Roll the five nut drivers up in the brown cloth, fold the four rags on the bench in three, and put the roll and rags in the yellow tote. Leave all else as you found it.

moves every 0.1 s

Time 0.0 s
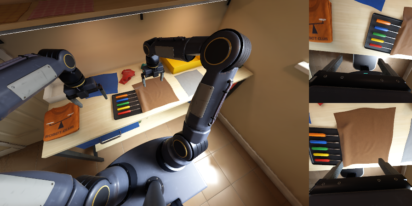C557 R500625372500600500591500542110e548540317 L426610325500600500591500542110e423534248 E475557

R500499499 L500499499
B501497500
B503489500
B505477500
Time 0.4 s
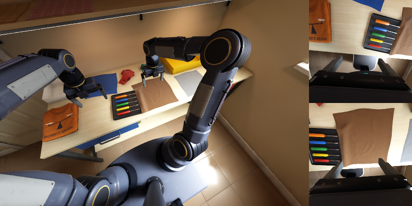C557 R500625373500600500591500542110e547540316 L426610325500600500591500542110e423534248 E475557

B507466500
B510456500
B512449500
B513444500
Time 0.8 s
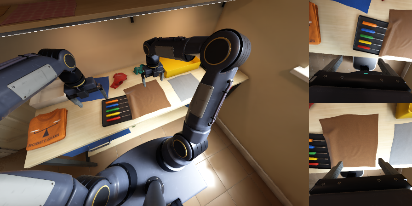C557 R500625373500600500591500542110e545540315 L426610325500600500591500542110e421534247 E475557

B514440500
B515438500
B515437500
B514439500
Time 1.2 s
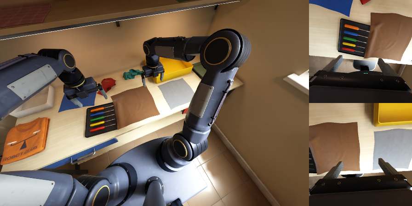C557 R499625372500600500591500542110e545540314 L425610325500600500591500542110e420534246 E475557

B512444500
B511451500
B509460500
B508468500
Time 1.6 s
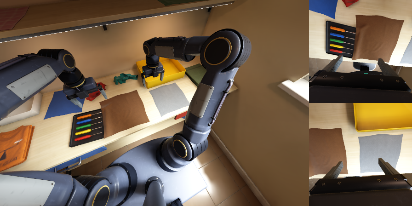C557 R499625372500600500591500542110e546540315 L425610325500600500591500542110e421534247 E475557

L500500499 B505480500
B502491500
hold
hold
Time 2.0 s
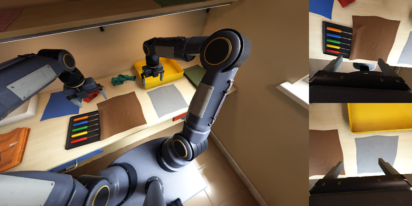C557 R499625372500600500591500542110e548540317 L425610325500600500591500542110e423534248 E475557

hold
hold
R500498499 L500498499
R500492499e500493501 L500492499e500493501
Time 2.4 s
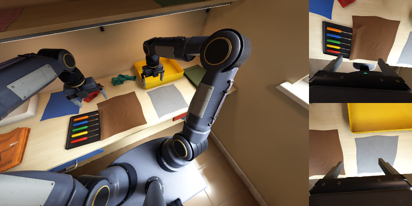C557 R499625372500600500591500542110e548540316 L425610325500600500591500542110e423534248 E475557

R500483499e500484501 L500484499e500484501
R500478499e499479500 L500478499e500479501
R500477499e499479500 L500477498e500479500
R500479499e500480501 L500479499e500480501
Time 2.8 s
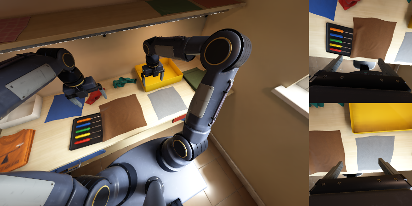C557 R499624372500600500591500542110e548541316 L425609325500600500591500542110e423535248 E475557

R500485499e499484502 L500486499e500483502
L500494499
hold
hold
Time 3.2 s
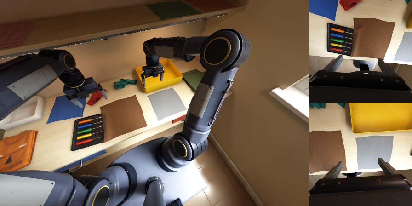C557 R499625372500600500591500542110e548540317 L425611325500600500591500542110e423534248 E475557

hold
L501498499
E503500
E521498
E549494
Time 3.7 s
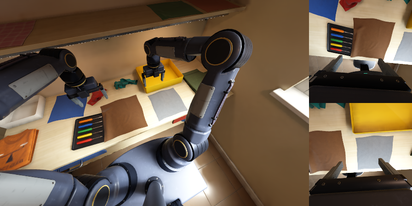C557 R502625372500600500592500540110e549540316 L428610326500600500592500540110e423534250 E477557

E574491
E579491
E561493
hold
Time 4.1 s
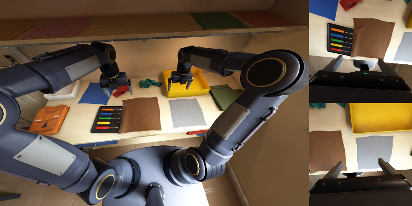C554 R544626366500600500599500511110e571540297 L458611344500600500599500511110e431535273 E494555

hold
hold
hold
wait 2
R499499499500499500500 L499500499500500500497
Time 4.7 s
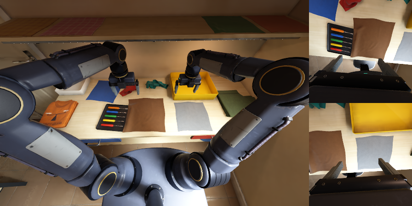C554 R550626363500600500600500506110e574540293 L464611346500600500600500506110e434535276 E497554

R497499498500496500500 L498500498500503500500
R494500498500493500500 L496500496500508500491
R490500498500489500500 L493500494500512500500
R487501498500486500500 L491502493500515500495
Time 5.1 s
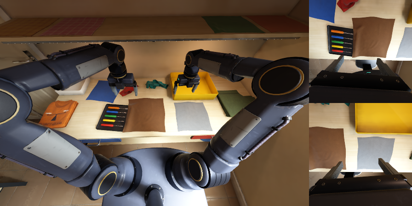C554 R548626363500600500599500516110e574541294 L462611345500600500600500495101e432535275 E497554

R486503497500485500500 L491504493500517500500
R485504497500484500500 L491505493500517500494
R486505497500484500500 L491505493500517500500
R487506497500484500500 L490507493500517500494
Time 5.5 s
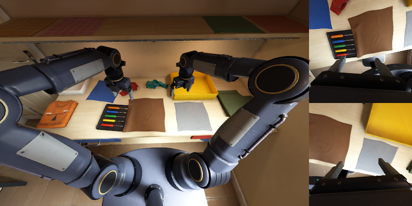C554 R542628362500600500592500539110e573541296 L458614342500600500595500469090e430535272 E497554

R488507497501484500500 L490509493500516500500
R487508497501484500500 L490510493501517500494
R488509496500485500500 L490511492500517500500
R488511496500484500500 L490512493500517500495
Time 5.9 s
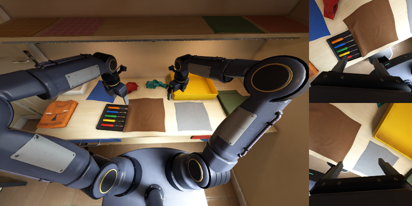C554 R536632361500600500580500560110e572542299 L454618340500600500584500446078e428535270 E497554

R488511497500484501500 L490513493500516500500
R488512497500484500500 L490514493500516500494
R488513497500484500500 L489515492500517500500
R488513496500485500500 L489516492500517500494
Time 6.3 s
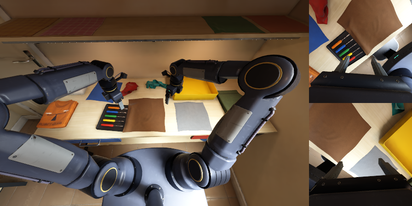C554 R531637360500600500563500578110e571544302 L449625337500600500568500426067e426535269 E497554

R489515496500484500500 L489517493501517500500
R489516497500484500500 L490517493501516500494
R489516496500485500500 L490518493500516500500
R489517496500484501500 L489519493500517500494
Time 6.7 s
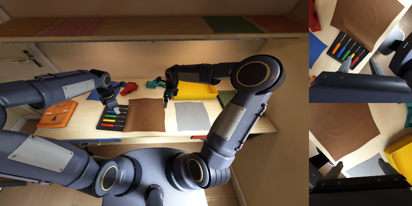C554 R526644359500600500542500591110e569547307 L445633334500600500547500412055e425535269 E497554

R490518496500484501500 L489520492500517500500
R491518496501484500500 L489521492500517501495
R490519496501484500500 L489522492500517501500
R490520497500485500500 L489522493500516500493
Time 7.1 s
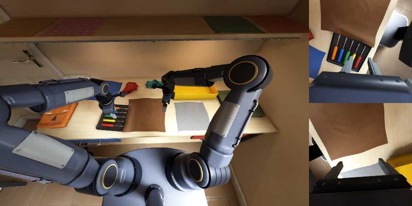C554 R521653357500600500518500598110e568550312 L440642331500600500522500402044e424536271 E497554

R490523496500486500500 L489525493500516500500
R489526496500487500500 L488529492500515500495
R490533496500490500500 L488535492501513500500
R492537496500493500500 L489538493501510500500
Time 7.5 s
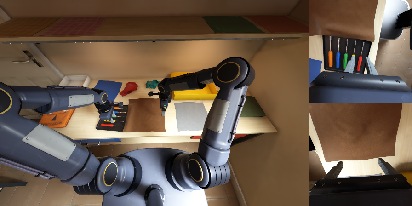C554 R517665356500600500499500600110e564556319 L435656328500600500500500400032e422538277 E497554

R494533496500496500500 L492533494500508500500
R496522497501497500500 L494523496500505500500
R498510498 L497511497
R500503498 L500503498500501500497
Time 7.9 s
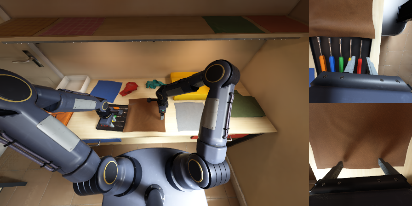C554 R515676355500600500494500600110e560561324 L432667326500600500491500400032e421542285 E497554

L501499499
hold
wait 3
L500499499
hold
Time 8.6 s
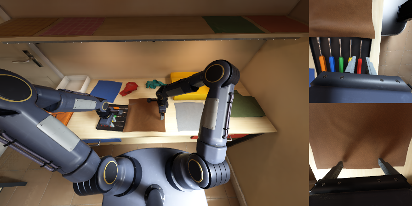C554 R515676355500600500494500600110e560561324 L432667326500600500491500400029e421542285 E497554

R501498499
hold
L501499499
hold
R500500499
R500501499 L500499499
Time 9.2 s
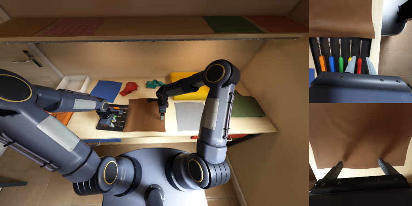C554 R515676355500600500494500600110e560561324 L432667326500600500491500400029e421542285 E497554

R500502500
R501503500
R501503499
R500503499
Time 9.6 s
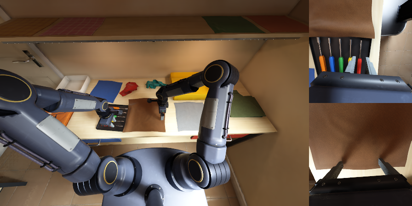C554 R515677355500600500494500600110e560562325 L432666326500600500491500400029e421542285 E497554

R500503499
R500503499
R500503499499500501500
R500503499
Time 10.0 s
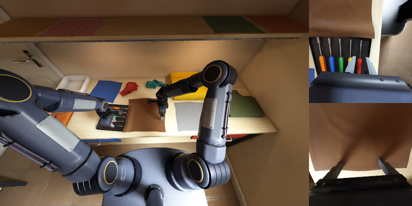C554 R515679355500600500494500600110e560563326 L432666326500600500491500400029e421542285 E497554

R500499499500500500500
hold
hold
R501500499
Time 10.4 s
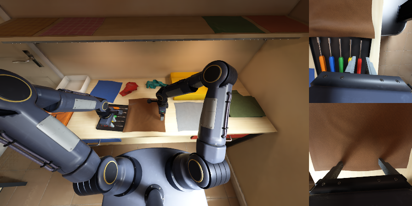C554 R515679355500600500494500600110e559563326 L432666326500600500491500400029e421542285 E497554

hold
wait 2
R502500499
R505500500
R509500500
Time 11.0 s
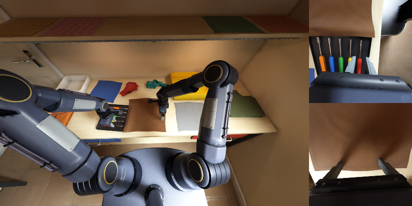C554 R516679355500600500494500600110e560563326 L432666326500600500491500400029e421542285 E497554

R512500500
R513500499
R513501499
R513501500
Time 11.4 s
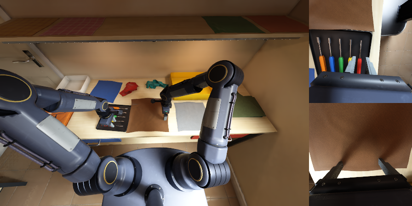C554 R521679355500600500494500600110e564562325 L432666326500600500491500400029e421542285 E497554

R513500500
R513500500
R513500500
R512500500
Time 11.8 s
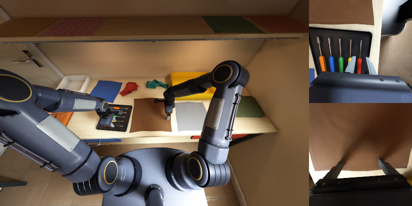C554 R527679356500600500494500600110e567561323 L432666326500600500491500400029e421542285 E497554

R509501499
R505501499
hold
hold
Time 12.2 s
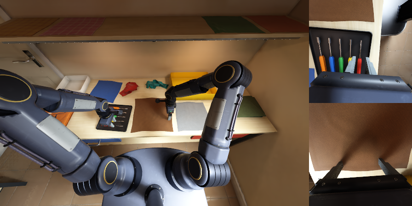C554 R528679356500600500494500600110e569561323 L432666326500600500491500400029e421542285 E497554

R501493499 L501503499
R501485499500501500490 L501508499
R502476499500501500491 L501511499
R504470498500500500477 L501513499
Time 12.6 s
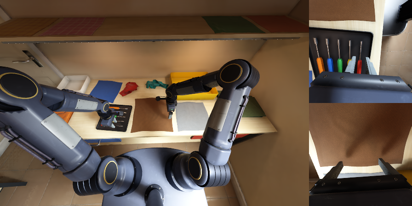C554 R529671355500600500495500600108e570558319 L432670326500600500491500400029e421543288 E497554

R509470494 L500513499
R515472491500500500474 L500512499
R519477487 L500509499
R522480485500500500488 L501507499
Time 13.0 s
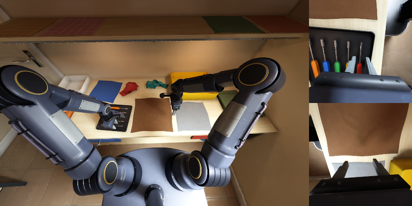C554 R536660351500600500495500600068e576551309 L432675326500600500491500400029e421546293 E497554

R524483483 L501505499
R524486483500500500495 L500503499
R520491486
R515494490 L500501500
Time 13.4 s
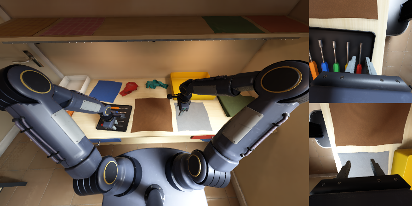C554 R545655345500600500495500600060e581545298 L432677326500600500491500400029e421547295 E497554

R508497494
hold
L500499499
hold
L500499499500500500485
hold
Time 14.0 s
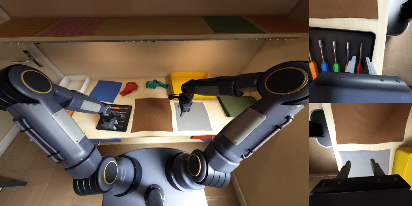C554 R547654344500600500495500600060e582545296 L432677326500600500491500400029e421547295 E497554

hold
hold
hold
hold
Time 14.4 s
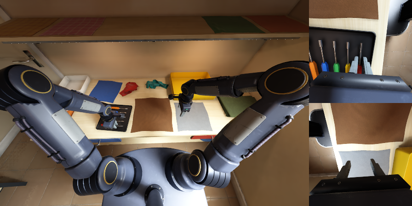C554 R547654344500600500495500600060e582545296 L432677326500600500491500400014e421547295 E497554

L500500499500500500486
hold
hold
hold
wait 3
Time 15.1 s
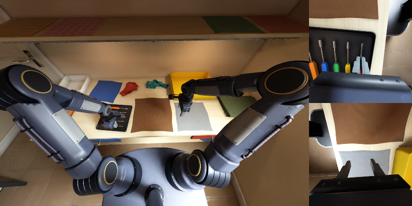C554 R547654344500600500495500600060e582545296 L432677326500600500491500400004e421547295 E497554

L500491499
L501483500
L509477502
L519475505
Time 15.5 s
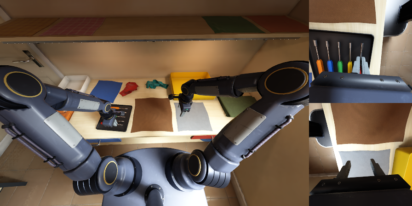C554 R547654344500600500495500600060e582545296 L435669327500600500491500400004e421544290 E497554

L528480507
L534489509
L537495510500499500500
L536498510500498500500
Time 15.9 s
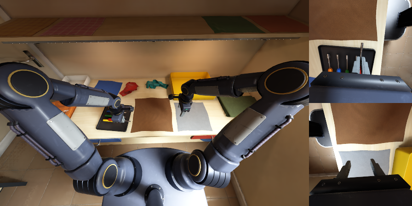C554 R547654344500600500495500600060e582545296 L450665332500600500492500400004e427542291 E497554

L536499510
L536500510500498500500
L536500511
L537499512501498499500
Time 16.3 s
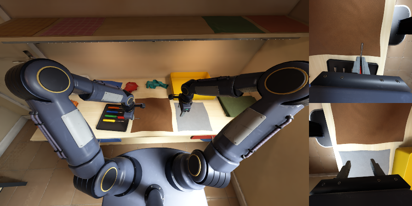C554 R547654344500600500495500600060e582545296 L465665337500600499494499400004e436544298 E497554

L537499510501498499500
L536499510500498500500
L536499510500498500500
L537500509500498500500
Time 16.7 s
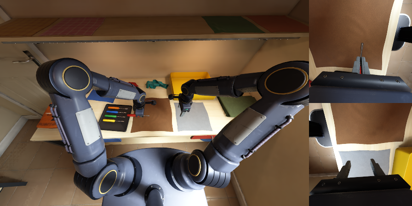C554 R547654344500600500495500600060e582545296 L482665342500600500498500400004e445546304 E497554

L537500508501498500500
L537499507501498500500
L536501505500498499500
L535505503500498499500
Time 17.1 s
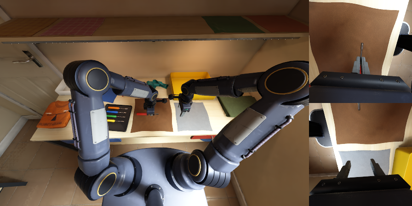C554 R547654344500600500495500600060e582545296 L498666345500600500501500400004e456550308 E497554

L531515501
L523524500
L512524500
L504519500
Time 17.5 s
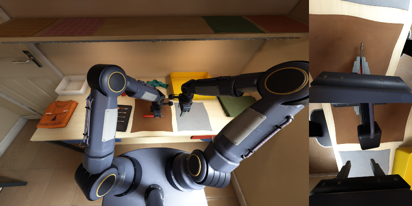C554 R546654344500600500495500600060e581545296 L506675345500600500501500400004e466556313 E497554

L499510499
L498503499
hold
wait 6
L499500499500500500510
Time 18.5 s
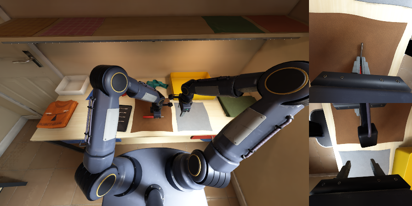C554 R547654344500600500495500600060e582545296 L506677345501600500501500400004e467558314 E497554

L499500499500500500509
hold
hold
hold
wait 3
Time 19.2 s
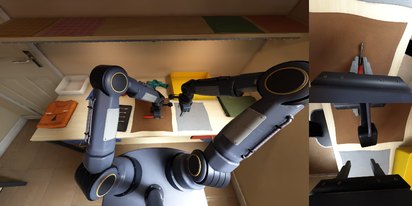C554 R547654344500600500495500600060e582545296 L506677345500600500501500400013e467558314 E497554

L499491499
L498482499500500500510
L493474499
L486470499500500500515
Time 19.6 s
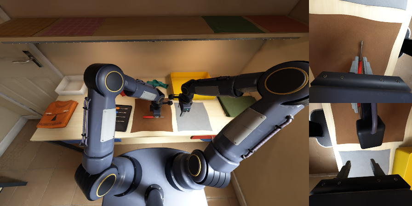C554 R546654344500600500495500600060e582545296 L505670345500600500501500400016e463554311 E497554

L476477498
L468488496500501500500e479488489
L463495496500502500500
L462498495500502500500
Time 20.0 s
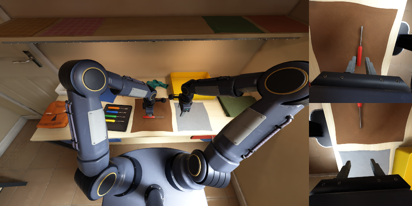C554 R547654344500600500495500600060e582545296 L492664344501600500500500400028e453548306 E497554

L461500494500502500500
L462500493500502500500
L462500492500502501500
L463500493500502501500
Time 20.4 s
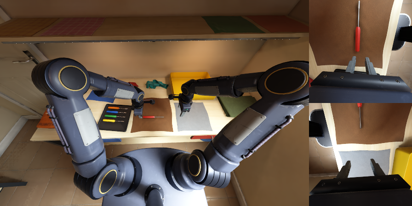C554 R547654344500600500495500600060e582545296 L476664341500600500497500400028e443546302 E497554

L463500493500502500500
L461500493
L462501493500502500500
L463501493
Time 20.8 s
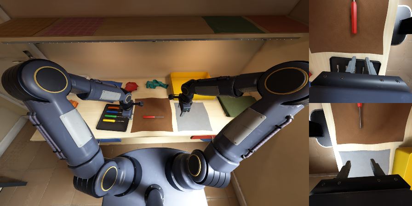C554 R547654344500600500495500600060e582545296 L459664338501600500494500400028e433544297 E497554

L463501494500502500500
L462501494
L463503496500501501500
L464506497500502501500
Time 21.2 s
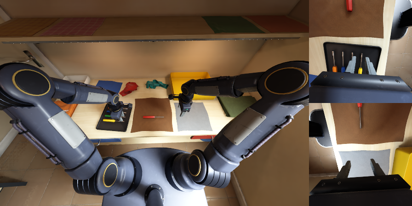C554 R547654344500600500495500600060e582545296 L443665336500600500492500400028e425544293 E497554

L470515498
L478524498
L488524498
L496519499
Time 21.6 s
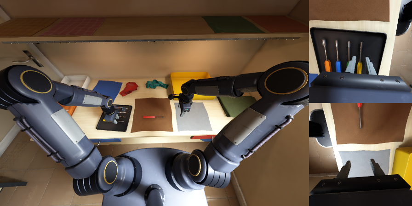C554 R547654344500600500495500600060e582545296 L433674336500600499490499400028e421548297 E497554

L501510499
hold
hold
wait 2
L500499500500500500486
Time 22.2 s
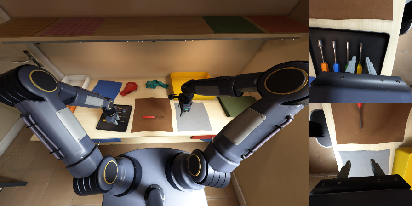C554 R547654344500600500495500600060e582545296 L433677336500600500490500400028e421550299 E497554

hold
L500500499
hold
hold
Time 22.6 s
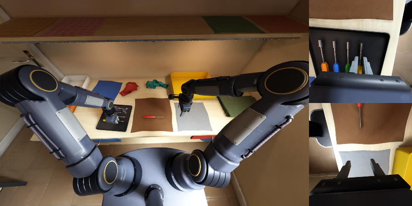C554 R547654344500600500495500600060e582545296 L433677336500600500490500400014e421550300 E497554

L500499499500500500486
hold
hold
hold
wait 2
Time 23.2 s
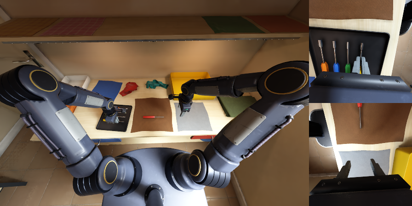C554 R547654344500600500495500600060e582545296 L433677336500600499490499400004e421550299 E497554

L500491499
L501483500
L509477501
L518475503
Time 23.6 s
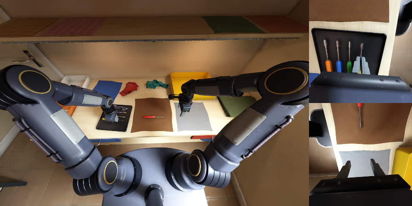C554 R547654344500600500495500600060e582545296 L434671336500600500490500400004e421547295 E497554

L527480505
L533489507
L536495508500499500500
L536498507500498500500
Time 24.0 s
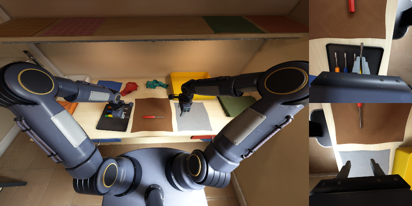C554 R547654344500600500495500600060e582545296 L448665339500600499491499400004e427545296 E497554

L536499508501498499500
L537500508501498499500
L536500508500498500500
L537499508500498500500
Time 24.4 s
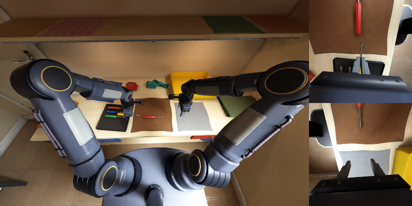C554 R547654344500600500495500600060e582545296 L464665343500600500494500400004e435546301 E497554

L537499508500498500500
L537499508500498500500e526505511
L536499508500498500500
L536499507501498499500
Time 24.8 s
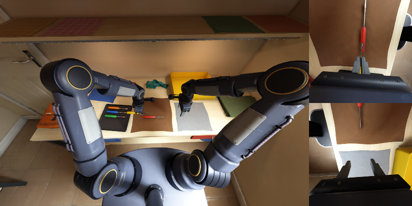C554 R547654344500600500495500600060e582545296 L480665347500600499497499400004e446548306 E497554

L536499506501498499500
L536500505500498500500
L537502504500498500500
L535506502
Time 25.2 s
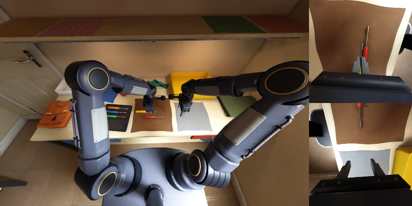C554 R547654344500600500495500600060e582545296 L496665350500600500501500400004e456552310 E497554

L529515501
L522524500
L511524500
L503519500
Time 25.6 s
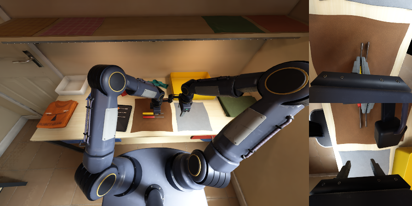C554 R546654344500600500495500600060e581544296 L506674350500600500501500400004e465558315 E497554

L499510499
hold
hold
hold
L499500498
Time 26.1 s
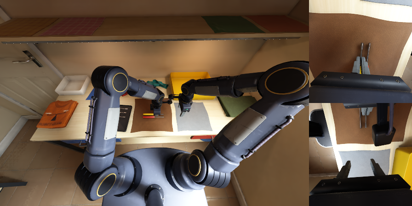C554 R547654344500600500495500600060e582545296 L506677350501600500501500400004e466559316 E497554

L499501497
hold
hold
L500499499500499500500
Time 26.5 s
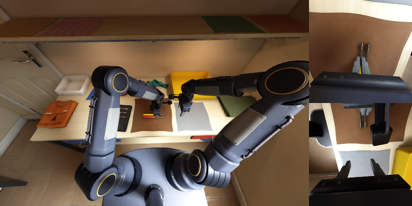C554 R547654344500600500495500600060e582545296 L506677350500600500501500400004e466559316 E497554

hold
hold
L499499499500500500510
L499499499500500500509
hold
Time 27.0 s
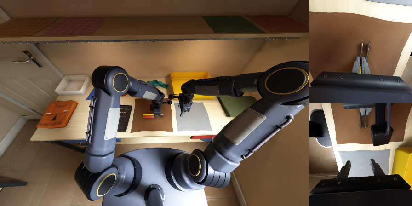C554 R547654344500600500495500600060e582545296 L506677350500600500502500400010e467559316 E497554

hold
hold
hold
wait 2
L499492499
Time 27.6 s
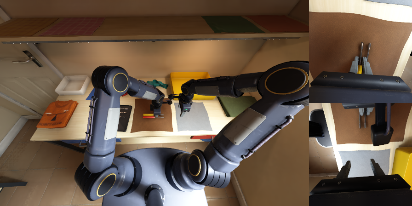C554 R547654344500600500495500600060e582545296 L506677350500600500502500400013e467559316 E497554

L498483499500500500509
L494474499
L487470499500500500515
L477476498500501500500
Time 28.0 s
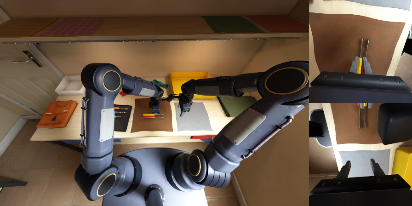C554 R546654344500600500495500600060e582545296 L503667350500600500502500400018e461554312 E497554

L469486497
L464494497500502500500
L463499497500502500500
L461500497500502500500
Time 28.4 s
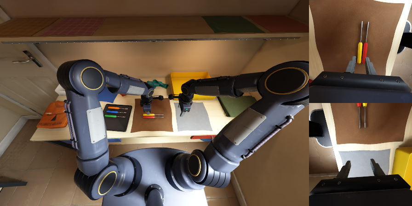C554 R547654344500600500495500600060e582545296 L488664349500600500499500400028e451549308 E497554

L462500496500502500500
L463500496500502500500
L462500496500502501500
L461500497500502501500
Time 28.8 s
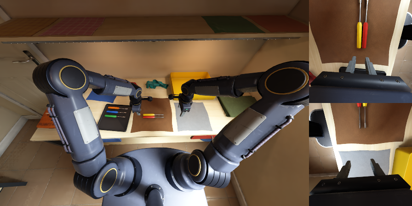C554 R547654344500600500495500600060e582545296 L472664347500600500496500400028e440548304 E497554

L463500497500502500500
L463501496
L462501496500501500500
L462500497500502500500
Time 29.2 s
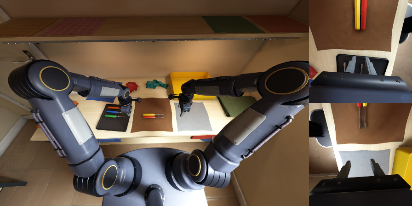C554 R547654344500600500495500600060e582545296 L455664346501600500494500400028e431547300 E497554

L463501497500502500500
L463503497500502500500
L464507497
L471516498
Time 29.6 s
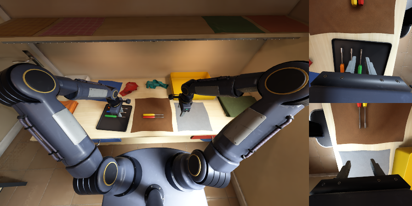C554 R547654344500600500495500600060e582545296 L439666345501600499491500400028e423548297 E497554

L479524499
L489524499
L497519499
L500510499
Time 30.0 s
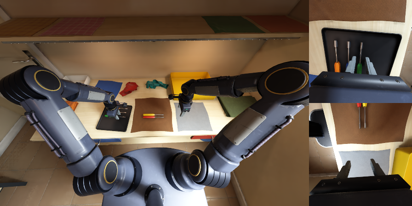C554 R547654344500600500495500600060e582545296 L434676345501600499491500400028e420553303 E497554

hold
L500499499
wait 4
L501500499
hold
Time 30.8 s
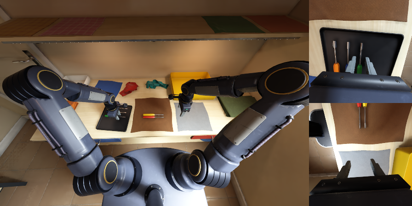C554 R547654344500600500495500600060e582545296 L434677345501600500491500400028e421553303 E497554

hold
L500499499
hold
L500499499500500500486
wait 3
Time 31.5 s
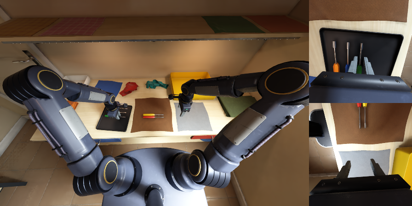C554 R547654344500600500495500600060e582545296 L434677345501600499491500400014e421553303 E497554

hold
hold
L500499499501500500486
hold
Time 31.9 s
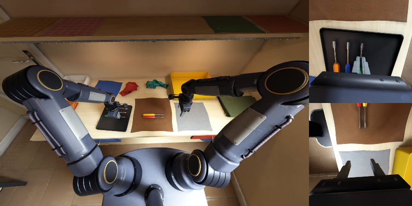C554 R547654344500600500495500600060e582545296 L434677345501600500491500400004e421553303 E497554

hold
hold
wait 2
L500492500
L502483500
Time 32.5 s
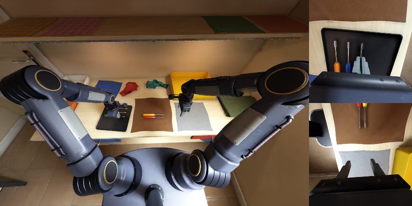C554 R547654344500600500495500600060e582545296 L434675345501600500491500400004e421552302 E497554

L509477500
L517475501
L526480503
L533488505
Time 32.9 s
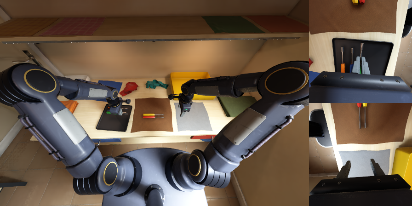C554 R547654344500600500495500600060e582545296 L442666346501600500491500400004e423548298 E497554

L536494505e521499510
L536498504500499500500
L536499505500498500500
L536499505500498500500
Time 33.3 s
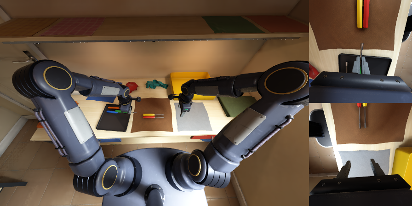C554 R547654344500600500495500600060e582545296 L458665349500600500493500400004e432548302 E497554

L536499505500498500500
L537500505500498500500
L537500505500498500500
L536499505500498500500
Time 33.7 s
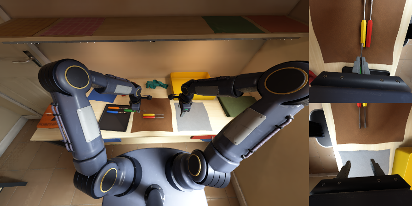C554 R547654344500600500495500600060e582545296 L474665351500600500496499400004e442549307 E497554

L536499505500498499500
L537499505501498499500
L536499504501498500500
L535500503500498500500
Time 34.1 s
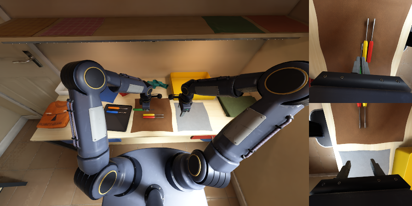C554 R547654344500600500495500600060e582545296 L490665354500600500499500400004e452552311 E497554

L535502503500498500500
L534506502500498500500
L528516501
L520524500
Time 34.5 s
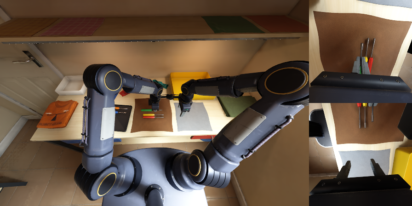C554 R547654344500600500495500600060e582545296 L504670355500600500501500400004e462557314 E497554

L511525500
L503519499
L499510499
hold
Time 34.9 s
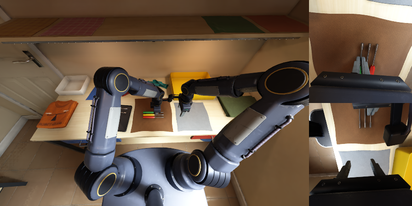C554 R547654344500600500495500600060e582545296 L506678355500600500501500400004e466562318 E497554

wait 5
L499499499
hold
L499499499
hold
hold
L499500499
L499500498
L499500498
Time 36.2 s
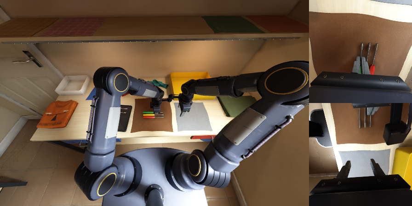C554 R547654344500600500495500600060e582545296 L506678355500600500501500400004e466562318 E497554

hold
hold
L500500499500500500510
L500499499500500500509
L499499499
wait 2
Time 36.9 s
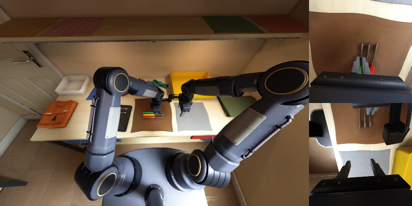C554 R547654344500600500495500600060e582545296 L506678355500600500501500400013e466562318 E497554

hold
hold
hold
L500491499
L499482499500500500509
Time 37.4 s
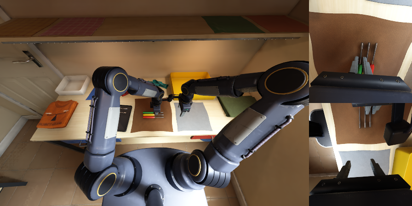C554 R547654344500600500495500600060e582545296 L506675355500600500501500400013e466561317 E497554

L494474499
L487471498500500500515
L478476498
L470485499500501500500
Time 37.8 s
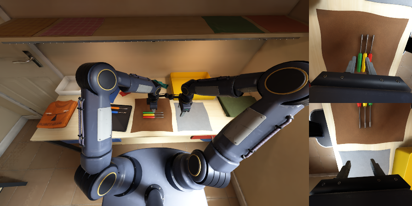C554 R547654344500600500495500600060e582545296 L498665354500600500501500400028e459554313 E497554

L464494499500502500500
L463498499500502500500
L462499500500502500500
L463500500500502500500
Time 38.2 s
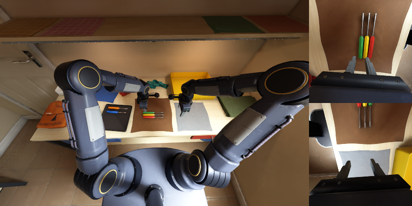C554 R547654344500600500495500600060e582545296 L482664354500600500498500400028e448551310 E497554

L463500500500502500500
L463500500500502500500
L462500500500502500500
L463500500
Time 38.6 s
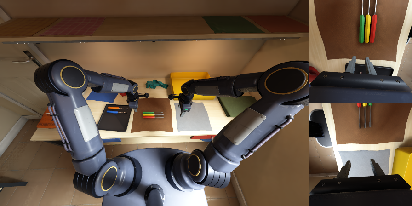C554 R547654344500600500495500600060e582545296 L466664355501600500495500400028e438550307 E497554

L462500500500502501500
L463501499
L463501499500502500500
L463501499
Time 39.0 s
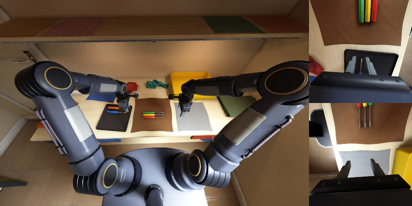C554 R547654344500600500495500600060e582545296 L450665355500600500492500400028e429550304 E497554

L463503499500502500500
L466507498
L471516498
L479524499
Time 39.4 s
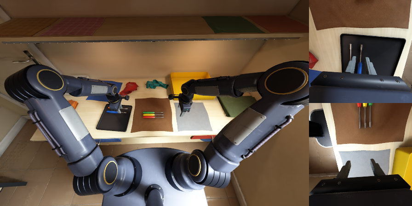C554 R547654344500600500495500600060e582545296 L436670354501600499491499400028e422552303 E497554

L490524499
L497519499
L500509499
hold
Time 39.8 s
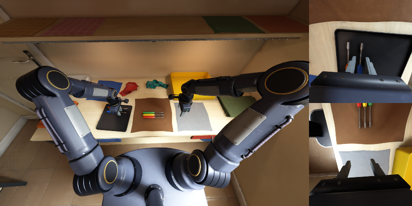C554 R547654344500600500495500600060e582545296 L434677354500600499491499400028e421557308 E497554

hold
hold
hold
L501500499
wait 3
L500499499500500500486
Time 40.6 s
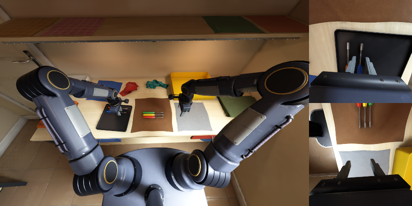C554 R547654344500600500495500600060e582545296 L435677354500600499491500400028e421557308 E497554

hold
hold
hold
hold
hold
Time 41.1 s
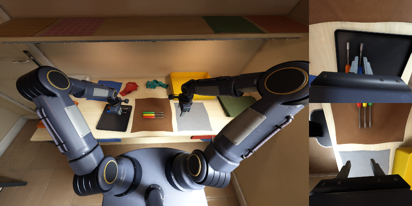C554 R547654344500600500495500600060e582545296 L435677354500600499491499400014e421557308 E497554

L500499500501500500486
hold
L500499499500500500500
hold
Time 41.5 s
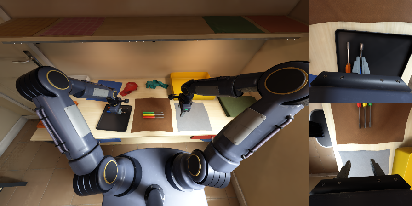C554 R547654344500600500495500600060e582545296 L435677354500600500491500400004e421556308 E497554

hold
hold
L500492499
L501483499
L507475498
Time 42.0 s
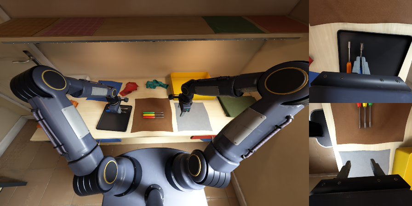C554 R547654344500600500495500600060e582545296 L435672354500600500491500400004e421555305 E497554

L514472497
L523475496e513487490
L529483496
L533490495
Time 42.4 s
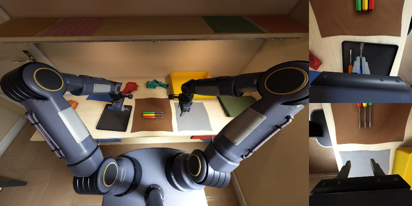C554 R547654344500600500495500600060e582545296 L445663353500600500491500400004e426549301 E497554

L536495494500499500500
L537499493500498500500
L536500493500498500500
L535499494500498500500
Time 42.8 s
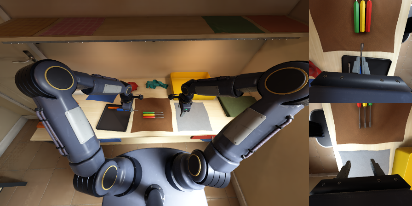C554 R547654344500600500495500600060e582545296 L461663350500600500493500400004e433548303 E497554

L535499494500498499500
L536499493500498499500
L535499493500498500500
L536499494500498500500
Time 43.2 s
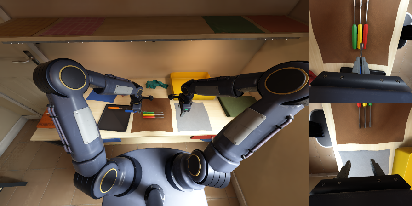C554 R547654344500600500495500600060e582545296 L477662348500600500497500400004e442547305 E497554

L536499495500498500500
L536499495500498500500
L536500495500498500500
L536500497500498500500
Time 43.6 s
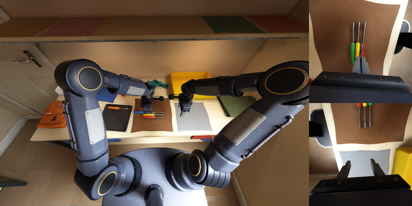C554 R547654344500600500495500600060e582545296 L493663346500600499500499400004e452549307 E497554

L535502499500498500500
L532509500
L525517500
L515520500501500499500
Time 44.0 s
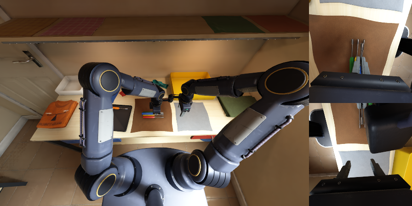C554 R546654344500600500495500600060e582545296 L506668346500600499501499400004e462553311 E497554

L505517500
L499509499
hold
hold
hold
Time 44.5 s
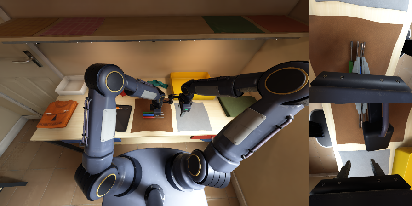C554 R547654344500600500495500600060e582545296 L506672347500600500501500400004e464555313 E497554

L500501501
L500502502
L499503501
L499503499
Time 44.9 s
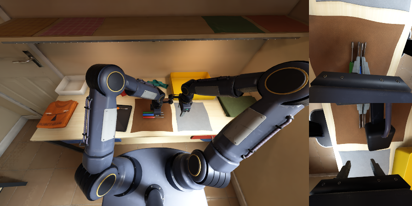C554 R547654344500600500495500600060e582545296 L506673347500600500501500400004e465556313 E497554

hold
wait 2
L499499499500500500510
L499499499500500500509
hold
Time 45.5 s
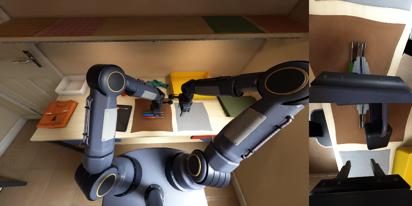C554 R547654344500600500495500600060e582545296 L506673347500600500501500400006e465556314 E497554

hold
L500500500
hold
hold
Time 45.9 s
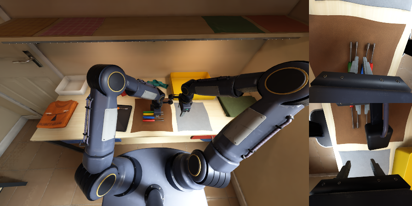C554 R547654344500600500495500600060e582545296 L506673347500600500501500400013e465557314 E497554

hold
hold
hold
L499499498
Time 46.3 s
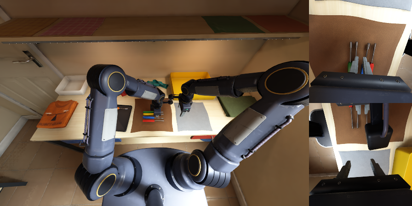C554 R547654344500600500495500600060e582545296 L506673347500600500501500400013e465557314 E497554

hold
hold
L499500500
hold
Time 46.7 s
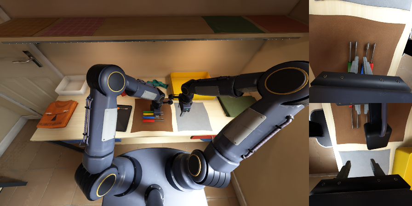C554 R547654344500600500495500600060e582545296 L506673347500600500501500400013e465557314 E497554

L499498499
L499491499
L498484499500500500513
L490479499
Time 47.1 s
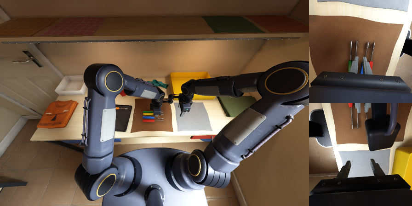C554 R547654344500600500495500600060e582545296 L506670347500600500501500400013e464555312 E497554

L479478498500500500515
L470485499500501500500
L465494502
L463499505500502500500
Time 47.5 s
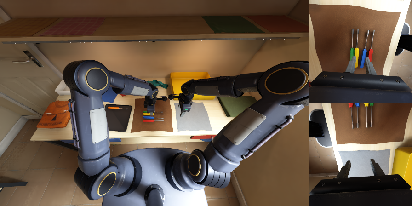C554 R547654344500600500495500600060e582545296 L494664347500600500500500400028e454550308 E497554

L463500508
L465500510500502500500
L465500512
L466500513500502501500
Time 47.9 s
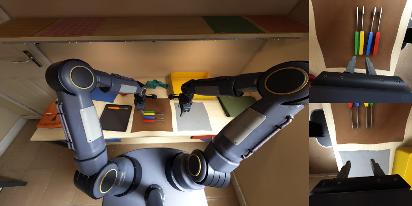C554 R547654344500600500495500600060e582545296 L479664352501600500497500400028e444550308 E497554

L466500514
L467500513500501500500
L466501513500502500500
L466501513
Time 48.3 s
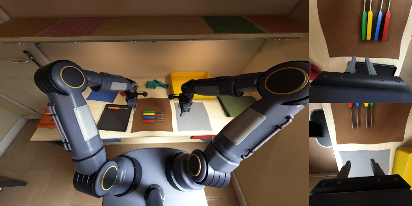C554 R547654344500600500495500600060e582545296 L464664358500600500495500400028e436552308 E497554

L465500512500502500500
L464500511e485504500
L464501508501502500500
L465504504
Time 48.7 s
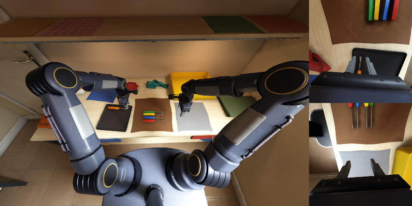C554 R547654344500600500495500600060e582545296 L448665363501600500492500400028e429554308 E497554

L466507501500501500500
L472516500
L480524499
L490524498
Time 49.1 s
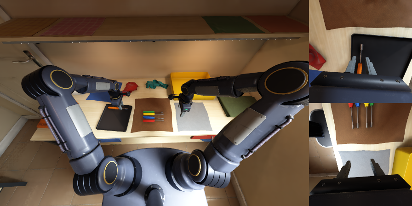C554 R547654344500600500495500600060e582545296 L436672363501600499491500400028e423558310 E497554

L497518498
L500509499
L500502499
hold
hold
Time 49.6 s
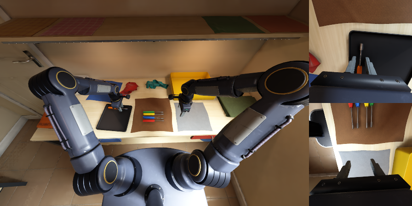C554 R547654344500600500495500600060e582545296 L435677363501600500491500400028e422560312 E497554

hold
hold
hold
L501499499
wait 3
L500500500500500500486
hold
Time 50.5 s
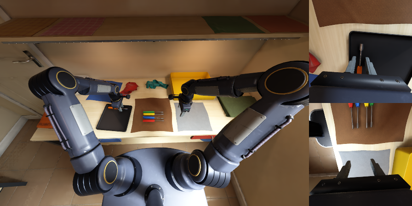C554 R547654344500600500495500600060e582545296 L436677363501600500491500400028e423560312 E497554

hold
hold
hold
hold
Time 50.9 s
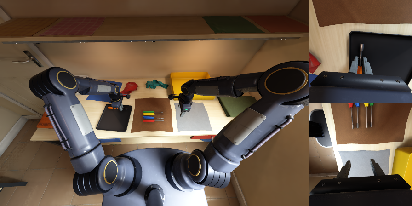C554 R547654344500600500495500600060e582545296 L436677363501600500491500400014e423560312 E497554

L500499499500500500486
hold
hold
hold
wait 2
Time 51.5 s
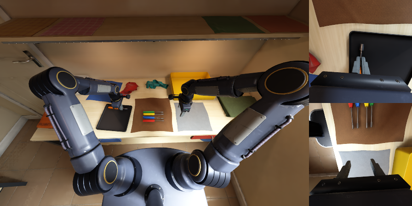C554 R547654344500600500495500600060e582545296 L436677363501600499491499400004e423560312 E497554

L500491499
L501482499
L509474497
L517472496
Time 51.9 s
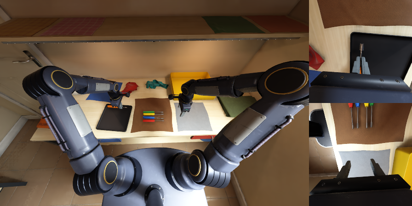C554 R547654344500600500495500600060e582545296 L437671363501600500491500400004e423557309 E497554

L527476495
L534483494
L538491493
L539497492500498500500
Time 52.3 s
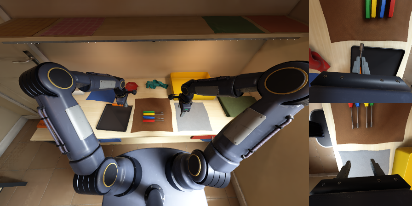C554 R547654344500600500495500600060e582545296 L451663361500600500491500400004e429552306 E497554

L539500491
L539500490500498500500
L539499491500498500500
L538499491501497500500
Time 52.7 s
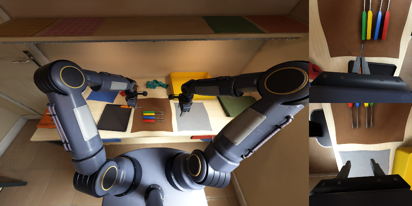C554 R547654344500600500495500600060e582545296 L468663357500600499495499400004e438551308 E497554

L538499491
L538499491500498500500
L539499493500498500500
L538500494500498500500
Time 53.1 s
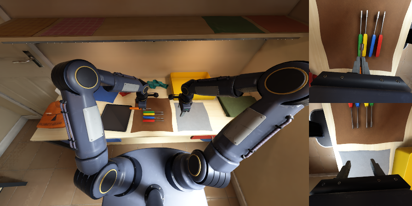C554 R547654344500600500495500600060e582545296 L485663354500600500498500400004e448551310 E497554

L538499496500497499500
L538501498
L536509499
L529517500
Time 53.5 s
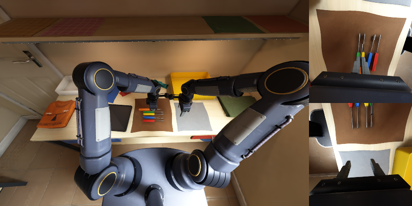C554 R547654344500600500495500600060e582545296 L501665353500600500501500400004e459554313 E497554

L517519500
L505517500
L500510499
L498503499500499500500
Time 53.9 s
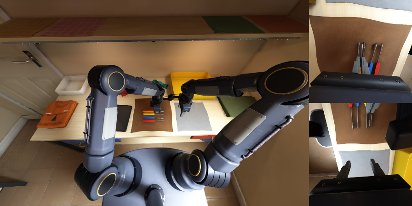C554 R547654344500600500495500600060e582545296 L506672353501600500501500400004e464559316 E497554

hold
hold
hold
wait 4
L499501500
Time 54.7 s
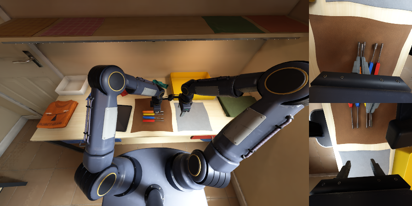C554 R547654344500600500495500600060e582545296 L506672354500600500501500400004e464559316 E497554

L499502500
L499503500
L499503500
L499503499
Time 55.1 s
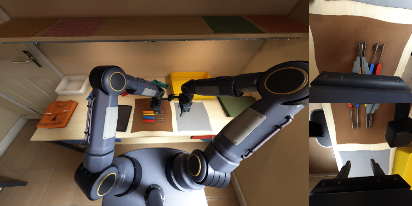C554 R547654344500600500495500600060e582545296 L506674354500600500501500400004e464560317 E497554

L499502499
hold
hold
L499499499
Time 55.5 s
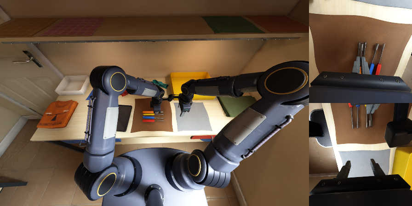C554 R547654344500600500495500600060e582545296 L506674354500600500502500400004e465560317 E497554

hold
hold
hold
L500500499500500500510
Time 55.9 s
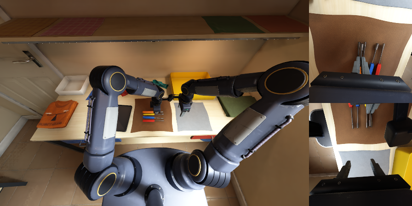C554 R547654344500600500495500600060e582545296 L506674354500600500501500400004e464560317 E497554

L500500499500500500509
hold
hold
hold
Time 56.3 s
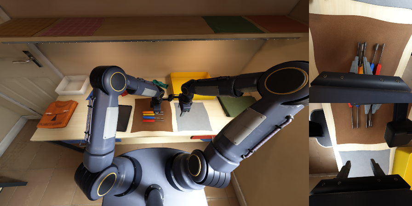C554 R547654344500600500495500600060e582545296 L506674354500600500502500400013e464560317 E497554

hold
hold
hold
hold
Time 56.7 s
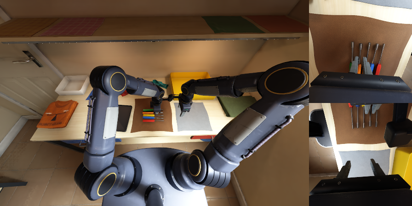C554 R547654344500600500495500600060e582545296 L506674354500600500501500400013e464560317 E497554

hold
hold
L499495500
L499491502501500500503
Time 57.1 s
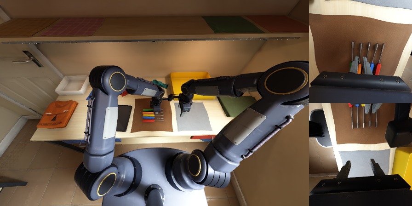C554 R547654344500600500495500600060e582545296 L506673354500600500501500400013e464560317 E497554

L499492509
L499496515500499500500
L499506514
L500514508
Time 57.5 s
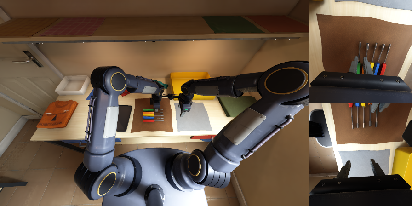C554 R547654344500600500495500600060e582545296 L506674359500600500502500400016e464561318 E497554

L500515503
L500511501501500500500
L499506499
hold
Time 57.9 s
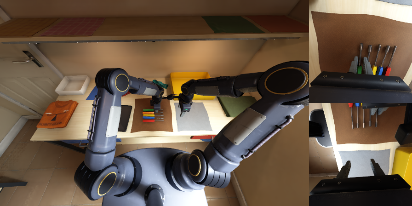C554 R547654344500600500495500600060e582545296 L506678360500600500502500400016e465565320 E497554

hold
hold
L500499499500500500484
hold
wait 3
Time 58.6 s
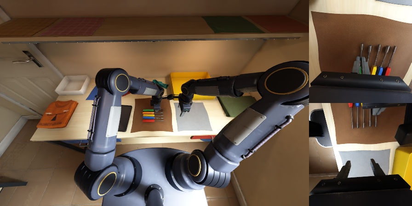C554 R547654344500600500495500600060e582545296 L506678360500600500502500400004e466565320 E497554

hold
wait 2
L498497502
L497494504
L491495507
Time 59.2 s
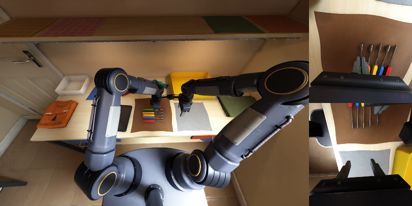C554 R547654344500600500495500600060e582545296 L505677362500600500502500400003e465565320 E497554

L485498510
L482499512
L481499511
L482499511
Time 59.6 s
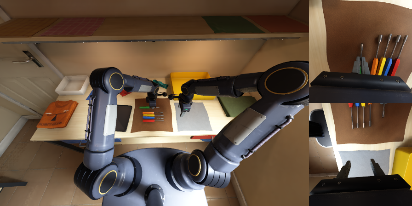C554 R547654344500600500495500600060e582545296 L497677367500600500502500400004e460565322 E497554

L484500512
L489502511
L494504507
L498503503
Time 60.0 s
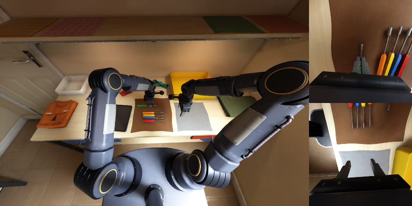C554 R547654344500600500495500600060e582545296 L493678371500600500502500400004e457567323 E497554

hold
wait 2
L500500499500500500510
L500500499500500500509
hold
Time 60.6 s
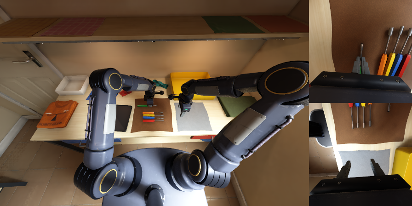C554 R547654344500600500495500600060e582545296 L493678371500600500502500400007e457568324 E497554

hold
hold
hold
hold
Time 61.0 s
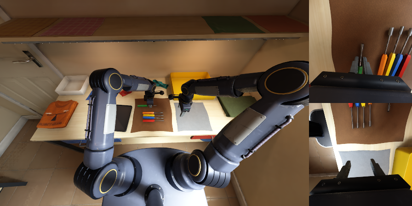C554 R547654344500600500495500600060e582545296 L493678371500600500502500400013e457568324 E497554

hold
L499494499
L500489499
L501486497
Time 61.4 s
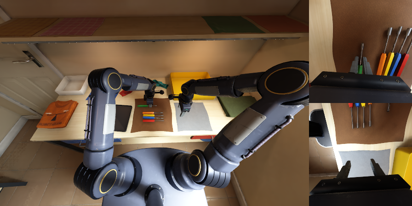C554 R547654344500600500495500600060e582545296 L493676371500600500502500400013e457567323 E497554

L503484494
L506487489500501500500
L509493485500501500503
L511497483
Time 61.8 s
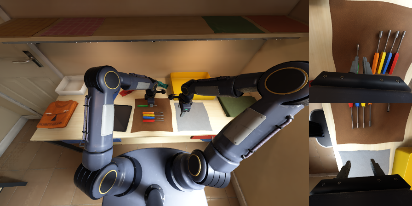C554 R547654344500600500495500600060e582545296 L496671367500600500501500400013e458563320 E497554

L511497483
L511499482
L511501482
L511502483
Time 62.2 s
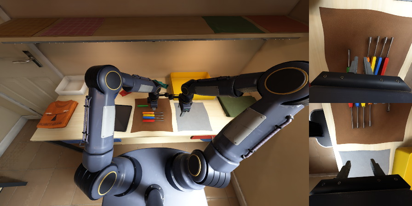C554 R547654344500600500495500600060e582545296 L501671360500600500501500400016e461560317 E497554

L510504484
L508510488
L505514492
L502513495
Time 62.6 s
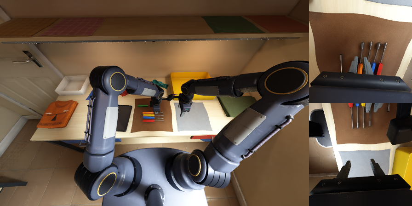C554 R547654344500600500495500600060e582545296 L505675355500600500502500400016e464561317 E497554

L499510498
L499506499
hold
hold
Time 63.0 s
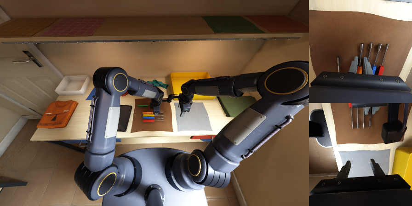C554 R547654344500600500495500600060e582545296 L505678354500600500502500400016e465562318 E497554

L500499499500501500484
hold
L499499499
hold
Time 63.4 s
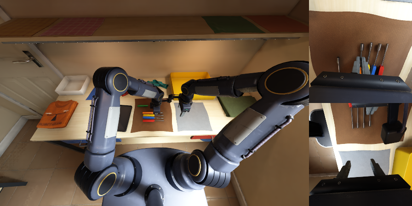C554 R547654344500600500495500600060e582545296 L505678354500600500501500400004e465562318 E497554

hold
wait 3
L499496502
L497494505
L492495508
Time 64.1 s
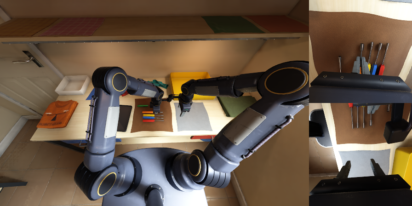C554 R547654344500600500495500600060e582545296 L505677355500600500501500400004e464562318 E497554

L486498511501499500500
L483499513
L482499512500499500500
L483499512
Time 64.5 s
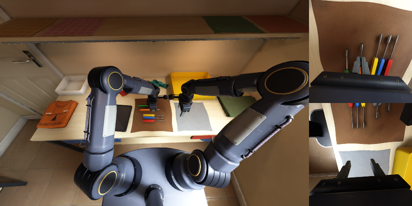C554 R547654344500600500495500600060e582545296 L498677361500600500502500400004e460563320 E497554

L486500513
L490502511
L495505507
L498503503
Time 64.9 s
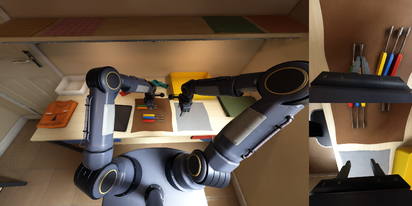C554 R547654344500600500495500600060e582545296 L494678366500600500502500400004e457565322 E497554

L499500500
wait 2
L500499499500500500510
L500499499500500500509
hold
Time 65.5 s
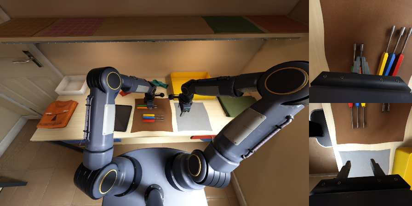C554 R547654344500600500495500600060e582545296 L494678366500600500502500400004e457565322 E497554

hold
hold
hold
hold
hold
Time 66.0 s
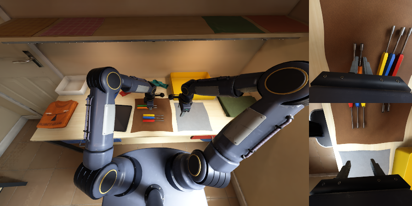C554 R547654344500600500495500600060e582545296 L494678366500600500502500400013e457565322 E497554

L499495499
L499490499
L501485497
L504485494500501499500
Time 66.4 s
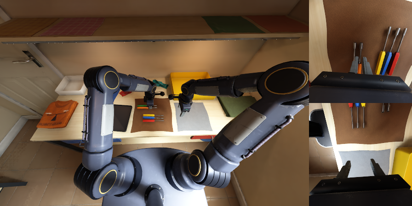C554 R547654344500600500495500600060e582545296 L494673365500600500502500400013e457563320 E497554

L507488489
L510493485500502500503
L512496482
L512497482500501500500
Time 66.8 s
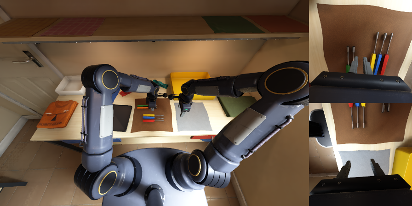C554 R547654344500600500495500600060e582545296 L499671359500600500500500400016e458559317 E497554

L511499482500501500500
L512501482
L512503482
L511505483
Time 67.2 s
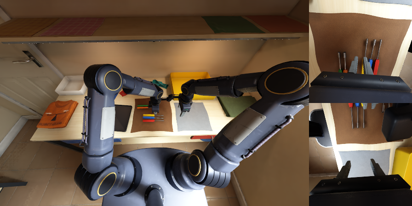C554 R547654344500600500495500600060e582545296 L504672352500600500499500400016e462557315 E497554

L508509487
L505513491
L502513496
L500511498
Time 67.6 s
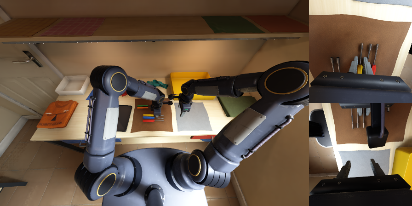C554 R547654344500600500495500600060e582545296 L506677349500600500499500400016e465559316 E497554

hold
L500501499
hold
hold
L499499499500500500484
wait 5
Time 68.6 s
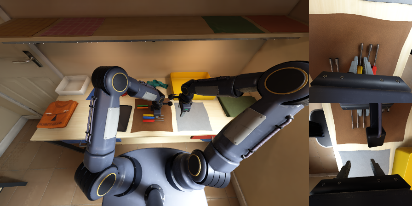C554 R547654344500600500495500600060e582545296 L506678349500600500499500400016e466560317 E497554

hold
hold
hold
hold
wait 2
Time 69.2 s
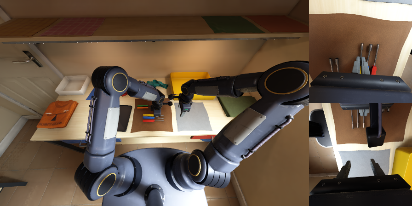C554 R547654344500600500495500600060e582545296 L506678349500600500499500400003e466560317 E497554

L499497502
L497494505
L491495509500499500500
L485498512500498500500
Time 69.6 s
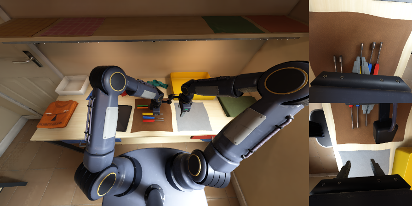C554 R546654344500600500495500600060e582545296 L504677352500600500500500400003e464560317 E497554

L481499513
L481499513501499500500
L482499513
L484500514500499500500
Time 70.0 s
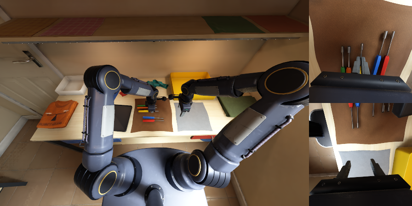C554 R547654344500600500495500600060e582545296 L496676358500600500501500400003e459561318 E497554

L489502511500499500500
L495505507
L498503503
L499501501
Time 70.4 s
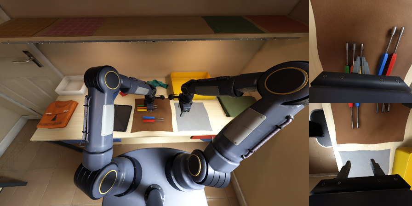C554 R547654344500600500495500600060e582545296 L494678361500600500502500400003e457563320 E497554

hold
hold
L500499499500500500510
L500499499500500500509
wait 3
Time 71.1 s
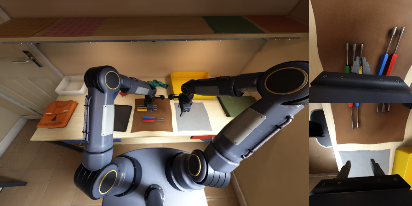C554 R547654344500600500495500600060e582545296 L494678361500600500502500400013e457563320 E497554

hold
hold
hold
L499495499
L499490499
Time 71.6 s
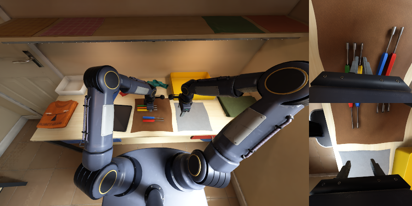C554 R547654344500600500495500600060e582545296 L494677361500600500502500400012e457562320 E497554

L501486497500501500500
L503484494500502500500
L506488489500503500500
L510492484500504500503
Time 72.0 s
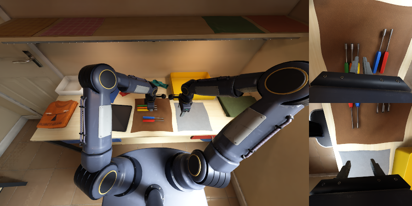C554 R547654344500600500495500600060e582545296 L496671358500600500498500400012e456559317 E497554

L511496482500503500500
L511498482500503500500
L511499482
L511500482
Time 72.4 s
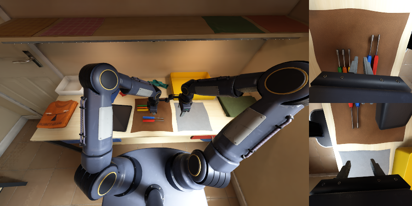C554 R547654344500600500495500600060e582545296 L501671350500600500495500400015e459556314 E497554

L511502482
L511505482
L508509485
L506512490
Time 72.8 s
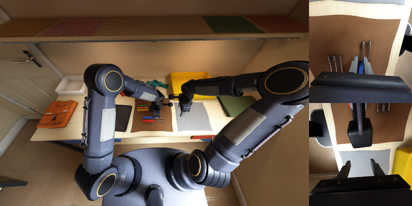C554 R547654344500600500495500600060e582545296 L506674344500600500495500400015e464556313 E497554

L503512495
L500510498
L499505499
hold
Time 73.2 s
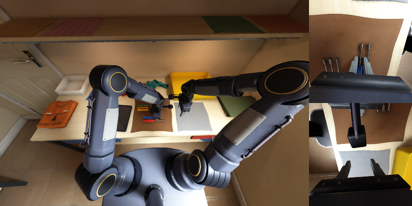C554 R547654344500600500495500600060e582545296 L506678343500600500495500400015e466558314 E497554

hold
L499499499500501499484
hold
L499500500500500500500
L500500500
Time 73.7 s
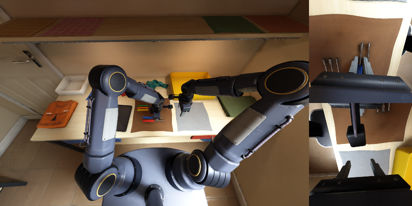C554 R547654344500600500495500600060e582545296 L506678343500600500494500400012e466558315 E497554

hold
hold
hold
hold
R505498502 L499492499
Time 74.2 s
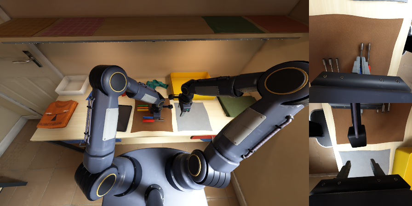C554 R547654344500600500495500600060e582545296 L506678343500600500494500400004e466558315 E497554

R511496505 L499485499500499500500
R515495509 L500482499500494500500
R516496512500500500497 L500483499500489500500
R514497513 L499487501500485500500
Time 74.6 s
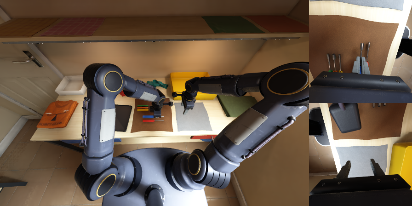C554 R553653348500600500495500600060e584545296 L506671343500600500503500400004e464554311 E497554

R511498512 L499492502500483500500
R509498511500500499495 L499494503500482500500
R508498510500500499496 L499495503500481500500
R507498510 L499496503500481500500
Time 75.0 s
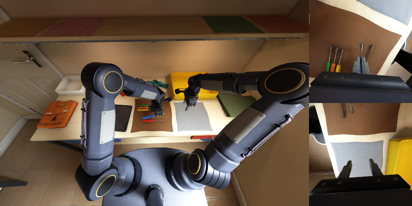C554 R557652354500600500495500600053e585547298 L506668345500600500530500405004e465552309 E497554

R506499509 L500496504500481500500
R505499508 L499497505501481500500
R505498509500500500497 L499498504501481500500
R504498508 L499498504500481500500
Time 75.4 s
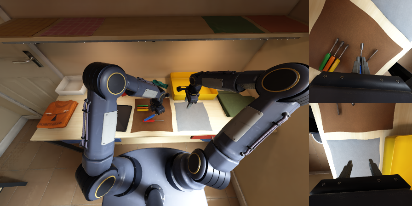C554 R560652358500600499495501600050e585548300 L506667347500600501557500418004e468552308 E497554

R503499507 L499498505500481500500
R503498507 L499498505500481500500
R503498507501500500497 L499498504500481500500
R503498507 L499498504500481500500
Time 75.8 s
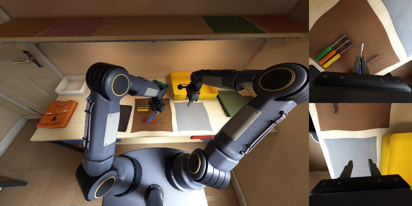C554 R561652362500600500495500600047e586549301 L506667349500600500578500437004e470552307 E497554

R503498507 L499498505500481500500
R503499507 L499498506500481500500
R503499507 L498499506500481500500
R502498506 L499499505500481500500
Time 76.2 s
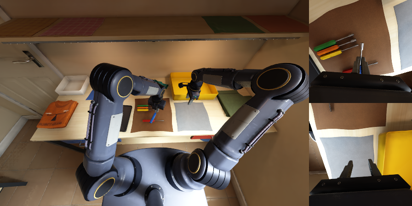C554 R563652365500600500495500600047e586551303 L505666352500600500593500463004e473552307 E497554

R502498505500500500497 L498498505500481500500
R502498505 L499498506500481500500e509501498
R501498505 L499499506500481499500e509502498
R501498505 L499499506501481500500e507503499
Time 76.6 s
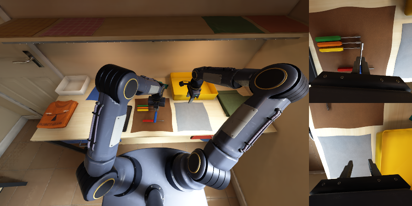C554 R564651368500600500495500600044e586552304 L505666355500600500600500491004e476553306 E497554

R501498504 L498498506501481500500e506503500
R501498504 L498498506500481500500
R500499503500500500496 L499499505500480500500
R500499501 L499500505500481500500
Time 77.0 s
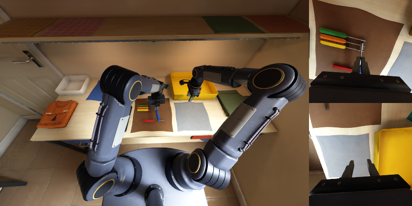C554 R565651370500600500495500600040e586553305 L505666358500600500598500521004e479554305 E497554

R500499500 L499499505500482500500
L499499505500481500500
L498499506501481500500
L499499506501481500500
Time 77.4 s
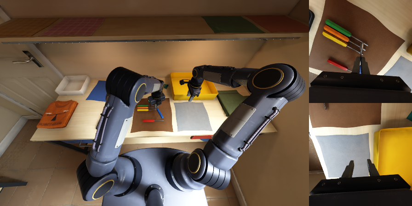C554 R565651370500600500495500600040e586553305 L505666360499600501588500548004e482555305 E497554

L499500506500481500500
L498500506500482501500
L498500506501481501500
L499500505501481501500
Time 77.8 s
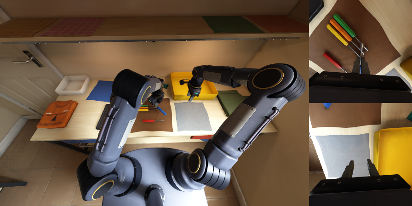C554 R565651370500600500495500600040e586553305 L504666363498600501570501571004e486558305 E497554

L499500506501482500500
L499501506501481500500
L499501506500481501500
L499501505500481501500
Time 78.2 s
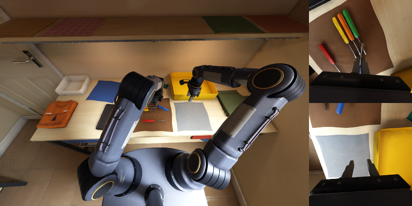C554 R565651370500600500495500600040e586553305 L504666367497600501547501588004e489560306 E497554

L499502504501481501500
L499502503501481500500
L499503502501481500500
L499503502501481501500
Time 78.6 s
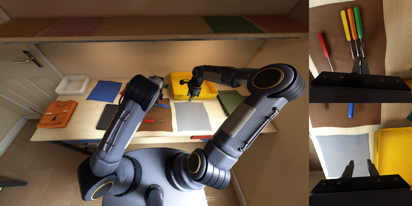C554 R565651370500600500495500600040e586553305 L504668368496600500519500598004e493563306 E497554

L500504501500482502500
L499509500500487503500
L499512499501492504500
L499508499501496503500
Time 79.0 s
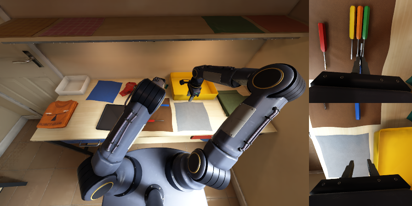C554 R565651370500600500495500600040e586553305 L504672369491600500499500600004e498568306 E497554

hold
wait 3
R499499499
R498499499
hold
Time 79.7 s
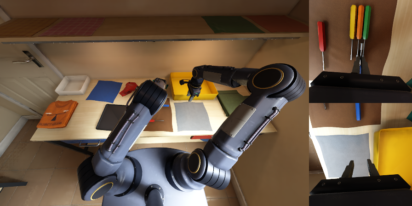C554 R565651370500600500495500600040e586553305 L504672369490600500498500600004e498568306 E497554

hold
hold
L500501498
L500503497
L499504497
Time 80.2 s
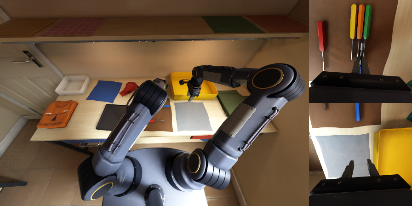C554 R565651370500600500495500600040e586553305 L504673368490600500498500600004e498568306 E497554

L499504498500500500500
hold
hold
hold
L499499499500500500510
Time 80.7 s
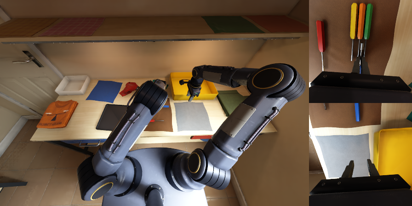C554 R565651370500600500495500600040e586553305 L504674368490599500498500600004e499569306 E497554

L499499499500500500509
hold
hold
hold
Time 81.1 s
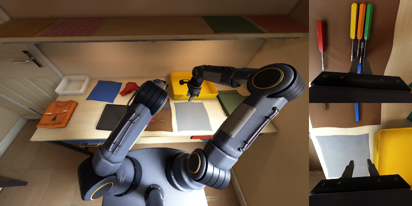C554 R565651370500600500495500600040e586553306 L504674368490599500498500600013e499569306 E497554

hold
hold
hold
L500493499
L500488496500500500503
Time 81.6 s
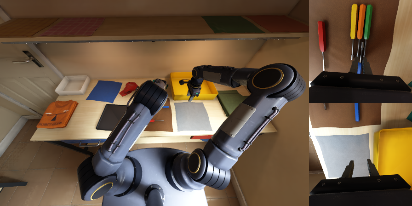C554 R565651370500600500495500600040e586553305 L504673368490599500498500600013e499569306 E497554

L500489486500501498500
L500494476500501496505
L501498471500501496500
L501499470500501497500
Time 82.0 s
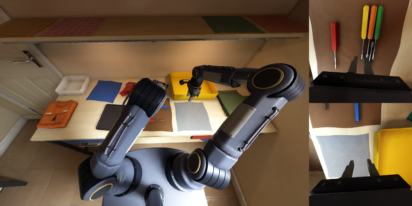C554 R565651370500600500495500600040e586553306 L505671358494600500499500600018e497562301 E497554

L501499470500501497500
L501499470500500497504
L501500469500501497500
L501501470500501497500
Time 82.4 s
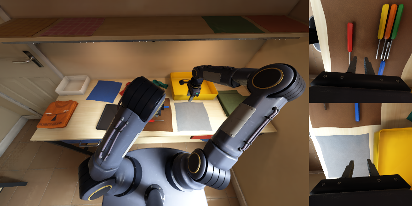C554 R565651370500600500495500600040e586553306 L506671345499600500501500600022e495555294 E497554

L501506473
L501512477
L500515486500500500500
L499514494
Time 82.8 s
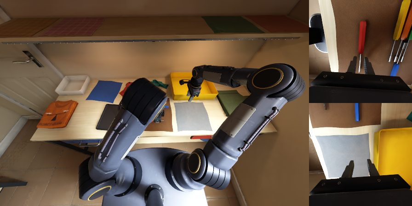C554 R565651370500600500495500600040e586553306 L506676337500600500501500600022e496554292 E497554

L499508499
hold
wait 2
L499499499500500500478
hold
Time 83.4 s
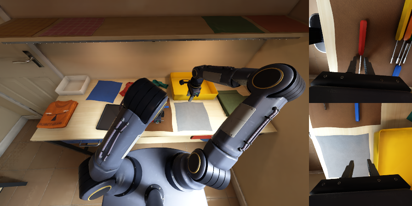C554 R565651370500600500495500600040e586553306 L506678337500600500500500600022e496555293 E497554

hold
hold
hold
hold
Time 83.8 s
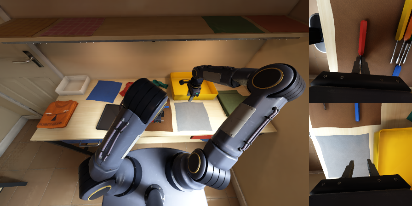C554 R565651370500600500495500600040e586553306 L506678337500600500500500600004e496555293 E497554

hold
hold
L499492499
L499485499500501500500
L500482499500506500500
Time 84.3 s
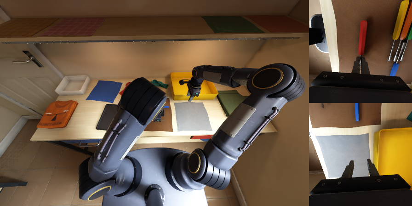C554 R565651370500600500495500600040e586553306 L506674337500600500502500600004e495553291 E497554

L500484500500511500500
L499487502500515500500
L499492503500518500500
L499494503500519500500
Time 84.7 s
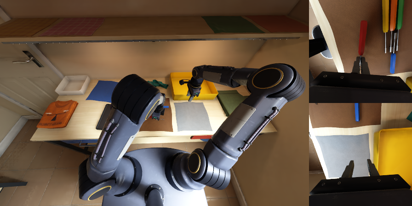C554 R565651370500600500495500600040e586553306 L506669338500600500527500596004e491550290 E497554

L499495503500519500500
L499496504500519500500
L499497505500519500500
L499497506500519500500
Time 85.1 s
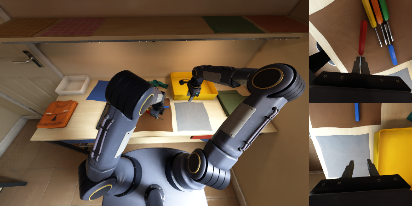C554 R565651370500600500495500600040e586553306 L506667341500600500553500585004e488549293 E497554

L499497506500519500500
L499498505500519500500
L499498504501519500500
L499498505501519499500
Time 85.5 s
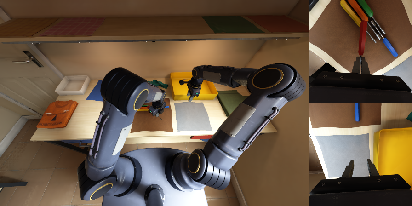C554 R565651370500600500495500600040e586553306 L506667343500600501576500565004e484549296 E497554

L498498505500519500500
L498498506500519500500
L499498506500519500500
L499498506500519500500
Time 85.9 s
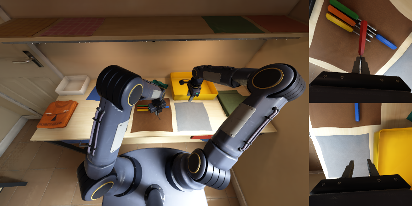C554 R565651370500600500495500600040e586553306 L506666346500600500591500541004e480550299 E497554

L498499506500519500500
L499499507500519500500
L499498507500519500500
L498498506500520500500
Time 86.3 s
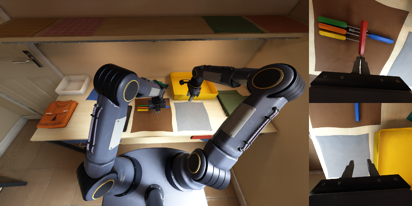C554 R565651370500600500495500600040e586553306 L506666349500600500599500512004e477551303 E497554

L499499506501520500500
L499499506501518500500e496503506
L499499506500519500500e496504507
L498499506500519500500e494504508
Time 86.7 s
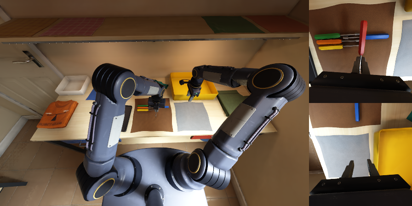C554 R565651370500600500495500600040e586553306 L505666353500600500598500483004e474552305 E497554

L498499506500519500500e493504508
L499499506500519500500e493504508
L499499505500519500500e494505507
L498500505500519500500
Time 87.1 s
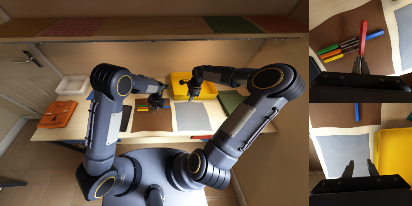C554 R565651370500600500495500600040e586553306 L505666355500600500589500455004e471553308 E497554

L499500505500519500500
L499499506500519501500
L499500506499519501500
L499501506499519501500
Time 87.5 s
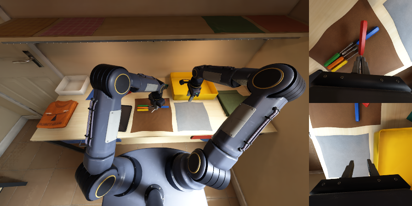C554 R565651370500600500495500600040e586553305 L505666358498600499572501431004e469556311 E497554

L499501506500519501500
L499500506500519501500
L499501505500519501500
L499502505500519500500
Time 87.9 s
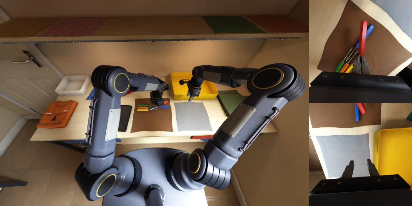C554 R565651370500600500495500600040e586553305 L505667361497600499549501413004e468558314 E497554

L499502504500519500500
L499502503500519501500
L499502503499519501500
L499503502499519501500
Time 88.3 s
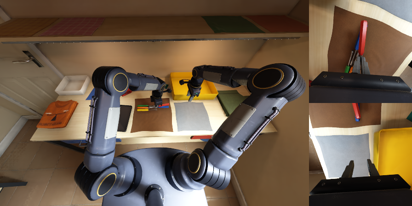C554 R565651370500600500495500600040e586553305 L505668363495600499521500402004e466561317 E497554

L499505500500518502500
L500509499500514503500
L500511499499509504500
L499507499499504503500
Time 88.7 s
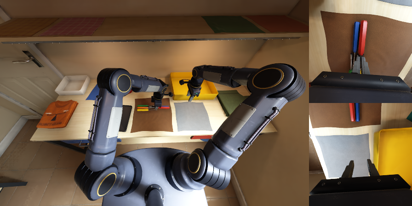C554 R565651370500600500495500600040e586553305 L505672363490600499502500400004e467564319 E497554

L499502500500501501500
hold
hold
L498501499
L498503498
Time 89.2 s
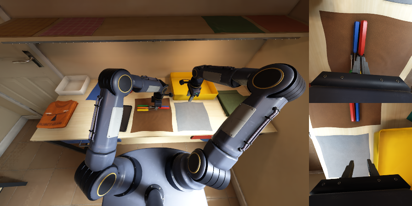C554 R565651370500600500495500600040e586553305 L504673363490599500502500400004e468565319 E497554

L498504498
L499504499
hold
hold
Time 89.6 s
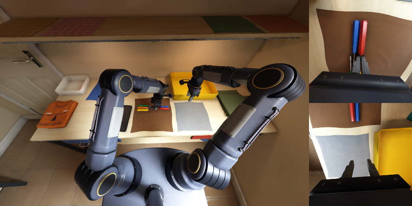C554 R565651370500600500495500600040e586553305 L504674363490599499502500400004e468565320 E497554

hold
hold
L499499499500500500510
L499499499500500500509
hold
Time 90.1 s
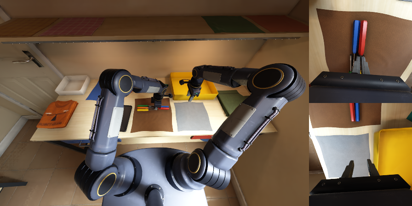C554 R565651370500600500495500600040e586553305 L504674363490599499502500400004e468565320 E497554

hold
hold
hold
hold
hold
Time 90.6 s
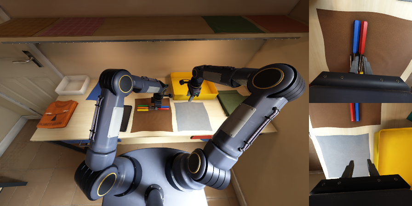C554 R565651370500600500495500600040e586553305 L504674363490599499502500400013e468565320 E497554

R492499500500502500500 L498491499
R483499502500503500497 L496484500500500500504
R473499505 L490484504500500499500
R465501508500501500500 L483489508500500498508
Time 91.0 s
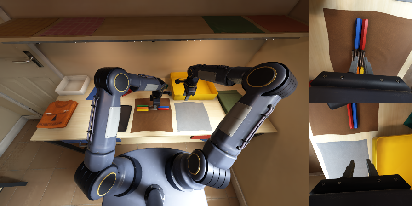C554 R556651372500600500497500600037e583553308 L501669365491600499502500400021e466563319 E497554

R461503509 L476493513500500497500
R462505509500501499496 L472495517501500496504
R463506510 L468496521501500496500
R465508510501500500500 L468497522500500497504
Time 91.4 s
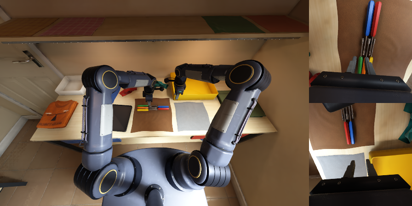C554 R540654377501600499499501600033e575557316 L489667373496600500502500400029e456562320 E497554

R467511511 L469498523500500497500
R469513511 L472499521501500497500
R470519512 L476503520501500498500
R474524513500500500497 L482507516500500499500
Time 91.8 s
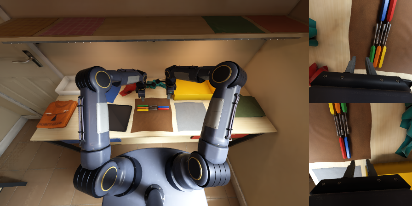C554 R527661382500600500498500600033e567563324 L478668382500600500502500400029e447566323 E497554

R480529512 L487512513
R484531510 L490515510
R489527508 L494514507
R493519505 L497511504
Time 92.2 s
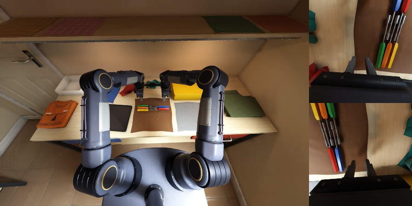C554 R521674386500600499498501600030e560573332 L474674386500600500502500400029e446572326 E497554

R497510502 L499505501
hold
hold
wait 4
R501499499
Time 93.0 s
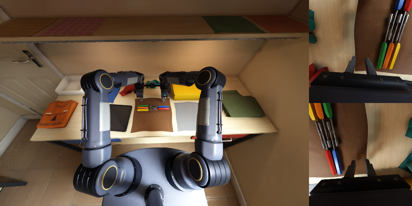C554 R520675387500600500498500600030e559575333 L474675386500600500502500400029e446573327 E497554

hold
hold
hold
R500502499 L500503499
R500506498 L500506498
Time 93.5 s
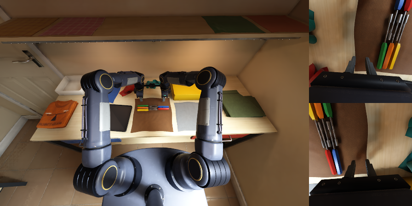C554 R521676387500600500498500600030e559575333 L474676386500600500502500400029e446573327 E497554

R500508499 L500507498
R500506499 L500506498
R500503499 L500504499
hold
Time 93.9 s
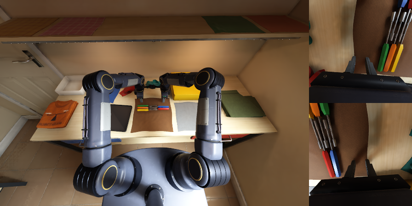C554 R521678387500600500498500600030e559576334 L474678386500600500503500400029e446575328 E497554

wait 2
R500500499 L500500499
R500501499 L500501499
R500502499 L500502499
L500503499
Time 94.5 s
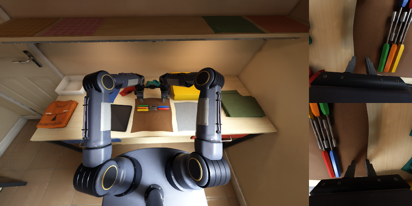C554 R521679387500600500498500600030e559576334 L474679386500600500502500400029e447575328 E497554

hold
R500503499
R500503499500500500495 L500503499500500500496
hold
R500502499
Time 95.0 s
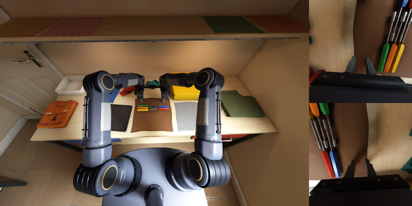C554 R521679387500600500498500600030e559576334 L474679387500600501503501400029e447575328 E497554

hold
hold
hold
R500502498500500500495 L500502499500500500495
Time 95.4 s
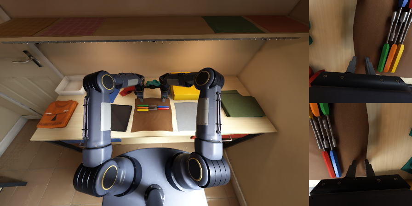C554 R521679387500600500498500600021e559576334 L474679387500600501503501400020e447575328 E497554

hold
L500502498
R500502498499500500500
hold
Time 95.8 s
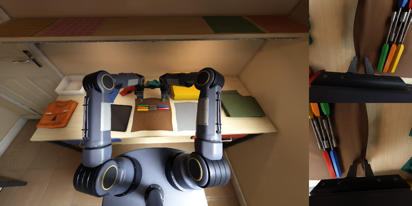C554 R521679387500600500499500600020e559576334 L474679387500600501503501400020e447575328 E497554

hold
R500503498
L500503498
hold
R500502498
hold
R500503498
hold
L500502498
R500502498
L500503498
hold
R500503498
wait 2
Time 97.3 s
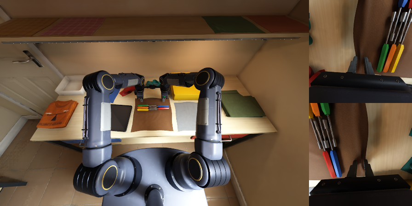C554 R521679387500600500499500600020e559576334 L474679387500600501503501400020e447575328 E497554

hold
R500502498
hold
hold
R500503498 L500502498
hold
hold
L500503498
R500502498
hold
hold
R500503498
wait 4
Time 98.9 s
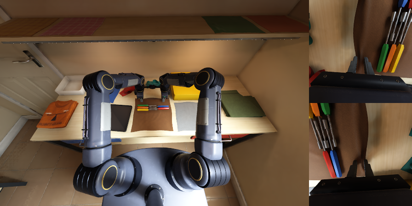C554 R521679387500600500499500600020e559576334 L474679387500600501503501400020e447575328 E497554

R500502498
hold
hold
R500503498 L500502498
hold
hold
L500503498
R500502498
hold
hold
R500503498
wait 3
R500502498499500500495 L500502498499500500495
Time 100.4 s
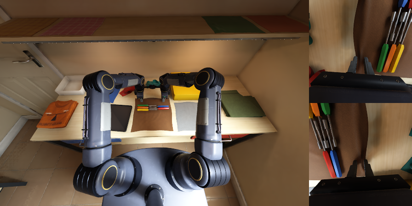C554 R521679387500600500499500600020e559576334 L474679387500600501503501400020e447575328 E497554

hold
R500503498 L500503498
hold
R500503498500500500497
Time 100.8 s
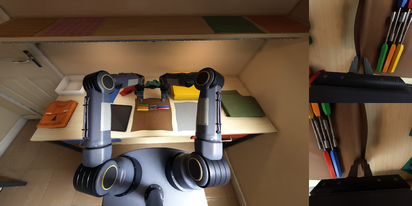C554 R520679387500600500499500600016e559576334 L474679387500600500503500400015e447575328 E497554

hold
R500503498499500500497 L500503498500500500495
R500502498
L500503498500501500497
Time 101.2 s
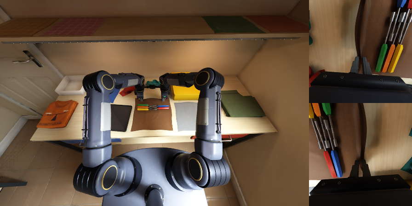C554 R520679387500600500499500600010e559576334 L474679387500600501503501400011e447575328 E497554

R500503498
R500503498500500500497 L499503498499500500497
hold
L499502498500500500505
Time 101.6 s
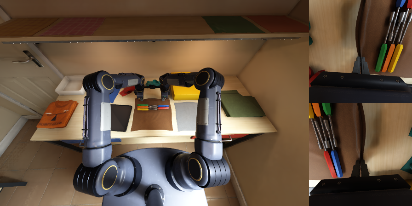C554 R520679387500600500499500600004e559576334 L474679387500600500502500400002e446575328 E497554

hold
R500502498499500500495 L500503498499500500495
hold
hold
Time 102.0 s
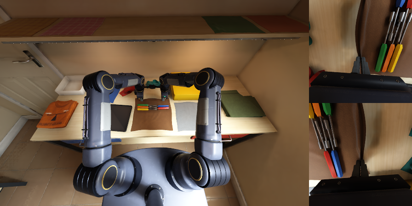C554 R520679387500600500499500600002e559576334 L474679386500600500502500400004e446575328 E497554

R500503498
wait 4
R500502498
hold
hold
hold
R500500497501499500500 L499500498501500500500
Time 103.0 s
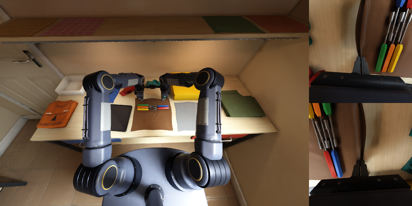C554 R520679387500600500499500600002e559576334 L474679387500600500502500400002e446575328 E497554

R501496497503499500500 L499496496503500500500
R501491495505500500500 L500491495505500501500
R500487494506500500500 L501486494506500501500
R500486493507500500500 L500485492507499500500
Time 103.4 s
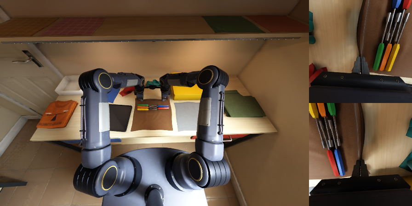C554 R520675385500600506498494600002e560571331 L474675385500600507502507400002e446569325 E497554

R501487492507500500500 L499487491507499500500
R501489491509500500500 L501489490508500501500
R501490490511499500500 L501490489510500501500
R501491489511499501500 L500491488511500501500
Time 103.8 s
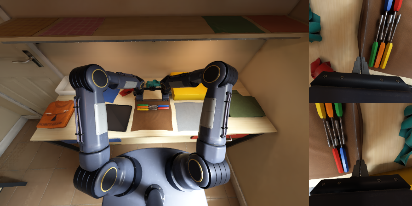C554 R521671382499598520497480598002e560562325 L475671381499598519502519402002e447560318 E497554

R500492488510500501500 L500492488511500501500
R501494487510501500500 L501494488511500501500
R501495487511500500500 L500496488511500501500
R501497488512500500500 L500498487511500501500
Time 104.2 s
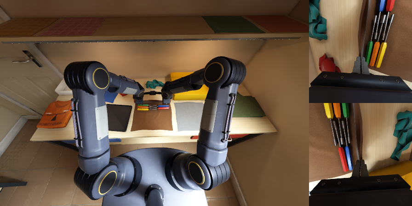C554 R521668377498594535498465594002e555553317 L475668376497594535502535406002e455552311 E497554

R501499488512500500500 L501499487511500501500
R500500491510500500500e457490484 L501501490509500501500
R500501493507500501500e461495487 L500501493507500500500
R502501493504501500500e473498491 L500501495505500500500
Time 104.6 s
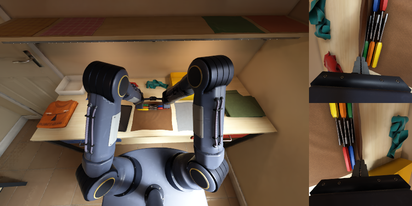C554 R521668373497588548498452588002e538548310 L475668372497588548502548412002e472550304 E497554

R503501493504501499500e486500496 L500501494505500501500
R501502494506501500500e501501502 L500502493506500501500
R500503492509500501500e522504511 L501503491509500501500
R500502490512500501500e532508517 L500503489511500501500
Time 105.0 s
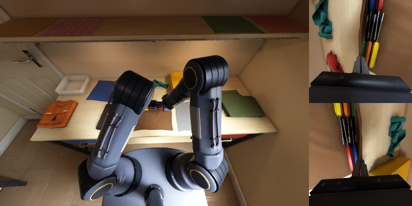C554 R522670370498583555498445583002e539549311 L475670369497583555501556417002e493555297 E497554

R501502489513500501500e526511519 L501503489512500501500
R500504489512500501500e513514518 L500503490512499501500
R499504492509500501500e504513514 L499503492510500500500
R499503494507500501500e501510511 L499503494507500500500
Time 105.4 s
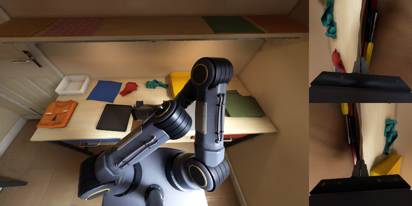C554 R522671366497573568499432573002e545554318 L475671365496573569501569427002e516572286 E497554

R499501497
hold
L499500498500500500500
hold
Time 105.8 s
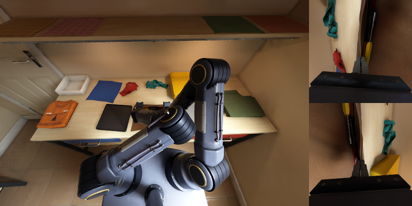C554 R522672365496571571500429571002e545555319 L475672364495571571501571429002e519575285 E497554

hold
hold
R500498496 L500498497
R500497494 L500497494
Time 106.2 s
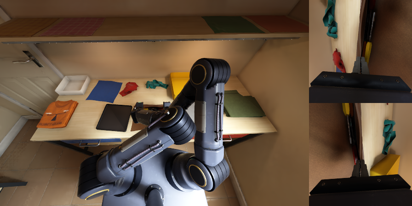C554 R522672365496571570499429571002e545555319 L475672364495571570501571429002e519575284 E497554

R500497495
L500498498
hold
hold
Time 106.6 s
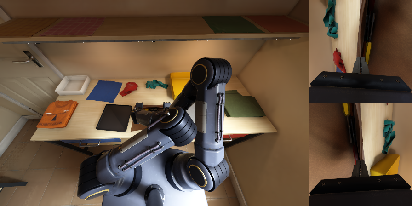C554 R522671364496571570500429571002e545554319 L476671363495571570501571429002e519574283 E497554

L499500499
R499499499500500500510 L499500499500500500510
R499498499500500500507 L499498499500500500507
R499496499500500500514 L500496499500500500514
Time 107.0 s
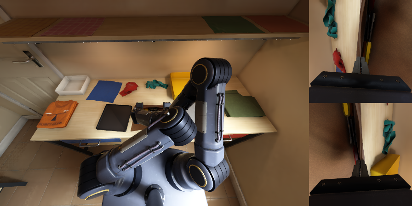C554 R522671364496571570500430571002e545554318 L475671363495571570501570429006e518574284 E497554

R500495499 L500496499
R500496499 L500496499
hold
hold
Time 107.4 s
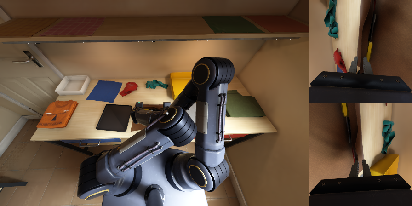C554 R522670364496571570500430571016e546553317 L476669363495571570500570429016e518572283 E497554

hold
hold
hold
R500498499500500500504 L499499499500500500504
R500497495499500500500 L500498496499500500500
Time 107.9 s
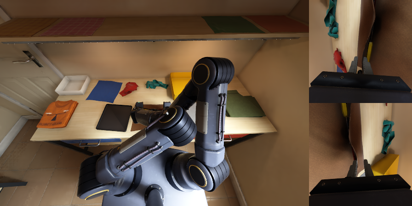C554 R522669363496571570500430571020e546553317 L475669363495571570500570429016e518572283 E497554

R500496491497500500506 L500496491497500500510
R500494485493500499500 L500495485493500499500
R501493481490500499503 L500494481490500499503
R501494480488500499500 L500494479488500499500
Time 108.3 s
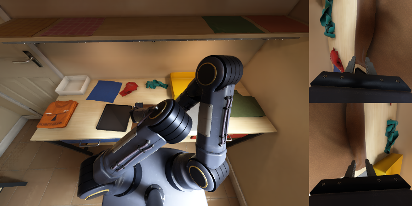C554 R522667358497578563499437578029e547548311 L476668357496577563501563423029e510561282 E497554

R501496479486500499500e491482474 L501495478486500499500
R501498478485500499500e482484473 L500498478485500499500
R500500479486500499500e474488475 L500500481486500499500
R501500483488500499500e472493480 L501500485489500499500
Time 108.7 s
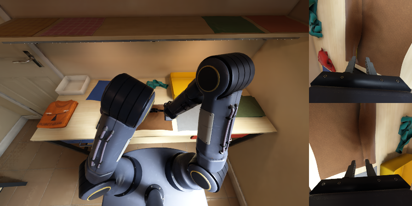C554 R523667349498589545498455589029e540541300 L476667348497589545502545411029e485545287 E497554

R499500489491500500500e480496487 L501499488491500500500
R499501492493500500500 L501500489492500500500
R501501490493500499500 L500501489492500499500
R503501485489500499500 L501501487489500499500e453500517
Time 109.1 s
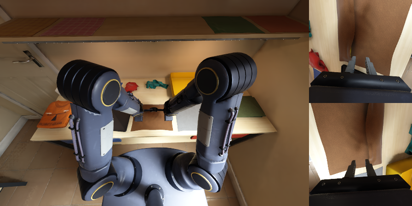C554 R523667345498594534498466594029e542540299 L477667344498594534502534406029e467541292 E497554

R501501483487500499500 L501501484487500499500e452503517
R500501485488500500500 L500501486489500499500e467504512
R500500489492500500500 L501500489492500499500e481504508
R501500494496500500500 Le490503505
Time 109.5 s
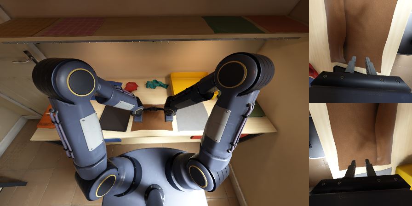C554 R523667339499598519498481598029e555542303 L477667338499598518503518402029e452542297 E497554

hold
L500500499500500500500
hold
R500500498499500500500 L500500498
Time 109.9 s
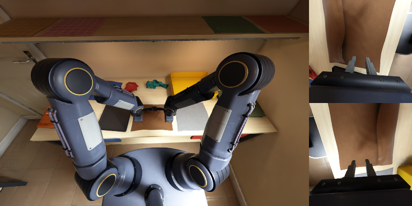C554 R523667339499598517498483598029e556543304 L477667338499598517502517402029e451542298 E497554

R499501492497500500500 L500501493498500500500
R499503485496500500500 L499504487495500500500
R498508478493500499500 L498508480492500500500
R498512474490500499500 L498512476490501500500
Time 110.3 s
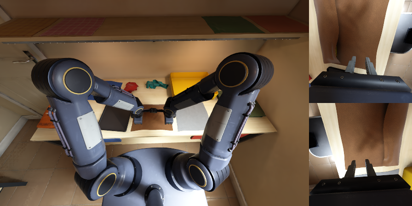C554 R523669333500599511498489599029e556543305 L477670333499599511502511401029e450543299 E497554

R499515475491500500500 L499515477491501499500
R499517480493500500500 L499517481493500499500
R499516487 L499516489
R500513495 L499513496499500500500
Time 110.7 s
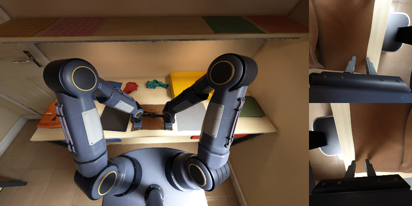C554 R523676325500600500498500600029e554547311 L476677325500600500502500400029e450547305 E497554

R500507499 L499507498
hold
R500499499
hold
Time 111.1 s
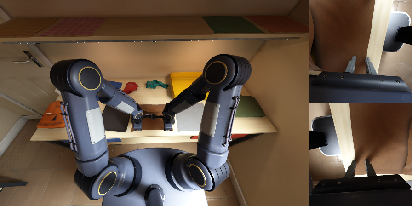C554 R523678325500600500498500600029e552548312 L476679325500600500502500400029e451548306 E497554

L500500500
R500501500 L500501500
L500501499
R500502499 L500502499
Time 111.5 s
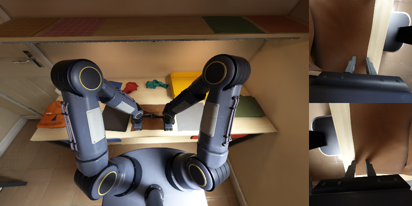C554 R523679325500600500498500600029e552549313 L476679325500600500502500400029e451548307 E497554

R500502499500500500496 L500502499500500500496
hold
hold
hold
hold
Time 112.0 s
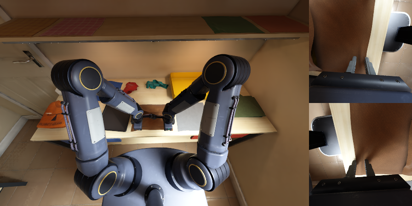C554 R523679325500600500498500600025e552549313 L476679325500600500502500400025e451548307 E497554

hold
hold
hold
L500501499500500500497
L500501500500500500490
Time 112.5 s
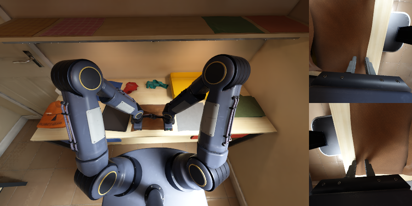C554 R523679325500600500498500600025e552549313 L476679325500600500502500400025e451548307 E497554

L500502500500500500490
L500502499500500500490
R500501499 L500501499501500500505
L500501499501500500509
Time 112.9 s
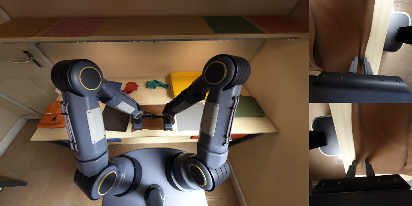C554 R523679325500600500498500600025e552549313 L476679325500600500502500400016e451548307 E497554

hold
R500502499
R500502499500500500495 L500502499500500500493
R500502500 L500502501
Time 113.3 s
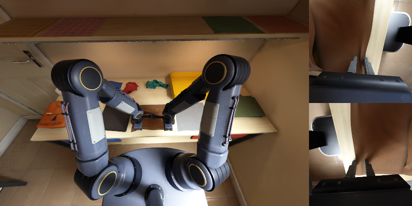C554 R523679325500600500498500600025e552549313 L476679325500600500502500400020e451548307 E497554

R500502502500500500490 L499502502500500500495
R500502503 L499501503
R500501503500500500495 L500502503500500500495
R500502503 L500502503
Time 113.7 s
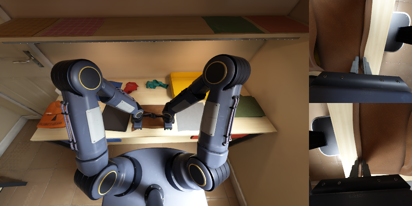C554 R522679326500600500498500600011e553549313 L476679326500600500502500400011e450549307 E497554

R501502502500500500497 L500502503500500500497
R501501502 L500501503
R500502503500500500495 L500501503501500500495
R500502503 L500502502
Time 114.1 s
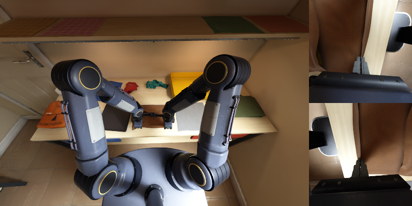C554 R522679327500600499498501600002e553550314 L476679328500600500502500400002e450549308 E497554

R500501502 L499502502
R500502502 L499502503
R500502503 L500502503
hold
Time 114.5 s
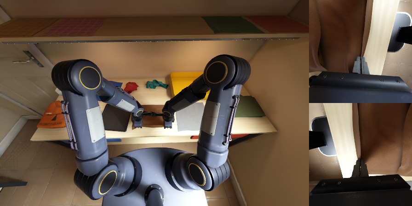C554 R522679328500600499498501600002e554550314 L476679329500600500501500400002e450549308 E497554

hold
hold
R500497502 L499497502500499500500
R500492505 L499492504499499500500
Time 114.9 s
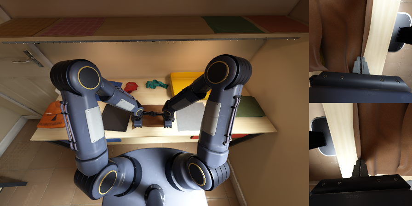C554 R522678329500600499498501600002e554550314 L476678329500600500502500400002e449549308 E497554

R500486507499500500500 L500486506
R500481509 L500481509499500500500
R500480511499500499500 L500480511498500500500
R500481513498500499500 L500481511498500500500
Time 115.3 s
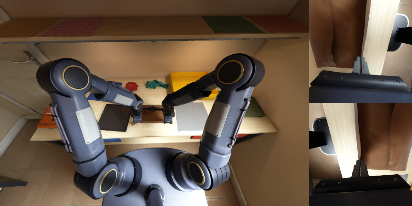C554 R522670334501600498498502600002e560548311 L476670334500600497502497400002e444547305 E497554

R500481515 L499481513498500500500
R500482514499501500500 L500482514
R500484515498501500500 L500483514498500500500
R500484516497500500500 L500484515497500500500
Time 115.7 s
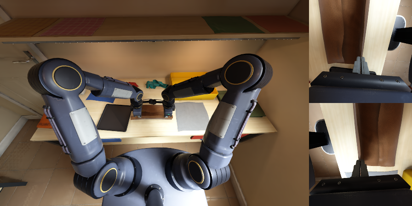C554 R522663341500600495498505600002e564547309 L476662340500600494502494400002e440547303 E497554

R499485517496500500500 L499485516496500499500
R499485516496500500500 L499486516496500500500
R500486516496500500500 L500487516496500500500
R500486517495500500500 L500486517495500500500
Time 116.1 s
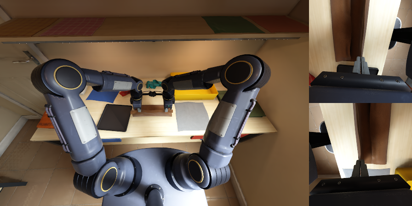C554 R522656348500599488498512599002e565549311 L476656348501599488502488401002e439549305 E497554

R500488518495500499500 L499487519495499500500
R500490519496500499500 L499490519495500500500
R500493520495500500500 L499493520495500499500
R500495520495500500500 L499495520495500500500
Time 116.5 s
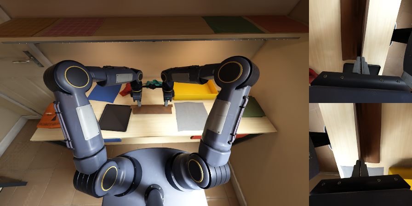C554 R522652357501598480498520598002e564553316 L475652357502598480502480402002e439553310 E497554

R500499521495500499500 L499499521495500500500
R500502521494500499500 L500502521494500500500
R499505520494500500500 L499505520494500500500
R500507519494500500500 L499507519495500500500
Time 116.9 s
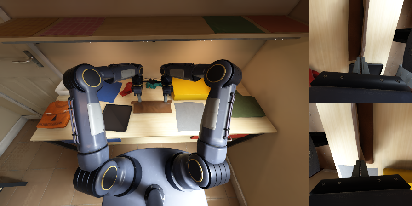C554 R522654366501596472498528596002e561561324 L475654366502596471502471404002e442561319 E497554

R500508519494500500500 L499509519495500500500
R500510519494500499500 L499510519494500500500
R500511517494500499500 L499511517493500499500
R500512516494500499500 L499512516493500499500
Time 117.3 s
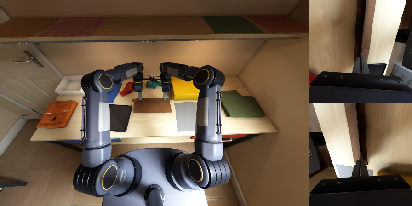C554 R522658374502593462499538593002e556572332 L475658374503592462502462408002e446574327 E497554

R500515514494500500500 L500515514494500500500
R500517512494500500500 L500517512494500500500
R500518510494500499500 L500519510494500500500
R500519508494500499500 L499519507494500500500
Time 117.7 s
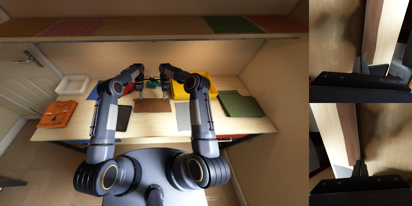C554 R521666380503589454499546589002e551586338 L475666380503588453502453412002e451590334 E497554

R500520504494500500500 L499520504494500500500
R500521501494500500500 L500520501494500500500
R501517500495500500500 L500517499495500500500
R501512499 L500512498497500500500
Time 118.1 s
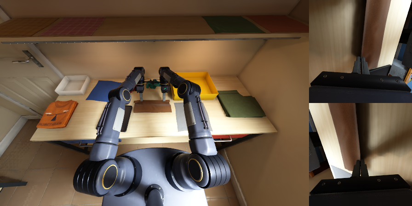C554 R522674381502584446499554584002e546600342 L475675381503584446502446416002e456607337 E497554

R500506498499500499500 L500506498
hold
hold
hold
hold
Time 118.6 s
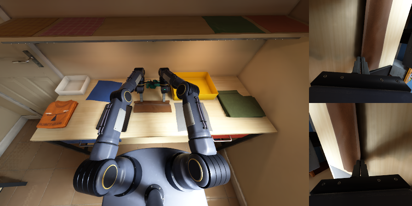C554 R521675381503584446499554584002e545602342 L475676381503584446502446416002e457610337 E497554

hold
L499499497
L499499496
hold
hold
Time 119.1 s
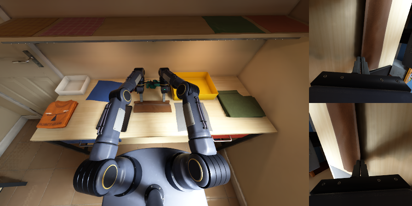C554 R521675381503584446499554584002e545602342 L475676380503584446502446416002e457608337 E497554

hold
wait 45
R500499502501500500500 L499499501501500500500
R500499505503500500500 L499500504503500500500
R500500506504499500500 L499500505503500500500
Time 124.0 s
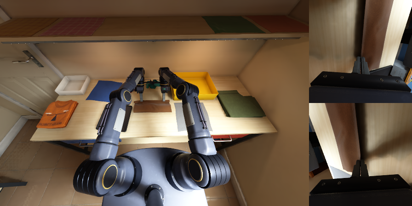C554 R521675383503585448499552585002e545602342 L475676382503585447502447415002e457609337 E497554

R500500505503499500500 L499499505503500500500
R500500503502500500500
hold
hold
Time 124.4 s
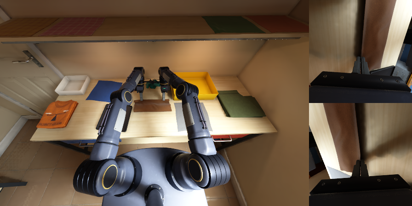C554 R521676385503587451499549587002e544602342 L474676384504586450502450414002e458610337 E497554

hold
hold
R501498499500500500510 L499498498501500500510
R501496499500500500516 L499497499501500500516
R500496499 L499496499
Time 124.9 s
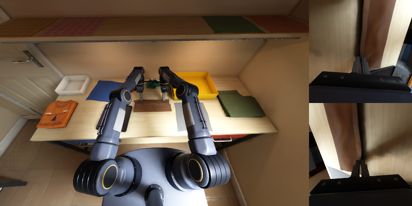C554 R521675385503587451499549587012e544602342 L474675384504587451502450413012e457609337 E497554

R500497499 L500497498
R500498498
hold
hold
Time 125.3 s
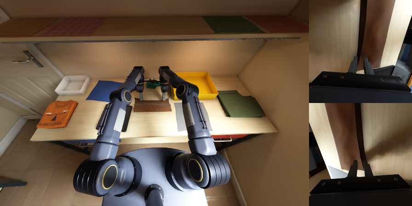C554 R521674385503587450499550587018e544602342 L474675384504587450502450413018e457609337 E497554

hold
R500499499501500500505 L500499498500500500504
R499497503503500500500 L500497502503500501500
R500493506506500501515 L500494506506500501515
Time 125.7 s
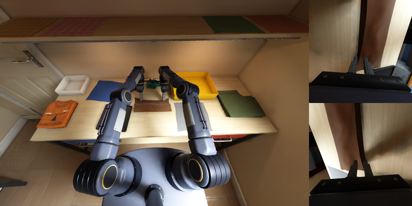C554 R521674385503588452499548588018e544601342 L474674385503588452502452413018e457609337 E497554

R500489508510500501500 L499489507510500501500
R500486507513500500513 L499485506514500501513
R499483503514500500500 L499482502514500500500
R500481499513500501513 L500482499513500500513
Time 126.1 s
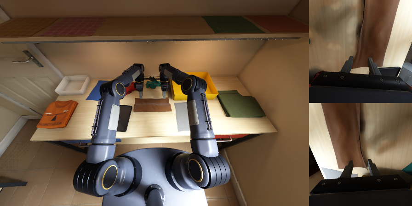C554 R521669389502595468499532595045e549587339 L474669388502595468503468405045e452590334 E497554

R500482496513500501500 L500483496513500501500
R500485493514500501516 L500484493513500501516
R500491488512500501500 L500490488512500501500
R501496484509500501514 L501496484510500500514
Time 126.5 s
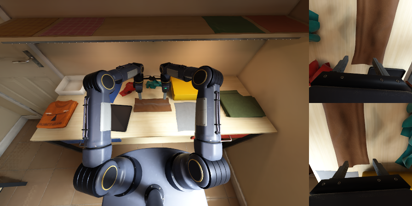C554 R521663386501599487498513599074e556571331 L474663385501599487503487401074e447572326 E497554

R501499482507500500500 L501499482507500500500
R501499481506500500510 L501499481505500500509
R501499480505500500500 L501499480505500500500
R501499481504500500504 L501499481504500500505
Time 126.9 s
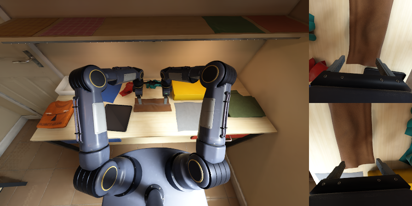C554 R522663378501600497498503600096e559562325 L475663377501600496503496400095e444562320 E497554

R500499484503500500500 L501499484503500500500
R501499489502500500500 L500500489502500501500
R501500494 L500500494
R500499498
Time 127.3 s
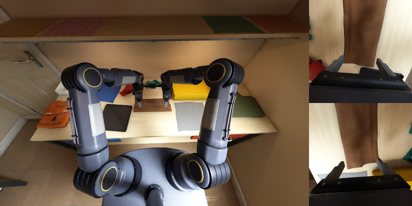C554 R522663374500600500498500600100e560558322 L475663373500600500503500400100e444559317 E497554

hold
hold
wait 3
L500499500
hold
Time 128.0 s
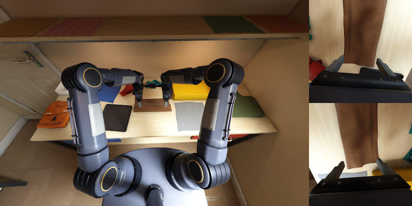C554 R522663373500600500498500600100e560558322 L475663373500600500503500400100e444559317 E497554

hold
hold
R499501496 L502501496
R497502492 L505502492
R496504489 L508503488501501500500
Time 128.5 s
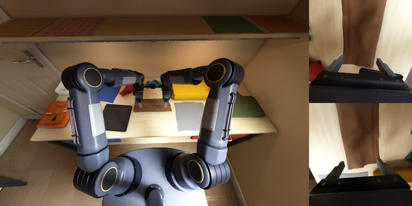C554 R521663372500600500498500600100e559558321 L476663371500600499503500400100e445558316 E497554

R495506487500500500497 L508506486501501499497
R495509488 L508509487
R495512489 L509512489
R496515493 L508515493
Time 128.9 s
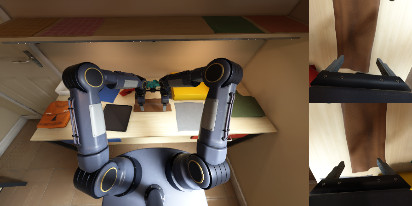C554 R519667367500600500498500600100e558558322 L480667366501600500502500400098e446558316 E497554

R498517496500499501500 L505517496
R499518498 L502518498
R499517498 L501517499
R499513499 L501514499
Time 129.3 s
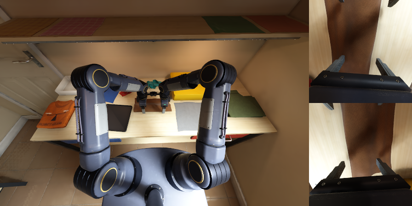C554 R518675366499600500497500600097e556561325 L481675365500600500502500400097e449562319 E497554

R500510499 L501509499
L500505499
R500501499
hold
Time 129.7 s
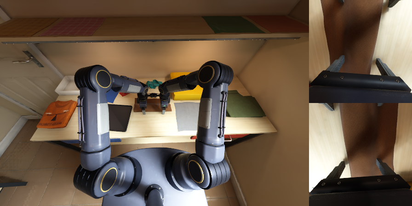C554 R518678366499600500497500600097e556563326 L482678365500600500502500400097e449563321 E497554

hold
R500499499500500500497 L500499499500500500497
hold
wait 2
R500499499501500500497
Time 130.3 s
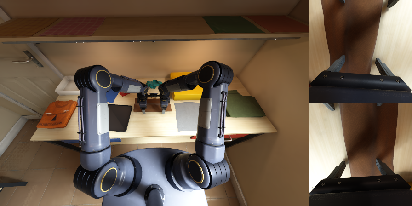C554 R518678366499600500497500600091e556563326 L482678365500600500502500400094e449563321 E497554

L500499500501500500497
R500499499500500499497
L500499499500500500497
R500500499500500500497
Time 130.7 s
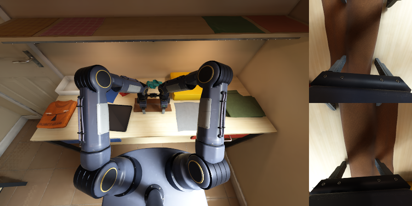C554 R518678366500600500497500600085e555563326 L482678366501600501502501400088e449563321 E497554

L500499499500500500497
R500499499500500500497
L500499499500500500497
R500499500500500500497
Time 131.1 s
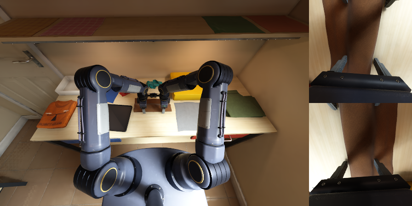C554 R518678366500600500498500600079e555563326 L482678365500600500502500400082e449563321 E497554

L500500499500500500497
R500500499500500500497
L500499499500500500497
R500499499500500500497
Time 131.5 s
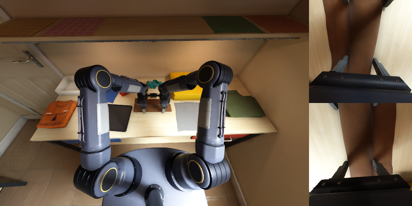C554 R519678366500600500498500600073e555563326 L482678365500600500502500400076e449563321 E497554

L500499499500500500497
R500499499500500500497
L500500500500500500497
R500500499501500500497
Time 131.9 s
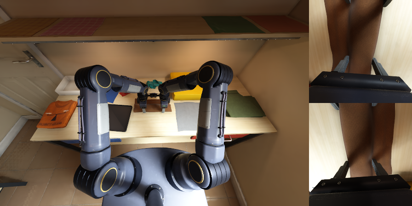C554 R519678366500600500498500600067e555563326 L482678366500600500502500400070e449563321 E497554

L500499499500500500497
R499499499500500500497
L500499499501500500497
R500499499500500500497
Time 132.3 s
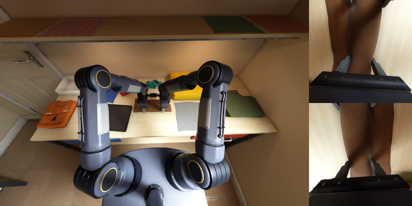C554 R518678366500600500498500600061e555563326 L482678366500600501502501400064e449563321 E497554

L500499499500500500497
R500499500500500500497
L499500499500500500497
R500500499500500500497
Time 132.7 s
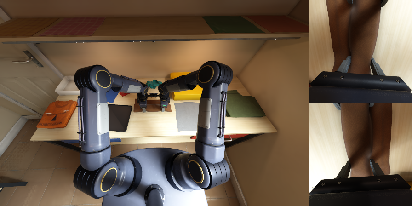C554 R518678366500600500498500600055e555563326 L482678365500600501502501400058e449563321 E497554

L500499499500500500497
R500500499500500500497 L500499499
R500499499 L500499499500500500497
R500499499500500500497
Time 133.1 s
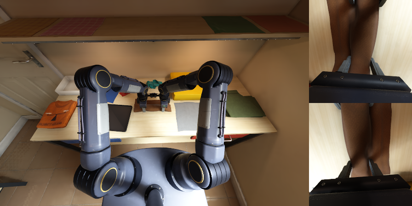C554 R518678366500600500498500600049e555563326 L482678365500600500502500400056e449563321 E497554

hold
R500499499500500500497
hold
R500500499500500500497
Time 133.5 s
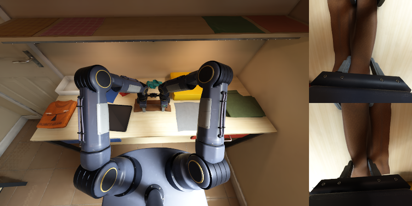C554 R518678366500600500498500600044e555563326 L482678365500600500502500400056e449563321 E497554

hold
R500499499500500500497
hold
R500500499501500500497
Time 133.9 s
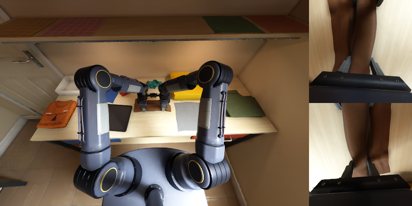C554 R518678366500600500498500600039e555563326 L482678365500600500502500400056e449563321 E497554

hold
R500499499500500500500
hold
hold
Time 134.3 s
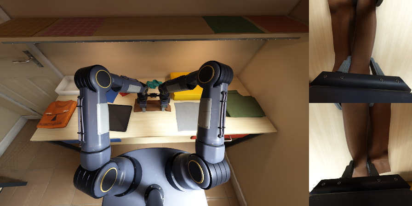C554 R518678366500600500498500600039e555563326 L482678365500600500502500400056e449563321 E497554

hold
hold
R500497500 L500497500
R500494500 L500494500
R500491500500500500497 L500490500
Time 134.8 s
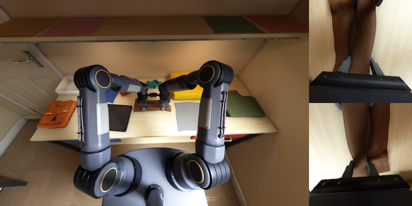C554 R518677366500600500498500600039e556562325 L482677366500600500502500400055e449563320 E497554

R500488501 L500488500
R500487502 L500488502500500500497
R499487503500500500497 L500488503
R499488504 L499488504
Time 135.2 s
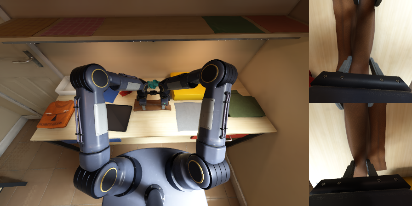C554 R518672367500600500498500600034e557560324 L482672367500600500502500400054e448560318 E497554

R499488505500500500497 L499488505
R500489505 L499489505500500500497
R500490505500500500497 L500490505
R500494502 L500493503500500500497
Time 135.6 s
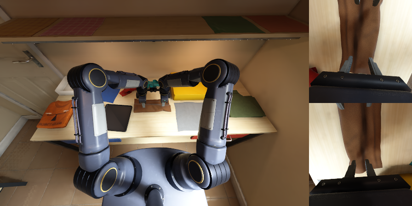C554 R518667370500600500498500600028e557559323 L481667369500600500502500400048e447560318 E497554

R500497500500500500497 L500497500
L500500499500500500497
R500499500501500500497 L500500499
L500499499500500500497
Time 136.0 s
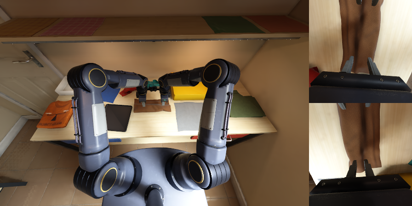C554 R518667370500600500498500600022e557559323 L481667370500600500502500400042e447560318 E497554

R500500499500500500497
L500499499501500500497
R500500499500500500497
L500499499500500500497
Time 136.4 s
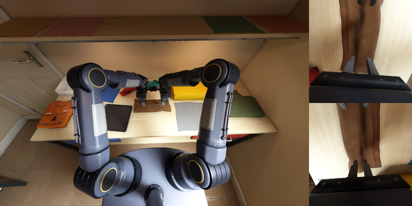C554 R518667370500600500498500600016e557559323 L481667369500600501502501400036e447559317 E497554

R500499499500500500497
L500500499500500500497
R500499499500500500497 L500499499
L500499499500500500497
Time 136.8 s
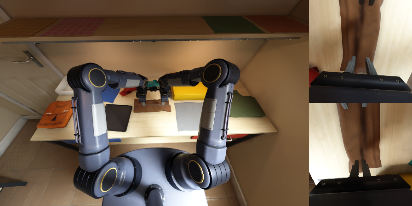C554 R518667370500600500498500600010e557559323 L481667369500600500502500400030e447559317 E497554

R500500499500500500497
L500499499500500500497
R500499499500500500497
L500499499500500500497
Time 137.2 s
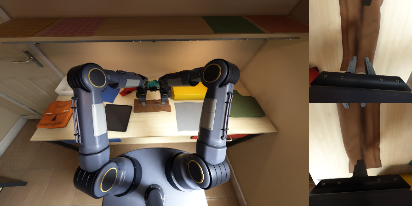C554 R518667370500600500498500600000e557559323 L481667369500600500502500400024e447559317 E497554

hold
L500500499500500500497
hold
L500499499500500500497
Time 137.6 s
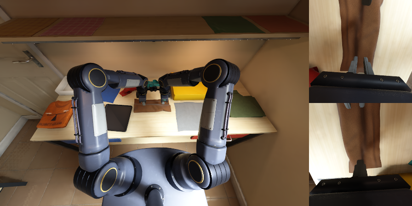C554 R518667370500600500498500600000e558559323 L481667369500600500502500400018e447559318 E497554

hold
L500499499501500500497
hold
L500499500500500500497
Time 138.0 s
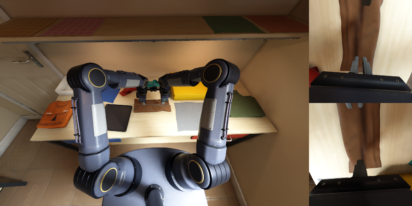C554 R518667370500600500498500600000e557559323 L481667369500600501502501400012e447559317 E497554

hold
L499500499500500500497
hold
R500500499501500500516 L500499499500500500532
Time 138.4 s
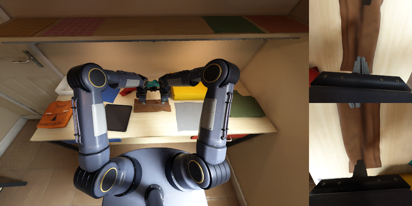C554 R518667370500600500498500600000e557559323 L481667369500600501502501400001e447559317 E497554

R499500499 L501499499
R499499498501500500539 L501500497501500500540
R498500497 L501500496501500500540
R498500496501500500540 L501500497501500500540
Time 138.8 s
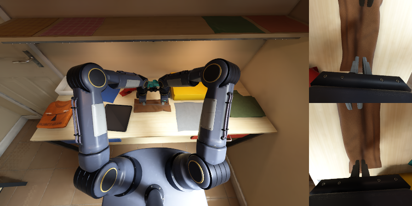C554 R518667370500600501498499600013e557559323 L482667369500600501502501400018e448559317 E497554

R498500496501500500540 L501501497501500500540
R499500496501500500540 L501501496501500500540
R498500496501500500540 L501500496501500500540
R498500497501500500540 L501500497501500500540
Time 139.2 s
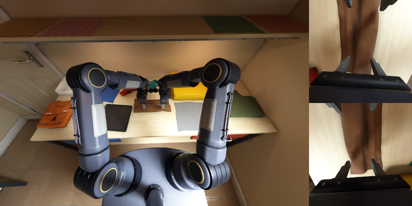C554 R517668368500600503497497600071e556558322 L482667368500600503502503400070e448558316 E497554

R499499497500500500527 L501500497500500500528
R499499498
hold
hold
hold
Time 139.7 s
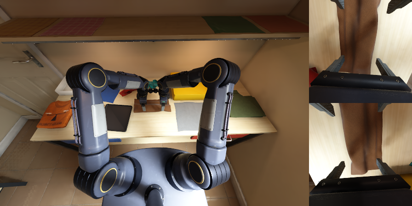C554 R517668368500600503497497600098e556558322 L482668367500600503502503400098e448558316 E497554

R500502498 L500502498
R500505497 L501505497
R499508496 L501508496
R499510496 L501510496
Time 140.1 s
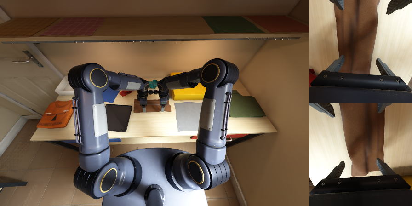C554 R516670367500600503498497600098e556558322 L483671366500600502502502400098e449559317 E497554

R499512496 L501512497
R499512497 L501512498
R500512499 L500512498
R500512499 L500511499
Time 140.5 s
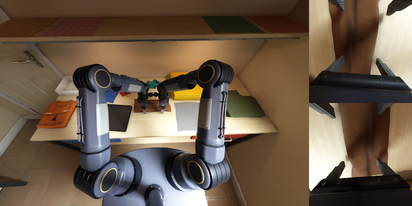C554 R516676366500600502497498600098e554561325 L483676366500600502502502400098e450561319 E497554

R500509499 L500509499
R500506499 L500506499
R500503499 L500503499
hold
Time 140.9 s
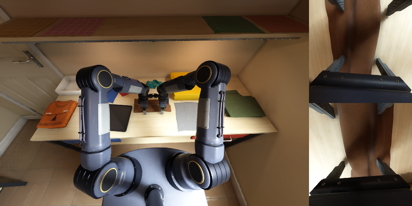C554 R516679366500600502497497600098e553563326 L483679366500600502502502400098e451563321 E497554

hold
hold
R500499499501500500468 L500499499501500500468
hold
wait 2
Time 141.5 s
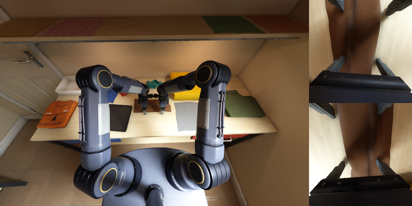C554 R516679366500600503497497600093e553562326 L483679366500600503502503400091e451563320 E497554

hold
hold
hold
hold
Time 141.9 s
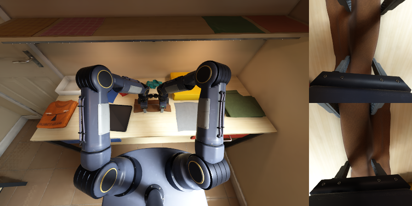C554 R516679366500600503497497600066e553562326 L483679366500600503502503400066e451563320 E497554

R500499499500500500490 L500499499500500500490
R500499499500500500490 L500499499500500500490
R500499499500501500490 L500499499500500500490
R500500499500500500490 L500500499500500500490
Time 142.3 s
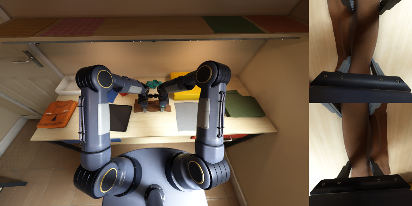C554 R516678366500600503498497600056e553562326 L483678366500600503502503400056e451563320 E497554

R500500499500500500490 L500500499500500500490
R500500499500500500490 L500500499500500500490
R500499499500500500490 L500500499500500500490
hold
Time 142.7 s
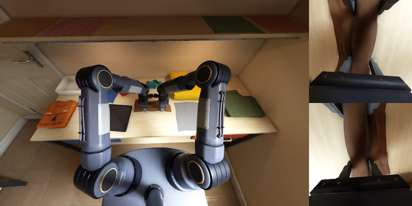C554 R516679366500600503498497600046e553562326 L483679366500600503502503400046e451563320 E497554

R500499499500500500490 L499499499500500501490
R500500499500500500490 L499499499500500500490
R500500500500500500490 L500499499500500500490
L500499500500500500490
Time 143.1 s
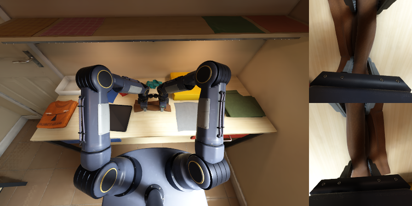C554 R516679366500600503498497600046e553563326 L483679366500600503502503400038e451563320 E497554

R500499499 L500500500500500500490
R500499499500500500490 L500500499
R500500499500500500490 L499501500501499500490
R500500499500500500490 L499501499500500500490
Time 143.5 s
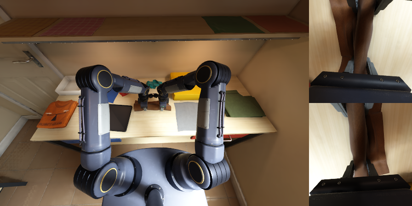C554 R516679367500600503498497600035e553563326 L483678366500600503502503400032e451563320 E497554

R500499499500500500490 L499501499500500500490
R499500499500500499490
R499500499500500499490
R500500499500500500490
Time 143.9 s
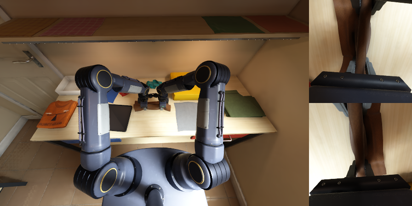C554 R516678367500600503498497600022e553563326 L483678366500600503502503400025e451562320 E497554

R501500498500500500490 L500504499500499500490
R500499498500500500490 L500504499500500500490
R500500498500499500490 L499504499499500500490
L499504499499499500490
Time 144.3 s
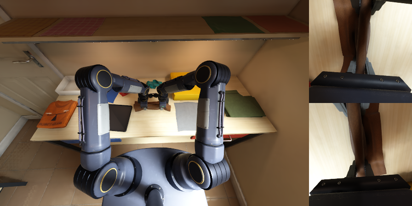C554 R516678367500600504499496600022e553562326 L483677366500600503501503400022e451562320 E497554

L499504499500499500490
hold
hold
hold
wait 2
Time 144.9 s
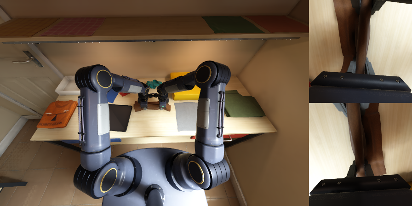C554 R516678367500600504499496600021e553562326 L483677366500600503502503400022e451562320 E497554

R500497498 L500502499
R500494498 L500498499
R500491499 L499494500
R500488500 L499490501
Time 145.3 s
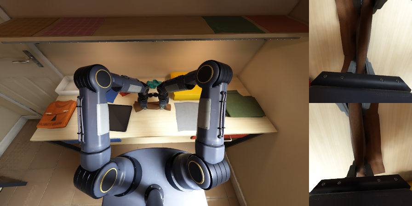C554 R516676367500600503498497600021e554561325 L483676366500600503502503400021e450562319 E497554

R500486502 L500486502501500500500
R500486503502500500500 L500486503502500501500
R500487504 L500487504502500501500
R500488505502500500500 L500487504502500500500
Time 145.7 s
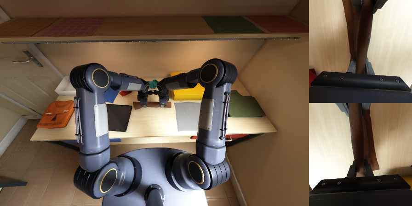C554 R516670368500600505497495600021e555559323 L483670368500600505502505400021e450559317 E497554

R499488506502501500500 L500487505502500500500
R499488506502501500500 L500488506502500500500
R500488506502500500500 L500488506502500500500
R500488506503500500500 L499488506502500500500
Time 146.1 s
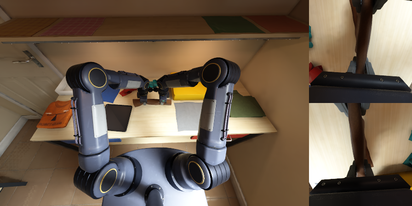C554 R516665371500600508498492600021e555557321 L483665371500600508502508400021e449557316 E497554

R500488506503500500500 L499489506503500500500
R500489507503500500500 L500489507504500500500
R499489507503500500500 L500489508504500500500
R499489508504500500500 L499489508503500501500
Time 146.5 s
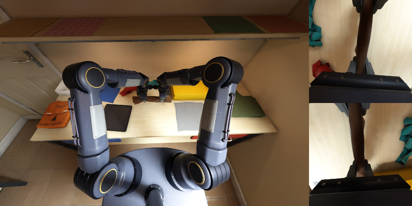C554 R516661375500599513498487599021e556555319 L483661374500599513502513401021e449555314 E497554

R499490508504500500500 L499490508503500501500
R500491508503500500500 L500490508503500500500
R500492507502500500500 L499492507503500500500
R500495505502500500500 L499494504
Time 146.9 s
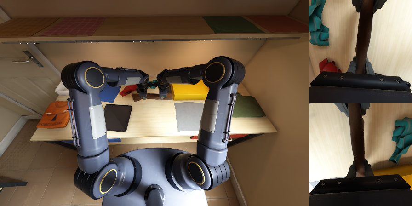C554 R515657378500599517498483599021e556554318 L482658378499599517502517402021e449554313 E497554

R500497502 L500496502501500500500
L500498500
hold
hold
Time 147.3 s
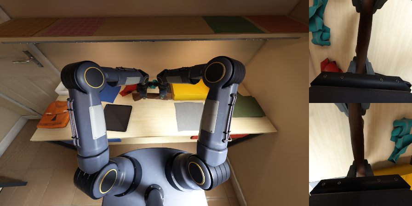C554 R515657379499598518498482598021e555554318 L482657378499598518502518402021e449554313 E497554

hold
hold
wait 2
R500502501501500500500 L500502501501500500500
R499505503502500500500 L500505503502500500500
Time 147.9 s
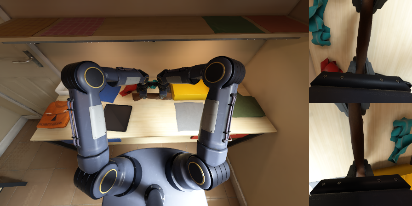C554 R516657379499598518498482598021e555554318 L482657378499598518502518402021e449554313 E497554

R499508506503500500500 L499508506503500500500
R499509508504500501500 L499509508504500500500
R499509509504500501500 L500510509504500500500
R500510510505500500500 L500509510505500500500
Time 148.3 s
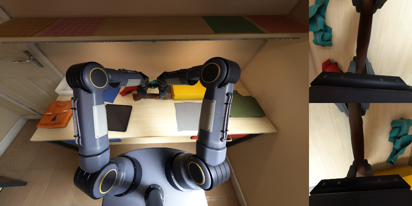C554 R515662383499597523498477597021e554556320 L482662382499597523502523403021e451556315 E497554

R500509511506500500500 L499509511506500501500
R499508512507500500500 L499509511507500501500
R499507512507500500500 L500507512507500500500
R499507512507500501500 L500506512507500500500
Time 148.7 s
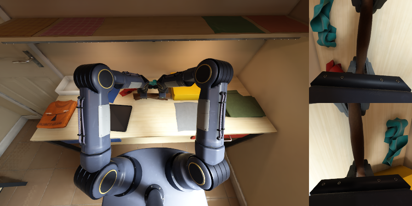C554 R515666388499595532498468595021e550558322 L482666387498595532502532405021e454559317 E497554

R500507513507500501500 L499506513507500500500
R499507513507500500500 L499506513507500501500
R498505513507500500500 L499506513507500501500
R499505512507500500500 L499506513507500500500
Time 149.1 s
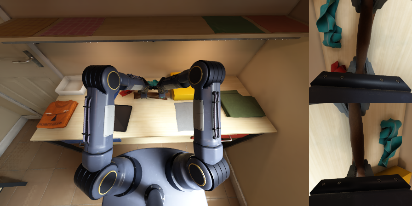C554 R514669394498591542499458591021e545560323 L481669394497591542502542409021e459561318 E497554

R499505513507500500500 L500506513506500500500
R500505513507500500500 L500505513507500500500
R499505513507500500500 L499505513507500501500
R499504513506500501500 L499504513507500501500
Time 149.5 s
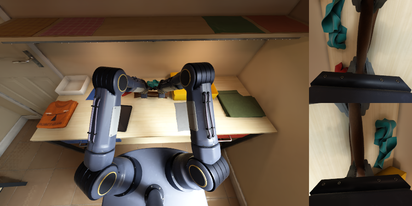C554 R514672400498586551499449586021e538562324 L481672400497586550501550414021e465564319 E497554

R499504514506500501500 L499504514506500500500
R500504514505500500500 L499503513505500500500
R499503510504500500500 L498503510504500501500
R500501507503500500500 L500501507
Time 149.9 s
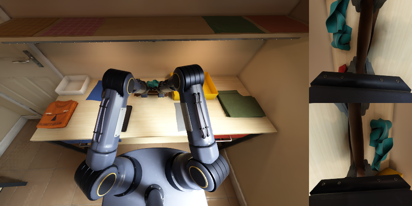C554 R514674406497582556499444583021e532565325 L481674406497582557501557418021e471567321 E497554

L500500503501500500500
R500499500
hold
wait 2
R500500499 L500499500
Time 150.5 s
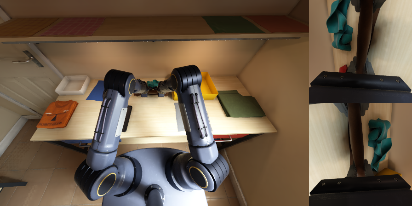C554 R514674407497582558499442582021e530566325 L481674407497582557501557418021e471568321 E497554

R500501500 L500500501
R500501501 L500501501
R500500501 L500501500
hold
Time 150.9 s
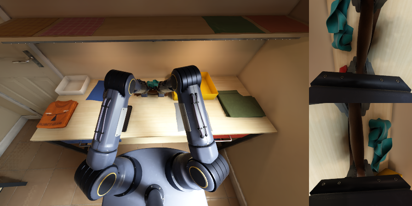C554 R514675408497582557499442582021e531567326 L481675407497582557501557418021e471569322 E497554

R500499499
L500499499
hold
R500499499500500500509 L500499499500500500509
R500498499 L500498499
R500497498500500500513 L500497498500500500512
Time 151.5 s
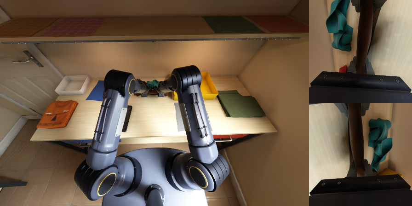C554 R514675408497582557499443582021e531567326 L481675407497582557501557418021e470569322 E497554

R500497497 L500497497
R500496496499500500511 L500496496499500500517
R500496495498500500500 L500496495498500500500
R500497494498500500510 L500496495498500500510
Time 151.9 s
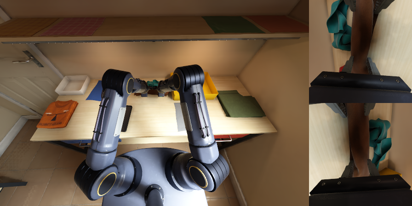C554 R514674407497583556499444583042e533566326 L481674406497583556501556417041e469568321 E497554

R501497494497500500500 L500497494497500500500
R501497493496500500512 L500497493496500500513
R500498493495500500500 L500497494495500500500
R500497493494500499513 L500497493494500499513
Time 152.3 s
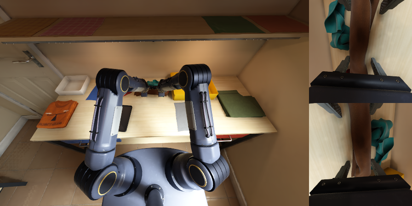C554 R514673404497586551499449586064e539565326 L481673404497586551501551414064e464566322 E497554

R500497493493500499500 L500497493493500499500
R500497493493500500512 L501497493493500500511
R501498493492500500500 L501497493492500500500
R501497494492500500511 L500497493492500499511
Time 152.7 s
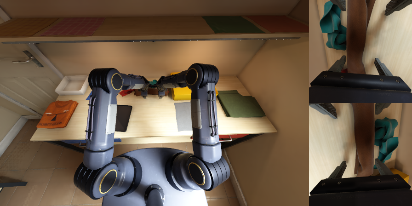C554 R514672402498591541498459591089e546566328 L481672401497591541501541409088e457567323 E497554

R500497494491500500500 L500498494492500499500
R499497494492500500500 L500498495492500500500
L500498496495500500500
R500499498499500500500
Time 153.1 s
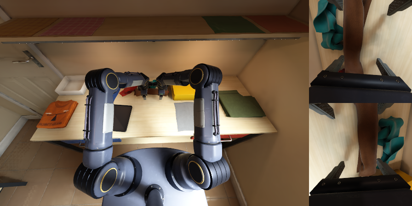C554 R514671400498595532498468595100e550568329 L481671399498595531502531405100e453569324 E497554

hold
hold
R500495499498500500500 L500495499499500500500
R500490498497500500500 L500490498497500500500
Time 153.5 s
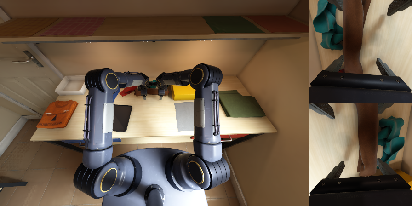C554 R514670400498595530498470595100e551568329 L481670399498595530502530405100e453568324 E497554

R500485496496500499500 L500485496495500500500
R500482494494500499500 L500482494494500499500
R500481492494500500500 L500481492494500499500
R501482490494500500500 L501482490494500500500
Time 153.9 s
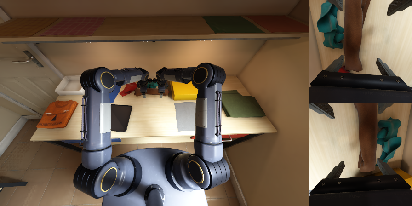C554 R514663398499597523498477597100e553566328 L481664397499597523502523403100e451567323 E497554

R501483487494500500500 L501483487495500500500
R501485485495500500500 L501485485495500500500
R500489487496500499500 L500489486496500500500
R500492490 L500493490497500500500
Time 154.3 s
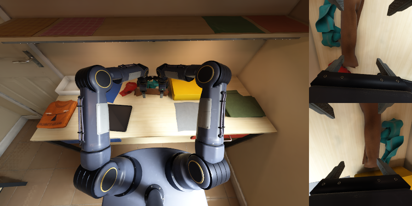C554 R515657392499599515498485599100e554563326 L482657392499599516502516401100e449563321 E497554

R500496494499500500500 L500496495
hold
hold
hold
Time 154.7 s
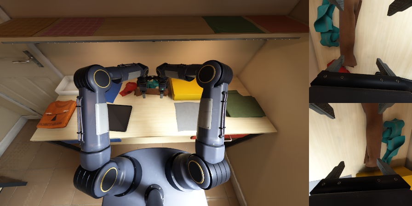C554 R515656391499599514498486599100e555562325 L482657391499599514502514401100e449563320 E497554

R504500502499500501489 L500499496500500500495
R509500505498500502467 L500498493499500500484
R515500508498500503500 L500498489498500500500
R517500511497499503460 L500498485498500500472
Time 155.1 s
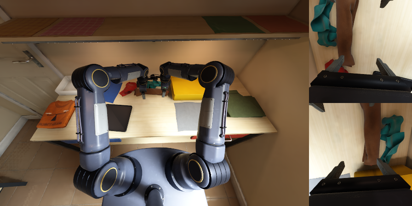C554 R519657394496599512498488599095e558564326 L482656387499599512502512401095e448562319 E497554

R518501512496499503460 L500497483497500500500
R518502512496500504460 L500497482497500499472
R517502511497500504460 L501499480497500499500
R517503511497500504460 L501499479497500500490
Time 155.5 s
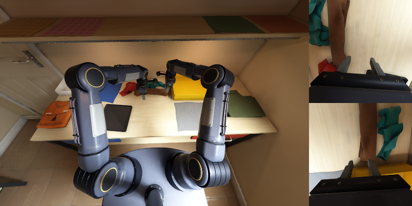C554 R527658400491599506498494600037e563570330 L482656379500600508502508400053e447558316 E497554

R517503512497500503469 L503499478497500500500
R517506512498500502479 L505499476497500500492
R516507511498500501500 L507499475497500500500
R514509510498500501492 L508499475497500500491
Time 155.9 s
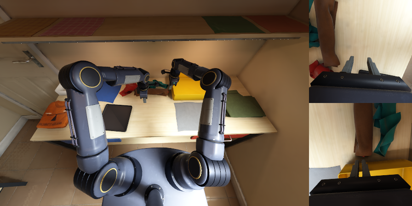C554 R534661405488599501498498600002e566577333 L484655369500600504502504400034e446555313 E497554

R511511508498500501500 L509499476497500500500
R508512506499500501500 L509500476
R504514503499500501500 L509499477498500500500
R501518500 L509499477
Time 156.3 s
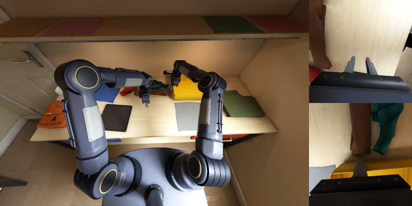C554 R537666408486599499498501600000e566584337 L489655359500600500502500400032e447552310 E497554

R500522499 L507500479
R500531498 L506500483500500500497
R499528500 L503500489
R500512499 L501498491500500500497
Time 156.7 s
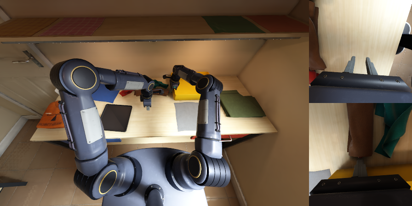C554 R537676408486599499498501600000e565589338 L491656353500600500502500400032e448549307 E497554

R500504498 L500499494500500500497
L500499498
hold
hold
hold
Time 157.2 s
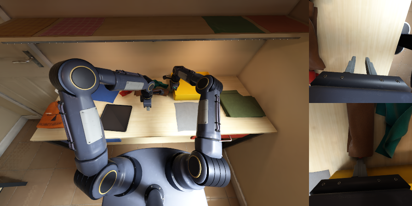C554 R537677408486599499498501600000e566589338 L491655352500600500502500400029e448549307 E497554

hold
R499499499
R498499499500500502500
R497499499500500503500
R496499499500500504500
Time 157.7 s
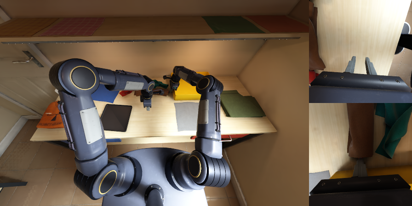C554 R536677408483599499498501600000e566590338 L491655352500600500502500400029e448549307 E497554

R494499499500500504500
R495499499500500504500
R495499499500500505500
R495499499500500505500
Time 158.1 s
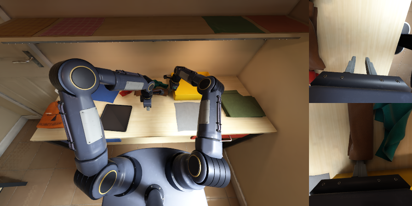C554 R534677408476597499498501600000e568591338 L491655352500600500502500400029e448549307 E497554

R495499499500500505500
R494499499500500505500
R495499499500500504500
R496499499500500503500
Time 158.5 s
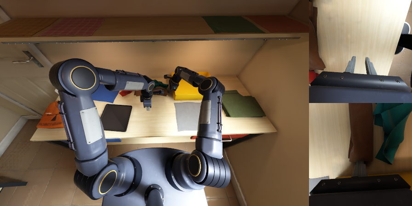C554 R532677408470595498498501600000e570592338 L491655352500600500502500400029e448549307 E497554

hold
R499499499
hold
hold
R500498499
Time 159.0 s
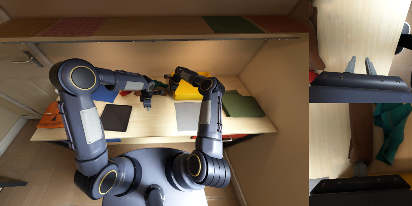C554 R532677408469595498498501600000e570592338 L491655352500600500502500400029e448549307 E497554

R505496499500500497500
R509492500500500493500
R509484500501500491500
R506476499501500490510
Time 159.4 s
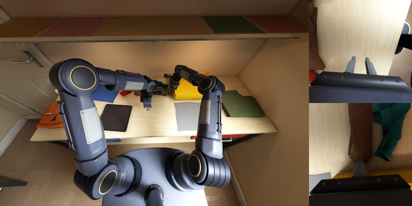C554 R535674408477597499498501600000e568589338 L491655352500600500502500400029e448549307 E497554

R504472497501500490508
R502474493500500491512
R501477487500500492500
R500480481500500493510
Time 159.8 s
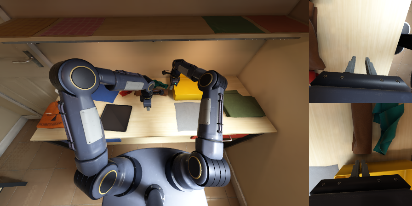C554 R536663405491600499498500600010e565579335 L491655352500600500502500400029e448549307 E497554

R500483477500500493500
R500486475500500494504
R499489474500499496500
R500491472500500498503e508481486
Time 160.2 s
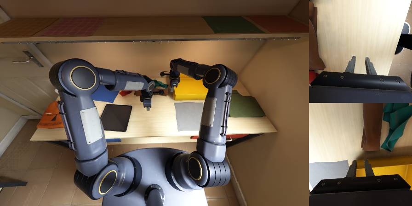C554 R536657395499600500498500600023e565568328 L491655352500600500502500400029e448549307 E497554

R499494472500500499500
R499495472500500500503
R499496472
R500497473
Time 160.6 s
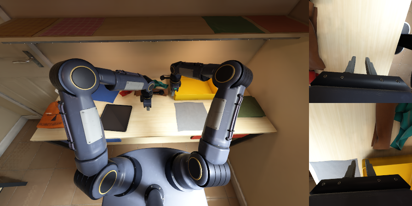C554 R536655383500600500498500600029e568560321 L491656352500600500502500400029e448549307 E497554

R500498478
R500498483
R499499491
hold
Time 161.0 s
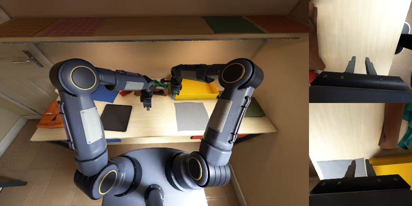C554 R536654376500600500498500600029e570556317 L491655352500600500502500400029e448549307 E497554

hold
hold
hold
B500499500
B500492500
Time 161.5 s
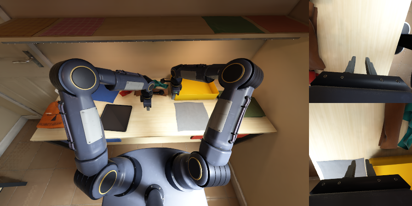C554 R536654376500600500498500600029e570556317 L491656352500600500502500400029e448549307 E497554

B500479500
B500464499
R504500499 B500452499
B500445499
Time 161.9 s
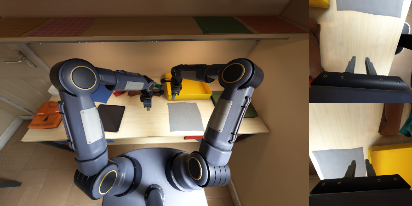C554 R536654376500600500498500600029e567556317 L491655352500600500502500400029e446549307 E497554

B500443499
B500444499
B500451499
B500461499
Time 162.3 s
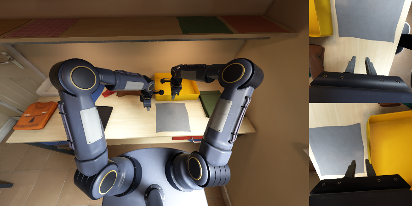C554 R536654376499600500498500600029e567556317 L491655352500600500502500400029e445549307 E497554

B500475499
B500490500
hold
hold
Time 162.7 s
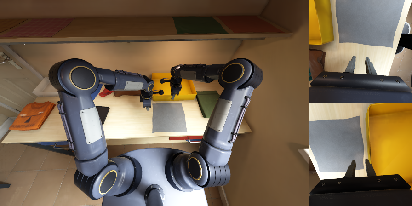C554 R536654376500600500498500600029e570556317 L491656352500600500503500400029e448549307 E497554

hold
hold
hold
hold
hold
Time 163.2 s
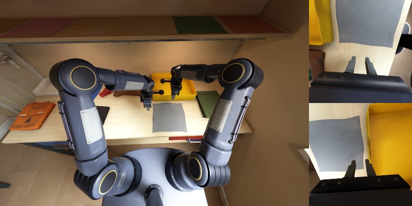C554 R536654376500600500498500600029e570556317 L491655352500600500502500400029e448549307 E497554

R504500498 L504500504
R509502497 L509501509
R515504496 L514503515
R518507495 L517505519
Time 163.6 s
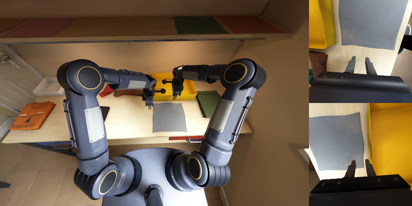C554 R540655375500600500498500600029e572556317 L495656356500600500502500400029e451551310 E497554

R519509495 L517509520
R518512495 L516511519
R516515496 L515514519
R514517497500500499500 L513516518
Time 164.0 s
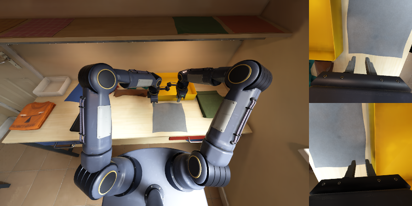C554 R548661374499600500498500600029e576557316 L502661365500600500502500400029e458559317 E497554

R512520498 L511520517
R509523499 L508522514
R505525500 L505524511
R503525500 L502525507
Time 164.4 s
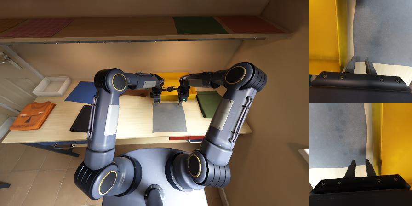C554 R552671374500600500498500600029e577561320 L506671372500600500502500400029e463568323 E497554

R501521499 L500522503
R500515499 L499516500
R499507499 L499508499
R499502499 L500502499500501500500
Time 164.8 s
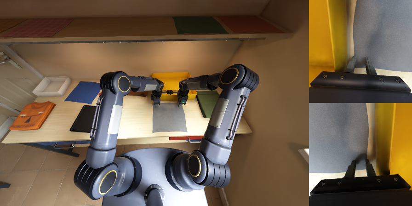C554 R552679374500600500498500600029e576565323 L506679373500600500502500400029e464573326 E497554

L500499499
hold
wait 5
R499500500
R499501500 L499501499
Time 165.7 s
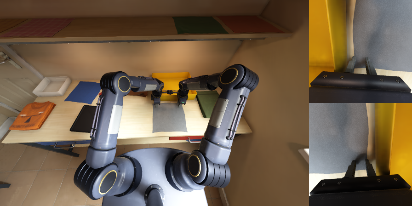C554 R552679374500600500498500600029e576565323 L506679373500600500502500400029e464573326 E497554

R499501499 L499502499
R499502499 L499502499
R499502499500500500496 L499503499500500500496
R499502498
L499503498
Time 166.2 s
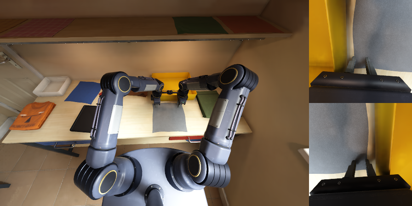C554 R552679374500600501498500600029e576565323 L506679373500600500502500400027e464573326 E497554

L499502498
R499501498
hold
R500502498500500500495 L499502498500500500495
hold
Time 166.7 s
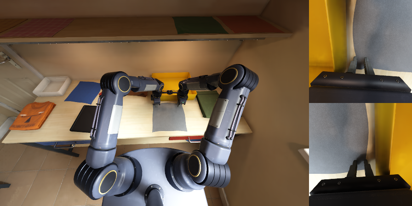C554 R552679374500600501498499600020e576565323 L506679373500600500502500400021e464573326 E497554

R500501497 L499502498500500500497
hold
R500502498499500500495 L499502498499500500497
L499502497
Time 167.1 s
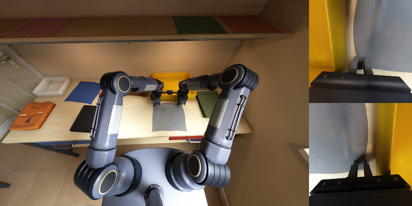C554 R552679374500600500498500600016e576565323 L506679373500600500502500400016e464573326 E497554

L499502497500500500497
hold
R500501497500500500495 L499502498500500500497
hold
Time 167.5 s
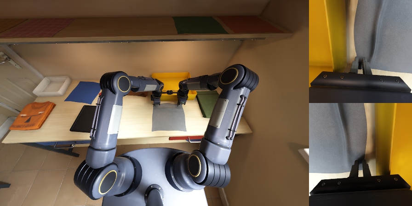C554 R552679374500600500498500600011e576565323 L506679373500600501502501400011e464573326 E497554

R500502497500500500497 L499502497
hold
R500502498499500500497 L499502498499500500496
R500502497 L499502498
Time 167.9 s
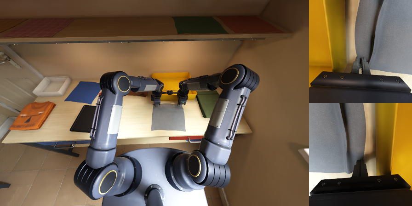C554 R552679374500600500498500600000e576565323 L506679373500600500502500400006e464573326 E497554

R500502497500500500507 L499502498
hold
R500502498499500499500
hold
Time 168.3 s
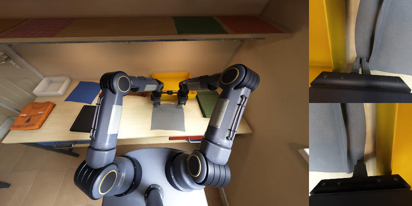C554 R552679373500600500498500600003e576565323 L506679373500600500502500400006e464573326 E497554

hold
hold
R500502498500500500495
L499502497
R500501498
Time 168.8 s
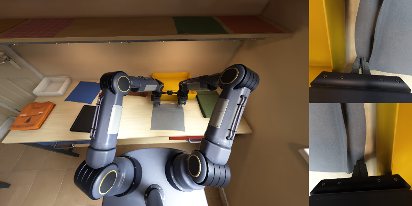C554 R552679373500600500498500600000e576565323 L506679372500600500502500400006e464573326 E497554

hold
R500502498
hold
hold
hold
hold
hold
hold
hold
hold
hold
hold
hold
hold
L499503498
hold
L499502498
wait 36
R500500498499501500511 L499501498500501500505
R500499497499502500529 L499500497500503501523
R500497497500503500500 L499497497500503501500
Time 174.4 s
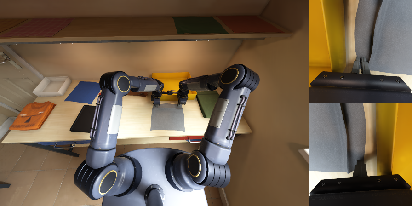C554 R552679373500600500500500600000e576565323 L506679372500600500500500400010e464572325 E497554

R500494496500503500538 L499494497500503500527
R500493495 L499493496
R500493493500501500526 L499493496500501500507
R500494493 L500494496
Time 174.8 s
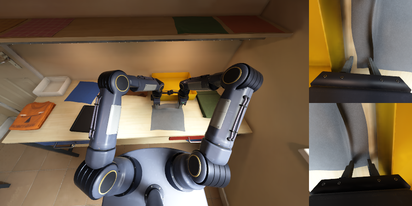C554 R552676371500600500503500600045e577562321 L506676371500600500497500400045e463570324 E497554

R500495493500500500503 L500495497500500500503
R499496494 L499496497
R499496496 L499497498
hold
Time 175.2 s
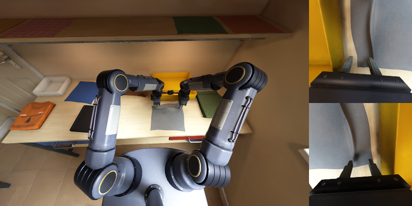C554 R552675369500600500503500600048e577560319 L506675370500600500497500400048e463569324 E497554

L500499499
hold
hold
R499494497 L499493498
R499489495 L499486496
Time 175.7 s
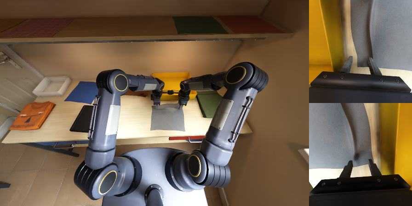C554 R552674368500600499503501600048e577560318 L506674370500600500497500400048e463568323 E497554

R498486487 L498484488
R497485478 L497485480
R496488472 L497488474
R496493470 L496493471
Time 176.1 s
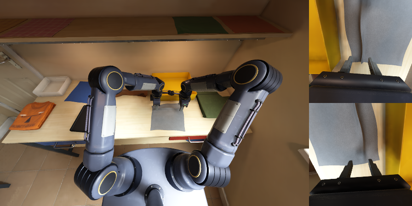C554 R551668360500600500503500600048e578554312 L505668362500600500497500400048e461561318 E497554

R496497469500500499500 L496497469
R497498469 L496499469
R498499468 L497500469
R498501468 L497501469
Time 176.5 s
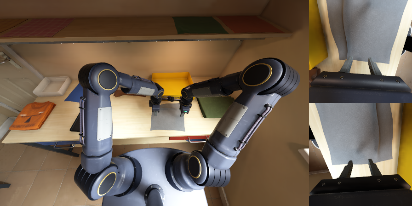C554 R550667347501600500503500600048e577548305 L504667349500600500497500400048e460555313 E497554

R498502468 L497502468
R498503469 L497504469
R498504469 L498505469
R498507470 L498508469
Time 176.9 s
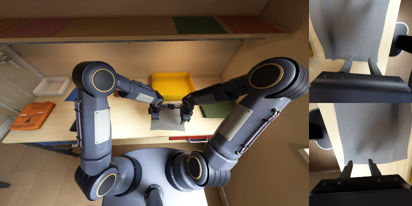C554 R550669334500600500503500600048e576545300 L503669336500600500497500400048e460551308 E497554

R498513475 L498514474
R498519481 L498520481
R499520489 L499520489
R500516496 L499515496
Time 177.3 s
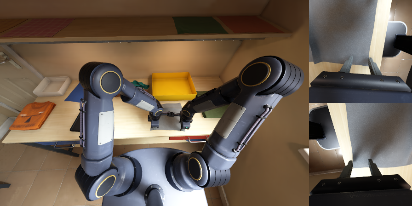C554 R549676326500600500503500600048e573546304 L503676328500600500497500400048e465552308 E497554

R500509499 L499508499
L500502499
hold
hold
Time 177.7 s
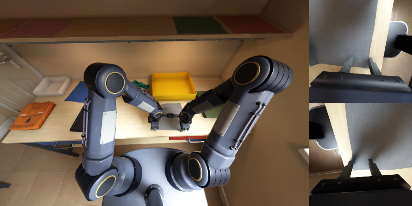C554 R549679325500600500503500600048e572547307 L503679327500600500497500400048e467553309 E497554

hold
R499500499 L499500500
R499501499 L499501500
L500502499
R499502499500500500493 L500502499500500500493
hold
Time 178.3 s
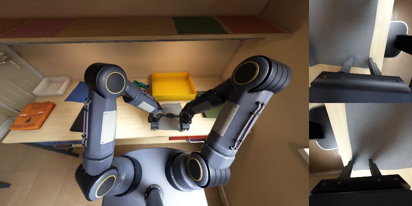C554 R549679326501600500503500600048e571548307 L503679328500600500497500400048e467553310 E497554

hold
R500501499
R500501499500500500493 L499502499500500500493
hold
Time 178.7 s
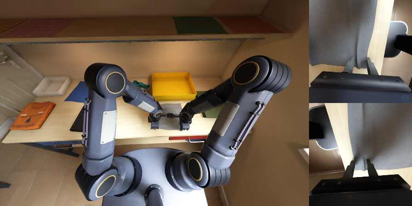C554 R549679326501600500503500600035e571548307 L503679328500600500497500400034e467553310 E497554

L499501500
R500501500
R500501500500500500493 L499502499500500500493
hold
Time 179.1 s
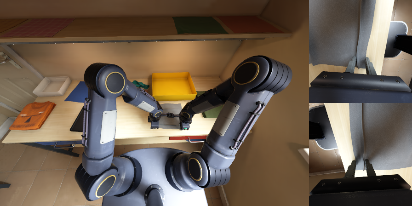C554 R549679326500600500503500600028e572548307 L503679328500600500497500400027e467553310 E497554

L499501499
hold
L499502499
hold
R500501499500500500493 L499502499500500500493
hold
L499501499
L499501499500500500504
L499502499
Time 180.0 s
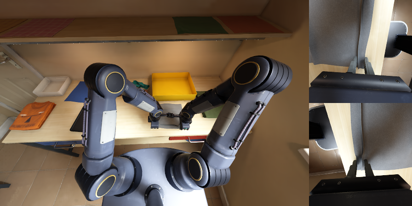C554 R549679326500600500503500600021e572548307 L503679328500600500497500400021e466553310 E497554

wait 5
R500502499
L499501499500500500497
R500501499
L499502499
L499502499500500500509
L499502499500500500490
hold
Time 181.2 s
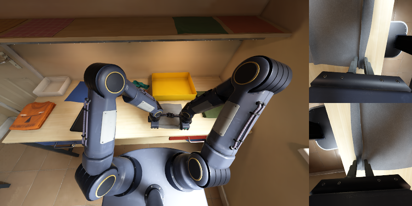C554 R549679326500600500503500600021e572548307 L503679328500600500497500400019e466553310 E497554

hold
hold
L499501499500500500504
hold
hold
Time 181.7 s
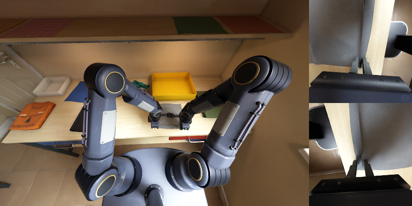C554 R549679326500600500503500600021e572548307 L503679328500600500497500400012e466553310 E497554

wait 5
R500502499
hold
R500501499 L499502498
hold
hold
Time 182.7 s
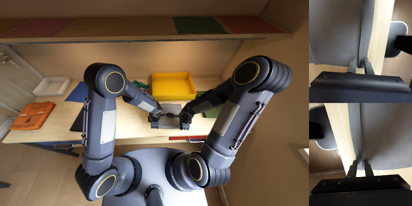C554 R549679326500600500503500600021e572548307 L503679328500600500497500400021e466553310 E497554

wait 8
R500502499
hold
R500501499
hold
hold
hold
hold
hold
hold
hold
R500502499500500500493 L499502499500500500493
hold
R500501499
hold
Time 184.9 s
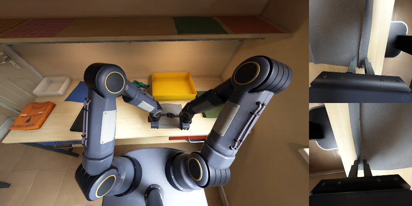C554 R549679326500600500502500600015e572548307 L503679328500600500497500400016e466553310 E497554

L499502499500500500504
hold
R500501499500500500494 L499501499500500500494
hold
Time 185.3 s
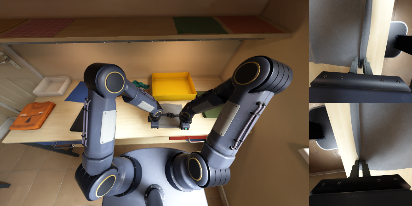C554 R549679326500600500502500600009e572548307 L503679328500600500497500400015e466553310 E497554

R500501500 L499502499
hold
hold
hold
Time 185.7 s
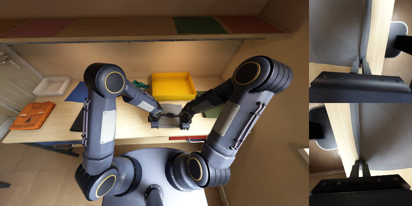C554 R549679326500600500502500600009e572548307 L503679328500600500497500400009e466553310 E497554

R500502499500500500495 L499502499500500500495
R500501499500500500495 L499502499500500500495
R500501500500500499495
hold
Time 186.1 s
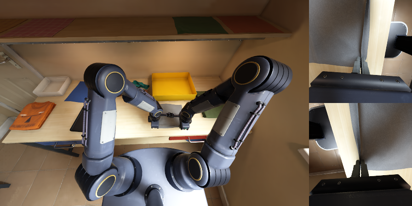C554 R549679326500600500502500600003e572548307 L503679328501600500497500400003e466553310 E497554

hold
hold
hold
hold
L498501499
hold
L498502499
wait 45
R501498500499501500500 L499500499499500501500
R500496500497501500500 L499497500497500501500
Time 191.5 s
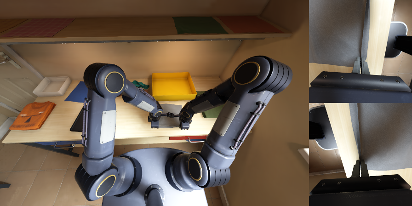C554 R549678326500600499502501600003e572548307 L503679328500600499497499400003e466553310 E497554

R501493501495500500500 L499493502495500501500
R500489503493500500500 L499489503493500501500
R499489504492500500500 L500489504492500501500
R499491506491501501500 L501490505491500501500
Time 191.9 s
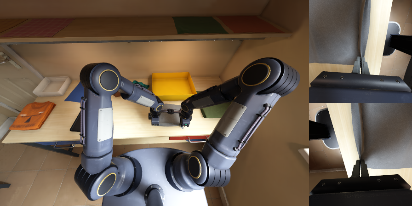C554 R549675328500599490503510599003e577549306 L503675330499599489497489401003e461555313 E497554

R500493507489501501500 L501493506489500501500
R500493507488500501500 L500494508487500501500
R499494508487500501500 L500495509487500500500
R499496508488500501500 L500496508488500500500
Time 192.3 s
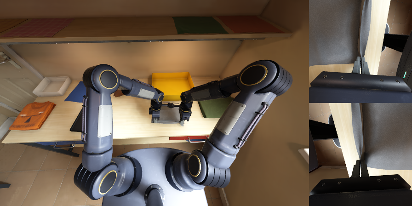C554 R549672331498596472503528596003e580553310 L504672333498596471498471404003e457562319 E497554

R500498508488500501500 L500498508488499501500
R501499508488500500500 L500499508488499501500
R501501509488500500500 L500501509489500500500
R500503508489500501500 L499503508489500500500
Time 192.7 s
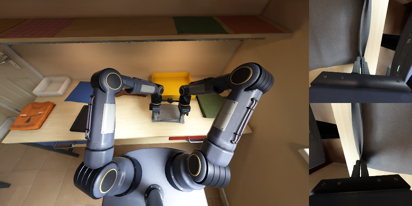C554 R549672335497589455503545589003e580561318 L504672337498589455498455411003e457571326 E497554

R500504507489500501500 L500504507489500501500
R500505507489500500500 L500505507489500501500
R500505507489500500500 L500506507489500501500
R500506507490500500500 L500506506490500500500
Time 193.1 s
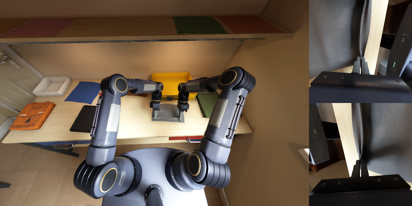C554 R549674339497580440502560580003e578571326 L504674341497580440499440420003e460582331 E497554

R500505505492500500500 L499505505493500500500
R500504502495500500500 L499504503495500500500
R500502500497500500500 L499502500497500500500
hold
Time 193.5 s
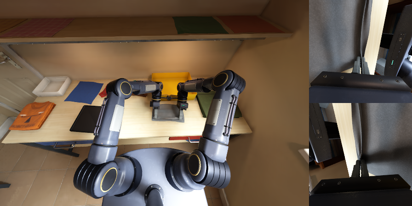C554 R550676340496574433502567574003e577577330 L504676342497574433499433426003e461589333 E497554

hold
R499498501501500500506 L500498501500500500507
R499496502501500500515 L500497502500500500515
R500496502 L500496501
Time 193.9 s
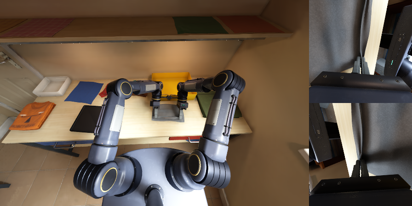C554 R550675341496575434502567575003e577576330 L504675343497574433499433426003e462589333 E497554

R500496501 L499496501
hold
hold
R499499499
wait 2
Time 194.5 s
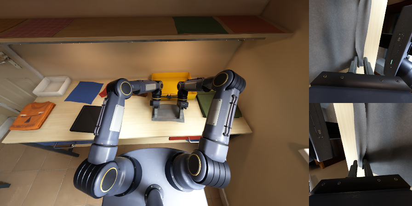C554 R550674342496575434502567575018e577576330 L504675344497574433499433426018e462589333 E497554

hold
R500497503501500500505 L500497503501500500505
R500495508502500500512 L500494508502500500513
R500492513505500500500 L500492513505500500500
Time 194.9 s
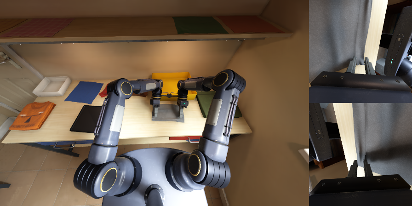C554 R550673344496576435502565576018e577576330 L504673346497576435499435424031e462589333 E497554

R500490516509500499518 L500490516509500500512
R500488518512500499500 L501488518513500499500
R500488517515500499511 L501489517515500499504
R501491516516500499500 L500491516516500499500
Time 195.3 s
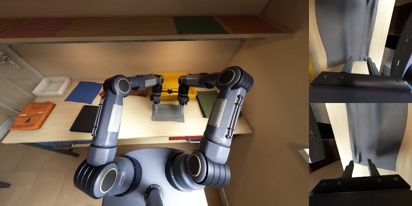C554 R550668352497587451503549587041e577569326 L505669354497587451499451413040e462582331 E497554

R501494514517500499500 L500494514517500499503
R500497513517500499500 L500497512517500499500
R500498511516500499505 L500499511516501499503
R500499510516500499500 L500499510516501499500
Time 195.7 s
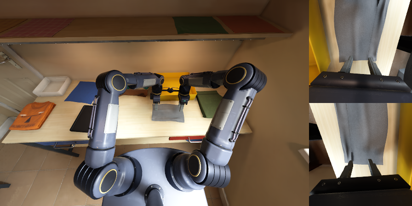C554 R551667358498596474503526596046e578561319 L505668360498596474498473404046e460572326 E497554

R500499508516500499500 L500499508516500499500
R500499506513500499500 L500499506513500499500
R500499503509500499500 L499499503509500500500
R500500502 L499500502505500500500
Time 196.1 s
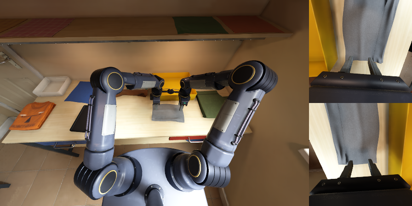C554 R551667361500600491503509600046e578556315 L505668363499600491497491400046e460566322 E497554

R499500499502500500500
hold
R500499499
hold
hold
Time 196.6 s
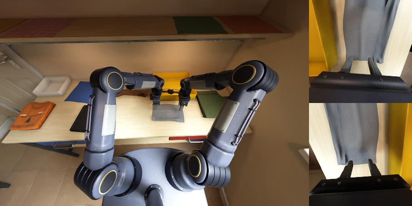C554 R551667361500600492503508600046e578556314 L505668363499600491497491400046e460565322 E497554

R500500496501500500500 L500501496502500500500
R500502493502500500495 L500502493503500500495
R500506490504499500500 L500504489505500499500
R500509489505499500492 L500507488506499499492
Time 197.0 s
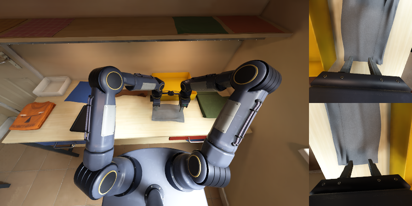C554 R551669358499600495503505600046e578555313 L505669360499600495497495400046e460563320 E497554

R500510489505500499500 L500510488504499499500
R500511491 L500512490502500500500
R499513494501500500500 L499514493
R499514497 L500514496501500500500
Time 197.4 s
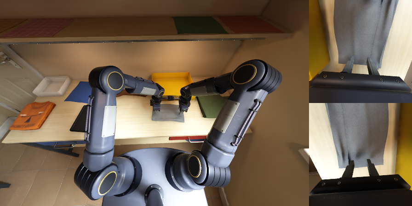C554 R551674355500600500503500600038e577555313 L505675357500600500498500400038e462562319 E497554

R500512498 L499512498
R500508499 L499508499
R499504499 L499504499
R499501499
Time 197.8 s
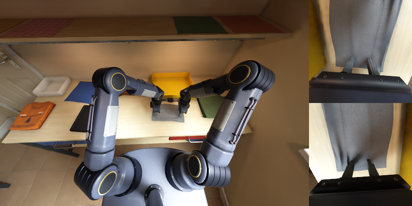C554 R551679355500600499503501600038e576557316 L505679356500600500498500400038e463564320 E497554

hold
hold
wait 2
R500500499 L500501499
R500501499 L500502499
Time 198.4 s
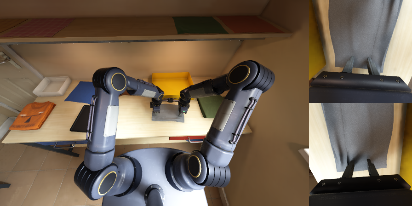C554 R551679355500600500503500600038e576557316 L505679356500600500498500400039e463564321 E497554

R499502499500500500493 L499502499500500500493
R499502499 L499502500
R499502500500500500490 L499502500500500500490
R499502501500500500490 L499502501
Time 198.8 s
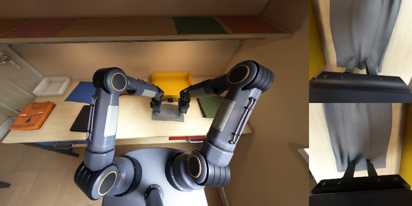C554 R551679355500600500503500600029e576557316 L505679357500600500498500400029e463565321 E497554

R500502501500500500490 L499502501500500500490
R500501500500500500490 L499502501
R500501501500500500490 L499502501500500500494
R500501501500500500490 L499501501
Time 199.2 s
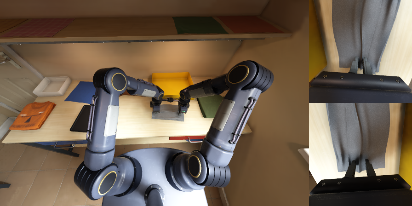C554 R551679356500600500503500600023e576557317 L506679357500600500498500400013e463565321 E497554

R499501501 L499501501500500500495
R499501501500500500491 L499502502
R499501501500500500491 L499501501500500500495
R500501501500500500491 L499501501
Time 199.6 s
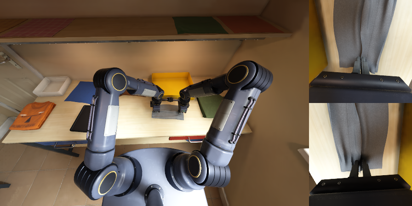C554 R551679357500600500503500600009e576557317 L506679358500600500498500400002e463565322 E497554

R500501501500500500495 L499502501
R499502501500500500495 L499502501
R499502500
L499501500
R499501499
hold
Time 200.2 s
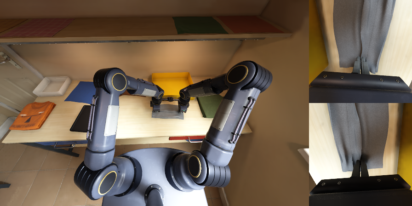C554 R551679357500600500503500600002e576558317 L506679358500600500498500400002e463566322 E497554

hold
R500496499 L499497499
R500491498 L499491498
R500484497 L500483497
R500479497 L500479495501501500500
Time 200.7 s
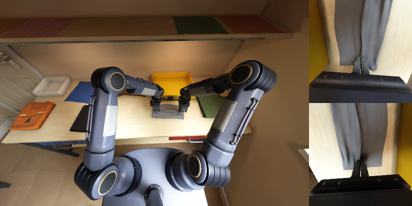C554 R551675356500600500503500600002e577555314 L505675358500600500498500400002e462563320 E497554

R500477497500499500500 L500477495
R500477496 L501477494500499500500
R500477495500499500500 L501477493
R501478495500498500500 L501478492500499500500
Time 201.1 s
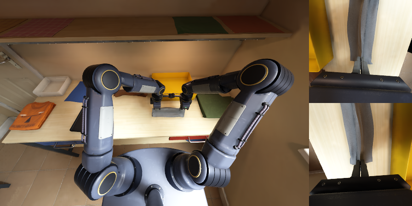C554 R552665355500600500501500600002e578550307 L506665356500600501498501400002e460557315 E497554

R501478494 L501478491500498500500
R502478493500499500500 L502479490
R502479492500498500500 L502479490500499500500
R501479492 L501479489500498500500
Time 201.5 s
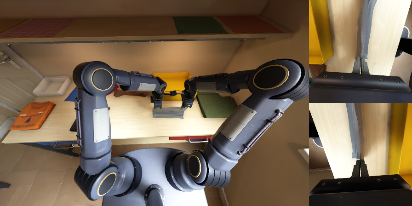C554 R552656353500600500499500600002e580546300 L507656352500600501500501400002e458552310 E497554

R501479492499499500500 L501480489
R501479491499498500500 L501480489500499500500
R501479491500498500500 L501479488500498500500
R501480490500498500500 L501479487
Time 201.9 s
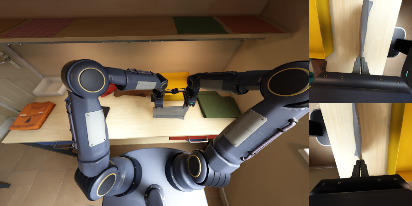C554 R553647349500600500496500600002e580542292 L508647347500600501503501400002e456547304 E497554

R501481488 L501481487500498500500
R501482489500499500500 L501482487
R501485490500498500500 L500485488499499500500
R500489493 L500490491
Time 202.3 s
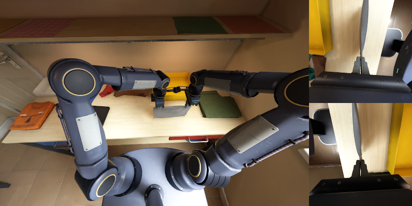C554 R554639345499600500494500600002e581539284 L508640342500600501505501400002e454543300 E497554

R500494496 L500495495500499500500
hold
hold
hold
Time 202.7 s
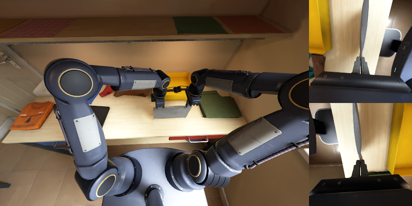C554 R554638344499600500493500600002e581539283 L508638341500600501506501400002e454543299 E497554

hold
hold
hold
hold
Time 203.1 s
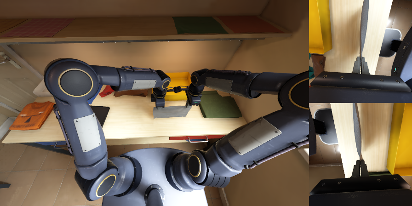C554 R554638344500600499493501600002e581539283 L508638341500600501506501400002e454543299 E497554

hold
hold
R499499499
hold
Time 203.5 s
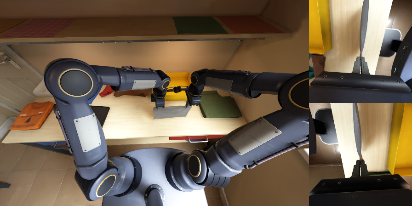C554 R554638344500600499493501600002e581539283 L508639341500600501506501400002e454543299 E497554

hold
hold
hold
hold
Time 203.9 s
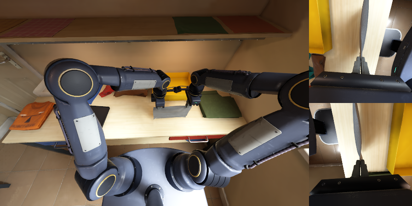C554 R554638344500600499493501600002e581539283 L508639341500600501506501400002e454543299 E497554

R499503498 L499503498
R500508497 L500507497
R500512494 L500512494
R500514491 L500515491
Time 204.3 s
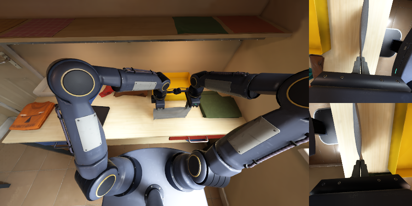C554 R554641343500600499494501600002e581539284 L509642340500600501506501400002e454543299 E497554

R500514488 L500514488
R500513485 L500513485
R500513484 L500513484
R500513485 L500513485
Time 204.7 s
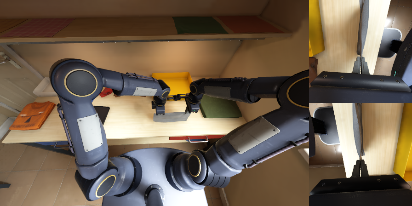C554 R554648337500600500493500600002e581539284 L509648334500600501506501400002e456543299 E497554

R500513485 L500514486
R500512485 L500513486
R500512485 L500513485
R500513485 L500513485
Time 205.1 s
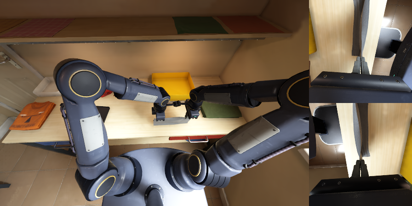C554 R555654331499600500493500600002e581539283 L509654328500600501506501400002e458543299 E497554

R501513486 L500512485
R501513485 L500513485
R500512485 L500513485
R500511485 L500512485
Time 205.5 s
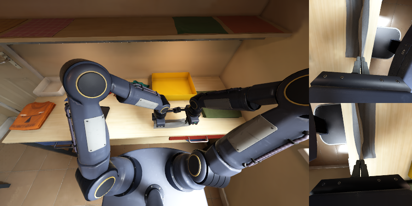C554 R555660325499600499493501600002e581539285 L510660322500600501506501400002e461544299 E497554

R500509488 L500509488
R500506491 L500506492
R499503494 L500504495
hold
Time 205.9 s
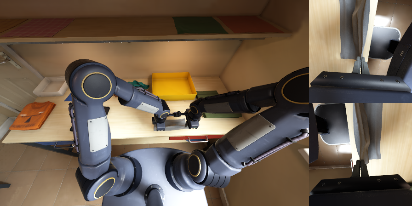C554 R555663321499600499493500600002e581540285 L510664319500600501506501400002e464544299 E497554

L499499499
hold
hold
hold
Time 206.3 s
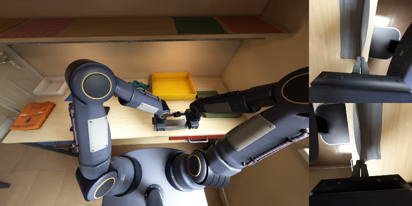C554 R555663321499600499493501600002e581540285 L510663319500600501506501400002e464544299 E497554

hold
hold
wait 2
R500498499498500499500 L499498498497500499500
R500495498495500499500 L500495498494500499500
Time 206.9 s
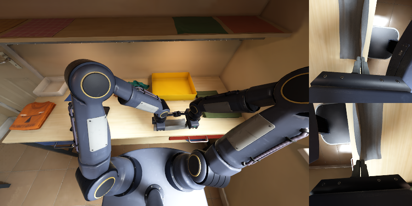C554 R555662321500600497494503600002e581540286 L510663318500600498506498400002e463545300 E497554

R499494498491500500500 L500494498491500499500
R499494497488500500500 L499494497489500499500
R500495497487500499500 L499495497488500499500
R499496498487500499500 L500497498487500499500
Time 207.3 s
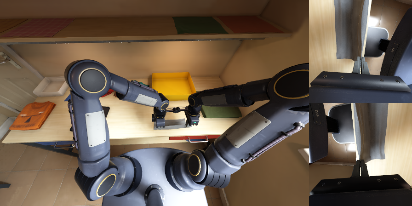C554 R556660320501598480494520598002e582542290 L510661318502598481506481402002e458548305 E497554

R499499501488500499500 L499500500487500500500
R499502503488500499500 L499502503487500500500
R499505505489500499500 L499504506489500499500
R499506507490500499500 L499506507490500499500
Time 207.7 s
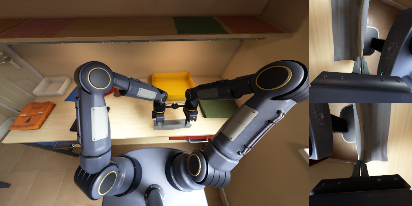C554 R555662322502593463494537593002e582547300 L510662320502593464505464407002e456555313 E497554

R499506507491500500500 L499506507491500499500
R499506507492500500500 L499507507493500499500
R499507507495500499500 L499507507495500500500
R499508508496500499500 L499508508496500500500
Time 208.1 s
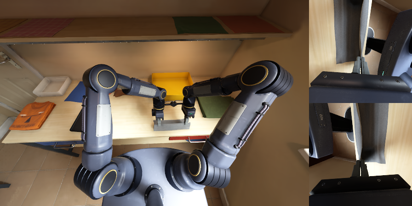C554 R555665326503588453494547588002e581553309 L510665323503589454505454411002e456562320 E497554

R499508508496500500500 L498508508496500500500
R499508507497500500500 L499508508496500500500
R499508507497500500500 L499508508497500500500
R499507508497500499500 L499508508497500500500
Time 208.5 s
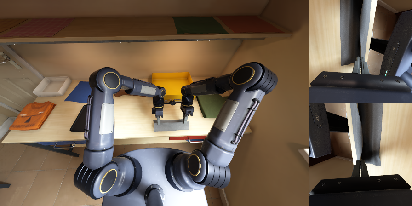C554 R555669330503585448494552585002e580558316 L509669327503586449505449414002e456568324 E497554

R499507508497500499500 L499507508497500500500
R499508508497500500500 L499507508497500499500
R499508508497500500500 L499507508497500499500
R499507509 L499508509
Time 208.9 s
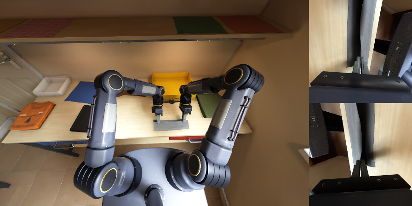C554 R555672334503583444495556583002e579564321 L509673331504583445505445417002e457574327 E497554

R498507509499500500500 L499508509499500500500
R498507508499500500500 L499507508499500500500
R499505507499500500500 L499505507
R499503505 L499503505499500500500
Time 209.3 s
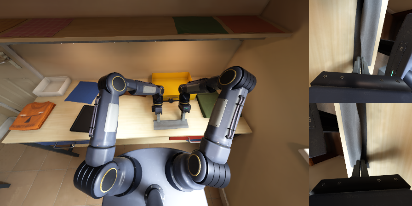C554 R554675337503582443495557582002e578568325 L509675335504583444505444418002e458578329 E497554

R499501502 L499502502
hold
hold
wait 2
R500498500499500500507 L499498500500500500510
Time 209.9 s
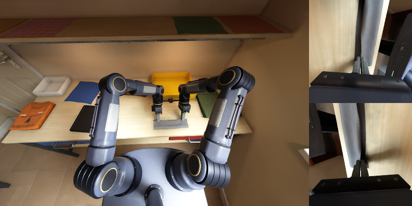C554 R554675338503582443495557582002e577569325 L509676335504582443505443418002e458579330 E497554

R500497501499500500514 L499497501500500500514
R499497502 L499496501
R499497501 L500496501
R499497500
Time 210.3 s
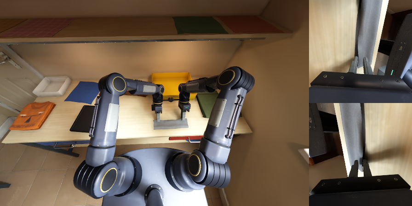C554 R554674339503582442495558581016e577569325 L509675336504582443505443418016e458579330 E497554

hold
hold
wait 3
R499498504501500500504 L499497504501500500504
R499495509503500500510 L498495509502500500510
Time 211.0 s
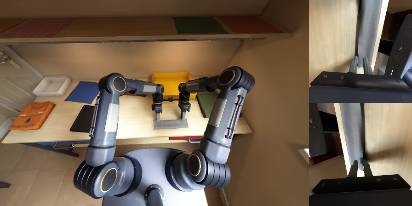C554 R554674340503582443495557582016e577569325 L509674337504583444505443418016e458579330 E497554

R499491513506500500500 L498491513505500500500
R499487516509500500515 L498487516509500501516
R498484517512500500500 L499484517512500501500
R499484515514500501504 L499484515514500500504
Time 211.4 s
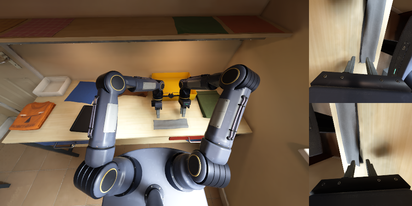C554 R554669347503588453494547588032e577564322 L508669344503589454505454412032e458574327 E497554

R500484511515500501500 L498484511515500500500
R500484507515500501500 L497484506515500501500
R503485505515500501500 L495485504516500501500
R507486503515500501503 L491486503516500501503
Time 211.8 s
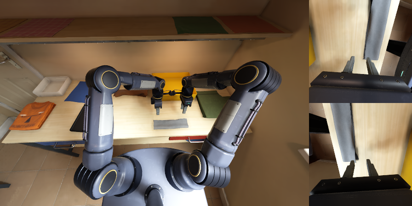C554 R554663351501597475494525597036e579555312 L507663348502597475506475403036e457562320 E497554

R510487503515500501500 L487486502515500501500
R512488504515500500500 L486487501514500501500
R511490503512500500500 L487491502512500501500
R509492502509500501500 L490493501509500500500
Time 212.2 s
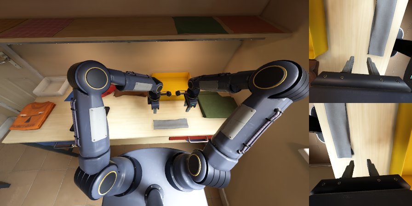C554 R559658353500600496494504600039e582547301 L502658349500600496506496400039e454552311 E497554

L494496500
R501499500501500500500 L498498499501500500500
hold
hold
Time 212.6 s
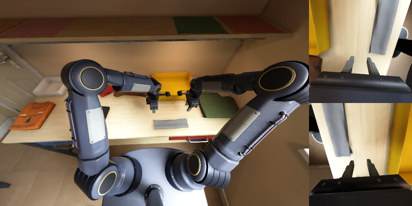C554 R561657353499600500494500600039e583546299 L500657349500600500506500400039e453550309 E497554

R498498498 L491497503501500500500
R495497498 L481494507502500500500
R492497498 L470491511502500500500
R490497498 L463489515502500501500
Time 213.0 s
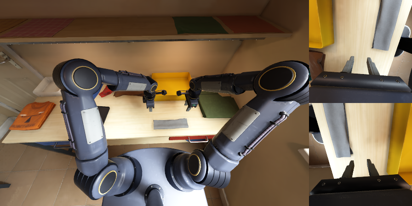C554 R559656353499600500494500600039e582546299 L493655352500600502506502400039e448549307 E497554

R489496498 L460489518503500501500
R489496498501500499500 L460489519503500500500
R488496498 L460490519503500500500
R488496498 L461493520503499500500
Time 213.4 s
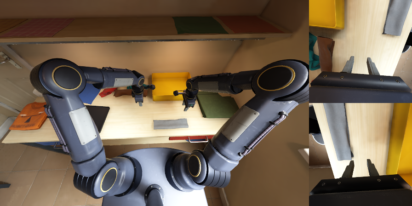C554 R554655352500600500494500600039e580545299 L476650361500600506506506400039e439547304 E497554

R487497499 L461496521503499501500
R487497499 L461497522504500501500
R486497498 L461498524505500500500
R486497498 L461499524505500500500
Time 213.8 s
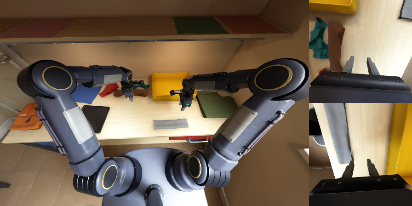C554 R548654352500600500494500600039e578545299 L459649371499599512507512401039e431549303 E497554

R486497498 L463499524505500501500
R486497498 L464500526505500501500
R485498498 L464500527506500500500
R485498499 L465500526506500500500
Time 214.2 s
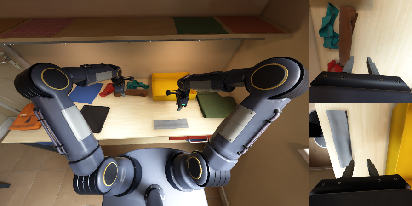C554 R542653352500600500494500600039e576545301 L442649382499598519506519402039e425553305 E497554

R484497499 L465501527505500501500
R484497498 L466502528505500501500
R483498498 L466502529506500500500
R484498498 L467502528506500500500
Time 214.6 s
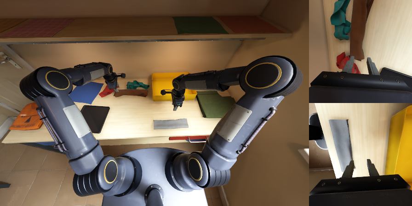C554 R535652351500600500494500600039e573545302 L427650395498596527506527404039e420559309 E497554

R487498498 L475502522504500501500
R491499498 L483502516503500501500
L492500508
R499499499 L497500502
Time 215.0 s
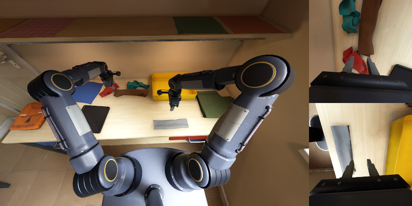C554 R531652351500600500494500600039e571545303 L419651403498595531506531405039e417564312 E497554

hold
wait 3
R501500499
R502500499
hold
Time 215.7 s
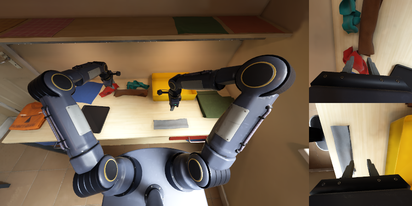C554 R531652351500600500494500600039e571545303 L418652403498595531506531405039e417564313 E497554

hold
hold
L500499502500496498500
L501500506501492497500
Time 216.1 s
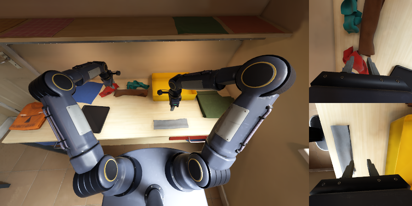C554 R531652351500600500494500600039e571545303 L418652404498595531510531406039e417565313 E497554

L501501509501488496500
L501502511501485495500
L500502513501483494500
L500503513501483494500
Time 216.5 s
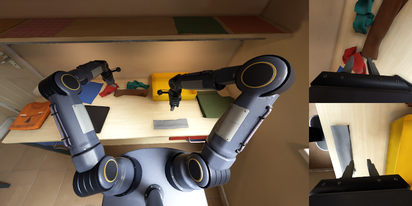C554 R531652351500600500494500600039e571545303 L418653409498595532534531411039e419568317 E497554

L500503512502483494500
L501503511502484495497
L500503510501484495500
L500504510501483494500
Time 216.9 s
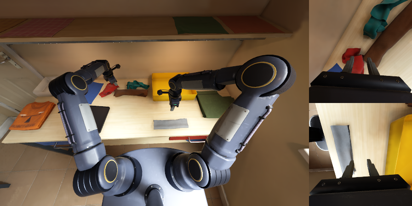C554 R531652351500600500494500600039e571545303 L418655414498594533558528423039e422572320 E497554

L500504509501483494500
L500505509501483494500
L500505508501484495500
L500504507502484495500
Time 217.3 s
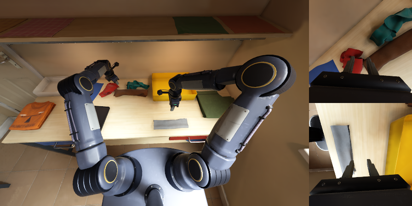C554 R531652351500600500494500600039e571545303 L418657419498594534578523441036e424576324 E497554

L500505506501483494500
L500505506501483494500
L500506506501484494500
L500505506501484494500
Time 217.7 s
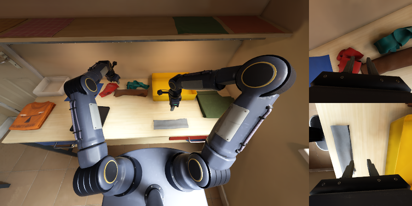C554 R531652351500600500494500600039e571545303 L418660422498594535592516464036e426580326 E497554

L500506505500483494500
L499507505500483494500
L500509504501483494500
L499509504501484494500
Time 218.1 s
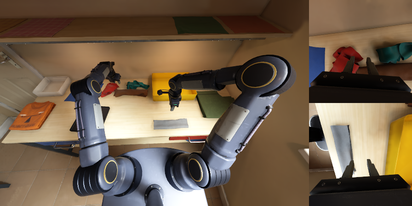C554 R531652351500600500494500600039e571545303 L418664424497594535599507489036e428585329 E497554

L500511504501484494500
L499513503500485494500
L499518502500491497500
L499522502
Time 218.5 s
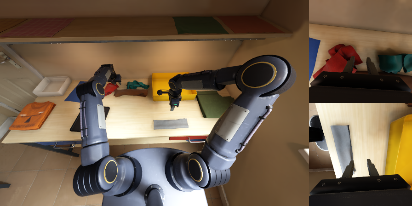C554 R531652351500600500494500600039e571545303 L417671426497594534600500506036e429591331 E497554

L500520501
L500514500
L500506499
L500502498
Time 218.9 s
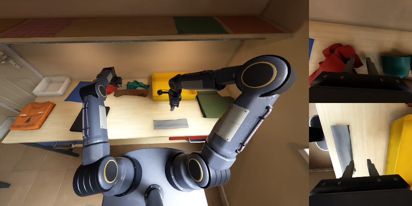C554 R531652351500600500494500600039e571545303 L417677427497594534600501506036e429596333 E497554

hold
hold
L500500498
hold
L500501497
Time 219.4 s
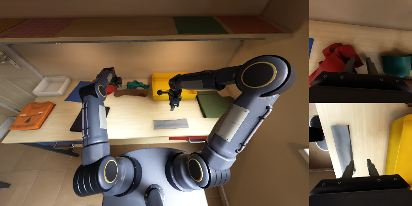C554 R531652351500600500494500600039e571545303 L417677426497594534600501506036e429595333 E497554

L501501497
hold
hold
L500500499
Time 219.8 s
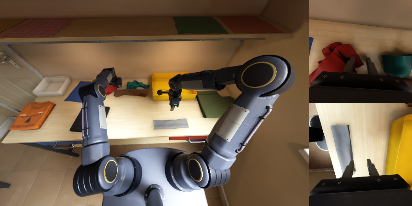C554 R531652351500600500494500600039e571545303 L417678426497594534600501506036e429595332 E497554

hold
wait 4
L500500499
hold
L501501499
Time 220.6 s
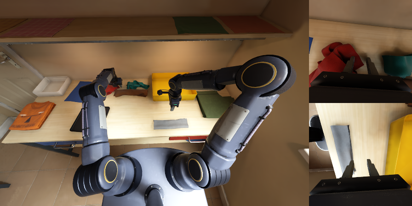C554 R531652351500600500494500600039e571545303 L417678426497594534600501506036e429595333 E497554

L501501500500500500494
hold
L502500499500500499488
hold
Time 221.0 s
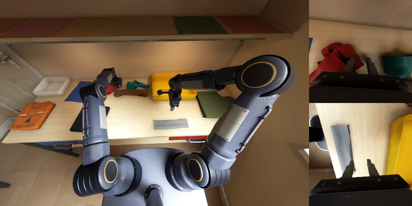C554 R531652351500600500494500600039e571545303 L417678426497594534600500506036e429596333 E497554

L502501499500500500482
L503501499
L503500499500500500493
L502501498
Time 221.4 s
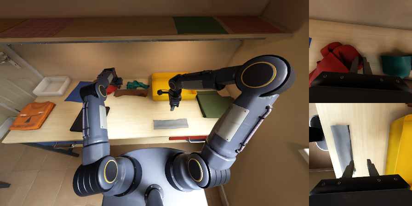C554 R531652351500600500494500600039e571545303 L418678426497594534600501506012e429596333 E497554

L502501499500500500497
L503501499
L503501499500500499495
hold
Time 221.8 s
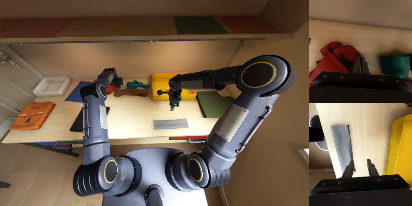C554 R531652351500600500494500600039e571545303 L419678426498594535600500506002e430595333 E497554

L501501498
L501501498500500500500
hold
hold
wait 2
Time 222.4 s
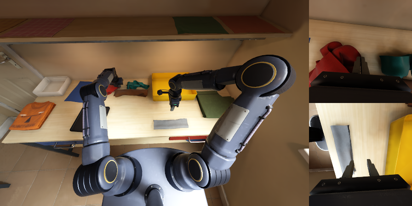C554 R531652351500600500494500600039e571545303 L419678426498594535600500506002e430595333 E497554

R501499499500500501500 L498494498500501500500
R501498500500500503500 L494485497501503501500
R500497499500500505500 L490473495502504502500
R500496499500500506503 L488466493502505502500
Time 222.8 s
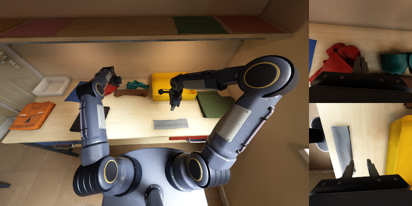C554 R531651351496600500494500600039e573545302 L417672425497593536600502503002e428590331 E497554

R499496499500500507500 L489463491503509502500
R497496499499500507505 L490465489504511502500
R496496498499500507500 L492467486505513502500
R495496499500500507507 L494468483506514502500
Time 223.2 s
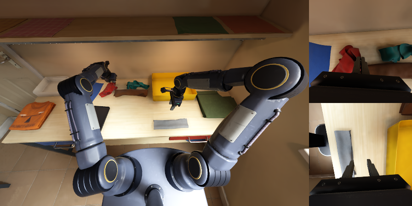C554 R530650351486599499494500600039e577545301 L412657421501591542599505487002e422576323 E497554

R494496499500500507500 L495470480506514503500
R492496499500500508500 L495470478506514503500
R491496498499500508500 L496470476506514502500
R491496498499500507504 L498471476505514502500
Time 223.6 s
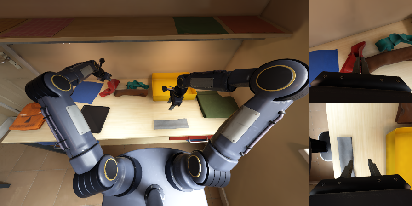C554 R527648351475597498494500600046e580546300 L410644412507587549594511467002e414564310 E497554

R491496499500500507500 L500472476505514502500
R491496499500500508500 L502471475506514502500
R491495498501500508500 L504470474505514501500
R492494499502501507504 L507471474504514501500
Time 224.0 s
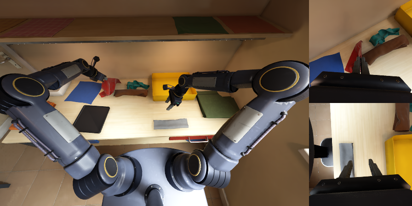C554 R523646350464593498494499600050e583547300 L411632401515583554585518450002e408555296 E497554

R491494499502501506500 L510471473504514500500
R490495499501500506500 L513472473503514500500
R490495499502500506500 L515473473503513500500
R490495499502501506503 L516474474503512500500
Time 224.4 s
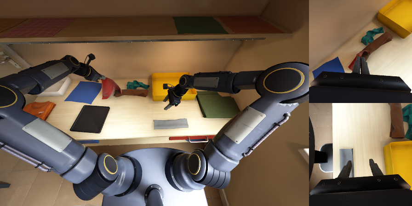C554 R519644351456590501495496600054e584547299 L416620390525580554573521435002e406549283 E497554

R489494498502500506500 L517474472504513501500
R489494498501500506500 L518475472504513501500
R488494498501500506500 L519475473503513500500
R487495498502501506503 L519476473503513500500
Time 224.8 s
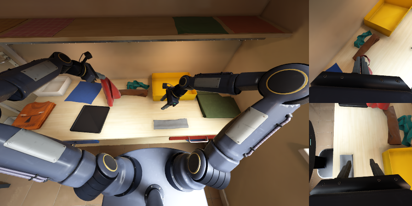C554 R513642350448585503495494600057e586548299 L424609378535577553559526423002e408543272 E497554

R486495498502501506500 L519478473503513500500
R484495498502500507500 L521477472503513500500
R482495498502500508500 L522478472502513499500
R481495498502501509500 L523479472502513498500
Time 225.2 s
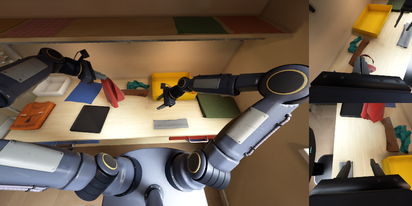C554 R506640350440579506497491600060e588550300 L432599367545575549543530415002e414539262 E497554

R478495498503501510500 L525480473501513498500
R476495497503500510500 L527480473501512498500
R475495498502500509500 L527482474501512498500
R475495498502500509500 L526483475501512498500
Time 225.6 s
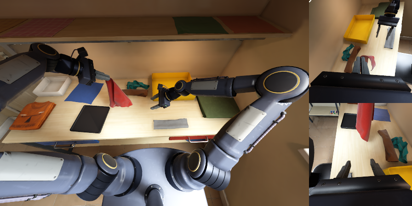C554 R495638349429570509499487599060e590554305 L444591355555573541527531409002e420536254 E497554

R479496498502501508500 L522487480501510498500
R485497498502501506500 L517490485501507499500
R493498498 L509495491500504499500
L503498496
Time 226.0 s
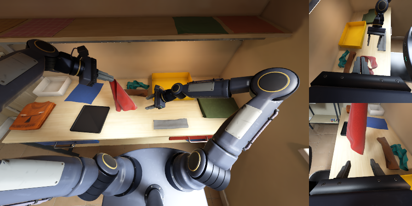C554 R489637349423563511501484599060e591558309 L451587349561571535517531407002e423534251 E497554

R500499499
hold
hold
hold
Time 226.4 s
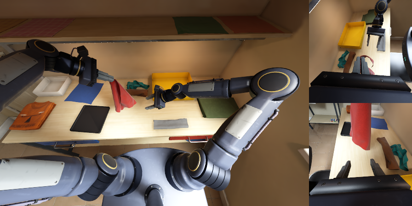C554 R489637348423563511501484599060e591558309 L451587349561571535517531406002e423535251 E497554

hold
hold
hold
hold
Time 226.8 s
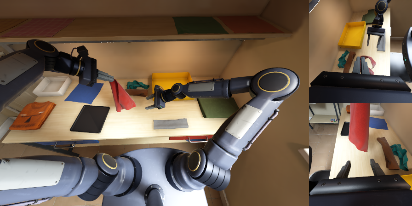C554 R489637348423563511501484599060e591558309 L451587349561571535517531406002e423535251 E497554

hold
hold
hold
hold
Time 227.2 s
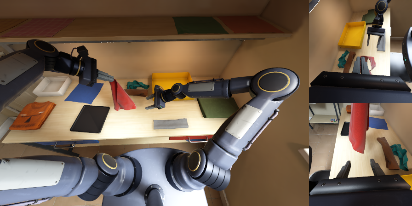C554 R489637348423563511501484599060e591558309 L451587349561571535517531406002e423535251 E497554

hold
hold
hold
hold
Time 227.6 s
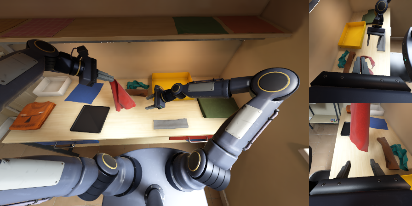C554 R489637348423563511501484599060e591558309 L451587349561571535517531406002e423535251 E497554

hold
hold
hold
hold
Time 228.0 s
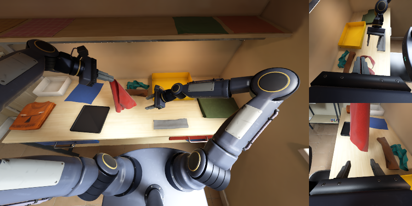C554 R489637348423563511501484599060e591558309 L451587349561571535517531406002e423535251 E497554

hold
hold
hold
hold
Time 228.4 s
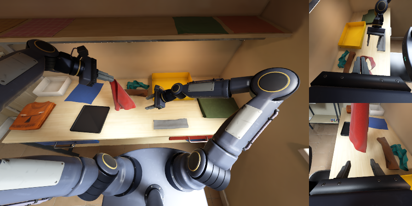C554 R489637348423563511501484599060e591558309 L451587349561571535517531406002e423535251 E497554

hold
hold
hold
hold
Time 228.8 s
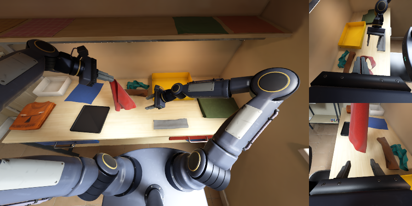C554 R489637348423563511501484599060e591558309 L451587349561571535517531406002e423535251 E497554

hold
hold
hold
hold
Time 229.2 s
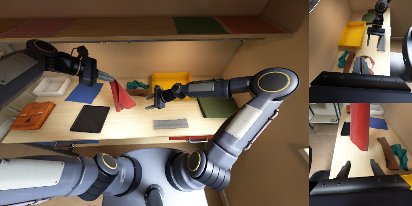C554 R489637348423563511501484599060e591558309 L451587349561571535517531406002e423535251 E497554

hold
hold
hold
hold
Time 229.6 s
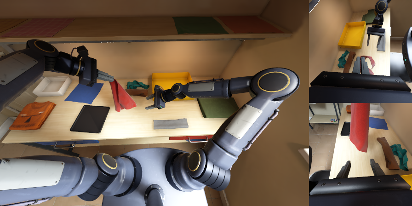C554 R489637348423563511501484599060e591558309 L451587349561571535517531406002e423535251 E497554

hold
hold
hold
hold
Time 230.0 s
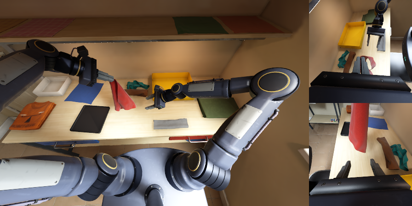C554 R489637348423563511501484599060e591558309 L451587349561571535517531406002e423535251 E497554

hold
hold
hold
hold
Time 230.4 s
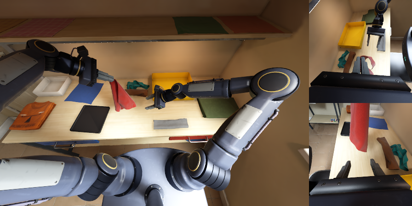C554 R489637348423563511501484599060e591558309 L451587349561571535517531406002e423535251 E497554

hold
hold
hold
hold
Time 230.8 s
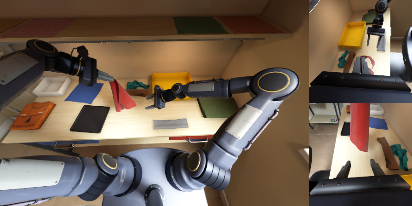C554 R489637348423563511501484599060e591558309 L451587349561571535517531406002e423535251 E497554

hold
hold
hold
hold
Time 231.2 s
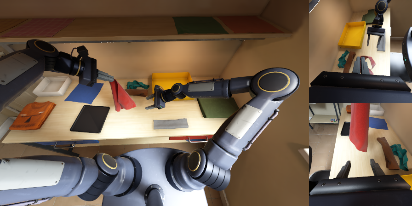C554 R489637348423563511501484599060e591558309 L451587349561571535517531406002e423535251 E497554

hold
hold
hold
hold
R500499499
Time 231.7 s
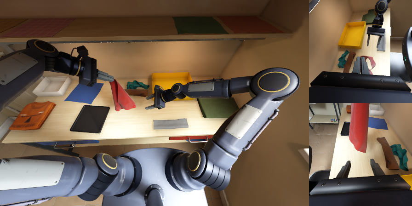C554 R489637348423563511501484599060e591558309 L451587349561571535517531406002e423535251 E497554

R499498496499503499500
R498498492498507499500
R496497486498512498500
R494496483497516498497
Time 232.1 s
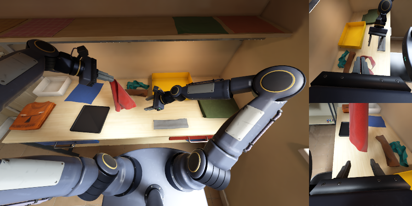C554 R488636345426565517511487598060e587553305 L451587349561571535517531406002e423535251 E497554

R493495483497517497500
R493496485497516497500
R493496487497515498500
R494497488497514498500
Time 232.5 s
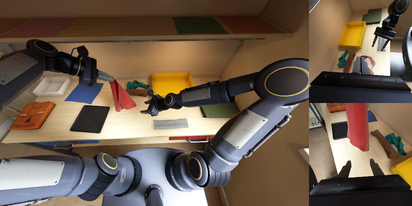C554 R485635339434569531535491593057e575541296 L451587349561571535517531406002e423535251 E497554

R494497489497513498500
R494497490498511498500
R494498491498511498500
R495498493499509498500
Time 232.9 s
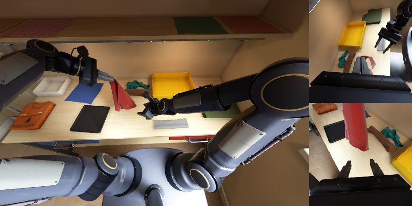C554 R482634335443572540551493586057e561534284 L451587349561571535517531406002e423535251 E497554

R497498496
Re498499498
R501500499500500500500
Re504501504
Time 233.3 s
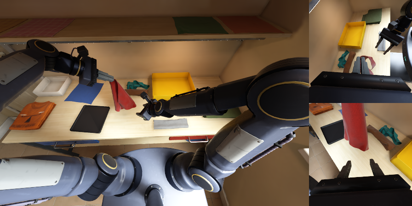C554 R481634335445572542555493584057e557533281 L451587349561571535517531406002e423535251 E497554

R499499498500501500497e503501503
R495498495499507500500e489498493
R491497492499513500500e475495482
R488497491500517501500e475496484
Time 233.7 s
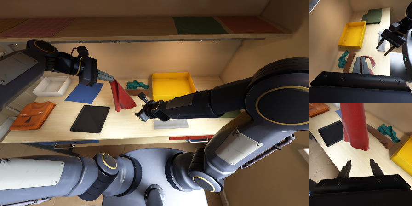C554 R479633333450573546563494578055e553532278 L451587349561571535517531406002e423535251 E497554

R486497492501518502500e478499491
R486497493501517503500e478500495
R485497492501517503500e476500495
R484497493502517503500
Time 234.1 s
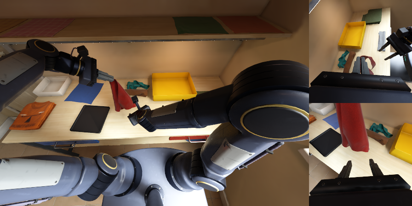C554 R473632330461571559581496558054e543532275 L451587349561571535517531406002e423535251 E497554

R482497493502517503500
R482497494501517503500
R481497495501517503500
R485498496502513502500
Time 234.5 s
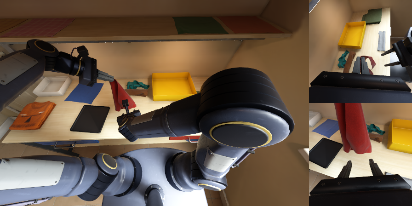C554 R464631328475568569594499535054e530534273 L451587349561571535517531406002e423535252 E497554

R490499497501509501500
R495499498501505501500
hold
hold
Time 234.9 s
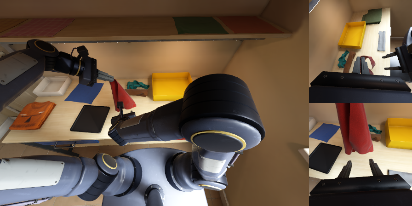C554 R461631327481567572596499527054e525535272 L451587349561571535517531406002e423535252 E497554

hold
hold
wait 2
R498500501500502500500
R494501503500503500500
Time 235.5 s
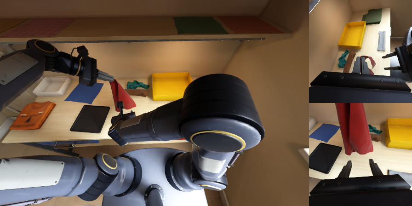C554 R461631327481567572597499526054e524535272 L451587349561571535517531407002e423535252 E497554

R491502506500505500500
R490502509500507500500
R491503511500508501500
R493504513500508501500
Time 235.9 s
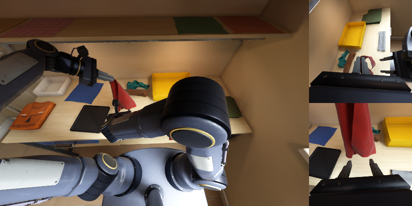C554 R456632331488567573599499516054e518538274 L451587349561571535518531407002e423535251 E497554

R495505515500505500500
R498506515500502500500
R499506515
R500506515
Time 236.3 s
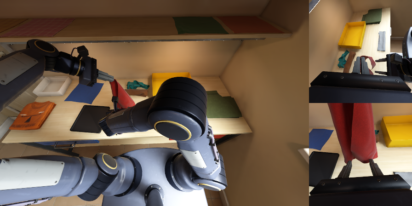C554 R455635338492567574599499511054e513542278 L451587349561571535518531407002e423535251 E497554

R500506515e493505505
R500506515
R500504512
R500503508
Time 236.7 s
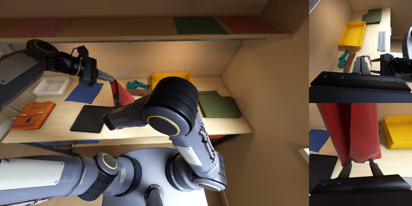C554 R454638345492567574599500511054e511544281 L451587349561571535517531407002e423535251 E497554

R501501504
hold
hold
hold
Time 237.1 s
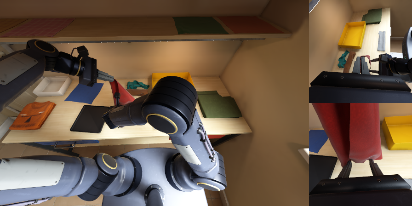C554 R454638346492567574599500511054e510544282 L451587349561571535517531406002e423535251 E497554

hold
hold
hold
hold
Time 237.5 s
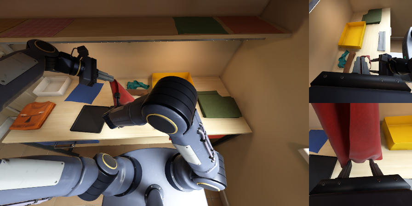C554 R454638346492567574599500511054e510544282 L451587349561571535517531406002e423535251 E497554

hold
hold
hold
hold
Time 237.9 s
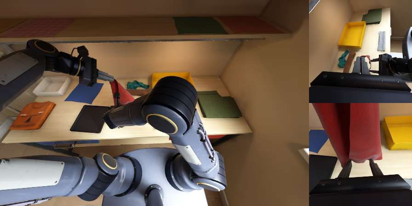C554 R454638346492567574599500511054e510544282 L451587349561571535517531406002e423535251 E497554

hold
hold
hold
hold
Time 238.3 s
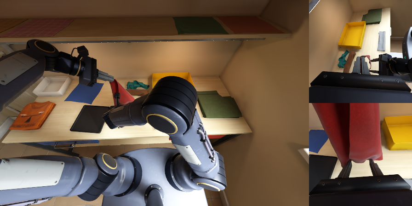C554 R454638346492567574599500511054e510544282 L451587349561571535517531406002e423535251 E497554

hold
hold
hold
hold
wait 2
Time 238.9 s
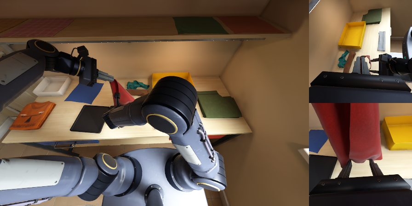C554 R454638346492567574599500511054e510544282 L451587349561571535517531406002e423535251 E497554

R503497493500499500500
R506494486500497500500
R509491478500495500500
R512490474500494500500 L502499499
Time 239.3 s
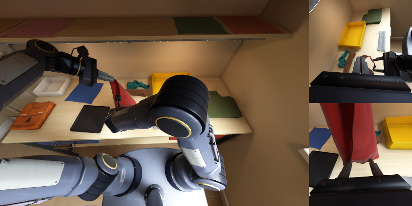C554 R457636339488567573599500517054e514541279 L451587349561571535517531406002e423535251 E497554

R516490476500493500500 L502499499501501501500
R519492482500491499500 L502499499502503502500
R521495489500489499500 L502500498502507504500
R521497494499488500500 L502500497503511505500
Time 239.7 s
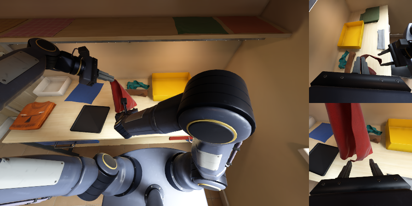C554 R465633333478567571595499531054e525536275 L451587349561573532509534406002e422535252 E497554

R523497497499488500500 L503501497503513506500
R524498498499488500500 L503501497503512506500
R526498498499488499500 L503501496503512506500
R527498498499488499500 L503501496504512506500
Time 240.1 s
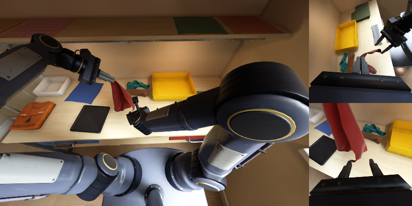C554 R475632332465568564587499549054e539532275 L452588348560577524488538408002e420536255 E497554

R527499498499488500500 L503501496504512506500
R527499498499488500500 L503501496503512506500
R525499498499488499500 L503501496503512506500
R522499499499488499500 L503501496504512506500
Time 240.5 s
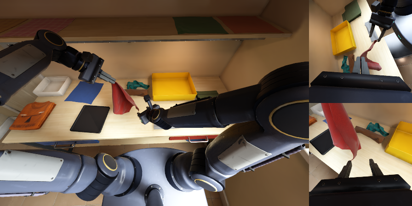C554 R486632332455570555577499564054e555531275 L453589347556581518468541414002e418537258 E497554

R520499498499488500500 L503501496504512506500
R518500498499488500500 L503501496503512506500
R515500499499488499500 L503501496503513505500
R512500499499489499503 L502501496502512503500
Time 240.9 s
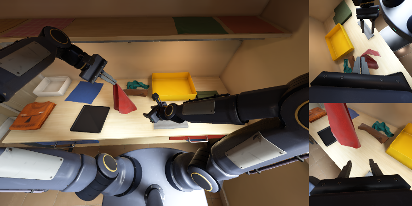C554 R493632331446571545564500577054e567533275 L454589345553584512450542424002e416537260 E497554

R510500500500490500500 L502501496502511502500
R509500501500491500500 L503500497502510502500
R509501502500491500500 L503500497501510501500
R508501503500490500500 L502501496501511501500
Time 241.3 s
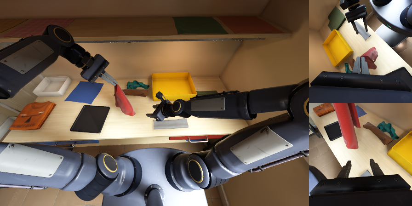C554 R497633332440571537552499586057e577536278 L455590344552585505438542434002e415538263 E497554

R509500505500489500500 L502501496502512502500
R510500506500489501500 L503501496502513502500
R510501507501488501500 L503500496502513502500
R509502508501488500500 L503500496502513502500
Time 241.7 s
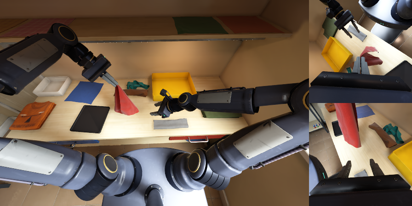C554 R500633335434571526535499594057e586540283 L456590343550587498425542449002e413540267 E497554

R508502509500488500503 L503501495502514502500
R506503510500488500500 L503501496502514502500e494506510
R506503511500488500500 L503501496502513502500e494506510
R505503512500488500500 L502501496502513502500
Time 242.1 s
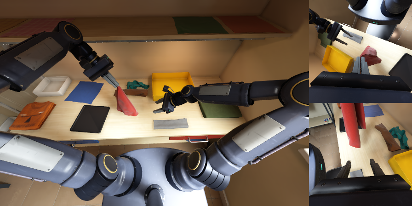C554 R503634340431571513517499598060e590545289 L457591342546588490415540467002e411542271 E497554

R504503512500488500500 L503501496502514502500
R502503510500490500500 L503501496502511502500
R501502507500492500500 L501501497501508501500
R500501503 L501500497501505500500
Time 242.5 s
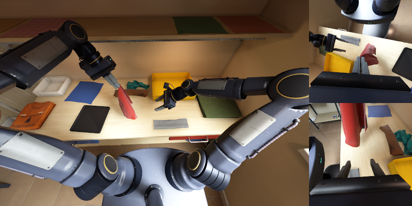C554 R504636344429571503503499600060e591550297 L458592341542590485410539481002e410543274 E497554

hold
R500499499
hold
hold
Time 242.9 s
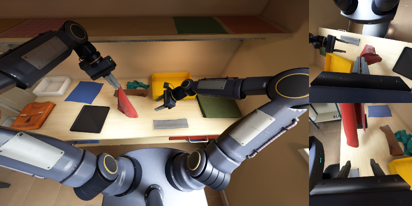C554 R504636345429571503503499600060e591550297 L458592341542590486410539482002e410543274 E497554

hold
L500499499
hold
hold
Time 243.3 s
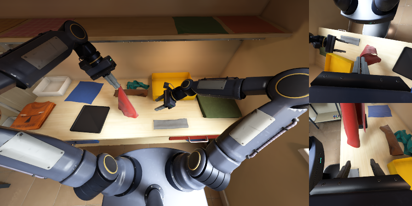C554 R504636345429571503504499600060e591550297 L458592341542590486410539482002e410543274 E497554

R500499499500499500500
hold
hold
hold
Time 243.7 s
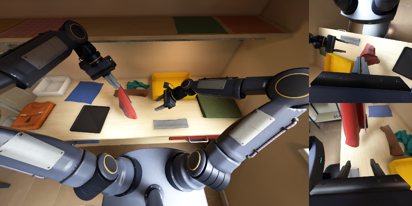C554 R504636345429571502503499600060e591550297 L458592341542590486410539482002e410543274 E497554

hold
hold
hold
hold
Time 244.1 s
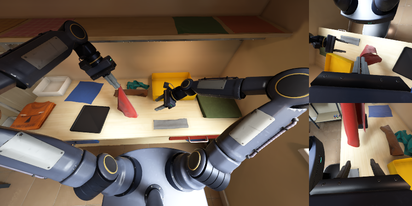C554 R504636345429571502503499600060e591550297 L458592341542590486410539482002e410543274 E497554

hold
hold
hold
hold
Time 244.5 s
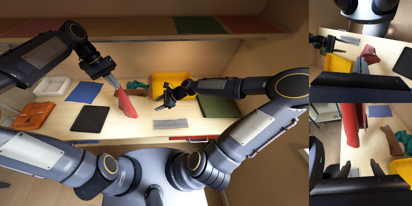C554 R504636345429571502503499600060e591550297 L458592341542590486410539482002e410543274 E497554

hold
hold
hold
hold
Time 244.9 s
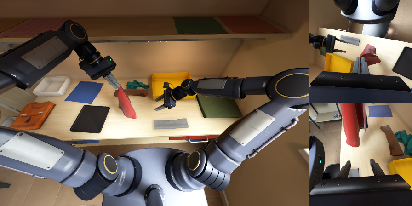C554 R504636345429571502503499600060e591550297 L458592341542590486410539482002e410543274 E497554

hold
hold
hold
hold
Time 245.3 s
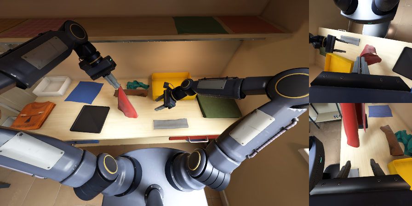C554 R504636345429571502503499600060e591550297 L458592341542590486410539482002e410543274 E497554

hold
hold
hold
hold
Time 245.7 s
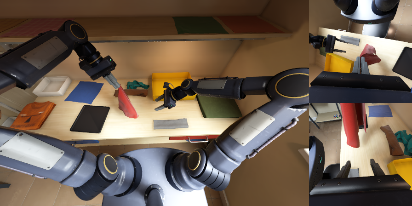C554 R504636345429571502503499600060e591550297 L458592341542590486410539482002e410543274 E497554

hold
hold
hold
hold
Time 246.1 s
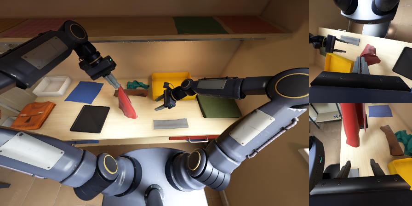C554 R504636345429571502503499600060e591550297 L458592341542590486410539482002e410543274 E497554

hold
hold
hold
hold
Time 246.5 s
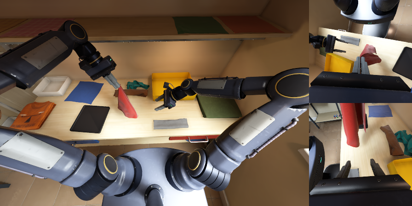C554 R504636345429571502503499600060e591550297 L458592341542590486410539482002e410543274 E497554

hold
hold
hold
hold
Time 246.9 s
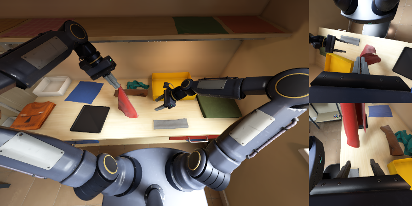C554 R504636345429571502503499600060e591550297 L458592341542590486410539482002e410543274 E497554

hold
hold
hold
hold
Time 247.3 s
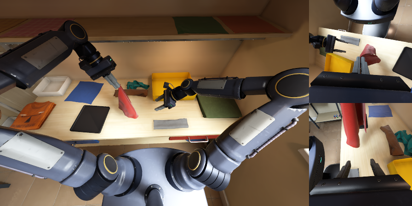C554 R504636345429571502503499600060e591550297 L458592341542590486410539482002e410543274 E497554

hold
hold
hold
hold
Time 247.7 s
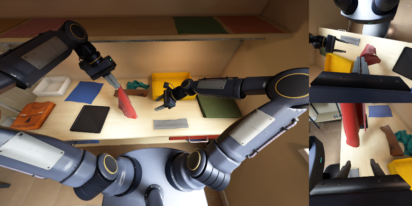C554 R504636345429571502503499600060e591550297 L458592341542590486410539482002e410543274 E497554

hold
hold
hold
hold
hold
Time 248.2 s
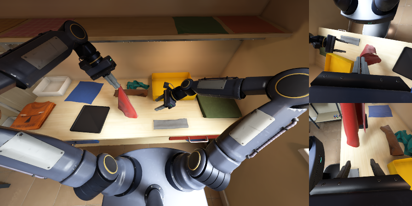C554 R504636345429571502503499600060e591550297 L458592341542590486410539482002e410543274 E497554

R495501502
R489503505500499500495
R483504509500498500500
R478505511500498500492
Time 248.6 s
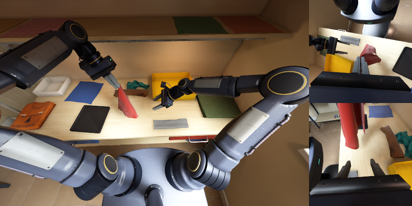C554 R499637347429571501501499600059e589552302 L458592341542590486410539482002e410543274 E497554

R476505511500498500500
R475505510500497500497
R475506509
R475506507501498500496
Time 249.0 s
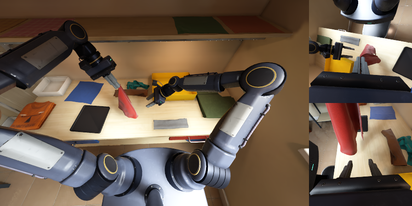C554 R488640352429571498497500600049e582556312 L458592340542590486410539482002e410543274 E497554

R474505506501497500500
R473505505500497500500
R473506503
R473506502500500500497
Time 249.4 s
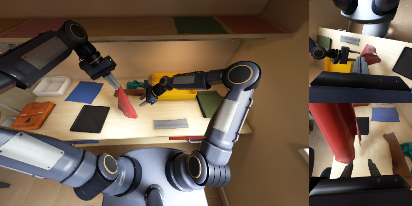C554 R476643354430571495494500600045e574560320 L458592340542590486410539482002e410543274 E497554

R473505501
R472505500
R473505499
R474504498
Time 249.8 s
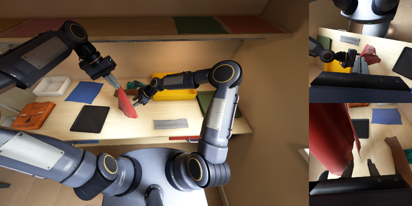C554 R464645355430571496494500600042e564562325 L458592340542590486410539482002e410543274 E497554

R479503498
R485501498
R493500499
R499500499
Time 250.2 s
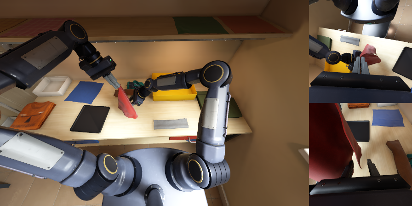C554 R457646354430571496494500600042e558563327 L458592340542590486410539482002e411543274 E497554

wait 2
R501499499500500500460
R501499499500500500460
R500499499500500500460
hold
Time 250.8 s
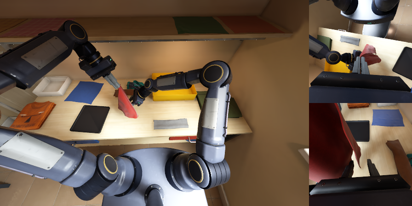C554 R457646354430571496494500600034e558563327 L458592340542590486410539482002e410543274 E497554

R501499499500500500466
R501499499
hold
hold
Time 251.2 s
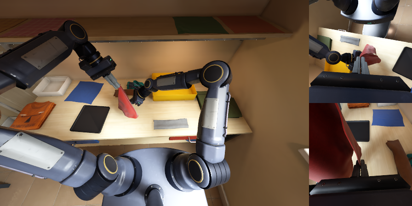C554 R457646354430571496494500600002e558563326 L458592340542590486410539482002e410543274 E497554

hold
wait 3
R504499498500500499500 L497500498499497502500
R507498497501500497500 L492501497498494503500
R511496495501500495500 L488503495498490503500
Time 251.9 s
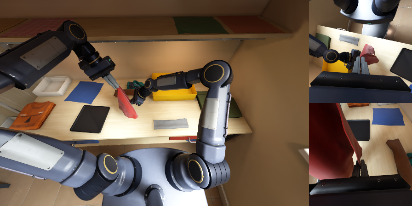C554 R458646354431572496494500600002e558562325 L456592340541590486410537477002e411542273 E497554

R513494494500500494500 L485504494497487504500
R514493493500500493500 L484504493496486505500
R514493493501500493500 L486504493496486506500
R514492492501500493500 L486505493496486506500
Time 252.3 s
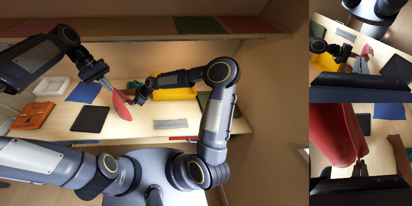C554 R464644351439579497494500600002e557555319 L449594338537592489414529457002e413540267 E497554

R513491491500500493500 L487505493496486505500
R513491490500500494500 L488504492496486505500
R513490490500500494500 L488504492497485505500
R513489489500500493500 L490505492498486506500
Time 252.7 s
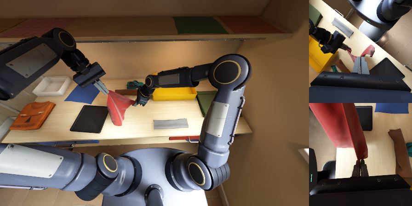C554 R470640348446584497494500600002e557549313 L444596335532594492424520438002e415538262 E497554

R513489488501499491500 L490505491498486506500
R514488487501499491500 L491505491498486506500
R514486486501500492500 L491505490498486506500
R514484485500500492500 L492505489498486506500
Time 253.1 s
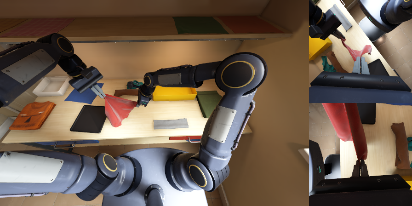C554 R476634342458591498494499600002e556543304 L439599331525597495438512422002e419536256 E497554

R513484485500500492500 L492505490498486506500
R512484484500500491500 L492505490498486506500
R511484484500500491500 L493505489499486506500
R508484485501500492500 L494505489499485506500
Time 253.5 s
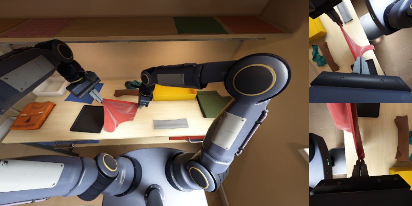C554 R480627336470595498494500600002e556538296 L436602327518598497455505411002e423535251 E497554

R506484484501500492500 L494505490499485506500
R506484485500500491500 L494505490499486506500
R505483485500500491500 L495506490499485506500
R504482485501500491500 L495506490500485506500
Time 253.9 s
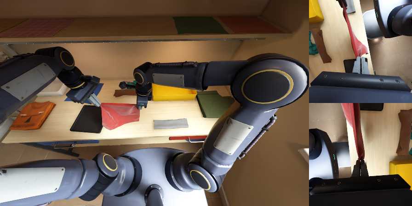C554 R482620329482598499494500600002e555536291 L434605323511599498476501403002e427534247 E497554

R505482485500500491500 L496506490500485506500
R505482485500500491500 L496506490500485506500
R504483485500500491500 L496507490500486506500
R504486488500500493500 L497505491500489505500
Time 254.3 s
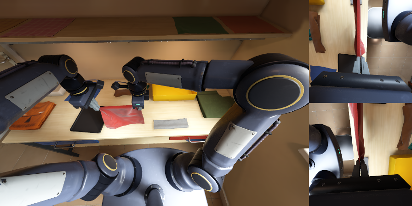C554 R483612323495600500494500600002e553534287 L433608319504600500498500400002e430533243 E497554

R504489491500500495500 L497504494500491504500
R503494495500500497500
R503498498 L498501498
hold
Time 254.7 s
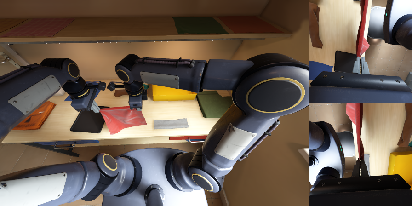C554 R483609321500600500494500600002e552534286 L433609318501600500506500400002e431533241 E497554

hold
hold
L497499499
hold
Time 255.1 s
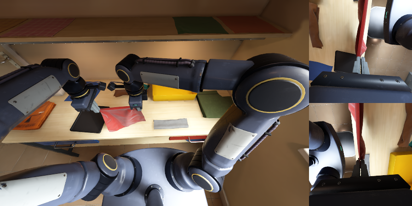C554 R484609321500600500494500600002e552534286 L433609318501600500506500400002e431533241 E497554

hold
hold
hold
hold
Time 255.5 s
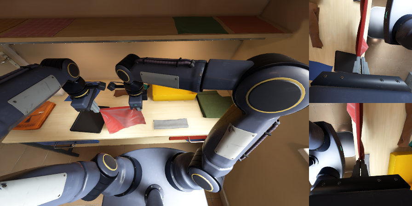C554 R484609321500600500494500600002e552534286 L433609318501600500506500400002e431533241 E497554

hold
hold
hold
hold
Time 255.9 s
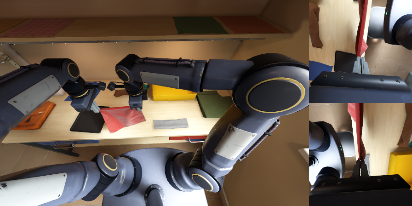C554 R484609321500600500494500600002e552534286 L433609318501600500506500400002e431533241 E497554

hold
hold
hold
R501502494 L498507499
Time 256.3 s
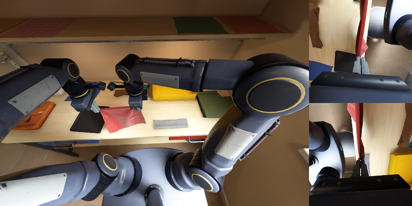C554 R484609321500600500494500600002e552534286 L433609318501600500506500400002e431533241 E497554

R500505489 L499514500
R498508485 L499522502
R497510484 L499529503
R497513489 L499531505499500501500
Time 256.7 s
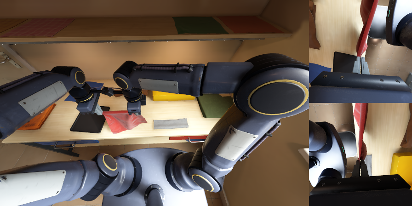C554 R482613316500600501494500600002e551534285 L433618319501600500506500400002e428533245 E497554

R498516495499500500500 L499531507
R499518507497500500500 L498528509498500501500
R500517517496500500500 L497524509497500501500
R500516523497500500500 L497520510497500502500
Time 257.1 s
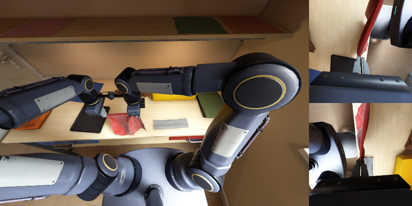C554 R481620318501600497494503600002e547535290 L433630322502600496506496400002e420536256 E497554

R501516526497499500500 L497518510497500502500
R501516526496499501500 L498517510497500501500e479513526
R501517525496500501500 L498517512496500501500
R500517524495500500500 L497517513495500501500
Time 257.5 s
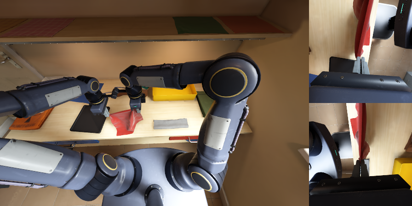C554 R480628329501600492494508599002e543540299 L432637327501600491506491401002e411541267 E497554

R500517524494500500500 L498516515494500501500
R501518524494500500500 L498516516494500501500
R501519524494500500500 L498516517494501500500
R501519523494500500500 L498515517494501500500
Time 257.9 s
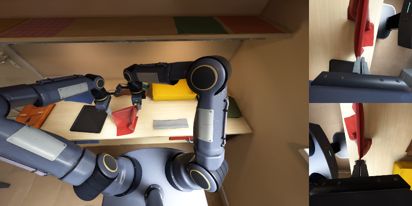C554 R479636339502598483494517598002e538547309 L432644334502598482506482402002e405549281 E497554

R501519524494500500500 L498516518493500501500
R501519524494500501500 L498516518494500501500
R501519524494500501500 L498517517494500500500
R501519523494500500500 L498516516494501500500
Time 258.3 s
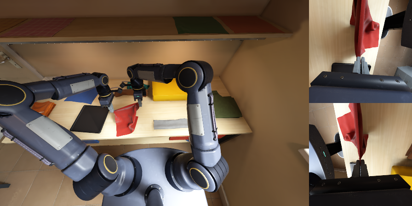C554 R479644349502596474494526596002e533557319 L431651342503596473506473404002e402558294 E497554

R500520524494501500500 L498517516494501501500
R500520524494501500500 L498517516494500501500
R500520523494500500500 L498517515494500501500
R500520523495500500500 L498517515495501500500
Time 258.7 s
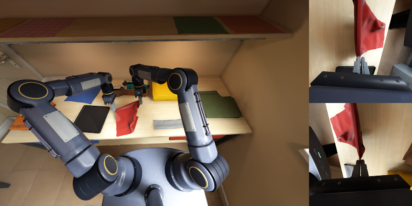C554 R478652359503594465495535593002e528571327 L430658349503593465506464407002e403568305 E497554

R501521523495500501500 L498517516495501500500
R501522522495500501500 L499516516495501501500
R501522522496500500500 L499517516496500501500
R502523522497500500500 L499517516497500501500
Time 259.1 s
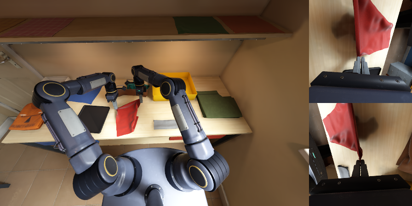C554 R477662369503591458494542591002e522588334 L430666357503591458506458409002e406578314 E497554

R501523522498500500500 L498516515497501500500
R502519517498500500500 L499513513497501500500
R502512508 L499511510
R503505501 L499509508498500501500
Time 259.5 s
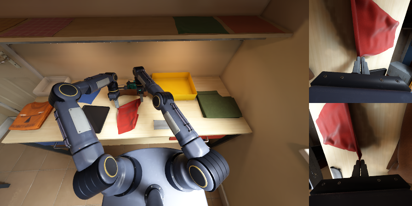C554 R477669376504589455495545589002e513612334 L430672363504589455506455411002e409586320 E497554

R503501499 L499507506
hold
hold
hold
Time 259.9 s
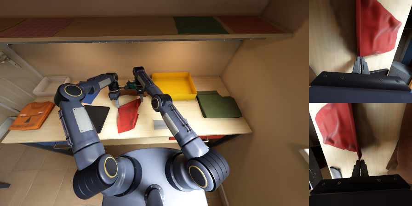C554 R477669376504590456495545589002e512614333 L429674365504589454506454411002e410589322 E497554

R503495497501501501500 L500495496
R503490494 L500491494501501500500
R504482490503500502500 L501486492503501501500
R503476486504500502500 L500481488504501501500
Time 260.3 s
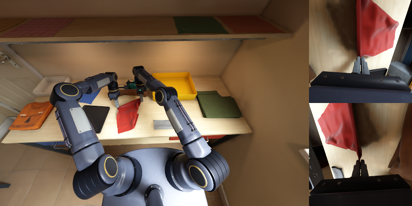C554 R477666374503590457495543590002e518599335 L430670363503590456506456410002e409585320 E497554

R504468483505500501500 L501475484504501501500e490477482
R504468481505500501500 L500474482504501501500
R504468480505501501500 L500474482504501501500
R505469479505501501500 L500475481504501501500
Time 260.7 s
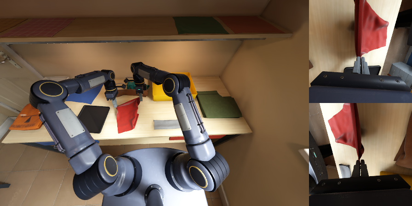C554 R477653366502593465495536593002e526576330 L430660357502593462505462407002e405573311 E497554

R504469479505500501500 L500475480504500501500
R504469478504500501500 L500474479504500501500
R505470478503500501500 L499475478503501501500
R505470477503500501500 L499475478503501501500
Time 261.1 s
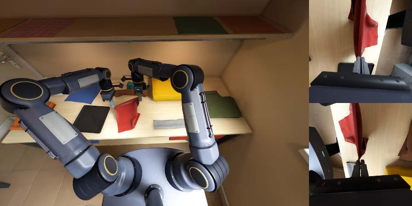C554 R478640357501596471494529595002e532561322 L431649349502595468505468405002e404562300 E497554

R506470477503500501500 L500475477503500501500
R505471476503500500500 L500475477503500501500
R505472475502500500500 L499476476503500501500
R505472474502500501500 L498477474503500501500
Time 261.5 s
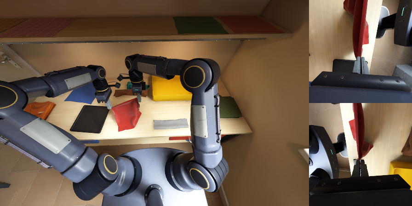C554 R479628346501597475494525597002e537551313 L431638339503597474505474404002e405551286 E497554

R505474472503500501500 L499479474503501502500
R506477471503501500500 L499480473503501502500
R506479469502500500500 L499482471502500502500
R505482467502500500500 L499485470502500501500
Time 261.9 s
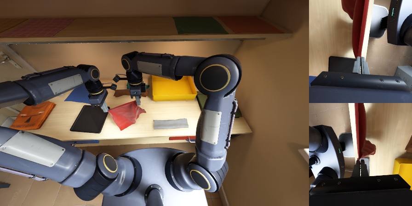C554 R480619334501598479494521598002e543543303 L432629329502598479505479402002e410542271 E497554

R505485466 L499487469
R505487464501500501500 L499488469501500502500
R506489464501500501500 L499490469501500502500
R506490463501500500500 L499492469
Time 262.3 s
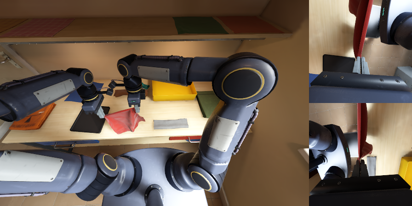C554 R481614319500598481494519598002e548537294 L433624316502598481505481402002e419536256 E497554

R505492466501500500500 L499494472501501501500
R504495474501500500500 L498496478
R503497483 L498498485500500502500
R503498492
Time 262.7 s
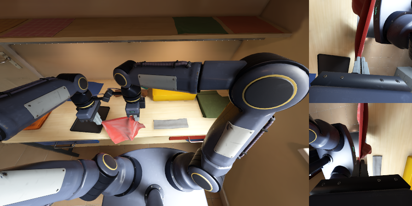C554 R482612308501598483494517598002e551535288 L433621307502598483505483402002e428533245 E497554

hold
hold
hold
hold
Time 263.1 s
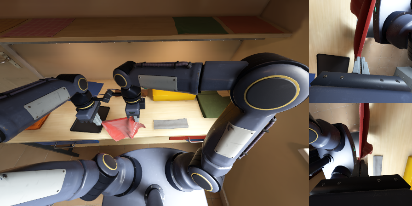C554 R482612307501598482494518598002e551535288 L433621307502598482505482402002e429533245 E497554

hold
hold
hold
hold
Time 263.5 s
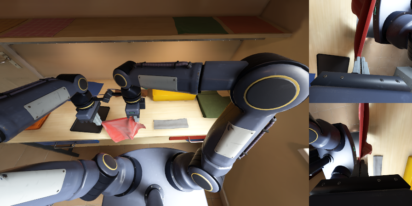C554 R482612307501598482494518598002e551535288 L433621307502598482505482402002e429533245 E497554

hold
hold
hold
hold
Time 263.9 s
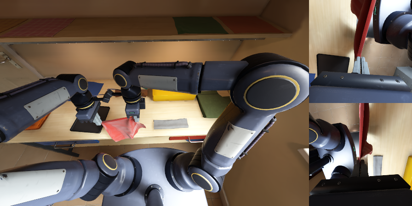C554 R482612307501598482494518598002e551535288 L433621307502598482505482402002e429533245 E497554

hold
hold
hold
hold
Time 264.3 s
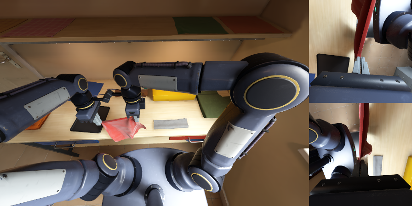C554 R482612307501598482494518598002e551535288 L433621307502598482505482402002e429533245 E497554

hold
R500504503 L497506502
R498510508 L497512506
R497514516500499500500 L497517513500500502500
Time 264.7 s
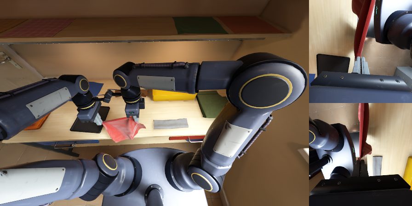C554 R481614309501598482494518598002e550535290 L433624308502598482506482402002e426534248 E497554

R497515524 L497518519
R497511530 L498514523499500502500
R498506532 L498508526
R500504533 L498505526499501501500
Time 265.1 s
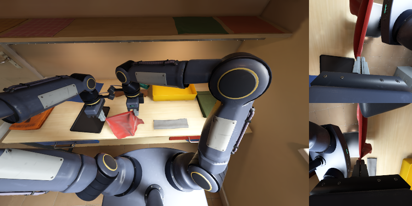C554 R479619321501598482494518598002e545539297 L432630318500598481506481402002e416538260 E497554

R500503533 L498505526499501501500e478516531
R500506533 L498507525498500501500
R499510532 L498511524497500500500
R500515530 L498514521497501500500
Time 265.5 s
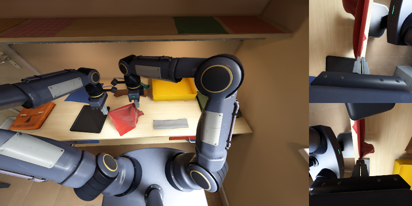C554 R478622335501598482494518598002e541543304 L431633329501597478506478403002e408544273 E497554

R500519527499500501500 L498517519497500501500
R501522525 L498519518497500501500
R501523525 L499520518496501501500
R501523525500500500500 L499520518497501501500
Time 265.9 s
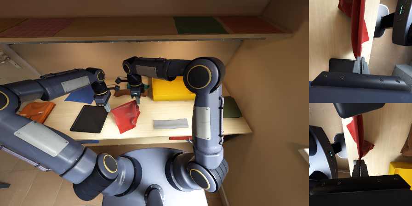C554 R477631345501598481494519598002e537550312 L431640337501596473506473404002e404552286 E497554

R500523526 L498520519497500501500
R500523525 L498520519
R501524523500500501500 L499520519498501500500
R501525522 L499520519497501500500
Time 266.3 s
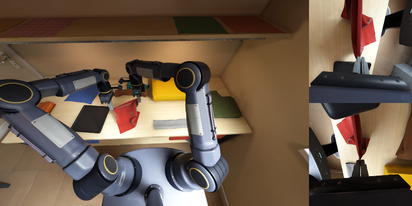C554 R477641356501598480494520598002e532558319 L430649346501595469506469405002e403561297 E497554

R501526523499500501500 L498521518497500500500
R501526523 L499522518498500501500
R501526522 L499521517498501501500
R501527521 L499521516498501500500
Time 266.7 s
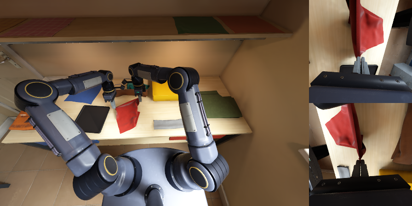C554 R476652365501598479493521597002e529568326 L430658354501594465506465406002e404570307 E497554

R501527520500500500500 L499521516498500500500
R501528520 L499521516497500501500
R500529520 L499521516
R500529519500500501500 L499521515498501500500
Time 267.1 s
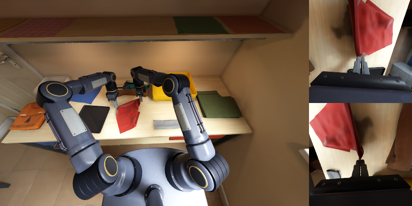C554 R476665374502598478494522597002e524581331 L429668361501593462506462408002e406580316 E497554

R501527517 L499520514498501500500
R502523513 L500516511498500500500
R501517510 L500512507
R501509505 L500506503
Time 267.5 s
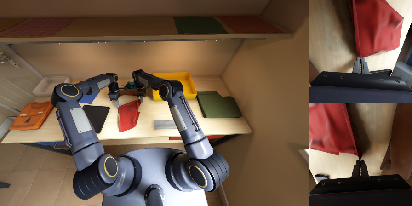C554 R476674380501597478493522597002e521592334 L428675366502591459506459409002e409588321 E497554

R502503501500500500500
hold
hold
hold
hold
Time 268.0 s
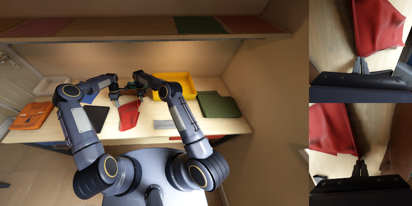C554 R476675380501597477493523597002e521593335 L429676367502591460506460409002e409588322 E497554

R501498501500500500510
R502496503500501500526
R503490505
R504483506501500501523
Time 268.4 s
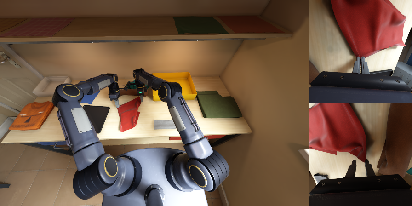C554 R476672382501597477494523597033e521594335 L428676367501591460506460409002e409588322 E497554

R503477504502500501500
R503474501503501500500
R502475494504502500500
R501478487505502500504
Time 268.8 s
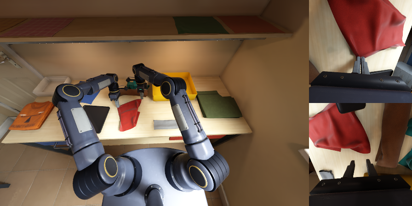C554 R477662382500598483496517598039e523585333 L428676367502591459506459409002e409588322 E497554

R500484480505503500500
R499491476505504501500
R499496474504505503500
R498499473504506503500
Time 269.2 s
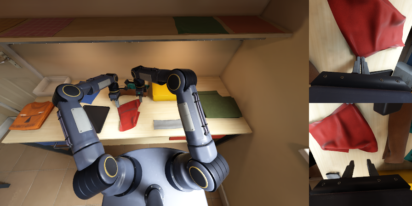C554 R476659372497599490502510599038e528570327 L428676367502591460506459409002e409588322 E497554

R498501473504506503500
R498501473504506503500
R498501473503506504500
R498502473503505504500
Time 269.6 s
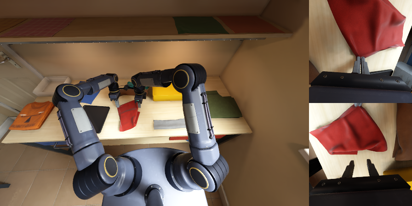C554 R475660360491600496511505599038e531561321 L428676367502591460506460409002e409588322 E497554

R499503473503505503500e499484486
R499505474502505502500
R498509475501504502500
R499513477500503503500
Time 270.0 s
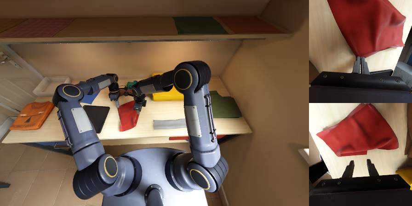C554 R474664349488599500517503598038e531555316 L428676367502591460506460409002e409588322 E497554

R500511483499503502500
R500508488499502501500
R500504493
R501501497
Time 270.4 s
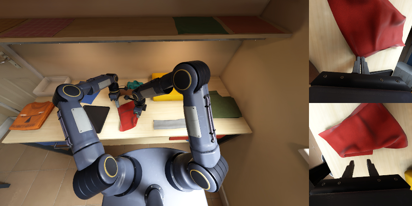C554 R474667345486599499520504598038e530555315 L428676367502591460506460409002e409588322 E497554

hold
hold
R500501501500500499500
R498504503501500497500
R497508505501499494500
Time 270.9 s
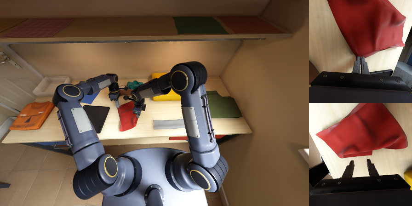C554 R473668346489599500520502598038e528556315 L428676367502591460506460409002e409588322 E497554

R496510506500499493500
R496512507500499494500
R496513507501499495500
R498513504501500496500
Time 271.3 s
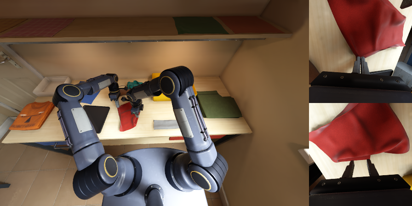C554 R471674349499600500518500598038e520561317 L428676367502591460506460409002e409588322 E497554

R500513501
R501511500
R501508500
R500504499
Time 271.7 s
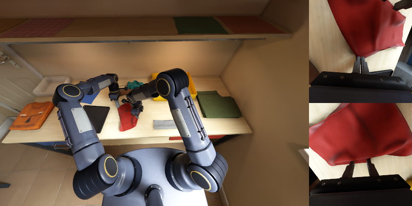C554 R471679350500600500519500598038e517564318 L428676367502591460506460409002e409588322 E497554

hold
R501499499
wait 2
R501500499
R501501499
R501502499
R501502499500500500495
hold
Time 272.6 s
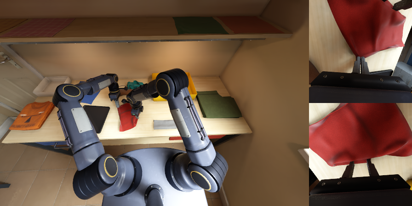C554 R471679350499600500519500598038e517565318 L428676367502591460506460409002e409588322 E497554

R501502498500500500490
R501502497
R501502496500499499491
hold
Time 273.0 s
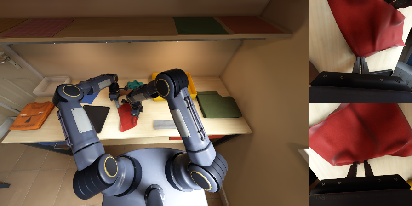C554 R471679349500600500518500598019e517564318 L428676367502591460506460409002e409588322 E497554

R501502497500500500494
R501502496
R501501496499500500495
hold
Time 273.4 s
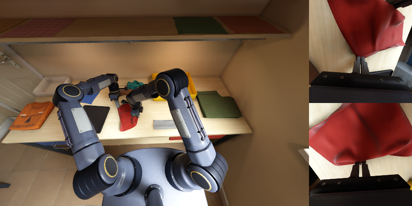C554 R471679348500600500518500598008e517564318 L428676367502591460506460409002e409588322 E497554

R501502497500500500495
hold
R501502497
hold
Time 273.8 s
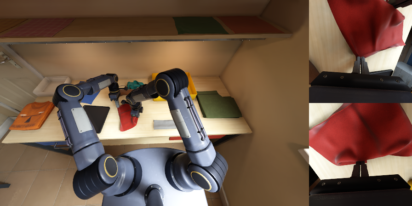C554 R471679348499600500518500598002e517564317 L428676367502591460506460409002e409588322 E497554

hold
hold
R501501498
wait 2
R502496498500502500500
R505492497500504500500
R508488496500507500500
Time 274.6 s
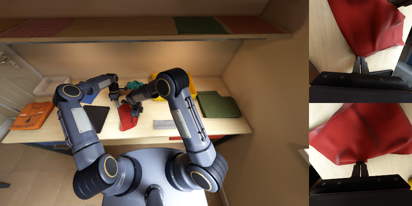C554 R471677347500600500521500598002e517563316 L428676367502591460506460409002e409588322 E497554

R511486494500510499500
R513488493500513499500
R514491492500515500500
R515494491500515500500
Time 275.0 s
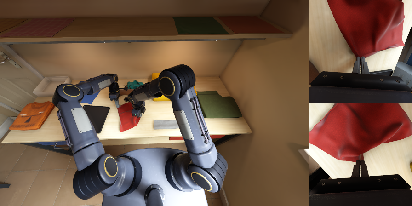C554 R476673345500600500539500592002e520557312 L428676367502591460506460409002e409588322 E497554

R514496490500515500500
R511498489500516500500
R509499489500515500500
R509499488500515500500
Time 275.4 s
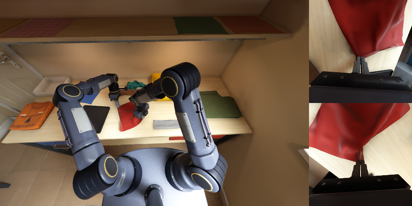C554 R481672340500600500559500581002e521553309 L428676367502591460506460409002e409588322 E497554

R507499487500515500500
R507499487500516500500
R506500487500516500500
R504500486500515500500
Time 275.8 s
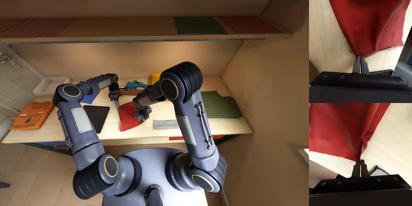C554 R484672335500600500577500564002e520550304 L428676367502591460506460409002e409588322 E497554

R502500485500515500500
R501502485500516500500
R501504485500515500500
R500506485500515500500
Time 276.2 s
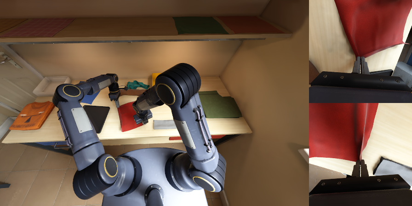C554 R484673329500600500589500545002e517549300 L428676367502591460506460409002e409588322 E497554

R500507485500515500500
R499506487500512500500
R499504491500508500500
R499502495
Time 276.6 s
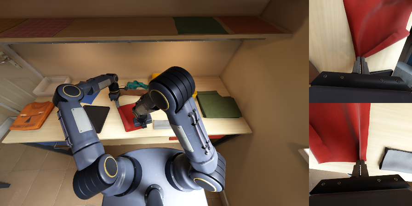C554 R484676324501600500596500528002e513549297 L428676367502591460506460409002e409588322 E497554

R501501497500501500500
R501500499
hold
hold
R501499499
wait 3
L501498500500500500510
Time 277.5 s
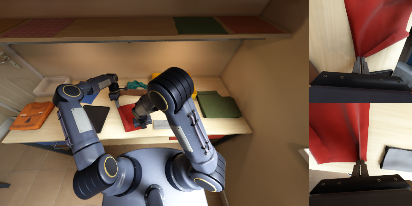C554 R484676323501600500596499527002e512550296 L428676367502591460506460409002e409588322 E497554

R501499499500501501500 L500495502500500500521
R501499499500501503500 L499486504503500500500
R501500499500500505500 L499478505506500500525
R501500499500500507500 L501476501509498500500
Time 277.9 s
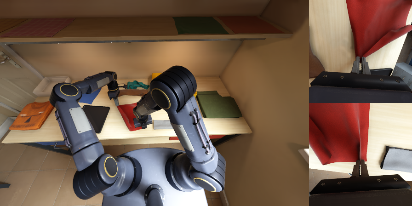C554 R484676323497600500596503527002e514549298 L428671369502593464506463407013e409585320 E497554

R501499499500500508500 L504478497511496500500
R501499499500500507500 L508485488510494501500
R501500500500500506500 L513491479509493501500
R501499500499500505500 L516495475508494500500
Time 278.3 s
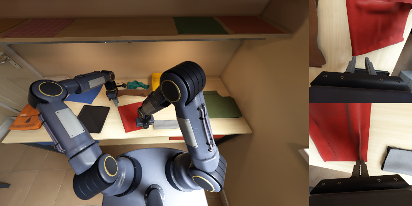C554 R484676323486599499595513527002e521548302 L431664364503598479514478403027e405572310 E497554

R500499499500500505500 L516496475506495500500
R500500499500500505500 L516497476506494500500
R501500499500500504500 L517498475506494500500
R501499499500500503500 L517499474505494500500
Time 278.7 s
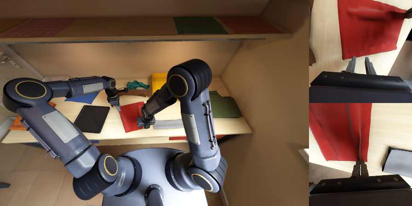C554 R483676323480598499594520527002e525549305 L438663354504599489522488403027e405563302 E497554

R501499499500500503500 L517501475504494500497
L517503475503493500500e501491490
R501500500500500502500 L517505475502494499500e502492492
L517506475502494499500e504492494
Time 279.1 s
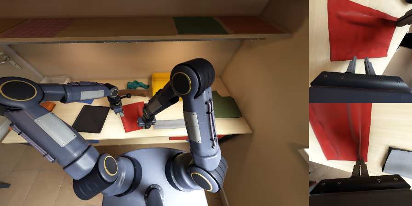C554 R483676324477597499594523527002e528549307 L445665343505600494532493405024e406557297 E497554

R501499499500500502500 L518507476503494500500
L517510477503494500500
R501499499500500502500 L516513478503494499500
L514516481502495499500
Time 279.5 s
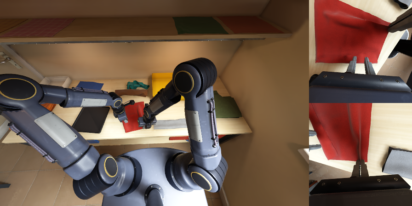C554 R483676323474597499593525527002e530549308 L452670333506600499540497409024e409554296 E497554

L513519484501497499500
L508519490
L503515496
L501508499
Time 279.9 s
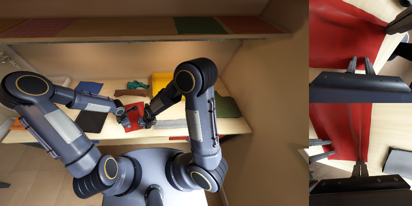C554 R483676323474597499593525527002e530549309 L456678329507600500543497410024e412557302 E497554

hold
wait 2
L500500499
L499500499
L496500497
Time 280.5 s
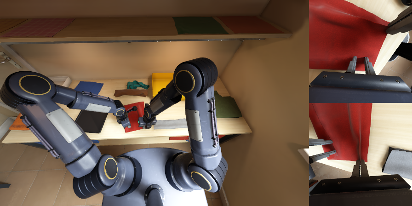C554 R483676323474597499593525527002e530549309 L455678329507600500543497410024e412557302 E497554

L492500495
L489500494
L489500494
L489500494
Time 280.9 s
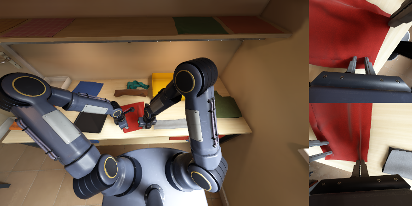C554 R483676323474597499593525527002e530549309 L451679327507600500543497410024e410556299 E497554

L489500494
L489500494
L489500494
L489501493
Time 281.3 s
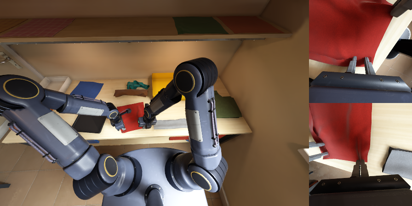C554 R483676324474597499593525527002e530549309 L446679325507600500543497410024e408556296 E497554

L489501493
L488501493
L488501494
L487501493
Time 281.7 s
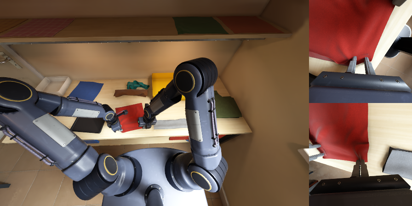C554 R483676324474596499593526527002e530549309 L441679322507600501542497409024e405555292 E497554

L488501493
L488501494
L488501494
L489501493
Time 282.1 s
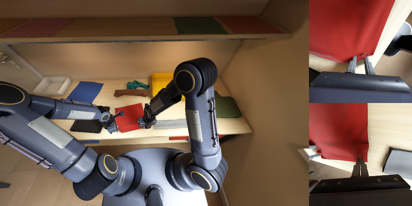C554 R483676324474596499593526527002e530549309 L436679320507600501543497410024e403554289 E497554

L489500493
L488500494
L490500495
L494500496
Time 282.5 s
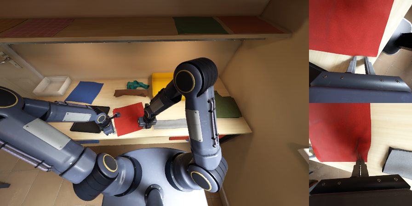C554 R484676324474597499593525527002e530549309 L431679318507600500543497410024e402553285 E497554

hold
hold
hold
R500500499500500500510 L501498500
R501499500500500500527 L500495500500499501506
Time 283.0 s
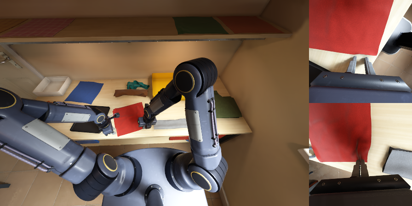C554 R483676323474597499593525527002e530549309 L430679317507600500543497410024e402553285 E497554

R502496500500498499500 L500491499
R502491500501495498533 L501487499500501501510
R502483500502492498500 L501486500500501501500
R503478501503489497516 L501486501500501502500
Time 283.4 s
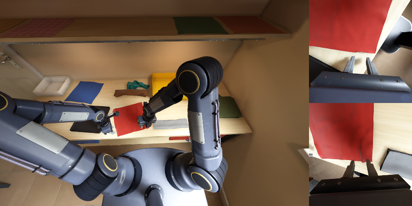C554 R484671324477597498591522536037e531547306 L430673317505600500542498409034e403550281 E497554

R503484502503487497500 L502489502
R501492503503485497500 L503493502500501501500
R500495505503483497500 L503496503500502501500
R500496505503483498500 L503496503
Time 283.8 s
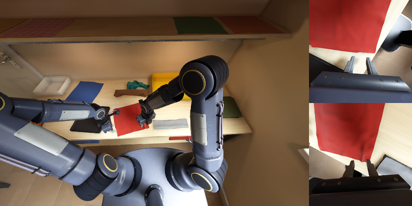C554 R484667326482598498580516557037e533545303 L431671319504600500540498409034e405548280 E497554

R500497506503483498500 L503496503500501501503
R500498507503483498500 L504497504501501501500
R500498507502484498500 L504498504500501501500
R500498508502484498500 L504498504500501501500
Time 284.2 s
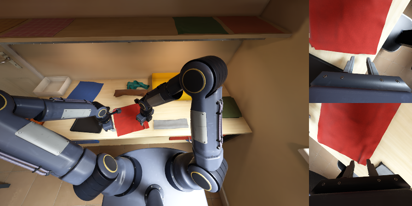C554 R484666329486599498564511576037e534546306 L432670321502600500539499408037e406548281 E497554

R500498508503483498500 L504498504500502501500
R500499508503483498500 L503498504
R499499508503484498500 L503499504
R499500507502483498500 L504499503500501501500
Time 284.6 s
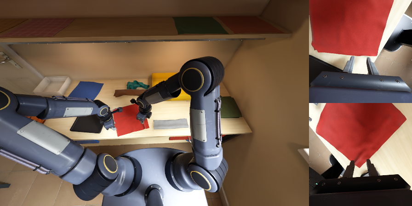C554 R483666333489599499542506591037e534548308 L433669323502600500538499407037e406549282 E497554

R499500507502483498500 L504499503500502501500
R500501506502484498500 L504500503
R498501506501483498500 L504500503
R498503506501483498500 L504500504500501500500
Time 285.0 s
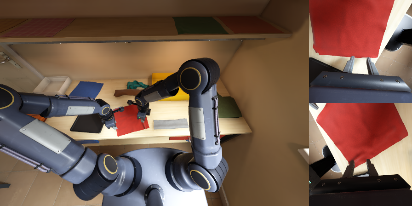C554 R482666337493600498518503598037e534550311 L435670324501600500536499407037e406550284 E497554

R499504507501483498500 L504500504
R499504507501483498500 L504501503501501501500
R498504506501483498500 L504501503501501501500
R497505506501483499500 L504501503
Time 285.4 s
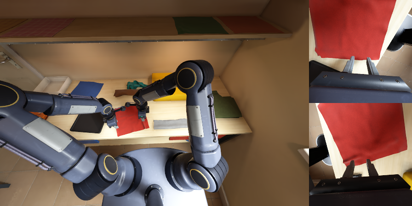C554 R481669340497600498491502600037e533554315 L436670326500600500534500406037e407550286 E497554

R498506506501484498500 L503502503500501500500
R498506506502484498500 L504502503500501501500
R498504505501487499500 L503501502500501501500
R499503504501490499500 L502501501
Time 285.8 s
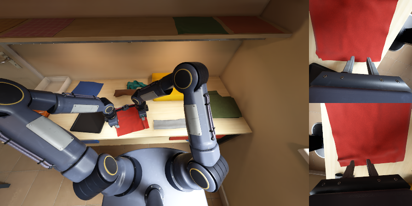C554 R480671342499600499470501595037e531557318 L437671328499600500533500406037e407551289 E497554

hold
hold
R501500499
hold
hold
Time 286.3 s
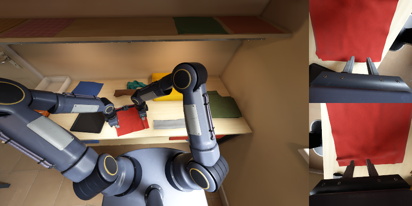C554 R480672343500600500468500595037e531558319 L437671328499600500533500406037e407552289 E497554

hold
L502499500
hold
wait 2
R501501498 L501501499
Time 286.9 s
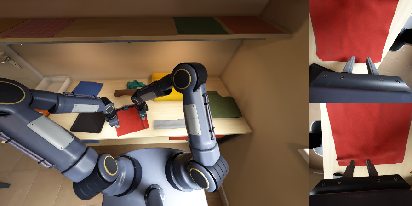C554 R480672343500600500468500595037e531558319 L437671328499600500533500406037e407552289 E497554

R500504497 L502504500
R500507497 L502507501
R501510497 L501509501
R501511498 L501511500
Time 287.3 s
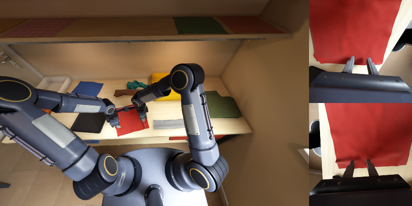C554 R480675342500600500468500595037e529559319 L438675329499600500533500406037e407554292 E497554

R501510499 L501510499
R501508499 L501508499
R501505499 L501506499
R500502499
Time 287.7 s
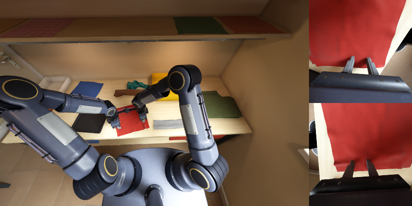C554 R480679342500600500468500595037e528561321 L438679329499600500533500406037e407556296 E497554

hold
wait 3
R501500500 L501500499
R501501500 L501501499
R501502499 L501501499
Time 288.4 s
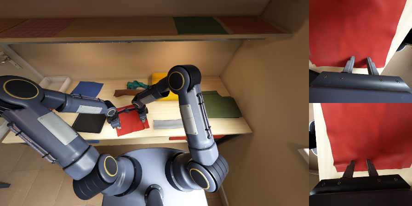C554 R480679342500600500468500595036e527562321 L438679329499600500533500406037e407556296 E497554

L500501499
R501502499500499500495 L500502500500500500495
R501502500
R501502501500500500490 L500501501500500500490
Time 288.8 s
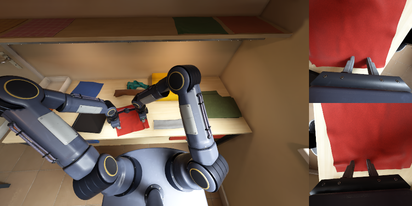C554 R480679342500600500467500594036e527562321 L438679329500600500533500406037e407556297 E497554

L500501501500500500490
R500502501499500500490 L500501502500500500490
L500501501500500500490
R500501501500500500493 L499501501501500500490
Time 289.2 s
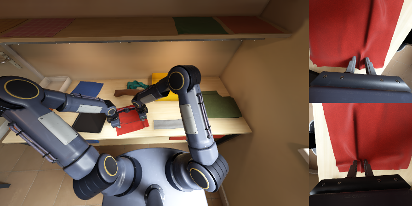C554 R479679343500600499467500595014e527562322 L438679329500600500533500406027e406557297 E497554

L499501502501500500490
R500502501500500500495
L500501501500500500491
R500501501 L500501502500500500491
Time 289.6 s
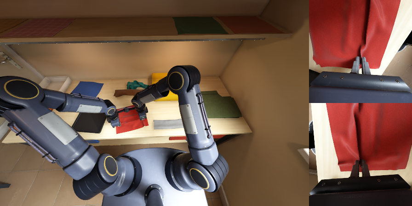C554 R479679343500600500467500595007e527562322 L437679330500600500533500406007e406557297 E497554

L500501501500500501495
R501502501 L499501501
hold
R501501500
hold
R501501500500500500495
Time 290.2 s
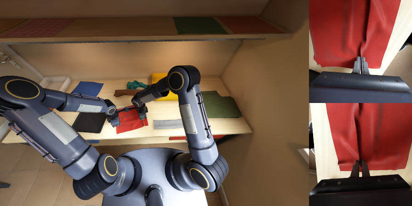C554 R479679344500600499467501595007e527563322 L437679331499600500533500406002e406557297 E497554

hold
hold
hold
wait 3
R501500499 L500499500
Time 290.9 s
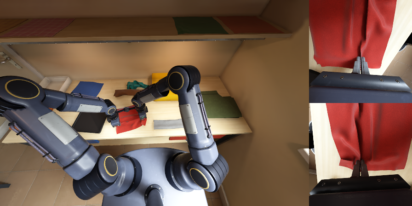C554 R479679344500600499467500595002e527563322 L437679331499600500533500406002e406557297 E497554

R501495500 L500494500500501500500
R501487501501501500500 L500486500
R501477502501502500500 L500476500501502499500
R501470503 L500469501
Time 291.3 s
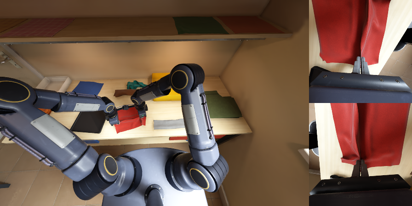C554 R479672345500600500469500595002e529560320 L437672331500600501531501405002e406554292 E497554

R501467504500501500500 L500466504500502500500
R501467505500501500500 L500467506
R501468506500501500500 L500469507
R501468507500502500500 L500469508500501500500
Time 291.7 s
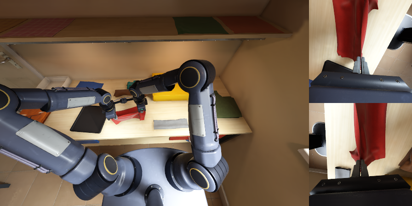C554 R479658347500600500471500596002e535554316 L437657334500600500530500404002e408548283 E497554

R501468506 L500468509500502500500
R502469505500501500500 L501469508
R506469505500502500500 L506469508500502500500
R512472504500503500500 L512471508500503500500
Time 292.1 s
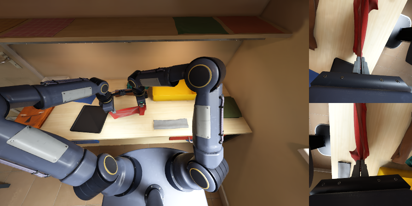C554 R481644350500600500473500596002e539550313 L438644338500600500527500404002e410544277 E497554

R518474504500503500500 L516473509500503500500
R522476504500503500500 L520476509500503500500
R526480503500503500500 L524480508500503500500
R529486502500503500500 L528486507500503501500
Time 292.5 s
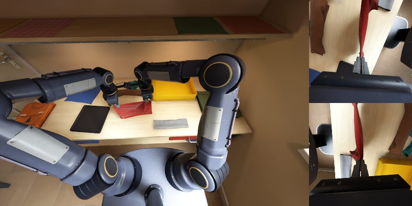C554 R491635352499600500478499597002e547545308 L447634342500600500522500402002e413543278 E497554

R531493501500503499500 L530493505500503501500
R533497501500503499500 L532497505500503500500
R534499500500503500500 L532499504500503499500e504507521
R533500499500503500500 L532500504500503500500
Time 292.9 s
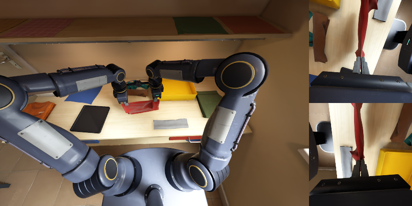C554 R505634352500600500482500598002e556543304 L461633345500600500518500402002e415545286 E497554

R533500499500503500500 L532500503500503500500
R533499499500502500500 L532499503501503500500
R533499498500503500500 L532499503
R533500498500503499500 L532499503500502500500
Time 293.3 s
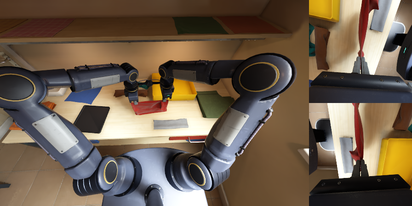C554 R519634352500600500486500599002e564541299 L475633346500600500514500401002e420547295 E497554

R533500499500502499500 L532500502500503500500
R533499499500502500500 L533500502500503500500
R533499498500503500500 L532499501500503499500
R533500498500503500500 L532500501
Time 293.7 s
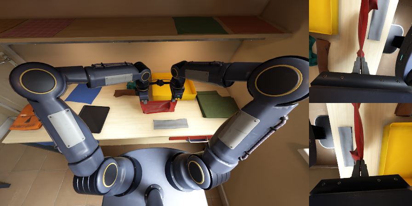C554 R533634352500600500490500599002e570539294 L489633348500600500510500401002e427550303 E497554

R533502498500502500500 L532502501500502500500
R532504498500502499500 L532504501500502500500
R532506498500502499500 L531506501501502500500e521511517
R530507498500502500500 L529507500501502500500
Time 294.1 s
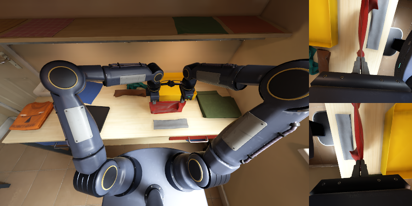C554 R548636352500600500493500600002e575539289 L503635348500600500507500400002e437553310 E497554

R524506498 L524506500
R517504498 L517505500500501500500
R508503498500501499500 L508503499
R502501499
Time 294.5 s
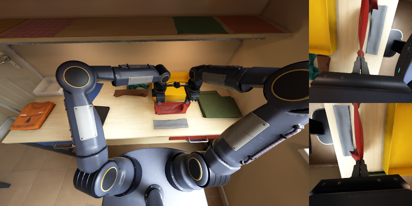C554 R554638351500600500494500600002e577539288 L509637349500600500506500400002e443556314 E497554

L499499499
hold
hold
hold
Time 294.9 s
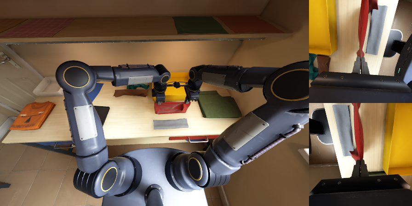C554 R554638351500600500494500600002e577539288 L509637349500600500506500400002e443556314 E497554

R499499499 L498499499
R498499499
hold
L499500499
hold
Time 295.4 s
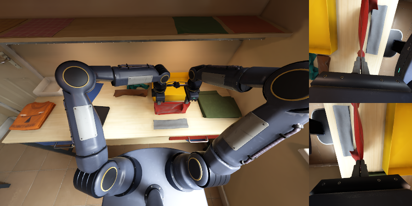C554 R553638351500600500494500600002e577539288 L509637349500600500506500400002e442556314 E497554

hold
hold
hold
R500499499501499500500
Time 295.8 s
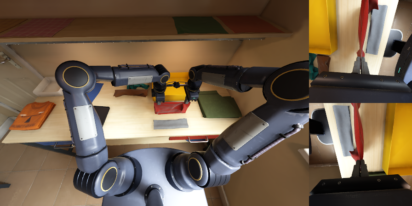C554 R553638351500600500494500600002e577539288 L509637349500600500506500400002e442556314 E497554

R500499499502497499500
R500499498503493497500
R500499498504489496500
R500498499505486494500
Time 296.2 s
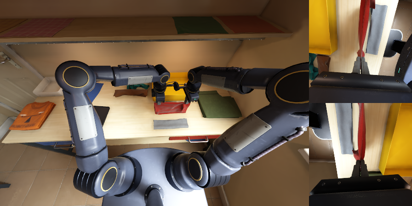C554 R554638351504600505481496598002e577538287 L509637349500600500506500400002e442556314 E497554

R500498499505485493500
R500499499506484494500
R500499499506484494500
R500498499506484494500
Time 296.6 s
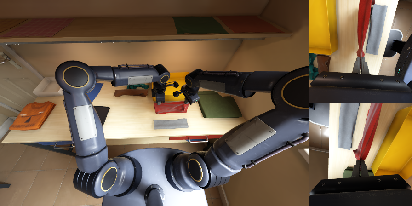C554 R554637351511598516458491590002e576537283 L509637349500600500506500400002e442556314 E497554

R500498500506484494500
R501499499506485493500
R500499499504488494500
R500499499503491496500
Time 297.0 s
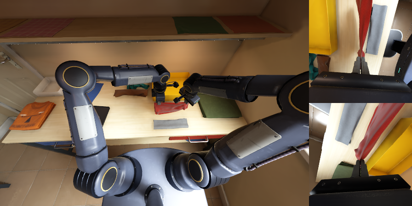C554 R554637351515595526439489578002e576536281 L509637349500600500506500400002e442556314 E497554

hold
hold
hold
hold
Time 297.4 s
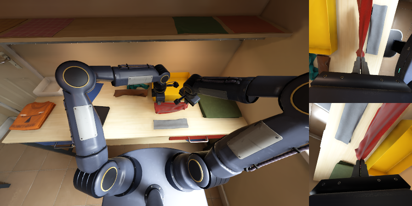C554 R554637351515595527437489577002e577536280 L509637349500600500506500400002e442556314 E497554

hold
hold
hold
hold
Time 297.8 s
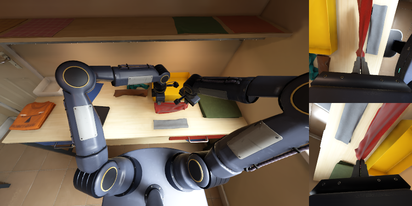C554 R554637351515595527437488577002e577536280 L509637349500600500506500400002e442556314 E497554

hold
hold
hold
hold
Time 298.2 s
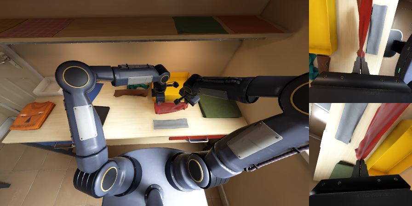C554 R554637351515595527437488577002e577536280 L509637349500600500506500400002e442556314 E497554

hold
hold
hold
hold
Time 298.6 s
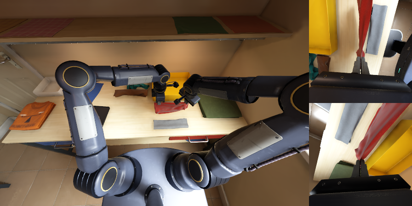C554 R554637351515595527437488577002e577536280 L509637349500600500506500400002e442556314 E497554

hold
hold
R500499499499504501500
R501500499498508502500
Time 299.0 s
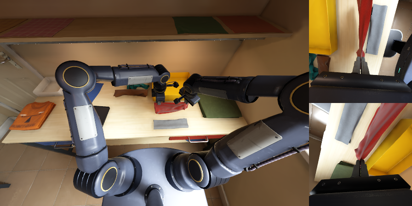C554 R554637351515595525440488579002e577536280 L509637349500600500506500400002e442556314 E497554

R501500498496512503500
R501500498495516504500
R500500498495517505500
R500500498495517505500
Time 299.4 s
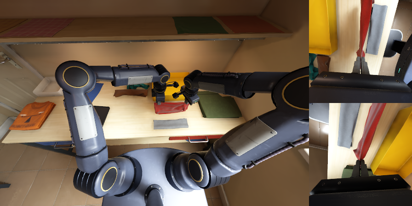C554 R554637351513598515460491591002e576537283 L509637349500600500506500400002e442556314 E497554

R500499499495517505500
R499499500494517504500
R499500500494518504500
R499502500495517504500 L499500499
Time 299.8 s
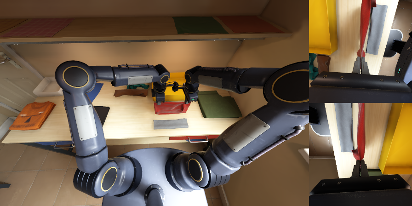C554 R554638351509600504486498599002e575538287 L509637349500600500506500400002e442556314 E497554

R499507502497511503500 L499506500
R499512504498506502500 L499513503
R499515508 L499516508
R499516511 L499515512
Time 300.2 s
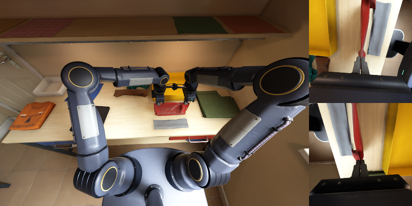C554 R554643354507600500494500600002e575540293 L509643351500600500506500400002e443558316 E497554

R499515513 L498515514
R499514514 L498514514
R499514515 L499514514
R499514514 L499515514
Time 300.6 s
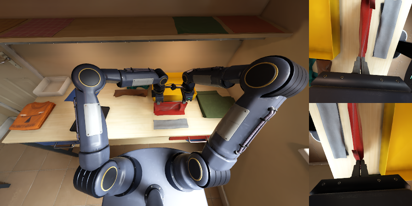C554 R553650361507600500494500600002e573544301 L508650358500600500506500400002e445563320 E497554

R498514514 L498514514
R498514514 L498514514
R499513514 L498514515
R499513515 L499514514
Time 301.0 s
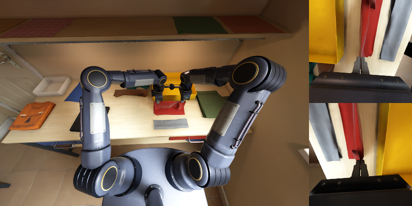C554 R553657367507600500494500600002e572549309 L508656365500600500506500400002e447568324 E497554

R499514515 L499514514
R499513514 L498513514
R499511511 L498511512
R499507508 L499507508
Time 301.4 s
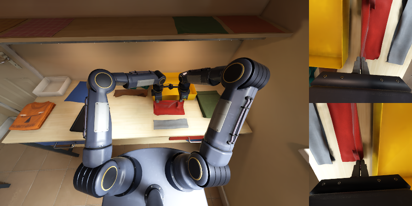C554 R552662373507600500494500600002e570554315 L507662371500600500506500400002e449573327 E497554

R499503503 L499503503
hold
R500499499
hold
hold
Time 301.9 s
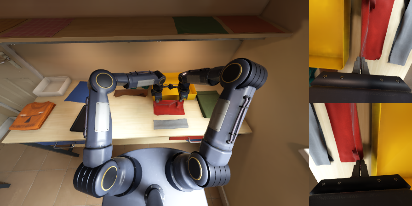C554 R552663374507600500494500600002e570555316 L507663371500600500506500400002e449574328 E497554

hold
R499497499503498499500 L500496500503500500500
R499494500506495499500 L500494500506500500500
R500492501508492499500 L499492500509501500500e496490495
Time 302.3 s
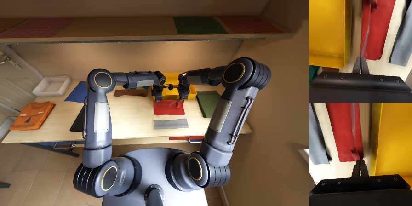C554 R552661374507600507489494599002e570553315 L507661371500600506506506400002e449572327 E497554

R500492501510490499500 L499492501511500501500
R500494501511490498500 L499494501512500501500
R500496500512490498500 L500496500512500501500
R500498499513491498500 L499498499513500501500
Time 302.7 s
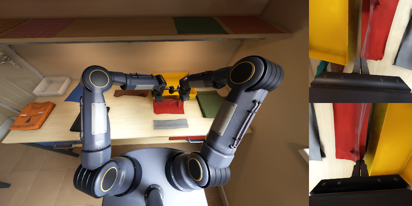C554 R552660375507597524473478594002e570549309 L508659372498597524506524403002e449566323 E497554

R500500498513494499500 L499500498514500501500
R500504495515496499500 L500504494515500501500
R500507492515498500500 L500507491515500501500
R499507491511500501500 L499507491511500500500
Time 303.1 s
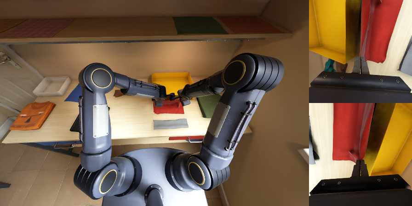C554 R552662373506589544469460586002e562544306 L508662370497590544505544410002e454560318 E497554

R499506492506502502500 L499506492506500500500
R499512489502503503500 L499505493504500500500
R500512488502503502500e417515505 L500505493504500500500
R501502493505503501500e414523500 L500506492504500500500
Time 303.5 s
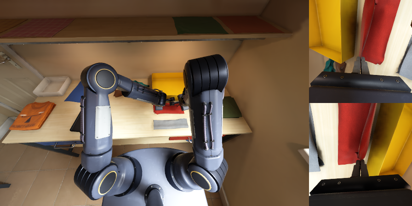C554 R552667368504588548473455585002e534546306 L508664367497587550505550413002e458558316 E497554

R502502493507505503500e435526501 L501510488504500500500
R502509488507506505500e455527506 L501513485505500500500
R502512485506506505500e471524509 L501514484505500501500
R502513483505506505500e480522509 L501513483504500501500
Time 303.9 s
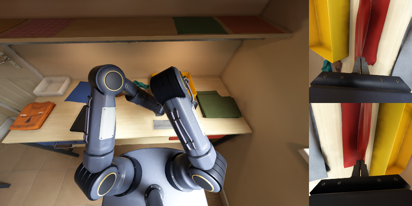C554 R553671363503583556484445582002e512557308 L508670361497583555505555417002e464559316 E497554

R502513482503505505500e487519510 L501512481503500500500
R502511482502505504500 L500511482
R501507486501504503500 L500508486501500500500
R500506490500502503500 L500506490
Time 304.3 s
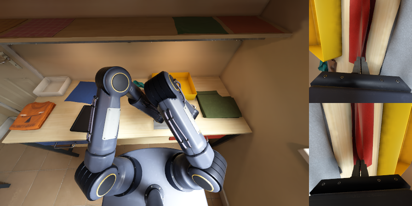C554 R553675357502582558493442581002e508564311 L509675354497582557505557418002e468560316 E497554

R500502495 L500502495
R500500498500501500500
R500499499
hold
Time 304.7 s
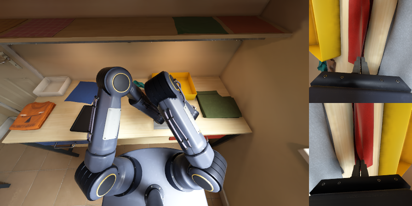C554 R553675356501582558494442582002e508564311 L509675354497582557505557418002e469561316 E497554

hold
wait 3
R501497497500500501514 L500497497500500500514
R501494494500499502518 L500494495500500500518
R501493492499499501500 L501493492499500500500
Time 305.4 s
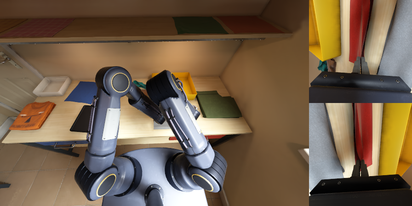C554 R554674355500582558494443582006e510562311 L509674353497582557505557418002e468560316 E497554

R500493491498500500518 L501493490498500500522
R500493490498500500500 L500493489498500500500
R500494490498500500500 L500494490
R500497493 L500497494499500500500
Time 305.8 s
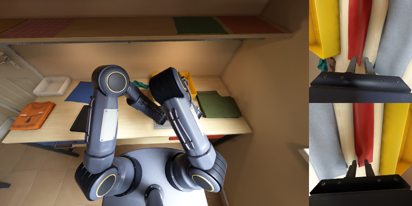C554 R554672352500584555494445583024e512558308 L509671349497583555505555417024e467557314 E497554

L500499497
hold
hold
R499496495496500500503 L500496495497500500503
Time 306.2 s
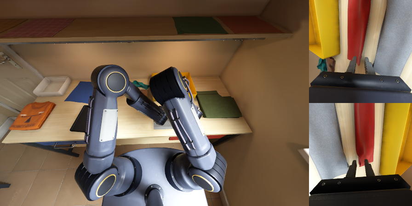C554 R554672351500584555494445584024e512557308 L509671348497584554505555416024e467557313 E497554

R499492491492500500509 L500492491493500500509
R500489489490500500500 L500489489490500499500
R499490486487501500500e552465479 L500488490489499499500
R500487492489500500503e557469478 L500487491489500499512
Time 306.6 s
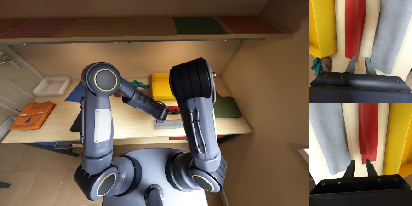C554 R554668346500591541494459591033e528544300 L509667344498590543506543410033e461554312 E497554

R501485500494499500500e525484483 L497487494490500500500
R501487499494499500500e490497489 L493488497492500500500
R499490496492500501500e472505494 L490489499493500499500
R500489495491500501500e471507496 L489488500493500499500
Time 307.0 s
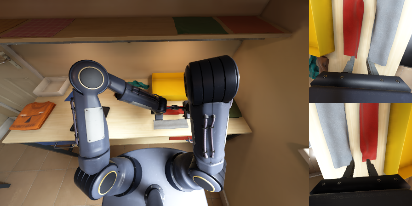C554 R554662346499595531494469595036e529540294 L507662343498595530506530405036e452552311 E497554

R501486496490500502500 L479484502492500500500
R501484497489500503503 L467481504491500500500
R500484498488500503500 L461482505491500499500
R500486499489499503500 L459484505491500499500
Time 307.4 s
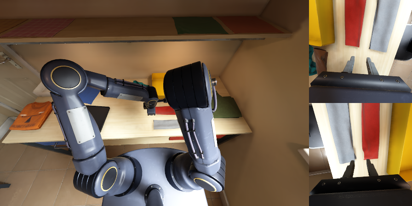C554 R554656345495599515495485599036e520544294 L494654345499598518506518402036e437551308 E497554

R499488500491499504500 L458488506493500499500
R499489500493500504500 L458490508496501498500
R499489501495500503500 L458491509499501498500
R498490501496500503500 L457492510500500497500
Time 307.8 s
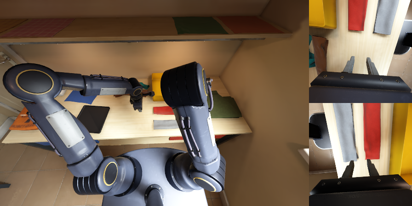C554 R554651345490599504494496600039e520545296 L476650348502599511506511401036e423550300 E497554

R497492502497500503500 L458493510500500497500
R497493502497500503500 L458494510500500497500
R496494501497499503500 L458495510500500497500e477504485
R496495502497499503500 L457496510501500498500
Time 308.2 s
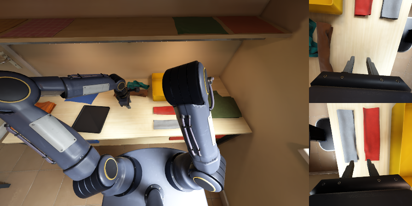C554 R553648346486599499494501600039e521545297 L457647353508599511506510401036e412550292 E497554

R496497501498500503500 L465498508501500498500
R498498501498500502500 L476499506
L487499503
R500500499 L497499500500500500500
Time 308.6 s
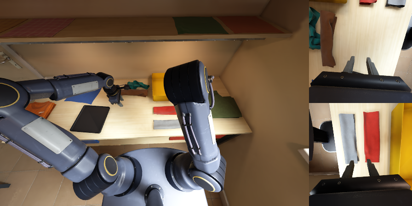C554 R552647347483598495494504600039e522546298 L445647356510599511506511401036e408551288 E497554

hold
L501499499
hold
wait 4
B500503500
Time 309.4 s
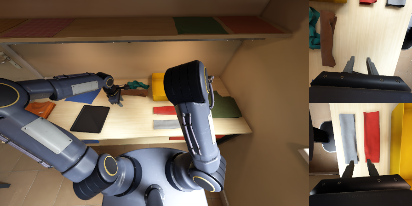C554 R551647347483598495493503600039e522546298 L445647356510599511507511401036e408551288 E497554

L501499499 B501514500
B502529501
B502542501
B502551501
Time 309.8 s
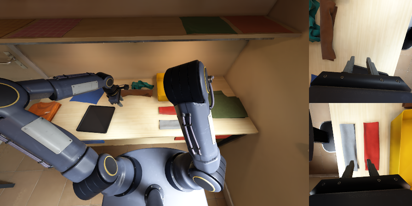C554 R551647347483598495493504600039e524546298 L445647356510599511507511401036e410551288 E497554

L499500499 B503554501
B503552501
B502543501
B502533501
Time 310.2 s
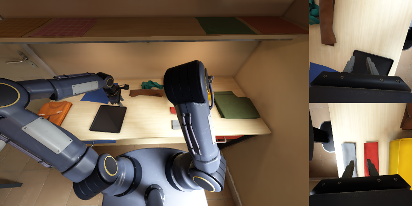C554 R552647347483598495493504600039e524546298 L446647356510599511507511401036e411551289 E497554

B501517500
hold
hold
hold
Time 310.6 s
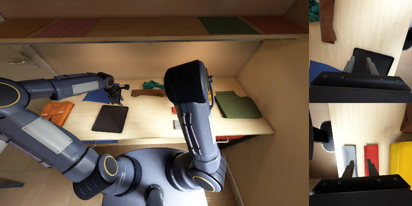C554 R551647347483598495494503600039e521546299 L446647356510599511506511401036e407551289 E497554

hold
hold
hold
hold
hold
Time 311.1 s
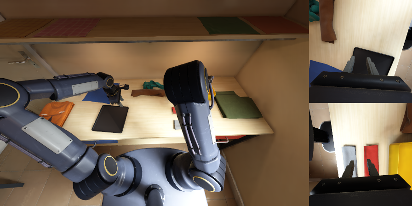C554 R551647347483598495493503600039e522546298 L445647356510599511507511401036e408551289 E497554

R499500502501500500500
R496501508504500501500
R491501515507499503500
R487501523510499504500
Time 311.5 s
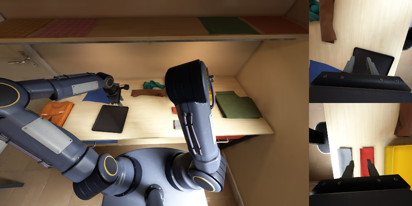C554 R548648352480598502493496600039e522545299 L446647356510599511507511401036e408551289 E497554

R483500530513499505500
R479499537516500506500
R476496543519501506500
R474492547520503507500e504500503
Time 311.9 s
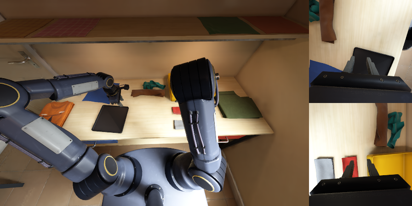C554 R538647370472592527495471596039e525545299 L445647356510599511507511401036e408551289 E497554

R473488549521505507500e505500503
R475485549522508507500
R478481547521511507500
R482478545519513507500e511498503
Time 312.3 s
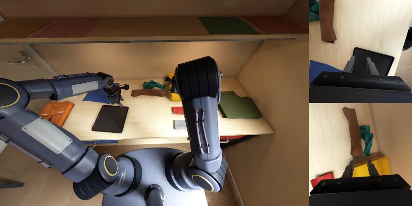C554 R527640391469576557511444582039e528545301 L446647356510599511507511401036e408551289 E497554

R487479541516516507500e514498504
R492482535512520507500e513499505
R497486528507524508500e513500506
R502492521502527509500e514501508
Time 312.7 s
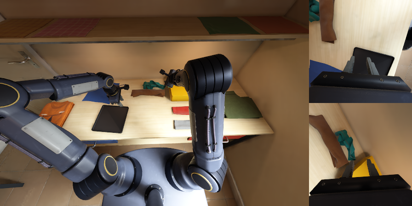C554 R524634406483564575542436564039e534544303 L446647356510599511507511401036e408551289 E497554

R506501513496529511500
R508509505491530513500
R507513498488529514500e516506513
R505515492485528515500e517507514
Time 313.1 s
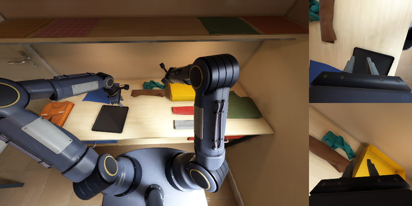C554 R527638408502573568577456546039e540546307 L446647356510599511507511401036e408551289 E497554

R502515487484526514500e517508513
R499513484483524514500e517508513
R496511482483521513500e516508512
R493507481484518512500e514507510
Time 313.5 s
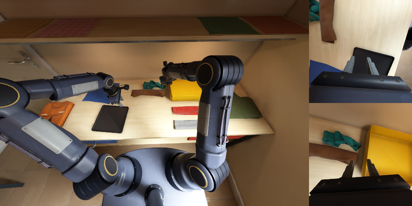C554 R526644401505589546596482523039e547549312 L446647356510599511507511401036e408551288 E497554

R492505482486515510500e513507509
R492502484488512509500
R493501486490509507500
R495499489492506506500
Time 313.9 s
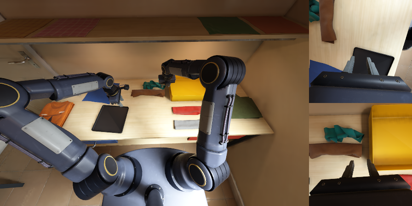C554 R522645395500596529600497508039e551551315 L446647356510599511507511401036e408551288 E497554

R497499493495504504500
R499499496
R499499498499500500500
hold
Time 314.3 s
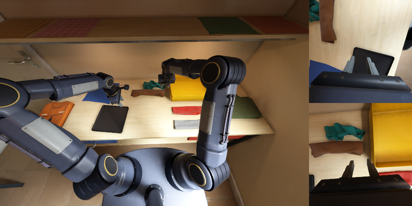C554 R522644393499597526600500506039e552551315 L446647356510599511507511401036e408551289 E497554

hold
R501500499500500500497 L501499500500499500503
R501500501500498500500 L504499507500497499500
R501501503500496499500 L507499515500494497500
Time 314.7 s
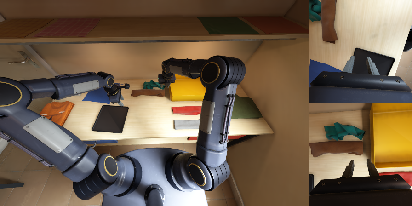C554 R522645394498597525600500508037e552551316 L446647358511599512510511401039e408551290 E497554

R501503506499494498500 L511500524500489495500
R501503508499492498495 L514500530500485494500
R501503508499491498500 L516499533501485494500
R501503508499491498500 L516499532501485494500
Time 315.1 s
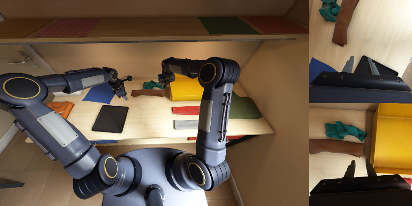C554 R522646397499597523598497520031e552555319 L452647372517598515531509405039e410556298 E497554

R501504508499491498500 L516499531500484493500
R502505508499491498495 L516499530500484493503
R501504508499491498500 L515499528501485494500
R501504508499491498500 L515499526501485494500
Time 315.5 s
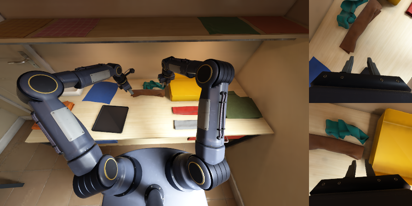C554 R522649401499598521594494533026e552559323 L459647385522596519553505416042e414561307 E497554

R502504509499490498500 L516499525500485493500
R501505509499490498495 L515500524499485492500
R501505508499489498500 L514500522499485492500
R502505508499489498500 L515501520499486491500
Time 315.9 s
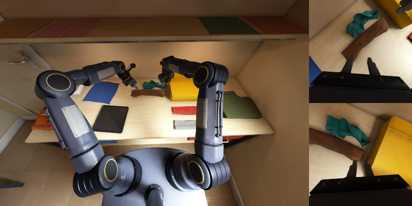C554 R523651406498598519587492548021e553564327 L466647396529593523571495430042e418565314 E497554

R502504509498489498500 L515502519499486491500
R502505509498488498496 L514503518498486491500
R502505508499488498500 L514503517498486491500
R502505508499489498500 L514504517498486491500
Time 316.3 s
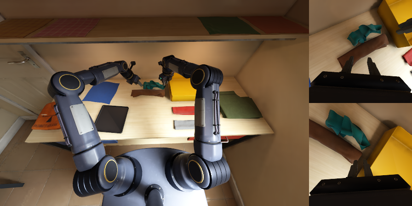C554 R523653410498599516577491563017e553570331 L472649404536589527583483447042e421570319 E497554

R502506509498489498500 L514505517498486491500
R502507509498488498495 L515506519499486491503
R502508509499488498500 L515506520499486492500
R501508509499489498500 L516507520498486491500
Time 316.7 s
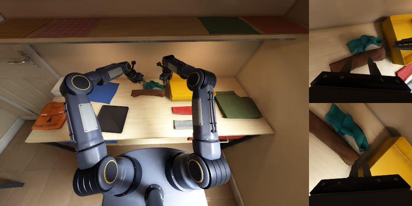C554 R524657414499599513564491576012e551577335 L478652413541585533589470467045e425576324 E497554

R501511510498489498500 L518510521497487491500
R501514510498488498500 L518513524495487492500
R501518510498488499500 L519516525494488492500
R501519510499488499500 L519519524495489492500
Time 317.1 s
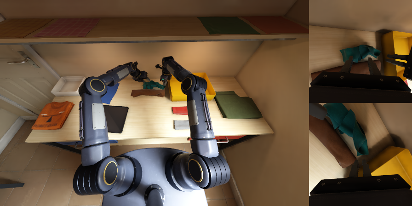C554 R524664419499600510549492587012e548588339 L486659424545582535589456487045e433586331 E497554

R501516508499491499500 L515516519496491494500
R500511505499494499500 L510511513497493496500
L505505507
R499501499501499500500 L502501501500499499500
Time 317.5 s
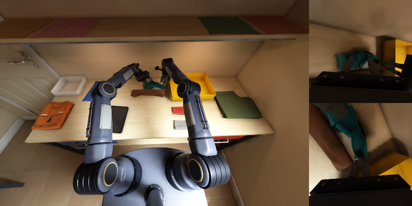C554 R524668422499600509542492590012e545598341 L490663429547581535587452496045e440596335 E497554

R500499498
hold
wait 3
L499499498
R500498497
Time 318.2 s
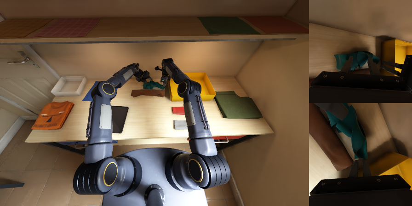C554 R524668422499600509542492590012e545597341 L490663429547581535587451496045e440596335 E497554

hold
hold
L500499499
hold
R500500498
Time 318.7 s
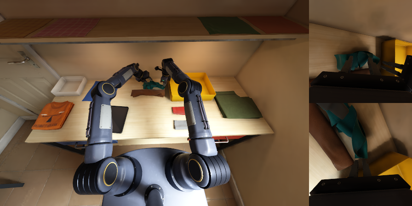C554 R524668421499600509542492590012e546596341 L490663429547581535587451496045e440596335 E497554

R500502497 L501501499
R500504497 L501503500
R501506496 L502504501
R501508496 L503504501
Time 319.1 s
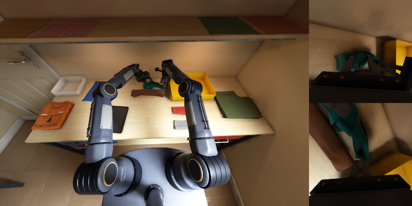C554 R524671420499600509542492590012e546596341 L490665430547581535587451496045e441598335 E497554

R501508497 L503505501
R500508497 L502505501
R500508498 L503504501
R500508498 L503503500
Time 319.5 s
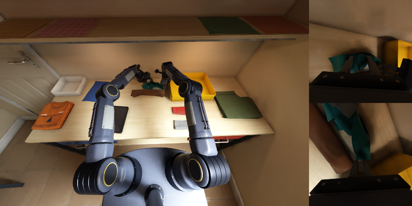C554 R524675420499600509542492590012e547597341 L492667431547581535587451496045e443601336 E497554

R500509499 L503503500
R500507499500500500505 L503503501
R500505500 L504504501
R500503502500500500518 L504504500
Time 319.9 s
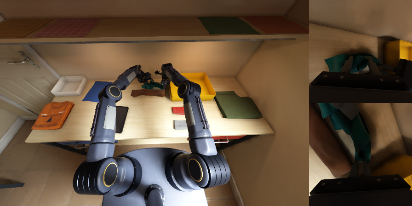C554 R524678421499600509542492590014e546600342 L493669432547581535587451496045e445603337 E497554

R501501505 L503503500
R501499506500500500516
R501499505 L501500499
hold
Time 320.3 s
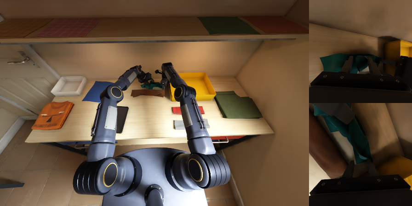C554 R525678424499600509542492590037e543607342 L494670432547581535587451496045e447605337 E497554

R500499499
hold
hold
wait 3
R501499497
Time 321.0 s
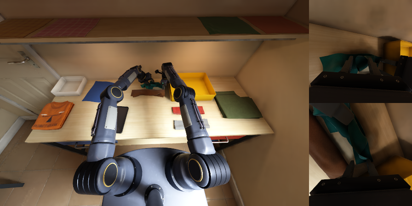C554 R525678424499600509542492590037e542608342 L494670432547581535587451496045e447605337 E497554

hold
hold
R500499497
hold
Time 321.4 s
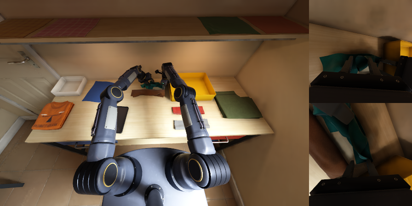C554 R525678424499600509542492590037e543607342 L494670432547581535587451496045e447605337 E497554

hold
R501495497 L500501500500500500497
R501491496 L501503502500500500490
R502487496501500500500 L502503502
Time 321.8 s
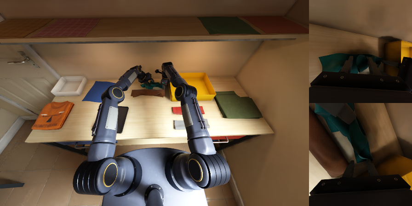C554 R525676423499600509542492590037e544605342 L494671433547581535587451496045e448607337 E497554

R501485494 L502503501500500500490
R501483494501500500500 L502502501500500500490
R500483494502500500500 L502502500500500500490
R501483494503499500500 L501501499501500500490
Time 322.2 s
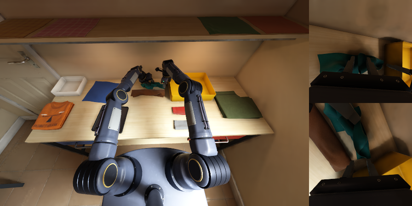C554 R525670421499599511542490590037e547595341 L495672434547581535587451496035e452611337 E497554

R500483493503499500500 L501501498501500500490
R500484492502498500500 L500501498500500500500
R499485492503496500503e510483494 L501501498500500500490
R499485491503496500500 L501501498500500500490
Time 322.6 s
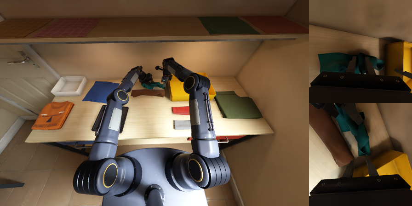C554 R525663419499599515538486591037e551585338 L495673434547581535587451496025e452612337 E497554

R500485490503496500500 L500499498500500500490
R500485490502496501500 L500499498500500500491
R501486488502496502504 L500499498500500500493
R503488488502496503500 L500499498500500500493
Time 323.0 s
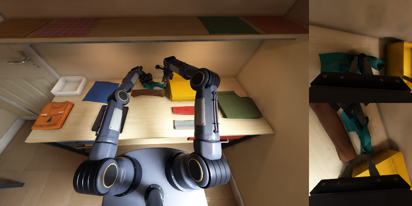C554 R525657415497598519533483593041e556576334 L495674434547581535587451496010e453613337 E497554

R503489488502497503500 L500499497500500500495
R503491490501497503500
R502493492
R501496495500499501500
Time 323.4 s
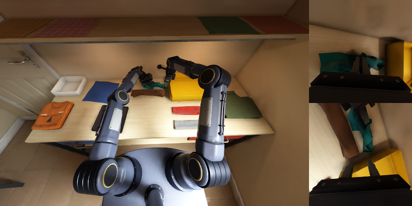C554 R527653411492598520530483594041e561570330 L495674434547581535587451496006e453613338 E497554

R500498498 L500499498501500500490
hold
hold
hold
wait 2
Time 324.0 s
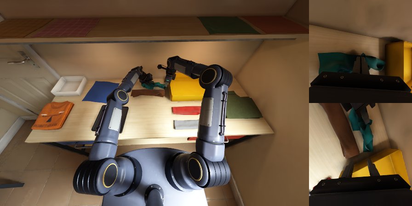C554 R527653410491598520530483594041e561570330 L496674434547581536587451496002e452612338 E497554

hold
R499499500 L499499497
hold
R499499500
hold
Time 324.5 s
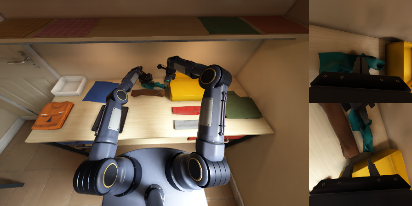C554 R527653411491598520530483594041e561570330 L495674434547581536587451496002e451611338 E497554

hold
hold
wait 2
R501498495500499501500 L499492497501500501500
R501495491501498502503 L499484496503501502500
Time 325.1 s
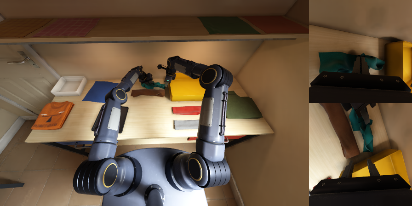C554 R527653410490597520529483594041e562570330 L495672434546581536588452495002e451610337 E497554

R502492486501496504500 L498474494505502503500
R502491483500495505504 L497469493506503504500
R503491483500495506500 L496467492507504505500
R502491483500495507500 L496467490507505505500e484469490
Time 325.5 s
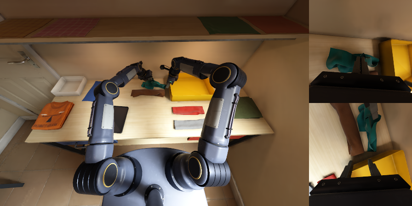C554 R528649403481596520523485596045e569565325 L494659431543580542590459486002e444594335 E497554

R502491483500496508500 L496468487507505505500
R502492484499496508503 L495470486508505506500
R502491484499495508500 L494470484508506506500
R501492484499495507500 L494471483508506506500
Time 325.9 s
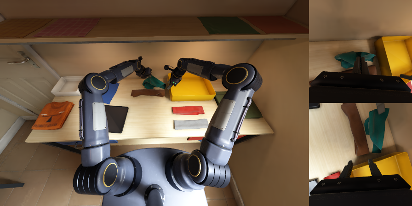C554 R529646397469593517518488598048e577563320 L492646425539578548592469475002e438580329 E497554

R501492484500496507500 L494472482508506506500
R500492485500496508500 L495473482508506506500
R500493485499496508500 L495473481508506506500
R500494485499496507500 L495473481507507507500
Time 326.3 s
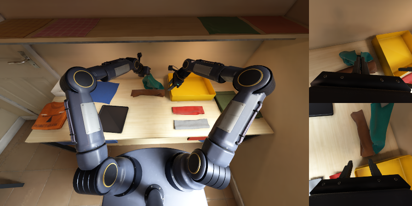C554 R529643390457589514513491599048e585562316 L489634417537576554591482463002e434566321 E497554

R500493484499497507500 L494473480507508508500
R500493485499497507500 L495475479506508508500
R499495485499497508500 L495476478506508508500
R499495485499497508500 L495476477506508508500
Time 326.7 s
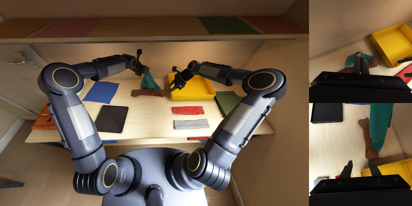C554 R529641384447584511510493599048e591562312 L487623408534575557587497451002e431556311 E497554

R500495485499497507500 L495476477507508508500
R499495485499497507500 L495476477507507508500
R499495485499497507500 L495476476507508509500
R499496484499497507500 L495476475506508508500
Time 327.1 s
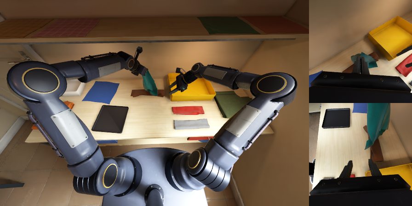C554 R529639378438578507506495600048e596563309 L485613398532573561580514442002e428547300 E497554

R499496484500497507500 L496477475503509507500
R499496485500497507500 L496478474500510507500
R499496486499498507500 L497479474498511507500
R498497486499499507500 L497479474498511506500
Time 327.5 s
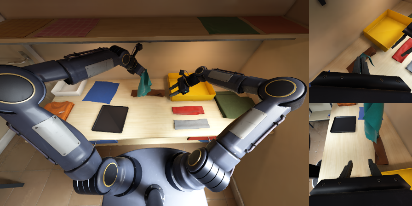C554 R528637372430571504503497600048e601564305 L484604388533576556569522430002e424543290 E497554

R498497486500498507500 L496478474498511506500
R498497486500498507500 L496479473498511506500
R498497485499498507500 L496480472498511506500
R498497485499498507500 L497481471498511506500
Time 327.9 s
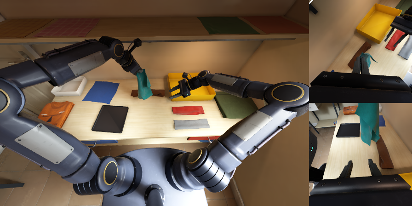C554 R528636366423563502500498600048e606566302 L482595376535580548554525420002e421540282 E497554

R497497484500498507500 L497484471497512507500
R497497484500498507500 L496487471497512507500
R497498484499498507500 L496489471496512504500
R497499484499499507500 L498492471495512502500
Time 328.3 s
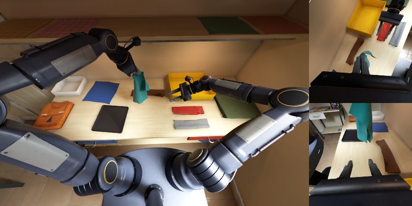C554 R527636359416555499498498600048e611569299 L481589364536585538536524410002e420539275 E497554

R497499484499499506500 L498493472495513501500
R496499483499498506500 L498494472494513501500
R495499482499498506500 L498495472494513501500
R495500483499498506500 L498496473495512501500
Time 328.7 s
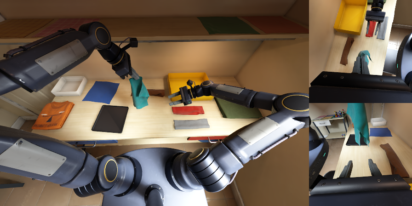C554 R525636352412547496496500600048e615572296 L481587352540589523517517403002e419538270 E497554

R496500486500498505500 L498497477496510501500
R497500489500499504500 L498498483496507501500
R498500494 L498499491498504500500
hold
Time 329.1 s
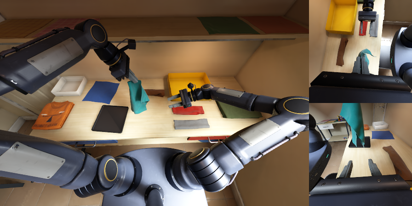C554 R524636349409542495495500600048e617575295 L480587346542590516508513401002e418537268 E497554

L500500499500500500500
hold
hold
hold
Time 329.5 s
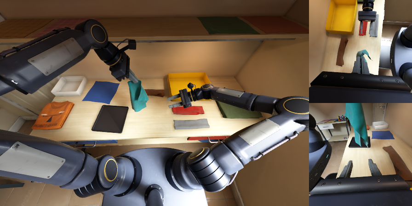C554 R524636349410542495494500600048e617575295 L480587346541590516509513401002e419537268 E497554

hold
hold
L499500500
hold
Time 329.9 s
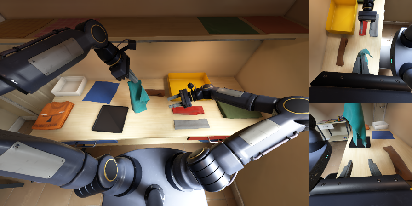C554 R524636349410542495494500600048e617575295 L480587346541590516509513401002e419537268 E497554

hold
hold
hold
hold
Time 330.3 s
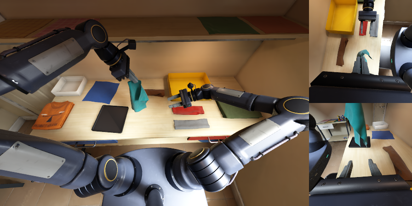C554 R524636349410542495494500600048e617575295 L480587346541590516509513401002e418537268 E497554

hold
hold
hold
hold
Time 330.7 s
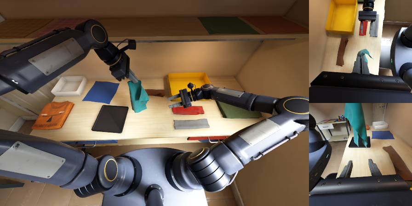C554 R524636349410542495494500600048e617575295 L480587346541590516509513401002e418537268 E497554

hold
hold
hold
hold
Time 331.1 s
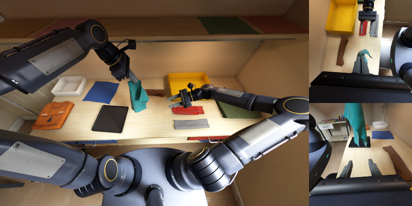C554 R524636349410542495494500600048e617575295 L480587346541590516509513401002e418537268 E497554

hold
hold
hold
hold
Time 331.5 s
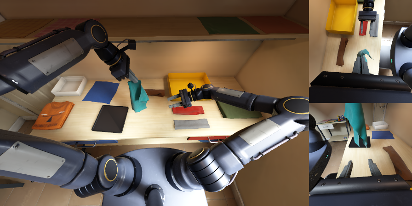C554 R524636349410542495494500600048e617575295 L480587346541590516509513401002e418537268 E497554

hold
hold
hold
hold
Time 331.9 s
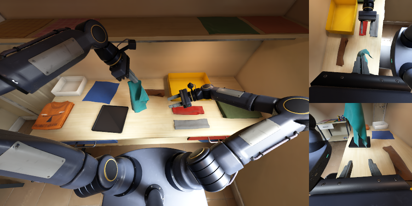C554 R524636349410542495494500600048e617575295 L480587346541590516509513401002e418537268 E497554

hold
hold
hold
hold
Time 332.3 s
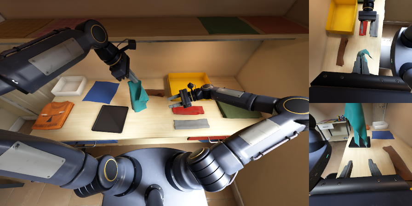C554 R524636349410542495494500600048e617575295 L480587346541590516509513401002e418537268 E497554

hold
hold
hold
hold
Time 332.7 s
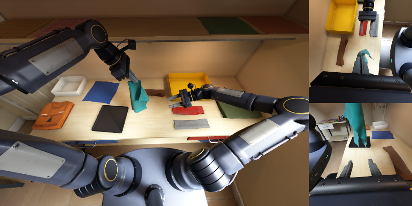C554 R524636349410542495494500600048e617575295 L480587346541590516509513401002e418537268 E497554

hold
hold
hold
hold
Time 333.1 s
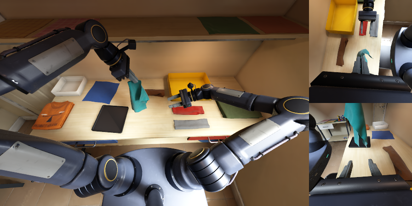C554 R524636349410542495494500600048e617575295 L480587346541590516509513401002e418537268 E497554

hold
hold
R494501499500499502500
R487503499500497503497
R481504500499495504500
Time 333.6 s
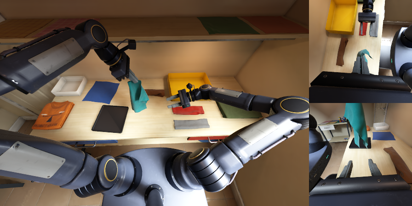C554 R521637349409540493492500600048e617577298 L480587346541590516509513401002e418537268 E497554

R476505500499495505500
R474506499500495506500
R473505498500494506491
R473505497499494505500
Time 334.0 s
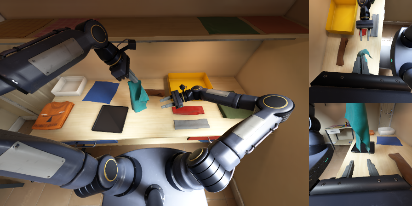C554 R510639349407532485484500599039e615587308 L480587346541590516509513401002e418537268 E497554

R473505496499494505497
R473505496499494505500
R473505495499494504500
R474505494500495503500
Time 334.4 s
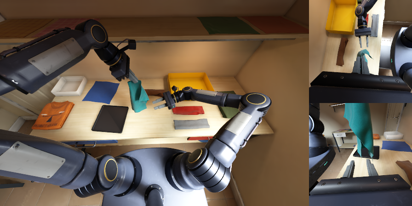C554 R499642347406525475474500597036e610596317 L480587346541590516509513401002e419537268 E497554

R474504493500496503500
R474502492
R475502492500499500497
R480501492500500500497
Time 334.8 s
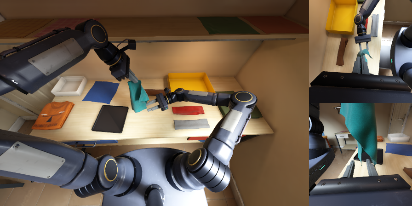C554 R487643344407522471470500595036e604600324 L480587346541590516509513401002e419537268 E497554

R485501493
hold
R498499499500500500497
hold
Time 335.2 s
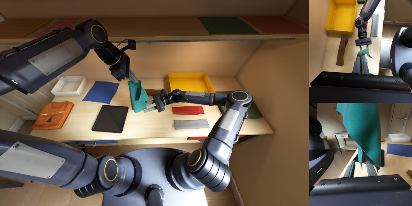C554 R484644343407522471470500596033e602601326 L480587346541590516509513401002e419537268 E497554

hold
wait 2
R500500499500500500467
hold
hold
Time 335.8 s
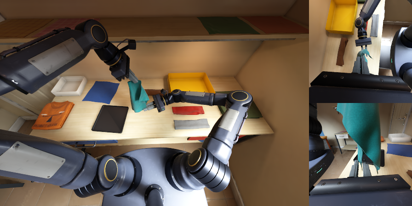C554 R484644343407522471470500596005e602601326 L480587346541590516509513401002e419537268 E497554

R500499499
hold
hold
hold
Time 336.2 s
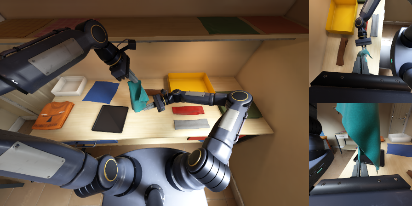C554 R484644343407522471470500596002e602601326 L480587346541590516509513401002e419537268 E497554

R505498498501501497500 L497501497499498499500
R511497496502502493500 L495502494497495498500
R517496493503503490500 L492503491495492498500
R522494493503504487500 L490505490493490497500
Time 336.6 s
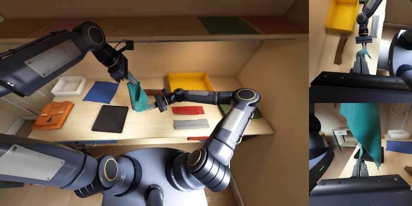C554 R488643341408531475473500596002e604593322 L478588344542589515516509402002e419537265 E497554

R523493493503504486500 L490506489492489496500
R522492492503504486500 L490506488492489496500
R520492491503504487500 L491506489493490497500
R520491491504504486500 L493506488492490497500
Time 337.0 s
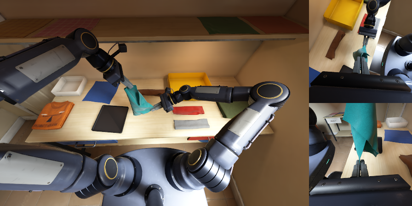C554 R498640339416551482480500598002e604573310 L474591340545588512532496405002e420536260 E497554

R520490491503504485500 L493507487492489497500
R519489490502503486500 L494507487492488498500
R519488490502503486500 L494507486491488499500
R519487490502503485500 L494508485491489499500
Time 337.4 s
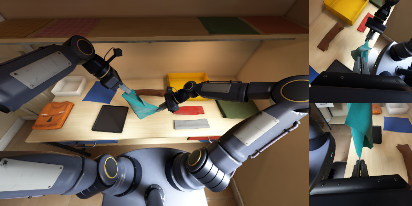C554 R507635335428569489485500599002e598554296 L471594335546588509548483414002e421535255 E497554

R518486489502502485500 L495508485491489499500
R517485489502502486500 L496507485491489499500
R515485489501503486500 L497507485491489499500
R513485488501503485500 L499508485491489500500
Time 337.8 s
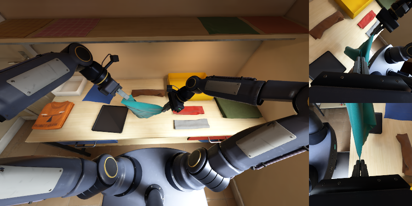C554 R514629330445583494489500599002e590542281 L470598328547588504561471426002e422535251 E497554

R511485488502502485500 L499508485492488500500
R509484488502501485500 L500507485493488500500
R507484487501501486500 L501507485494489501500
R507485486500501486500 L501507486494489502500
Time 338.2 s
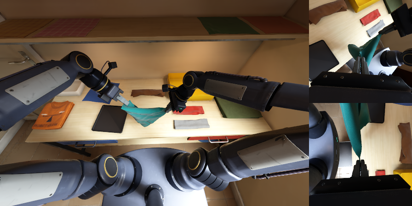C554 R518622325465593497492500600002e584537270 L470601322546589503573464442002e425534246 E497554

R507485486501501485500 L500507486494488501500
R507484486501501485500 L500507486494488501500
R506484486501501485500 L501507486494488501500e510499488
R506484486501501485500 L502507486494489501500
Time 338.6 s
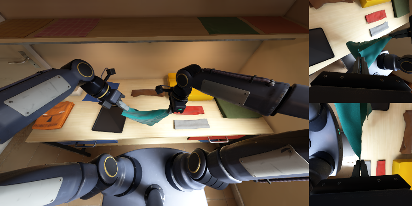C554 R521615320486599499493500600002e582535266 L470605317544590503583461459002e428534241 E497554

R505486489501501488500 L501506489495490501500
R503490492500501492500 L500504492497493501500
R501495495500500496500
L500500498499499500500
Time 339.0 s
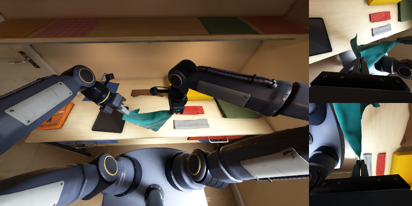C554 R523611316500600501494499600002e581535266 L470607313542591503587460470002e430534238 E497554

hold
hold
R501500500500501500500
hold
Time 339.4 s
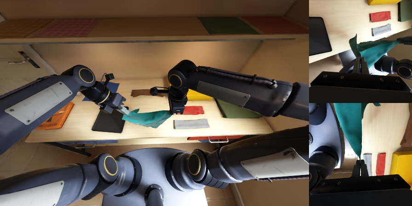C554 R523611316500600501494499600002e581535266 L470607313542591502587460471002e430534238 E497554

L501500499
hold
hold
hold
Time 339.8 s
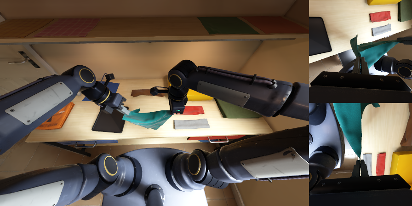C554 R523611316500600501495499600002e581535266 L470607313542591502587460471002e430534238 E497554

hold
hold
hold
hold
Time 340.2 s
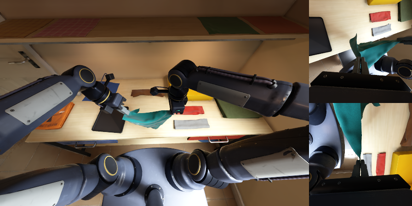C554 R523611316500600501495499600002e581535266 L470607313542591502587460471002e430534238 E497554

hold
hold
hold
hold
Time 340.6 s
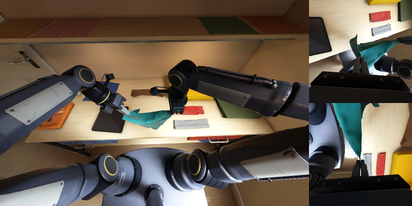C554 R523611316500600501495499600002e581535266 L470607313542591502587460471002e430534238 E497554

hold
hold
hold
hold
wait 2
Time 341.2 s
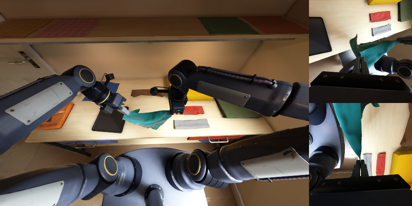C554 R523611316500600501495499600002e581535266 L470607313542591502587460471002e430534238 E497554

L501501500498497500500
L501503500496493500500
L500506501494489500500
L500508501493486500500
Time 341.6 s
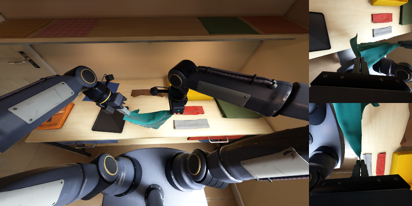C554 R523611316500600501495499600002e581535266 L470608314542591501589459481002e429534239 E497554

L500509501492485500500
L501509501492485500500
L501509501492485500500
L501509501492485500500
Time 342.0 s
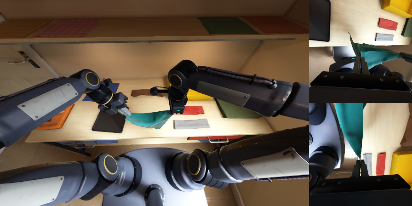C554 R523611316500600501495499600002e581535266 L471613314542591500590458508002e427534243 E497554

L501509501492485500500
L501509501492485500500
L501509501492485500500
L501509500491485500500
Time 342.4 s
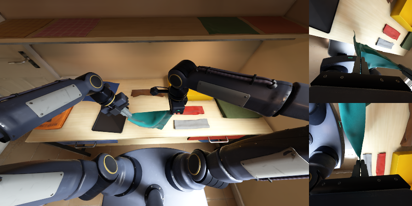C554 R523611316500600501495499600002e581535266 L471617315542591498586461533002e425534247 E497554

L501509500492485500500
L502509501492484501500
L502510501492484501500
L502509501493485501500
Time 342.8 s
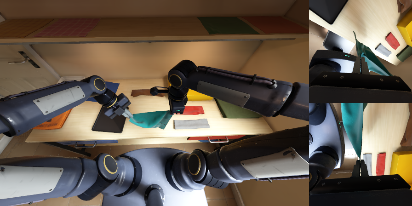C554 R523611316500600501495499600002e581535266 L472621316542590496575467557002e422535252 E497554

L501509501493485501500
L502509501492485501500
L502510500492485501500
L502510500492485501500
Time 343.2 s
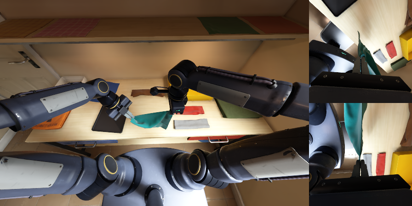C554 R523611316500600501495499600002e581535266 L473626317542591495560476576002e420536256 E497554

L502510500492485500500
R500499499 L502509501493485501500
L501507500494488501500
L501505500496491501500
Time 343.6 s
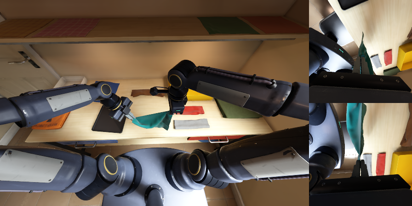C554 R523611316500600501495499600002e581535267 L474630317543590494543485589002e418537261 E497554

L500503500498495501500
hold
L499500499
hold
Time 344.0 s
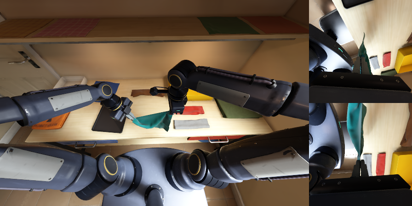C554 R523611316500600501495499600002e581535267 L474630317543590494539487591002e417537261 E497554

hold
hold
hold
hold
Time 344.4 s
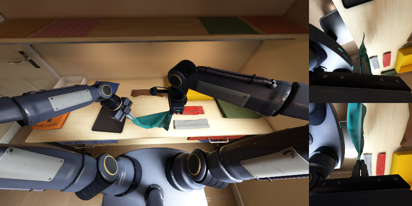C554 R523611316500600501495499600002e581535267 L474630317543590494539487591002e417537261 E497554

hold
hold
hold
hold
R501499507501500500500 L499500507
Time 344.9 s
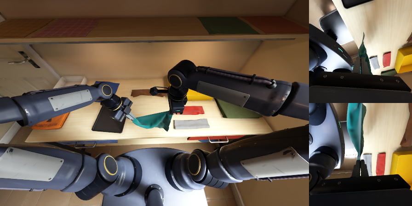C554 R523611316500600501495499600002e581535267 L474630317543590494539487591002e417537261 E497554

R500499517502500500500 L499500516502500500500
R499500529504500500500 L498500528503500501500
R499500536506500500500 L498500535504499501500
R499500539506500500500 L498501538504499501500e490512528
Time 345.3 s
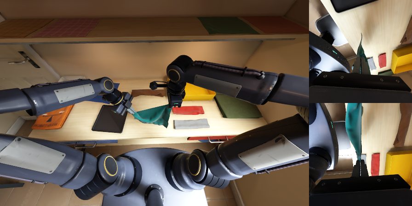C554 R522611328500600506494494600002e582537276 L474631328543590497538485591002e414540270 E497554

R499499539506500500500 L498501538505499501500e491512528
R498499539506500500500 L498500538505499501500
R498500538507500501500 L498500537505499501500
R499500539507500501500 L497501537505500500500
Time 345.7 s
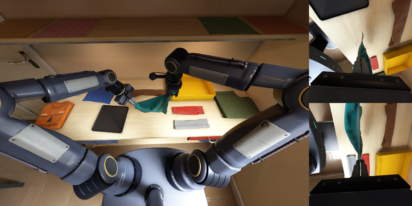C554 R521612345499599514494486599002e582541288 L473631345542591504537479591002e412545282 E497554

R499500539506500500500 L497500537505499500500
R498500540507500500500 L498500538505499501500
R498500540507500501500e497512524 L498501538505499501500
R499500539507500501500 L498501537505499501500
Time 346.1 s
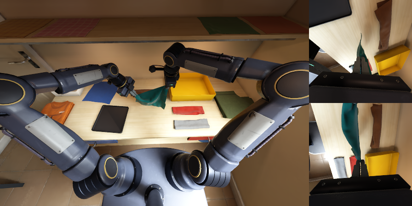C554 R520612362498597523494477597002e580545298 L472632362542590510536474589002e412550292 E497554

R499501538507500500500 L498501536505499500500
R498500539507500500500 L498501536505499500500
R498500538506500500500 L498501535505499500500
R499500531505500500500 L498501528504499501500e502513518
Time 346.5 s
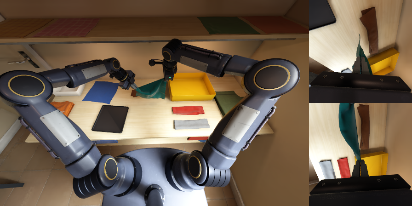C554 R519613379498595531495469595002e577549307 L471632378542589516535468588002e414556301 E497554

R500500521504500500500 L498501519503499501500
R500499510 L499500510
R500499503
hold
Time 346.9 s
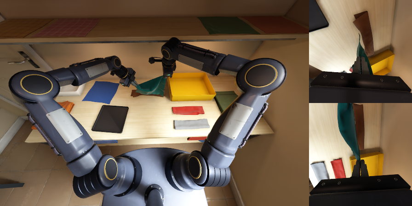C554 R519613385498594534494466594002e575551310 L471633384541589519535466587002e414558305 E497554

hold
hold
hold
hold
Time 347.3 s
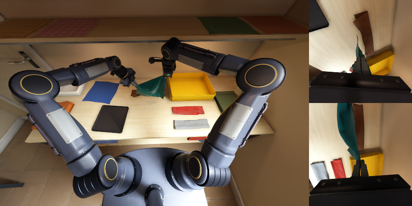C554 R519613385498594534494466594002e575551310 L471633383541589519535466587002e414558305 E497554

hold
hold
hold
hold
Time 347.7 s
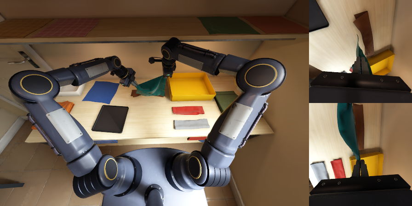C554 R519613385498594534494466594002e575551310 L471633383541589519535466587002e414558305 E497554

hold
L500499499
hold
hold
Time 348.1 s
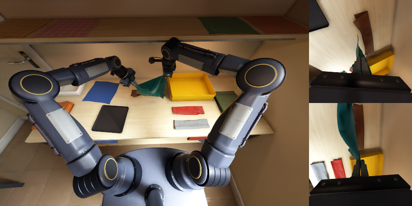C554 R519613385498594534494466594002e575551310 L471633383541589519535466587002e414558305 E497554

hold
hold
hold
R501505496 L500505497
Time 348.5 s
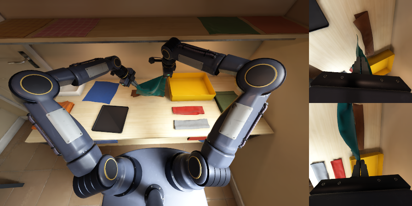C554 R519613385498594534494466594002e575551310 L471633383541589519535466587002e414558305 E497554

R501512492499500500500 L501512494
R501518485498500500500 L501519489
R502520479497500500500 L501520484
R502516473 L501516478502499500500
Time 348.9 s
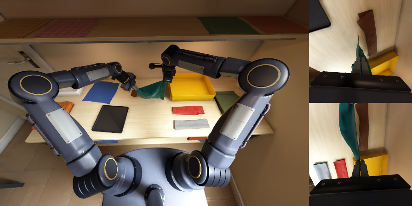C554 R519621380498595531494469595002e577551309 L471640379541589519535466587002e413558304 E497554

R502510469498500500500e509495488 L501511473
R502506466498500500500 L501508472502499500500
R502507468497500500500 L501508474502500500500
R502511470497500500500 L501510477502500501500
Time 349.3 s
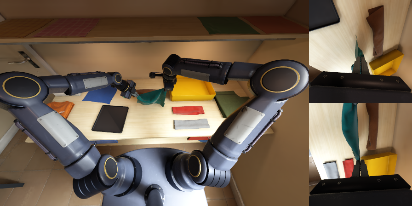C554 R520625366498596528494472596002e580548303 L472645368541588522534463586002e411554298 E497554

R502515471497500500500 L501513480
R502518473497500500500 L500515482502499501500
R502520474497500500500 L500516483502499501500
R502521475497500500500 L501516484502500502500
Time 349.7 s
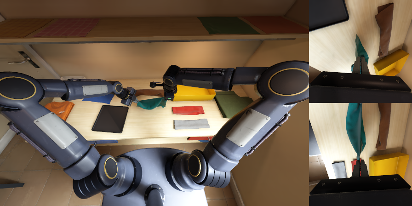C554 R521633355499597524494476597002e581546299 L473651360540588525533461586002e412552295 E497554

R502521476498500500500 L501516485501500502500
R502522476498500500500 L500515485
R501522477498500500500 L500514484500499501500
R501523477497500500500 L501514484500499502500
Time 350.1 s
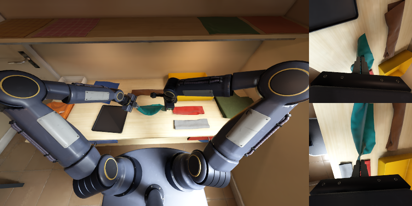C554 R521643345499598521494479598002e581546299 L473658354538589526534461586002e414551296 E497554

R501523478 L501514486
R501524479498500500500e499506510 L501514486500500502500
R501525479498500500500e498507513 L500514486500500502500
R502525480498500500500 L501513487
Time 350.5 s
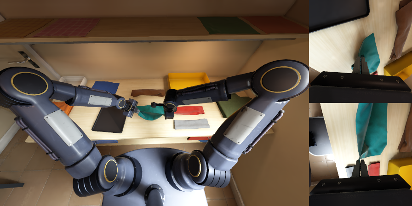C554 R522654335499598518494482598002e580548303 L473665348536590526535462586002e418550298 E497554

R501525480 L501513488500500501500
R501526481499500500500 L501513488500500502500
R501526482499500500500 L501511489
R500526482499500500500 L500511489500499501500
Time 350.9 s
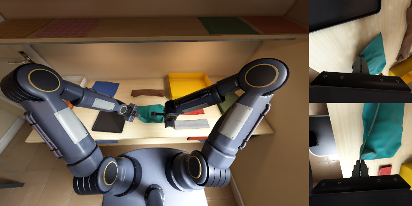C554 R522666327499599516494484599002e576551310 L474671343534591526535463586002e424550301 E497554

R500525483499500500500 L500511490500499501500
R501520487499500500500 L501508492500500501500
R501515491499500500500 L500505495
R500508495 L500503497
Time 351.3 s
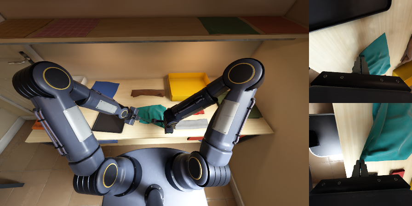C554 R522675322499599514494486599002e571556317 L474675340533591525535463586002e429550304 E497554

L500501498
hold
hold
hold
hold
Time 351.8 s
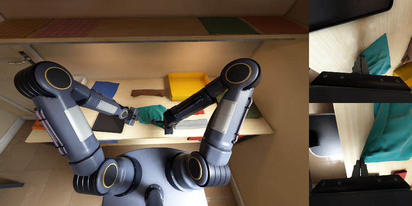C554 R522676322499599514494486599002e571556318 L474675339533591525535463586002e429550304 E497554

L501501499498499503500
L502503499496498506500
L501504499493496509500
L500505498491495510515e526499505
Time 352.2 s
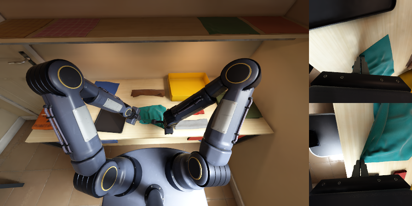C554 R522676322499599514494486599002e571556318 L474677339523596519535474590002e437549305 E497554

L499504493491494510500e522499503
L497503489492494508519e517499501
L496502486495495505500
L496502483497497503522
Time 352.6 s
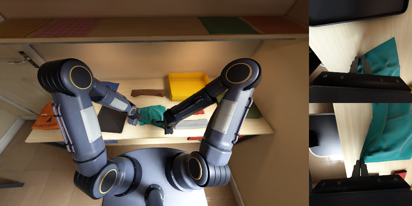C554 R522676322499599514494486599002e571556317 L473678335512599511530486595020e445548306 E497554

L497500483498498502500
L498499484499498501500
L498499484
L497499483
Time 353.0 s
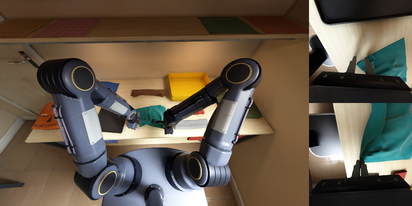C554 R522676322499599514494486599002e571556317 L472677328510599509528488595024e448546303 E497554

L497499484
L497499484500501500503
L498496485500504501500
L498492488500506501505
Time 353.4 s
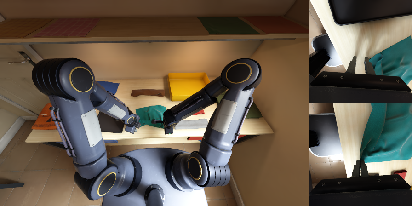C554 R522676322499599514494486599002e571556317 L471676321510599509532488594027e449544300 E497554

L498488491500507501500
L499486494500507500500
L500488496499506500500
L500491498499504501500
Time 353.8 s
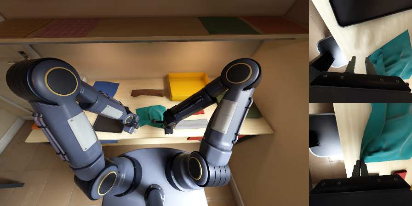C554 R522676322499599514494486599002e571556317 L471671319510599507540489591029e444541295 E497554

L500495499
hold
hold
hold
R500499498500500500510 L500498499501504500503
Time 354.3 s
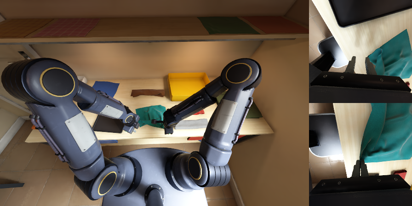C554 R522676322499599514494486599002e571556317 L471670319510599507542489590029e443540294 E497554

R500499498500500500507 L500495500501509500500
R500499498501500500500 L500493501501514501500
R500500498501500500511 L500492502501517501500
R500499498501500500500 L500491502501518501500
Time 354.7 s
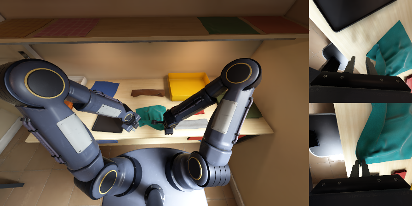C554 R522676321499599515494485599008e570556317 L471667320510599507561489579032e439540292 E497554

R500499498501500500511 L500492502501518502504
L500492502501519502500
R501499498501500500506 L500493503500519502500
R500498498 L500494503500519501500e488503502
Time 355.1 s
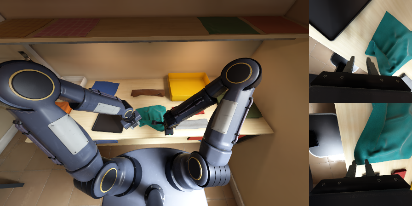C554 R523675321499599516494484598025e570555317 L471664322509599505581490558036e434540290 E497554

R500498499501500500504 L501495503501518501500e489503502
R500498499 L501496504501518501500
R500497499 L501497504501519501503
R500495499 L501498505501519501500
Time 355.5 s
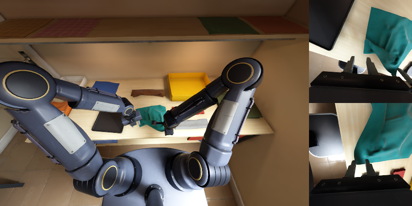C554 R523674321499599517494483598029e570555316 L471663324509600503594491533036e430541291 E497554

R500494499500500500503 L501498505501518501500
R500492498 L502498506501519501500
R500491498499499500500 L501499507501519501500
R500489498 L501499508501519501500
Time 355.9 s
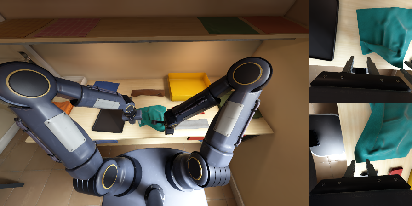C554 R522671320499599516494484598032e572552313 L471662327508600502600492504039e428543294 E497554

R500489499499500500503 L502499508500518501500
R500489499 L503498509501518501500
R500490499 L502498509501518501500
R500490498 L502499509501519501500
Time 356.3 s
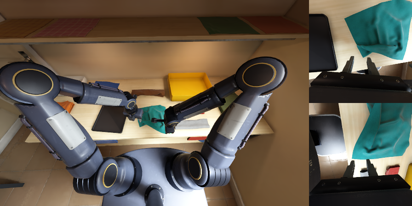C554 R523666320499599516494484599035e574549309 L472662331507600501597494476039e427546297 E497554

R500491498499499500503 L502500509501519501500
R500493499 L502499509501519501500
R500495500 L502499508501518501500
R500497501499499500500 L502500508500518501500
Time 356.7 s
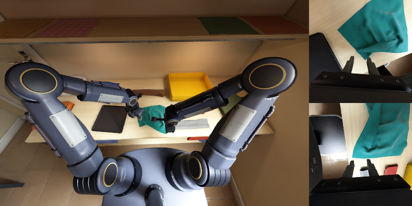C554 R522664320499599514493485599038e575548306 L473662335506600500586495449039e426548300 E497554

R500499502498499500500 L502500508501518501500
R499500507497499499500 L502501508501519501500
R498500513497499499500 L502501508501518501500
R497500519497498500500e506512512 L501503508500518502500
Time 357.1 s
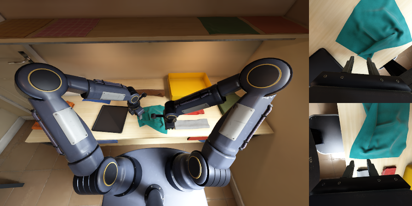C554 R522664325499600510491490599038e576550308 L474663339504600500569497427039e425551304 E497554

R497500522497498500500 L502504509500518501500
R497501526497499500500 L502504508501519501500
R496501530497499500500 L502504508501518501500e497511510
R495501532497498500500 L502505507501517501500
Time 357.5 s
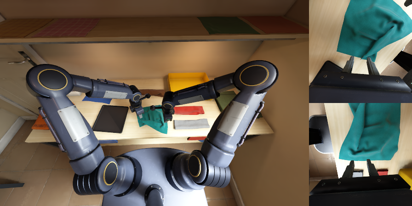C554 R520664337499600505488495599038e578555314 L475665343502600499546498411039e425555308 E497554

R495502532498498499500 L501506508501517501500
R496502531498499499500 L502505507501516501500
R496503531498499500500 L502505507500515501500
R497502525498499500500 L501504505500512501500
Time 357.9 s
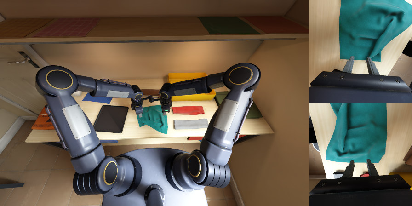C554 R518665351500600501486499599038e577562321 L476667346500600499523499403039e425559312 E497554

R497501517 L501503503501508501500
R498500508 L501501501501505500500
hold
L500499500500500500500
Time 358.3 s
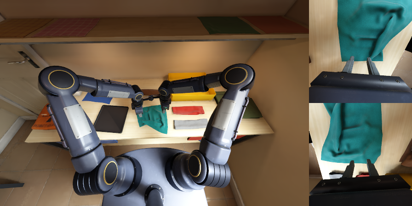C554 R518666354500600500486500599038e576565323 L476668347500600500517500402039e425560313 E497554

hold
R500500500 L500500499
R501503499 L499502498500499500500
R501506499500501500500 L499503498500498500500
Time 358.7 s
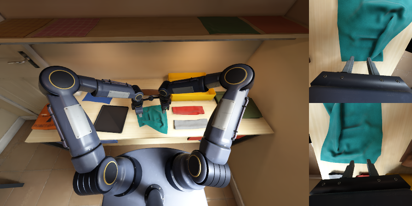C554 R518667354500600500486500599038e576565323 L476669347500600500519500402039e425560313 E497554

R502510498500503500500 L499506498500497500500
R502513498500503500500 L499509498500496500500
R502514498500503500500 L499510498500495500500
R501514499500503500500e500509507 L500511499500495500500
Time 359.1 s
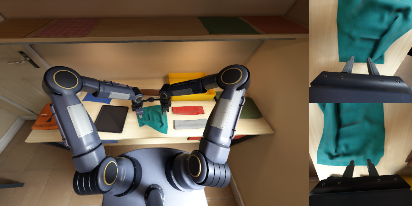C554 R519673354500600500491500600038e575567325 L475673347500600500525500403039e426562315 E497554

R501514499500502500500e500510507 L500512499500497500500
R501514499500502500500e499509507 L500513500
R500510499 L500510499500499500500
R500508499 L500508499
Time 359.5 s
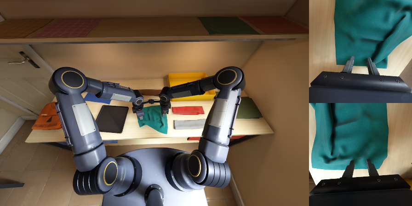C554 R519678354500600500493500600038e575571328 L475678347500600499527499404039e427565318 E497554

R500504499
hold
L500499499501500500497
hold
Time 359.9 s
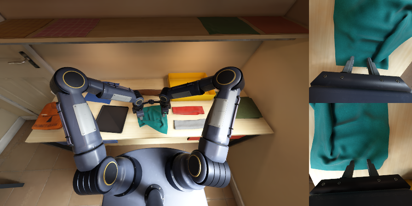C554 R519679354500600500493500600038e575571328 L475679347500600500527500404039e428565318 E497554

hold
L500500499500500500496
hold
L500499499500500500503
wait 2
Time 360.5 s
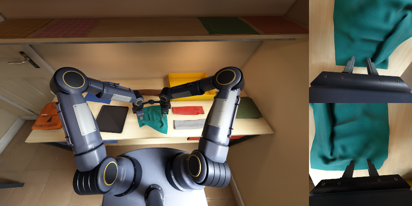C554 R519679354500600500493500600038e574571328 L475679347500600500527500404035e428565318 E497554

hold
L500500499
R500501499 L500501499
L500502499
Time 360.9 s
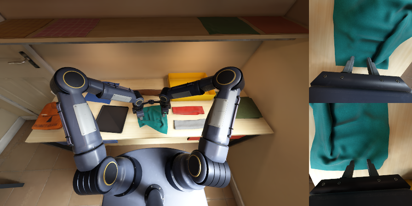C554 R519679354500600500493500600038e574571328 L475679347500600500527500404038e428565318 E497554

L500502500
R500501499500500500494 L500502499500500500494
R500502498 L500502498
R500502498500500500490 L500502498500500500490
R500502497500500500490 L500502497500500500490
R500501496500500500490 L500501497500500500490
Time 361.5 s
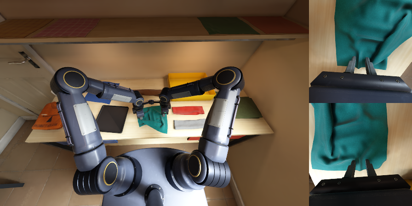C554 R519679354500600500493500600028e574571328 L475679347500600500527500404028e428565318 E497554

R500501497500500500490 L500501497500500500490
R500501497500500500490 L500502497500500500490
R501502498500500501495 L500502497500500500495
R501501497500500501491 L500501497500500500494
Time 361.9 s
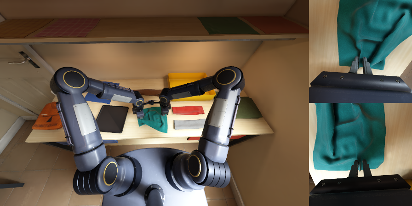C554 R519679353500600500492500600013e575571328 L476679346500600500527500404013e428565318 E497554

L500501497
R500502498500500500495 L500502497500500500495
R500502497 L501502496
R500501497
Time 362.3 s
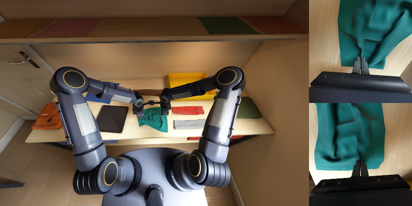C554 R519679352500600501492499600002e575571328 L476679345500600500527500404002e428564318 E497554

L500501497
hold
R500502498
L500502499
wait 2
R500496498499499500500 L499496498500503500500
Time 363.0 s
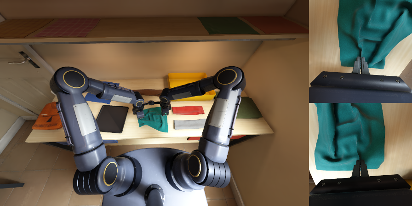C554 R519679352500600501492499600002e575571328 L476679345500600500527500404002e428564318 E497554

R501490497499498499500 L499490498500506500500
R501482496500496499500 L499481498500508499500
R500476495500495500500 L499476497500510499500
R501475495 L498474497500507500500
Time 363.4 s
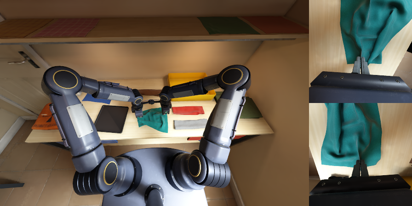C554 R519672351500600500487500599002e576566324 L475672344501600500516500401002e425561314 E497554

R501475495 L499474496500503500500
R501474493500501500500 L500475495500502500500
R501474492500502500500 L499475494
R501475491 L499475494500501500500
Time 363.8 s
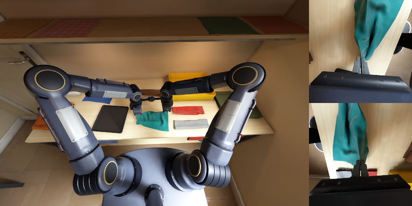C554 R520661348500600500488500599002e578560318 L475661343500600500512500401002e423555307 E497554

R501475491499502500500 L499475494500502500500
R501475492 L499475494
R501475492500502500500e505491487 L500475494500502500500
R500475491 L500475494
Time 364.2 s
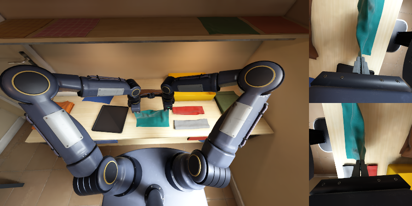C554 R520650345500600500491500600002e580554311 L475650340501600500509500400002e421550300 E497554

R500476491500502500500 L500476494500502500500
R500476491 L500475494499502500500
R500476491500502500500 L500476495500502500500
R500480493 L499481496
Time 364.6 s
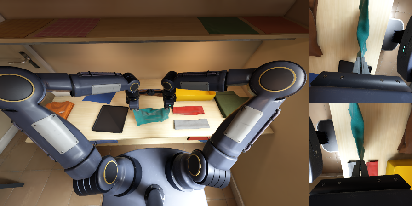C554 R520640341500600500493500600002e581549304 L475639338501600500507500400002e420546293 E497554

R499486495 L500486496500501500500
R499493497500501500500 L500493498
L500498499
hold
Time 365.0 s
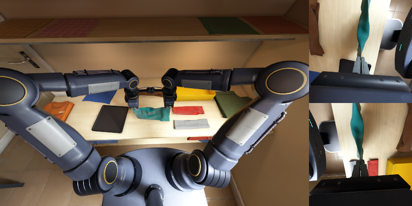C554 R520636340500600500495500600002e582548302 L475636338501600500506500400002e420545291 E497554

hold
hold
hold
hold
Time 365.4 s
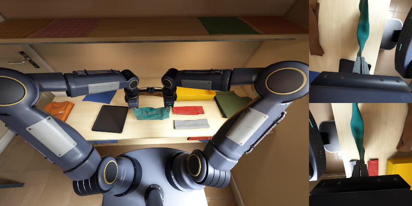C554 R520636340500600500495500600002e582548302 L475636338501600500506500400002e420545291 E497554

hold
L500499499
hold
hold
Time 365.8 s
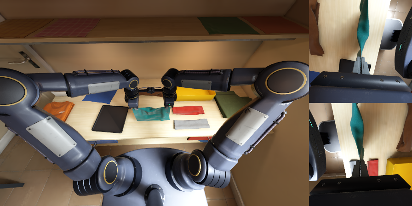C554 R520636340500600500495500600002e582548302 L475636338500600500506500400002e420545291 E497554

hold
hold
hold
hold
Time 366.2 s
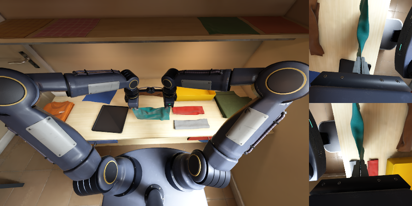C554 R520636340500600500495500600002e582548302 L475636338501600500506500400002e420545291 E497554

hold
hold
hold
hold
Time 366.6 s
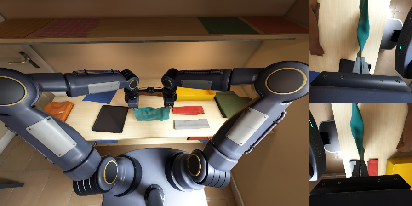C554 R520636340500600500495500600002e582548302 L475636338500600500506500400002e420545291 E497554

hold
hold
hold
hold
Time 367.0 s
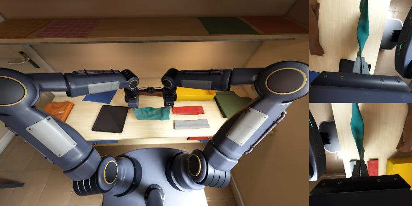C554 R520636340500600500495500600002e582548302 L475636338500600500506500400002e420545291 E497554

hold
hold
hold
hold
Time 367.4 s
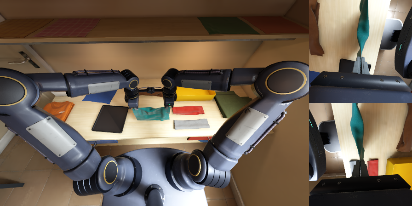C554 R520636340500600500495500600002e582548302 L475636338500600500506500400002e420545291 E497554

hold
hold
hold
hold
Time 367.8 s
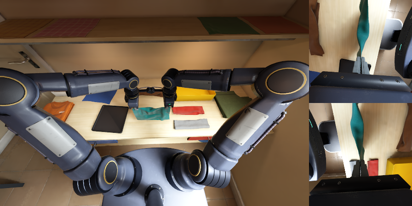C554 R520636340500600500495500600002e582548302 L475636338500600500506500400002e420545291 E497554

hold
hold
R501504498 L500504498
R501509497 L499509497
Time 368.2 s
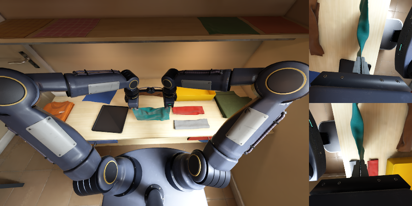C554 R520637340500600500495500600002e582548302 L475636337501600500506500400002e420545291 E497554

R501514495 L499514495e497506507
R501517491 L500517491
R501516487 L500517487
R502514484 L501515484
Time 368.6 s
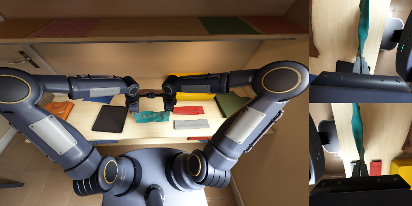C554 R521644336500600500495500600002e581549303 L474644334501600500506500400002e420546293 E497554

R501513483 L501514483
R501514483 L501514483
R501515483 L500514484
R501515484 L500514484
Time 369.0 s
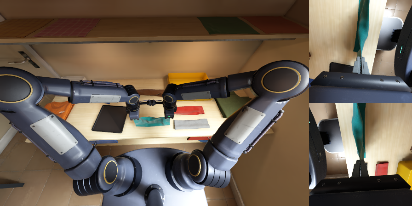C554 R521650330500600500495500600002e581548303 L475650327500600500506500400002e420546293 E497554

R501514484 L501514483
R501514483 L501514483
R501514483 L501514483
R500514484 L501514484
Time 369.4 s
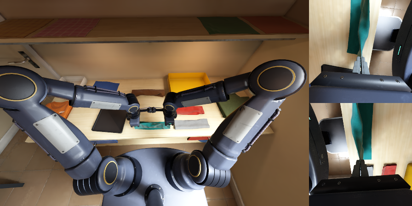C554 R522657323500600500495500600002e580549305 L475657320500600500506500400002e422546295 E497554

R500514484 L501515484
R501513484499500500500e497507509 L501514484499500500500
R501508488494500499500 L500508488494500500500
R501502493488500499500 L500501494489500500500
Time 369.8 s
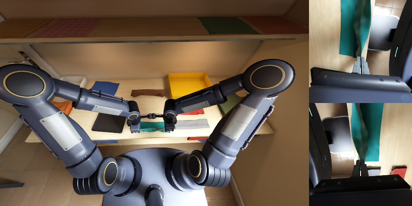C554 R522662317500600496495504600002e579551309 L475662314500600496506496400002e423548298 E497554

R500496496485500499500 L500496497486500499500
R500493497486500499500 L500493497486501499500
R500493498488500500500 L500493498488501499500
R500494499492500500500 L501494499491500499500
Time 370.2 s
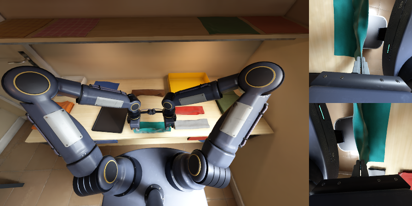C554 R522660316502597476495524597002e581556313 L475660313502597476505476403002e420553302 E497554

R500496499496500500500 L501496499495500500500
hold
hold
hold
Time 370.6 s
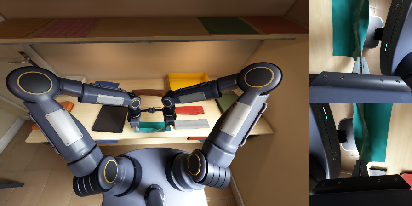C554 R522659316502596472495528596002e582557314 L476659313502596472505472404002e419554304 E497554

R500501501497500500500 L499501501497500500500
R500503503493500499500 L499502502493500500500
R500505505489500499500 L500505505489500499500
R499507507487500499500 L500507507487500499500
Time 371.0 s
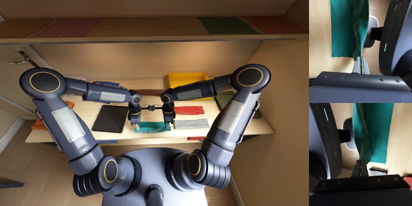C554 R522661318503592461495539592002e582562318 L475661315503592460504460408002e419558308 E497554

R499509509488500500500 L499509509488500500500
R500511510490500500500 L499511510490500500500
R500513511492500499500 L500513511493500500500
R499515512494500499500 L500515512495500500500
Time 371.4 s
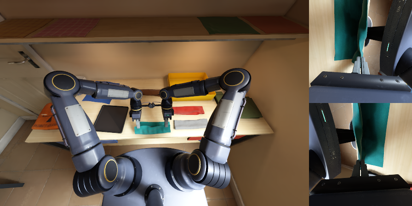C554 R521666323503585447496553585002e580572326 L475666320503585448504448415002e419568317 E497554

R499514513496500500500 L499514513495500499500
R500513513497500500500 L499513513496500499500
R500514514497500500500 L499514514497500500500
R499513515498500500500 L500513515
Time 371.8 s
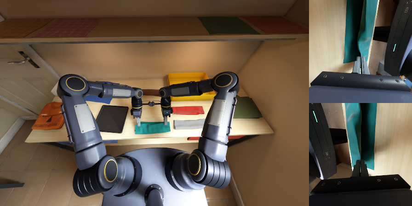C554 R521673329503582443496557582002e578580332 L475672326503582443504443418002e421577323 E497554

R499510512 L500510512
R499507508500500500500 L499507508500500500500
R500503504
L500501501
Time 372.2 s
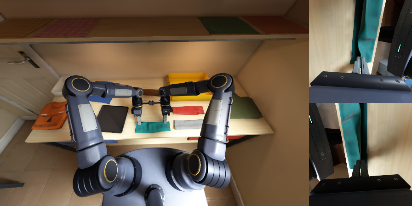C554 R521675332503582442496558582002e576584334 L475675329503582443504442418002e422580325 E497554

hold
hold
hold
R500497502500500500514 L500496504500500500514
R499495505500500500518 L500494508500500500518
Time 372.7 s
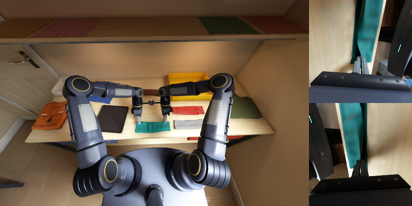C554 R521675333503582443496557582002e576583334 L475675331503582443504443418002e423580325 E497554

R499493507501500500500 L499493509501500500500
R499493508502500500514 L499493508502500500517
R500493509502500500500 L500493507502500500500e498500499
R500494509502500500500 L500494506502500500500
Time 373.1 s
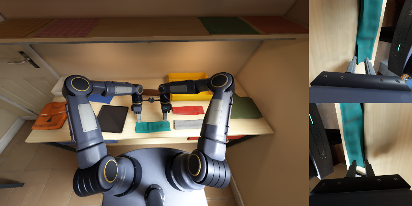C554 R521672337503583444496556583024e575582333 L475672334503583444504444417024e423580325 E497554

R500496505 L499496504
hold
hold
hold
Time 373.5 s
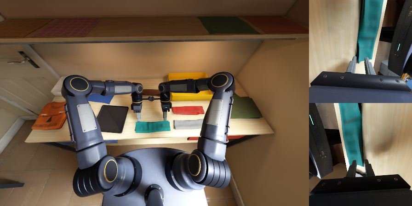C554 R521671338503584445496555583024e575582333 L474671336503584445504445417024e422579325 E497554

R499496502503500500503 L500496501503500500503
R499491505507500500509 L500491505507500500509
R499486510512500501500 L500486510512500501500
R499483515514500501512e505482489 L499483515514500501512
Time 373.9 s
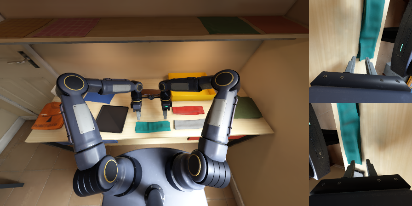C554 R520667342502590456495544590037e576577331 L474667339502590456505456410036e422574322 E497554

R496482521515501500500 L496482522515501500500
R493484526514502500500 L492484527514502500500
R485485530512503500500 L484485531512503500500
R480487529509504500500 L478487531510504500500
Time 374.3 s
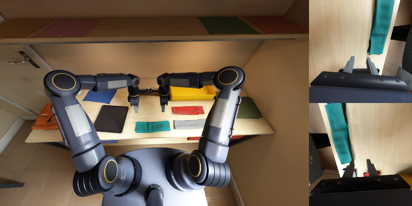C554 R516660354501597474499526597037e574570328 L469660352501597474501474403036e420567317 E497554

R476490529509504499500 L474489532509503500500
R476491529509503499500 L473491532508503500500
R476494528508503500500 L475494531507503499500
R477496528508503500500 L476496533508504500500
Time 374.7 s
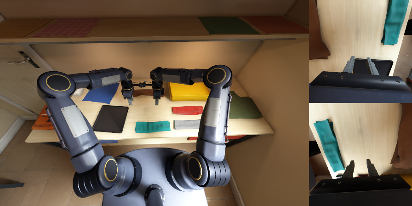C554 R505657367501599486504514599037e565571330 L458657366501599486496486401036e417567315 E497554

R477498529507503500500 L476498534507504500500
R478499528505504500500 L478499534505504500500
R479500528504504500500 L478500535505503500500e497518511
R479500528505504500500 L479500536505503500500
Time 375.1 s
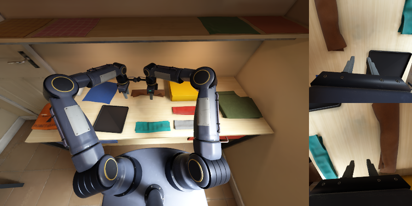C554 R495657379501600493510507599037e554575334 L448657382501600494491494401036e415572317 E497554

R480500527505503500500 L480499535504503500500
R481499526504503500500 L481499534504504501500
R485499521503503500500 L485500528504503501500
R489499514503502500500 L490499520503502500500
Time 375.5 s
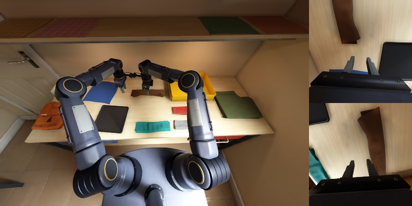C554 R488657390501600498514502599037e543582336 L440657395500600499486499401036e417579322 E497554

R495499506 L496499509
L500499502
hold
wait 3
R501500499
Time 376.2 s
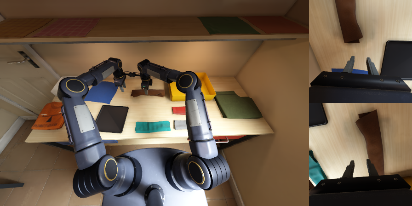C554 R487657391501600500514500599037e541583336 L439657397500600500486500401036e418581323 E497554

R502500499
Re503505502
hold
hold
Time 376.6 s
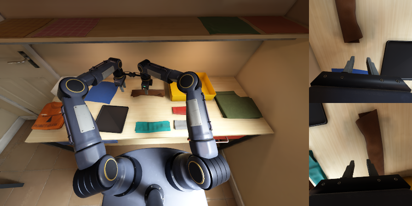C554 R487657391501600500514500599037e542584337 L439657397500600500486500401036e418581323 E497554

hold
B500503500
B500510500
B500521500
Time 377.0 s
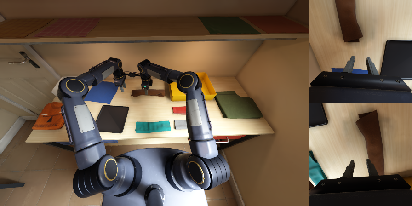C554 R487657391501600500514500599037e541584337 L439657397500600500486500401036e417581323 E497554

B500533500
B500543499
R497499499500500500500 B500550499
R500499499 B500557499
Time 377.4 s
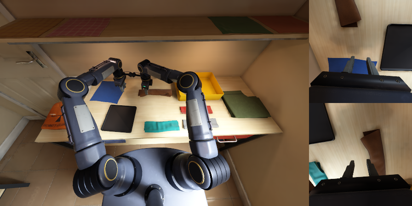C554 R487657391500600499514500599037e541584337 L439657397500600500486500401036e418581323 E497554

B500563499
B500564500
B500564500
B500564499
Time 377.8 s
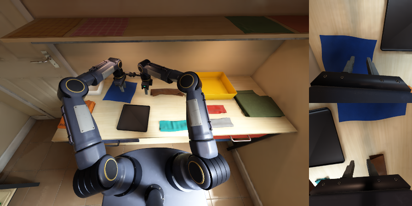C554 R487657391500600499514501599037e542583337 L439657397500600500486500401036e418581323 E497554

B500561499
B500555499
B500549499
B500539500
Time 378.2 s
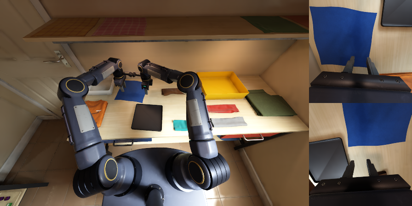C554 R488657391501600499514500599037e543584337 L440657397501600500486500401036e419581323 E497554

B500530500
B500518500
B500507500
hold
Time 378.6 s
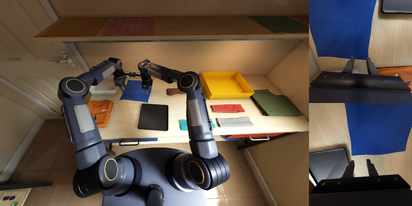C554 R488657391501600499514500599037e543583337 L440657397501600500486500401036e419581323 E497554

hold
hold
hold
R499502501 L499502501
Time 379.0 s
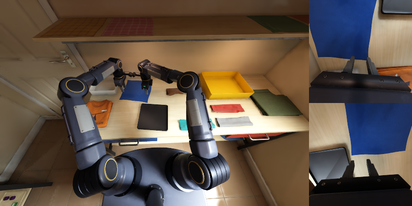C554 R487657391500600499514501599037e542584337 L439657397500600500486500401036e418581323 E497554

R497505504 L498505504
R495509507 L496509507
R494512508 L494512508
R494514509 L494515509
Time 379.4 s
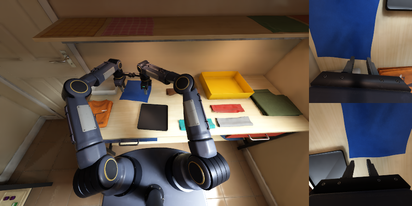C554 R485661394500600499515501599037e538588338 L437661400501600499486499401036e419585326 E497554

R494515509 L495515509
R496516509 L497515508
R498516508501500500500 L499516508
R500516508 L501516508
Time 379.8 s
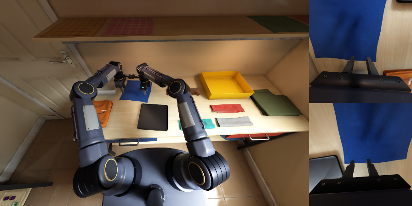C554 R483668398501600500514500599037e532596339 L436668404501600499486499401036e422592329 E497554

R502516508 L502516508
R502517505 L501516506
R502517502 L501516503
R501514500 L501514500
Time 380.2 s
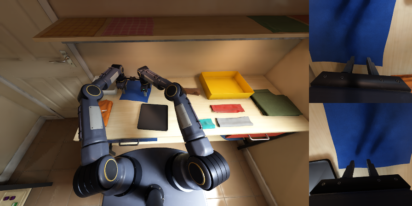C554 R483676401501600500514500599037e529603339 L436676407501600499486499401036e425599332 E497554

R501509500 L501510499
R501505499 L501505499
hold
hold
hold
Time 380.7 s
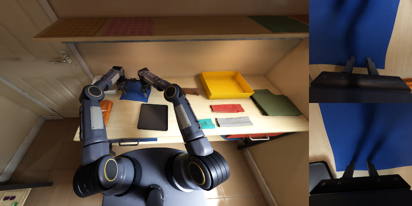C554 R483679402501600500514500599037e529604339 L436679407500600500486500401036e425600332 E497554

hold
L501498498
hold
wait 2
R501500498 L501500499
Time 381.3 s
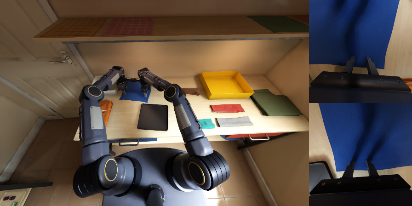C554 R483679402501600500514500599037e529604339 L436679407500600500486500401036e425600332 E497554

R501501498 L501501499
R501502499 L501501499
L501502498
R501503499500500500495 L501502499500500500495
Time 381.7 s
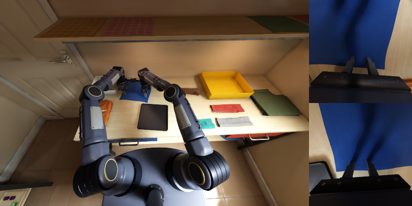C554 R483679402500600500514500599037e529605340 L436679408500600500486500401036e425600332 E497554

hold
R501502500500500500490 L501502500500500500490
R501502501 L501502501
R501502501500500500492 L501502500500500500493
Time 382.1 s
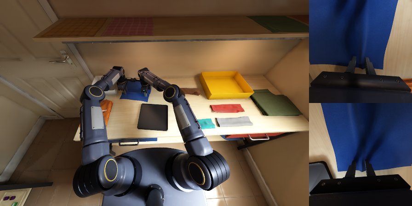C554 R483679403500600500515500599021e528605340 L436679408500600500486500401020e425601333 E497554

L501502500
R501502500500500500494 L501502500500500500493
L501502501
R501502500500500500495 L501502500500500500496
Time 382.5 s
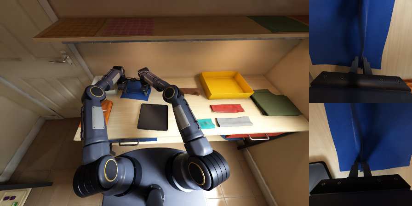C554 R483679403500600500515500599008e527606340 L436679409500600500486500401008e426602333 E497554

R501502501 L501502500
R501503500500499500495 L501502500500500500495
R502502500 L501502501
R502502500
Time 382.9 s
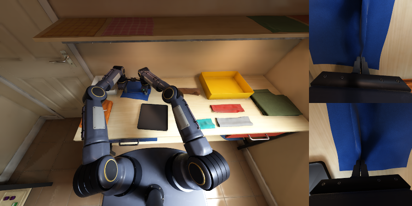C554 R483679404500600500514500599002e526607339 L436679410500600500486500401002e427602334 E497554

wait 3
R501503499
hold
hold
R502496499501500500500 L500495499501499500500
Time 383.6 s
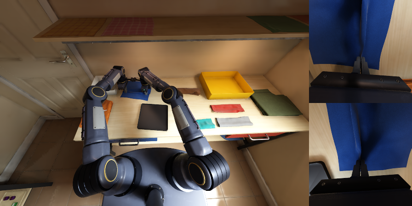C554 R483679404500600500514500599002e526608339 L436679410500600500486500401002e427602334 E497554

R502488498502500500500 L500487499502499500500
R502477497504499500500 L500476497504498500500
R502469495505498500500 L502470495505498500500
R504466494506498500500 L503467493506498499500
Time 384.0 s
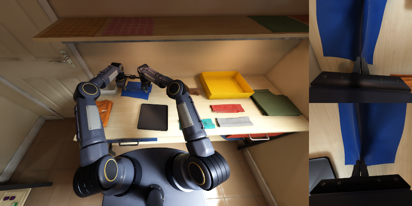C554 R484668402501600506512494599002e531597339 L437669408500600506488506401002e423593330 E497554

R506468493507499499500 L505468491507499499500
R507471491507499499500 L507470490507499499500
R508471490507499499500 L508471488507499499500
R509471489507499499500 L509471487507499499500
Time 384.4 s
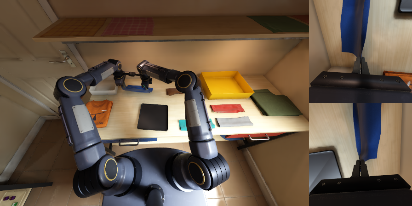C554 R487655399502598517510483598002e540581336 L440656404501598517490517402002e417579322 E497554

R510472488507499499500 L509472486507499499500
R511472487506498500500e519475489 L510472484506498499500
R510474486504498500500 L510473483504498500500
R511475485504498500500 L511474482504498500500
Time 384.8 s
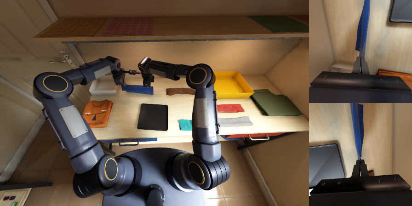C554 R491644394502597525508474596002e547569330 L444644398501597526493526404002e415567313 E497554

R511475484504498500500 L511475481504498500500e497481482
R512476483503498500500 L511476480503498500500
R513479483503498499500 L512478479503498500500
R514482482504498499500 L514482477504498499500
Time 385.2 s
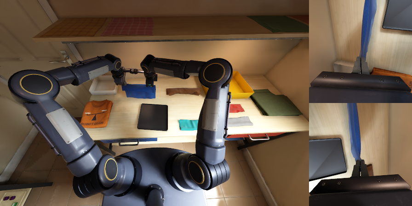C554 R496634387501595531504469595002e555559323 L449634389501595531496531405002e415558304 E497554

R515485479503498500500 L515485475503498499500
R516490477498497500500 L516490473498498500500
R517494475493497500500 L518494471493497500500
R518497475490497500500 L518497471490497500500
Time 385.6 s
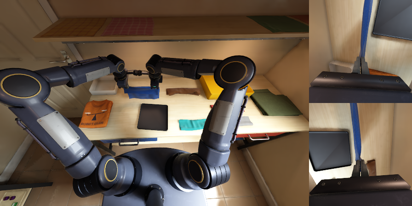C554 R503630377500596526500474596002e562553316 L456630377500596526500526404002e416551298 E497554

R518497475489497500500 L518497471489497500500
R518498475489498500500 L519498470489497500500
R519498474490498500500 L519498470490498500500
R520498474490497499500 L520498470490498500500
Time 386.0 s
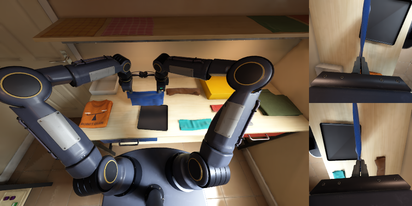C554 R511630366499599511497489599002e570551312 L464630364499599511504511401002e419549297 E497554

R519499476490497499500e515500495 L519498472490498499500
R514499481492498500500 L515499478492498499500
R510500486494499500500 L511500484494498500500
R505499492 L506500491
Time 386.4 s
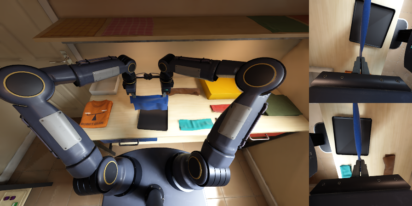C554 R517630359500600500494500600002e575550310 L470630356500600500507500400002e422549298 E497554

R502499497499500500500 L501500496499500500500
hold
R500500499
hold
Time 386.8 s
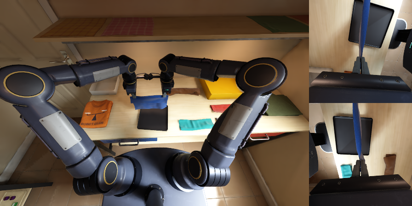C554 R517630358500600500494500600002e575550309 L470630356500600500507500400002e422549298 E497554

hold
hold
L500500500
hold
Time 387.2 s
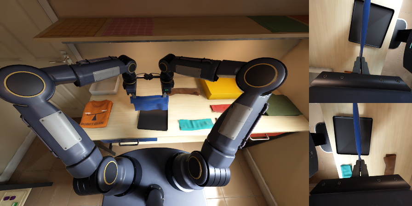C554 R517630358500600500494500600002e575550309 L470630356500600500507500400002e422549298 E497554

hold
hold
hold
B500497500
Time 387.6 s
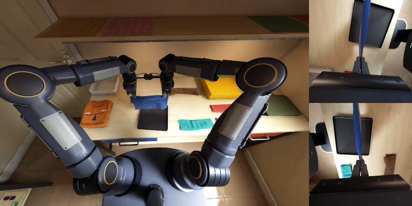C554 R517630358500600500494500600002e575550309 L470630356500600500507500400002e422549298 E497554

B500489500
B500477500
B500466500
L503499499 B500457501
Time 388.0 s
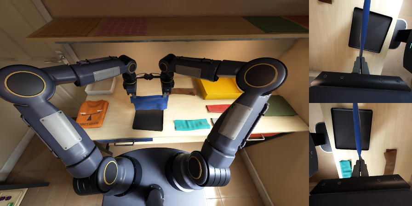C554 R518630359500600500494500600002e573550309 L471630356500600500507500400002e420549298 E497554

B500449501
B500443501
B500438500
B500435500
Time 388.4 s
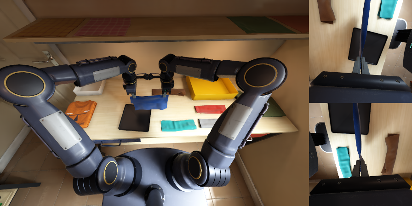C554 R517630358500600500494500600002e571550309 L470630356500600500507500400002e418549298 E497554

B500435500
B500437501
B500441501
B500445501
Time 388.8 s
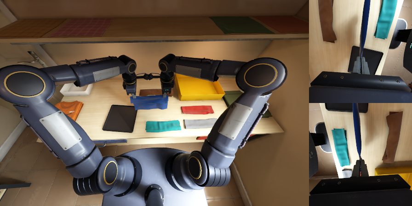C554 R517630358500600500494500600002e572550309 L470630356500600500507500400002e419549298 E497554

B500452500
B500462500
B500470500
B500482500
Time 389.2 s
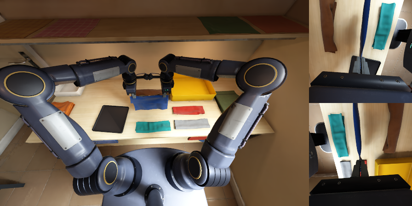C554 R517630358500600500494500600002e573550309 L470630356500600500507500400002e420549298 E497554

hold
hold
hold
hold
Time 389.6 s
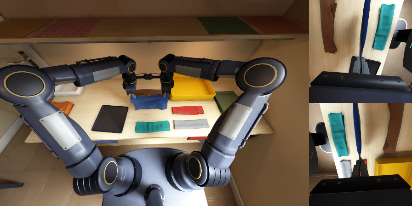C554 R517630358500600500494500600002e575550309 L470630356500600500507500400002e422549298 E497554

hold
hold
hold
hold
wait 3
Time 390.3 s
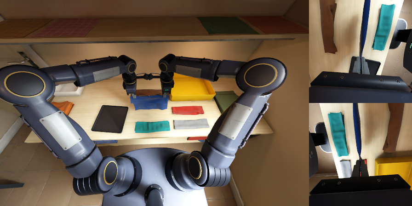C554 R517630358500600500494500600002e575550309 L470630356500600500507500400002e422549298 E497554

R500504499 L500504498
R500510499 L500509498
R500515499 L500515499
R500518500 L500519500500501500500
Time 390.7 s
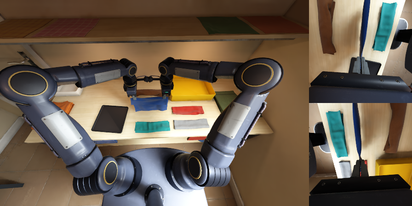C554 R517635359500600500494500600002e575551311 L470635356500600500507500400002e422550300 E497554

R500521503 L500521502
R500521506 L500520506
R500518510 L499518510
R499515513 L499515513
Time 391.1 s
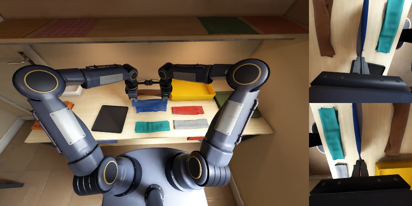C554 R517644362500600500494500600002e574555315 L470644359500600499506499400002e422553305 E497554

R499515514 L499514515
R500515514 L499515515
R500514515 L499515514
R499514515 L500514514
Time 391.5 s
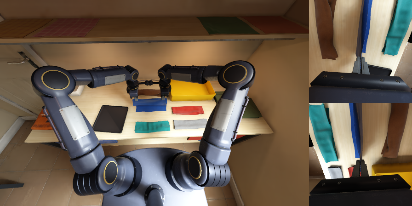C554 R517651369500600500494500600002e572560321 L469651366500600499506499400002e423559311 E497554

R499514515 L499514515
R499514515 L499514515
R499515515 L499514515
R500515514 L499514515
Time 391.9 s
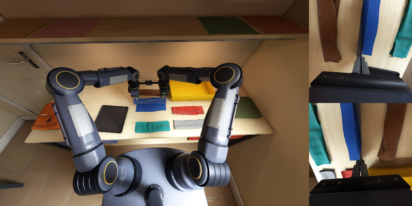C554 R516657376500600500494500600002e569566326 L469657373500600499506499400002e425564316 E497554

R500514514 L499515515
R499513514501500500500 L499513514502500500500
R499507511506500500500 L499507510507500500500
R500501506512500500500 L500501505511500500500
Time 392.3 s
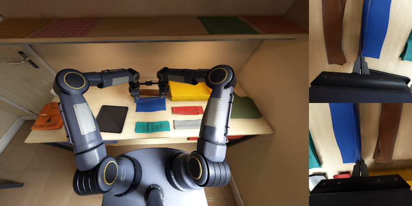C554 R516662381500600505494495600002e567570329 L468662378500600506506506400002e426568319 E497554

R501495502515500501500e505486490 L500495502514500501500
R500493501515500501500e504485489 L500493502515499501500
R500493500512500501500 L500493500512500501500
R500494499508500500500 L500494499508500501500
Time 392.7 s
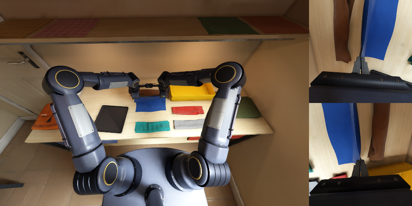C554 R516660382498597525494475597002e568564325 L468660380498597525506525403002e427561315 E497554

R500495499505500500500 L500496499505500500500
hold
hold
hold
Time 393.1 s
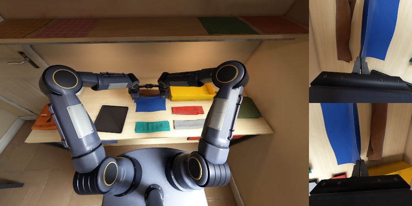C554 R516659382498596528494472596002e568562323 L468659380498596527506528404002e427560313 E497554

hold
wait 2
L500499499
hold
hold
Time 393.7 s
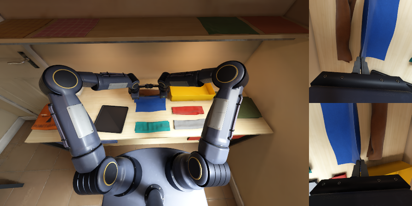C554 R516659382498596528494472596002e568562323 L468659379498596527506527404002e427560313 E497554

R501501498503500500500 L500500498504500501500e499500499
R501503496507500500500 L500502496507500501500e502496496
R500504494511500500500 L500505493511500501500
R500506492513500501500 L500507491513500501500
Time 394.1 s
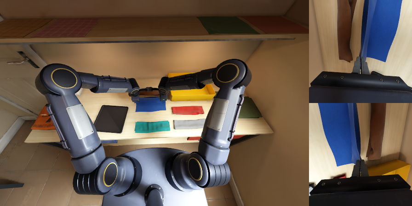C554 R516661381498592539494461592002e567559321 L469661378497592539505539408002e428557311 E497554

R501509489512500501500 L501509489511500500500
R501512486509500500500 L501512487508500500500
R501514486506500500500 L500514486506500500500
R501514486504501500500 L500514486505500500500
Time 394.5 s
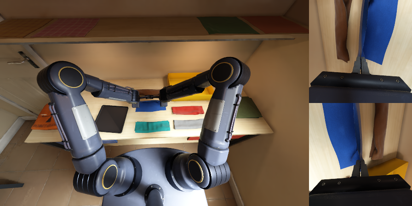C554 R516666375497587550495450587002e561556319 L469666373497587550505550413002e434554310 E497554

R501514485504501500500 L501514486504500501500
R501514485504500500500 L501514485504499501500
R501513485503500501500 L501513484
R501512484 L501512484502500500500
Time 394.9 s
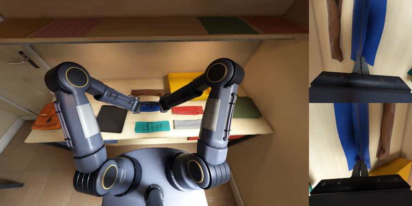C554 R517673369497584554495446584002e560558322 L469673366496584553505554416002e436556313 E497554

R501509486501500500500 L501509487
R500506490 L500506490
R500503494 L500503494
hold
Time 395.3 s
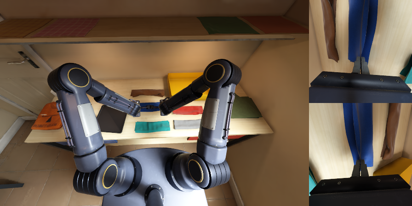C554 R517675365497584554495446584002e560560323 L470675363496584554505554416002e435558315 E497554

hold
hold
R500497497500500500514 L500497496501500500514
R500494494500500500518 L500494494500500500518
R501493492 L500493492
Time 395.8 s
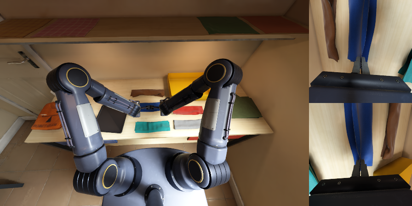C554 R517674364497584554495446584002e560559322 L470674362496584554505554416010e435557314 E497554

R501493490499500500522 L501493490498500500514
R500493489498500500500 L501493489
R500494490498500500500 L500494490498500499500
R501497494 L500496494
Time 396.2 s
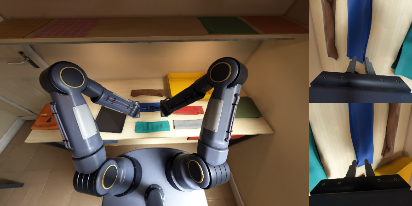C554 R517671360497585552495448585024e560556320 L470671358497585552505552415024e435554311 E497554

hold
R500499499
R500499499
hold
hold
R500499500
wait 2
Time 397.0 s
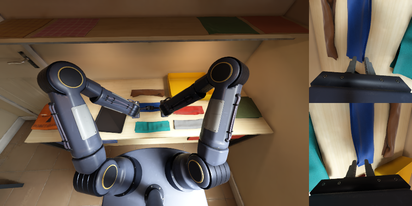C554 R517671360497586552495448585024e561555319 L470671357497586551505551414024e434554310 E497554

hold
R500495495496500500505 L500495494497500500505
R501489491492500499515 L500489490493500500515
R501484490489500499500 L500484490489500500500e497486484
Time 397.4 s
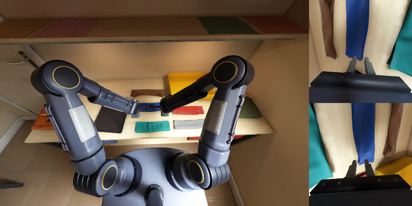C554 R518668358498589545495455589028e561553316 L470668355497589545505545411024e435551307 E497554

R500482492487500499528 L500481493486500500528e490490485
R496480503487500500500 L502480503486500499500
R494480513487500500511 L503480514487500499522
R492483522489500500500 L504483522489500499500
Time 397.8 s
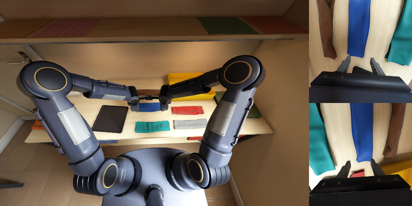C554 R516660361498596527495473596061e566551313 L470660359498596527506527404060e430549304 E497554

R491486528490500500508 L504487528491500499509
R492490530492500499500 L503491531492500499500
R492493532492499499509 L503492533492501499509
R491496533493500500500 L503495534493501500500
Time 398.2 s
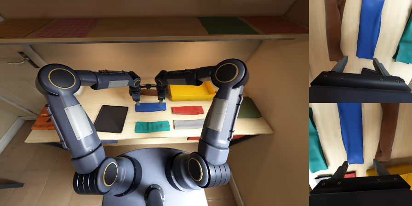C554 R512656375499599514494486599078e565559321 L472656373500599514506514401078e428557311 E497554

R492499533494500500508 L503499533494500500508
R492500534495500499500 L503501534495500500500
R493501534496500499509 L502501535496500500508
R493502534496500500500 L502502535496500500500
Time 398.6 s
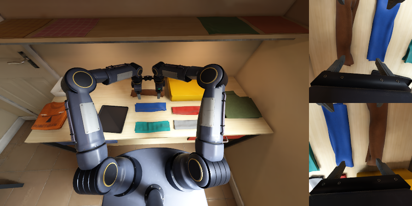C554 R509656390500600505494495600095e559570330 L473656388500600506506506400094e433568322 E497554

R494504533496500500503 L502503533495500500504
R495504527496500500500 L501504527496499500500
R496503520497500500500 L501503520498499500500
R498501510 L500501510
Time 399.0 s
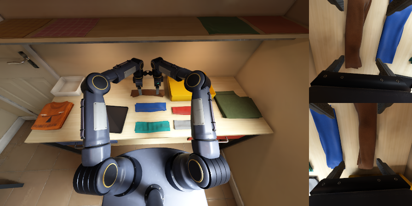C554 R506658401500600499494501600098e550582337 L473658398500600500506500400098e440580329 E497554

R500500503 L500500503500500500500
hold
L500499499
hold
R500501501 L500501502
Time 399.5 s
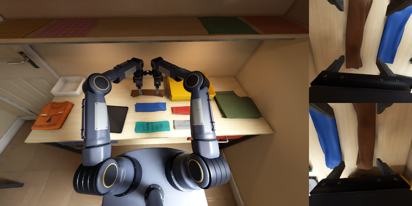C554 R506658401500600500494500600098e549583337 L473658399500600500506500400098e441581330 E497554

R500504504 L500504505
R500508506 L499508508
R500511508 L499511509
R499513508 L500512509
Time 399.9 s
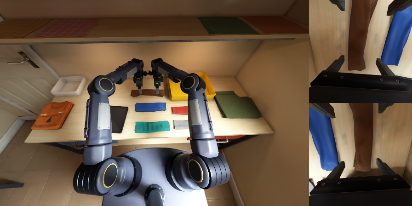C554 R506663405500600500494500600098e547587339 L473663403500600499506499400098e443586332 E497554

R499513506 L500514508
R500514504 L500515505
R500516503 L500516503
R500516502 L499515502
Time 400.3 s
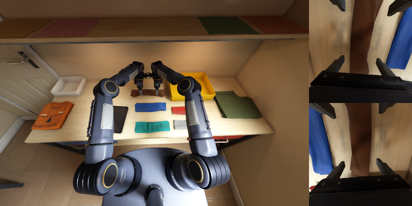C554 R506670407500600500494500600098e544593340 L473670406500600500506500400098e445592334 E497554

R500517501 L500517501
R501516500 L500516500
R501516499 L500517499
R501513499 L500513499
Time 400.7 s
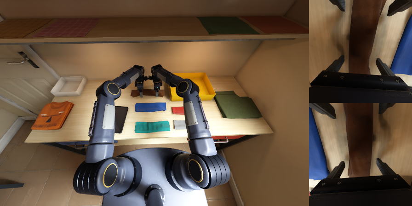C554 R506677407500600500494500600098e544597341 L473677406500600500506500400098e446596335 E497554

R500510499 L500509499
L500504498
R500500499
hold
L500499499
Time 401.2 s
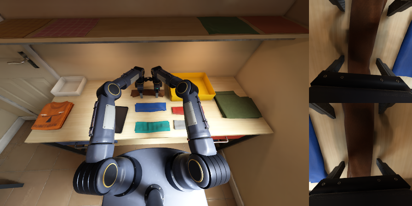C554 R506679408500600500494500600098e543599341 L473679406500600500506500400098e446597336 E497554

R500499498500500500488 L500499499500500500488
hold
hold
R501499499
hold
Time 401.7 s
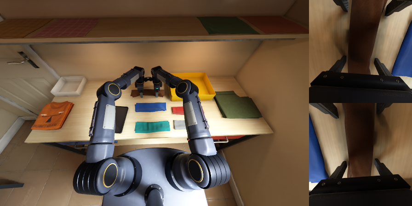C554 R506679407500600500494500600086e543599341 L473679406500600500506500400086e446597336 E497554

hold
R500499499500500500488 L500499499501500500487
hold
L500499499500500500500
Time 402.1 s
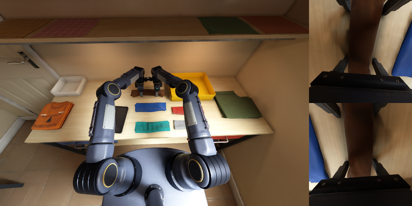C554 R506679408500600500494500600074e543599341 L473679406500600500506500400073e446597336 E497554

hold
R500499499500500500488 L500500499500500500488
hold
L500499498
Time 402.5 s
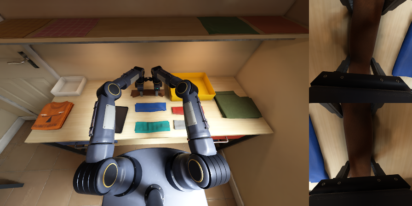C554 R506679408500600500494500600062e543599341 L473679406500600500506500400061e446597336 E497554

hold
hold
hold
hold
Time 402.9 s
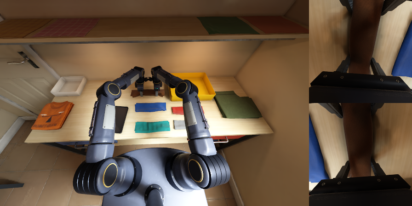C554 R506679408500600500494500600062e543599341 L473679406500600500506500400061e446597336 E497554

hold
hold
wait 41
R501499498501500500490 L500499499500500500490
R501499498501500500490 L500499499500500500490
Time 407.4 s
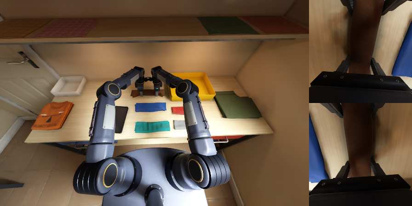C554 R506679407500600500494500600062e543599341 L473679406500600500506500400061e446597336 E497554

R500499499500500500490 L500499499500500500490
hold
R500499499500500500497 L500499498500500500495
L500499498
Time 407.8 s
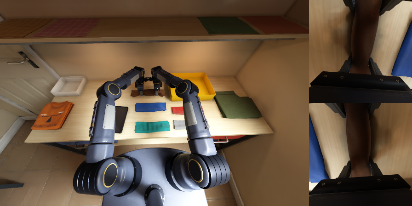C554 R506679407500600500494500600052e543599341 L473679406500600500506500400049e446597336 E497554

hold
hold
hold
hold
R500500499500500500490 L500499499500500500490
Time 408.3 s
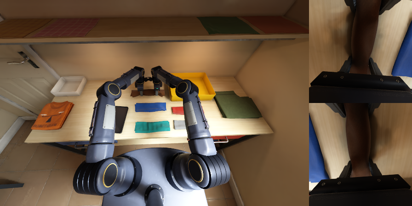C554 R506679407500600500494500600049e543599341 L473679406500600500506500400049e446597336 E497554

R500500499500500500490 L500499499500500500490
R500499498500500500497 L500499499500500500490
L500499498500500500497
hold
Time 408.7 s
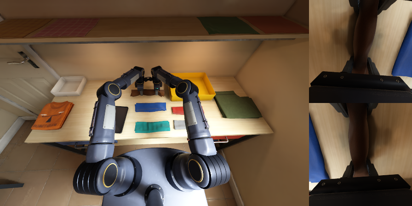C554 R506679407500600500494500600036e543599341 L473679406500600500506500400039e446597336 E497554

hold
hold
hold
R500499499500500500490 L500500499501500500490
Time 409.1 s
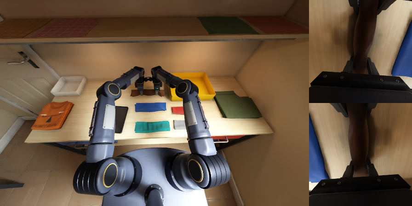C554 R506679407500600500494500600036e543599341 L473679406500600500506500400037e446597336 E497554

R500499499500500500490 L500500499501500500490
R500500499500500500490 L500501498500500500490
hold
hold
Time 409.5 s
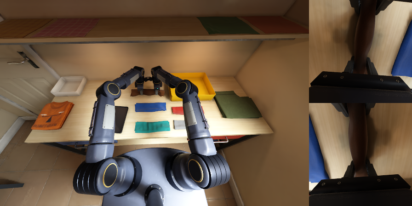C554 R506679408500600500494500600027e543599342 L473678406500600500506500400033e446597336 E497554

R500499498500500500497
hold
hold
R501500500501500500490 L500505498499500500490
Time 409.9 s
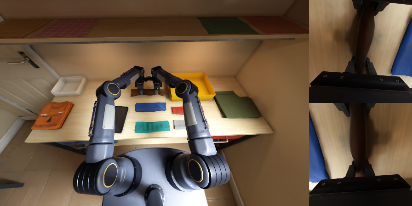C554 R506679408500600500494500600025e543599342 L473677407500600501506501400029e446596336 E497554

R501500500501500500490 L500506498499500500490
R501500499500500500490 L500507498500500500490
R500500499500500500490 L500507498500500500490
R500500499500500500490 L499508498499500500490
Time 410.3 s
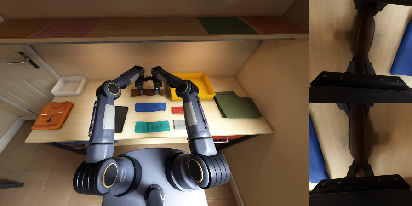C554 R506679408500600500494500600022e543599342 L473677407500600501506501400025e446596336 E497554

L499508498499500500490
L499508498499501500490
L499508498500501500490
L500508498500500500490
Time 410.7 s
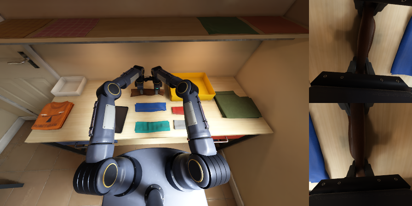C554 R506679408500600500494500600022e543599342 L473677407500600501506501400022e446596336 E497554

hold
hold
R500499499 L499505498
R500497500 L499502498
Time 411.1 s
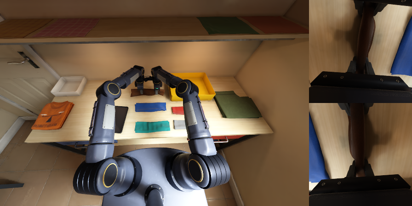C554 R506679408500600500494500600022e543599342 L473676407500600500506500400022e446596336 E497554

R500494499 L499497498
R500491499 L500492498
R500488499501500500500e503498500 L500487498501500500500
R500488498502500500500 L500485498502500500500
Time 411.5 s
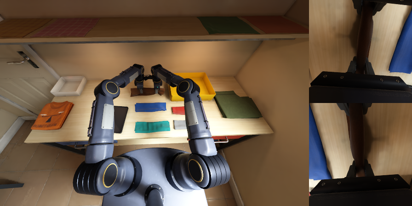C554 R506675407500600501494499600022e544597341 L473673406500600501506501400021e445594335 E497554

R501487498503500500500 L500485498503500501500
R501486498503500500500 L500485498503500501500e495491497
R500486498503500500500 L500486497503500500500
R500487498502500500500 L500488497
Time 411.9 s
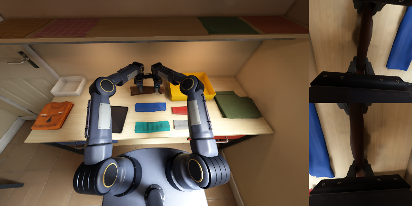C554 R506669407500600505494495600022e547591340 L473667406500600505506505400021e443588333 E497554

R500489498502500500500 L500491498502500500500
R500492498 L500493498
L500496498
R500498499
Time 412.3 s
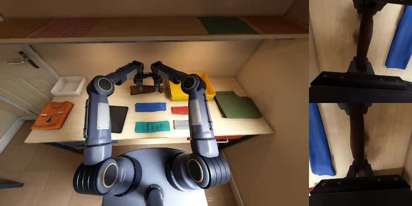C554 R506667407500600507494493600022e548588339 L473665405499600507506507400021e442586332 E497554

hold
hold
hold
hold
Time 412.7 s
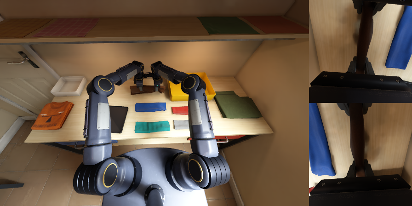C554 R506667407500600507494493600022e548589339 L473665405499600507506507400021e442586332 E497554

hold
hold
hold
hold
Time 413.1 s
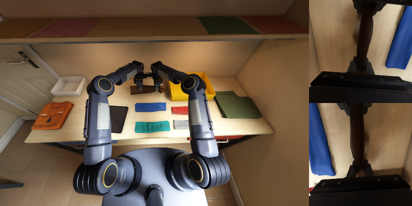C554 R506667407500600507494493600022e548589339 L473665405500600507506507400021e442586332 E497554

hold
hold
hold
hold
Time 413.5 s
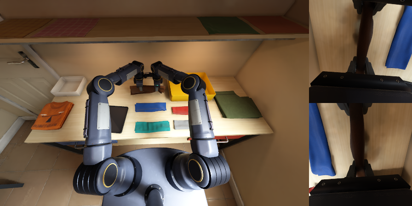C554 R506667407500600507494493600022e548589339 L473665405500600507506507400021e442586332 E497554

hold
hold
hold
hold
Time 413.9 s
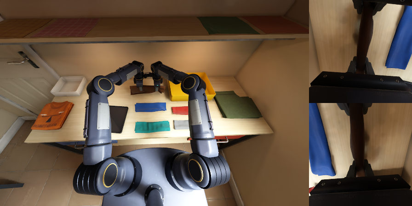C554 R506667407500600507494493600022e548589339 L473665405500600507506507400021e442586332 E497554

hold
R500494498502501501500 L500494498502500500500
R501488497504501501500 L500489496504500500500
R501482494506500500500 L501482494506500500500
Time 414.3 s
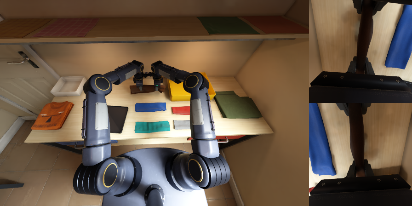C554 R506664406499599511495489599022e550585338 L473662405500599511506511401021e440583331 E497554

R501479493507500500500 L501479493507500501500
R501476493508500501500 L501476493507501501500
R502477493507500501500 L501477493507500500500
R502477493507500500500 L502477493508500500500
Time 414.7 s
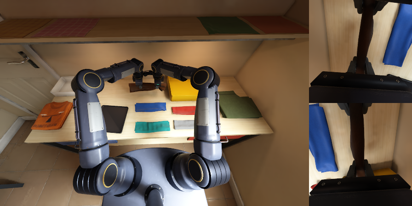C554 R507654404499598522495478597022e554574333 L474652402499598522506522403021e437572325 E497554

R503477492507500500500 L503477492508500501500
R505478492507500501500 L505478492507500501500
R508479493506500501500 L508479493506500500500
R511480494506500500500 L511480493506500500500
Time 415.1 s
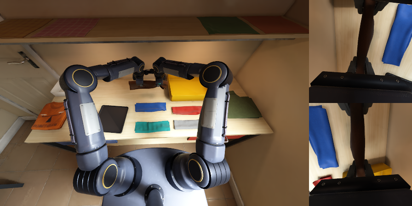C554 R509645401498595532495468595022e559565327 L476643399498595532506532405021e436563319 E497554

R513480493507500500500 L513480493506500501500
R516483494506500500500 L517483494506500501500
R519488495504500500500 L519488495505500500500
R521492496503500500500 L520492496503500500500
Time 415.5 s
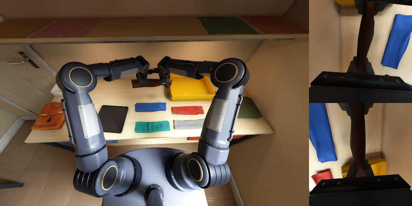C554 R517639399498592539495461592022e564558320 L484637397498592540506540408021e440558315 E497554

R523493497 L522493497
R523494498501500500500 L523494498501500500500
R522496498501500500500 L523496498502500500500e512504505
R523497499501500500500 L523497498
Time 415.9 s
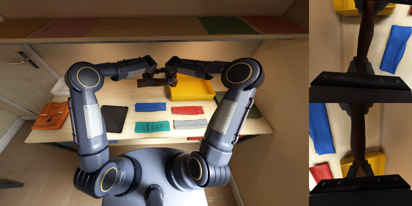C554 R527637398498591541494459591022e570555316 L494635397497591541506541409021e445558316 E497554

R521497499501500500500 L521497499
R518498499 L518498499501501500500
R513498499501500500500 L513499499
R506498499
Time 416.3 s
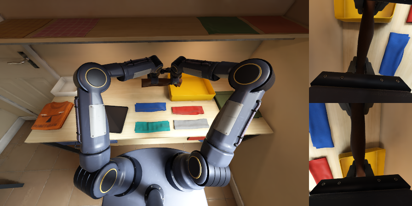C554 R534637399498591542494458590022e575554313 L501635397498591542505542410021e450559317 E497554

L501499499
hold
hold
L499499499
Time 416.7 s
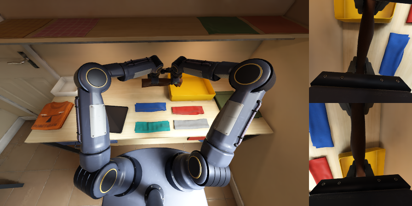C554 R534637399498591542494458590022e575554313 L501635397498591542505542410021e451559317 E497554

hold
hold
B500499500
B500498500
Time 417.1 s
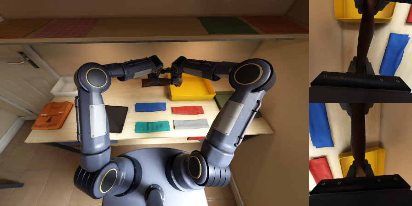C554 R534637399498591542494458590022e575554313 L501635397498591542505542410021e451559318 E497554

B500497500
B500497500
B500496500
B500495500
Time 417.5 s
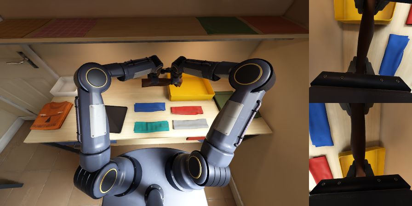C554 R534637399498591542494458590022e575554313 L501635397498591542505542410021e450559318 E497554

B500495500
B500494500
B500493500
B500493500
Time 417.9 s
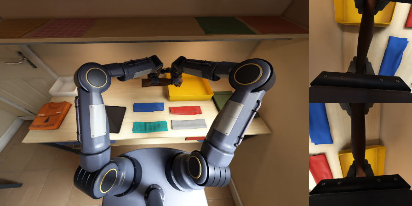C554 R534637399498591542494458590022e575554313 L501635397498591542505542410021e450559317 E497554

B500493500
B500492500
B500491500
B500491500
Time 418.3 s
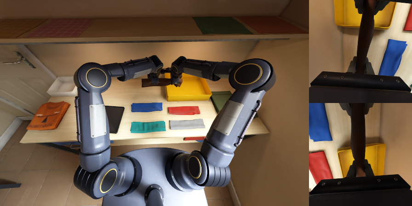C554 R534637399498591542494458590022e575554313 L501635397498591542505542410021e450559317 E497554

B500491500
B500490500
B500490500
B500490500
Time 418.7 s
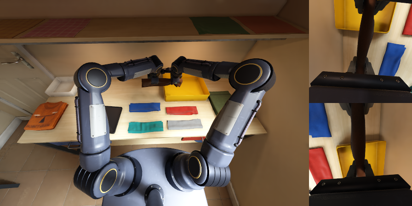C554 R534637399498591542494458591022e574554313 L501635397498591542505542410021e450559317 E497554

B500490500
B500489500
B500489500
B500489500
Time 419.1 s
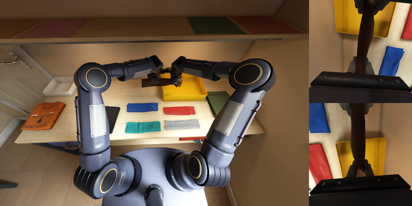C554 R534637399498591542494458590022e574554313 L501635397498591542505542410021e450559317 E497554

B500489500
B500489500
B500490500
B500490500
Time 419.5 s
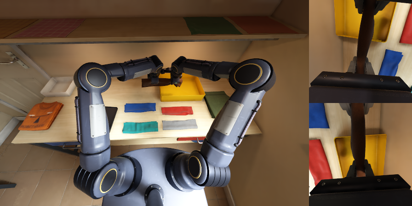C554 R534637399498591542494458590022e574554313 L501635397498591542505542410021e450559317 E497554

B500490500
B500489500
B500489500
B500490500
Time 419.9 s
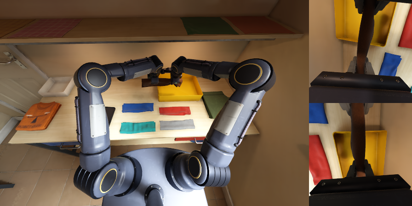C554 R534637399498591542494458591022e574554313 L501635397498591542505542410021e450559317 E497554

B500491500
R499499499 B500491500
B500491500
B500492500
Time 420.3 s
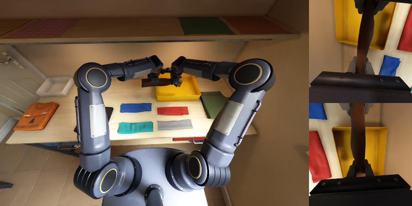C554 R534637399498591542494458590022e575554313 L501635397498591542505542410021e450559317 E497554

B500493500
B500493500
B500493500
B500494500
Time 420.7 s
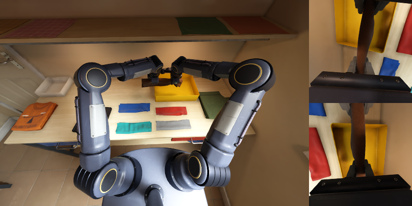C554 R534637399498591542494458590022e575554313 L501635397498591542505542410021e450559317 E497554

B500495500
B500495500
B500495500
B500496500
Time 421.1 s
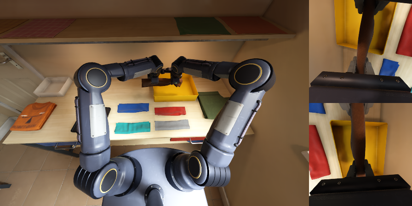C554 R534637399498591542494458590022e575554313 L501635397498591542505542410021e450559317 E497554

hold
B500498500
hold
hold
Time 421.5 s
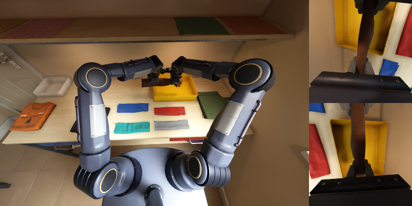C554 R534637399498591542494458590022e575554313 L501635397498591542505542410021e450559318 E497554

hold
B500499500
B500498500
B500497500
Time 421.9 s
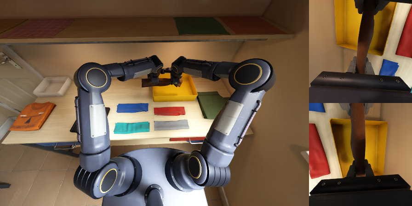C554 R534637399498591542494458590022e575554313 L501635397498591542505542410021e450559318 E497554

B500497500
B500496501
B500495500
B500494500
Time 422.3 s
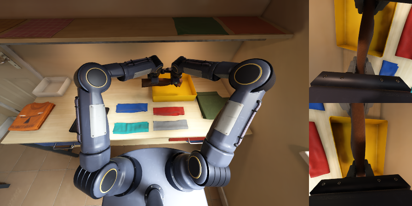C554 R534637399498591542494458591022e575554313 L501635397498591542505542410021e450559317 E497554

B500493500
B500493500
B500492500
B500492500
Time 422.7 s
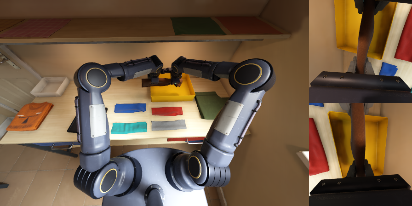C554 R534637399498591542494458590022e575554313 L501635397498591542505542410021e450559318 E497554

B500491500
B500491500
B500490500
B500490500
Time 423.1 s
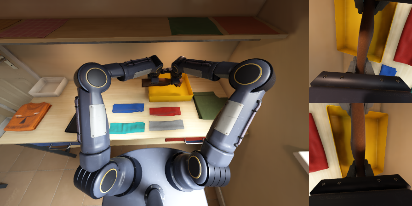C554 R534637399498591542494458590022e575554313 L501635397498591542505542410021e450559317 E497554

B500490500
B500489500
B500489500
B500489500
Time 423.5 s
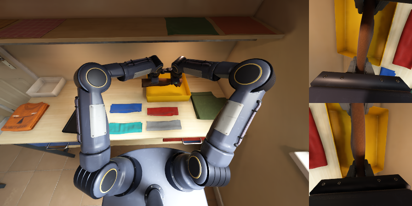C554 R534637399498591542494458590022e574554313 L501635397498591542505542410021e450559317 E497554

B500489500
B500489500
B500490500
B500490500
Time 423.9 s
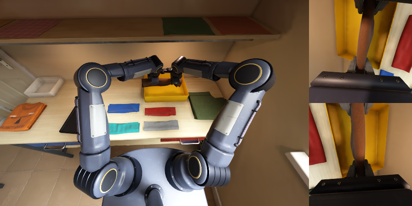C554 R534637399498591542494458590022e574554313 L501635397498591542505542410021e450559317 E497554

B500490500
B500490500
B500491500
B500492500
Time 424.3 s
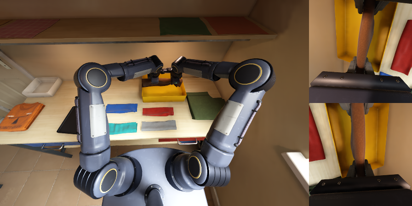C554 R534637399498591542494458591022e574554313 L501635397498591542505542410021e450559317 E497554

B500492500
B500492500
B500493500
B500494500
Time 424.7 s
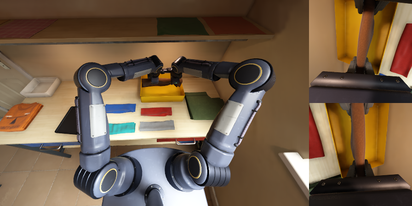C554 R534637399498591542494458591022e575554313 L501635397498591542505542410021e450559317 E497554

B500494500
B500495500
B500496500
hold
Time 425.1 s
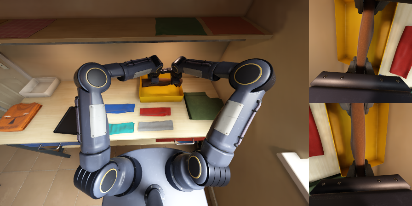C554 R534637399498591542494458590022e575554313 L501635397498591542505542410021e450559317 E497554

B500498500
hold
hold
hold
hold
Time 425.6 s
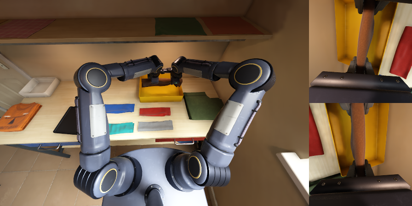C554 R534637399498591542494458590022e575554313 L501635397498591542505542410021e451559317 E497554

R499501503501500500500 L499501502501500500500
R500504507502500500500 L499503507502500500500
R500507511503500500500 L500507511502500500500
R500508514503500500500 L500509514503500500500
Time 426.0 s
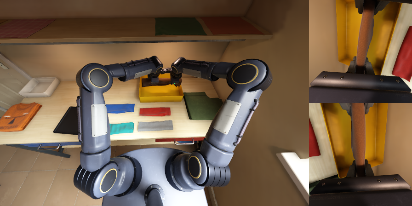C554 R534639402497590544495456589022e574555315 L501637400498590544505544410021e451561319 E497554

R499510516503500500500 L499510515504500500500
R499510516504500500500 L499510515504500500500
R498511514504500500500 L499511514504500500500
R499511514504500500500 L499511514504500500500
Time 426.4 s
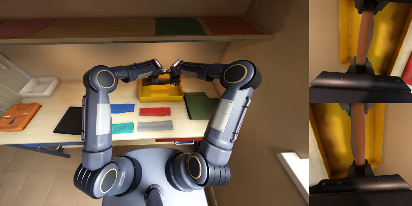C554 R534644409497587549494451587022e572559320 L501642407497587549505549413021e454565322 E497554

R499513513504500501500 L499513513503500500500
R499513512 L498513512503500500500
R499514511503500500500 L498515511503500501500
R499514511 L499514510503500500500
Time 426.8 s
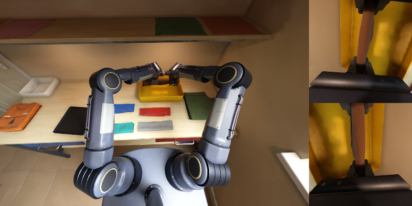C554 R533650415497585552495447585022e570564324 L500649413497585552505552415021e456570325 E497554

R499514510503500500500 L499514510502500500500
R499515510 L499515510502500500500
R499515510503501500500 L499515510503500500500
R499514511 L499514510503500500500
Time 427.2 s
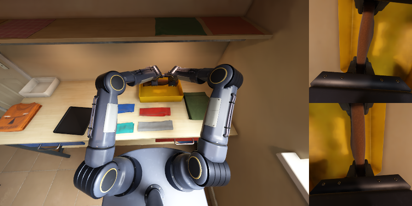C554 R533657420497583555495444583022e568568328 L500656418497583555505555417021e458575328 E497554

R499513511502500500500 L498513511
R499513512502500500500 L499513512502500500500
R499513513502500500500 L499514513
R499513513502500500500 L499512513502500500500
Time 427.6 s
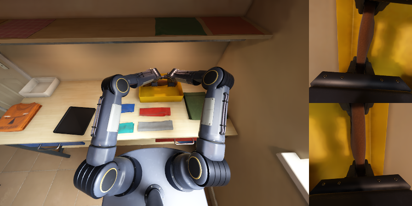C554 R533664426497582558495442582022e565575332 L500662424497582557505557418021e460582331 E497554

R499512513 L499511513
R499511514501500500500 L499510514
R499509515501500500500 L498510515501500500500
R499508516 L498509516502500500500
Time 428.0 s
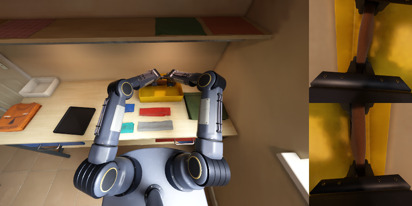C554 R532669432497581559495441581022e564582336 L499667431497581558505558419021e463591333 E497554

R498508516502500500500 L499508516
R498508515 L499507516502500500500
R499506512 L499506512
R499504508 L499504508
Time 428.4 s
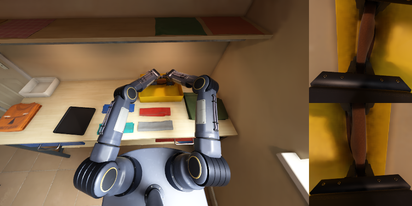C554 R532673439497580560495440580022e562591339 L499671438497580560505560420021e466602335 E497554

R499502503 L499502503
hold
hold
hold
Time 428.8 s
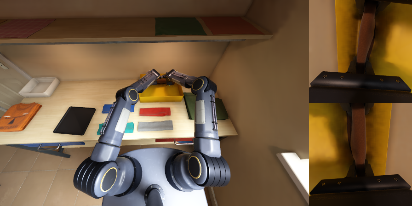C554 R532674440497580560495440580022e561592340 L499672439497580560505560420021e467604335 E497554

hold
R499498499 L499498498
hold
R499498498 L499498498
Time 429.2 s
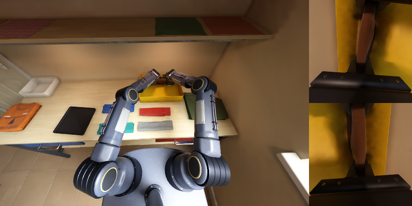C554 R532674440497580560495440580022e561592340 L499672439497580560505560420021e467604335 E497554

hold
hold
hold
R499500500 L499500499
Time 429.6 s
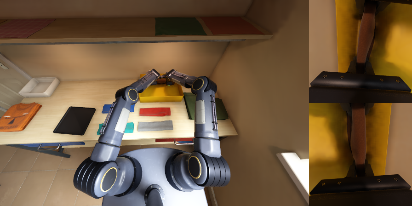C554 R532674440497580560495440580022e561592340 L499672439497580560505560420021e467604335 E497554

R499501500 L499501499
R500501500 L499502500
R500501500 L499501500
hold
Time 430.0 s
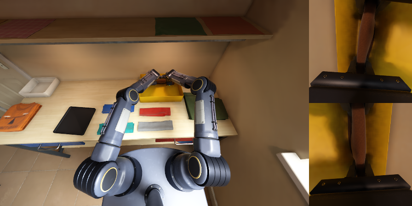C554 R532674441497580560495440580022e561593340 L499673439497580560505560420021e467605335 E497554

hold
hold
hold
R500498499500500500510 L500499498500500500510
R500497498500500500515 L500499498500500500515
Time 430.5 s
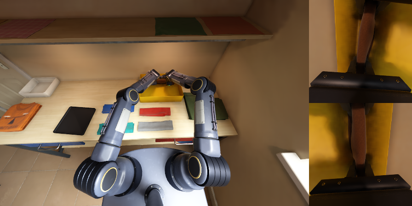C554 R532675441497580560495440580022e561594340 L499673439497580560505560420021e467605335 E497554

R500496497 L500498496499500500500
R499494496499500500519 L499497495498500500524
R499495494498500500500 L499495494498500500500
R500496494498500500511 L499495494498500500518
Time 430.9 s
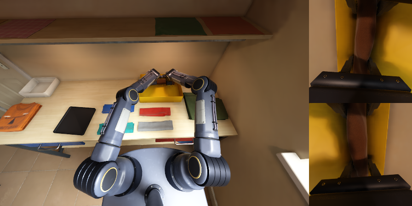C554 R532673440497581559495441581045e561592340 L499672438497581558505558419045e467604335 E497554

R500495494498500500500 L500495494
R500496493498500500511 L500495493498500500511
R500496493498500500500 L499496492
R500496493498500500510 L499496492498500500510
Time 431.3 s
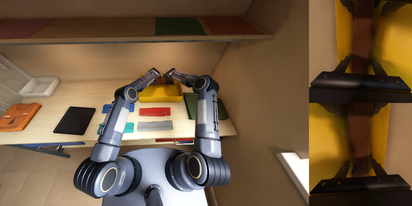C554 R532672437497583556495444583067e563590339 L499670436497583556505556417067e466601335 E497554

R500495494498500500500 L499495493498500500500
R500495494498500499510 L500496493498500500510
R500496493498500499500 L500496494498500500500
R499496493498500500510 L500495494498500500510
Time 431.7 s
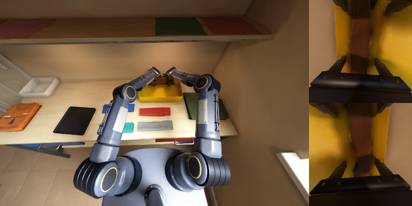C554 R532670435497584554495446584088e563588338 L499669433497584554505554416088e465599335 E497554

R500495494498500500500 L500495494498500499500
R500495495 L500495494
R500496496499500500500 L499497495499500500500
hold
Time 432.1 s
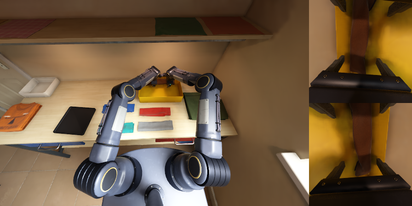C554 R532668433497586552495448585098e564586338 L499668432497586552505552415098e464597335 E497554

L500499499
hold
hold
R499496497 L499496496
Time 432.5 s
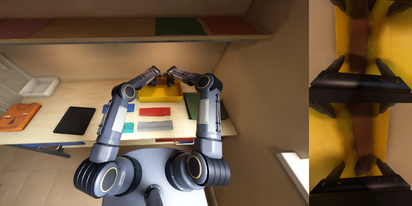C554 R532668433497586551495448586098e564586337 L499668432497586551505551414098e464597335 E497554

R500492495 L499492494
R500487492499500500500 L499487492499500500500
R500483490498500500500 L500485489498500500500
R500482489498500500500e506491495 L500484489498500500500
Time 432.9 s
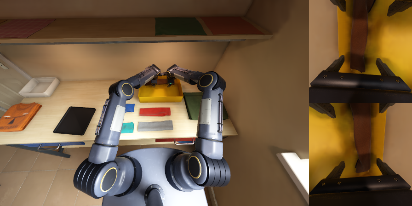C554 R532664430497586550495450586098e565582336 L499663429497586550505550414098e462591334 E497554

R500483489498500500500e506492495 L500484489498500500500
R501483489497500500500e505492495 L501483489497500499500
R500482489497500500500e503491495 L500482489497500499500
R500483489497500499500e502491495 L499484489497500500500
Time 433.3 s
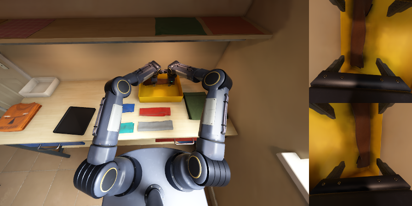C554 R533656426497588547495453588098e568577333 L500656424498588547505547412098e460585332 E497554

R499484490498500499500 L500484489498500500500e495492498
R499486492498500500500 L500486491498500500500
R500490493 L499490494
L500494496499500500500
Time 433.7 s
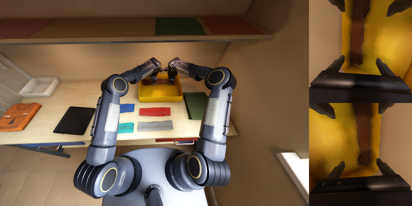C554 R533651423497590544495456589098e569573331 L500650421497590544505544410098e459582331 E497554

R500498498
hold
hold
hold
R500497493498503501497 L497497493499497499497
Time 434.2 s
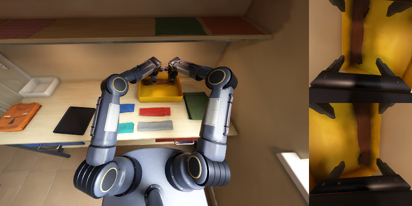C554 R533650423497590544495456590098e569573330 L500650421497590544505544410098e459581331 E497554

R500494487497507502491 L494495487498493497500
R500492480496511504500 L492493480496488495500
R501491475494515505487 L490492474495485494500
R501491473493516506500 L490492471494484494500
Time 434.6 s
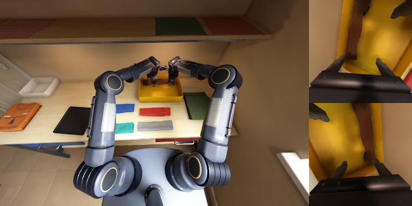C554 R533648415499592538512462592083e569568327 L497647413497592539523538410098e455575328 E497554

R500492473494516506494 L490494472494484493500
R500495473494516506500 L491495472494484493500
R500496473493516506494 L491496472494484494500
R499498473494517505500 L490498472494483495476
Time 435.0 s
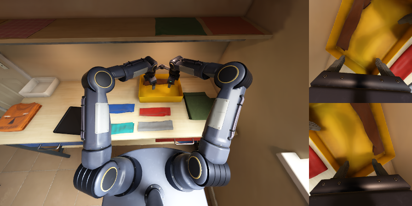C554 R534646404499596530537473589071e571562322 L493645401498595530547527416095e449567323 E497554

R499499472494517504495 L490500472494483495471
R498500472494517503500 L491501471495483496500
R497502472494517503495 L491502471495483496494e489490492
R495502472495517503500 L491502471495483496500
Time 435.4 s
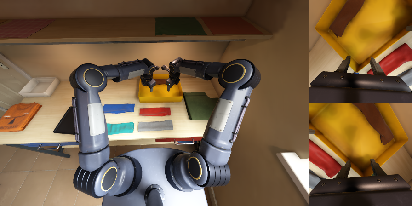C554 R533646392500598522560483578061e570557318 L489646389498598522569518430061e445561319 E497554

R494503472495517503494 L491502471495483497495
R494503472495517502500 L492503472495483497500
R494504473494517502495e499496496 L492504473495483496494
R494504475494517503500 L493505475495483496500
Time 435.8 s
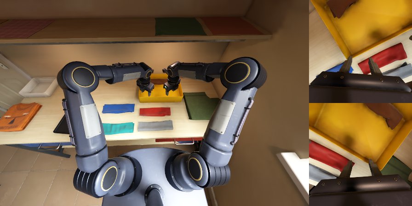C554 R530648380501599514579491560050e569553315 L486648377498599514586509450050e441556314 E497554

R494505475495517503500 L494505476494483497500
R495507477496517502500 L494507478495484498500
R495510478496517501497 L494510480496485499497
R496515478496518501500 L495515480497485499500
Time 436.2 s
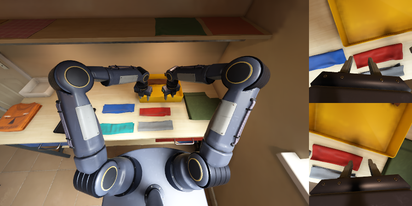C554 R528652370500600507593497537047e568551313 L483652368499600507596503472047e440554312 E497554

R496519479497518501500 L495519482497486499500
R495523480497518501500 L495523483497486499500
R495524482497517500497 L496524485497486499497
R496521485498514500500 L497521487497488499500
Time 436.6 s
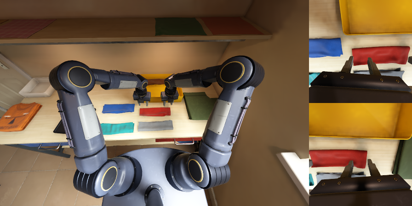C554 R526661362500600502599499511044e564552315 L481661361500600502600500494044e441555312 E497554

R498515489498510500500 L498515490498491500500
R499507494499505501500 L499507495
L500502498
R500500499500500500500
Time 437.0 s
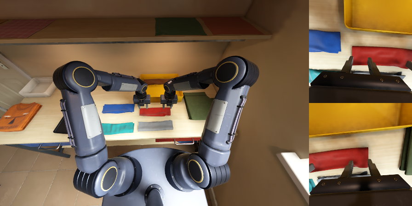C554 R526666359500600500600500502044e563553316 L481666358500600500600500502044e442556314 E497554

hold
hold
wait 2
L500500500
hold
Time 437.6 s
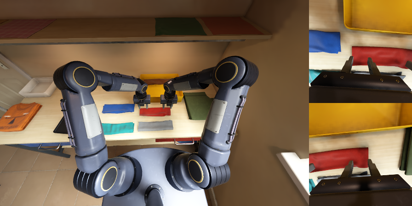C554 R526666359500600500600500502044e563553316 L481666359500600500600500502044e442556314 E497554

hold
L500499499
hold
R500501499 L500501498
R500504498 L499504498
R500507497 L498507497
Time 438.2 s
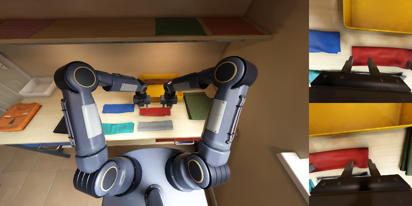C554 R526667359500600500600500502044e563553317 L481667358500600500600500502044e442556314 E497554

R499510497 L498510496
R499513497 L498513496
R500514498 L498513497
R500513498 L499513498
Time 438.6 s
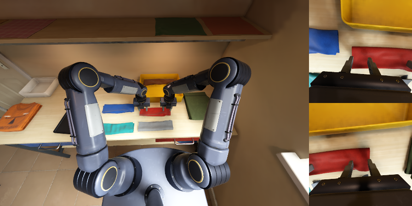C554 R526673358500600500600500502044e561556319 L480673357500600500600500502044e442558316 E497554

R500513499 L499514498
R500512499 L500512499
R500509499 L500509499e498508506
R500505499 L500505499e497506504
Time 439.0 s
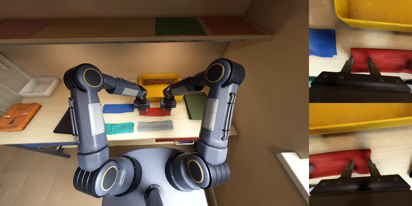C554 R525678358500600500600500502044e560558322 L480678357500600500600500502044e443561318 E497554

Le499503502
R500500499
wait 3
R500500499 L500500499
R500501499 L500502499
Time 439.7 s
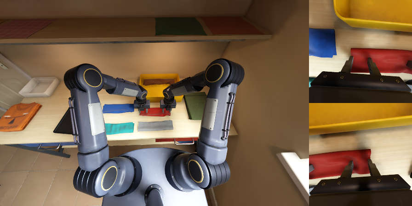C554 R525678358500600500600500502044e560558322 L480678357500600500600500502044e443561319 E497554

R500502499 L500503499
R500502499500500500493 L500502499500500499493
R499502499 L501502499
R497502499500500500490 L502502499500500500490
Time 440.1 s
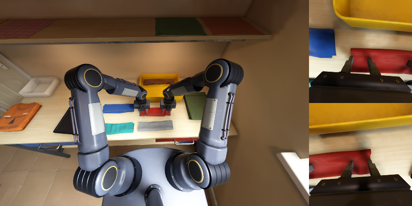C554 R525679358500600500600500502038e559559323 L480679357500600500600500502044e443562319 E497554

R496502499500500500492 L504502499
R496502499500500500490 L504502499
R496501499 L504502499500500499490
R496502499500500500490 L504502499500500499490
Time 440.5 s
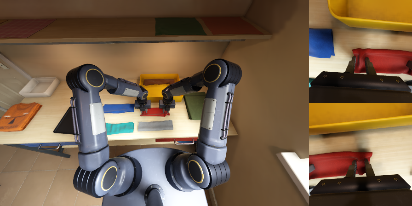C554 R524679358500600500600500502024e558559323 L481679357500600500600500502025e444562320 E497554

R496502499 L504502499500500500490
R496502499500500500493 L504502499500500500490
R496502499 L504502499500500500490
R496502499500500501495 L504502499
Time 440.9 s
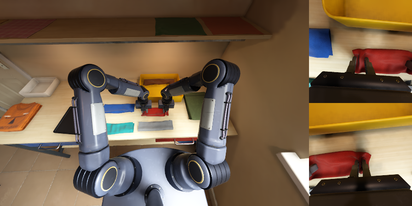C554 R522678358501600500600499502010e557559323 L483679357499600500600501502022e445562320 E497554

R496502499500500501495 L505502499500500499490
R496502499 L504502499500500499492
R496502499 L503502499500500499493
hold
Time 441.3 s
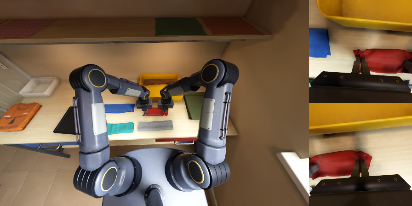C554 R521678358500600500600500502004e556559323 L484679357500600500600500502005e446562320 E497554

R499501498500500500490
hold
R500502499
L501502499500500500500
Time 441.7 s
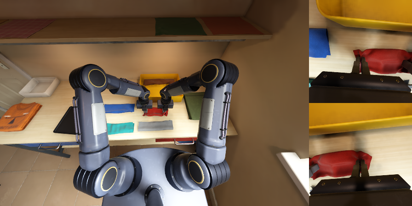C554 R521678358500600500600500502004e556559323 L484679357500600500600500502005e446562320 E497554

hold
hold
R500499499 L500499499
R500496499 L501495499
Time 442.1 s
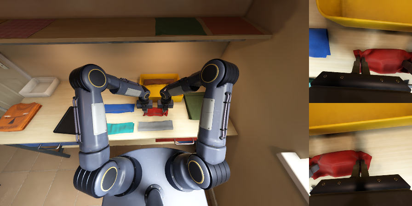C554 R521678358500600500600500502004e556559323 L484678357500600500600500502004e446562320 E497554

R500491499 L500491499
R500487499 L500487499
R499486499 L500486499
R500486499499500500500 L500486499
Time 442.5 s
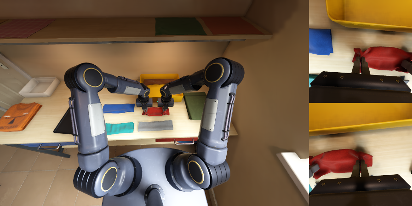C554 R521673358500600500600500502004e557556321 L484673357500600500600500502004e445560318 E497554

R500486500 L499486500499500500500
R500486501 L500486500
R500489500 L500489500
R501492500 L499493500
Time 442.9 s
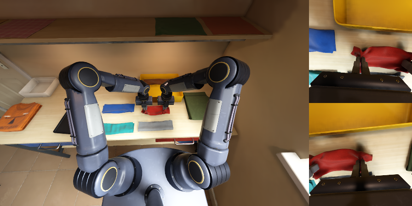C554 R521668358500600499600500502004e559554318 L484668357500600499600500502004e443557315 E497554

L499496500
R500499499
hold
hold
R501493500501500500500 L501493499501499500500
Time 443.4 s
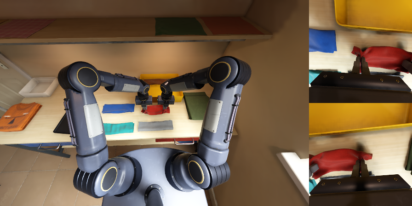C554 R521667358500600499600500502004e559554318 L484667357500600499600500502004e443557315 E497554

R502486500502500500500 L502486500502499500500
R503479500502500500500 L503479500503500500500
R504473501503500500500 L505474501503500500500
R505471503503499500500 L506471503503500500500
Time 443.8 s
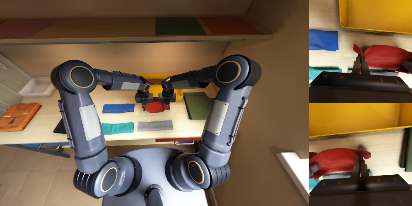C554 R522659359500600503600500502004e562549312 L485659358500600503600500502004e443553311 E497554

R507472503503499500500 L507471504503500500500
R508472506504500500500 L507472505504500500500
R508472507505500500500 L508472507505500500500
R508474510506500500500 L508474510506500500500
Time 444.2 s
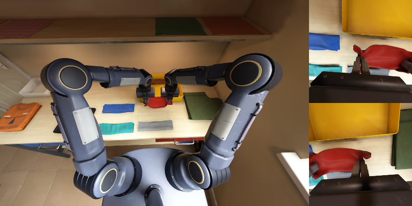C554 R526647362500600509600500502004e565544305 L489647361500600509600500502004e443548306 E497554

R509476513506500500500 L509475514506500500500
R509478517506500500500 L509478517506500501500
R509481520507500500500 L509482520507500501500
R510489524509500500500 L509489524508500500500
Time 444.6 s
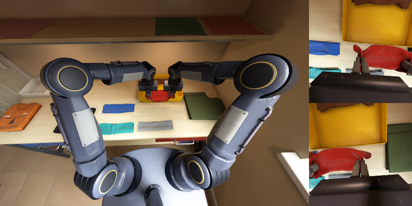C554 R530637369500598518600500503004e568542301 L493637369499598518600500502004e446547304 E497554

R509496528510500500500 L509496528509500500500
R507499529509500500500 L507500529509500500500
R506500530508500500500 L506500530509500500500e507509511
R504502529507500500500 L503501529507500500500
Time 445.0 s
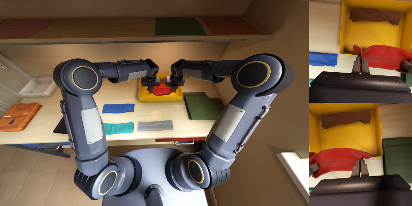C554 R533636382499595531600500502004e567544303 L496636381499595531600500502004e450550308 E497554

R501504527 L501505527504500500500
R500511524499500500500 L500512523499499500500
R499518519496500500500 L500518518496499500500
R499522515495499500500 L500522515495500499500
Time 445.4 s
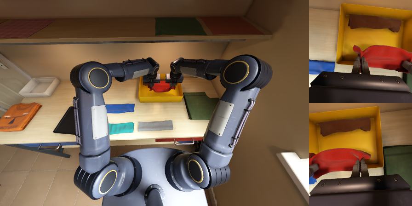C554 R533642393499595531600500502004e565550312 L496641392499595531600500503004e453557315 E497554

R499523511495499500500 L499523511495500499500
R499520507496500500500e500519519 L499519507496500500500
R499514504497500500500e501514514 L499513504497500500500
R500506501 L499507501
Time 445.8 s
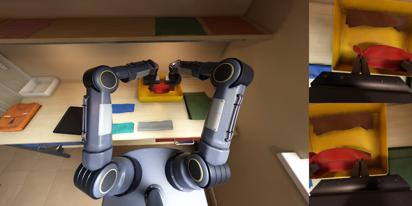C554 R533651397499597524600500503004e564557320 L496650396499597524600500503004e455565321 E497554

R500501500
hold
hold
hold
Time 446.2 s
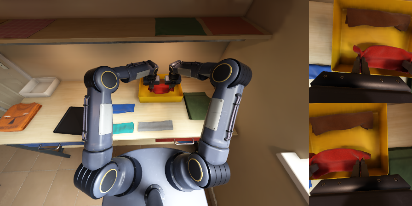C554 R533651397499597524600500503004e564558321 L496651396499597524600500503004e455565322 E497554

hold
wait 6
R499503499499500500500 L500503499
R500507499 L499507500499500500500
R500512501498500500500 L499512501497500500500
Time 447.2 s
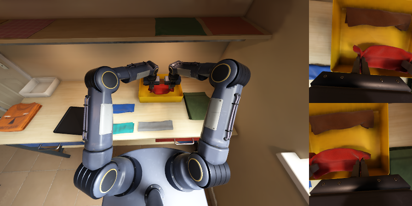C554 R533653397499597523600500503004e564559322 L496653396499597523600500503004e455566323 E497554

R500515503497500500500 L499515503497500500500
R500516505497500500500 L499517504497500500500
R500514506 L499515506
R499513508499500500500 L499513509
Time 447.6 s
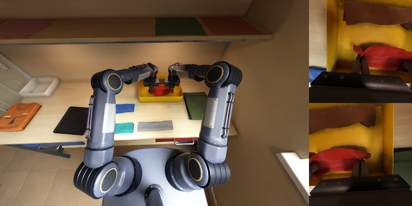C554 R533660400499598519600500503004e563564326 L496660399499598519600500503004e456572326 E497554

R499512511 L499512511500500500500
R499511512 L498511512
R499510512 L499510512
R499509513 L499509513
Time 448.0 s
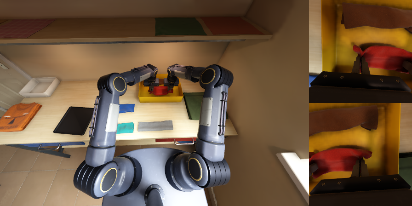C554 R533665405499598518600500503004e561571330 L495665404499598519600500503004e458579330 E497554

R499509514 L499509514
R499509514 L498509513
R499509513 L499510513
R499510513 L499510513
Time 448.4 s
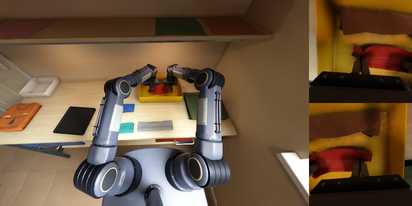C554 R533669412499598518600500503004e559578335 L495670410499598519600500503004e461588333 E497554

R499511513 L499510513
R499511511 L499511511
R499511509 L499512509
R499510506 L499510506
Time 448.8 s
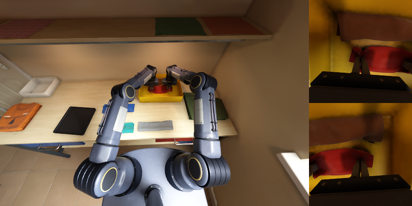C554 R532675417499598518600500503004e557585338 L495675416499598519600500503004e464598335 E497554

R499508503 L499508503
R500504501 L500504500
hold
hold
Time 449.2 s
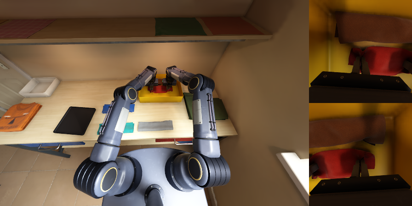C554 R532677418499598519600500503004e556588339 L495677417499598519600500503004e466601335 E497554

hold
R500501499500500500510 L499500499500500500506
R502500498500500500506 L497500499
R503500498500500500513 L496500498500500500513
R504500499 L495499498
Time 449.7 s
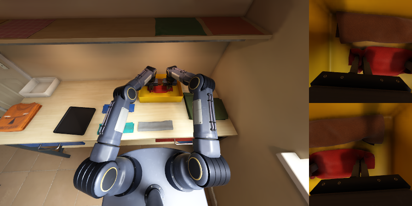C554 R533677418499598518600501503008e556588339 L494677417499598519600500503017e465601335 E497554

R504500499501500499520 L495499499500500500511
R504499499 L495499499
R503499499500499500521 L496499498500500500507
R504499499 L496499498
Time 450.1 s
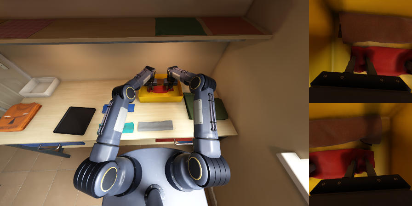C554 R535677418499598519600500504030e557587339 L492677417499598518600500503030e464600335 E497554

R503499499500500500506 L496499499500500500506
R504499499 L495499499
R504499499500500500507 L496499498500500500507
R504499499 L496499498
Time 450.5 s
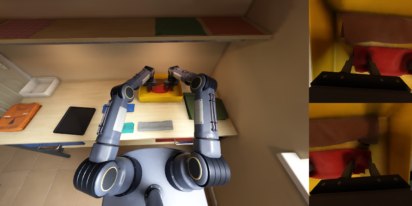C554 R537677418499598519600500504043e559587339 L490677417499598518600500503043e462599335 E497554

R503499499500500500507 L496499499501500500506
R503499499 L496499499
R503499499500500500506 L496500498500500500507
R503499499 L496499498
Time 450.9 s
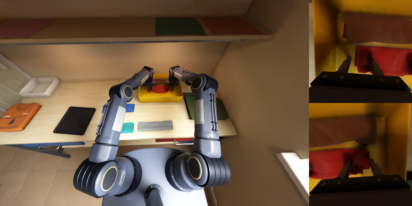C554 R538677418499598518600500503056e559587338 L489677417499598519600500503056e461598335 E497554

R502499499 L497499498
hold
hold
hold
R500495498501500500500 L499495498
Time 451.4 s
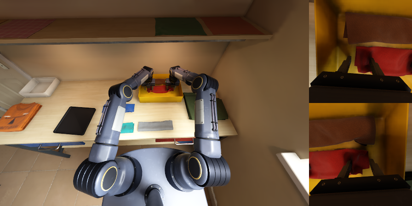C554 R539677418499598518600500503056e560587338 L488677417499598519600500503056e460598335 E497554

R500491497 L499491498
R500486496 L500486496
R500483495500500500497 L500483494500500500497
R499482494500500500497 L500481494
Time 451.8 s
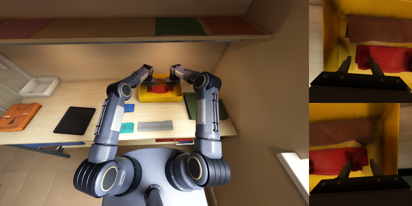C554 R539672417499598519600500503056e561583337 L488672416499598519600500503056e459593334 E497554

R499482493 L500482493
R500482493 L500483492
R501483492 L500483492
R500486493 L500486493
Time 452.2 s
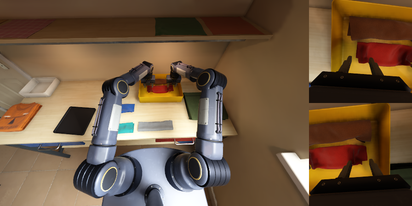C554 R539664414499598519600500503053e562577334 L489665413499598519600500503053e458586332 E497554

R500491495 L500491494
R500495497 L499495496
hold
hold
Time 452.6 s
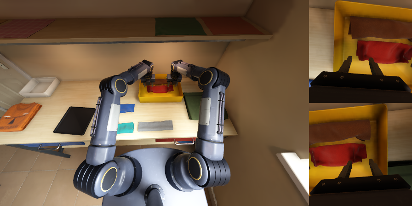C554 R539662413499598519600500503053e562575333 L489662412499598519600500503053e457583332 E497554

L500500499
R499499499500500500496 L500500499500500500497
R497501500 L502502500
R496504501500500500490 L504504501
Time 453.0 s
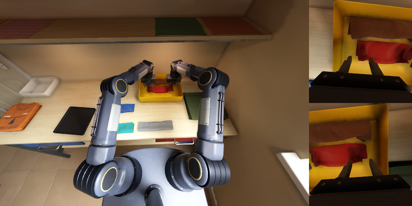C554 R538663414499598519600500503053e562575333 L489663412499598519600500503051e458584332 E497554

R494508503499500500500 L506507501499500500500
R493510504498500500490 L507509502498500500491
R493512504498500500500 L507512502498500500500
R494513503498500499496 L506513501498500499497
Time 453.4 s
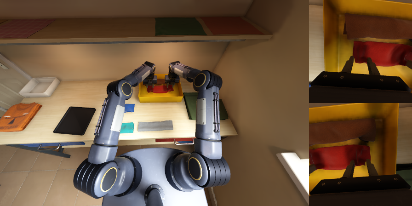C554 R536668415499599516600500503032e559580336 L492668413499599516600500503038e461591333 E497554

R496513502498500499500 L504513501498500499500
R497514502 L501514501499500500500
R499514501 L501514500
R499514500 L500513500
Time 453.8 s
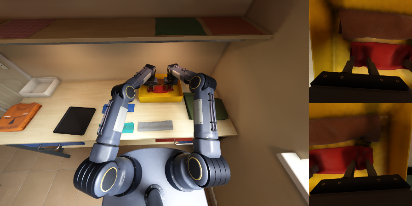C554 R535674417500599515600500503032e557586338 L493674414499599514600500503038e464597335 E497554

R499511499 L499511500
R500508499 L499508499
L500503499
hold
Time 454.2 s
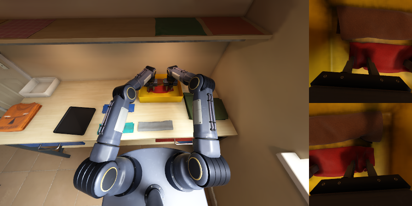C554 R534677417500599515600500503032e557588339 L493677414499599514600500503038e465600335 E497554

L499500498
hold
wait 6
L499500498
R500501499
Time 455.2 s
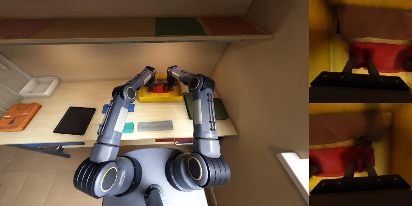C554 R534677417500599515600500503032e557588339 L493677414500599514600500503038e464600335 E497554

L499501498
hold
R500500499500500500505 L499500499500500500503
R501500499 L498500499
R503500499500500500509 L497500498500500500507
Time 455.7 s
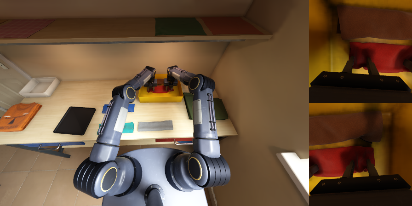C554 R535677417499599515600500503041e557588339 L493678414500599514600500503038e464600335 E497554

R503500499 L497500498
R503500499500500500505 L497501499500500500509
R503501499 L498501499
R503501499500500500505 L498500499500500501504
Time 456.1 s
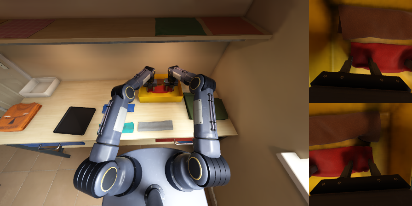C554 R536677417499599515600501503051e558588339 L492678414500599514600500503052e463599335 E497554

R503500499 L497500499
R503501499500500499505 L498501499500500500503
R503501499 L497501499
R503500499500500500505 L497501499500500500504
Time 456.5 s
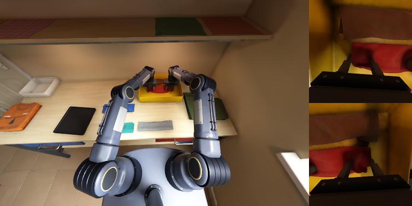C554 R537677417499599514600500503061e558588339 L491678414500599514600500504059e463599336 E497554

R504501499 L497500499
R503501499500500499504 L498500498500500501503
R503500499 L497501498
R502500499
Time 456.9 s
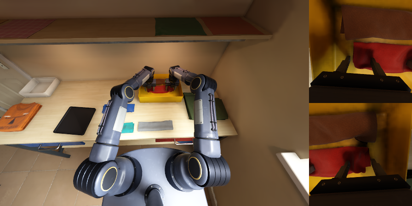C554 R538677417499599514600500503066e559588339 L490678414500599514600500504062e462599336 E497554

hold
L499501499
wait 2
R501493498 L499493497
R501483496500501500495 L499484496501501501497
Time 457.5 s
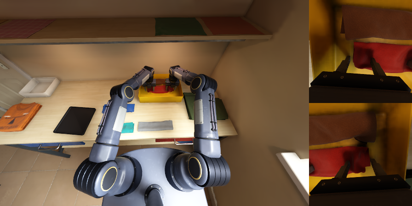C554 R539677417499599514600500503066e559587338 L490677414499599513600500504062e462598335 E497554

R500472493501500500500 L500472493
R498466489502500500492 L500465489502500500494
R498464486502500500500 L499463485502499500500
R497466483501499500494 L498466482501499500496
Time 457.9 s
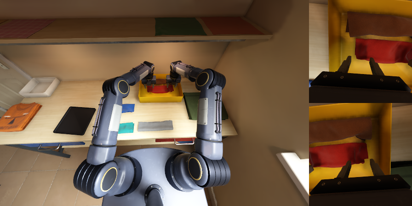C554 R538663413499599516600500503058e561576333 L490663410499599516600501503056e459584332 E497554

R496472476 L498472476
R495477470499500500496 L497477470499500500496
R494484466498500500500 L496483466498500500500
R493488464497499500496 L495488464497499500496
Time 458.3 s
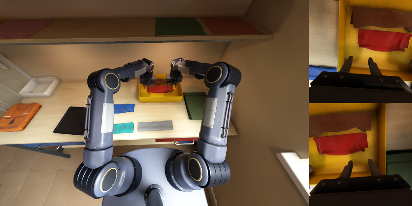C554 R536653401499599516600500504048e563563325 L489653398499599515600501504048e453569324 E497554

R493491462496500499500 L495491462496499500500
R493492462496500499496 L495493462497500500496
R493494462497499500500 L495495462497500499500
R494497462497500500500 L495497462497500499500e486484485
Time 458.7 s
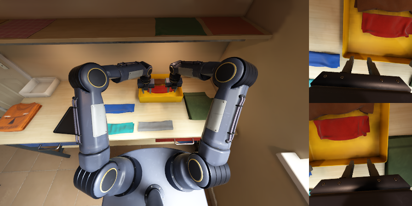C554 R534650384500599511600500505040e565554317 L487650382499599511600500504040e448558316 E497554

R494500462497500500500 L495499462497500500500e487487486
R494501462497500500500 L495501462497500500500
R495503461497500500500 L494503461497500500500
R495505463497500500500 L494505462497500500500
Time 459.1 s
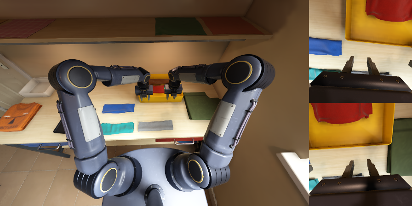C554 R531651368500600507600500504040e566548309 L485651365500600507600500504040e443551309 E497554

R495507463e504494491 L494508463497500500500
R495509462498500500500e503494491 L495509462497500500500
R495510463497500500500 L495509463497500500500
R495512463497500500500 L495511463
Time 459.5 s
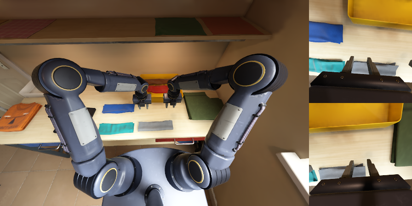C554 R529655352500600503600500504040e567545305 L482655349500600503600500504040e440547303 E497554

R496513464498500500500 L496513464498500500500
R497514465498500500500 L496515466498500500500
R498519468 L497519469
R498522472 L497522473
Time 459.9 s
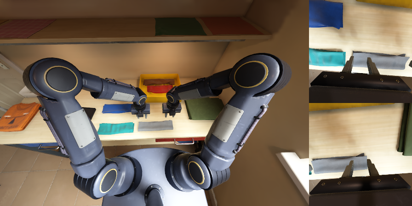C554 R528662337500600501600500504040e565543303 L481662334500600501600500505040e441545301 E497554

R499519478 L498520479
R500514484 L499515485
R499507492 L500507492
hold
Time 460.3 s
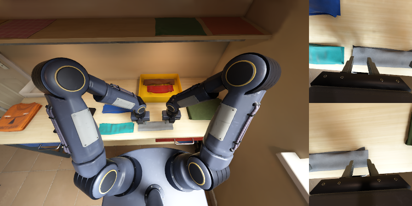C554 R528669330500600500600500504040e561544305 L480669328500600501600500504040e444545302 E497554

R500500499
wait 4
L500500500
hold
hold
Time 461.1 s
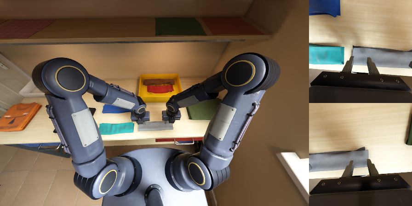C554 R528669330500600500600500504040e561544305 L480669328500600501600500504040e444546302 E497554

hold
R500501497 L500501497
R499503494 L499502494
R499505492 L499505491
R499507491 L499507489
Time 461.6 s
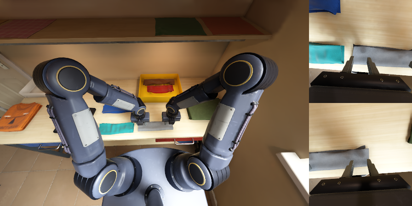C554 R527670328500600500600500504040e560544306 L480670326500600501600500505040e445546303 E497554

R500509491 L499509490
R500511492 L499511492
R500512495 L499512495
R500512498 L500512498
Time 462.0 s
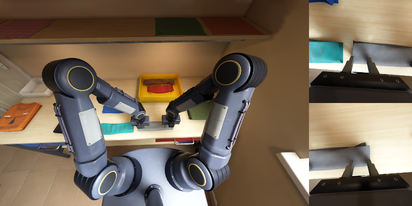C554 R527675325500600500600500504040e556546309 L480675323499600500600501504040e449547305 E497554

R500510499 L500510499
R500508500 L500508499
hold
hold
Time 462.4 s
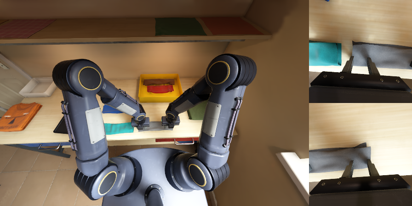C554 R527678325500600500600500504040e554547311 L480678323500600500600500504040e451549307 E497554

hold
hold
L500501499
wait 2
R500502499 L500502499
R499502499500500500494 L500502499500500500493
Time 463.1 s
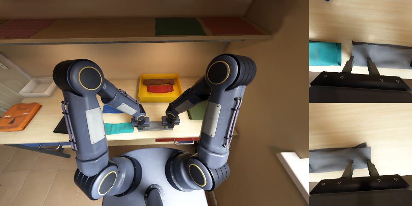C554 R527678325500600500600500504040e553547311 L480679323499600500600501504040e451549307 E497554

R498501500 L501501500
R497501500500500500490 L503501500500500500490
R496501499500500500490 L504502499500500500490
R496501499500500500490 L504501499500500499490
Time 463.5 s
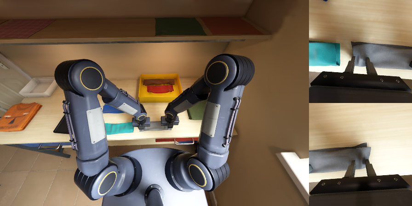C554 R526678326501600500600499504023e553548311 L481679323499600500600501504030e452549307 E497554

R496501499 L503501499500500499490
R496501499501500501493 L503502499500500500490
R496502499 L504501499500500500490
R496501499500500500494 L504501499
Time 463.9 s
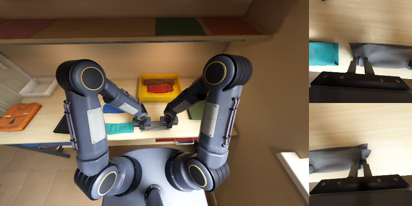C554 R525678326501600500600499504009e551548311 L482679323499600500600501504021e452549308 E497554

R496501499 L504502500500500500490
R496502499500500501495 L504501500500500500490
R496501498 L504501499501500499490
R497501498 L504502499
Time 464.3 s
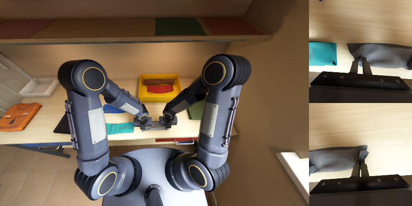C554 R523678325500600500600500504004e551548312 L484679323500600500600500504012e453549308 E497554

L502501499500500500494
R499501499 L501501499500500500494
L500502499500500499494
hold
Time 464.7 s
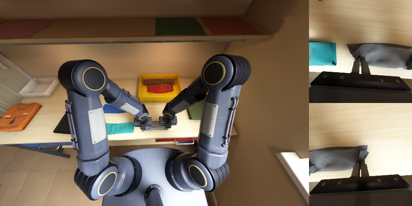C554 R523678325500600500600500504004e550548312 L484678323500600500600500504005e454549308 E497554

hold
hold
hold
L501502499500500500490
hold
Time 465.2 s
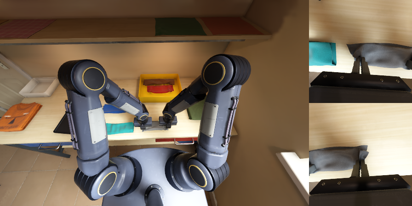C554 R523678325500600500600500504004e550548312 L484678323500600500600500504004e453549308 E497554

hold
R499498499 L500498499
R499493499500499500500 L500493499
R500488499 L500488499500499500500
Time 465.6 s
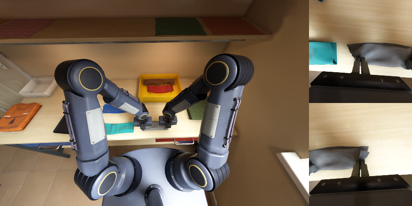C554 R523676325500600500600500505004e552547310 L484676323500600500600500504004e453549307 E497554

R500484500 L500483500
R500482501 L500482501
R500481502 L500482503
R500482503 L499482504
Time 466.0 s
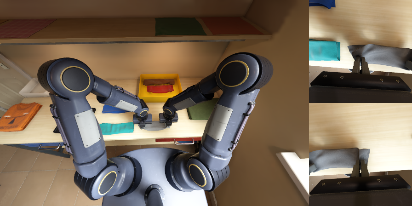C554 R523668326500600500600500505004e557544305 L484669324500600500600500505004e448545302 E497554

R500483505 L499483504
R500486505 L499487503
R500490503 L500490503
R500495501 L500495502
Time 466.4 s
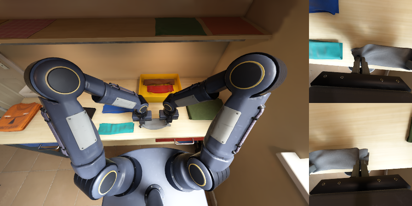C554 R523663328500600500600500505004e561542302 L484664326500600500600500505004e444543299 E497554

hold
hold
hold
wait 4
R501494503 L500494502501500500500
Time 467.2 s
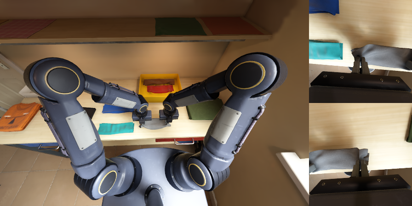C554 R523663328500600500600500505004e561542301 L483663326500600500600500505004e444543299 E497554

R502488507 L501488507
R502482512501500500500 L503482512
R503478517 L504478517501500500500
R504477519501500500500 L505476520
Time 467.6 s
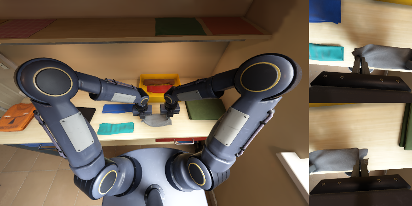C554 R524655335500600501600500505004e564540298 L485655333500600501600500505004e442542296 E497554

R504478520501500500500 L505477521501500500500
R504479521502500500500 L505479521502500500500
R505479523 L505479523
R506481523502500500500 L506480524502500500500
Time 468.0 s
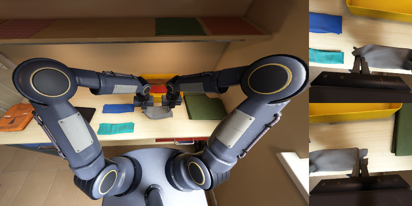C554 R526646345500600503600500505004e567540296 L487646343500600503600500505004e441542296 E497554

R506482524503500500500 L506482525503500500500
R506482525503500499500 L506483525503500500500
R506484525503500499500 L506484525503501500500
R507485526504500500500 L507484526504501500500
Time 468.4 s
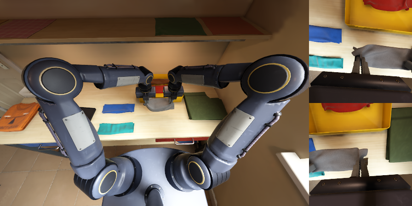C554 R529639356500600507600500505004e568540296 L490638354500600507600500505004e443543298 E497554

R508486527504500500500 L508485527504500500500
R507488528504500500500 L507488528504500500500
R506490528504501500500 L506491528504500500500
R506493529505501500500 L505494530505500500500
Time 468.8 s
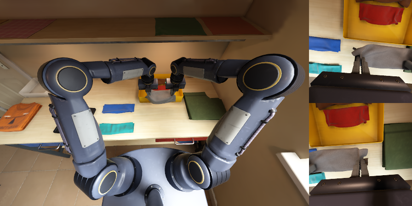C554 R532634369500599513600500504004e568542299 L493634367500599513600500505004e446545302 E497554

R505497530506500500500 L505497531506500500500
R504499531507500500500 L504499531508501500500e507510513
R504500532509500500500 L504499532509501501500e506510513
R503501532510501500500 L503500532509500501500e508510512
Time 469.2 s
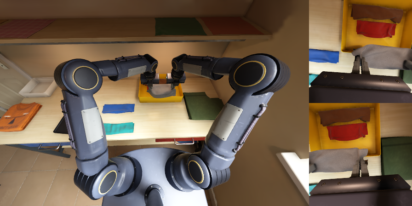C554 R534634383499597524600500504004e567544304 L495634381499597524600500504004e450550308 E497554

R501502531509501501500 L502502532509500500500
R500504529506500500500 L500505530
R499508529 L498508530503500500500
R498513528 L498513528
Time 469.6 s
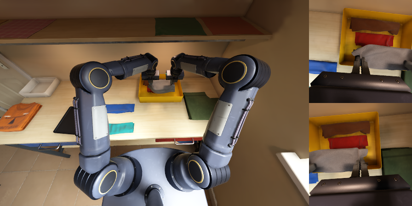C554 R534637396499595531600499503004e564549311 L495637395499595531600500504004e453555314 E497554

R499516525 L499516525
R499519522499500500500 L499518522499500500500
R499520520497500500500 L498520520497500500500
R498523517494500500500 L498523517494500499500
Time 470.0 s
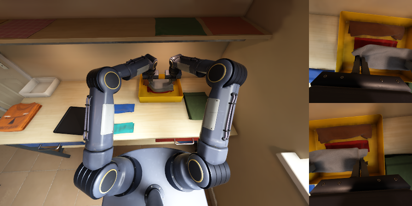C554 R533646406499596527600500503004e561558321 L494645405499596527600500504004e457566322 E497554

R499524514492500500500 L499525514492500499500
R499520510493500500500 L499521510493500500500
R499515506495500500500 L500515505495500500500
R499507501 L499506501
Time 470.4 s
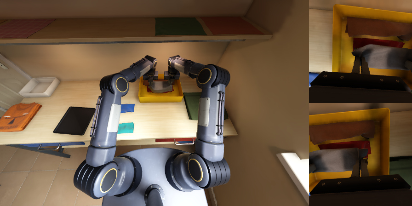C554 R533654410499598517600500503004e558569330 L494654409499598518600500504004e460579329 E497554

L499501499
hold
R500499499
hold
hold
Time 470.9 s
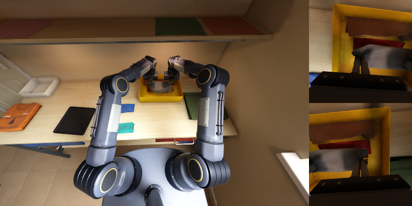C554 R533654411499598518600500503004e558570330 L494654409499598518600500504004e460579329 E497554

hold
L500498499
R500499499
hold
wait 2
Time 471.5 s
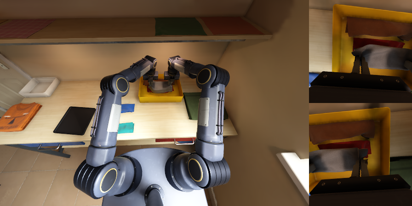C554 R533654411499598518600500503004e558570330 L494654409499598518600500504004e460579329 E497554

R500501501 L499501501499500500500
R500503502499500500500 L499503502
R499506501498500500500 L499507501499501500500
R499508498498500499500 L500508499498501500500
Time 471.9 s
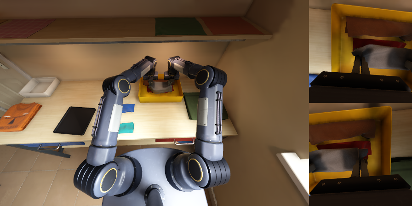C554 R533656411499599516600500503004e558572332 L494656410499599516600500503004e461582330 E497554

R500508494498500499500 L500508494498500500500
R500506490e505502500 L500506489
R500505488499500500500e507500499 L500505487499500500500
R501504487498500500500e504499499 L500505487497500499500
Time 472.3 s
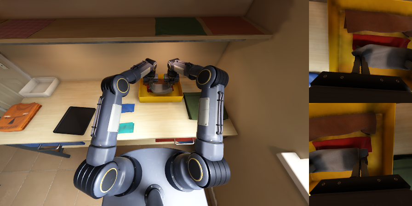C554 R533659408500599513600500503004e559572332 L494659406499599513600500503004e460581330 E497554

R501505488497500500500e501499499 L500505488497500499500
R500506489497500500500 L500506488498500500500
R500507488497500500500 L501507488498500500500
R501508489498500500500 L500507489497500500500
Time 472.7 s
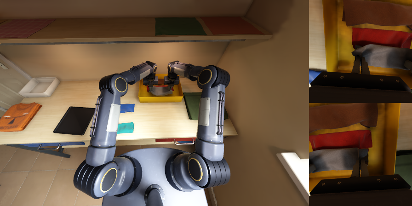C554 R534663403500600509600500503004e560571331 L494662402500600510600500503004e459580330 E497554

R501508490498500500500 L500508490497500500500
R500508491497500500500 L500509491497500500500
R500507492 L500507493498500500500
R499505494499500500500 L500505495
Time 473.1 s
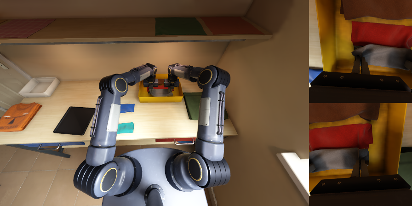C554 R534666400500600506600500503004e560572331 L495666398500600506600500503004e459580330 E497554

L500502496
L499500498
R500499499
hold
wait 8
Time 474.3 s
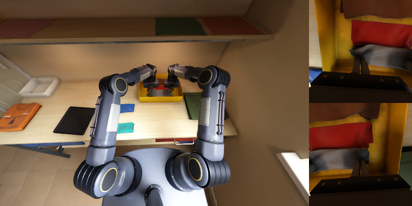C554 R534667399499600506600500503004e560572331 L495666398500600506600500503004e459580330 E497554

R500501497499500499500 L500501497499500500500
R500503495 L500503495
R500505493499500500500 L500505493499500500500
R500506492498500500500 L500506491498500500500
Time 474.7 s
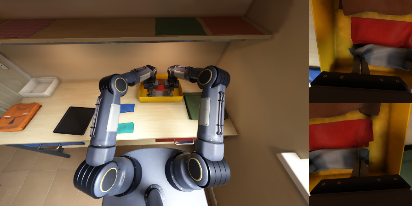C554 R534668397500600504600500503004e560572331 L495668396500600504600500504004e458580330 E497554

R500508491 L500507490
R500508491498500500500 L500508491498500500500
R501507491 L500507492
R500508491499500500500 L500508491498500499500
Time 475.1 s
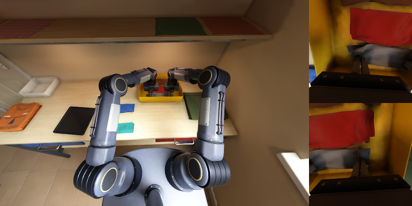C554 R534672394500600501600500503004e561572332 L495672393500600501600500504004e458581330 E497554

R500508492499500500500 L500508492
R500508492 L500508492
R500506494 L500507494
R500504496 L500504496
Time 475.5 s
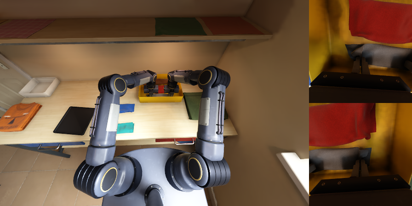C554 R534676391500600500600500503004e561573332 L495675390500600500600500504004e457581330 E497554

L500502497
hold
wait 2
R500500499 L500500499
R500501499 L500501499
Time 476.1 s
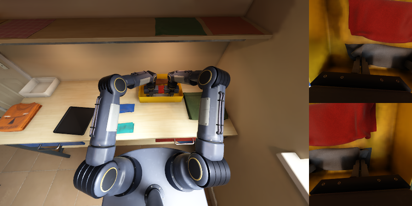C554 R534676391500600500600500503004e561573332 L495676390500600500600500504004e457581331 E497554

R500501499
R500501499 L499501500
R500501499
R500501499500500500510 L499500499500500500510
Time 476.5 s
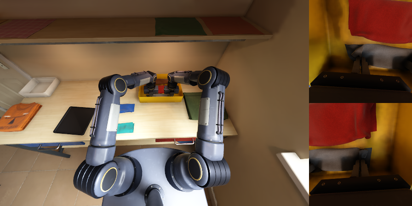C554 R534677391500600500600500503004e561573332 L495676390500600500600500504004e457581331 E497554

R501500499500500500506 L498500499500500500506
R502500500500500500510 L497500499500500500512
R503500500 L497500499
R502500499500500499509 L497499499500500500507
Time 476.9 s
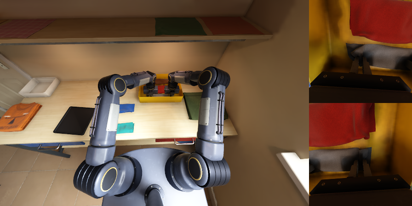C554 R535677391500600500600500503018e562573332 L494677390500600500600500504012e457581331 E497554

R502500498 L496499499
R502500499500500500505 L496499499500500500508
R503500499 L496499499
R503500499500500500505 L496499499500500500506
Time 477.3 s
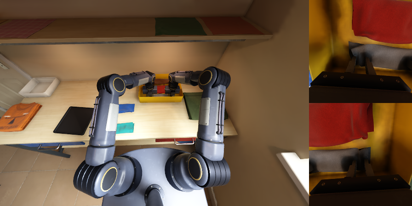C554 R537677391500600500600500503028e562573332 L493677390500600500600500504032e456581331 E497554

R503500499 L496499499
R503501500500500500505 L496500499500500500506
R502501499 L497501499
R502500499500500500505 L497501499501500500506
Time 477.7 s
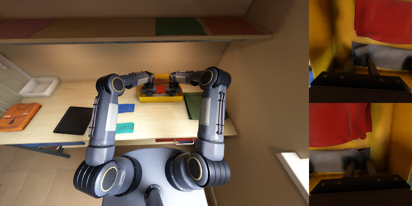C554 R538677391500600500600500503037e563573332 L491677390500600500600500504044e455581331 E497554

R503500499 L496501498
R503501499500500500505 L496501499500500500506
R503501499 L496501499
R502500499 L497501499
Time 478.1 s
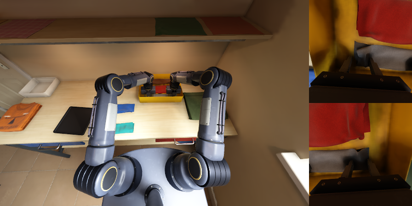C554 R539678391500600500600500503042e563574332 L490678390501600500600499504051e454580331 E497554

L498501499
hold
hold
R500496499 L499496498500500501500
R500490499 L499490498500500501497
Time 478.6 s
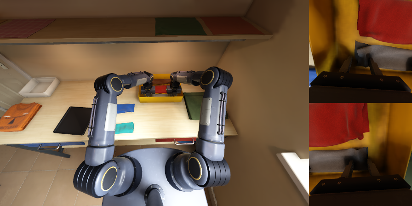C554 R539677391500600500600500503042e564573332 L489677390500600500600500504050e454580330 E497554

R500483500 L500483499499501501500
R499478501 L500478500498501500494
R499476503499500500500 L500476503498500500500
R499477504497500499500 L499477505498500500500
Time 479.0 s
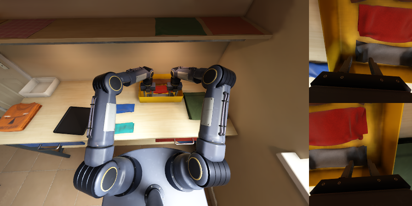C554 R539668392500600498600500503042e564570330 L489667391500600497600500503049e454577329 E497554

R499477505497500499500 L499477505498500500500
R499478505497500500500 L499478504497500500500
R500477505497500500500 L500478505497500500500
R499478505497500500500 L500479505497500500500
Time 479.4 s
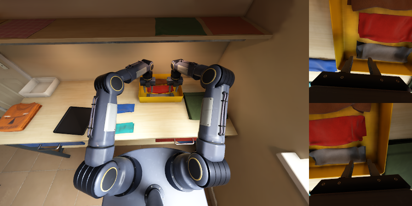C554 R539658395501600494600500503042e562569330 L489658393500600493600500503044e455578329 E497554

R499482503 L499482503
R499487502499500500500 L499487502499500500500
L500493501
hold
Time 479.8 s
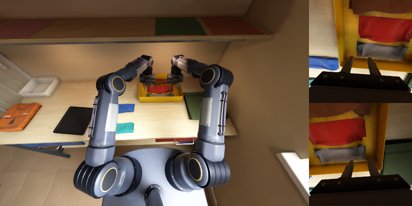C554 R539653396500600492600500503042e561569330 L489653395500600492600500503044e457578329 E497554

R500499499
hold
R498499498 L498499498
R491498496 L491498496
R482497493501499500500 L482497493
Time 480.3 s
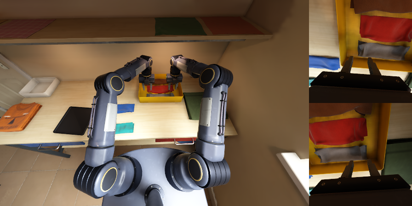C554 R536653395500600492600500503042e560569330 L487653394500600492600501503044e455577329 E497554

R471495489502499500500 L472495489502499500500
R463495485502500500500 L464494486
R459495484502500500500 L460494484502500500500
R459496484502500500500 L459496485503500500500
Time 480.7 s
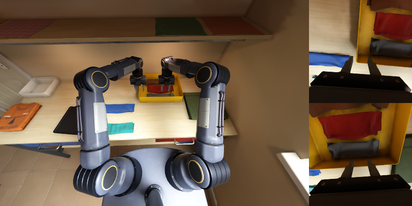C554 R521651390501600495600499504042e555565327 L472651388500600495600500503044e444568323 E497554

R460498485502499500500 L461497485
R460499484502499500500 L461498484501499500500
R459500484 L460499484501499500500e472490485
R460500484501500501500 L461500484501500500500
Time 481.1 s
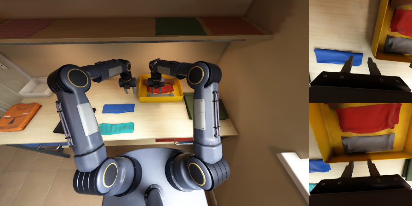C554 R503651383501600497600499505042e546563326 L454651381500600497600500505044e432561316 E497554

R460501484 L461501484501500500500
R461501484501499500500e480504500 L461501484
R461502485501499500500 L461501484501499501500
R461502485501500500500 L461502484
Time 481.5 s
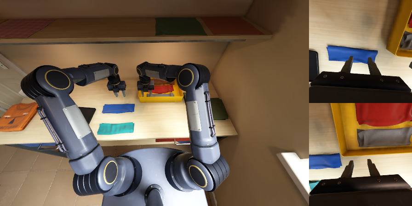C554 R485652376501600499600499505042e537563325 L437652375500600499600501505044e423557308 E497554

R461503485501500500500 L462502485501500500500
R460504485501499500500 L462503485501500500500
R460506486501499501500 L462505485
R462509488501500501500 L465509486
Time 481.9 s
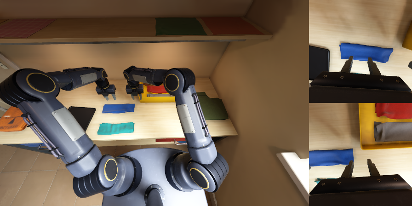C554 R468655371501600500600499506042e525567324 L420654368500600500600500505044e416555302 E497554

R464516489 L467515487
R468520490 L471519488
R475518492 L478517491
R482513494 L485513494
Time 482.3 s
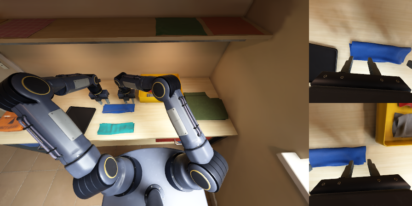C554 R454663367501600500600499506042e514574323 L408662364500600499600500505044e411557300 E497554

R492506497 L493506497
R498501498 L498501498
R501499499
hold
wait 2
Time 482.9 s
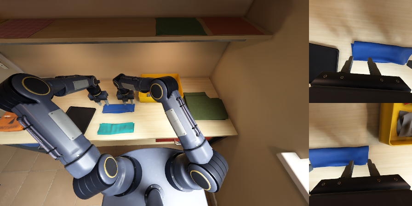C554 R453664366500600500600500506042e512576323 L407663364500600500600500505044e409558300 E497554

L502499500
R502499499
L502499499
hold
hold
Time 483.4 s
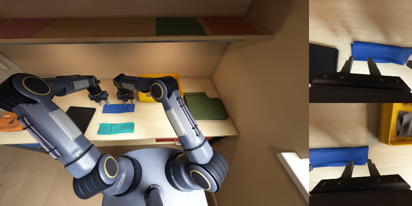C554 R453664366500600500600500506042e512576323 L407663364500600500600500505044e410558300 E497554

hold
R501502500 L501501500
R500505500 L500505501500500500497
R499509501 L500509503
R499511501500501500500 L500511503
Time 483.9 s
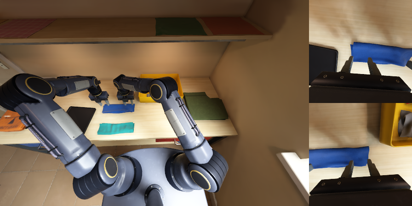C554 R453666367500600500600500506042e511578324 L407666365500600499600500505044e409560302 E497554

R500512501 L500512502501501500500
R499513500500501500497 L500513502
R499513500500501500497 L501512501
R500512500 L501512501500501500500
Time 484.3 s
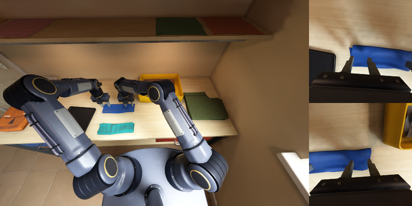C554 R452672367501600500600499504041e509582324 L407671366500600500600500504041e409563305 E497554

R502513499 L501513500
R502513499 L501512500
R501510500 L501509499
R501507499 L501506499
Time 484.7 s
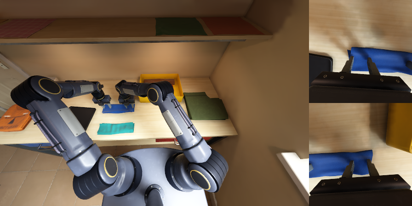C554 R452678367501600500600499504039e508585325 L407677366500600500600500504041e408566307 E497554

R501503499 L501503499
hold
L500499499500500500497
L501499499500500500509
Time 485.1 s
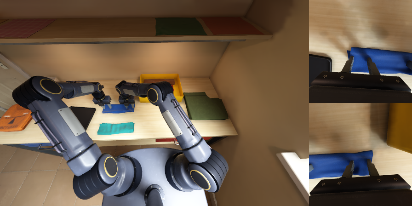C554 R452678368500600500600500504039e508585325 L407678366500600500600500504041e408566308 E497554

L501499500
hold
hold
hold
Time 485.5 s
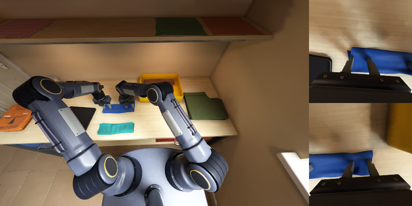C554 R452678368500600500600500504039e508585325 L407678366500600500600500504040e408567308 E497554

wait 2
L501499499
R501501499 L501501499
R501502499 L501502499
L501502499
R500502499500500500494 L501502499500500501493
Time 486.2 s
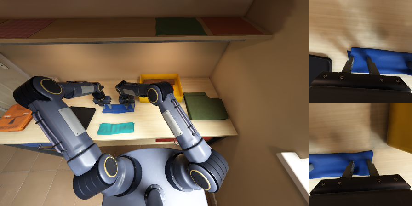C554 R452679368500600500600500504039e508585326 L407679366500600500600500504040e408567308 E497554

R499502499 L503502499
R498502499500500500490 L504502499500500500490
R497502498 L505502499
R497502498500500500490 L504502499500500499490
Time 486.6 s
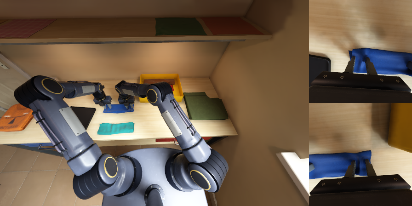C554 R451679368500600500600500504029e507586325 L407679366499600500600501504031e409566309 E497554

R497502498 L505502498
R498502498500500500493 L504502498500500500492
R498502498 L505502498
R498502499500500500495 L504502498499500500494
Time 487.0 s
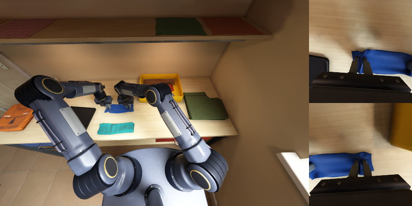C554 R449679368500600500600500504013e506587325 L409679367499600501600501504014e409566309 E497554

R497502498 L505502499
R497502498500500500495 L504502499
R497502498 L505502498
R498502498 L505502498
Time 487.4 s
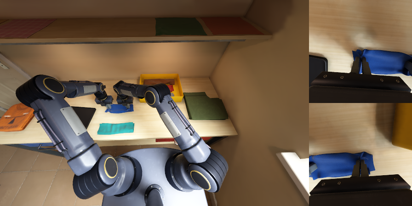C554 R448678368501600500600499504002e505588325 L410679367499600500600501504008e410566309 E497554

hold
hold
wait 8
R501500499500500500510
R501500499500500500507
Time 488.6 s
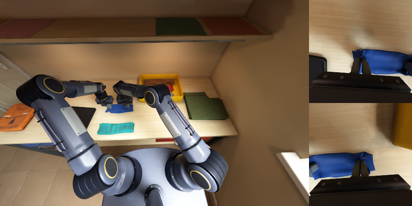C554 R448678368501600501600499504003e505588325 L411679367499600500600501504008e410566309 E497554

R501499498499500501500
R502497498499500501506
R504496499
R505496499500500500515
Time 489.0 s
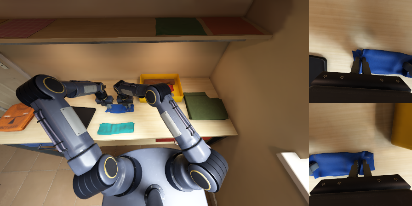C554 R449677367500600500600500504021e506587325 L411679366499600500600501504008e410566309 E497554

R506497499
R506499499500500500509
R505499500
R505499500501500500505
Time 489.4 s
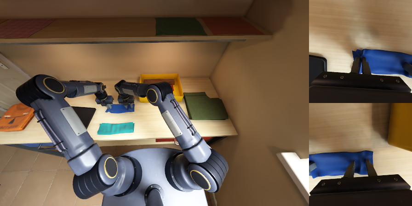C554 R451677367500600500600500504037e508585325 L411679366499600500600501504008e410566309 E497554

R505499499
R504499499
hold
hold
hold
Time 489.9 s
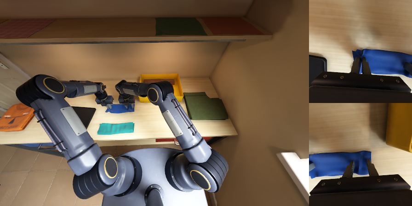C554 R452677367500600500600500504037e509584325 L411679366499600500600501504008e410566309 E497554

R501499499499500502503
R502499498499500503507
R503500499500500504500
R502500499500500505509
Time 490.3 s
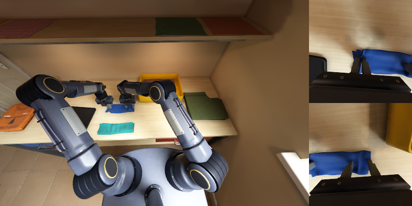C554 R452677367495600499600505504046e511583326 L411679366499600500600501504008e410566309 E497554

R502501498500500505500
R502503498500500504500
R501502499
R501502499
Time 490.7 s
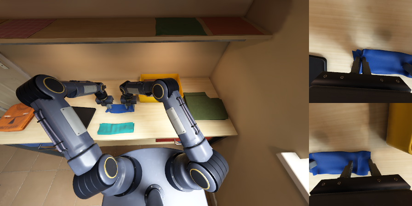C554 R453678367491600499600509504046e514582327 L411679367499600500600501504008e410566309 E497554

hold
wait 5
R500502499500500500493
R499503499
R498502498500500500490
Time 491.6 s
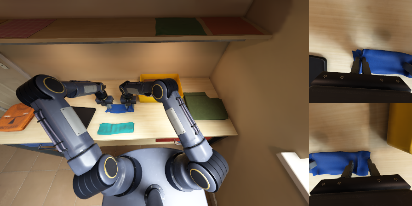C554 R452678367492600500600509504037e513582327 L410679367499600500600501504008e410566309 E497554

R497502498500500500490
R497502498500499501490
R497502498
R497502499500500500493
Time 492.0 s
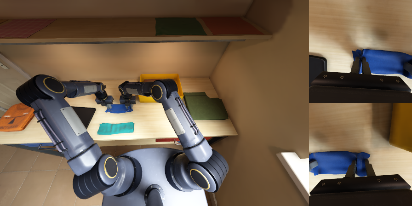C554 R451678367491600500599509504021e512582327 L411679367499600500600501504008e410566309 E497554

R497502499
R498502498500500500493
R497502498
R497502498499500500495
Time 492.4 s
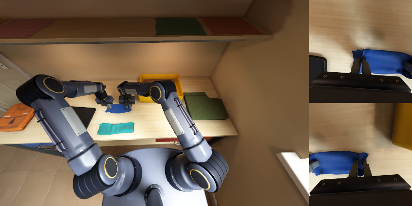C554 R449678367491600500600509504010e511583327 L411679367499600500600501504008e410566309 E497554

R497502498
R498502499500500500495
R497503499500500500495
hold
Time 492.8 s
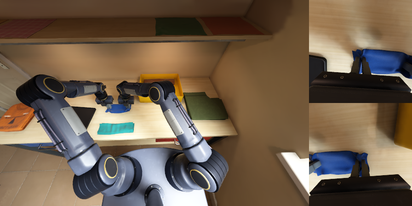C554 R448678367491600499600509504006e510585327 L411679367499600500600501504008e410566309 E497554

R499502498
hold
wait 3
R501498498 L501498498
R501493498500500499500 L501493498500500499500
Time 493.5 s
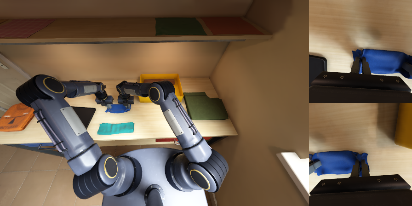C554 R448678367491600499600509504006e510584326 L411678366499600500600501504008e410566309 E497554

R501487499500500498490 L502487499
R501482500501500497500 L502481499
R502479500 L502478499
R503479500500501498500 L502478499
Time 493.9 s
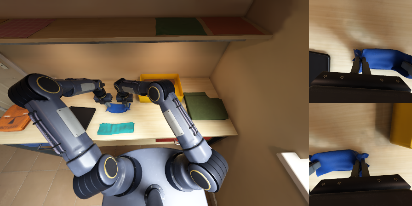C554 R448671367494600500600505504006e510581324 L411671366500600500600500504008e411562306 E497554

R503480501500501497500 L502479500501501500500
R503480501502500497500 L503480501
R504480501 L504480500502500500500
R506481501502500498500 L505480500
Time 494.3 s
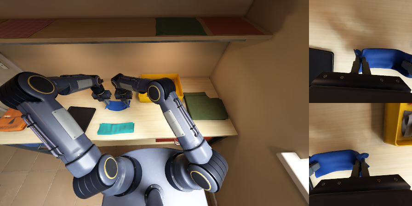C554 R449663367498600501600502503005e510577322 L412663366500600502600500503008e412558302 E497554

R506484502 L505484501502500500500
R504489500501500499500 L504489501
R503494500 L503494500
hold
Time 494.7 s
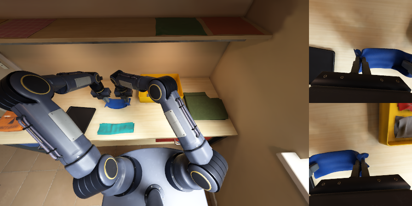C554 R451658368500600503600500503005e510575321 L413658367500600503600499503008e412555300 E497554

hold
hold
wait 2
R504494501501500500500 L504494501
R509487503502500500500 L509487503501500500500
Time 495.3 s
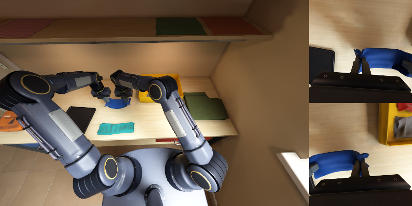C554 R451657369500600504600500503005e511574321 L414657367500600503600499503008e413555300 E497554

R516481506502500500500 L515480506503500500500
R521478509502500500500 L521478509503500500500
R526482511503500500500 L526482511503500501500
R529488511503500499500 L529487512503500501500
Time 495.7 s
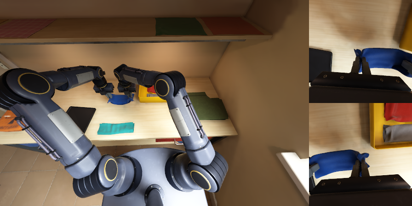C554 R459649373499600507600501503005e517567320 L422649371500600507600500503008e417552299 E497554

R532490511503500499500 L531490511503500500500
R532492511503500500500 L532492511503500500500
R532494511503500500500 L532493511504500500500
R532495511503500500500 L532495511504500500500
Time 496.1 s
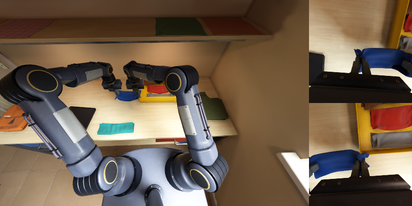C554 R472646378500599512600500503005e526561320 L435645377500599512600500503008e422551301 E497554

R532496511503500500500 L532496510503500500500
R533498511503500500500 L532497511503500500500
R532499511503500500500 L532499511
R532499511 L532499511502500500500
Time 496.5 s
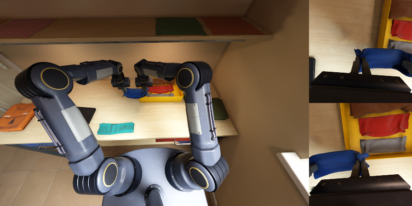C554 R486645383499599516600500503005e535557319 L449645382500599516600500503008e428552305 E497554

R532500511501500500500 L532500511502500500500
R532500511502500500500e521499503 L532500511502500500500
R532500511 L532500511
R531500511502500500500 L531500511502500500500e515510514
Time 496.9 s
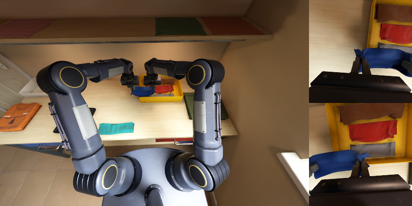C554 R500645389499598518600500503005e544556320 L463645387500598518600500503008e436554311 E497554

R531501512 L531500512
R531501512 L530500512502500499500
R531501513501500500500 L530501513
R530502513502500500500 L530503513501500500500
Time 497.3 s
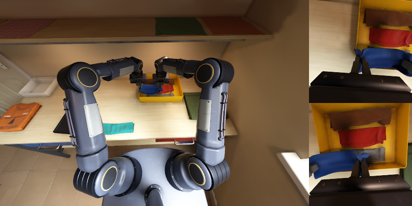C554 R514646395499598520600500504005e551557321 L476645393500598520600499503008e443558316 E497554

R528504514 L529505514
R528507514 L528507514
R527511515 L527510515
R525513516 L525512516
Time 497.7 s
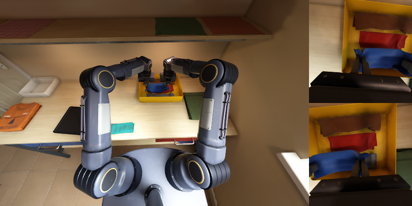C554 R526649401499598521600501504005e556560324 L489649400500598520600500503008e453566323 E497554

R521516516 L521516516
R516521516499500499500 L516521516500500500500
R510525516 L511525516
R505526515499500500500 L506526515499500500500
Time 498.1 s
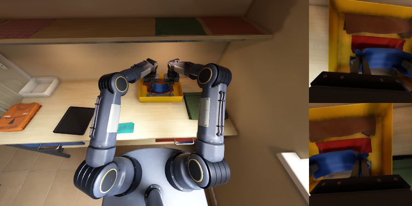C554 R533659409499598519600500504005e558569330 L496658407499598520600500503008e461578329 E497554

R502521511 L502522511
R500515507 L500516507
R499507503 L499507503
hold
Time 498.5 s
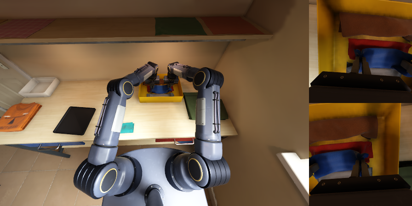C554 R534666413499598519600500504005e557575333 L497665411500598519600500503008e464587332 E497554

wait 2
L499499499
hold
R498499499 L498499499
hold
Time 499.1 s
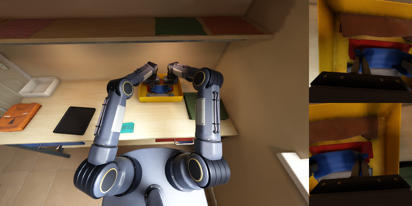C554 R533666413499598519600500504005e557575334 L496665412500598519600500503008e464587332 E497554

L498499498
hold
L499499499
hold
R499501500 L500501500
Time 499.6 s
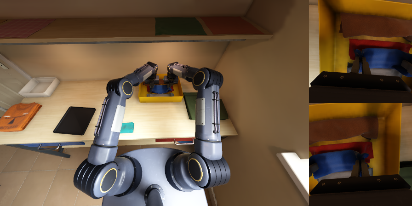C554 R533666413499598519600500504005e557575334 L496665412500598519600500503008e463586332 E497554

R499503501 L500503501
R500505502499500500500 L499506502499500500500
R500507504 L499508504
R499508505 L499508505
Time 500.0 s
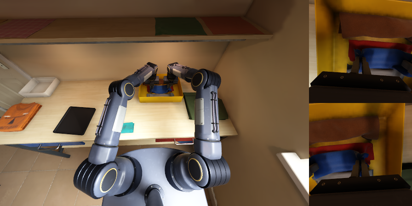C554 R533668414499598518600501504005e556578335 L496668413500598518600500503008e465590333 E497554

R499509505 L499508505499500500500
R500508505 L499508505
R500508505 L500509505
R500508505 L500508504
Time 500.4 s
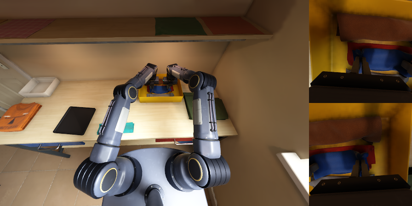C554 R533672417499598518600501503005e555583337 L496672416500599517600500504008e467598334 E497554

R499508505 L499508503
R499507503 L499507502
R499506501 L499505501
L500503500
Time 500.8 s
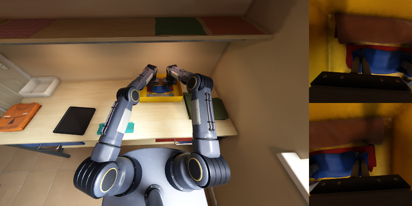C554 R533676419499598518600500504005e554587339 L496675418500599517600500503008e469603335 E497554

hold
R500501499
L499499498
hold
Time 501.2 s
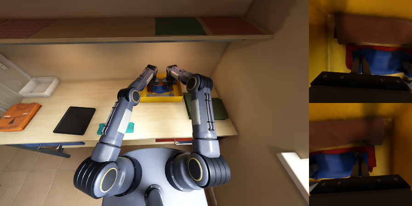C554 R533676419499598518600501504005e554587339 L496676418500599517600500503008e469604335 E497554

hold
hold
hold
hold
L500500498
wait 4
L499500498
L499501498
R500501499499500500510 L499501499500500500505
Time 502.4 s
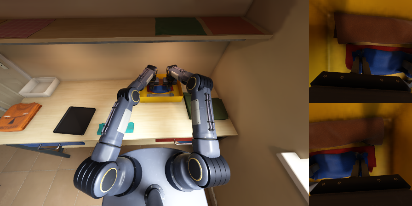C554 R533676419499598518600501504005e554587339 L496676418499599517600500503008e469604335 E497554

R501501499499500500506 L499500498
R502501499500500499511 L498500498500500500510
R503500498 L496500498
R503499498500500500510 L496500498501500500505
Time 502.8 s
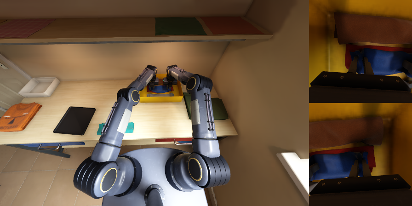C554 R534676419499599517600500504011e554588339 L495676418499599517600500503018e468604335 E497554

R503499499 L495500498
R503500500500500500515 L495500499500500500506
R503501499 L496500499
R503500499501500500505 L496501498500500499505
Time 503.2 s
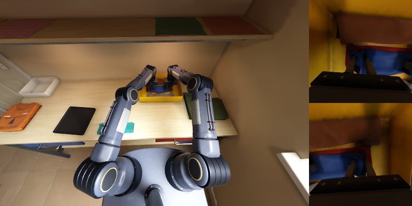C554 R535676419499599517600500503028e555588339 L494676418499598517600500503029e467602335 E497554

R503500499 L496501498
R503500499500500500506 L496500498500500500505
R504501499 L496501499
R503501499500500500506 L496501499500500500506
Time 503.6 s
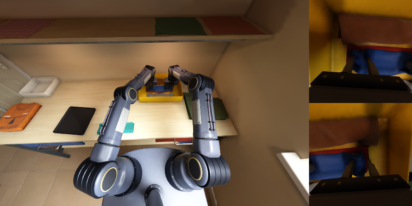C554 R537676419499598517600501504040e556588339 L492676418500598518600500503038e466601335 E497554

R503500499 L497500498
R503500499 L497499498
hold
hold
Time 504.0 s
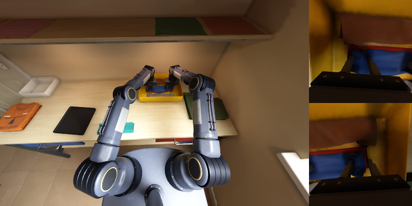C554 R538676419498598517600501504046e557588339 L492676418500598517600499503044e465601335 E497554

R501500499500500499500 L499500499500500500497
L499500499500500500496
L499499498500500500509
L499499498
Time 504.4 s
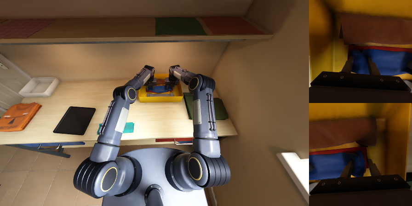C554 R538676419499598517600501504046e557588339 L491676418500598517600499503040e465601335 E497554

hold
hold
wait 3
R500497498 L500497498
R500494498 L500493498500500501500
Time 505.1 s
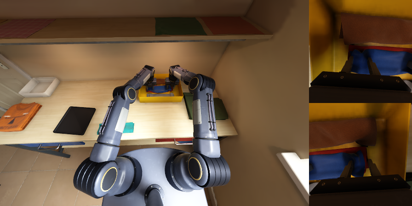C554 R538676419499598517600501504046e557587339 L491676417500599517600499503043e465600335 E497554

R499489498 L500488497
R499485498 L500485496
R499484497 L499484495
R500485496 L500485494
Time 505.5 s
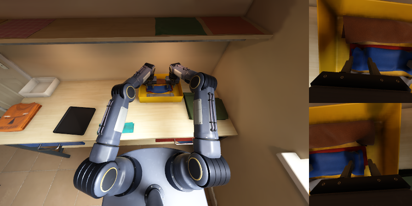C554 R538671419499598517600500504046e557584337 L491671416499599517600500503043e464596334 E497554

R500487496 L500487495
R500491497 L500491496
R499495498
L499498498
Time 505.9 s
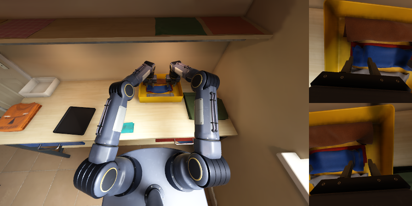C554 R538667418499598517600500503046e557581336 L492667415499599517600500503043e463592334 E497554

hold
hold
R498500499
R496501499500500500496
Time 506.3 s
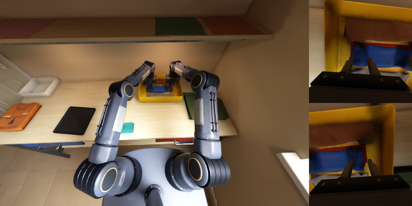C554 R538667418499598517600500503046e557581336 L491667415499599517600500503043e463592334 E497554

R493503498500500501500
R492505498500500502493
R492506498
R493506498500500501500
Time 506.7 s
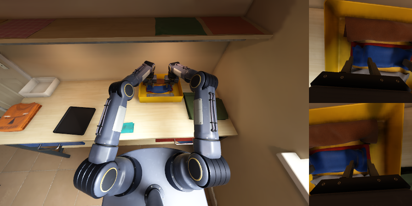C554 R535670417497599517600502503039e556582337 L491667415499599517600500503043e463592334 E497554

R494507498
R496509499
R497509499
R499508499
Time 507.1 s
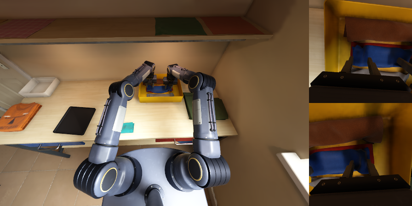C554 R533674417497599517600503503039e555585338 L491667415499599517600500503043e463592334 E497554

R500507499
R500505499
hold
R500500498
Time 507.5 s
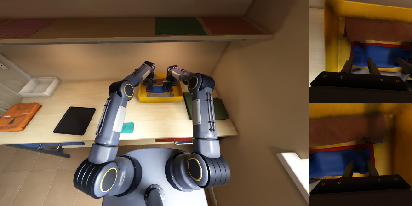C554 R533676417497599517600503503039e555586338 L491667415499599517600500503043e463592334 E497554

hold
hold
R499500499
R499501499
hold
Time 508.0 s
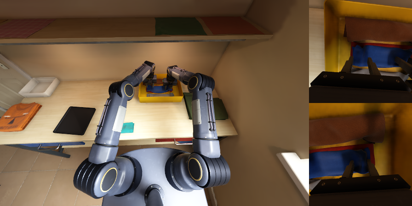C554 R533676417497599517600503503039e555586338 L491667415499599517600500503043e463592334 E497554

R500501499
R500501499
hold
R500502499500500500504
hold
R502501499500500500509
R503502499
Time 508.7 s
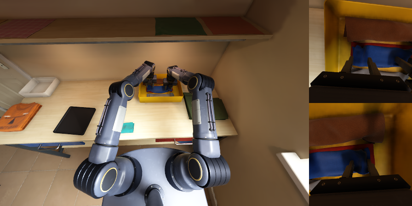C554 R533676417497599517600502503046e555586339 L491667415499599517600500503043e463592334 E497554

R503502499500500500513
R503501499
R504501499500500500506
R504501499
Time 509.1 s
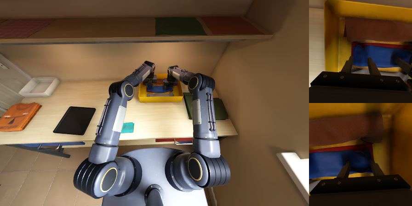C554 R534677417497599517600502503058e556586338 L491667415499599517600500503043e463592334 E497554

R503501499500500500504
R503501499
R503501499
hold
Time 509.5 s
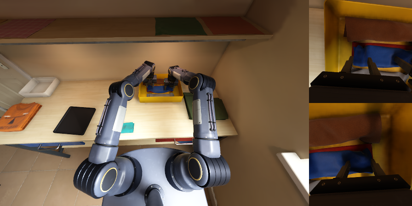C554 R535677418497599517600503503061e556586339 L491667415499599517600500503043e463592334 E497554

hold
hold
R501496498501500500500 L500498498
R502489497501500500496 L500495497
R501480496500500500500 L500491495
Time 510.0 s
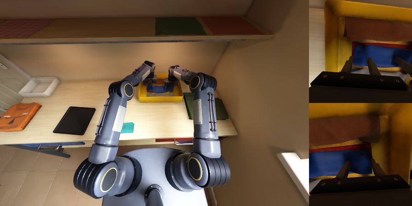C554 R536675417497598517600503503062e557584338 L492666415499599517600500503043e463591333 E497554

R500474494498500499491 L499487493499500500500
R499473492498500498500 L497485491498500500500
R498473491498500498496 L497484490497500500500
R497474488497500499500 L496484487497500500500
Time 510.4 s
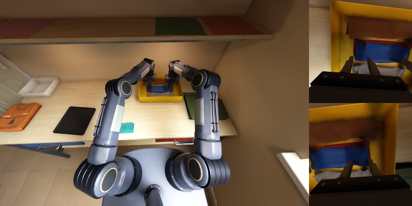C554 R535664414499599515600501503049e556578335 L491660412499599514600500504043e462586332 E497554

R497477485496500499497 L495484484497501500500
R495479481496500500500 L494484481496500500500
R494481479496500500500 L493486480496500500500
R496486482 L494489482497500500500
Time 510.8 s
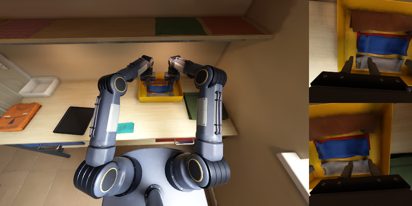C554 R534655407499600509600500503046e557570331 L489654405499600509600501503043e458578329 E497554

R497491487498500500500 L496492486498500500500
R498495493 L498496492
hold
hold
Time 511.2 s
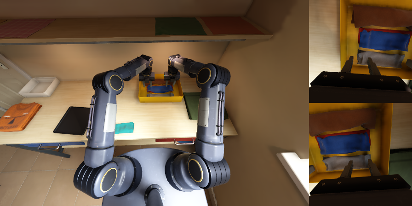C554 R533652404499600507600501503046e557568329 L488652401499600508600501503043e456574327 E497554

hold
hold
hold
L500499500
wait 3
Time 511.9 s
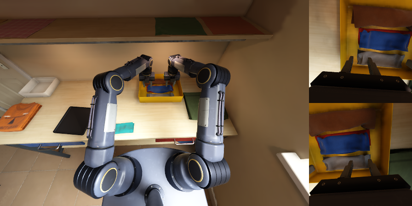C554 R533652404499600507600501503046e557568329 L488652401499600507600501503043e456574328 E497554

R494498491 L493498491499500500500
R487497481499500500500 L486497482
R479494471498500499500 L478495471499499499500
R473494465498500499500 L473494464498499499500
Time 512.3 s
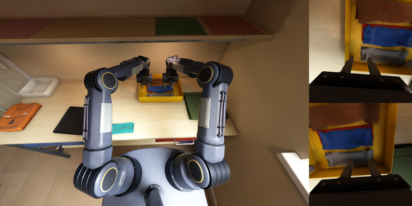C554 R528651397500600506600500503046e556563326 L482651394499600506600500503043e450567323 E497554

R469495462498499500500 L470494461497500500500
R470497463498499500500 L470496463497500500500
R469498463498500500500 L469498464
R467499463498500500500 L468499463498499500500
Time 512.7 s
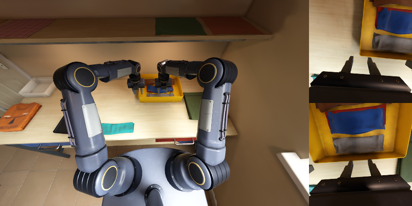C554 R515650381500600503600500504046e552555320 L469650379500600503600500504043e439556313 E497554

R467499463 L467499463
R468500464499499500500 L468500465e476486476
R467501465 L467501466
R467501467 L468501467
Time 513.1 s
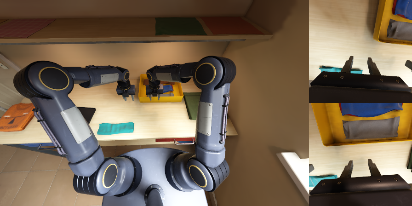C554 R500650365500600502600500505046e545551315 L455650363500600502600500504043e429549302 E497554

R466502467 L467502467
R466503466 L467502467499499500500
R466503467499499501500e483499496 L467503467
R467503468e482501497 L467503467
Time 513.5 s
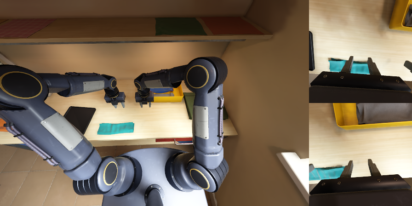C554 R485652351500600501600500505046e537549312 L441651349500600501600500505043e422544290 E497554

R467504468499500500500e478501495 L467504468
R466505467e476502494 L466505467
R466507468 L466507467499500501500
R467511469 L467510468
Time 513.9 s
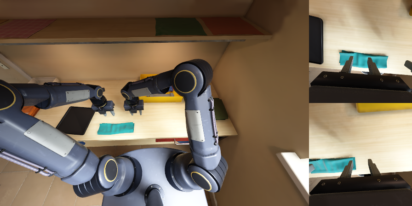C554 R470655337500600501600500505046e527550309 L425654335500600501600500505043e418541279 E497554

R469516471 L469515470
R471519473 L471519472
R476517479 L477517477
R484512486 L484512485
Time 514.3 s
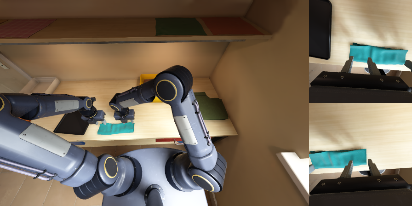C554 R458662326500600500600500505046e515554306 L413662323500600500600500505043e415541275 E497554

R493506492 L492506492
R499502497 L498501497
hold
hold
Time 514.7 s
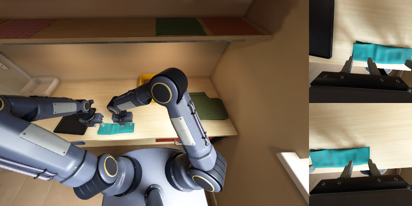C554 R455664324500600500600500505046e513555306 L411663321499600500600501505043e414541275 E497554

hold
hold
L502499500
R502499500
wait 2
R501499499
hold
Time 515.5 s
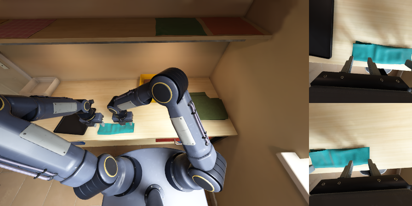C554 R456664324500600500600500505046e513555306 L411663321499600500600501505043e414541275 E497554

R501501499500499500497 L501501499
R501504499500500500497 L501503499500500499500
R501507499500500501500 L501507500
R501510498 L501510501
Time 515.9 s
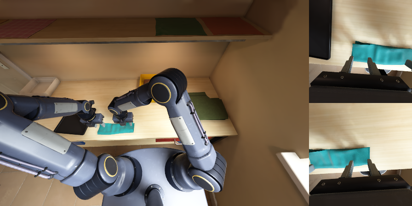C554 R456667324499600500600501506043e513556306 L411666322501600500600499505043e413542276 E497554

R501513499500500501500 L501512501500500499497
R501513499 L500512500500500499497
R501513499500501501500 L500513500
R501513499500500501497 L501513499
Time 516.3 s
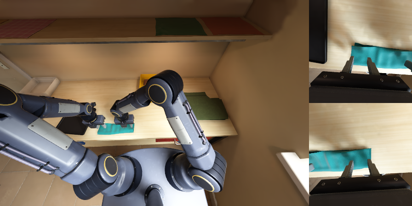C554 R456673324498600500600502505043e510559308 L411672322502600500600498505040e411545281 E497554

R501512499500500501500 L501512500501500499500
R501512499 L501512499
R501511499 L501511499
R501509500 L501508500
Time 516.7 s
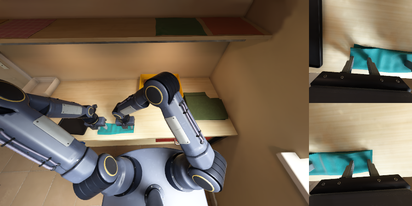C554 R456678324498600500600502505040e508561309 L411677322503600501600497505040e409548286 E497554

R501505500 L501505500
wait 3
R501502499
L501500499
L501501499
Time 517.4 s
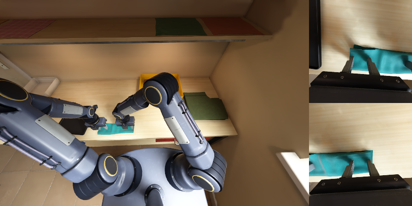C554 R455679324498600500600502505040e508562309 L411678322502600501600497505040e409549287 E497554

L501502499
R500501499500500501494 L501502499500500500493
R499502499 L503502499
R498502499500500500490 L504501499500500500490
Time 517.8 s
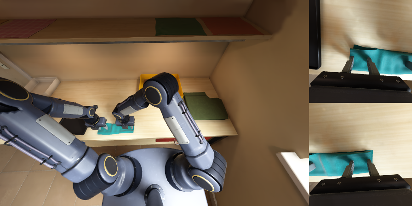C554 R455679324498600500600502505040e507562309 L411679322502600501600498505040e409549288 E497554

R497502499500500500490 L505501499499500500490
R497501499500500501490 L505502499499500499490
R496501499500500501490 L505502499500500499500
R496501499500500501490 L505501499500500499490
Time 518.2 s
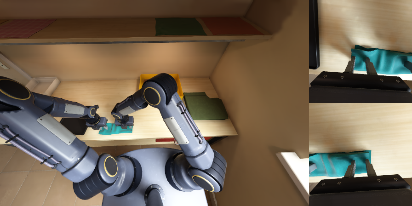C554 R454679324498600500600502505030e506563309 L412679322502600500600498505031e410549289 E497554

R497501498500499501490 L505501499
R497501498500499501490 L505502499500500500490
R496502498500500501490 L506502499500500500490
R496501499500500501490 L506501499500500499490
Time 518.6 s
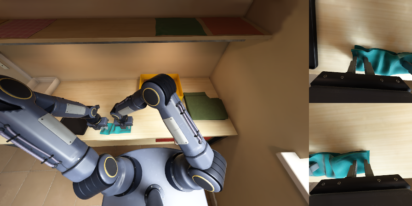C554 R452679324498600500600502505020e506563309 L414679323502600500600498506019e411549289 E497554

R497501499 L505501499500500499490
R498502498500500500495 L504502499500500500494
R499501498500500500495 L503502499500500500494
L502501499500501499494
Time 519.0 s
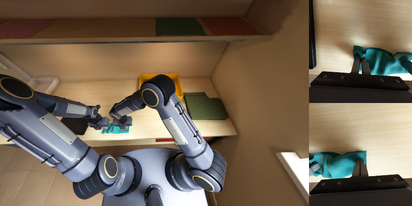C554 R451679324498600500600502505001e505564309 L415679323502600500600498506004e411549289 E497554

R500502499
L501502499500500500500
hold
hold
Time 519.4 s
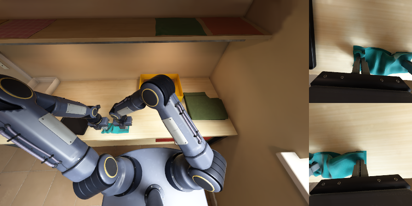C554 R451679324498600500600502505001e505564309 L415679323502600500600498505004e411549289 E497554

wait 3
R502502498
R504501498
R507501499
R508501499
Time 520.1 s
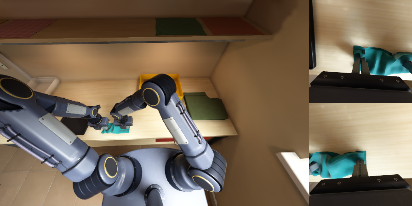C554 R453679324497600500600503505001e506563309 L415679323502600500600498505004e411549289 E497554

R508501499
R508501499
R508501500
R508501500
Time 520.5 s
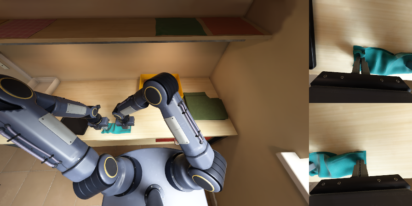C554 R455679324497600500600503505001e507562309 L415679323502600500600498505004e411549289 E497554

R508501499
R508502499
R508501500
R509501500
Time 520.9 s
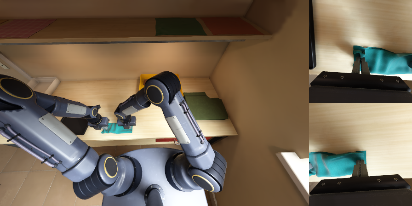C554 R458679324497600500600503505001e509561309 L415679323502600500600498505004e411549289 E497554

R509502500
R509501500
R507501499
R504502499
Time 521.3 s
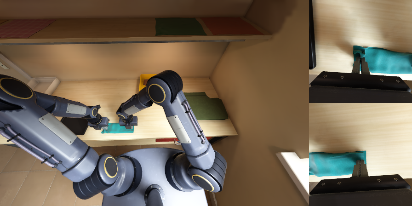C554 R460679325497600500600503505001e510560310 L415679323502600500600498505004e411549289 E497554

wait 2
L501501499500500500506
L499501499
L498501498500500500512
L497501498
L497501499500500500515
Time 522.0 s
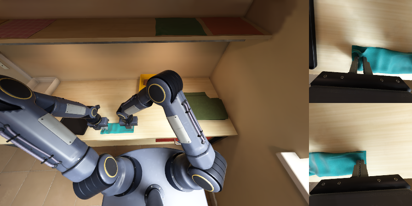C554 R460679325497600500600503505001e510560310 L414679322502600500600498505015e411549289 E497554

L497501499
L497501499500500500506
L497501499
L497501499500500500506
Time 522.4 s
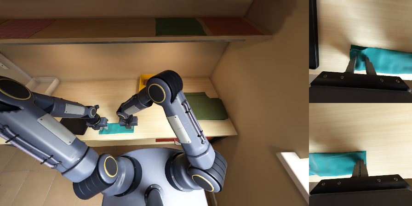C554 R460679325497600500600503505001e510560310 L412679322502600500600498505028e410549288 E497554

L497501499
L497501499500500500507
L497501499
L497501499
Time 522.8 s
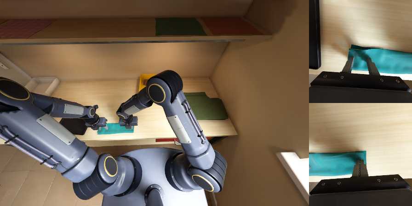C554 R460679325497600500600503505001e510560310 L411679322502600500600498505040e409549288 E497554

hold
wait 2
R502500499
R502499499500500499508 L501500499
R501498499 L501499498
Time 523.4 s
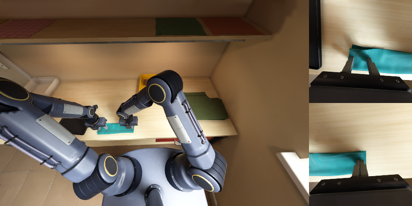C554 R461678325498600500600502505001e510560309 L411679322502600500600498505040e409549288 E497554

R499496499500500499514 L500498498499500501500
R498496499500500499500 L500497499
R497497499500500499524 L501497500
R496498498500500499500
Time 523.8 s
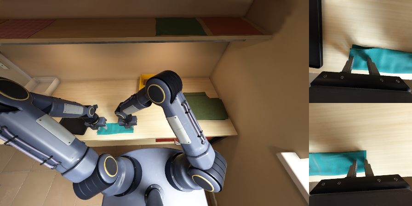C554 R460677324499600500600501505025e510560309 L410678322501600499600499505040e410549287 E497554

R496499498500500499510
R496500499 L501499499
R496499500500500500506
R497499499
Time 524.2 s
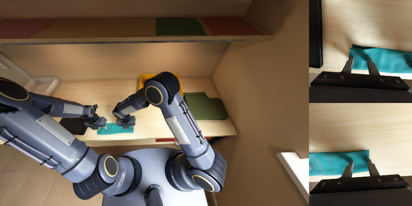C554 R457677324500600500600500505041e508561308 L410678322501600499600499505040e410549287 E497554

R498500499
R499500499
hold
hold
R500500500 L501499500500500501500
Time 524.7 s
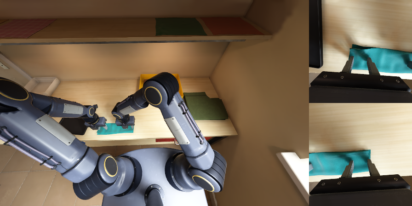C554 R457677324500600500600500505041e508561308 L410678322501600499600499505040e410549287 E497554

R499502501 L501500500
R500503501 L501502500
R500503500 L500503499
R501502499500500500497
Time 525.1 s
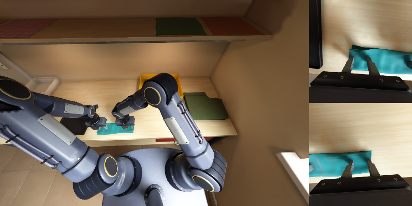C554 R456678325500600500600500505041e507562309 L410679322500600499600500505040e410549288 E497554

L501500499
hold
R501500500500500500496
hold
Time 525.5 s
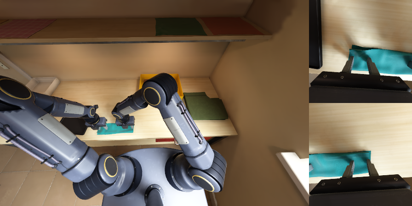C554 R456679325501600500600499505037e507563309 L410679322500600499600500505040e410549289 E497554

R500500499500500500503
hold
hold
hold
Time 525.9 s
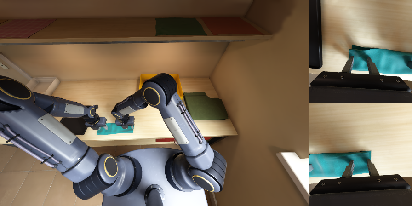C554 R456679325501600500600499505040e507563309 L410679322500600499600500505040e410549289 E497554

R501501499 L501500499
L501501499
R501502499 L501502499
hold
R500502499500500500492 L502502499500500500492
R499502499 L503502499
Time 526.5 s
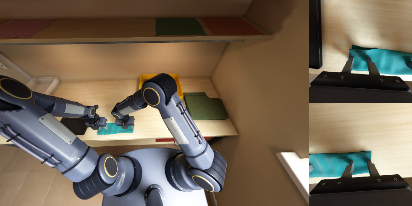C554 R456679325501600500600499505040e506563309 L410679322500600500600500505040e410549289 E497554

R497503499500500501490 L505502499500500500490
R497502499500500501490 L506502499
R497502499500500500490 L506502500500500500490
R496502499500500500490 L506501500500500499490
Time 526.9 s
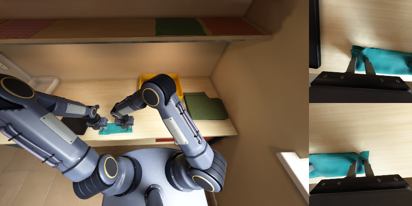C554 R454679325501600500600499505021e505563309 L412679323499600500600501505024e412549290 E497554

R496502499500500501490 L506502499500500499490
R497502499500500500494 L505502499500500500490
R497503498500500500494 L506502499500500500493
R497503498500500500495 L506501499500500499494
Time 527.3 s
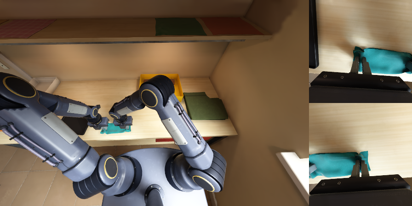C554 R452679325501600500600499505004e504564308 L414679323499600500600501505010e412549291 E497554

R498502499 L505502499500500499495
hold
hold
R500503499500500501490
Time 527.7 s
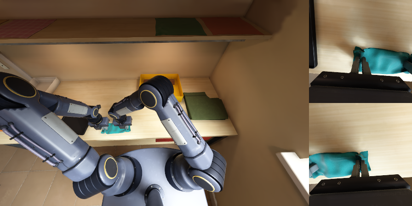C554 R452679325501600500600499505004e504564308 L414679323499600500600501506008e413549291 E497554

L502501499
hold
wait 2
R501500499 L501498499
R501496499 L501494499
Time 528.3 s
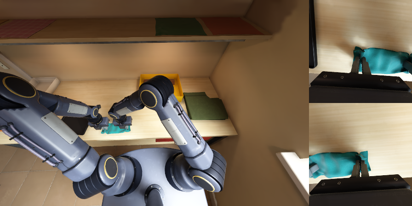C554 R452679324501600500600499505004e504564308 L414678322500600500600500505008e413548290 E497554

R501490499 L501489499
R501485499 L502485499
R501484499 L501484500501500500500
R501484500 L501484500
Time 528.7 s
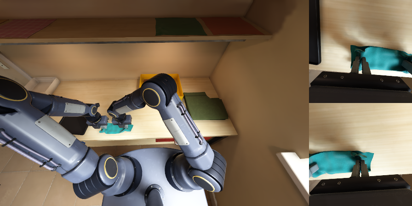C554 R452673324500600500600500505004e506561307 L415673322500600500600500505008e413545285 E497554

R501484500 L501484500
R501484500 L501484501500501500500
R502485501 L502484502
R502485502500501501500 L502485503
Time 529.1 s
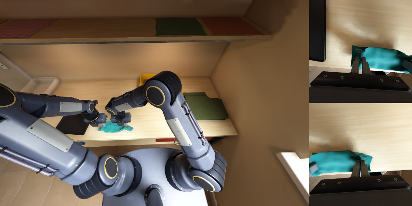C554 R452667325500600500600500505004e509558306 L415666323500600500600500505008e415543279 E497554

R502487502 L503488503
R502491502 L503491502
hold
hold
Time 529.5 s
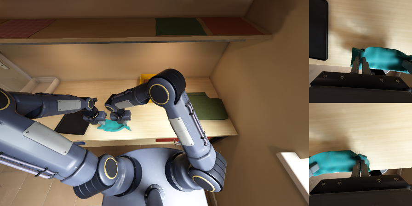C554 R452663326499600500600501505004e511556306 L416663324500600500600500505008e415541277 E497554

hold
hold
R505493501501500500500 L504493502
R509486504 L508485505501500500500
R514479508502500500500 L514479508503501500500
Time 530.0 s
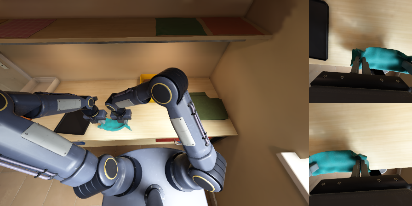C554 R454660327500600501600500505004e514554305 L417660326500600501600500505008e417540275 E497554

R519476511503501500500 L519477510503501500500
R524477513504501500500 L524477513503500500500
R526480513504500500500 L526479514504500500500
R528483514504500500500 L528482515504501500500
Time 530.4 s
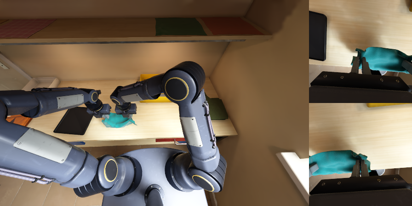C554 R463650333499600506600500504004e523547302 L426650331500600506600500504008e419538271 E497554

R529486515503501500500 L528485515504501500500
R529487515503501500500 L529487516504500500500
R529488515504500500500 L530488516503500500500
R530489516504500500500 L531489516503500500500
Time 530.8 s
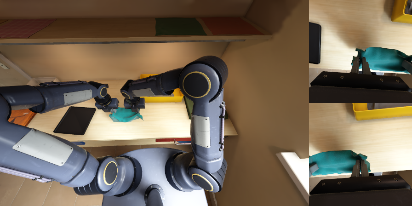C554 R476645340499599511600500504004e533543300 L439644339500599511600500503008e422537273 E497554

R531490516503500500500 L530490516504500500500
R531491516503500500500 L531491516504500500500
R530492516503500499500 L530492516503500500500
R530492516504501499500 L530492516503501500500
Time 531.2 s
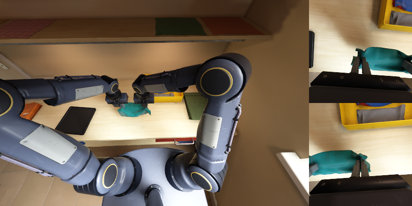C554 R489641347499599516600500504004e542540299 L452641346500599516600500504008e425538278 E497554

R530493516504501500500 L530492516504500500500
R531494516503500500500 L531493516504500500500
R531495516503500500500 L531495516503500500500
R525496513 L525497513502500500500
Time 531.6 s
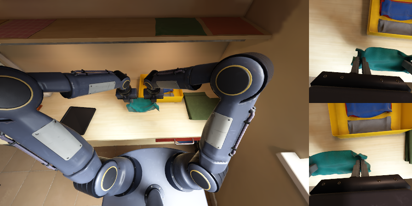C554 R502639355499598521600500503004e550538297 L465638354500598521600500503008e430539285 E497554

R517497509502500500500 L517497509502500500500
R509498504 L508498504
L503499500
hold
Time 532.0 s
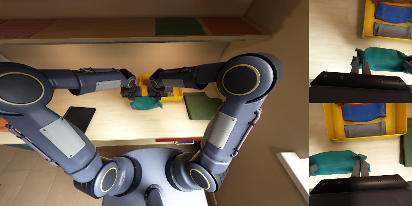C554 R507638357499597522600500503004e552538296 L469637356500597522600500504008e432539288 E497554

hold
hold
hold
R500500499 L499500499
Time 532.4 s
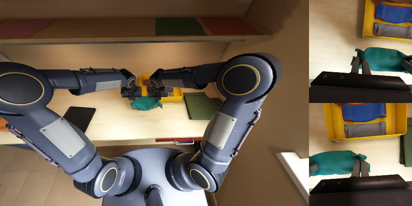C554 R507638357500597522600500503004e552538296 L469637356500597522600500504008e432539288 E497554

R499500499
hold
hold
hold
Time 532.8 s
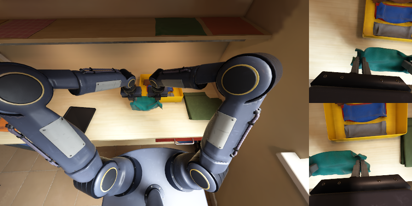C554 R506638357500597522600500503004e552538296 L469638356500597522600500504008e432539288 E497554

hold
hold
hold
hold
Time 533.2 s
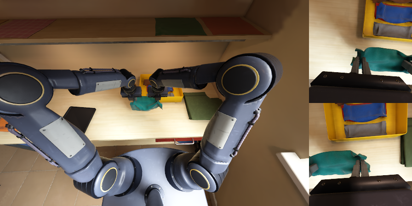C554 R506638357499597522600500503004e552538296 L469638356500597522600500504008e432539288 E497554

hold
hold
hold
hold
hold
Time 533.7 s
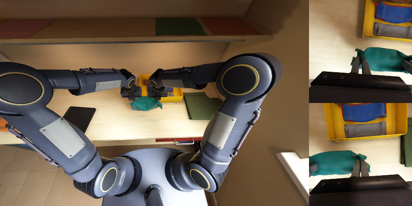C554 R506638357499597522600500503004e552538296 L469638356500597522600500504008e432539288 E497554

R505498502501500500500 L505498502501500500500
R511496506502500501500 L510496506502500500500
R517495512503500501500 L516494511503500500500
R520494516503500500500 L520493516504500500500
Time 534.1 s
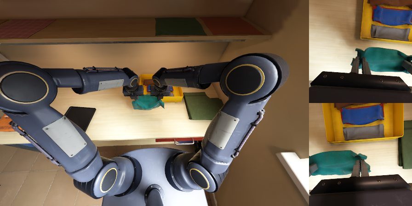C554 R511637361499597525600500503004e555538296 L473636359500597525600499504008e434539289 E497554

R521494518503500500500 L522494518504500501500
R521494518504500500500 L521495518504501501500
R520494520505500500500 L520495519504500500500
R519495521504501500500 L519495520504500499500
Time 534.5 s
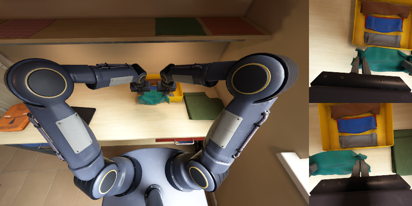C554 R519635369499595530600500504004e558538296 L482634368499595530600500503008e440541295 E497554

R519497522504501500500 L518497522504500500500e511509516
R518498522504500500500 L518498522504500500500
R516499522504499500500 L516498522504500500500
R515498522503499500500 L515498522503500500500
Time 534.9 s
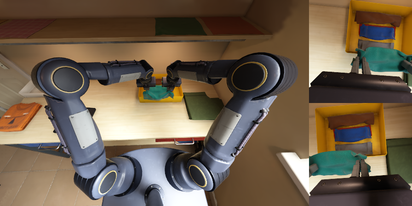C554 R527634379499594535600500504004e560540298 L490633378499594535600500503008e446545301 E497554

R514499524503500500500 L514499524503500500500
R511499525503500500500 L511499524504499500500
R508500526503500500500 L508499525
R504501527502499500500 L505501526
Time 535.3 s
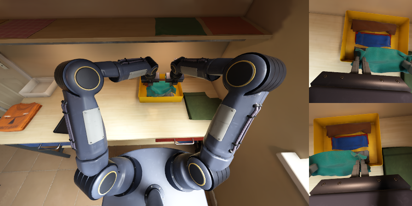C554 R532634391498592539600500504004e561543304 L495633389498592539600500504008e452550308 E497554

R502503527 L502504525500499500500
R501506526500499500500 L501505524
R500510523497498500500 L501507520498498499500
R499514521495498499500 L499510516496498499500
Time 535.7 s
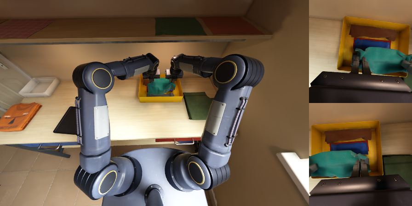C554 R533637402498593537600500506004e560550313 L496635399498593537600499507008e455557315 E497554

R498517519495498499500 L499512514495498499500
R498520517495498499500 L499513512494498499500
R498521516494498499500 L499514510494498499500
R499520514494499499500 L499514508494499499500
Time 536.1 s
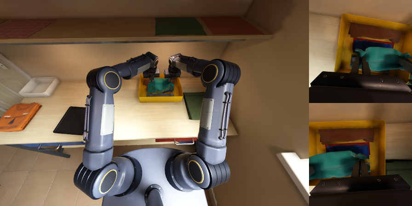C554 R532646410498596529600499510004e557561324 L495642405498596529600499510008e457566322 E497554

R498517510495499499500 L500512505495499499500
R499513507496499500500 L500509503496499500500
R500506502
R500501500
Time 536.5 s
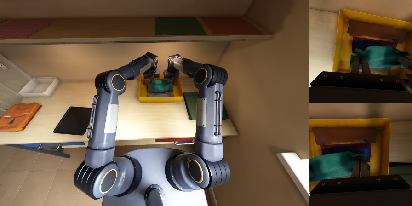C554 R532652414498597523599499511004e555568329 L496646407499597523599499511008e459572326 E497554

hold
hold
hold
hold
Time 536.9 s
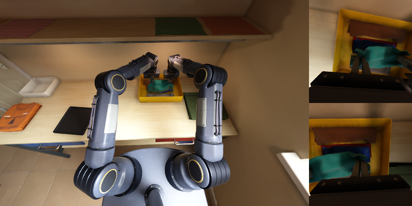C554 R532652414498597523599499511004e555568330 L496646407499597523599499511008e459572326 E497554

hold
hold
hold
hold
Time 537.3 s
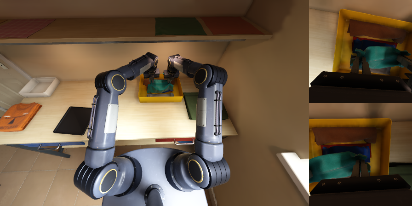C554 R532652414498597523599499511004e555568330 L496646407499597523599499511008e459572326 E497554

hold
hold
hold
hold
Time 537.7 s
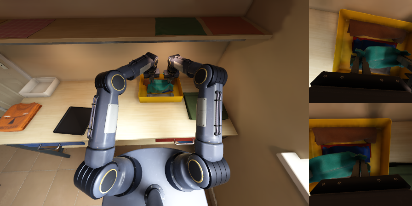C554 R532652414498597523599499511004e555568330 L496646407499597523599499511008e459572326 E497554

hold
R500499498499500500500 L499501501
R500499498499501500500 L499503503499501500500
R500500498499502500500 L499506505499502500500
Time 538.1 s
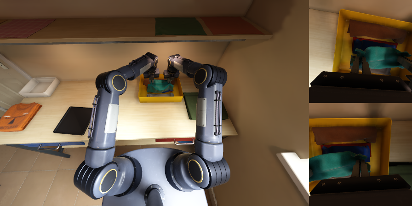C554 R532652414498598522599499510004e555568330 L495646408499597522599499510008e460574327 E497554

R499500497499503500500 L499508505499503500500
R499501496499503501500 L499509503499503501500
R500501495499503501500 L500510502499503501500
R501502494 L500510500499502500500
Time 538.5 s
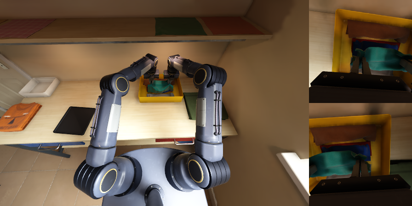C554 R532652413499598520600500506004e555568330 L495651410499598521600500506008e461578329 E497554

R500504494499502500500 L499510498499502500500
R500506492498502500500 L499509496498502500500
R500507491497501500500 L500508493498501500500
R501507490e504503502 L500506490498500500500
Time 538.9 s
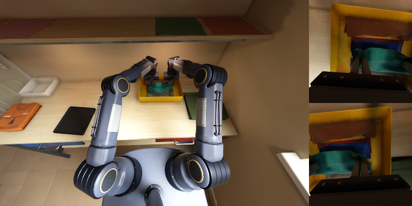C554 R532655410499598518600500504004e555568329 L495655409499598518600500504008e461580330 E497554

R501507489498500500500 L500504488498500500500
R500506489497501500500 L500504488497501500500
R500506489497501500500 L500505489497501499500
R500507489497500499500 L500506489497500499500
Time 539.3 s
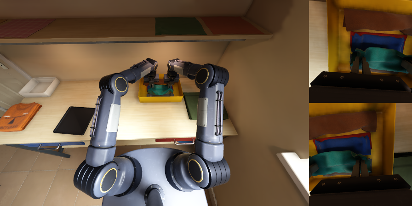C554 R533658405499599514600501503004e556568329 L495657404500599514600500503008e459578329 E497554

R501506489497500500500 L500506489497500500500
R500506489497500500500 L501507489497500500500
R501507490497500500500 L501508489497500500500
R500508490 L500508490498500500500
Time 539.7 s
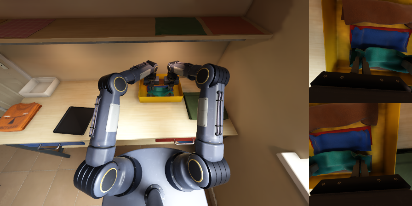C554 R533661401499600509600500503004e556568329 L496661400500600510600500503008e459578329 E497554

R500508491498500500500 L500508491498500500500
R500506494 L500506493
R500505495499500500500 L500504495499500500500
hold
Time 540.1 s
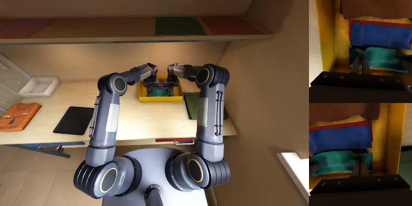C554 R533665399499600507600500503004e557568329 L496664398500600508600500503008e458578329 E497554

L499500498
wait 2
L500499499
hold
R500500498 L500500498
R500502497499500500500 L500502497499500500500
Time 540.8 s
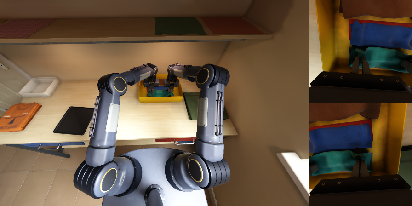C554 R533665398499600507600500503004e557568329 L496664397500600507600500503008e458578329 E497554

R500504496 L500505496
R500507495498500500500 L500507495498500500500
R500508495498500500500 L499508495498500500500
R500509495498500500500 L499509495498500500500
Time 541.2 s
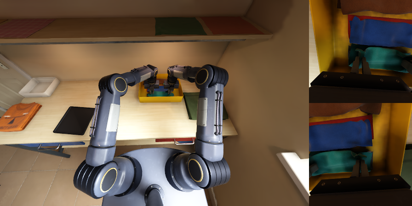C554 R533668397499600504600500504004e557570330 L496667396500600505600500503008e458580330 E497554

R500509495497500500500 L500509496498500500500
R500509496497500500500 L500509497497500500500
R499510498 L500510497
R500509499499500500500 L499510499499500500500
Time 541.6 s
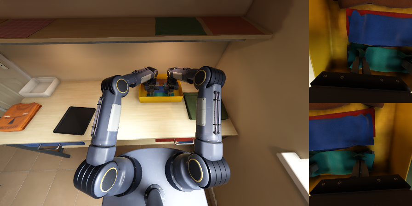C554 R533673396499600501600501504004e556573332 L496672394500600501600500504008e459583331 E497554

R500508500 L499508500
R500506501 L500506501
R500503501
L500500499
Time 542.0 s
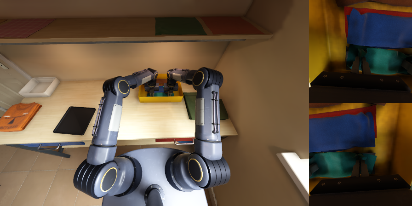C554 R533676396499600500600501504003e556575333 L496675395500600500600500504008e460585332 E497554

hold
L499500499
hold
hold
L500499499
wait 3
R499500499 L500500499500500499500
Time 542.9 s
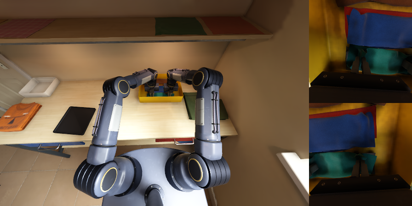C554 R533676396499600500600501504003e556575334 L496675395500600500600500504008e460585332 E497554

R499501499 L500501499
R499502499 L500502499
R500501499500501501500 L500502499500501499500
hold
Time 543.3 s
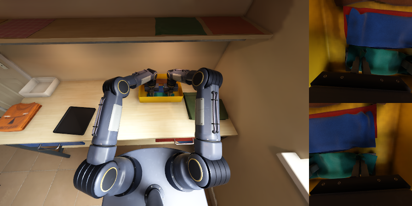C554 R533676396499600500600501503003e556575334 L496676395501600500600499503008e459586332 E497554

R500500499500500501510 L499500498500500499510
R501500499500499500506 L498499498500500500505
R502500499500500500511 L497499499500500500510
R503500499 L497500499
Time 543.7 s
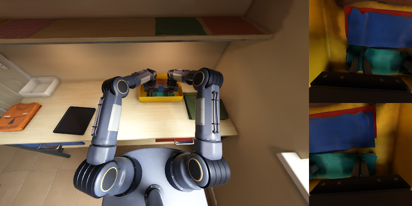C554 R534676396498600500600502503009e557576334 L496676395502600500600498503018e458586332 E497554

R504500499500500500517 L497500499500500500511
R504500499 L497499499
R503499499500500500506 L496499499500500500512
R503500499 L496499499
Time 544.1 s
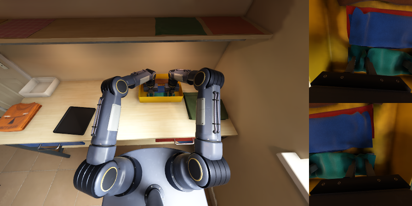C554 R535676396498600500600502503026e558575334 L494676395502600500600498503029e458585332 E497554

R503501499500500500506 L497499499500500500505
R503501499 L497499499
R504501499500500500506 L497501499500500500505
R504501499 L497502499
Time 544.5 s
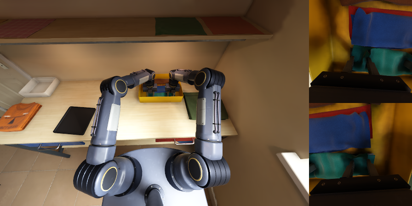C554 R537677397498600500600502503037e559576334 L493676395502600500600498503039e457585332 E497554

R504501499500500500506 L497502499500500500506
R504501499 L496501499
R504501499 L497501499501500500497
L498501499
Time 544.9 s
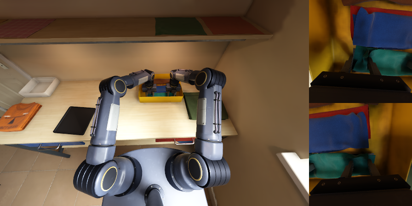C554 R538677397498600500600502504043e559575334 L492677395502600501600498503044e456585332 E497554

hold
hold
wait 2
R501498499 L499497499
R501495499 L499494499499499500500
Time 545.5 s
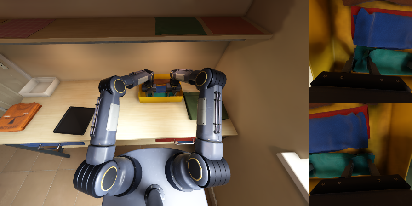C554 R538676396498600500600502503043e560575333 L492676395502600500600498503042e456585332 E497554

R500490499500500499500 L500490499
R499485499 L500486499499500501500
R499484500499501499500 L500484499498500501500
R500485501498501499500 L500485499498500501500
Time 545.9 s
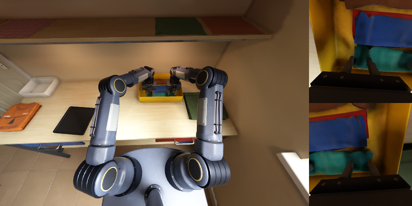C554 R538671397499600498600501503043e559573332 L492671395501600498600499504042e456583332 E497554

R500485502498500499500 L500486501498500501500
R499485502498500499500 L500486502498500501500
R499489502498500499500 L499489501498500500500
R499492501 L499492500498500500500
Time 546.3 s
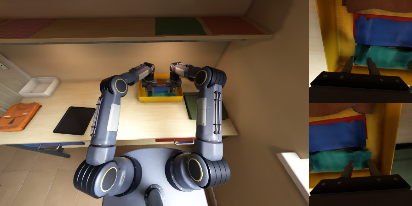C554 R538665398501600495600499503043e558573332 L492666396500600495600500504042e458583332 E497554

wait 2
R500499499
hold
L500499500500500500497
L502500500501500500500
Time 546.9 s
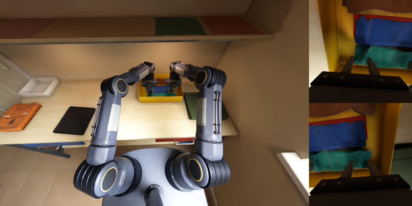C554 R538665398501600495600499503043e558573332 L492665396500600494600500504042e458584332 E497554

L505502500502500500500
L507503501503500499492
L508505501503500499488
L507507501503500499500
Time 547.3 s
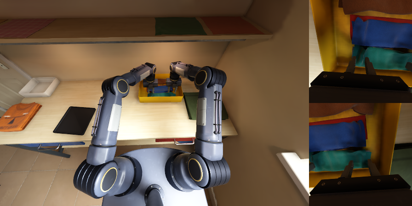C554 R538665398501600495600499503043e558573332 L495667397501600498600499504027e459584332 E497554

L505510501
L502511501
L501511500501500500500
L500510500
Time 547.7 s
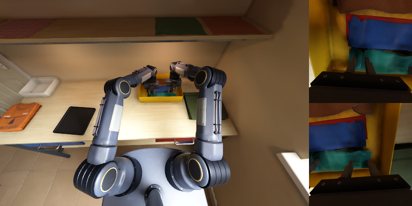C554 R538665398501600495600499503043e558573332 L496672398501600499600499504027e460587332 E497554

L499510499
L499509499
L500506499
L500502499500500500497
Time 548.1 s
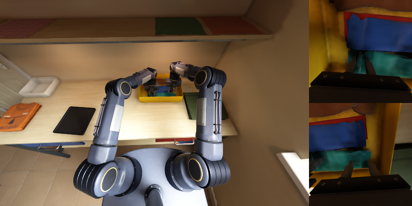C554 R538665398501600495600499503043e558573332 L496676398501600500600499504027e461589333 E497554

L499500499
hold
L500499499500500500496
L500499499500500500509
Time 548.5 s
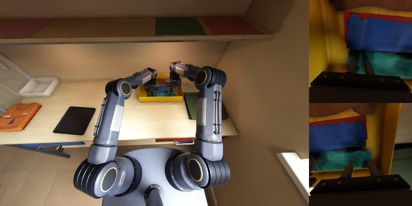C554 R538665398501600495600499503043e558573332 L496676398501600499600499504023e461589333 E497554

hold
hold
L499500499
L499501499
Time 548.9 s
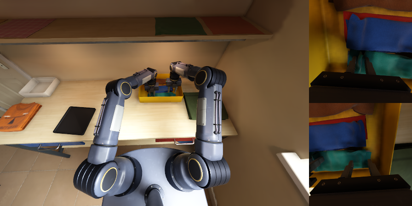C554 R538665398501600495600499503043e558573332 L496676398501600499600499504026e461589333 E497554

L500502499
L500502499
L499502499
L499502499
L499502499500500500504
L498502499
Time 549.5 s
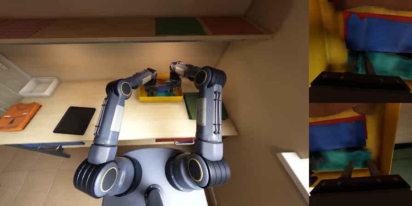C554 R538665398501600495600499503043e558573332 L496677398501600499600499504026e461590334 E497554

L497502498500500500509
L496502498
L495502499500500500513
L495502499
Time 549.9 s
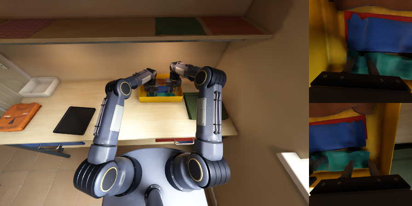C554 R538665398501600495600499503043e557573332 L495677398501600500600499504039e460589333 E497554

L495502498500500500505
L495502498
L495502498500500500506
L496502498
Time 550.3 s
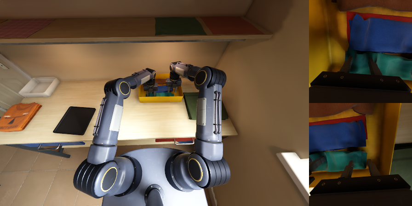C554 R538665398501600495600499503043e557573332 L494677398501600500600499504049e459589333 E497554

L496502498
hold
hold
hold
R500498499 L499498499
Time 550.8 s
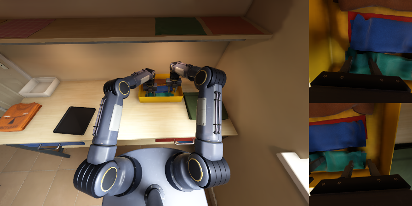C554 R538665398501600495600499503043e557573332 L493677398501600500600499504049e459589333 E497554

R500496499500500500505 L499492499500501500503
R500494499 L499485499
R500491500500500500510 L499479498499500500505
R500490500 L498477498498500500500
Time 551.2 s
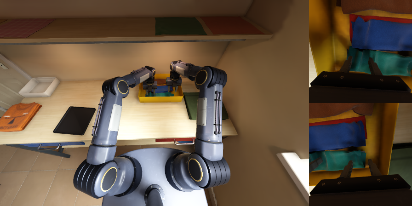C554 R538663398501600495600499503054e558572332 L493671398501600499600499503049e459586332 E497554

R500490500500500500506 L498477499498500501510
R501489500 L498478499498500501500
R501488500499500500507 L498477498498500500507
R501487501 L497477496497500500500
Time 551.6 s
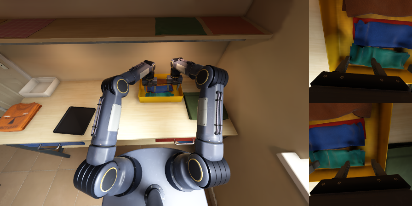C554 R539658399501600495600500503067e558571331 L492662398501600496600500503066e459583331 E497554

R501488501499500500503 L497479496497500500504
R501490500 L497483496
R501492499 L497487497499500500500
R500495500 L499493497
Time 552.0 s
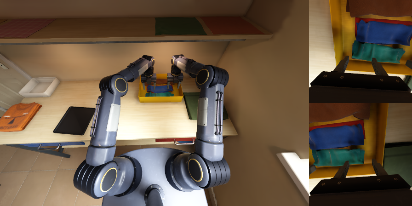C554 R539654399500600494600500503070e558570331 L491654397501600493600500503070e459581330 E497554

L500498498
hold
hold
R501495493500500500505 L498496494501500500505
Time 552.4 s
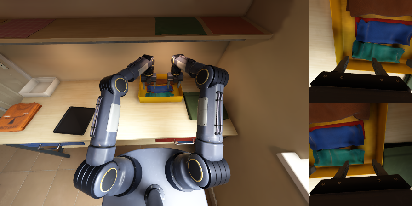C554 R539653399500600494600500503070e558570331 L491654396500600493600500503070e459581330 E497554

R501490488502500500515 L497491489502500500515
R501485483504499500500 L494485482504500500500
R502483478504499500523 L492482477504500500520
R503484476504500500500 L491483475504499500500
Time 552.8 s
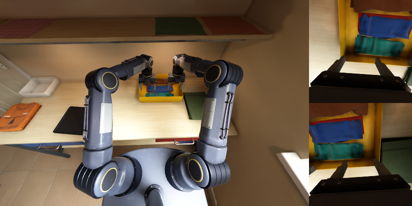C554 R540647391500600499600500504089e561561324 L489647388500600498600500503092e453569324 E497554

R503486475503500500514 L490486474504499500504
R502488475502499500500 L489489474
R502489475502499500505 L487489473502499500504
R503490476502500500500 L487490473
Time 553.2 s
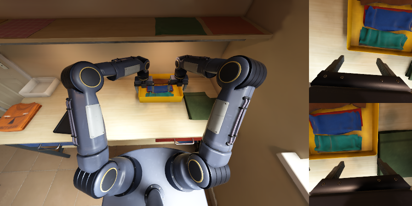C554 R542642381500600503600500505101e565551314 L484643377500600503600500505100e446556315 E497554

R503490476502500500504 L486491474501500501504
R502491476 L485492474502500501500
R502493477501499500503 L484492473502500500504
R503495478502499500500 L484494474501499500500e482487480
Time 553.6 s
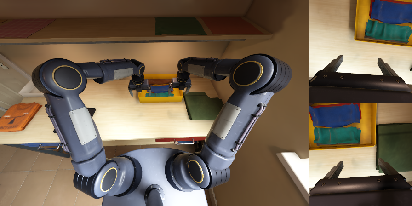C554 R543639371500600505600499505108e568545305 L477639366500600505600500505108e440548305 E497554

R502496479 L484496475501499500500e483488480
R501497482501500500500 L486498479
R501498488 L490499485501500500500
R501499493 L495499492
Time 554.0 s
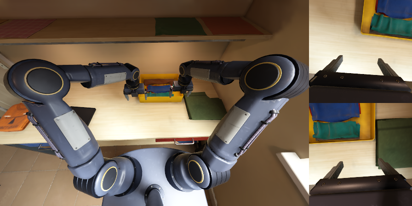C554 R544639365500600507600499505108e570541298 L472639358500600507600500506108e434544297 E497554

hold
hold
hold
hold
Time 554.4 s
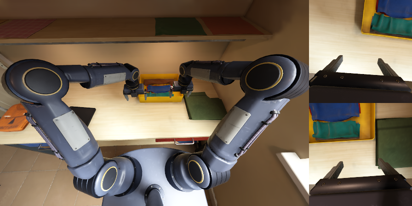C554 R544639365500600507600499505108e570541298 L472639358500600507600500506108e434543296 E497554

hold
hold
hold
hold
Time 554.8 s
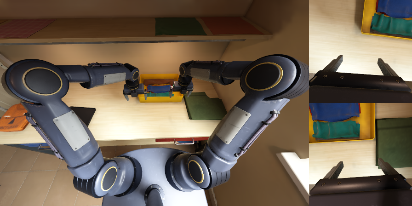C554 R544639365500600507600499505108e570541298 L472639358500600507600500506108e434543297 E497554

hold
hold
hold
hold
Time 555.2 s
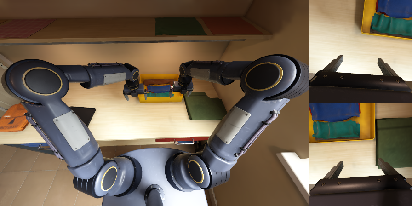C554 R544639365500600507600499505108e570541298 L472639358500600507600500506108e434543297 E497554

done
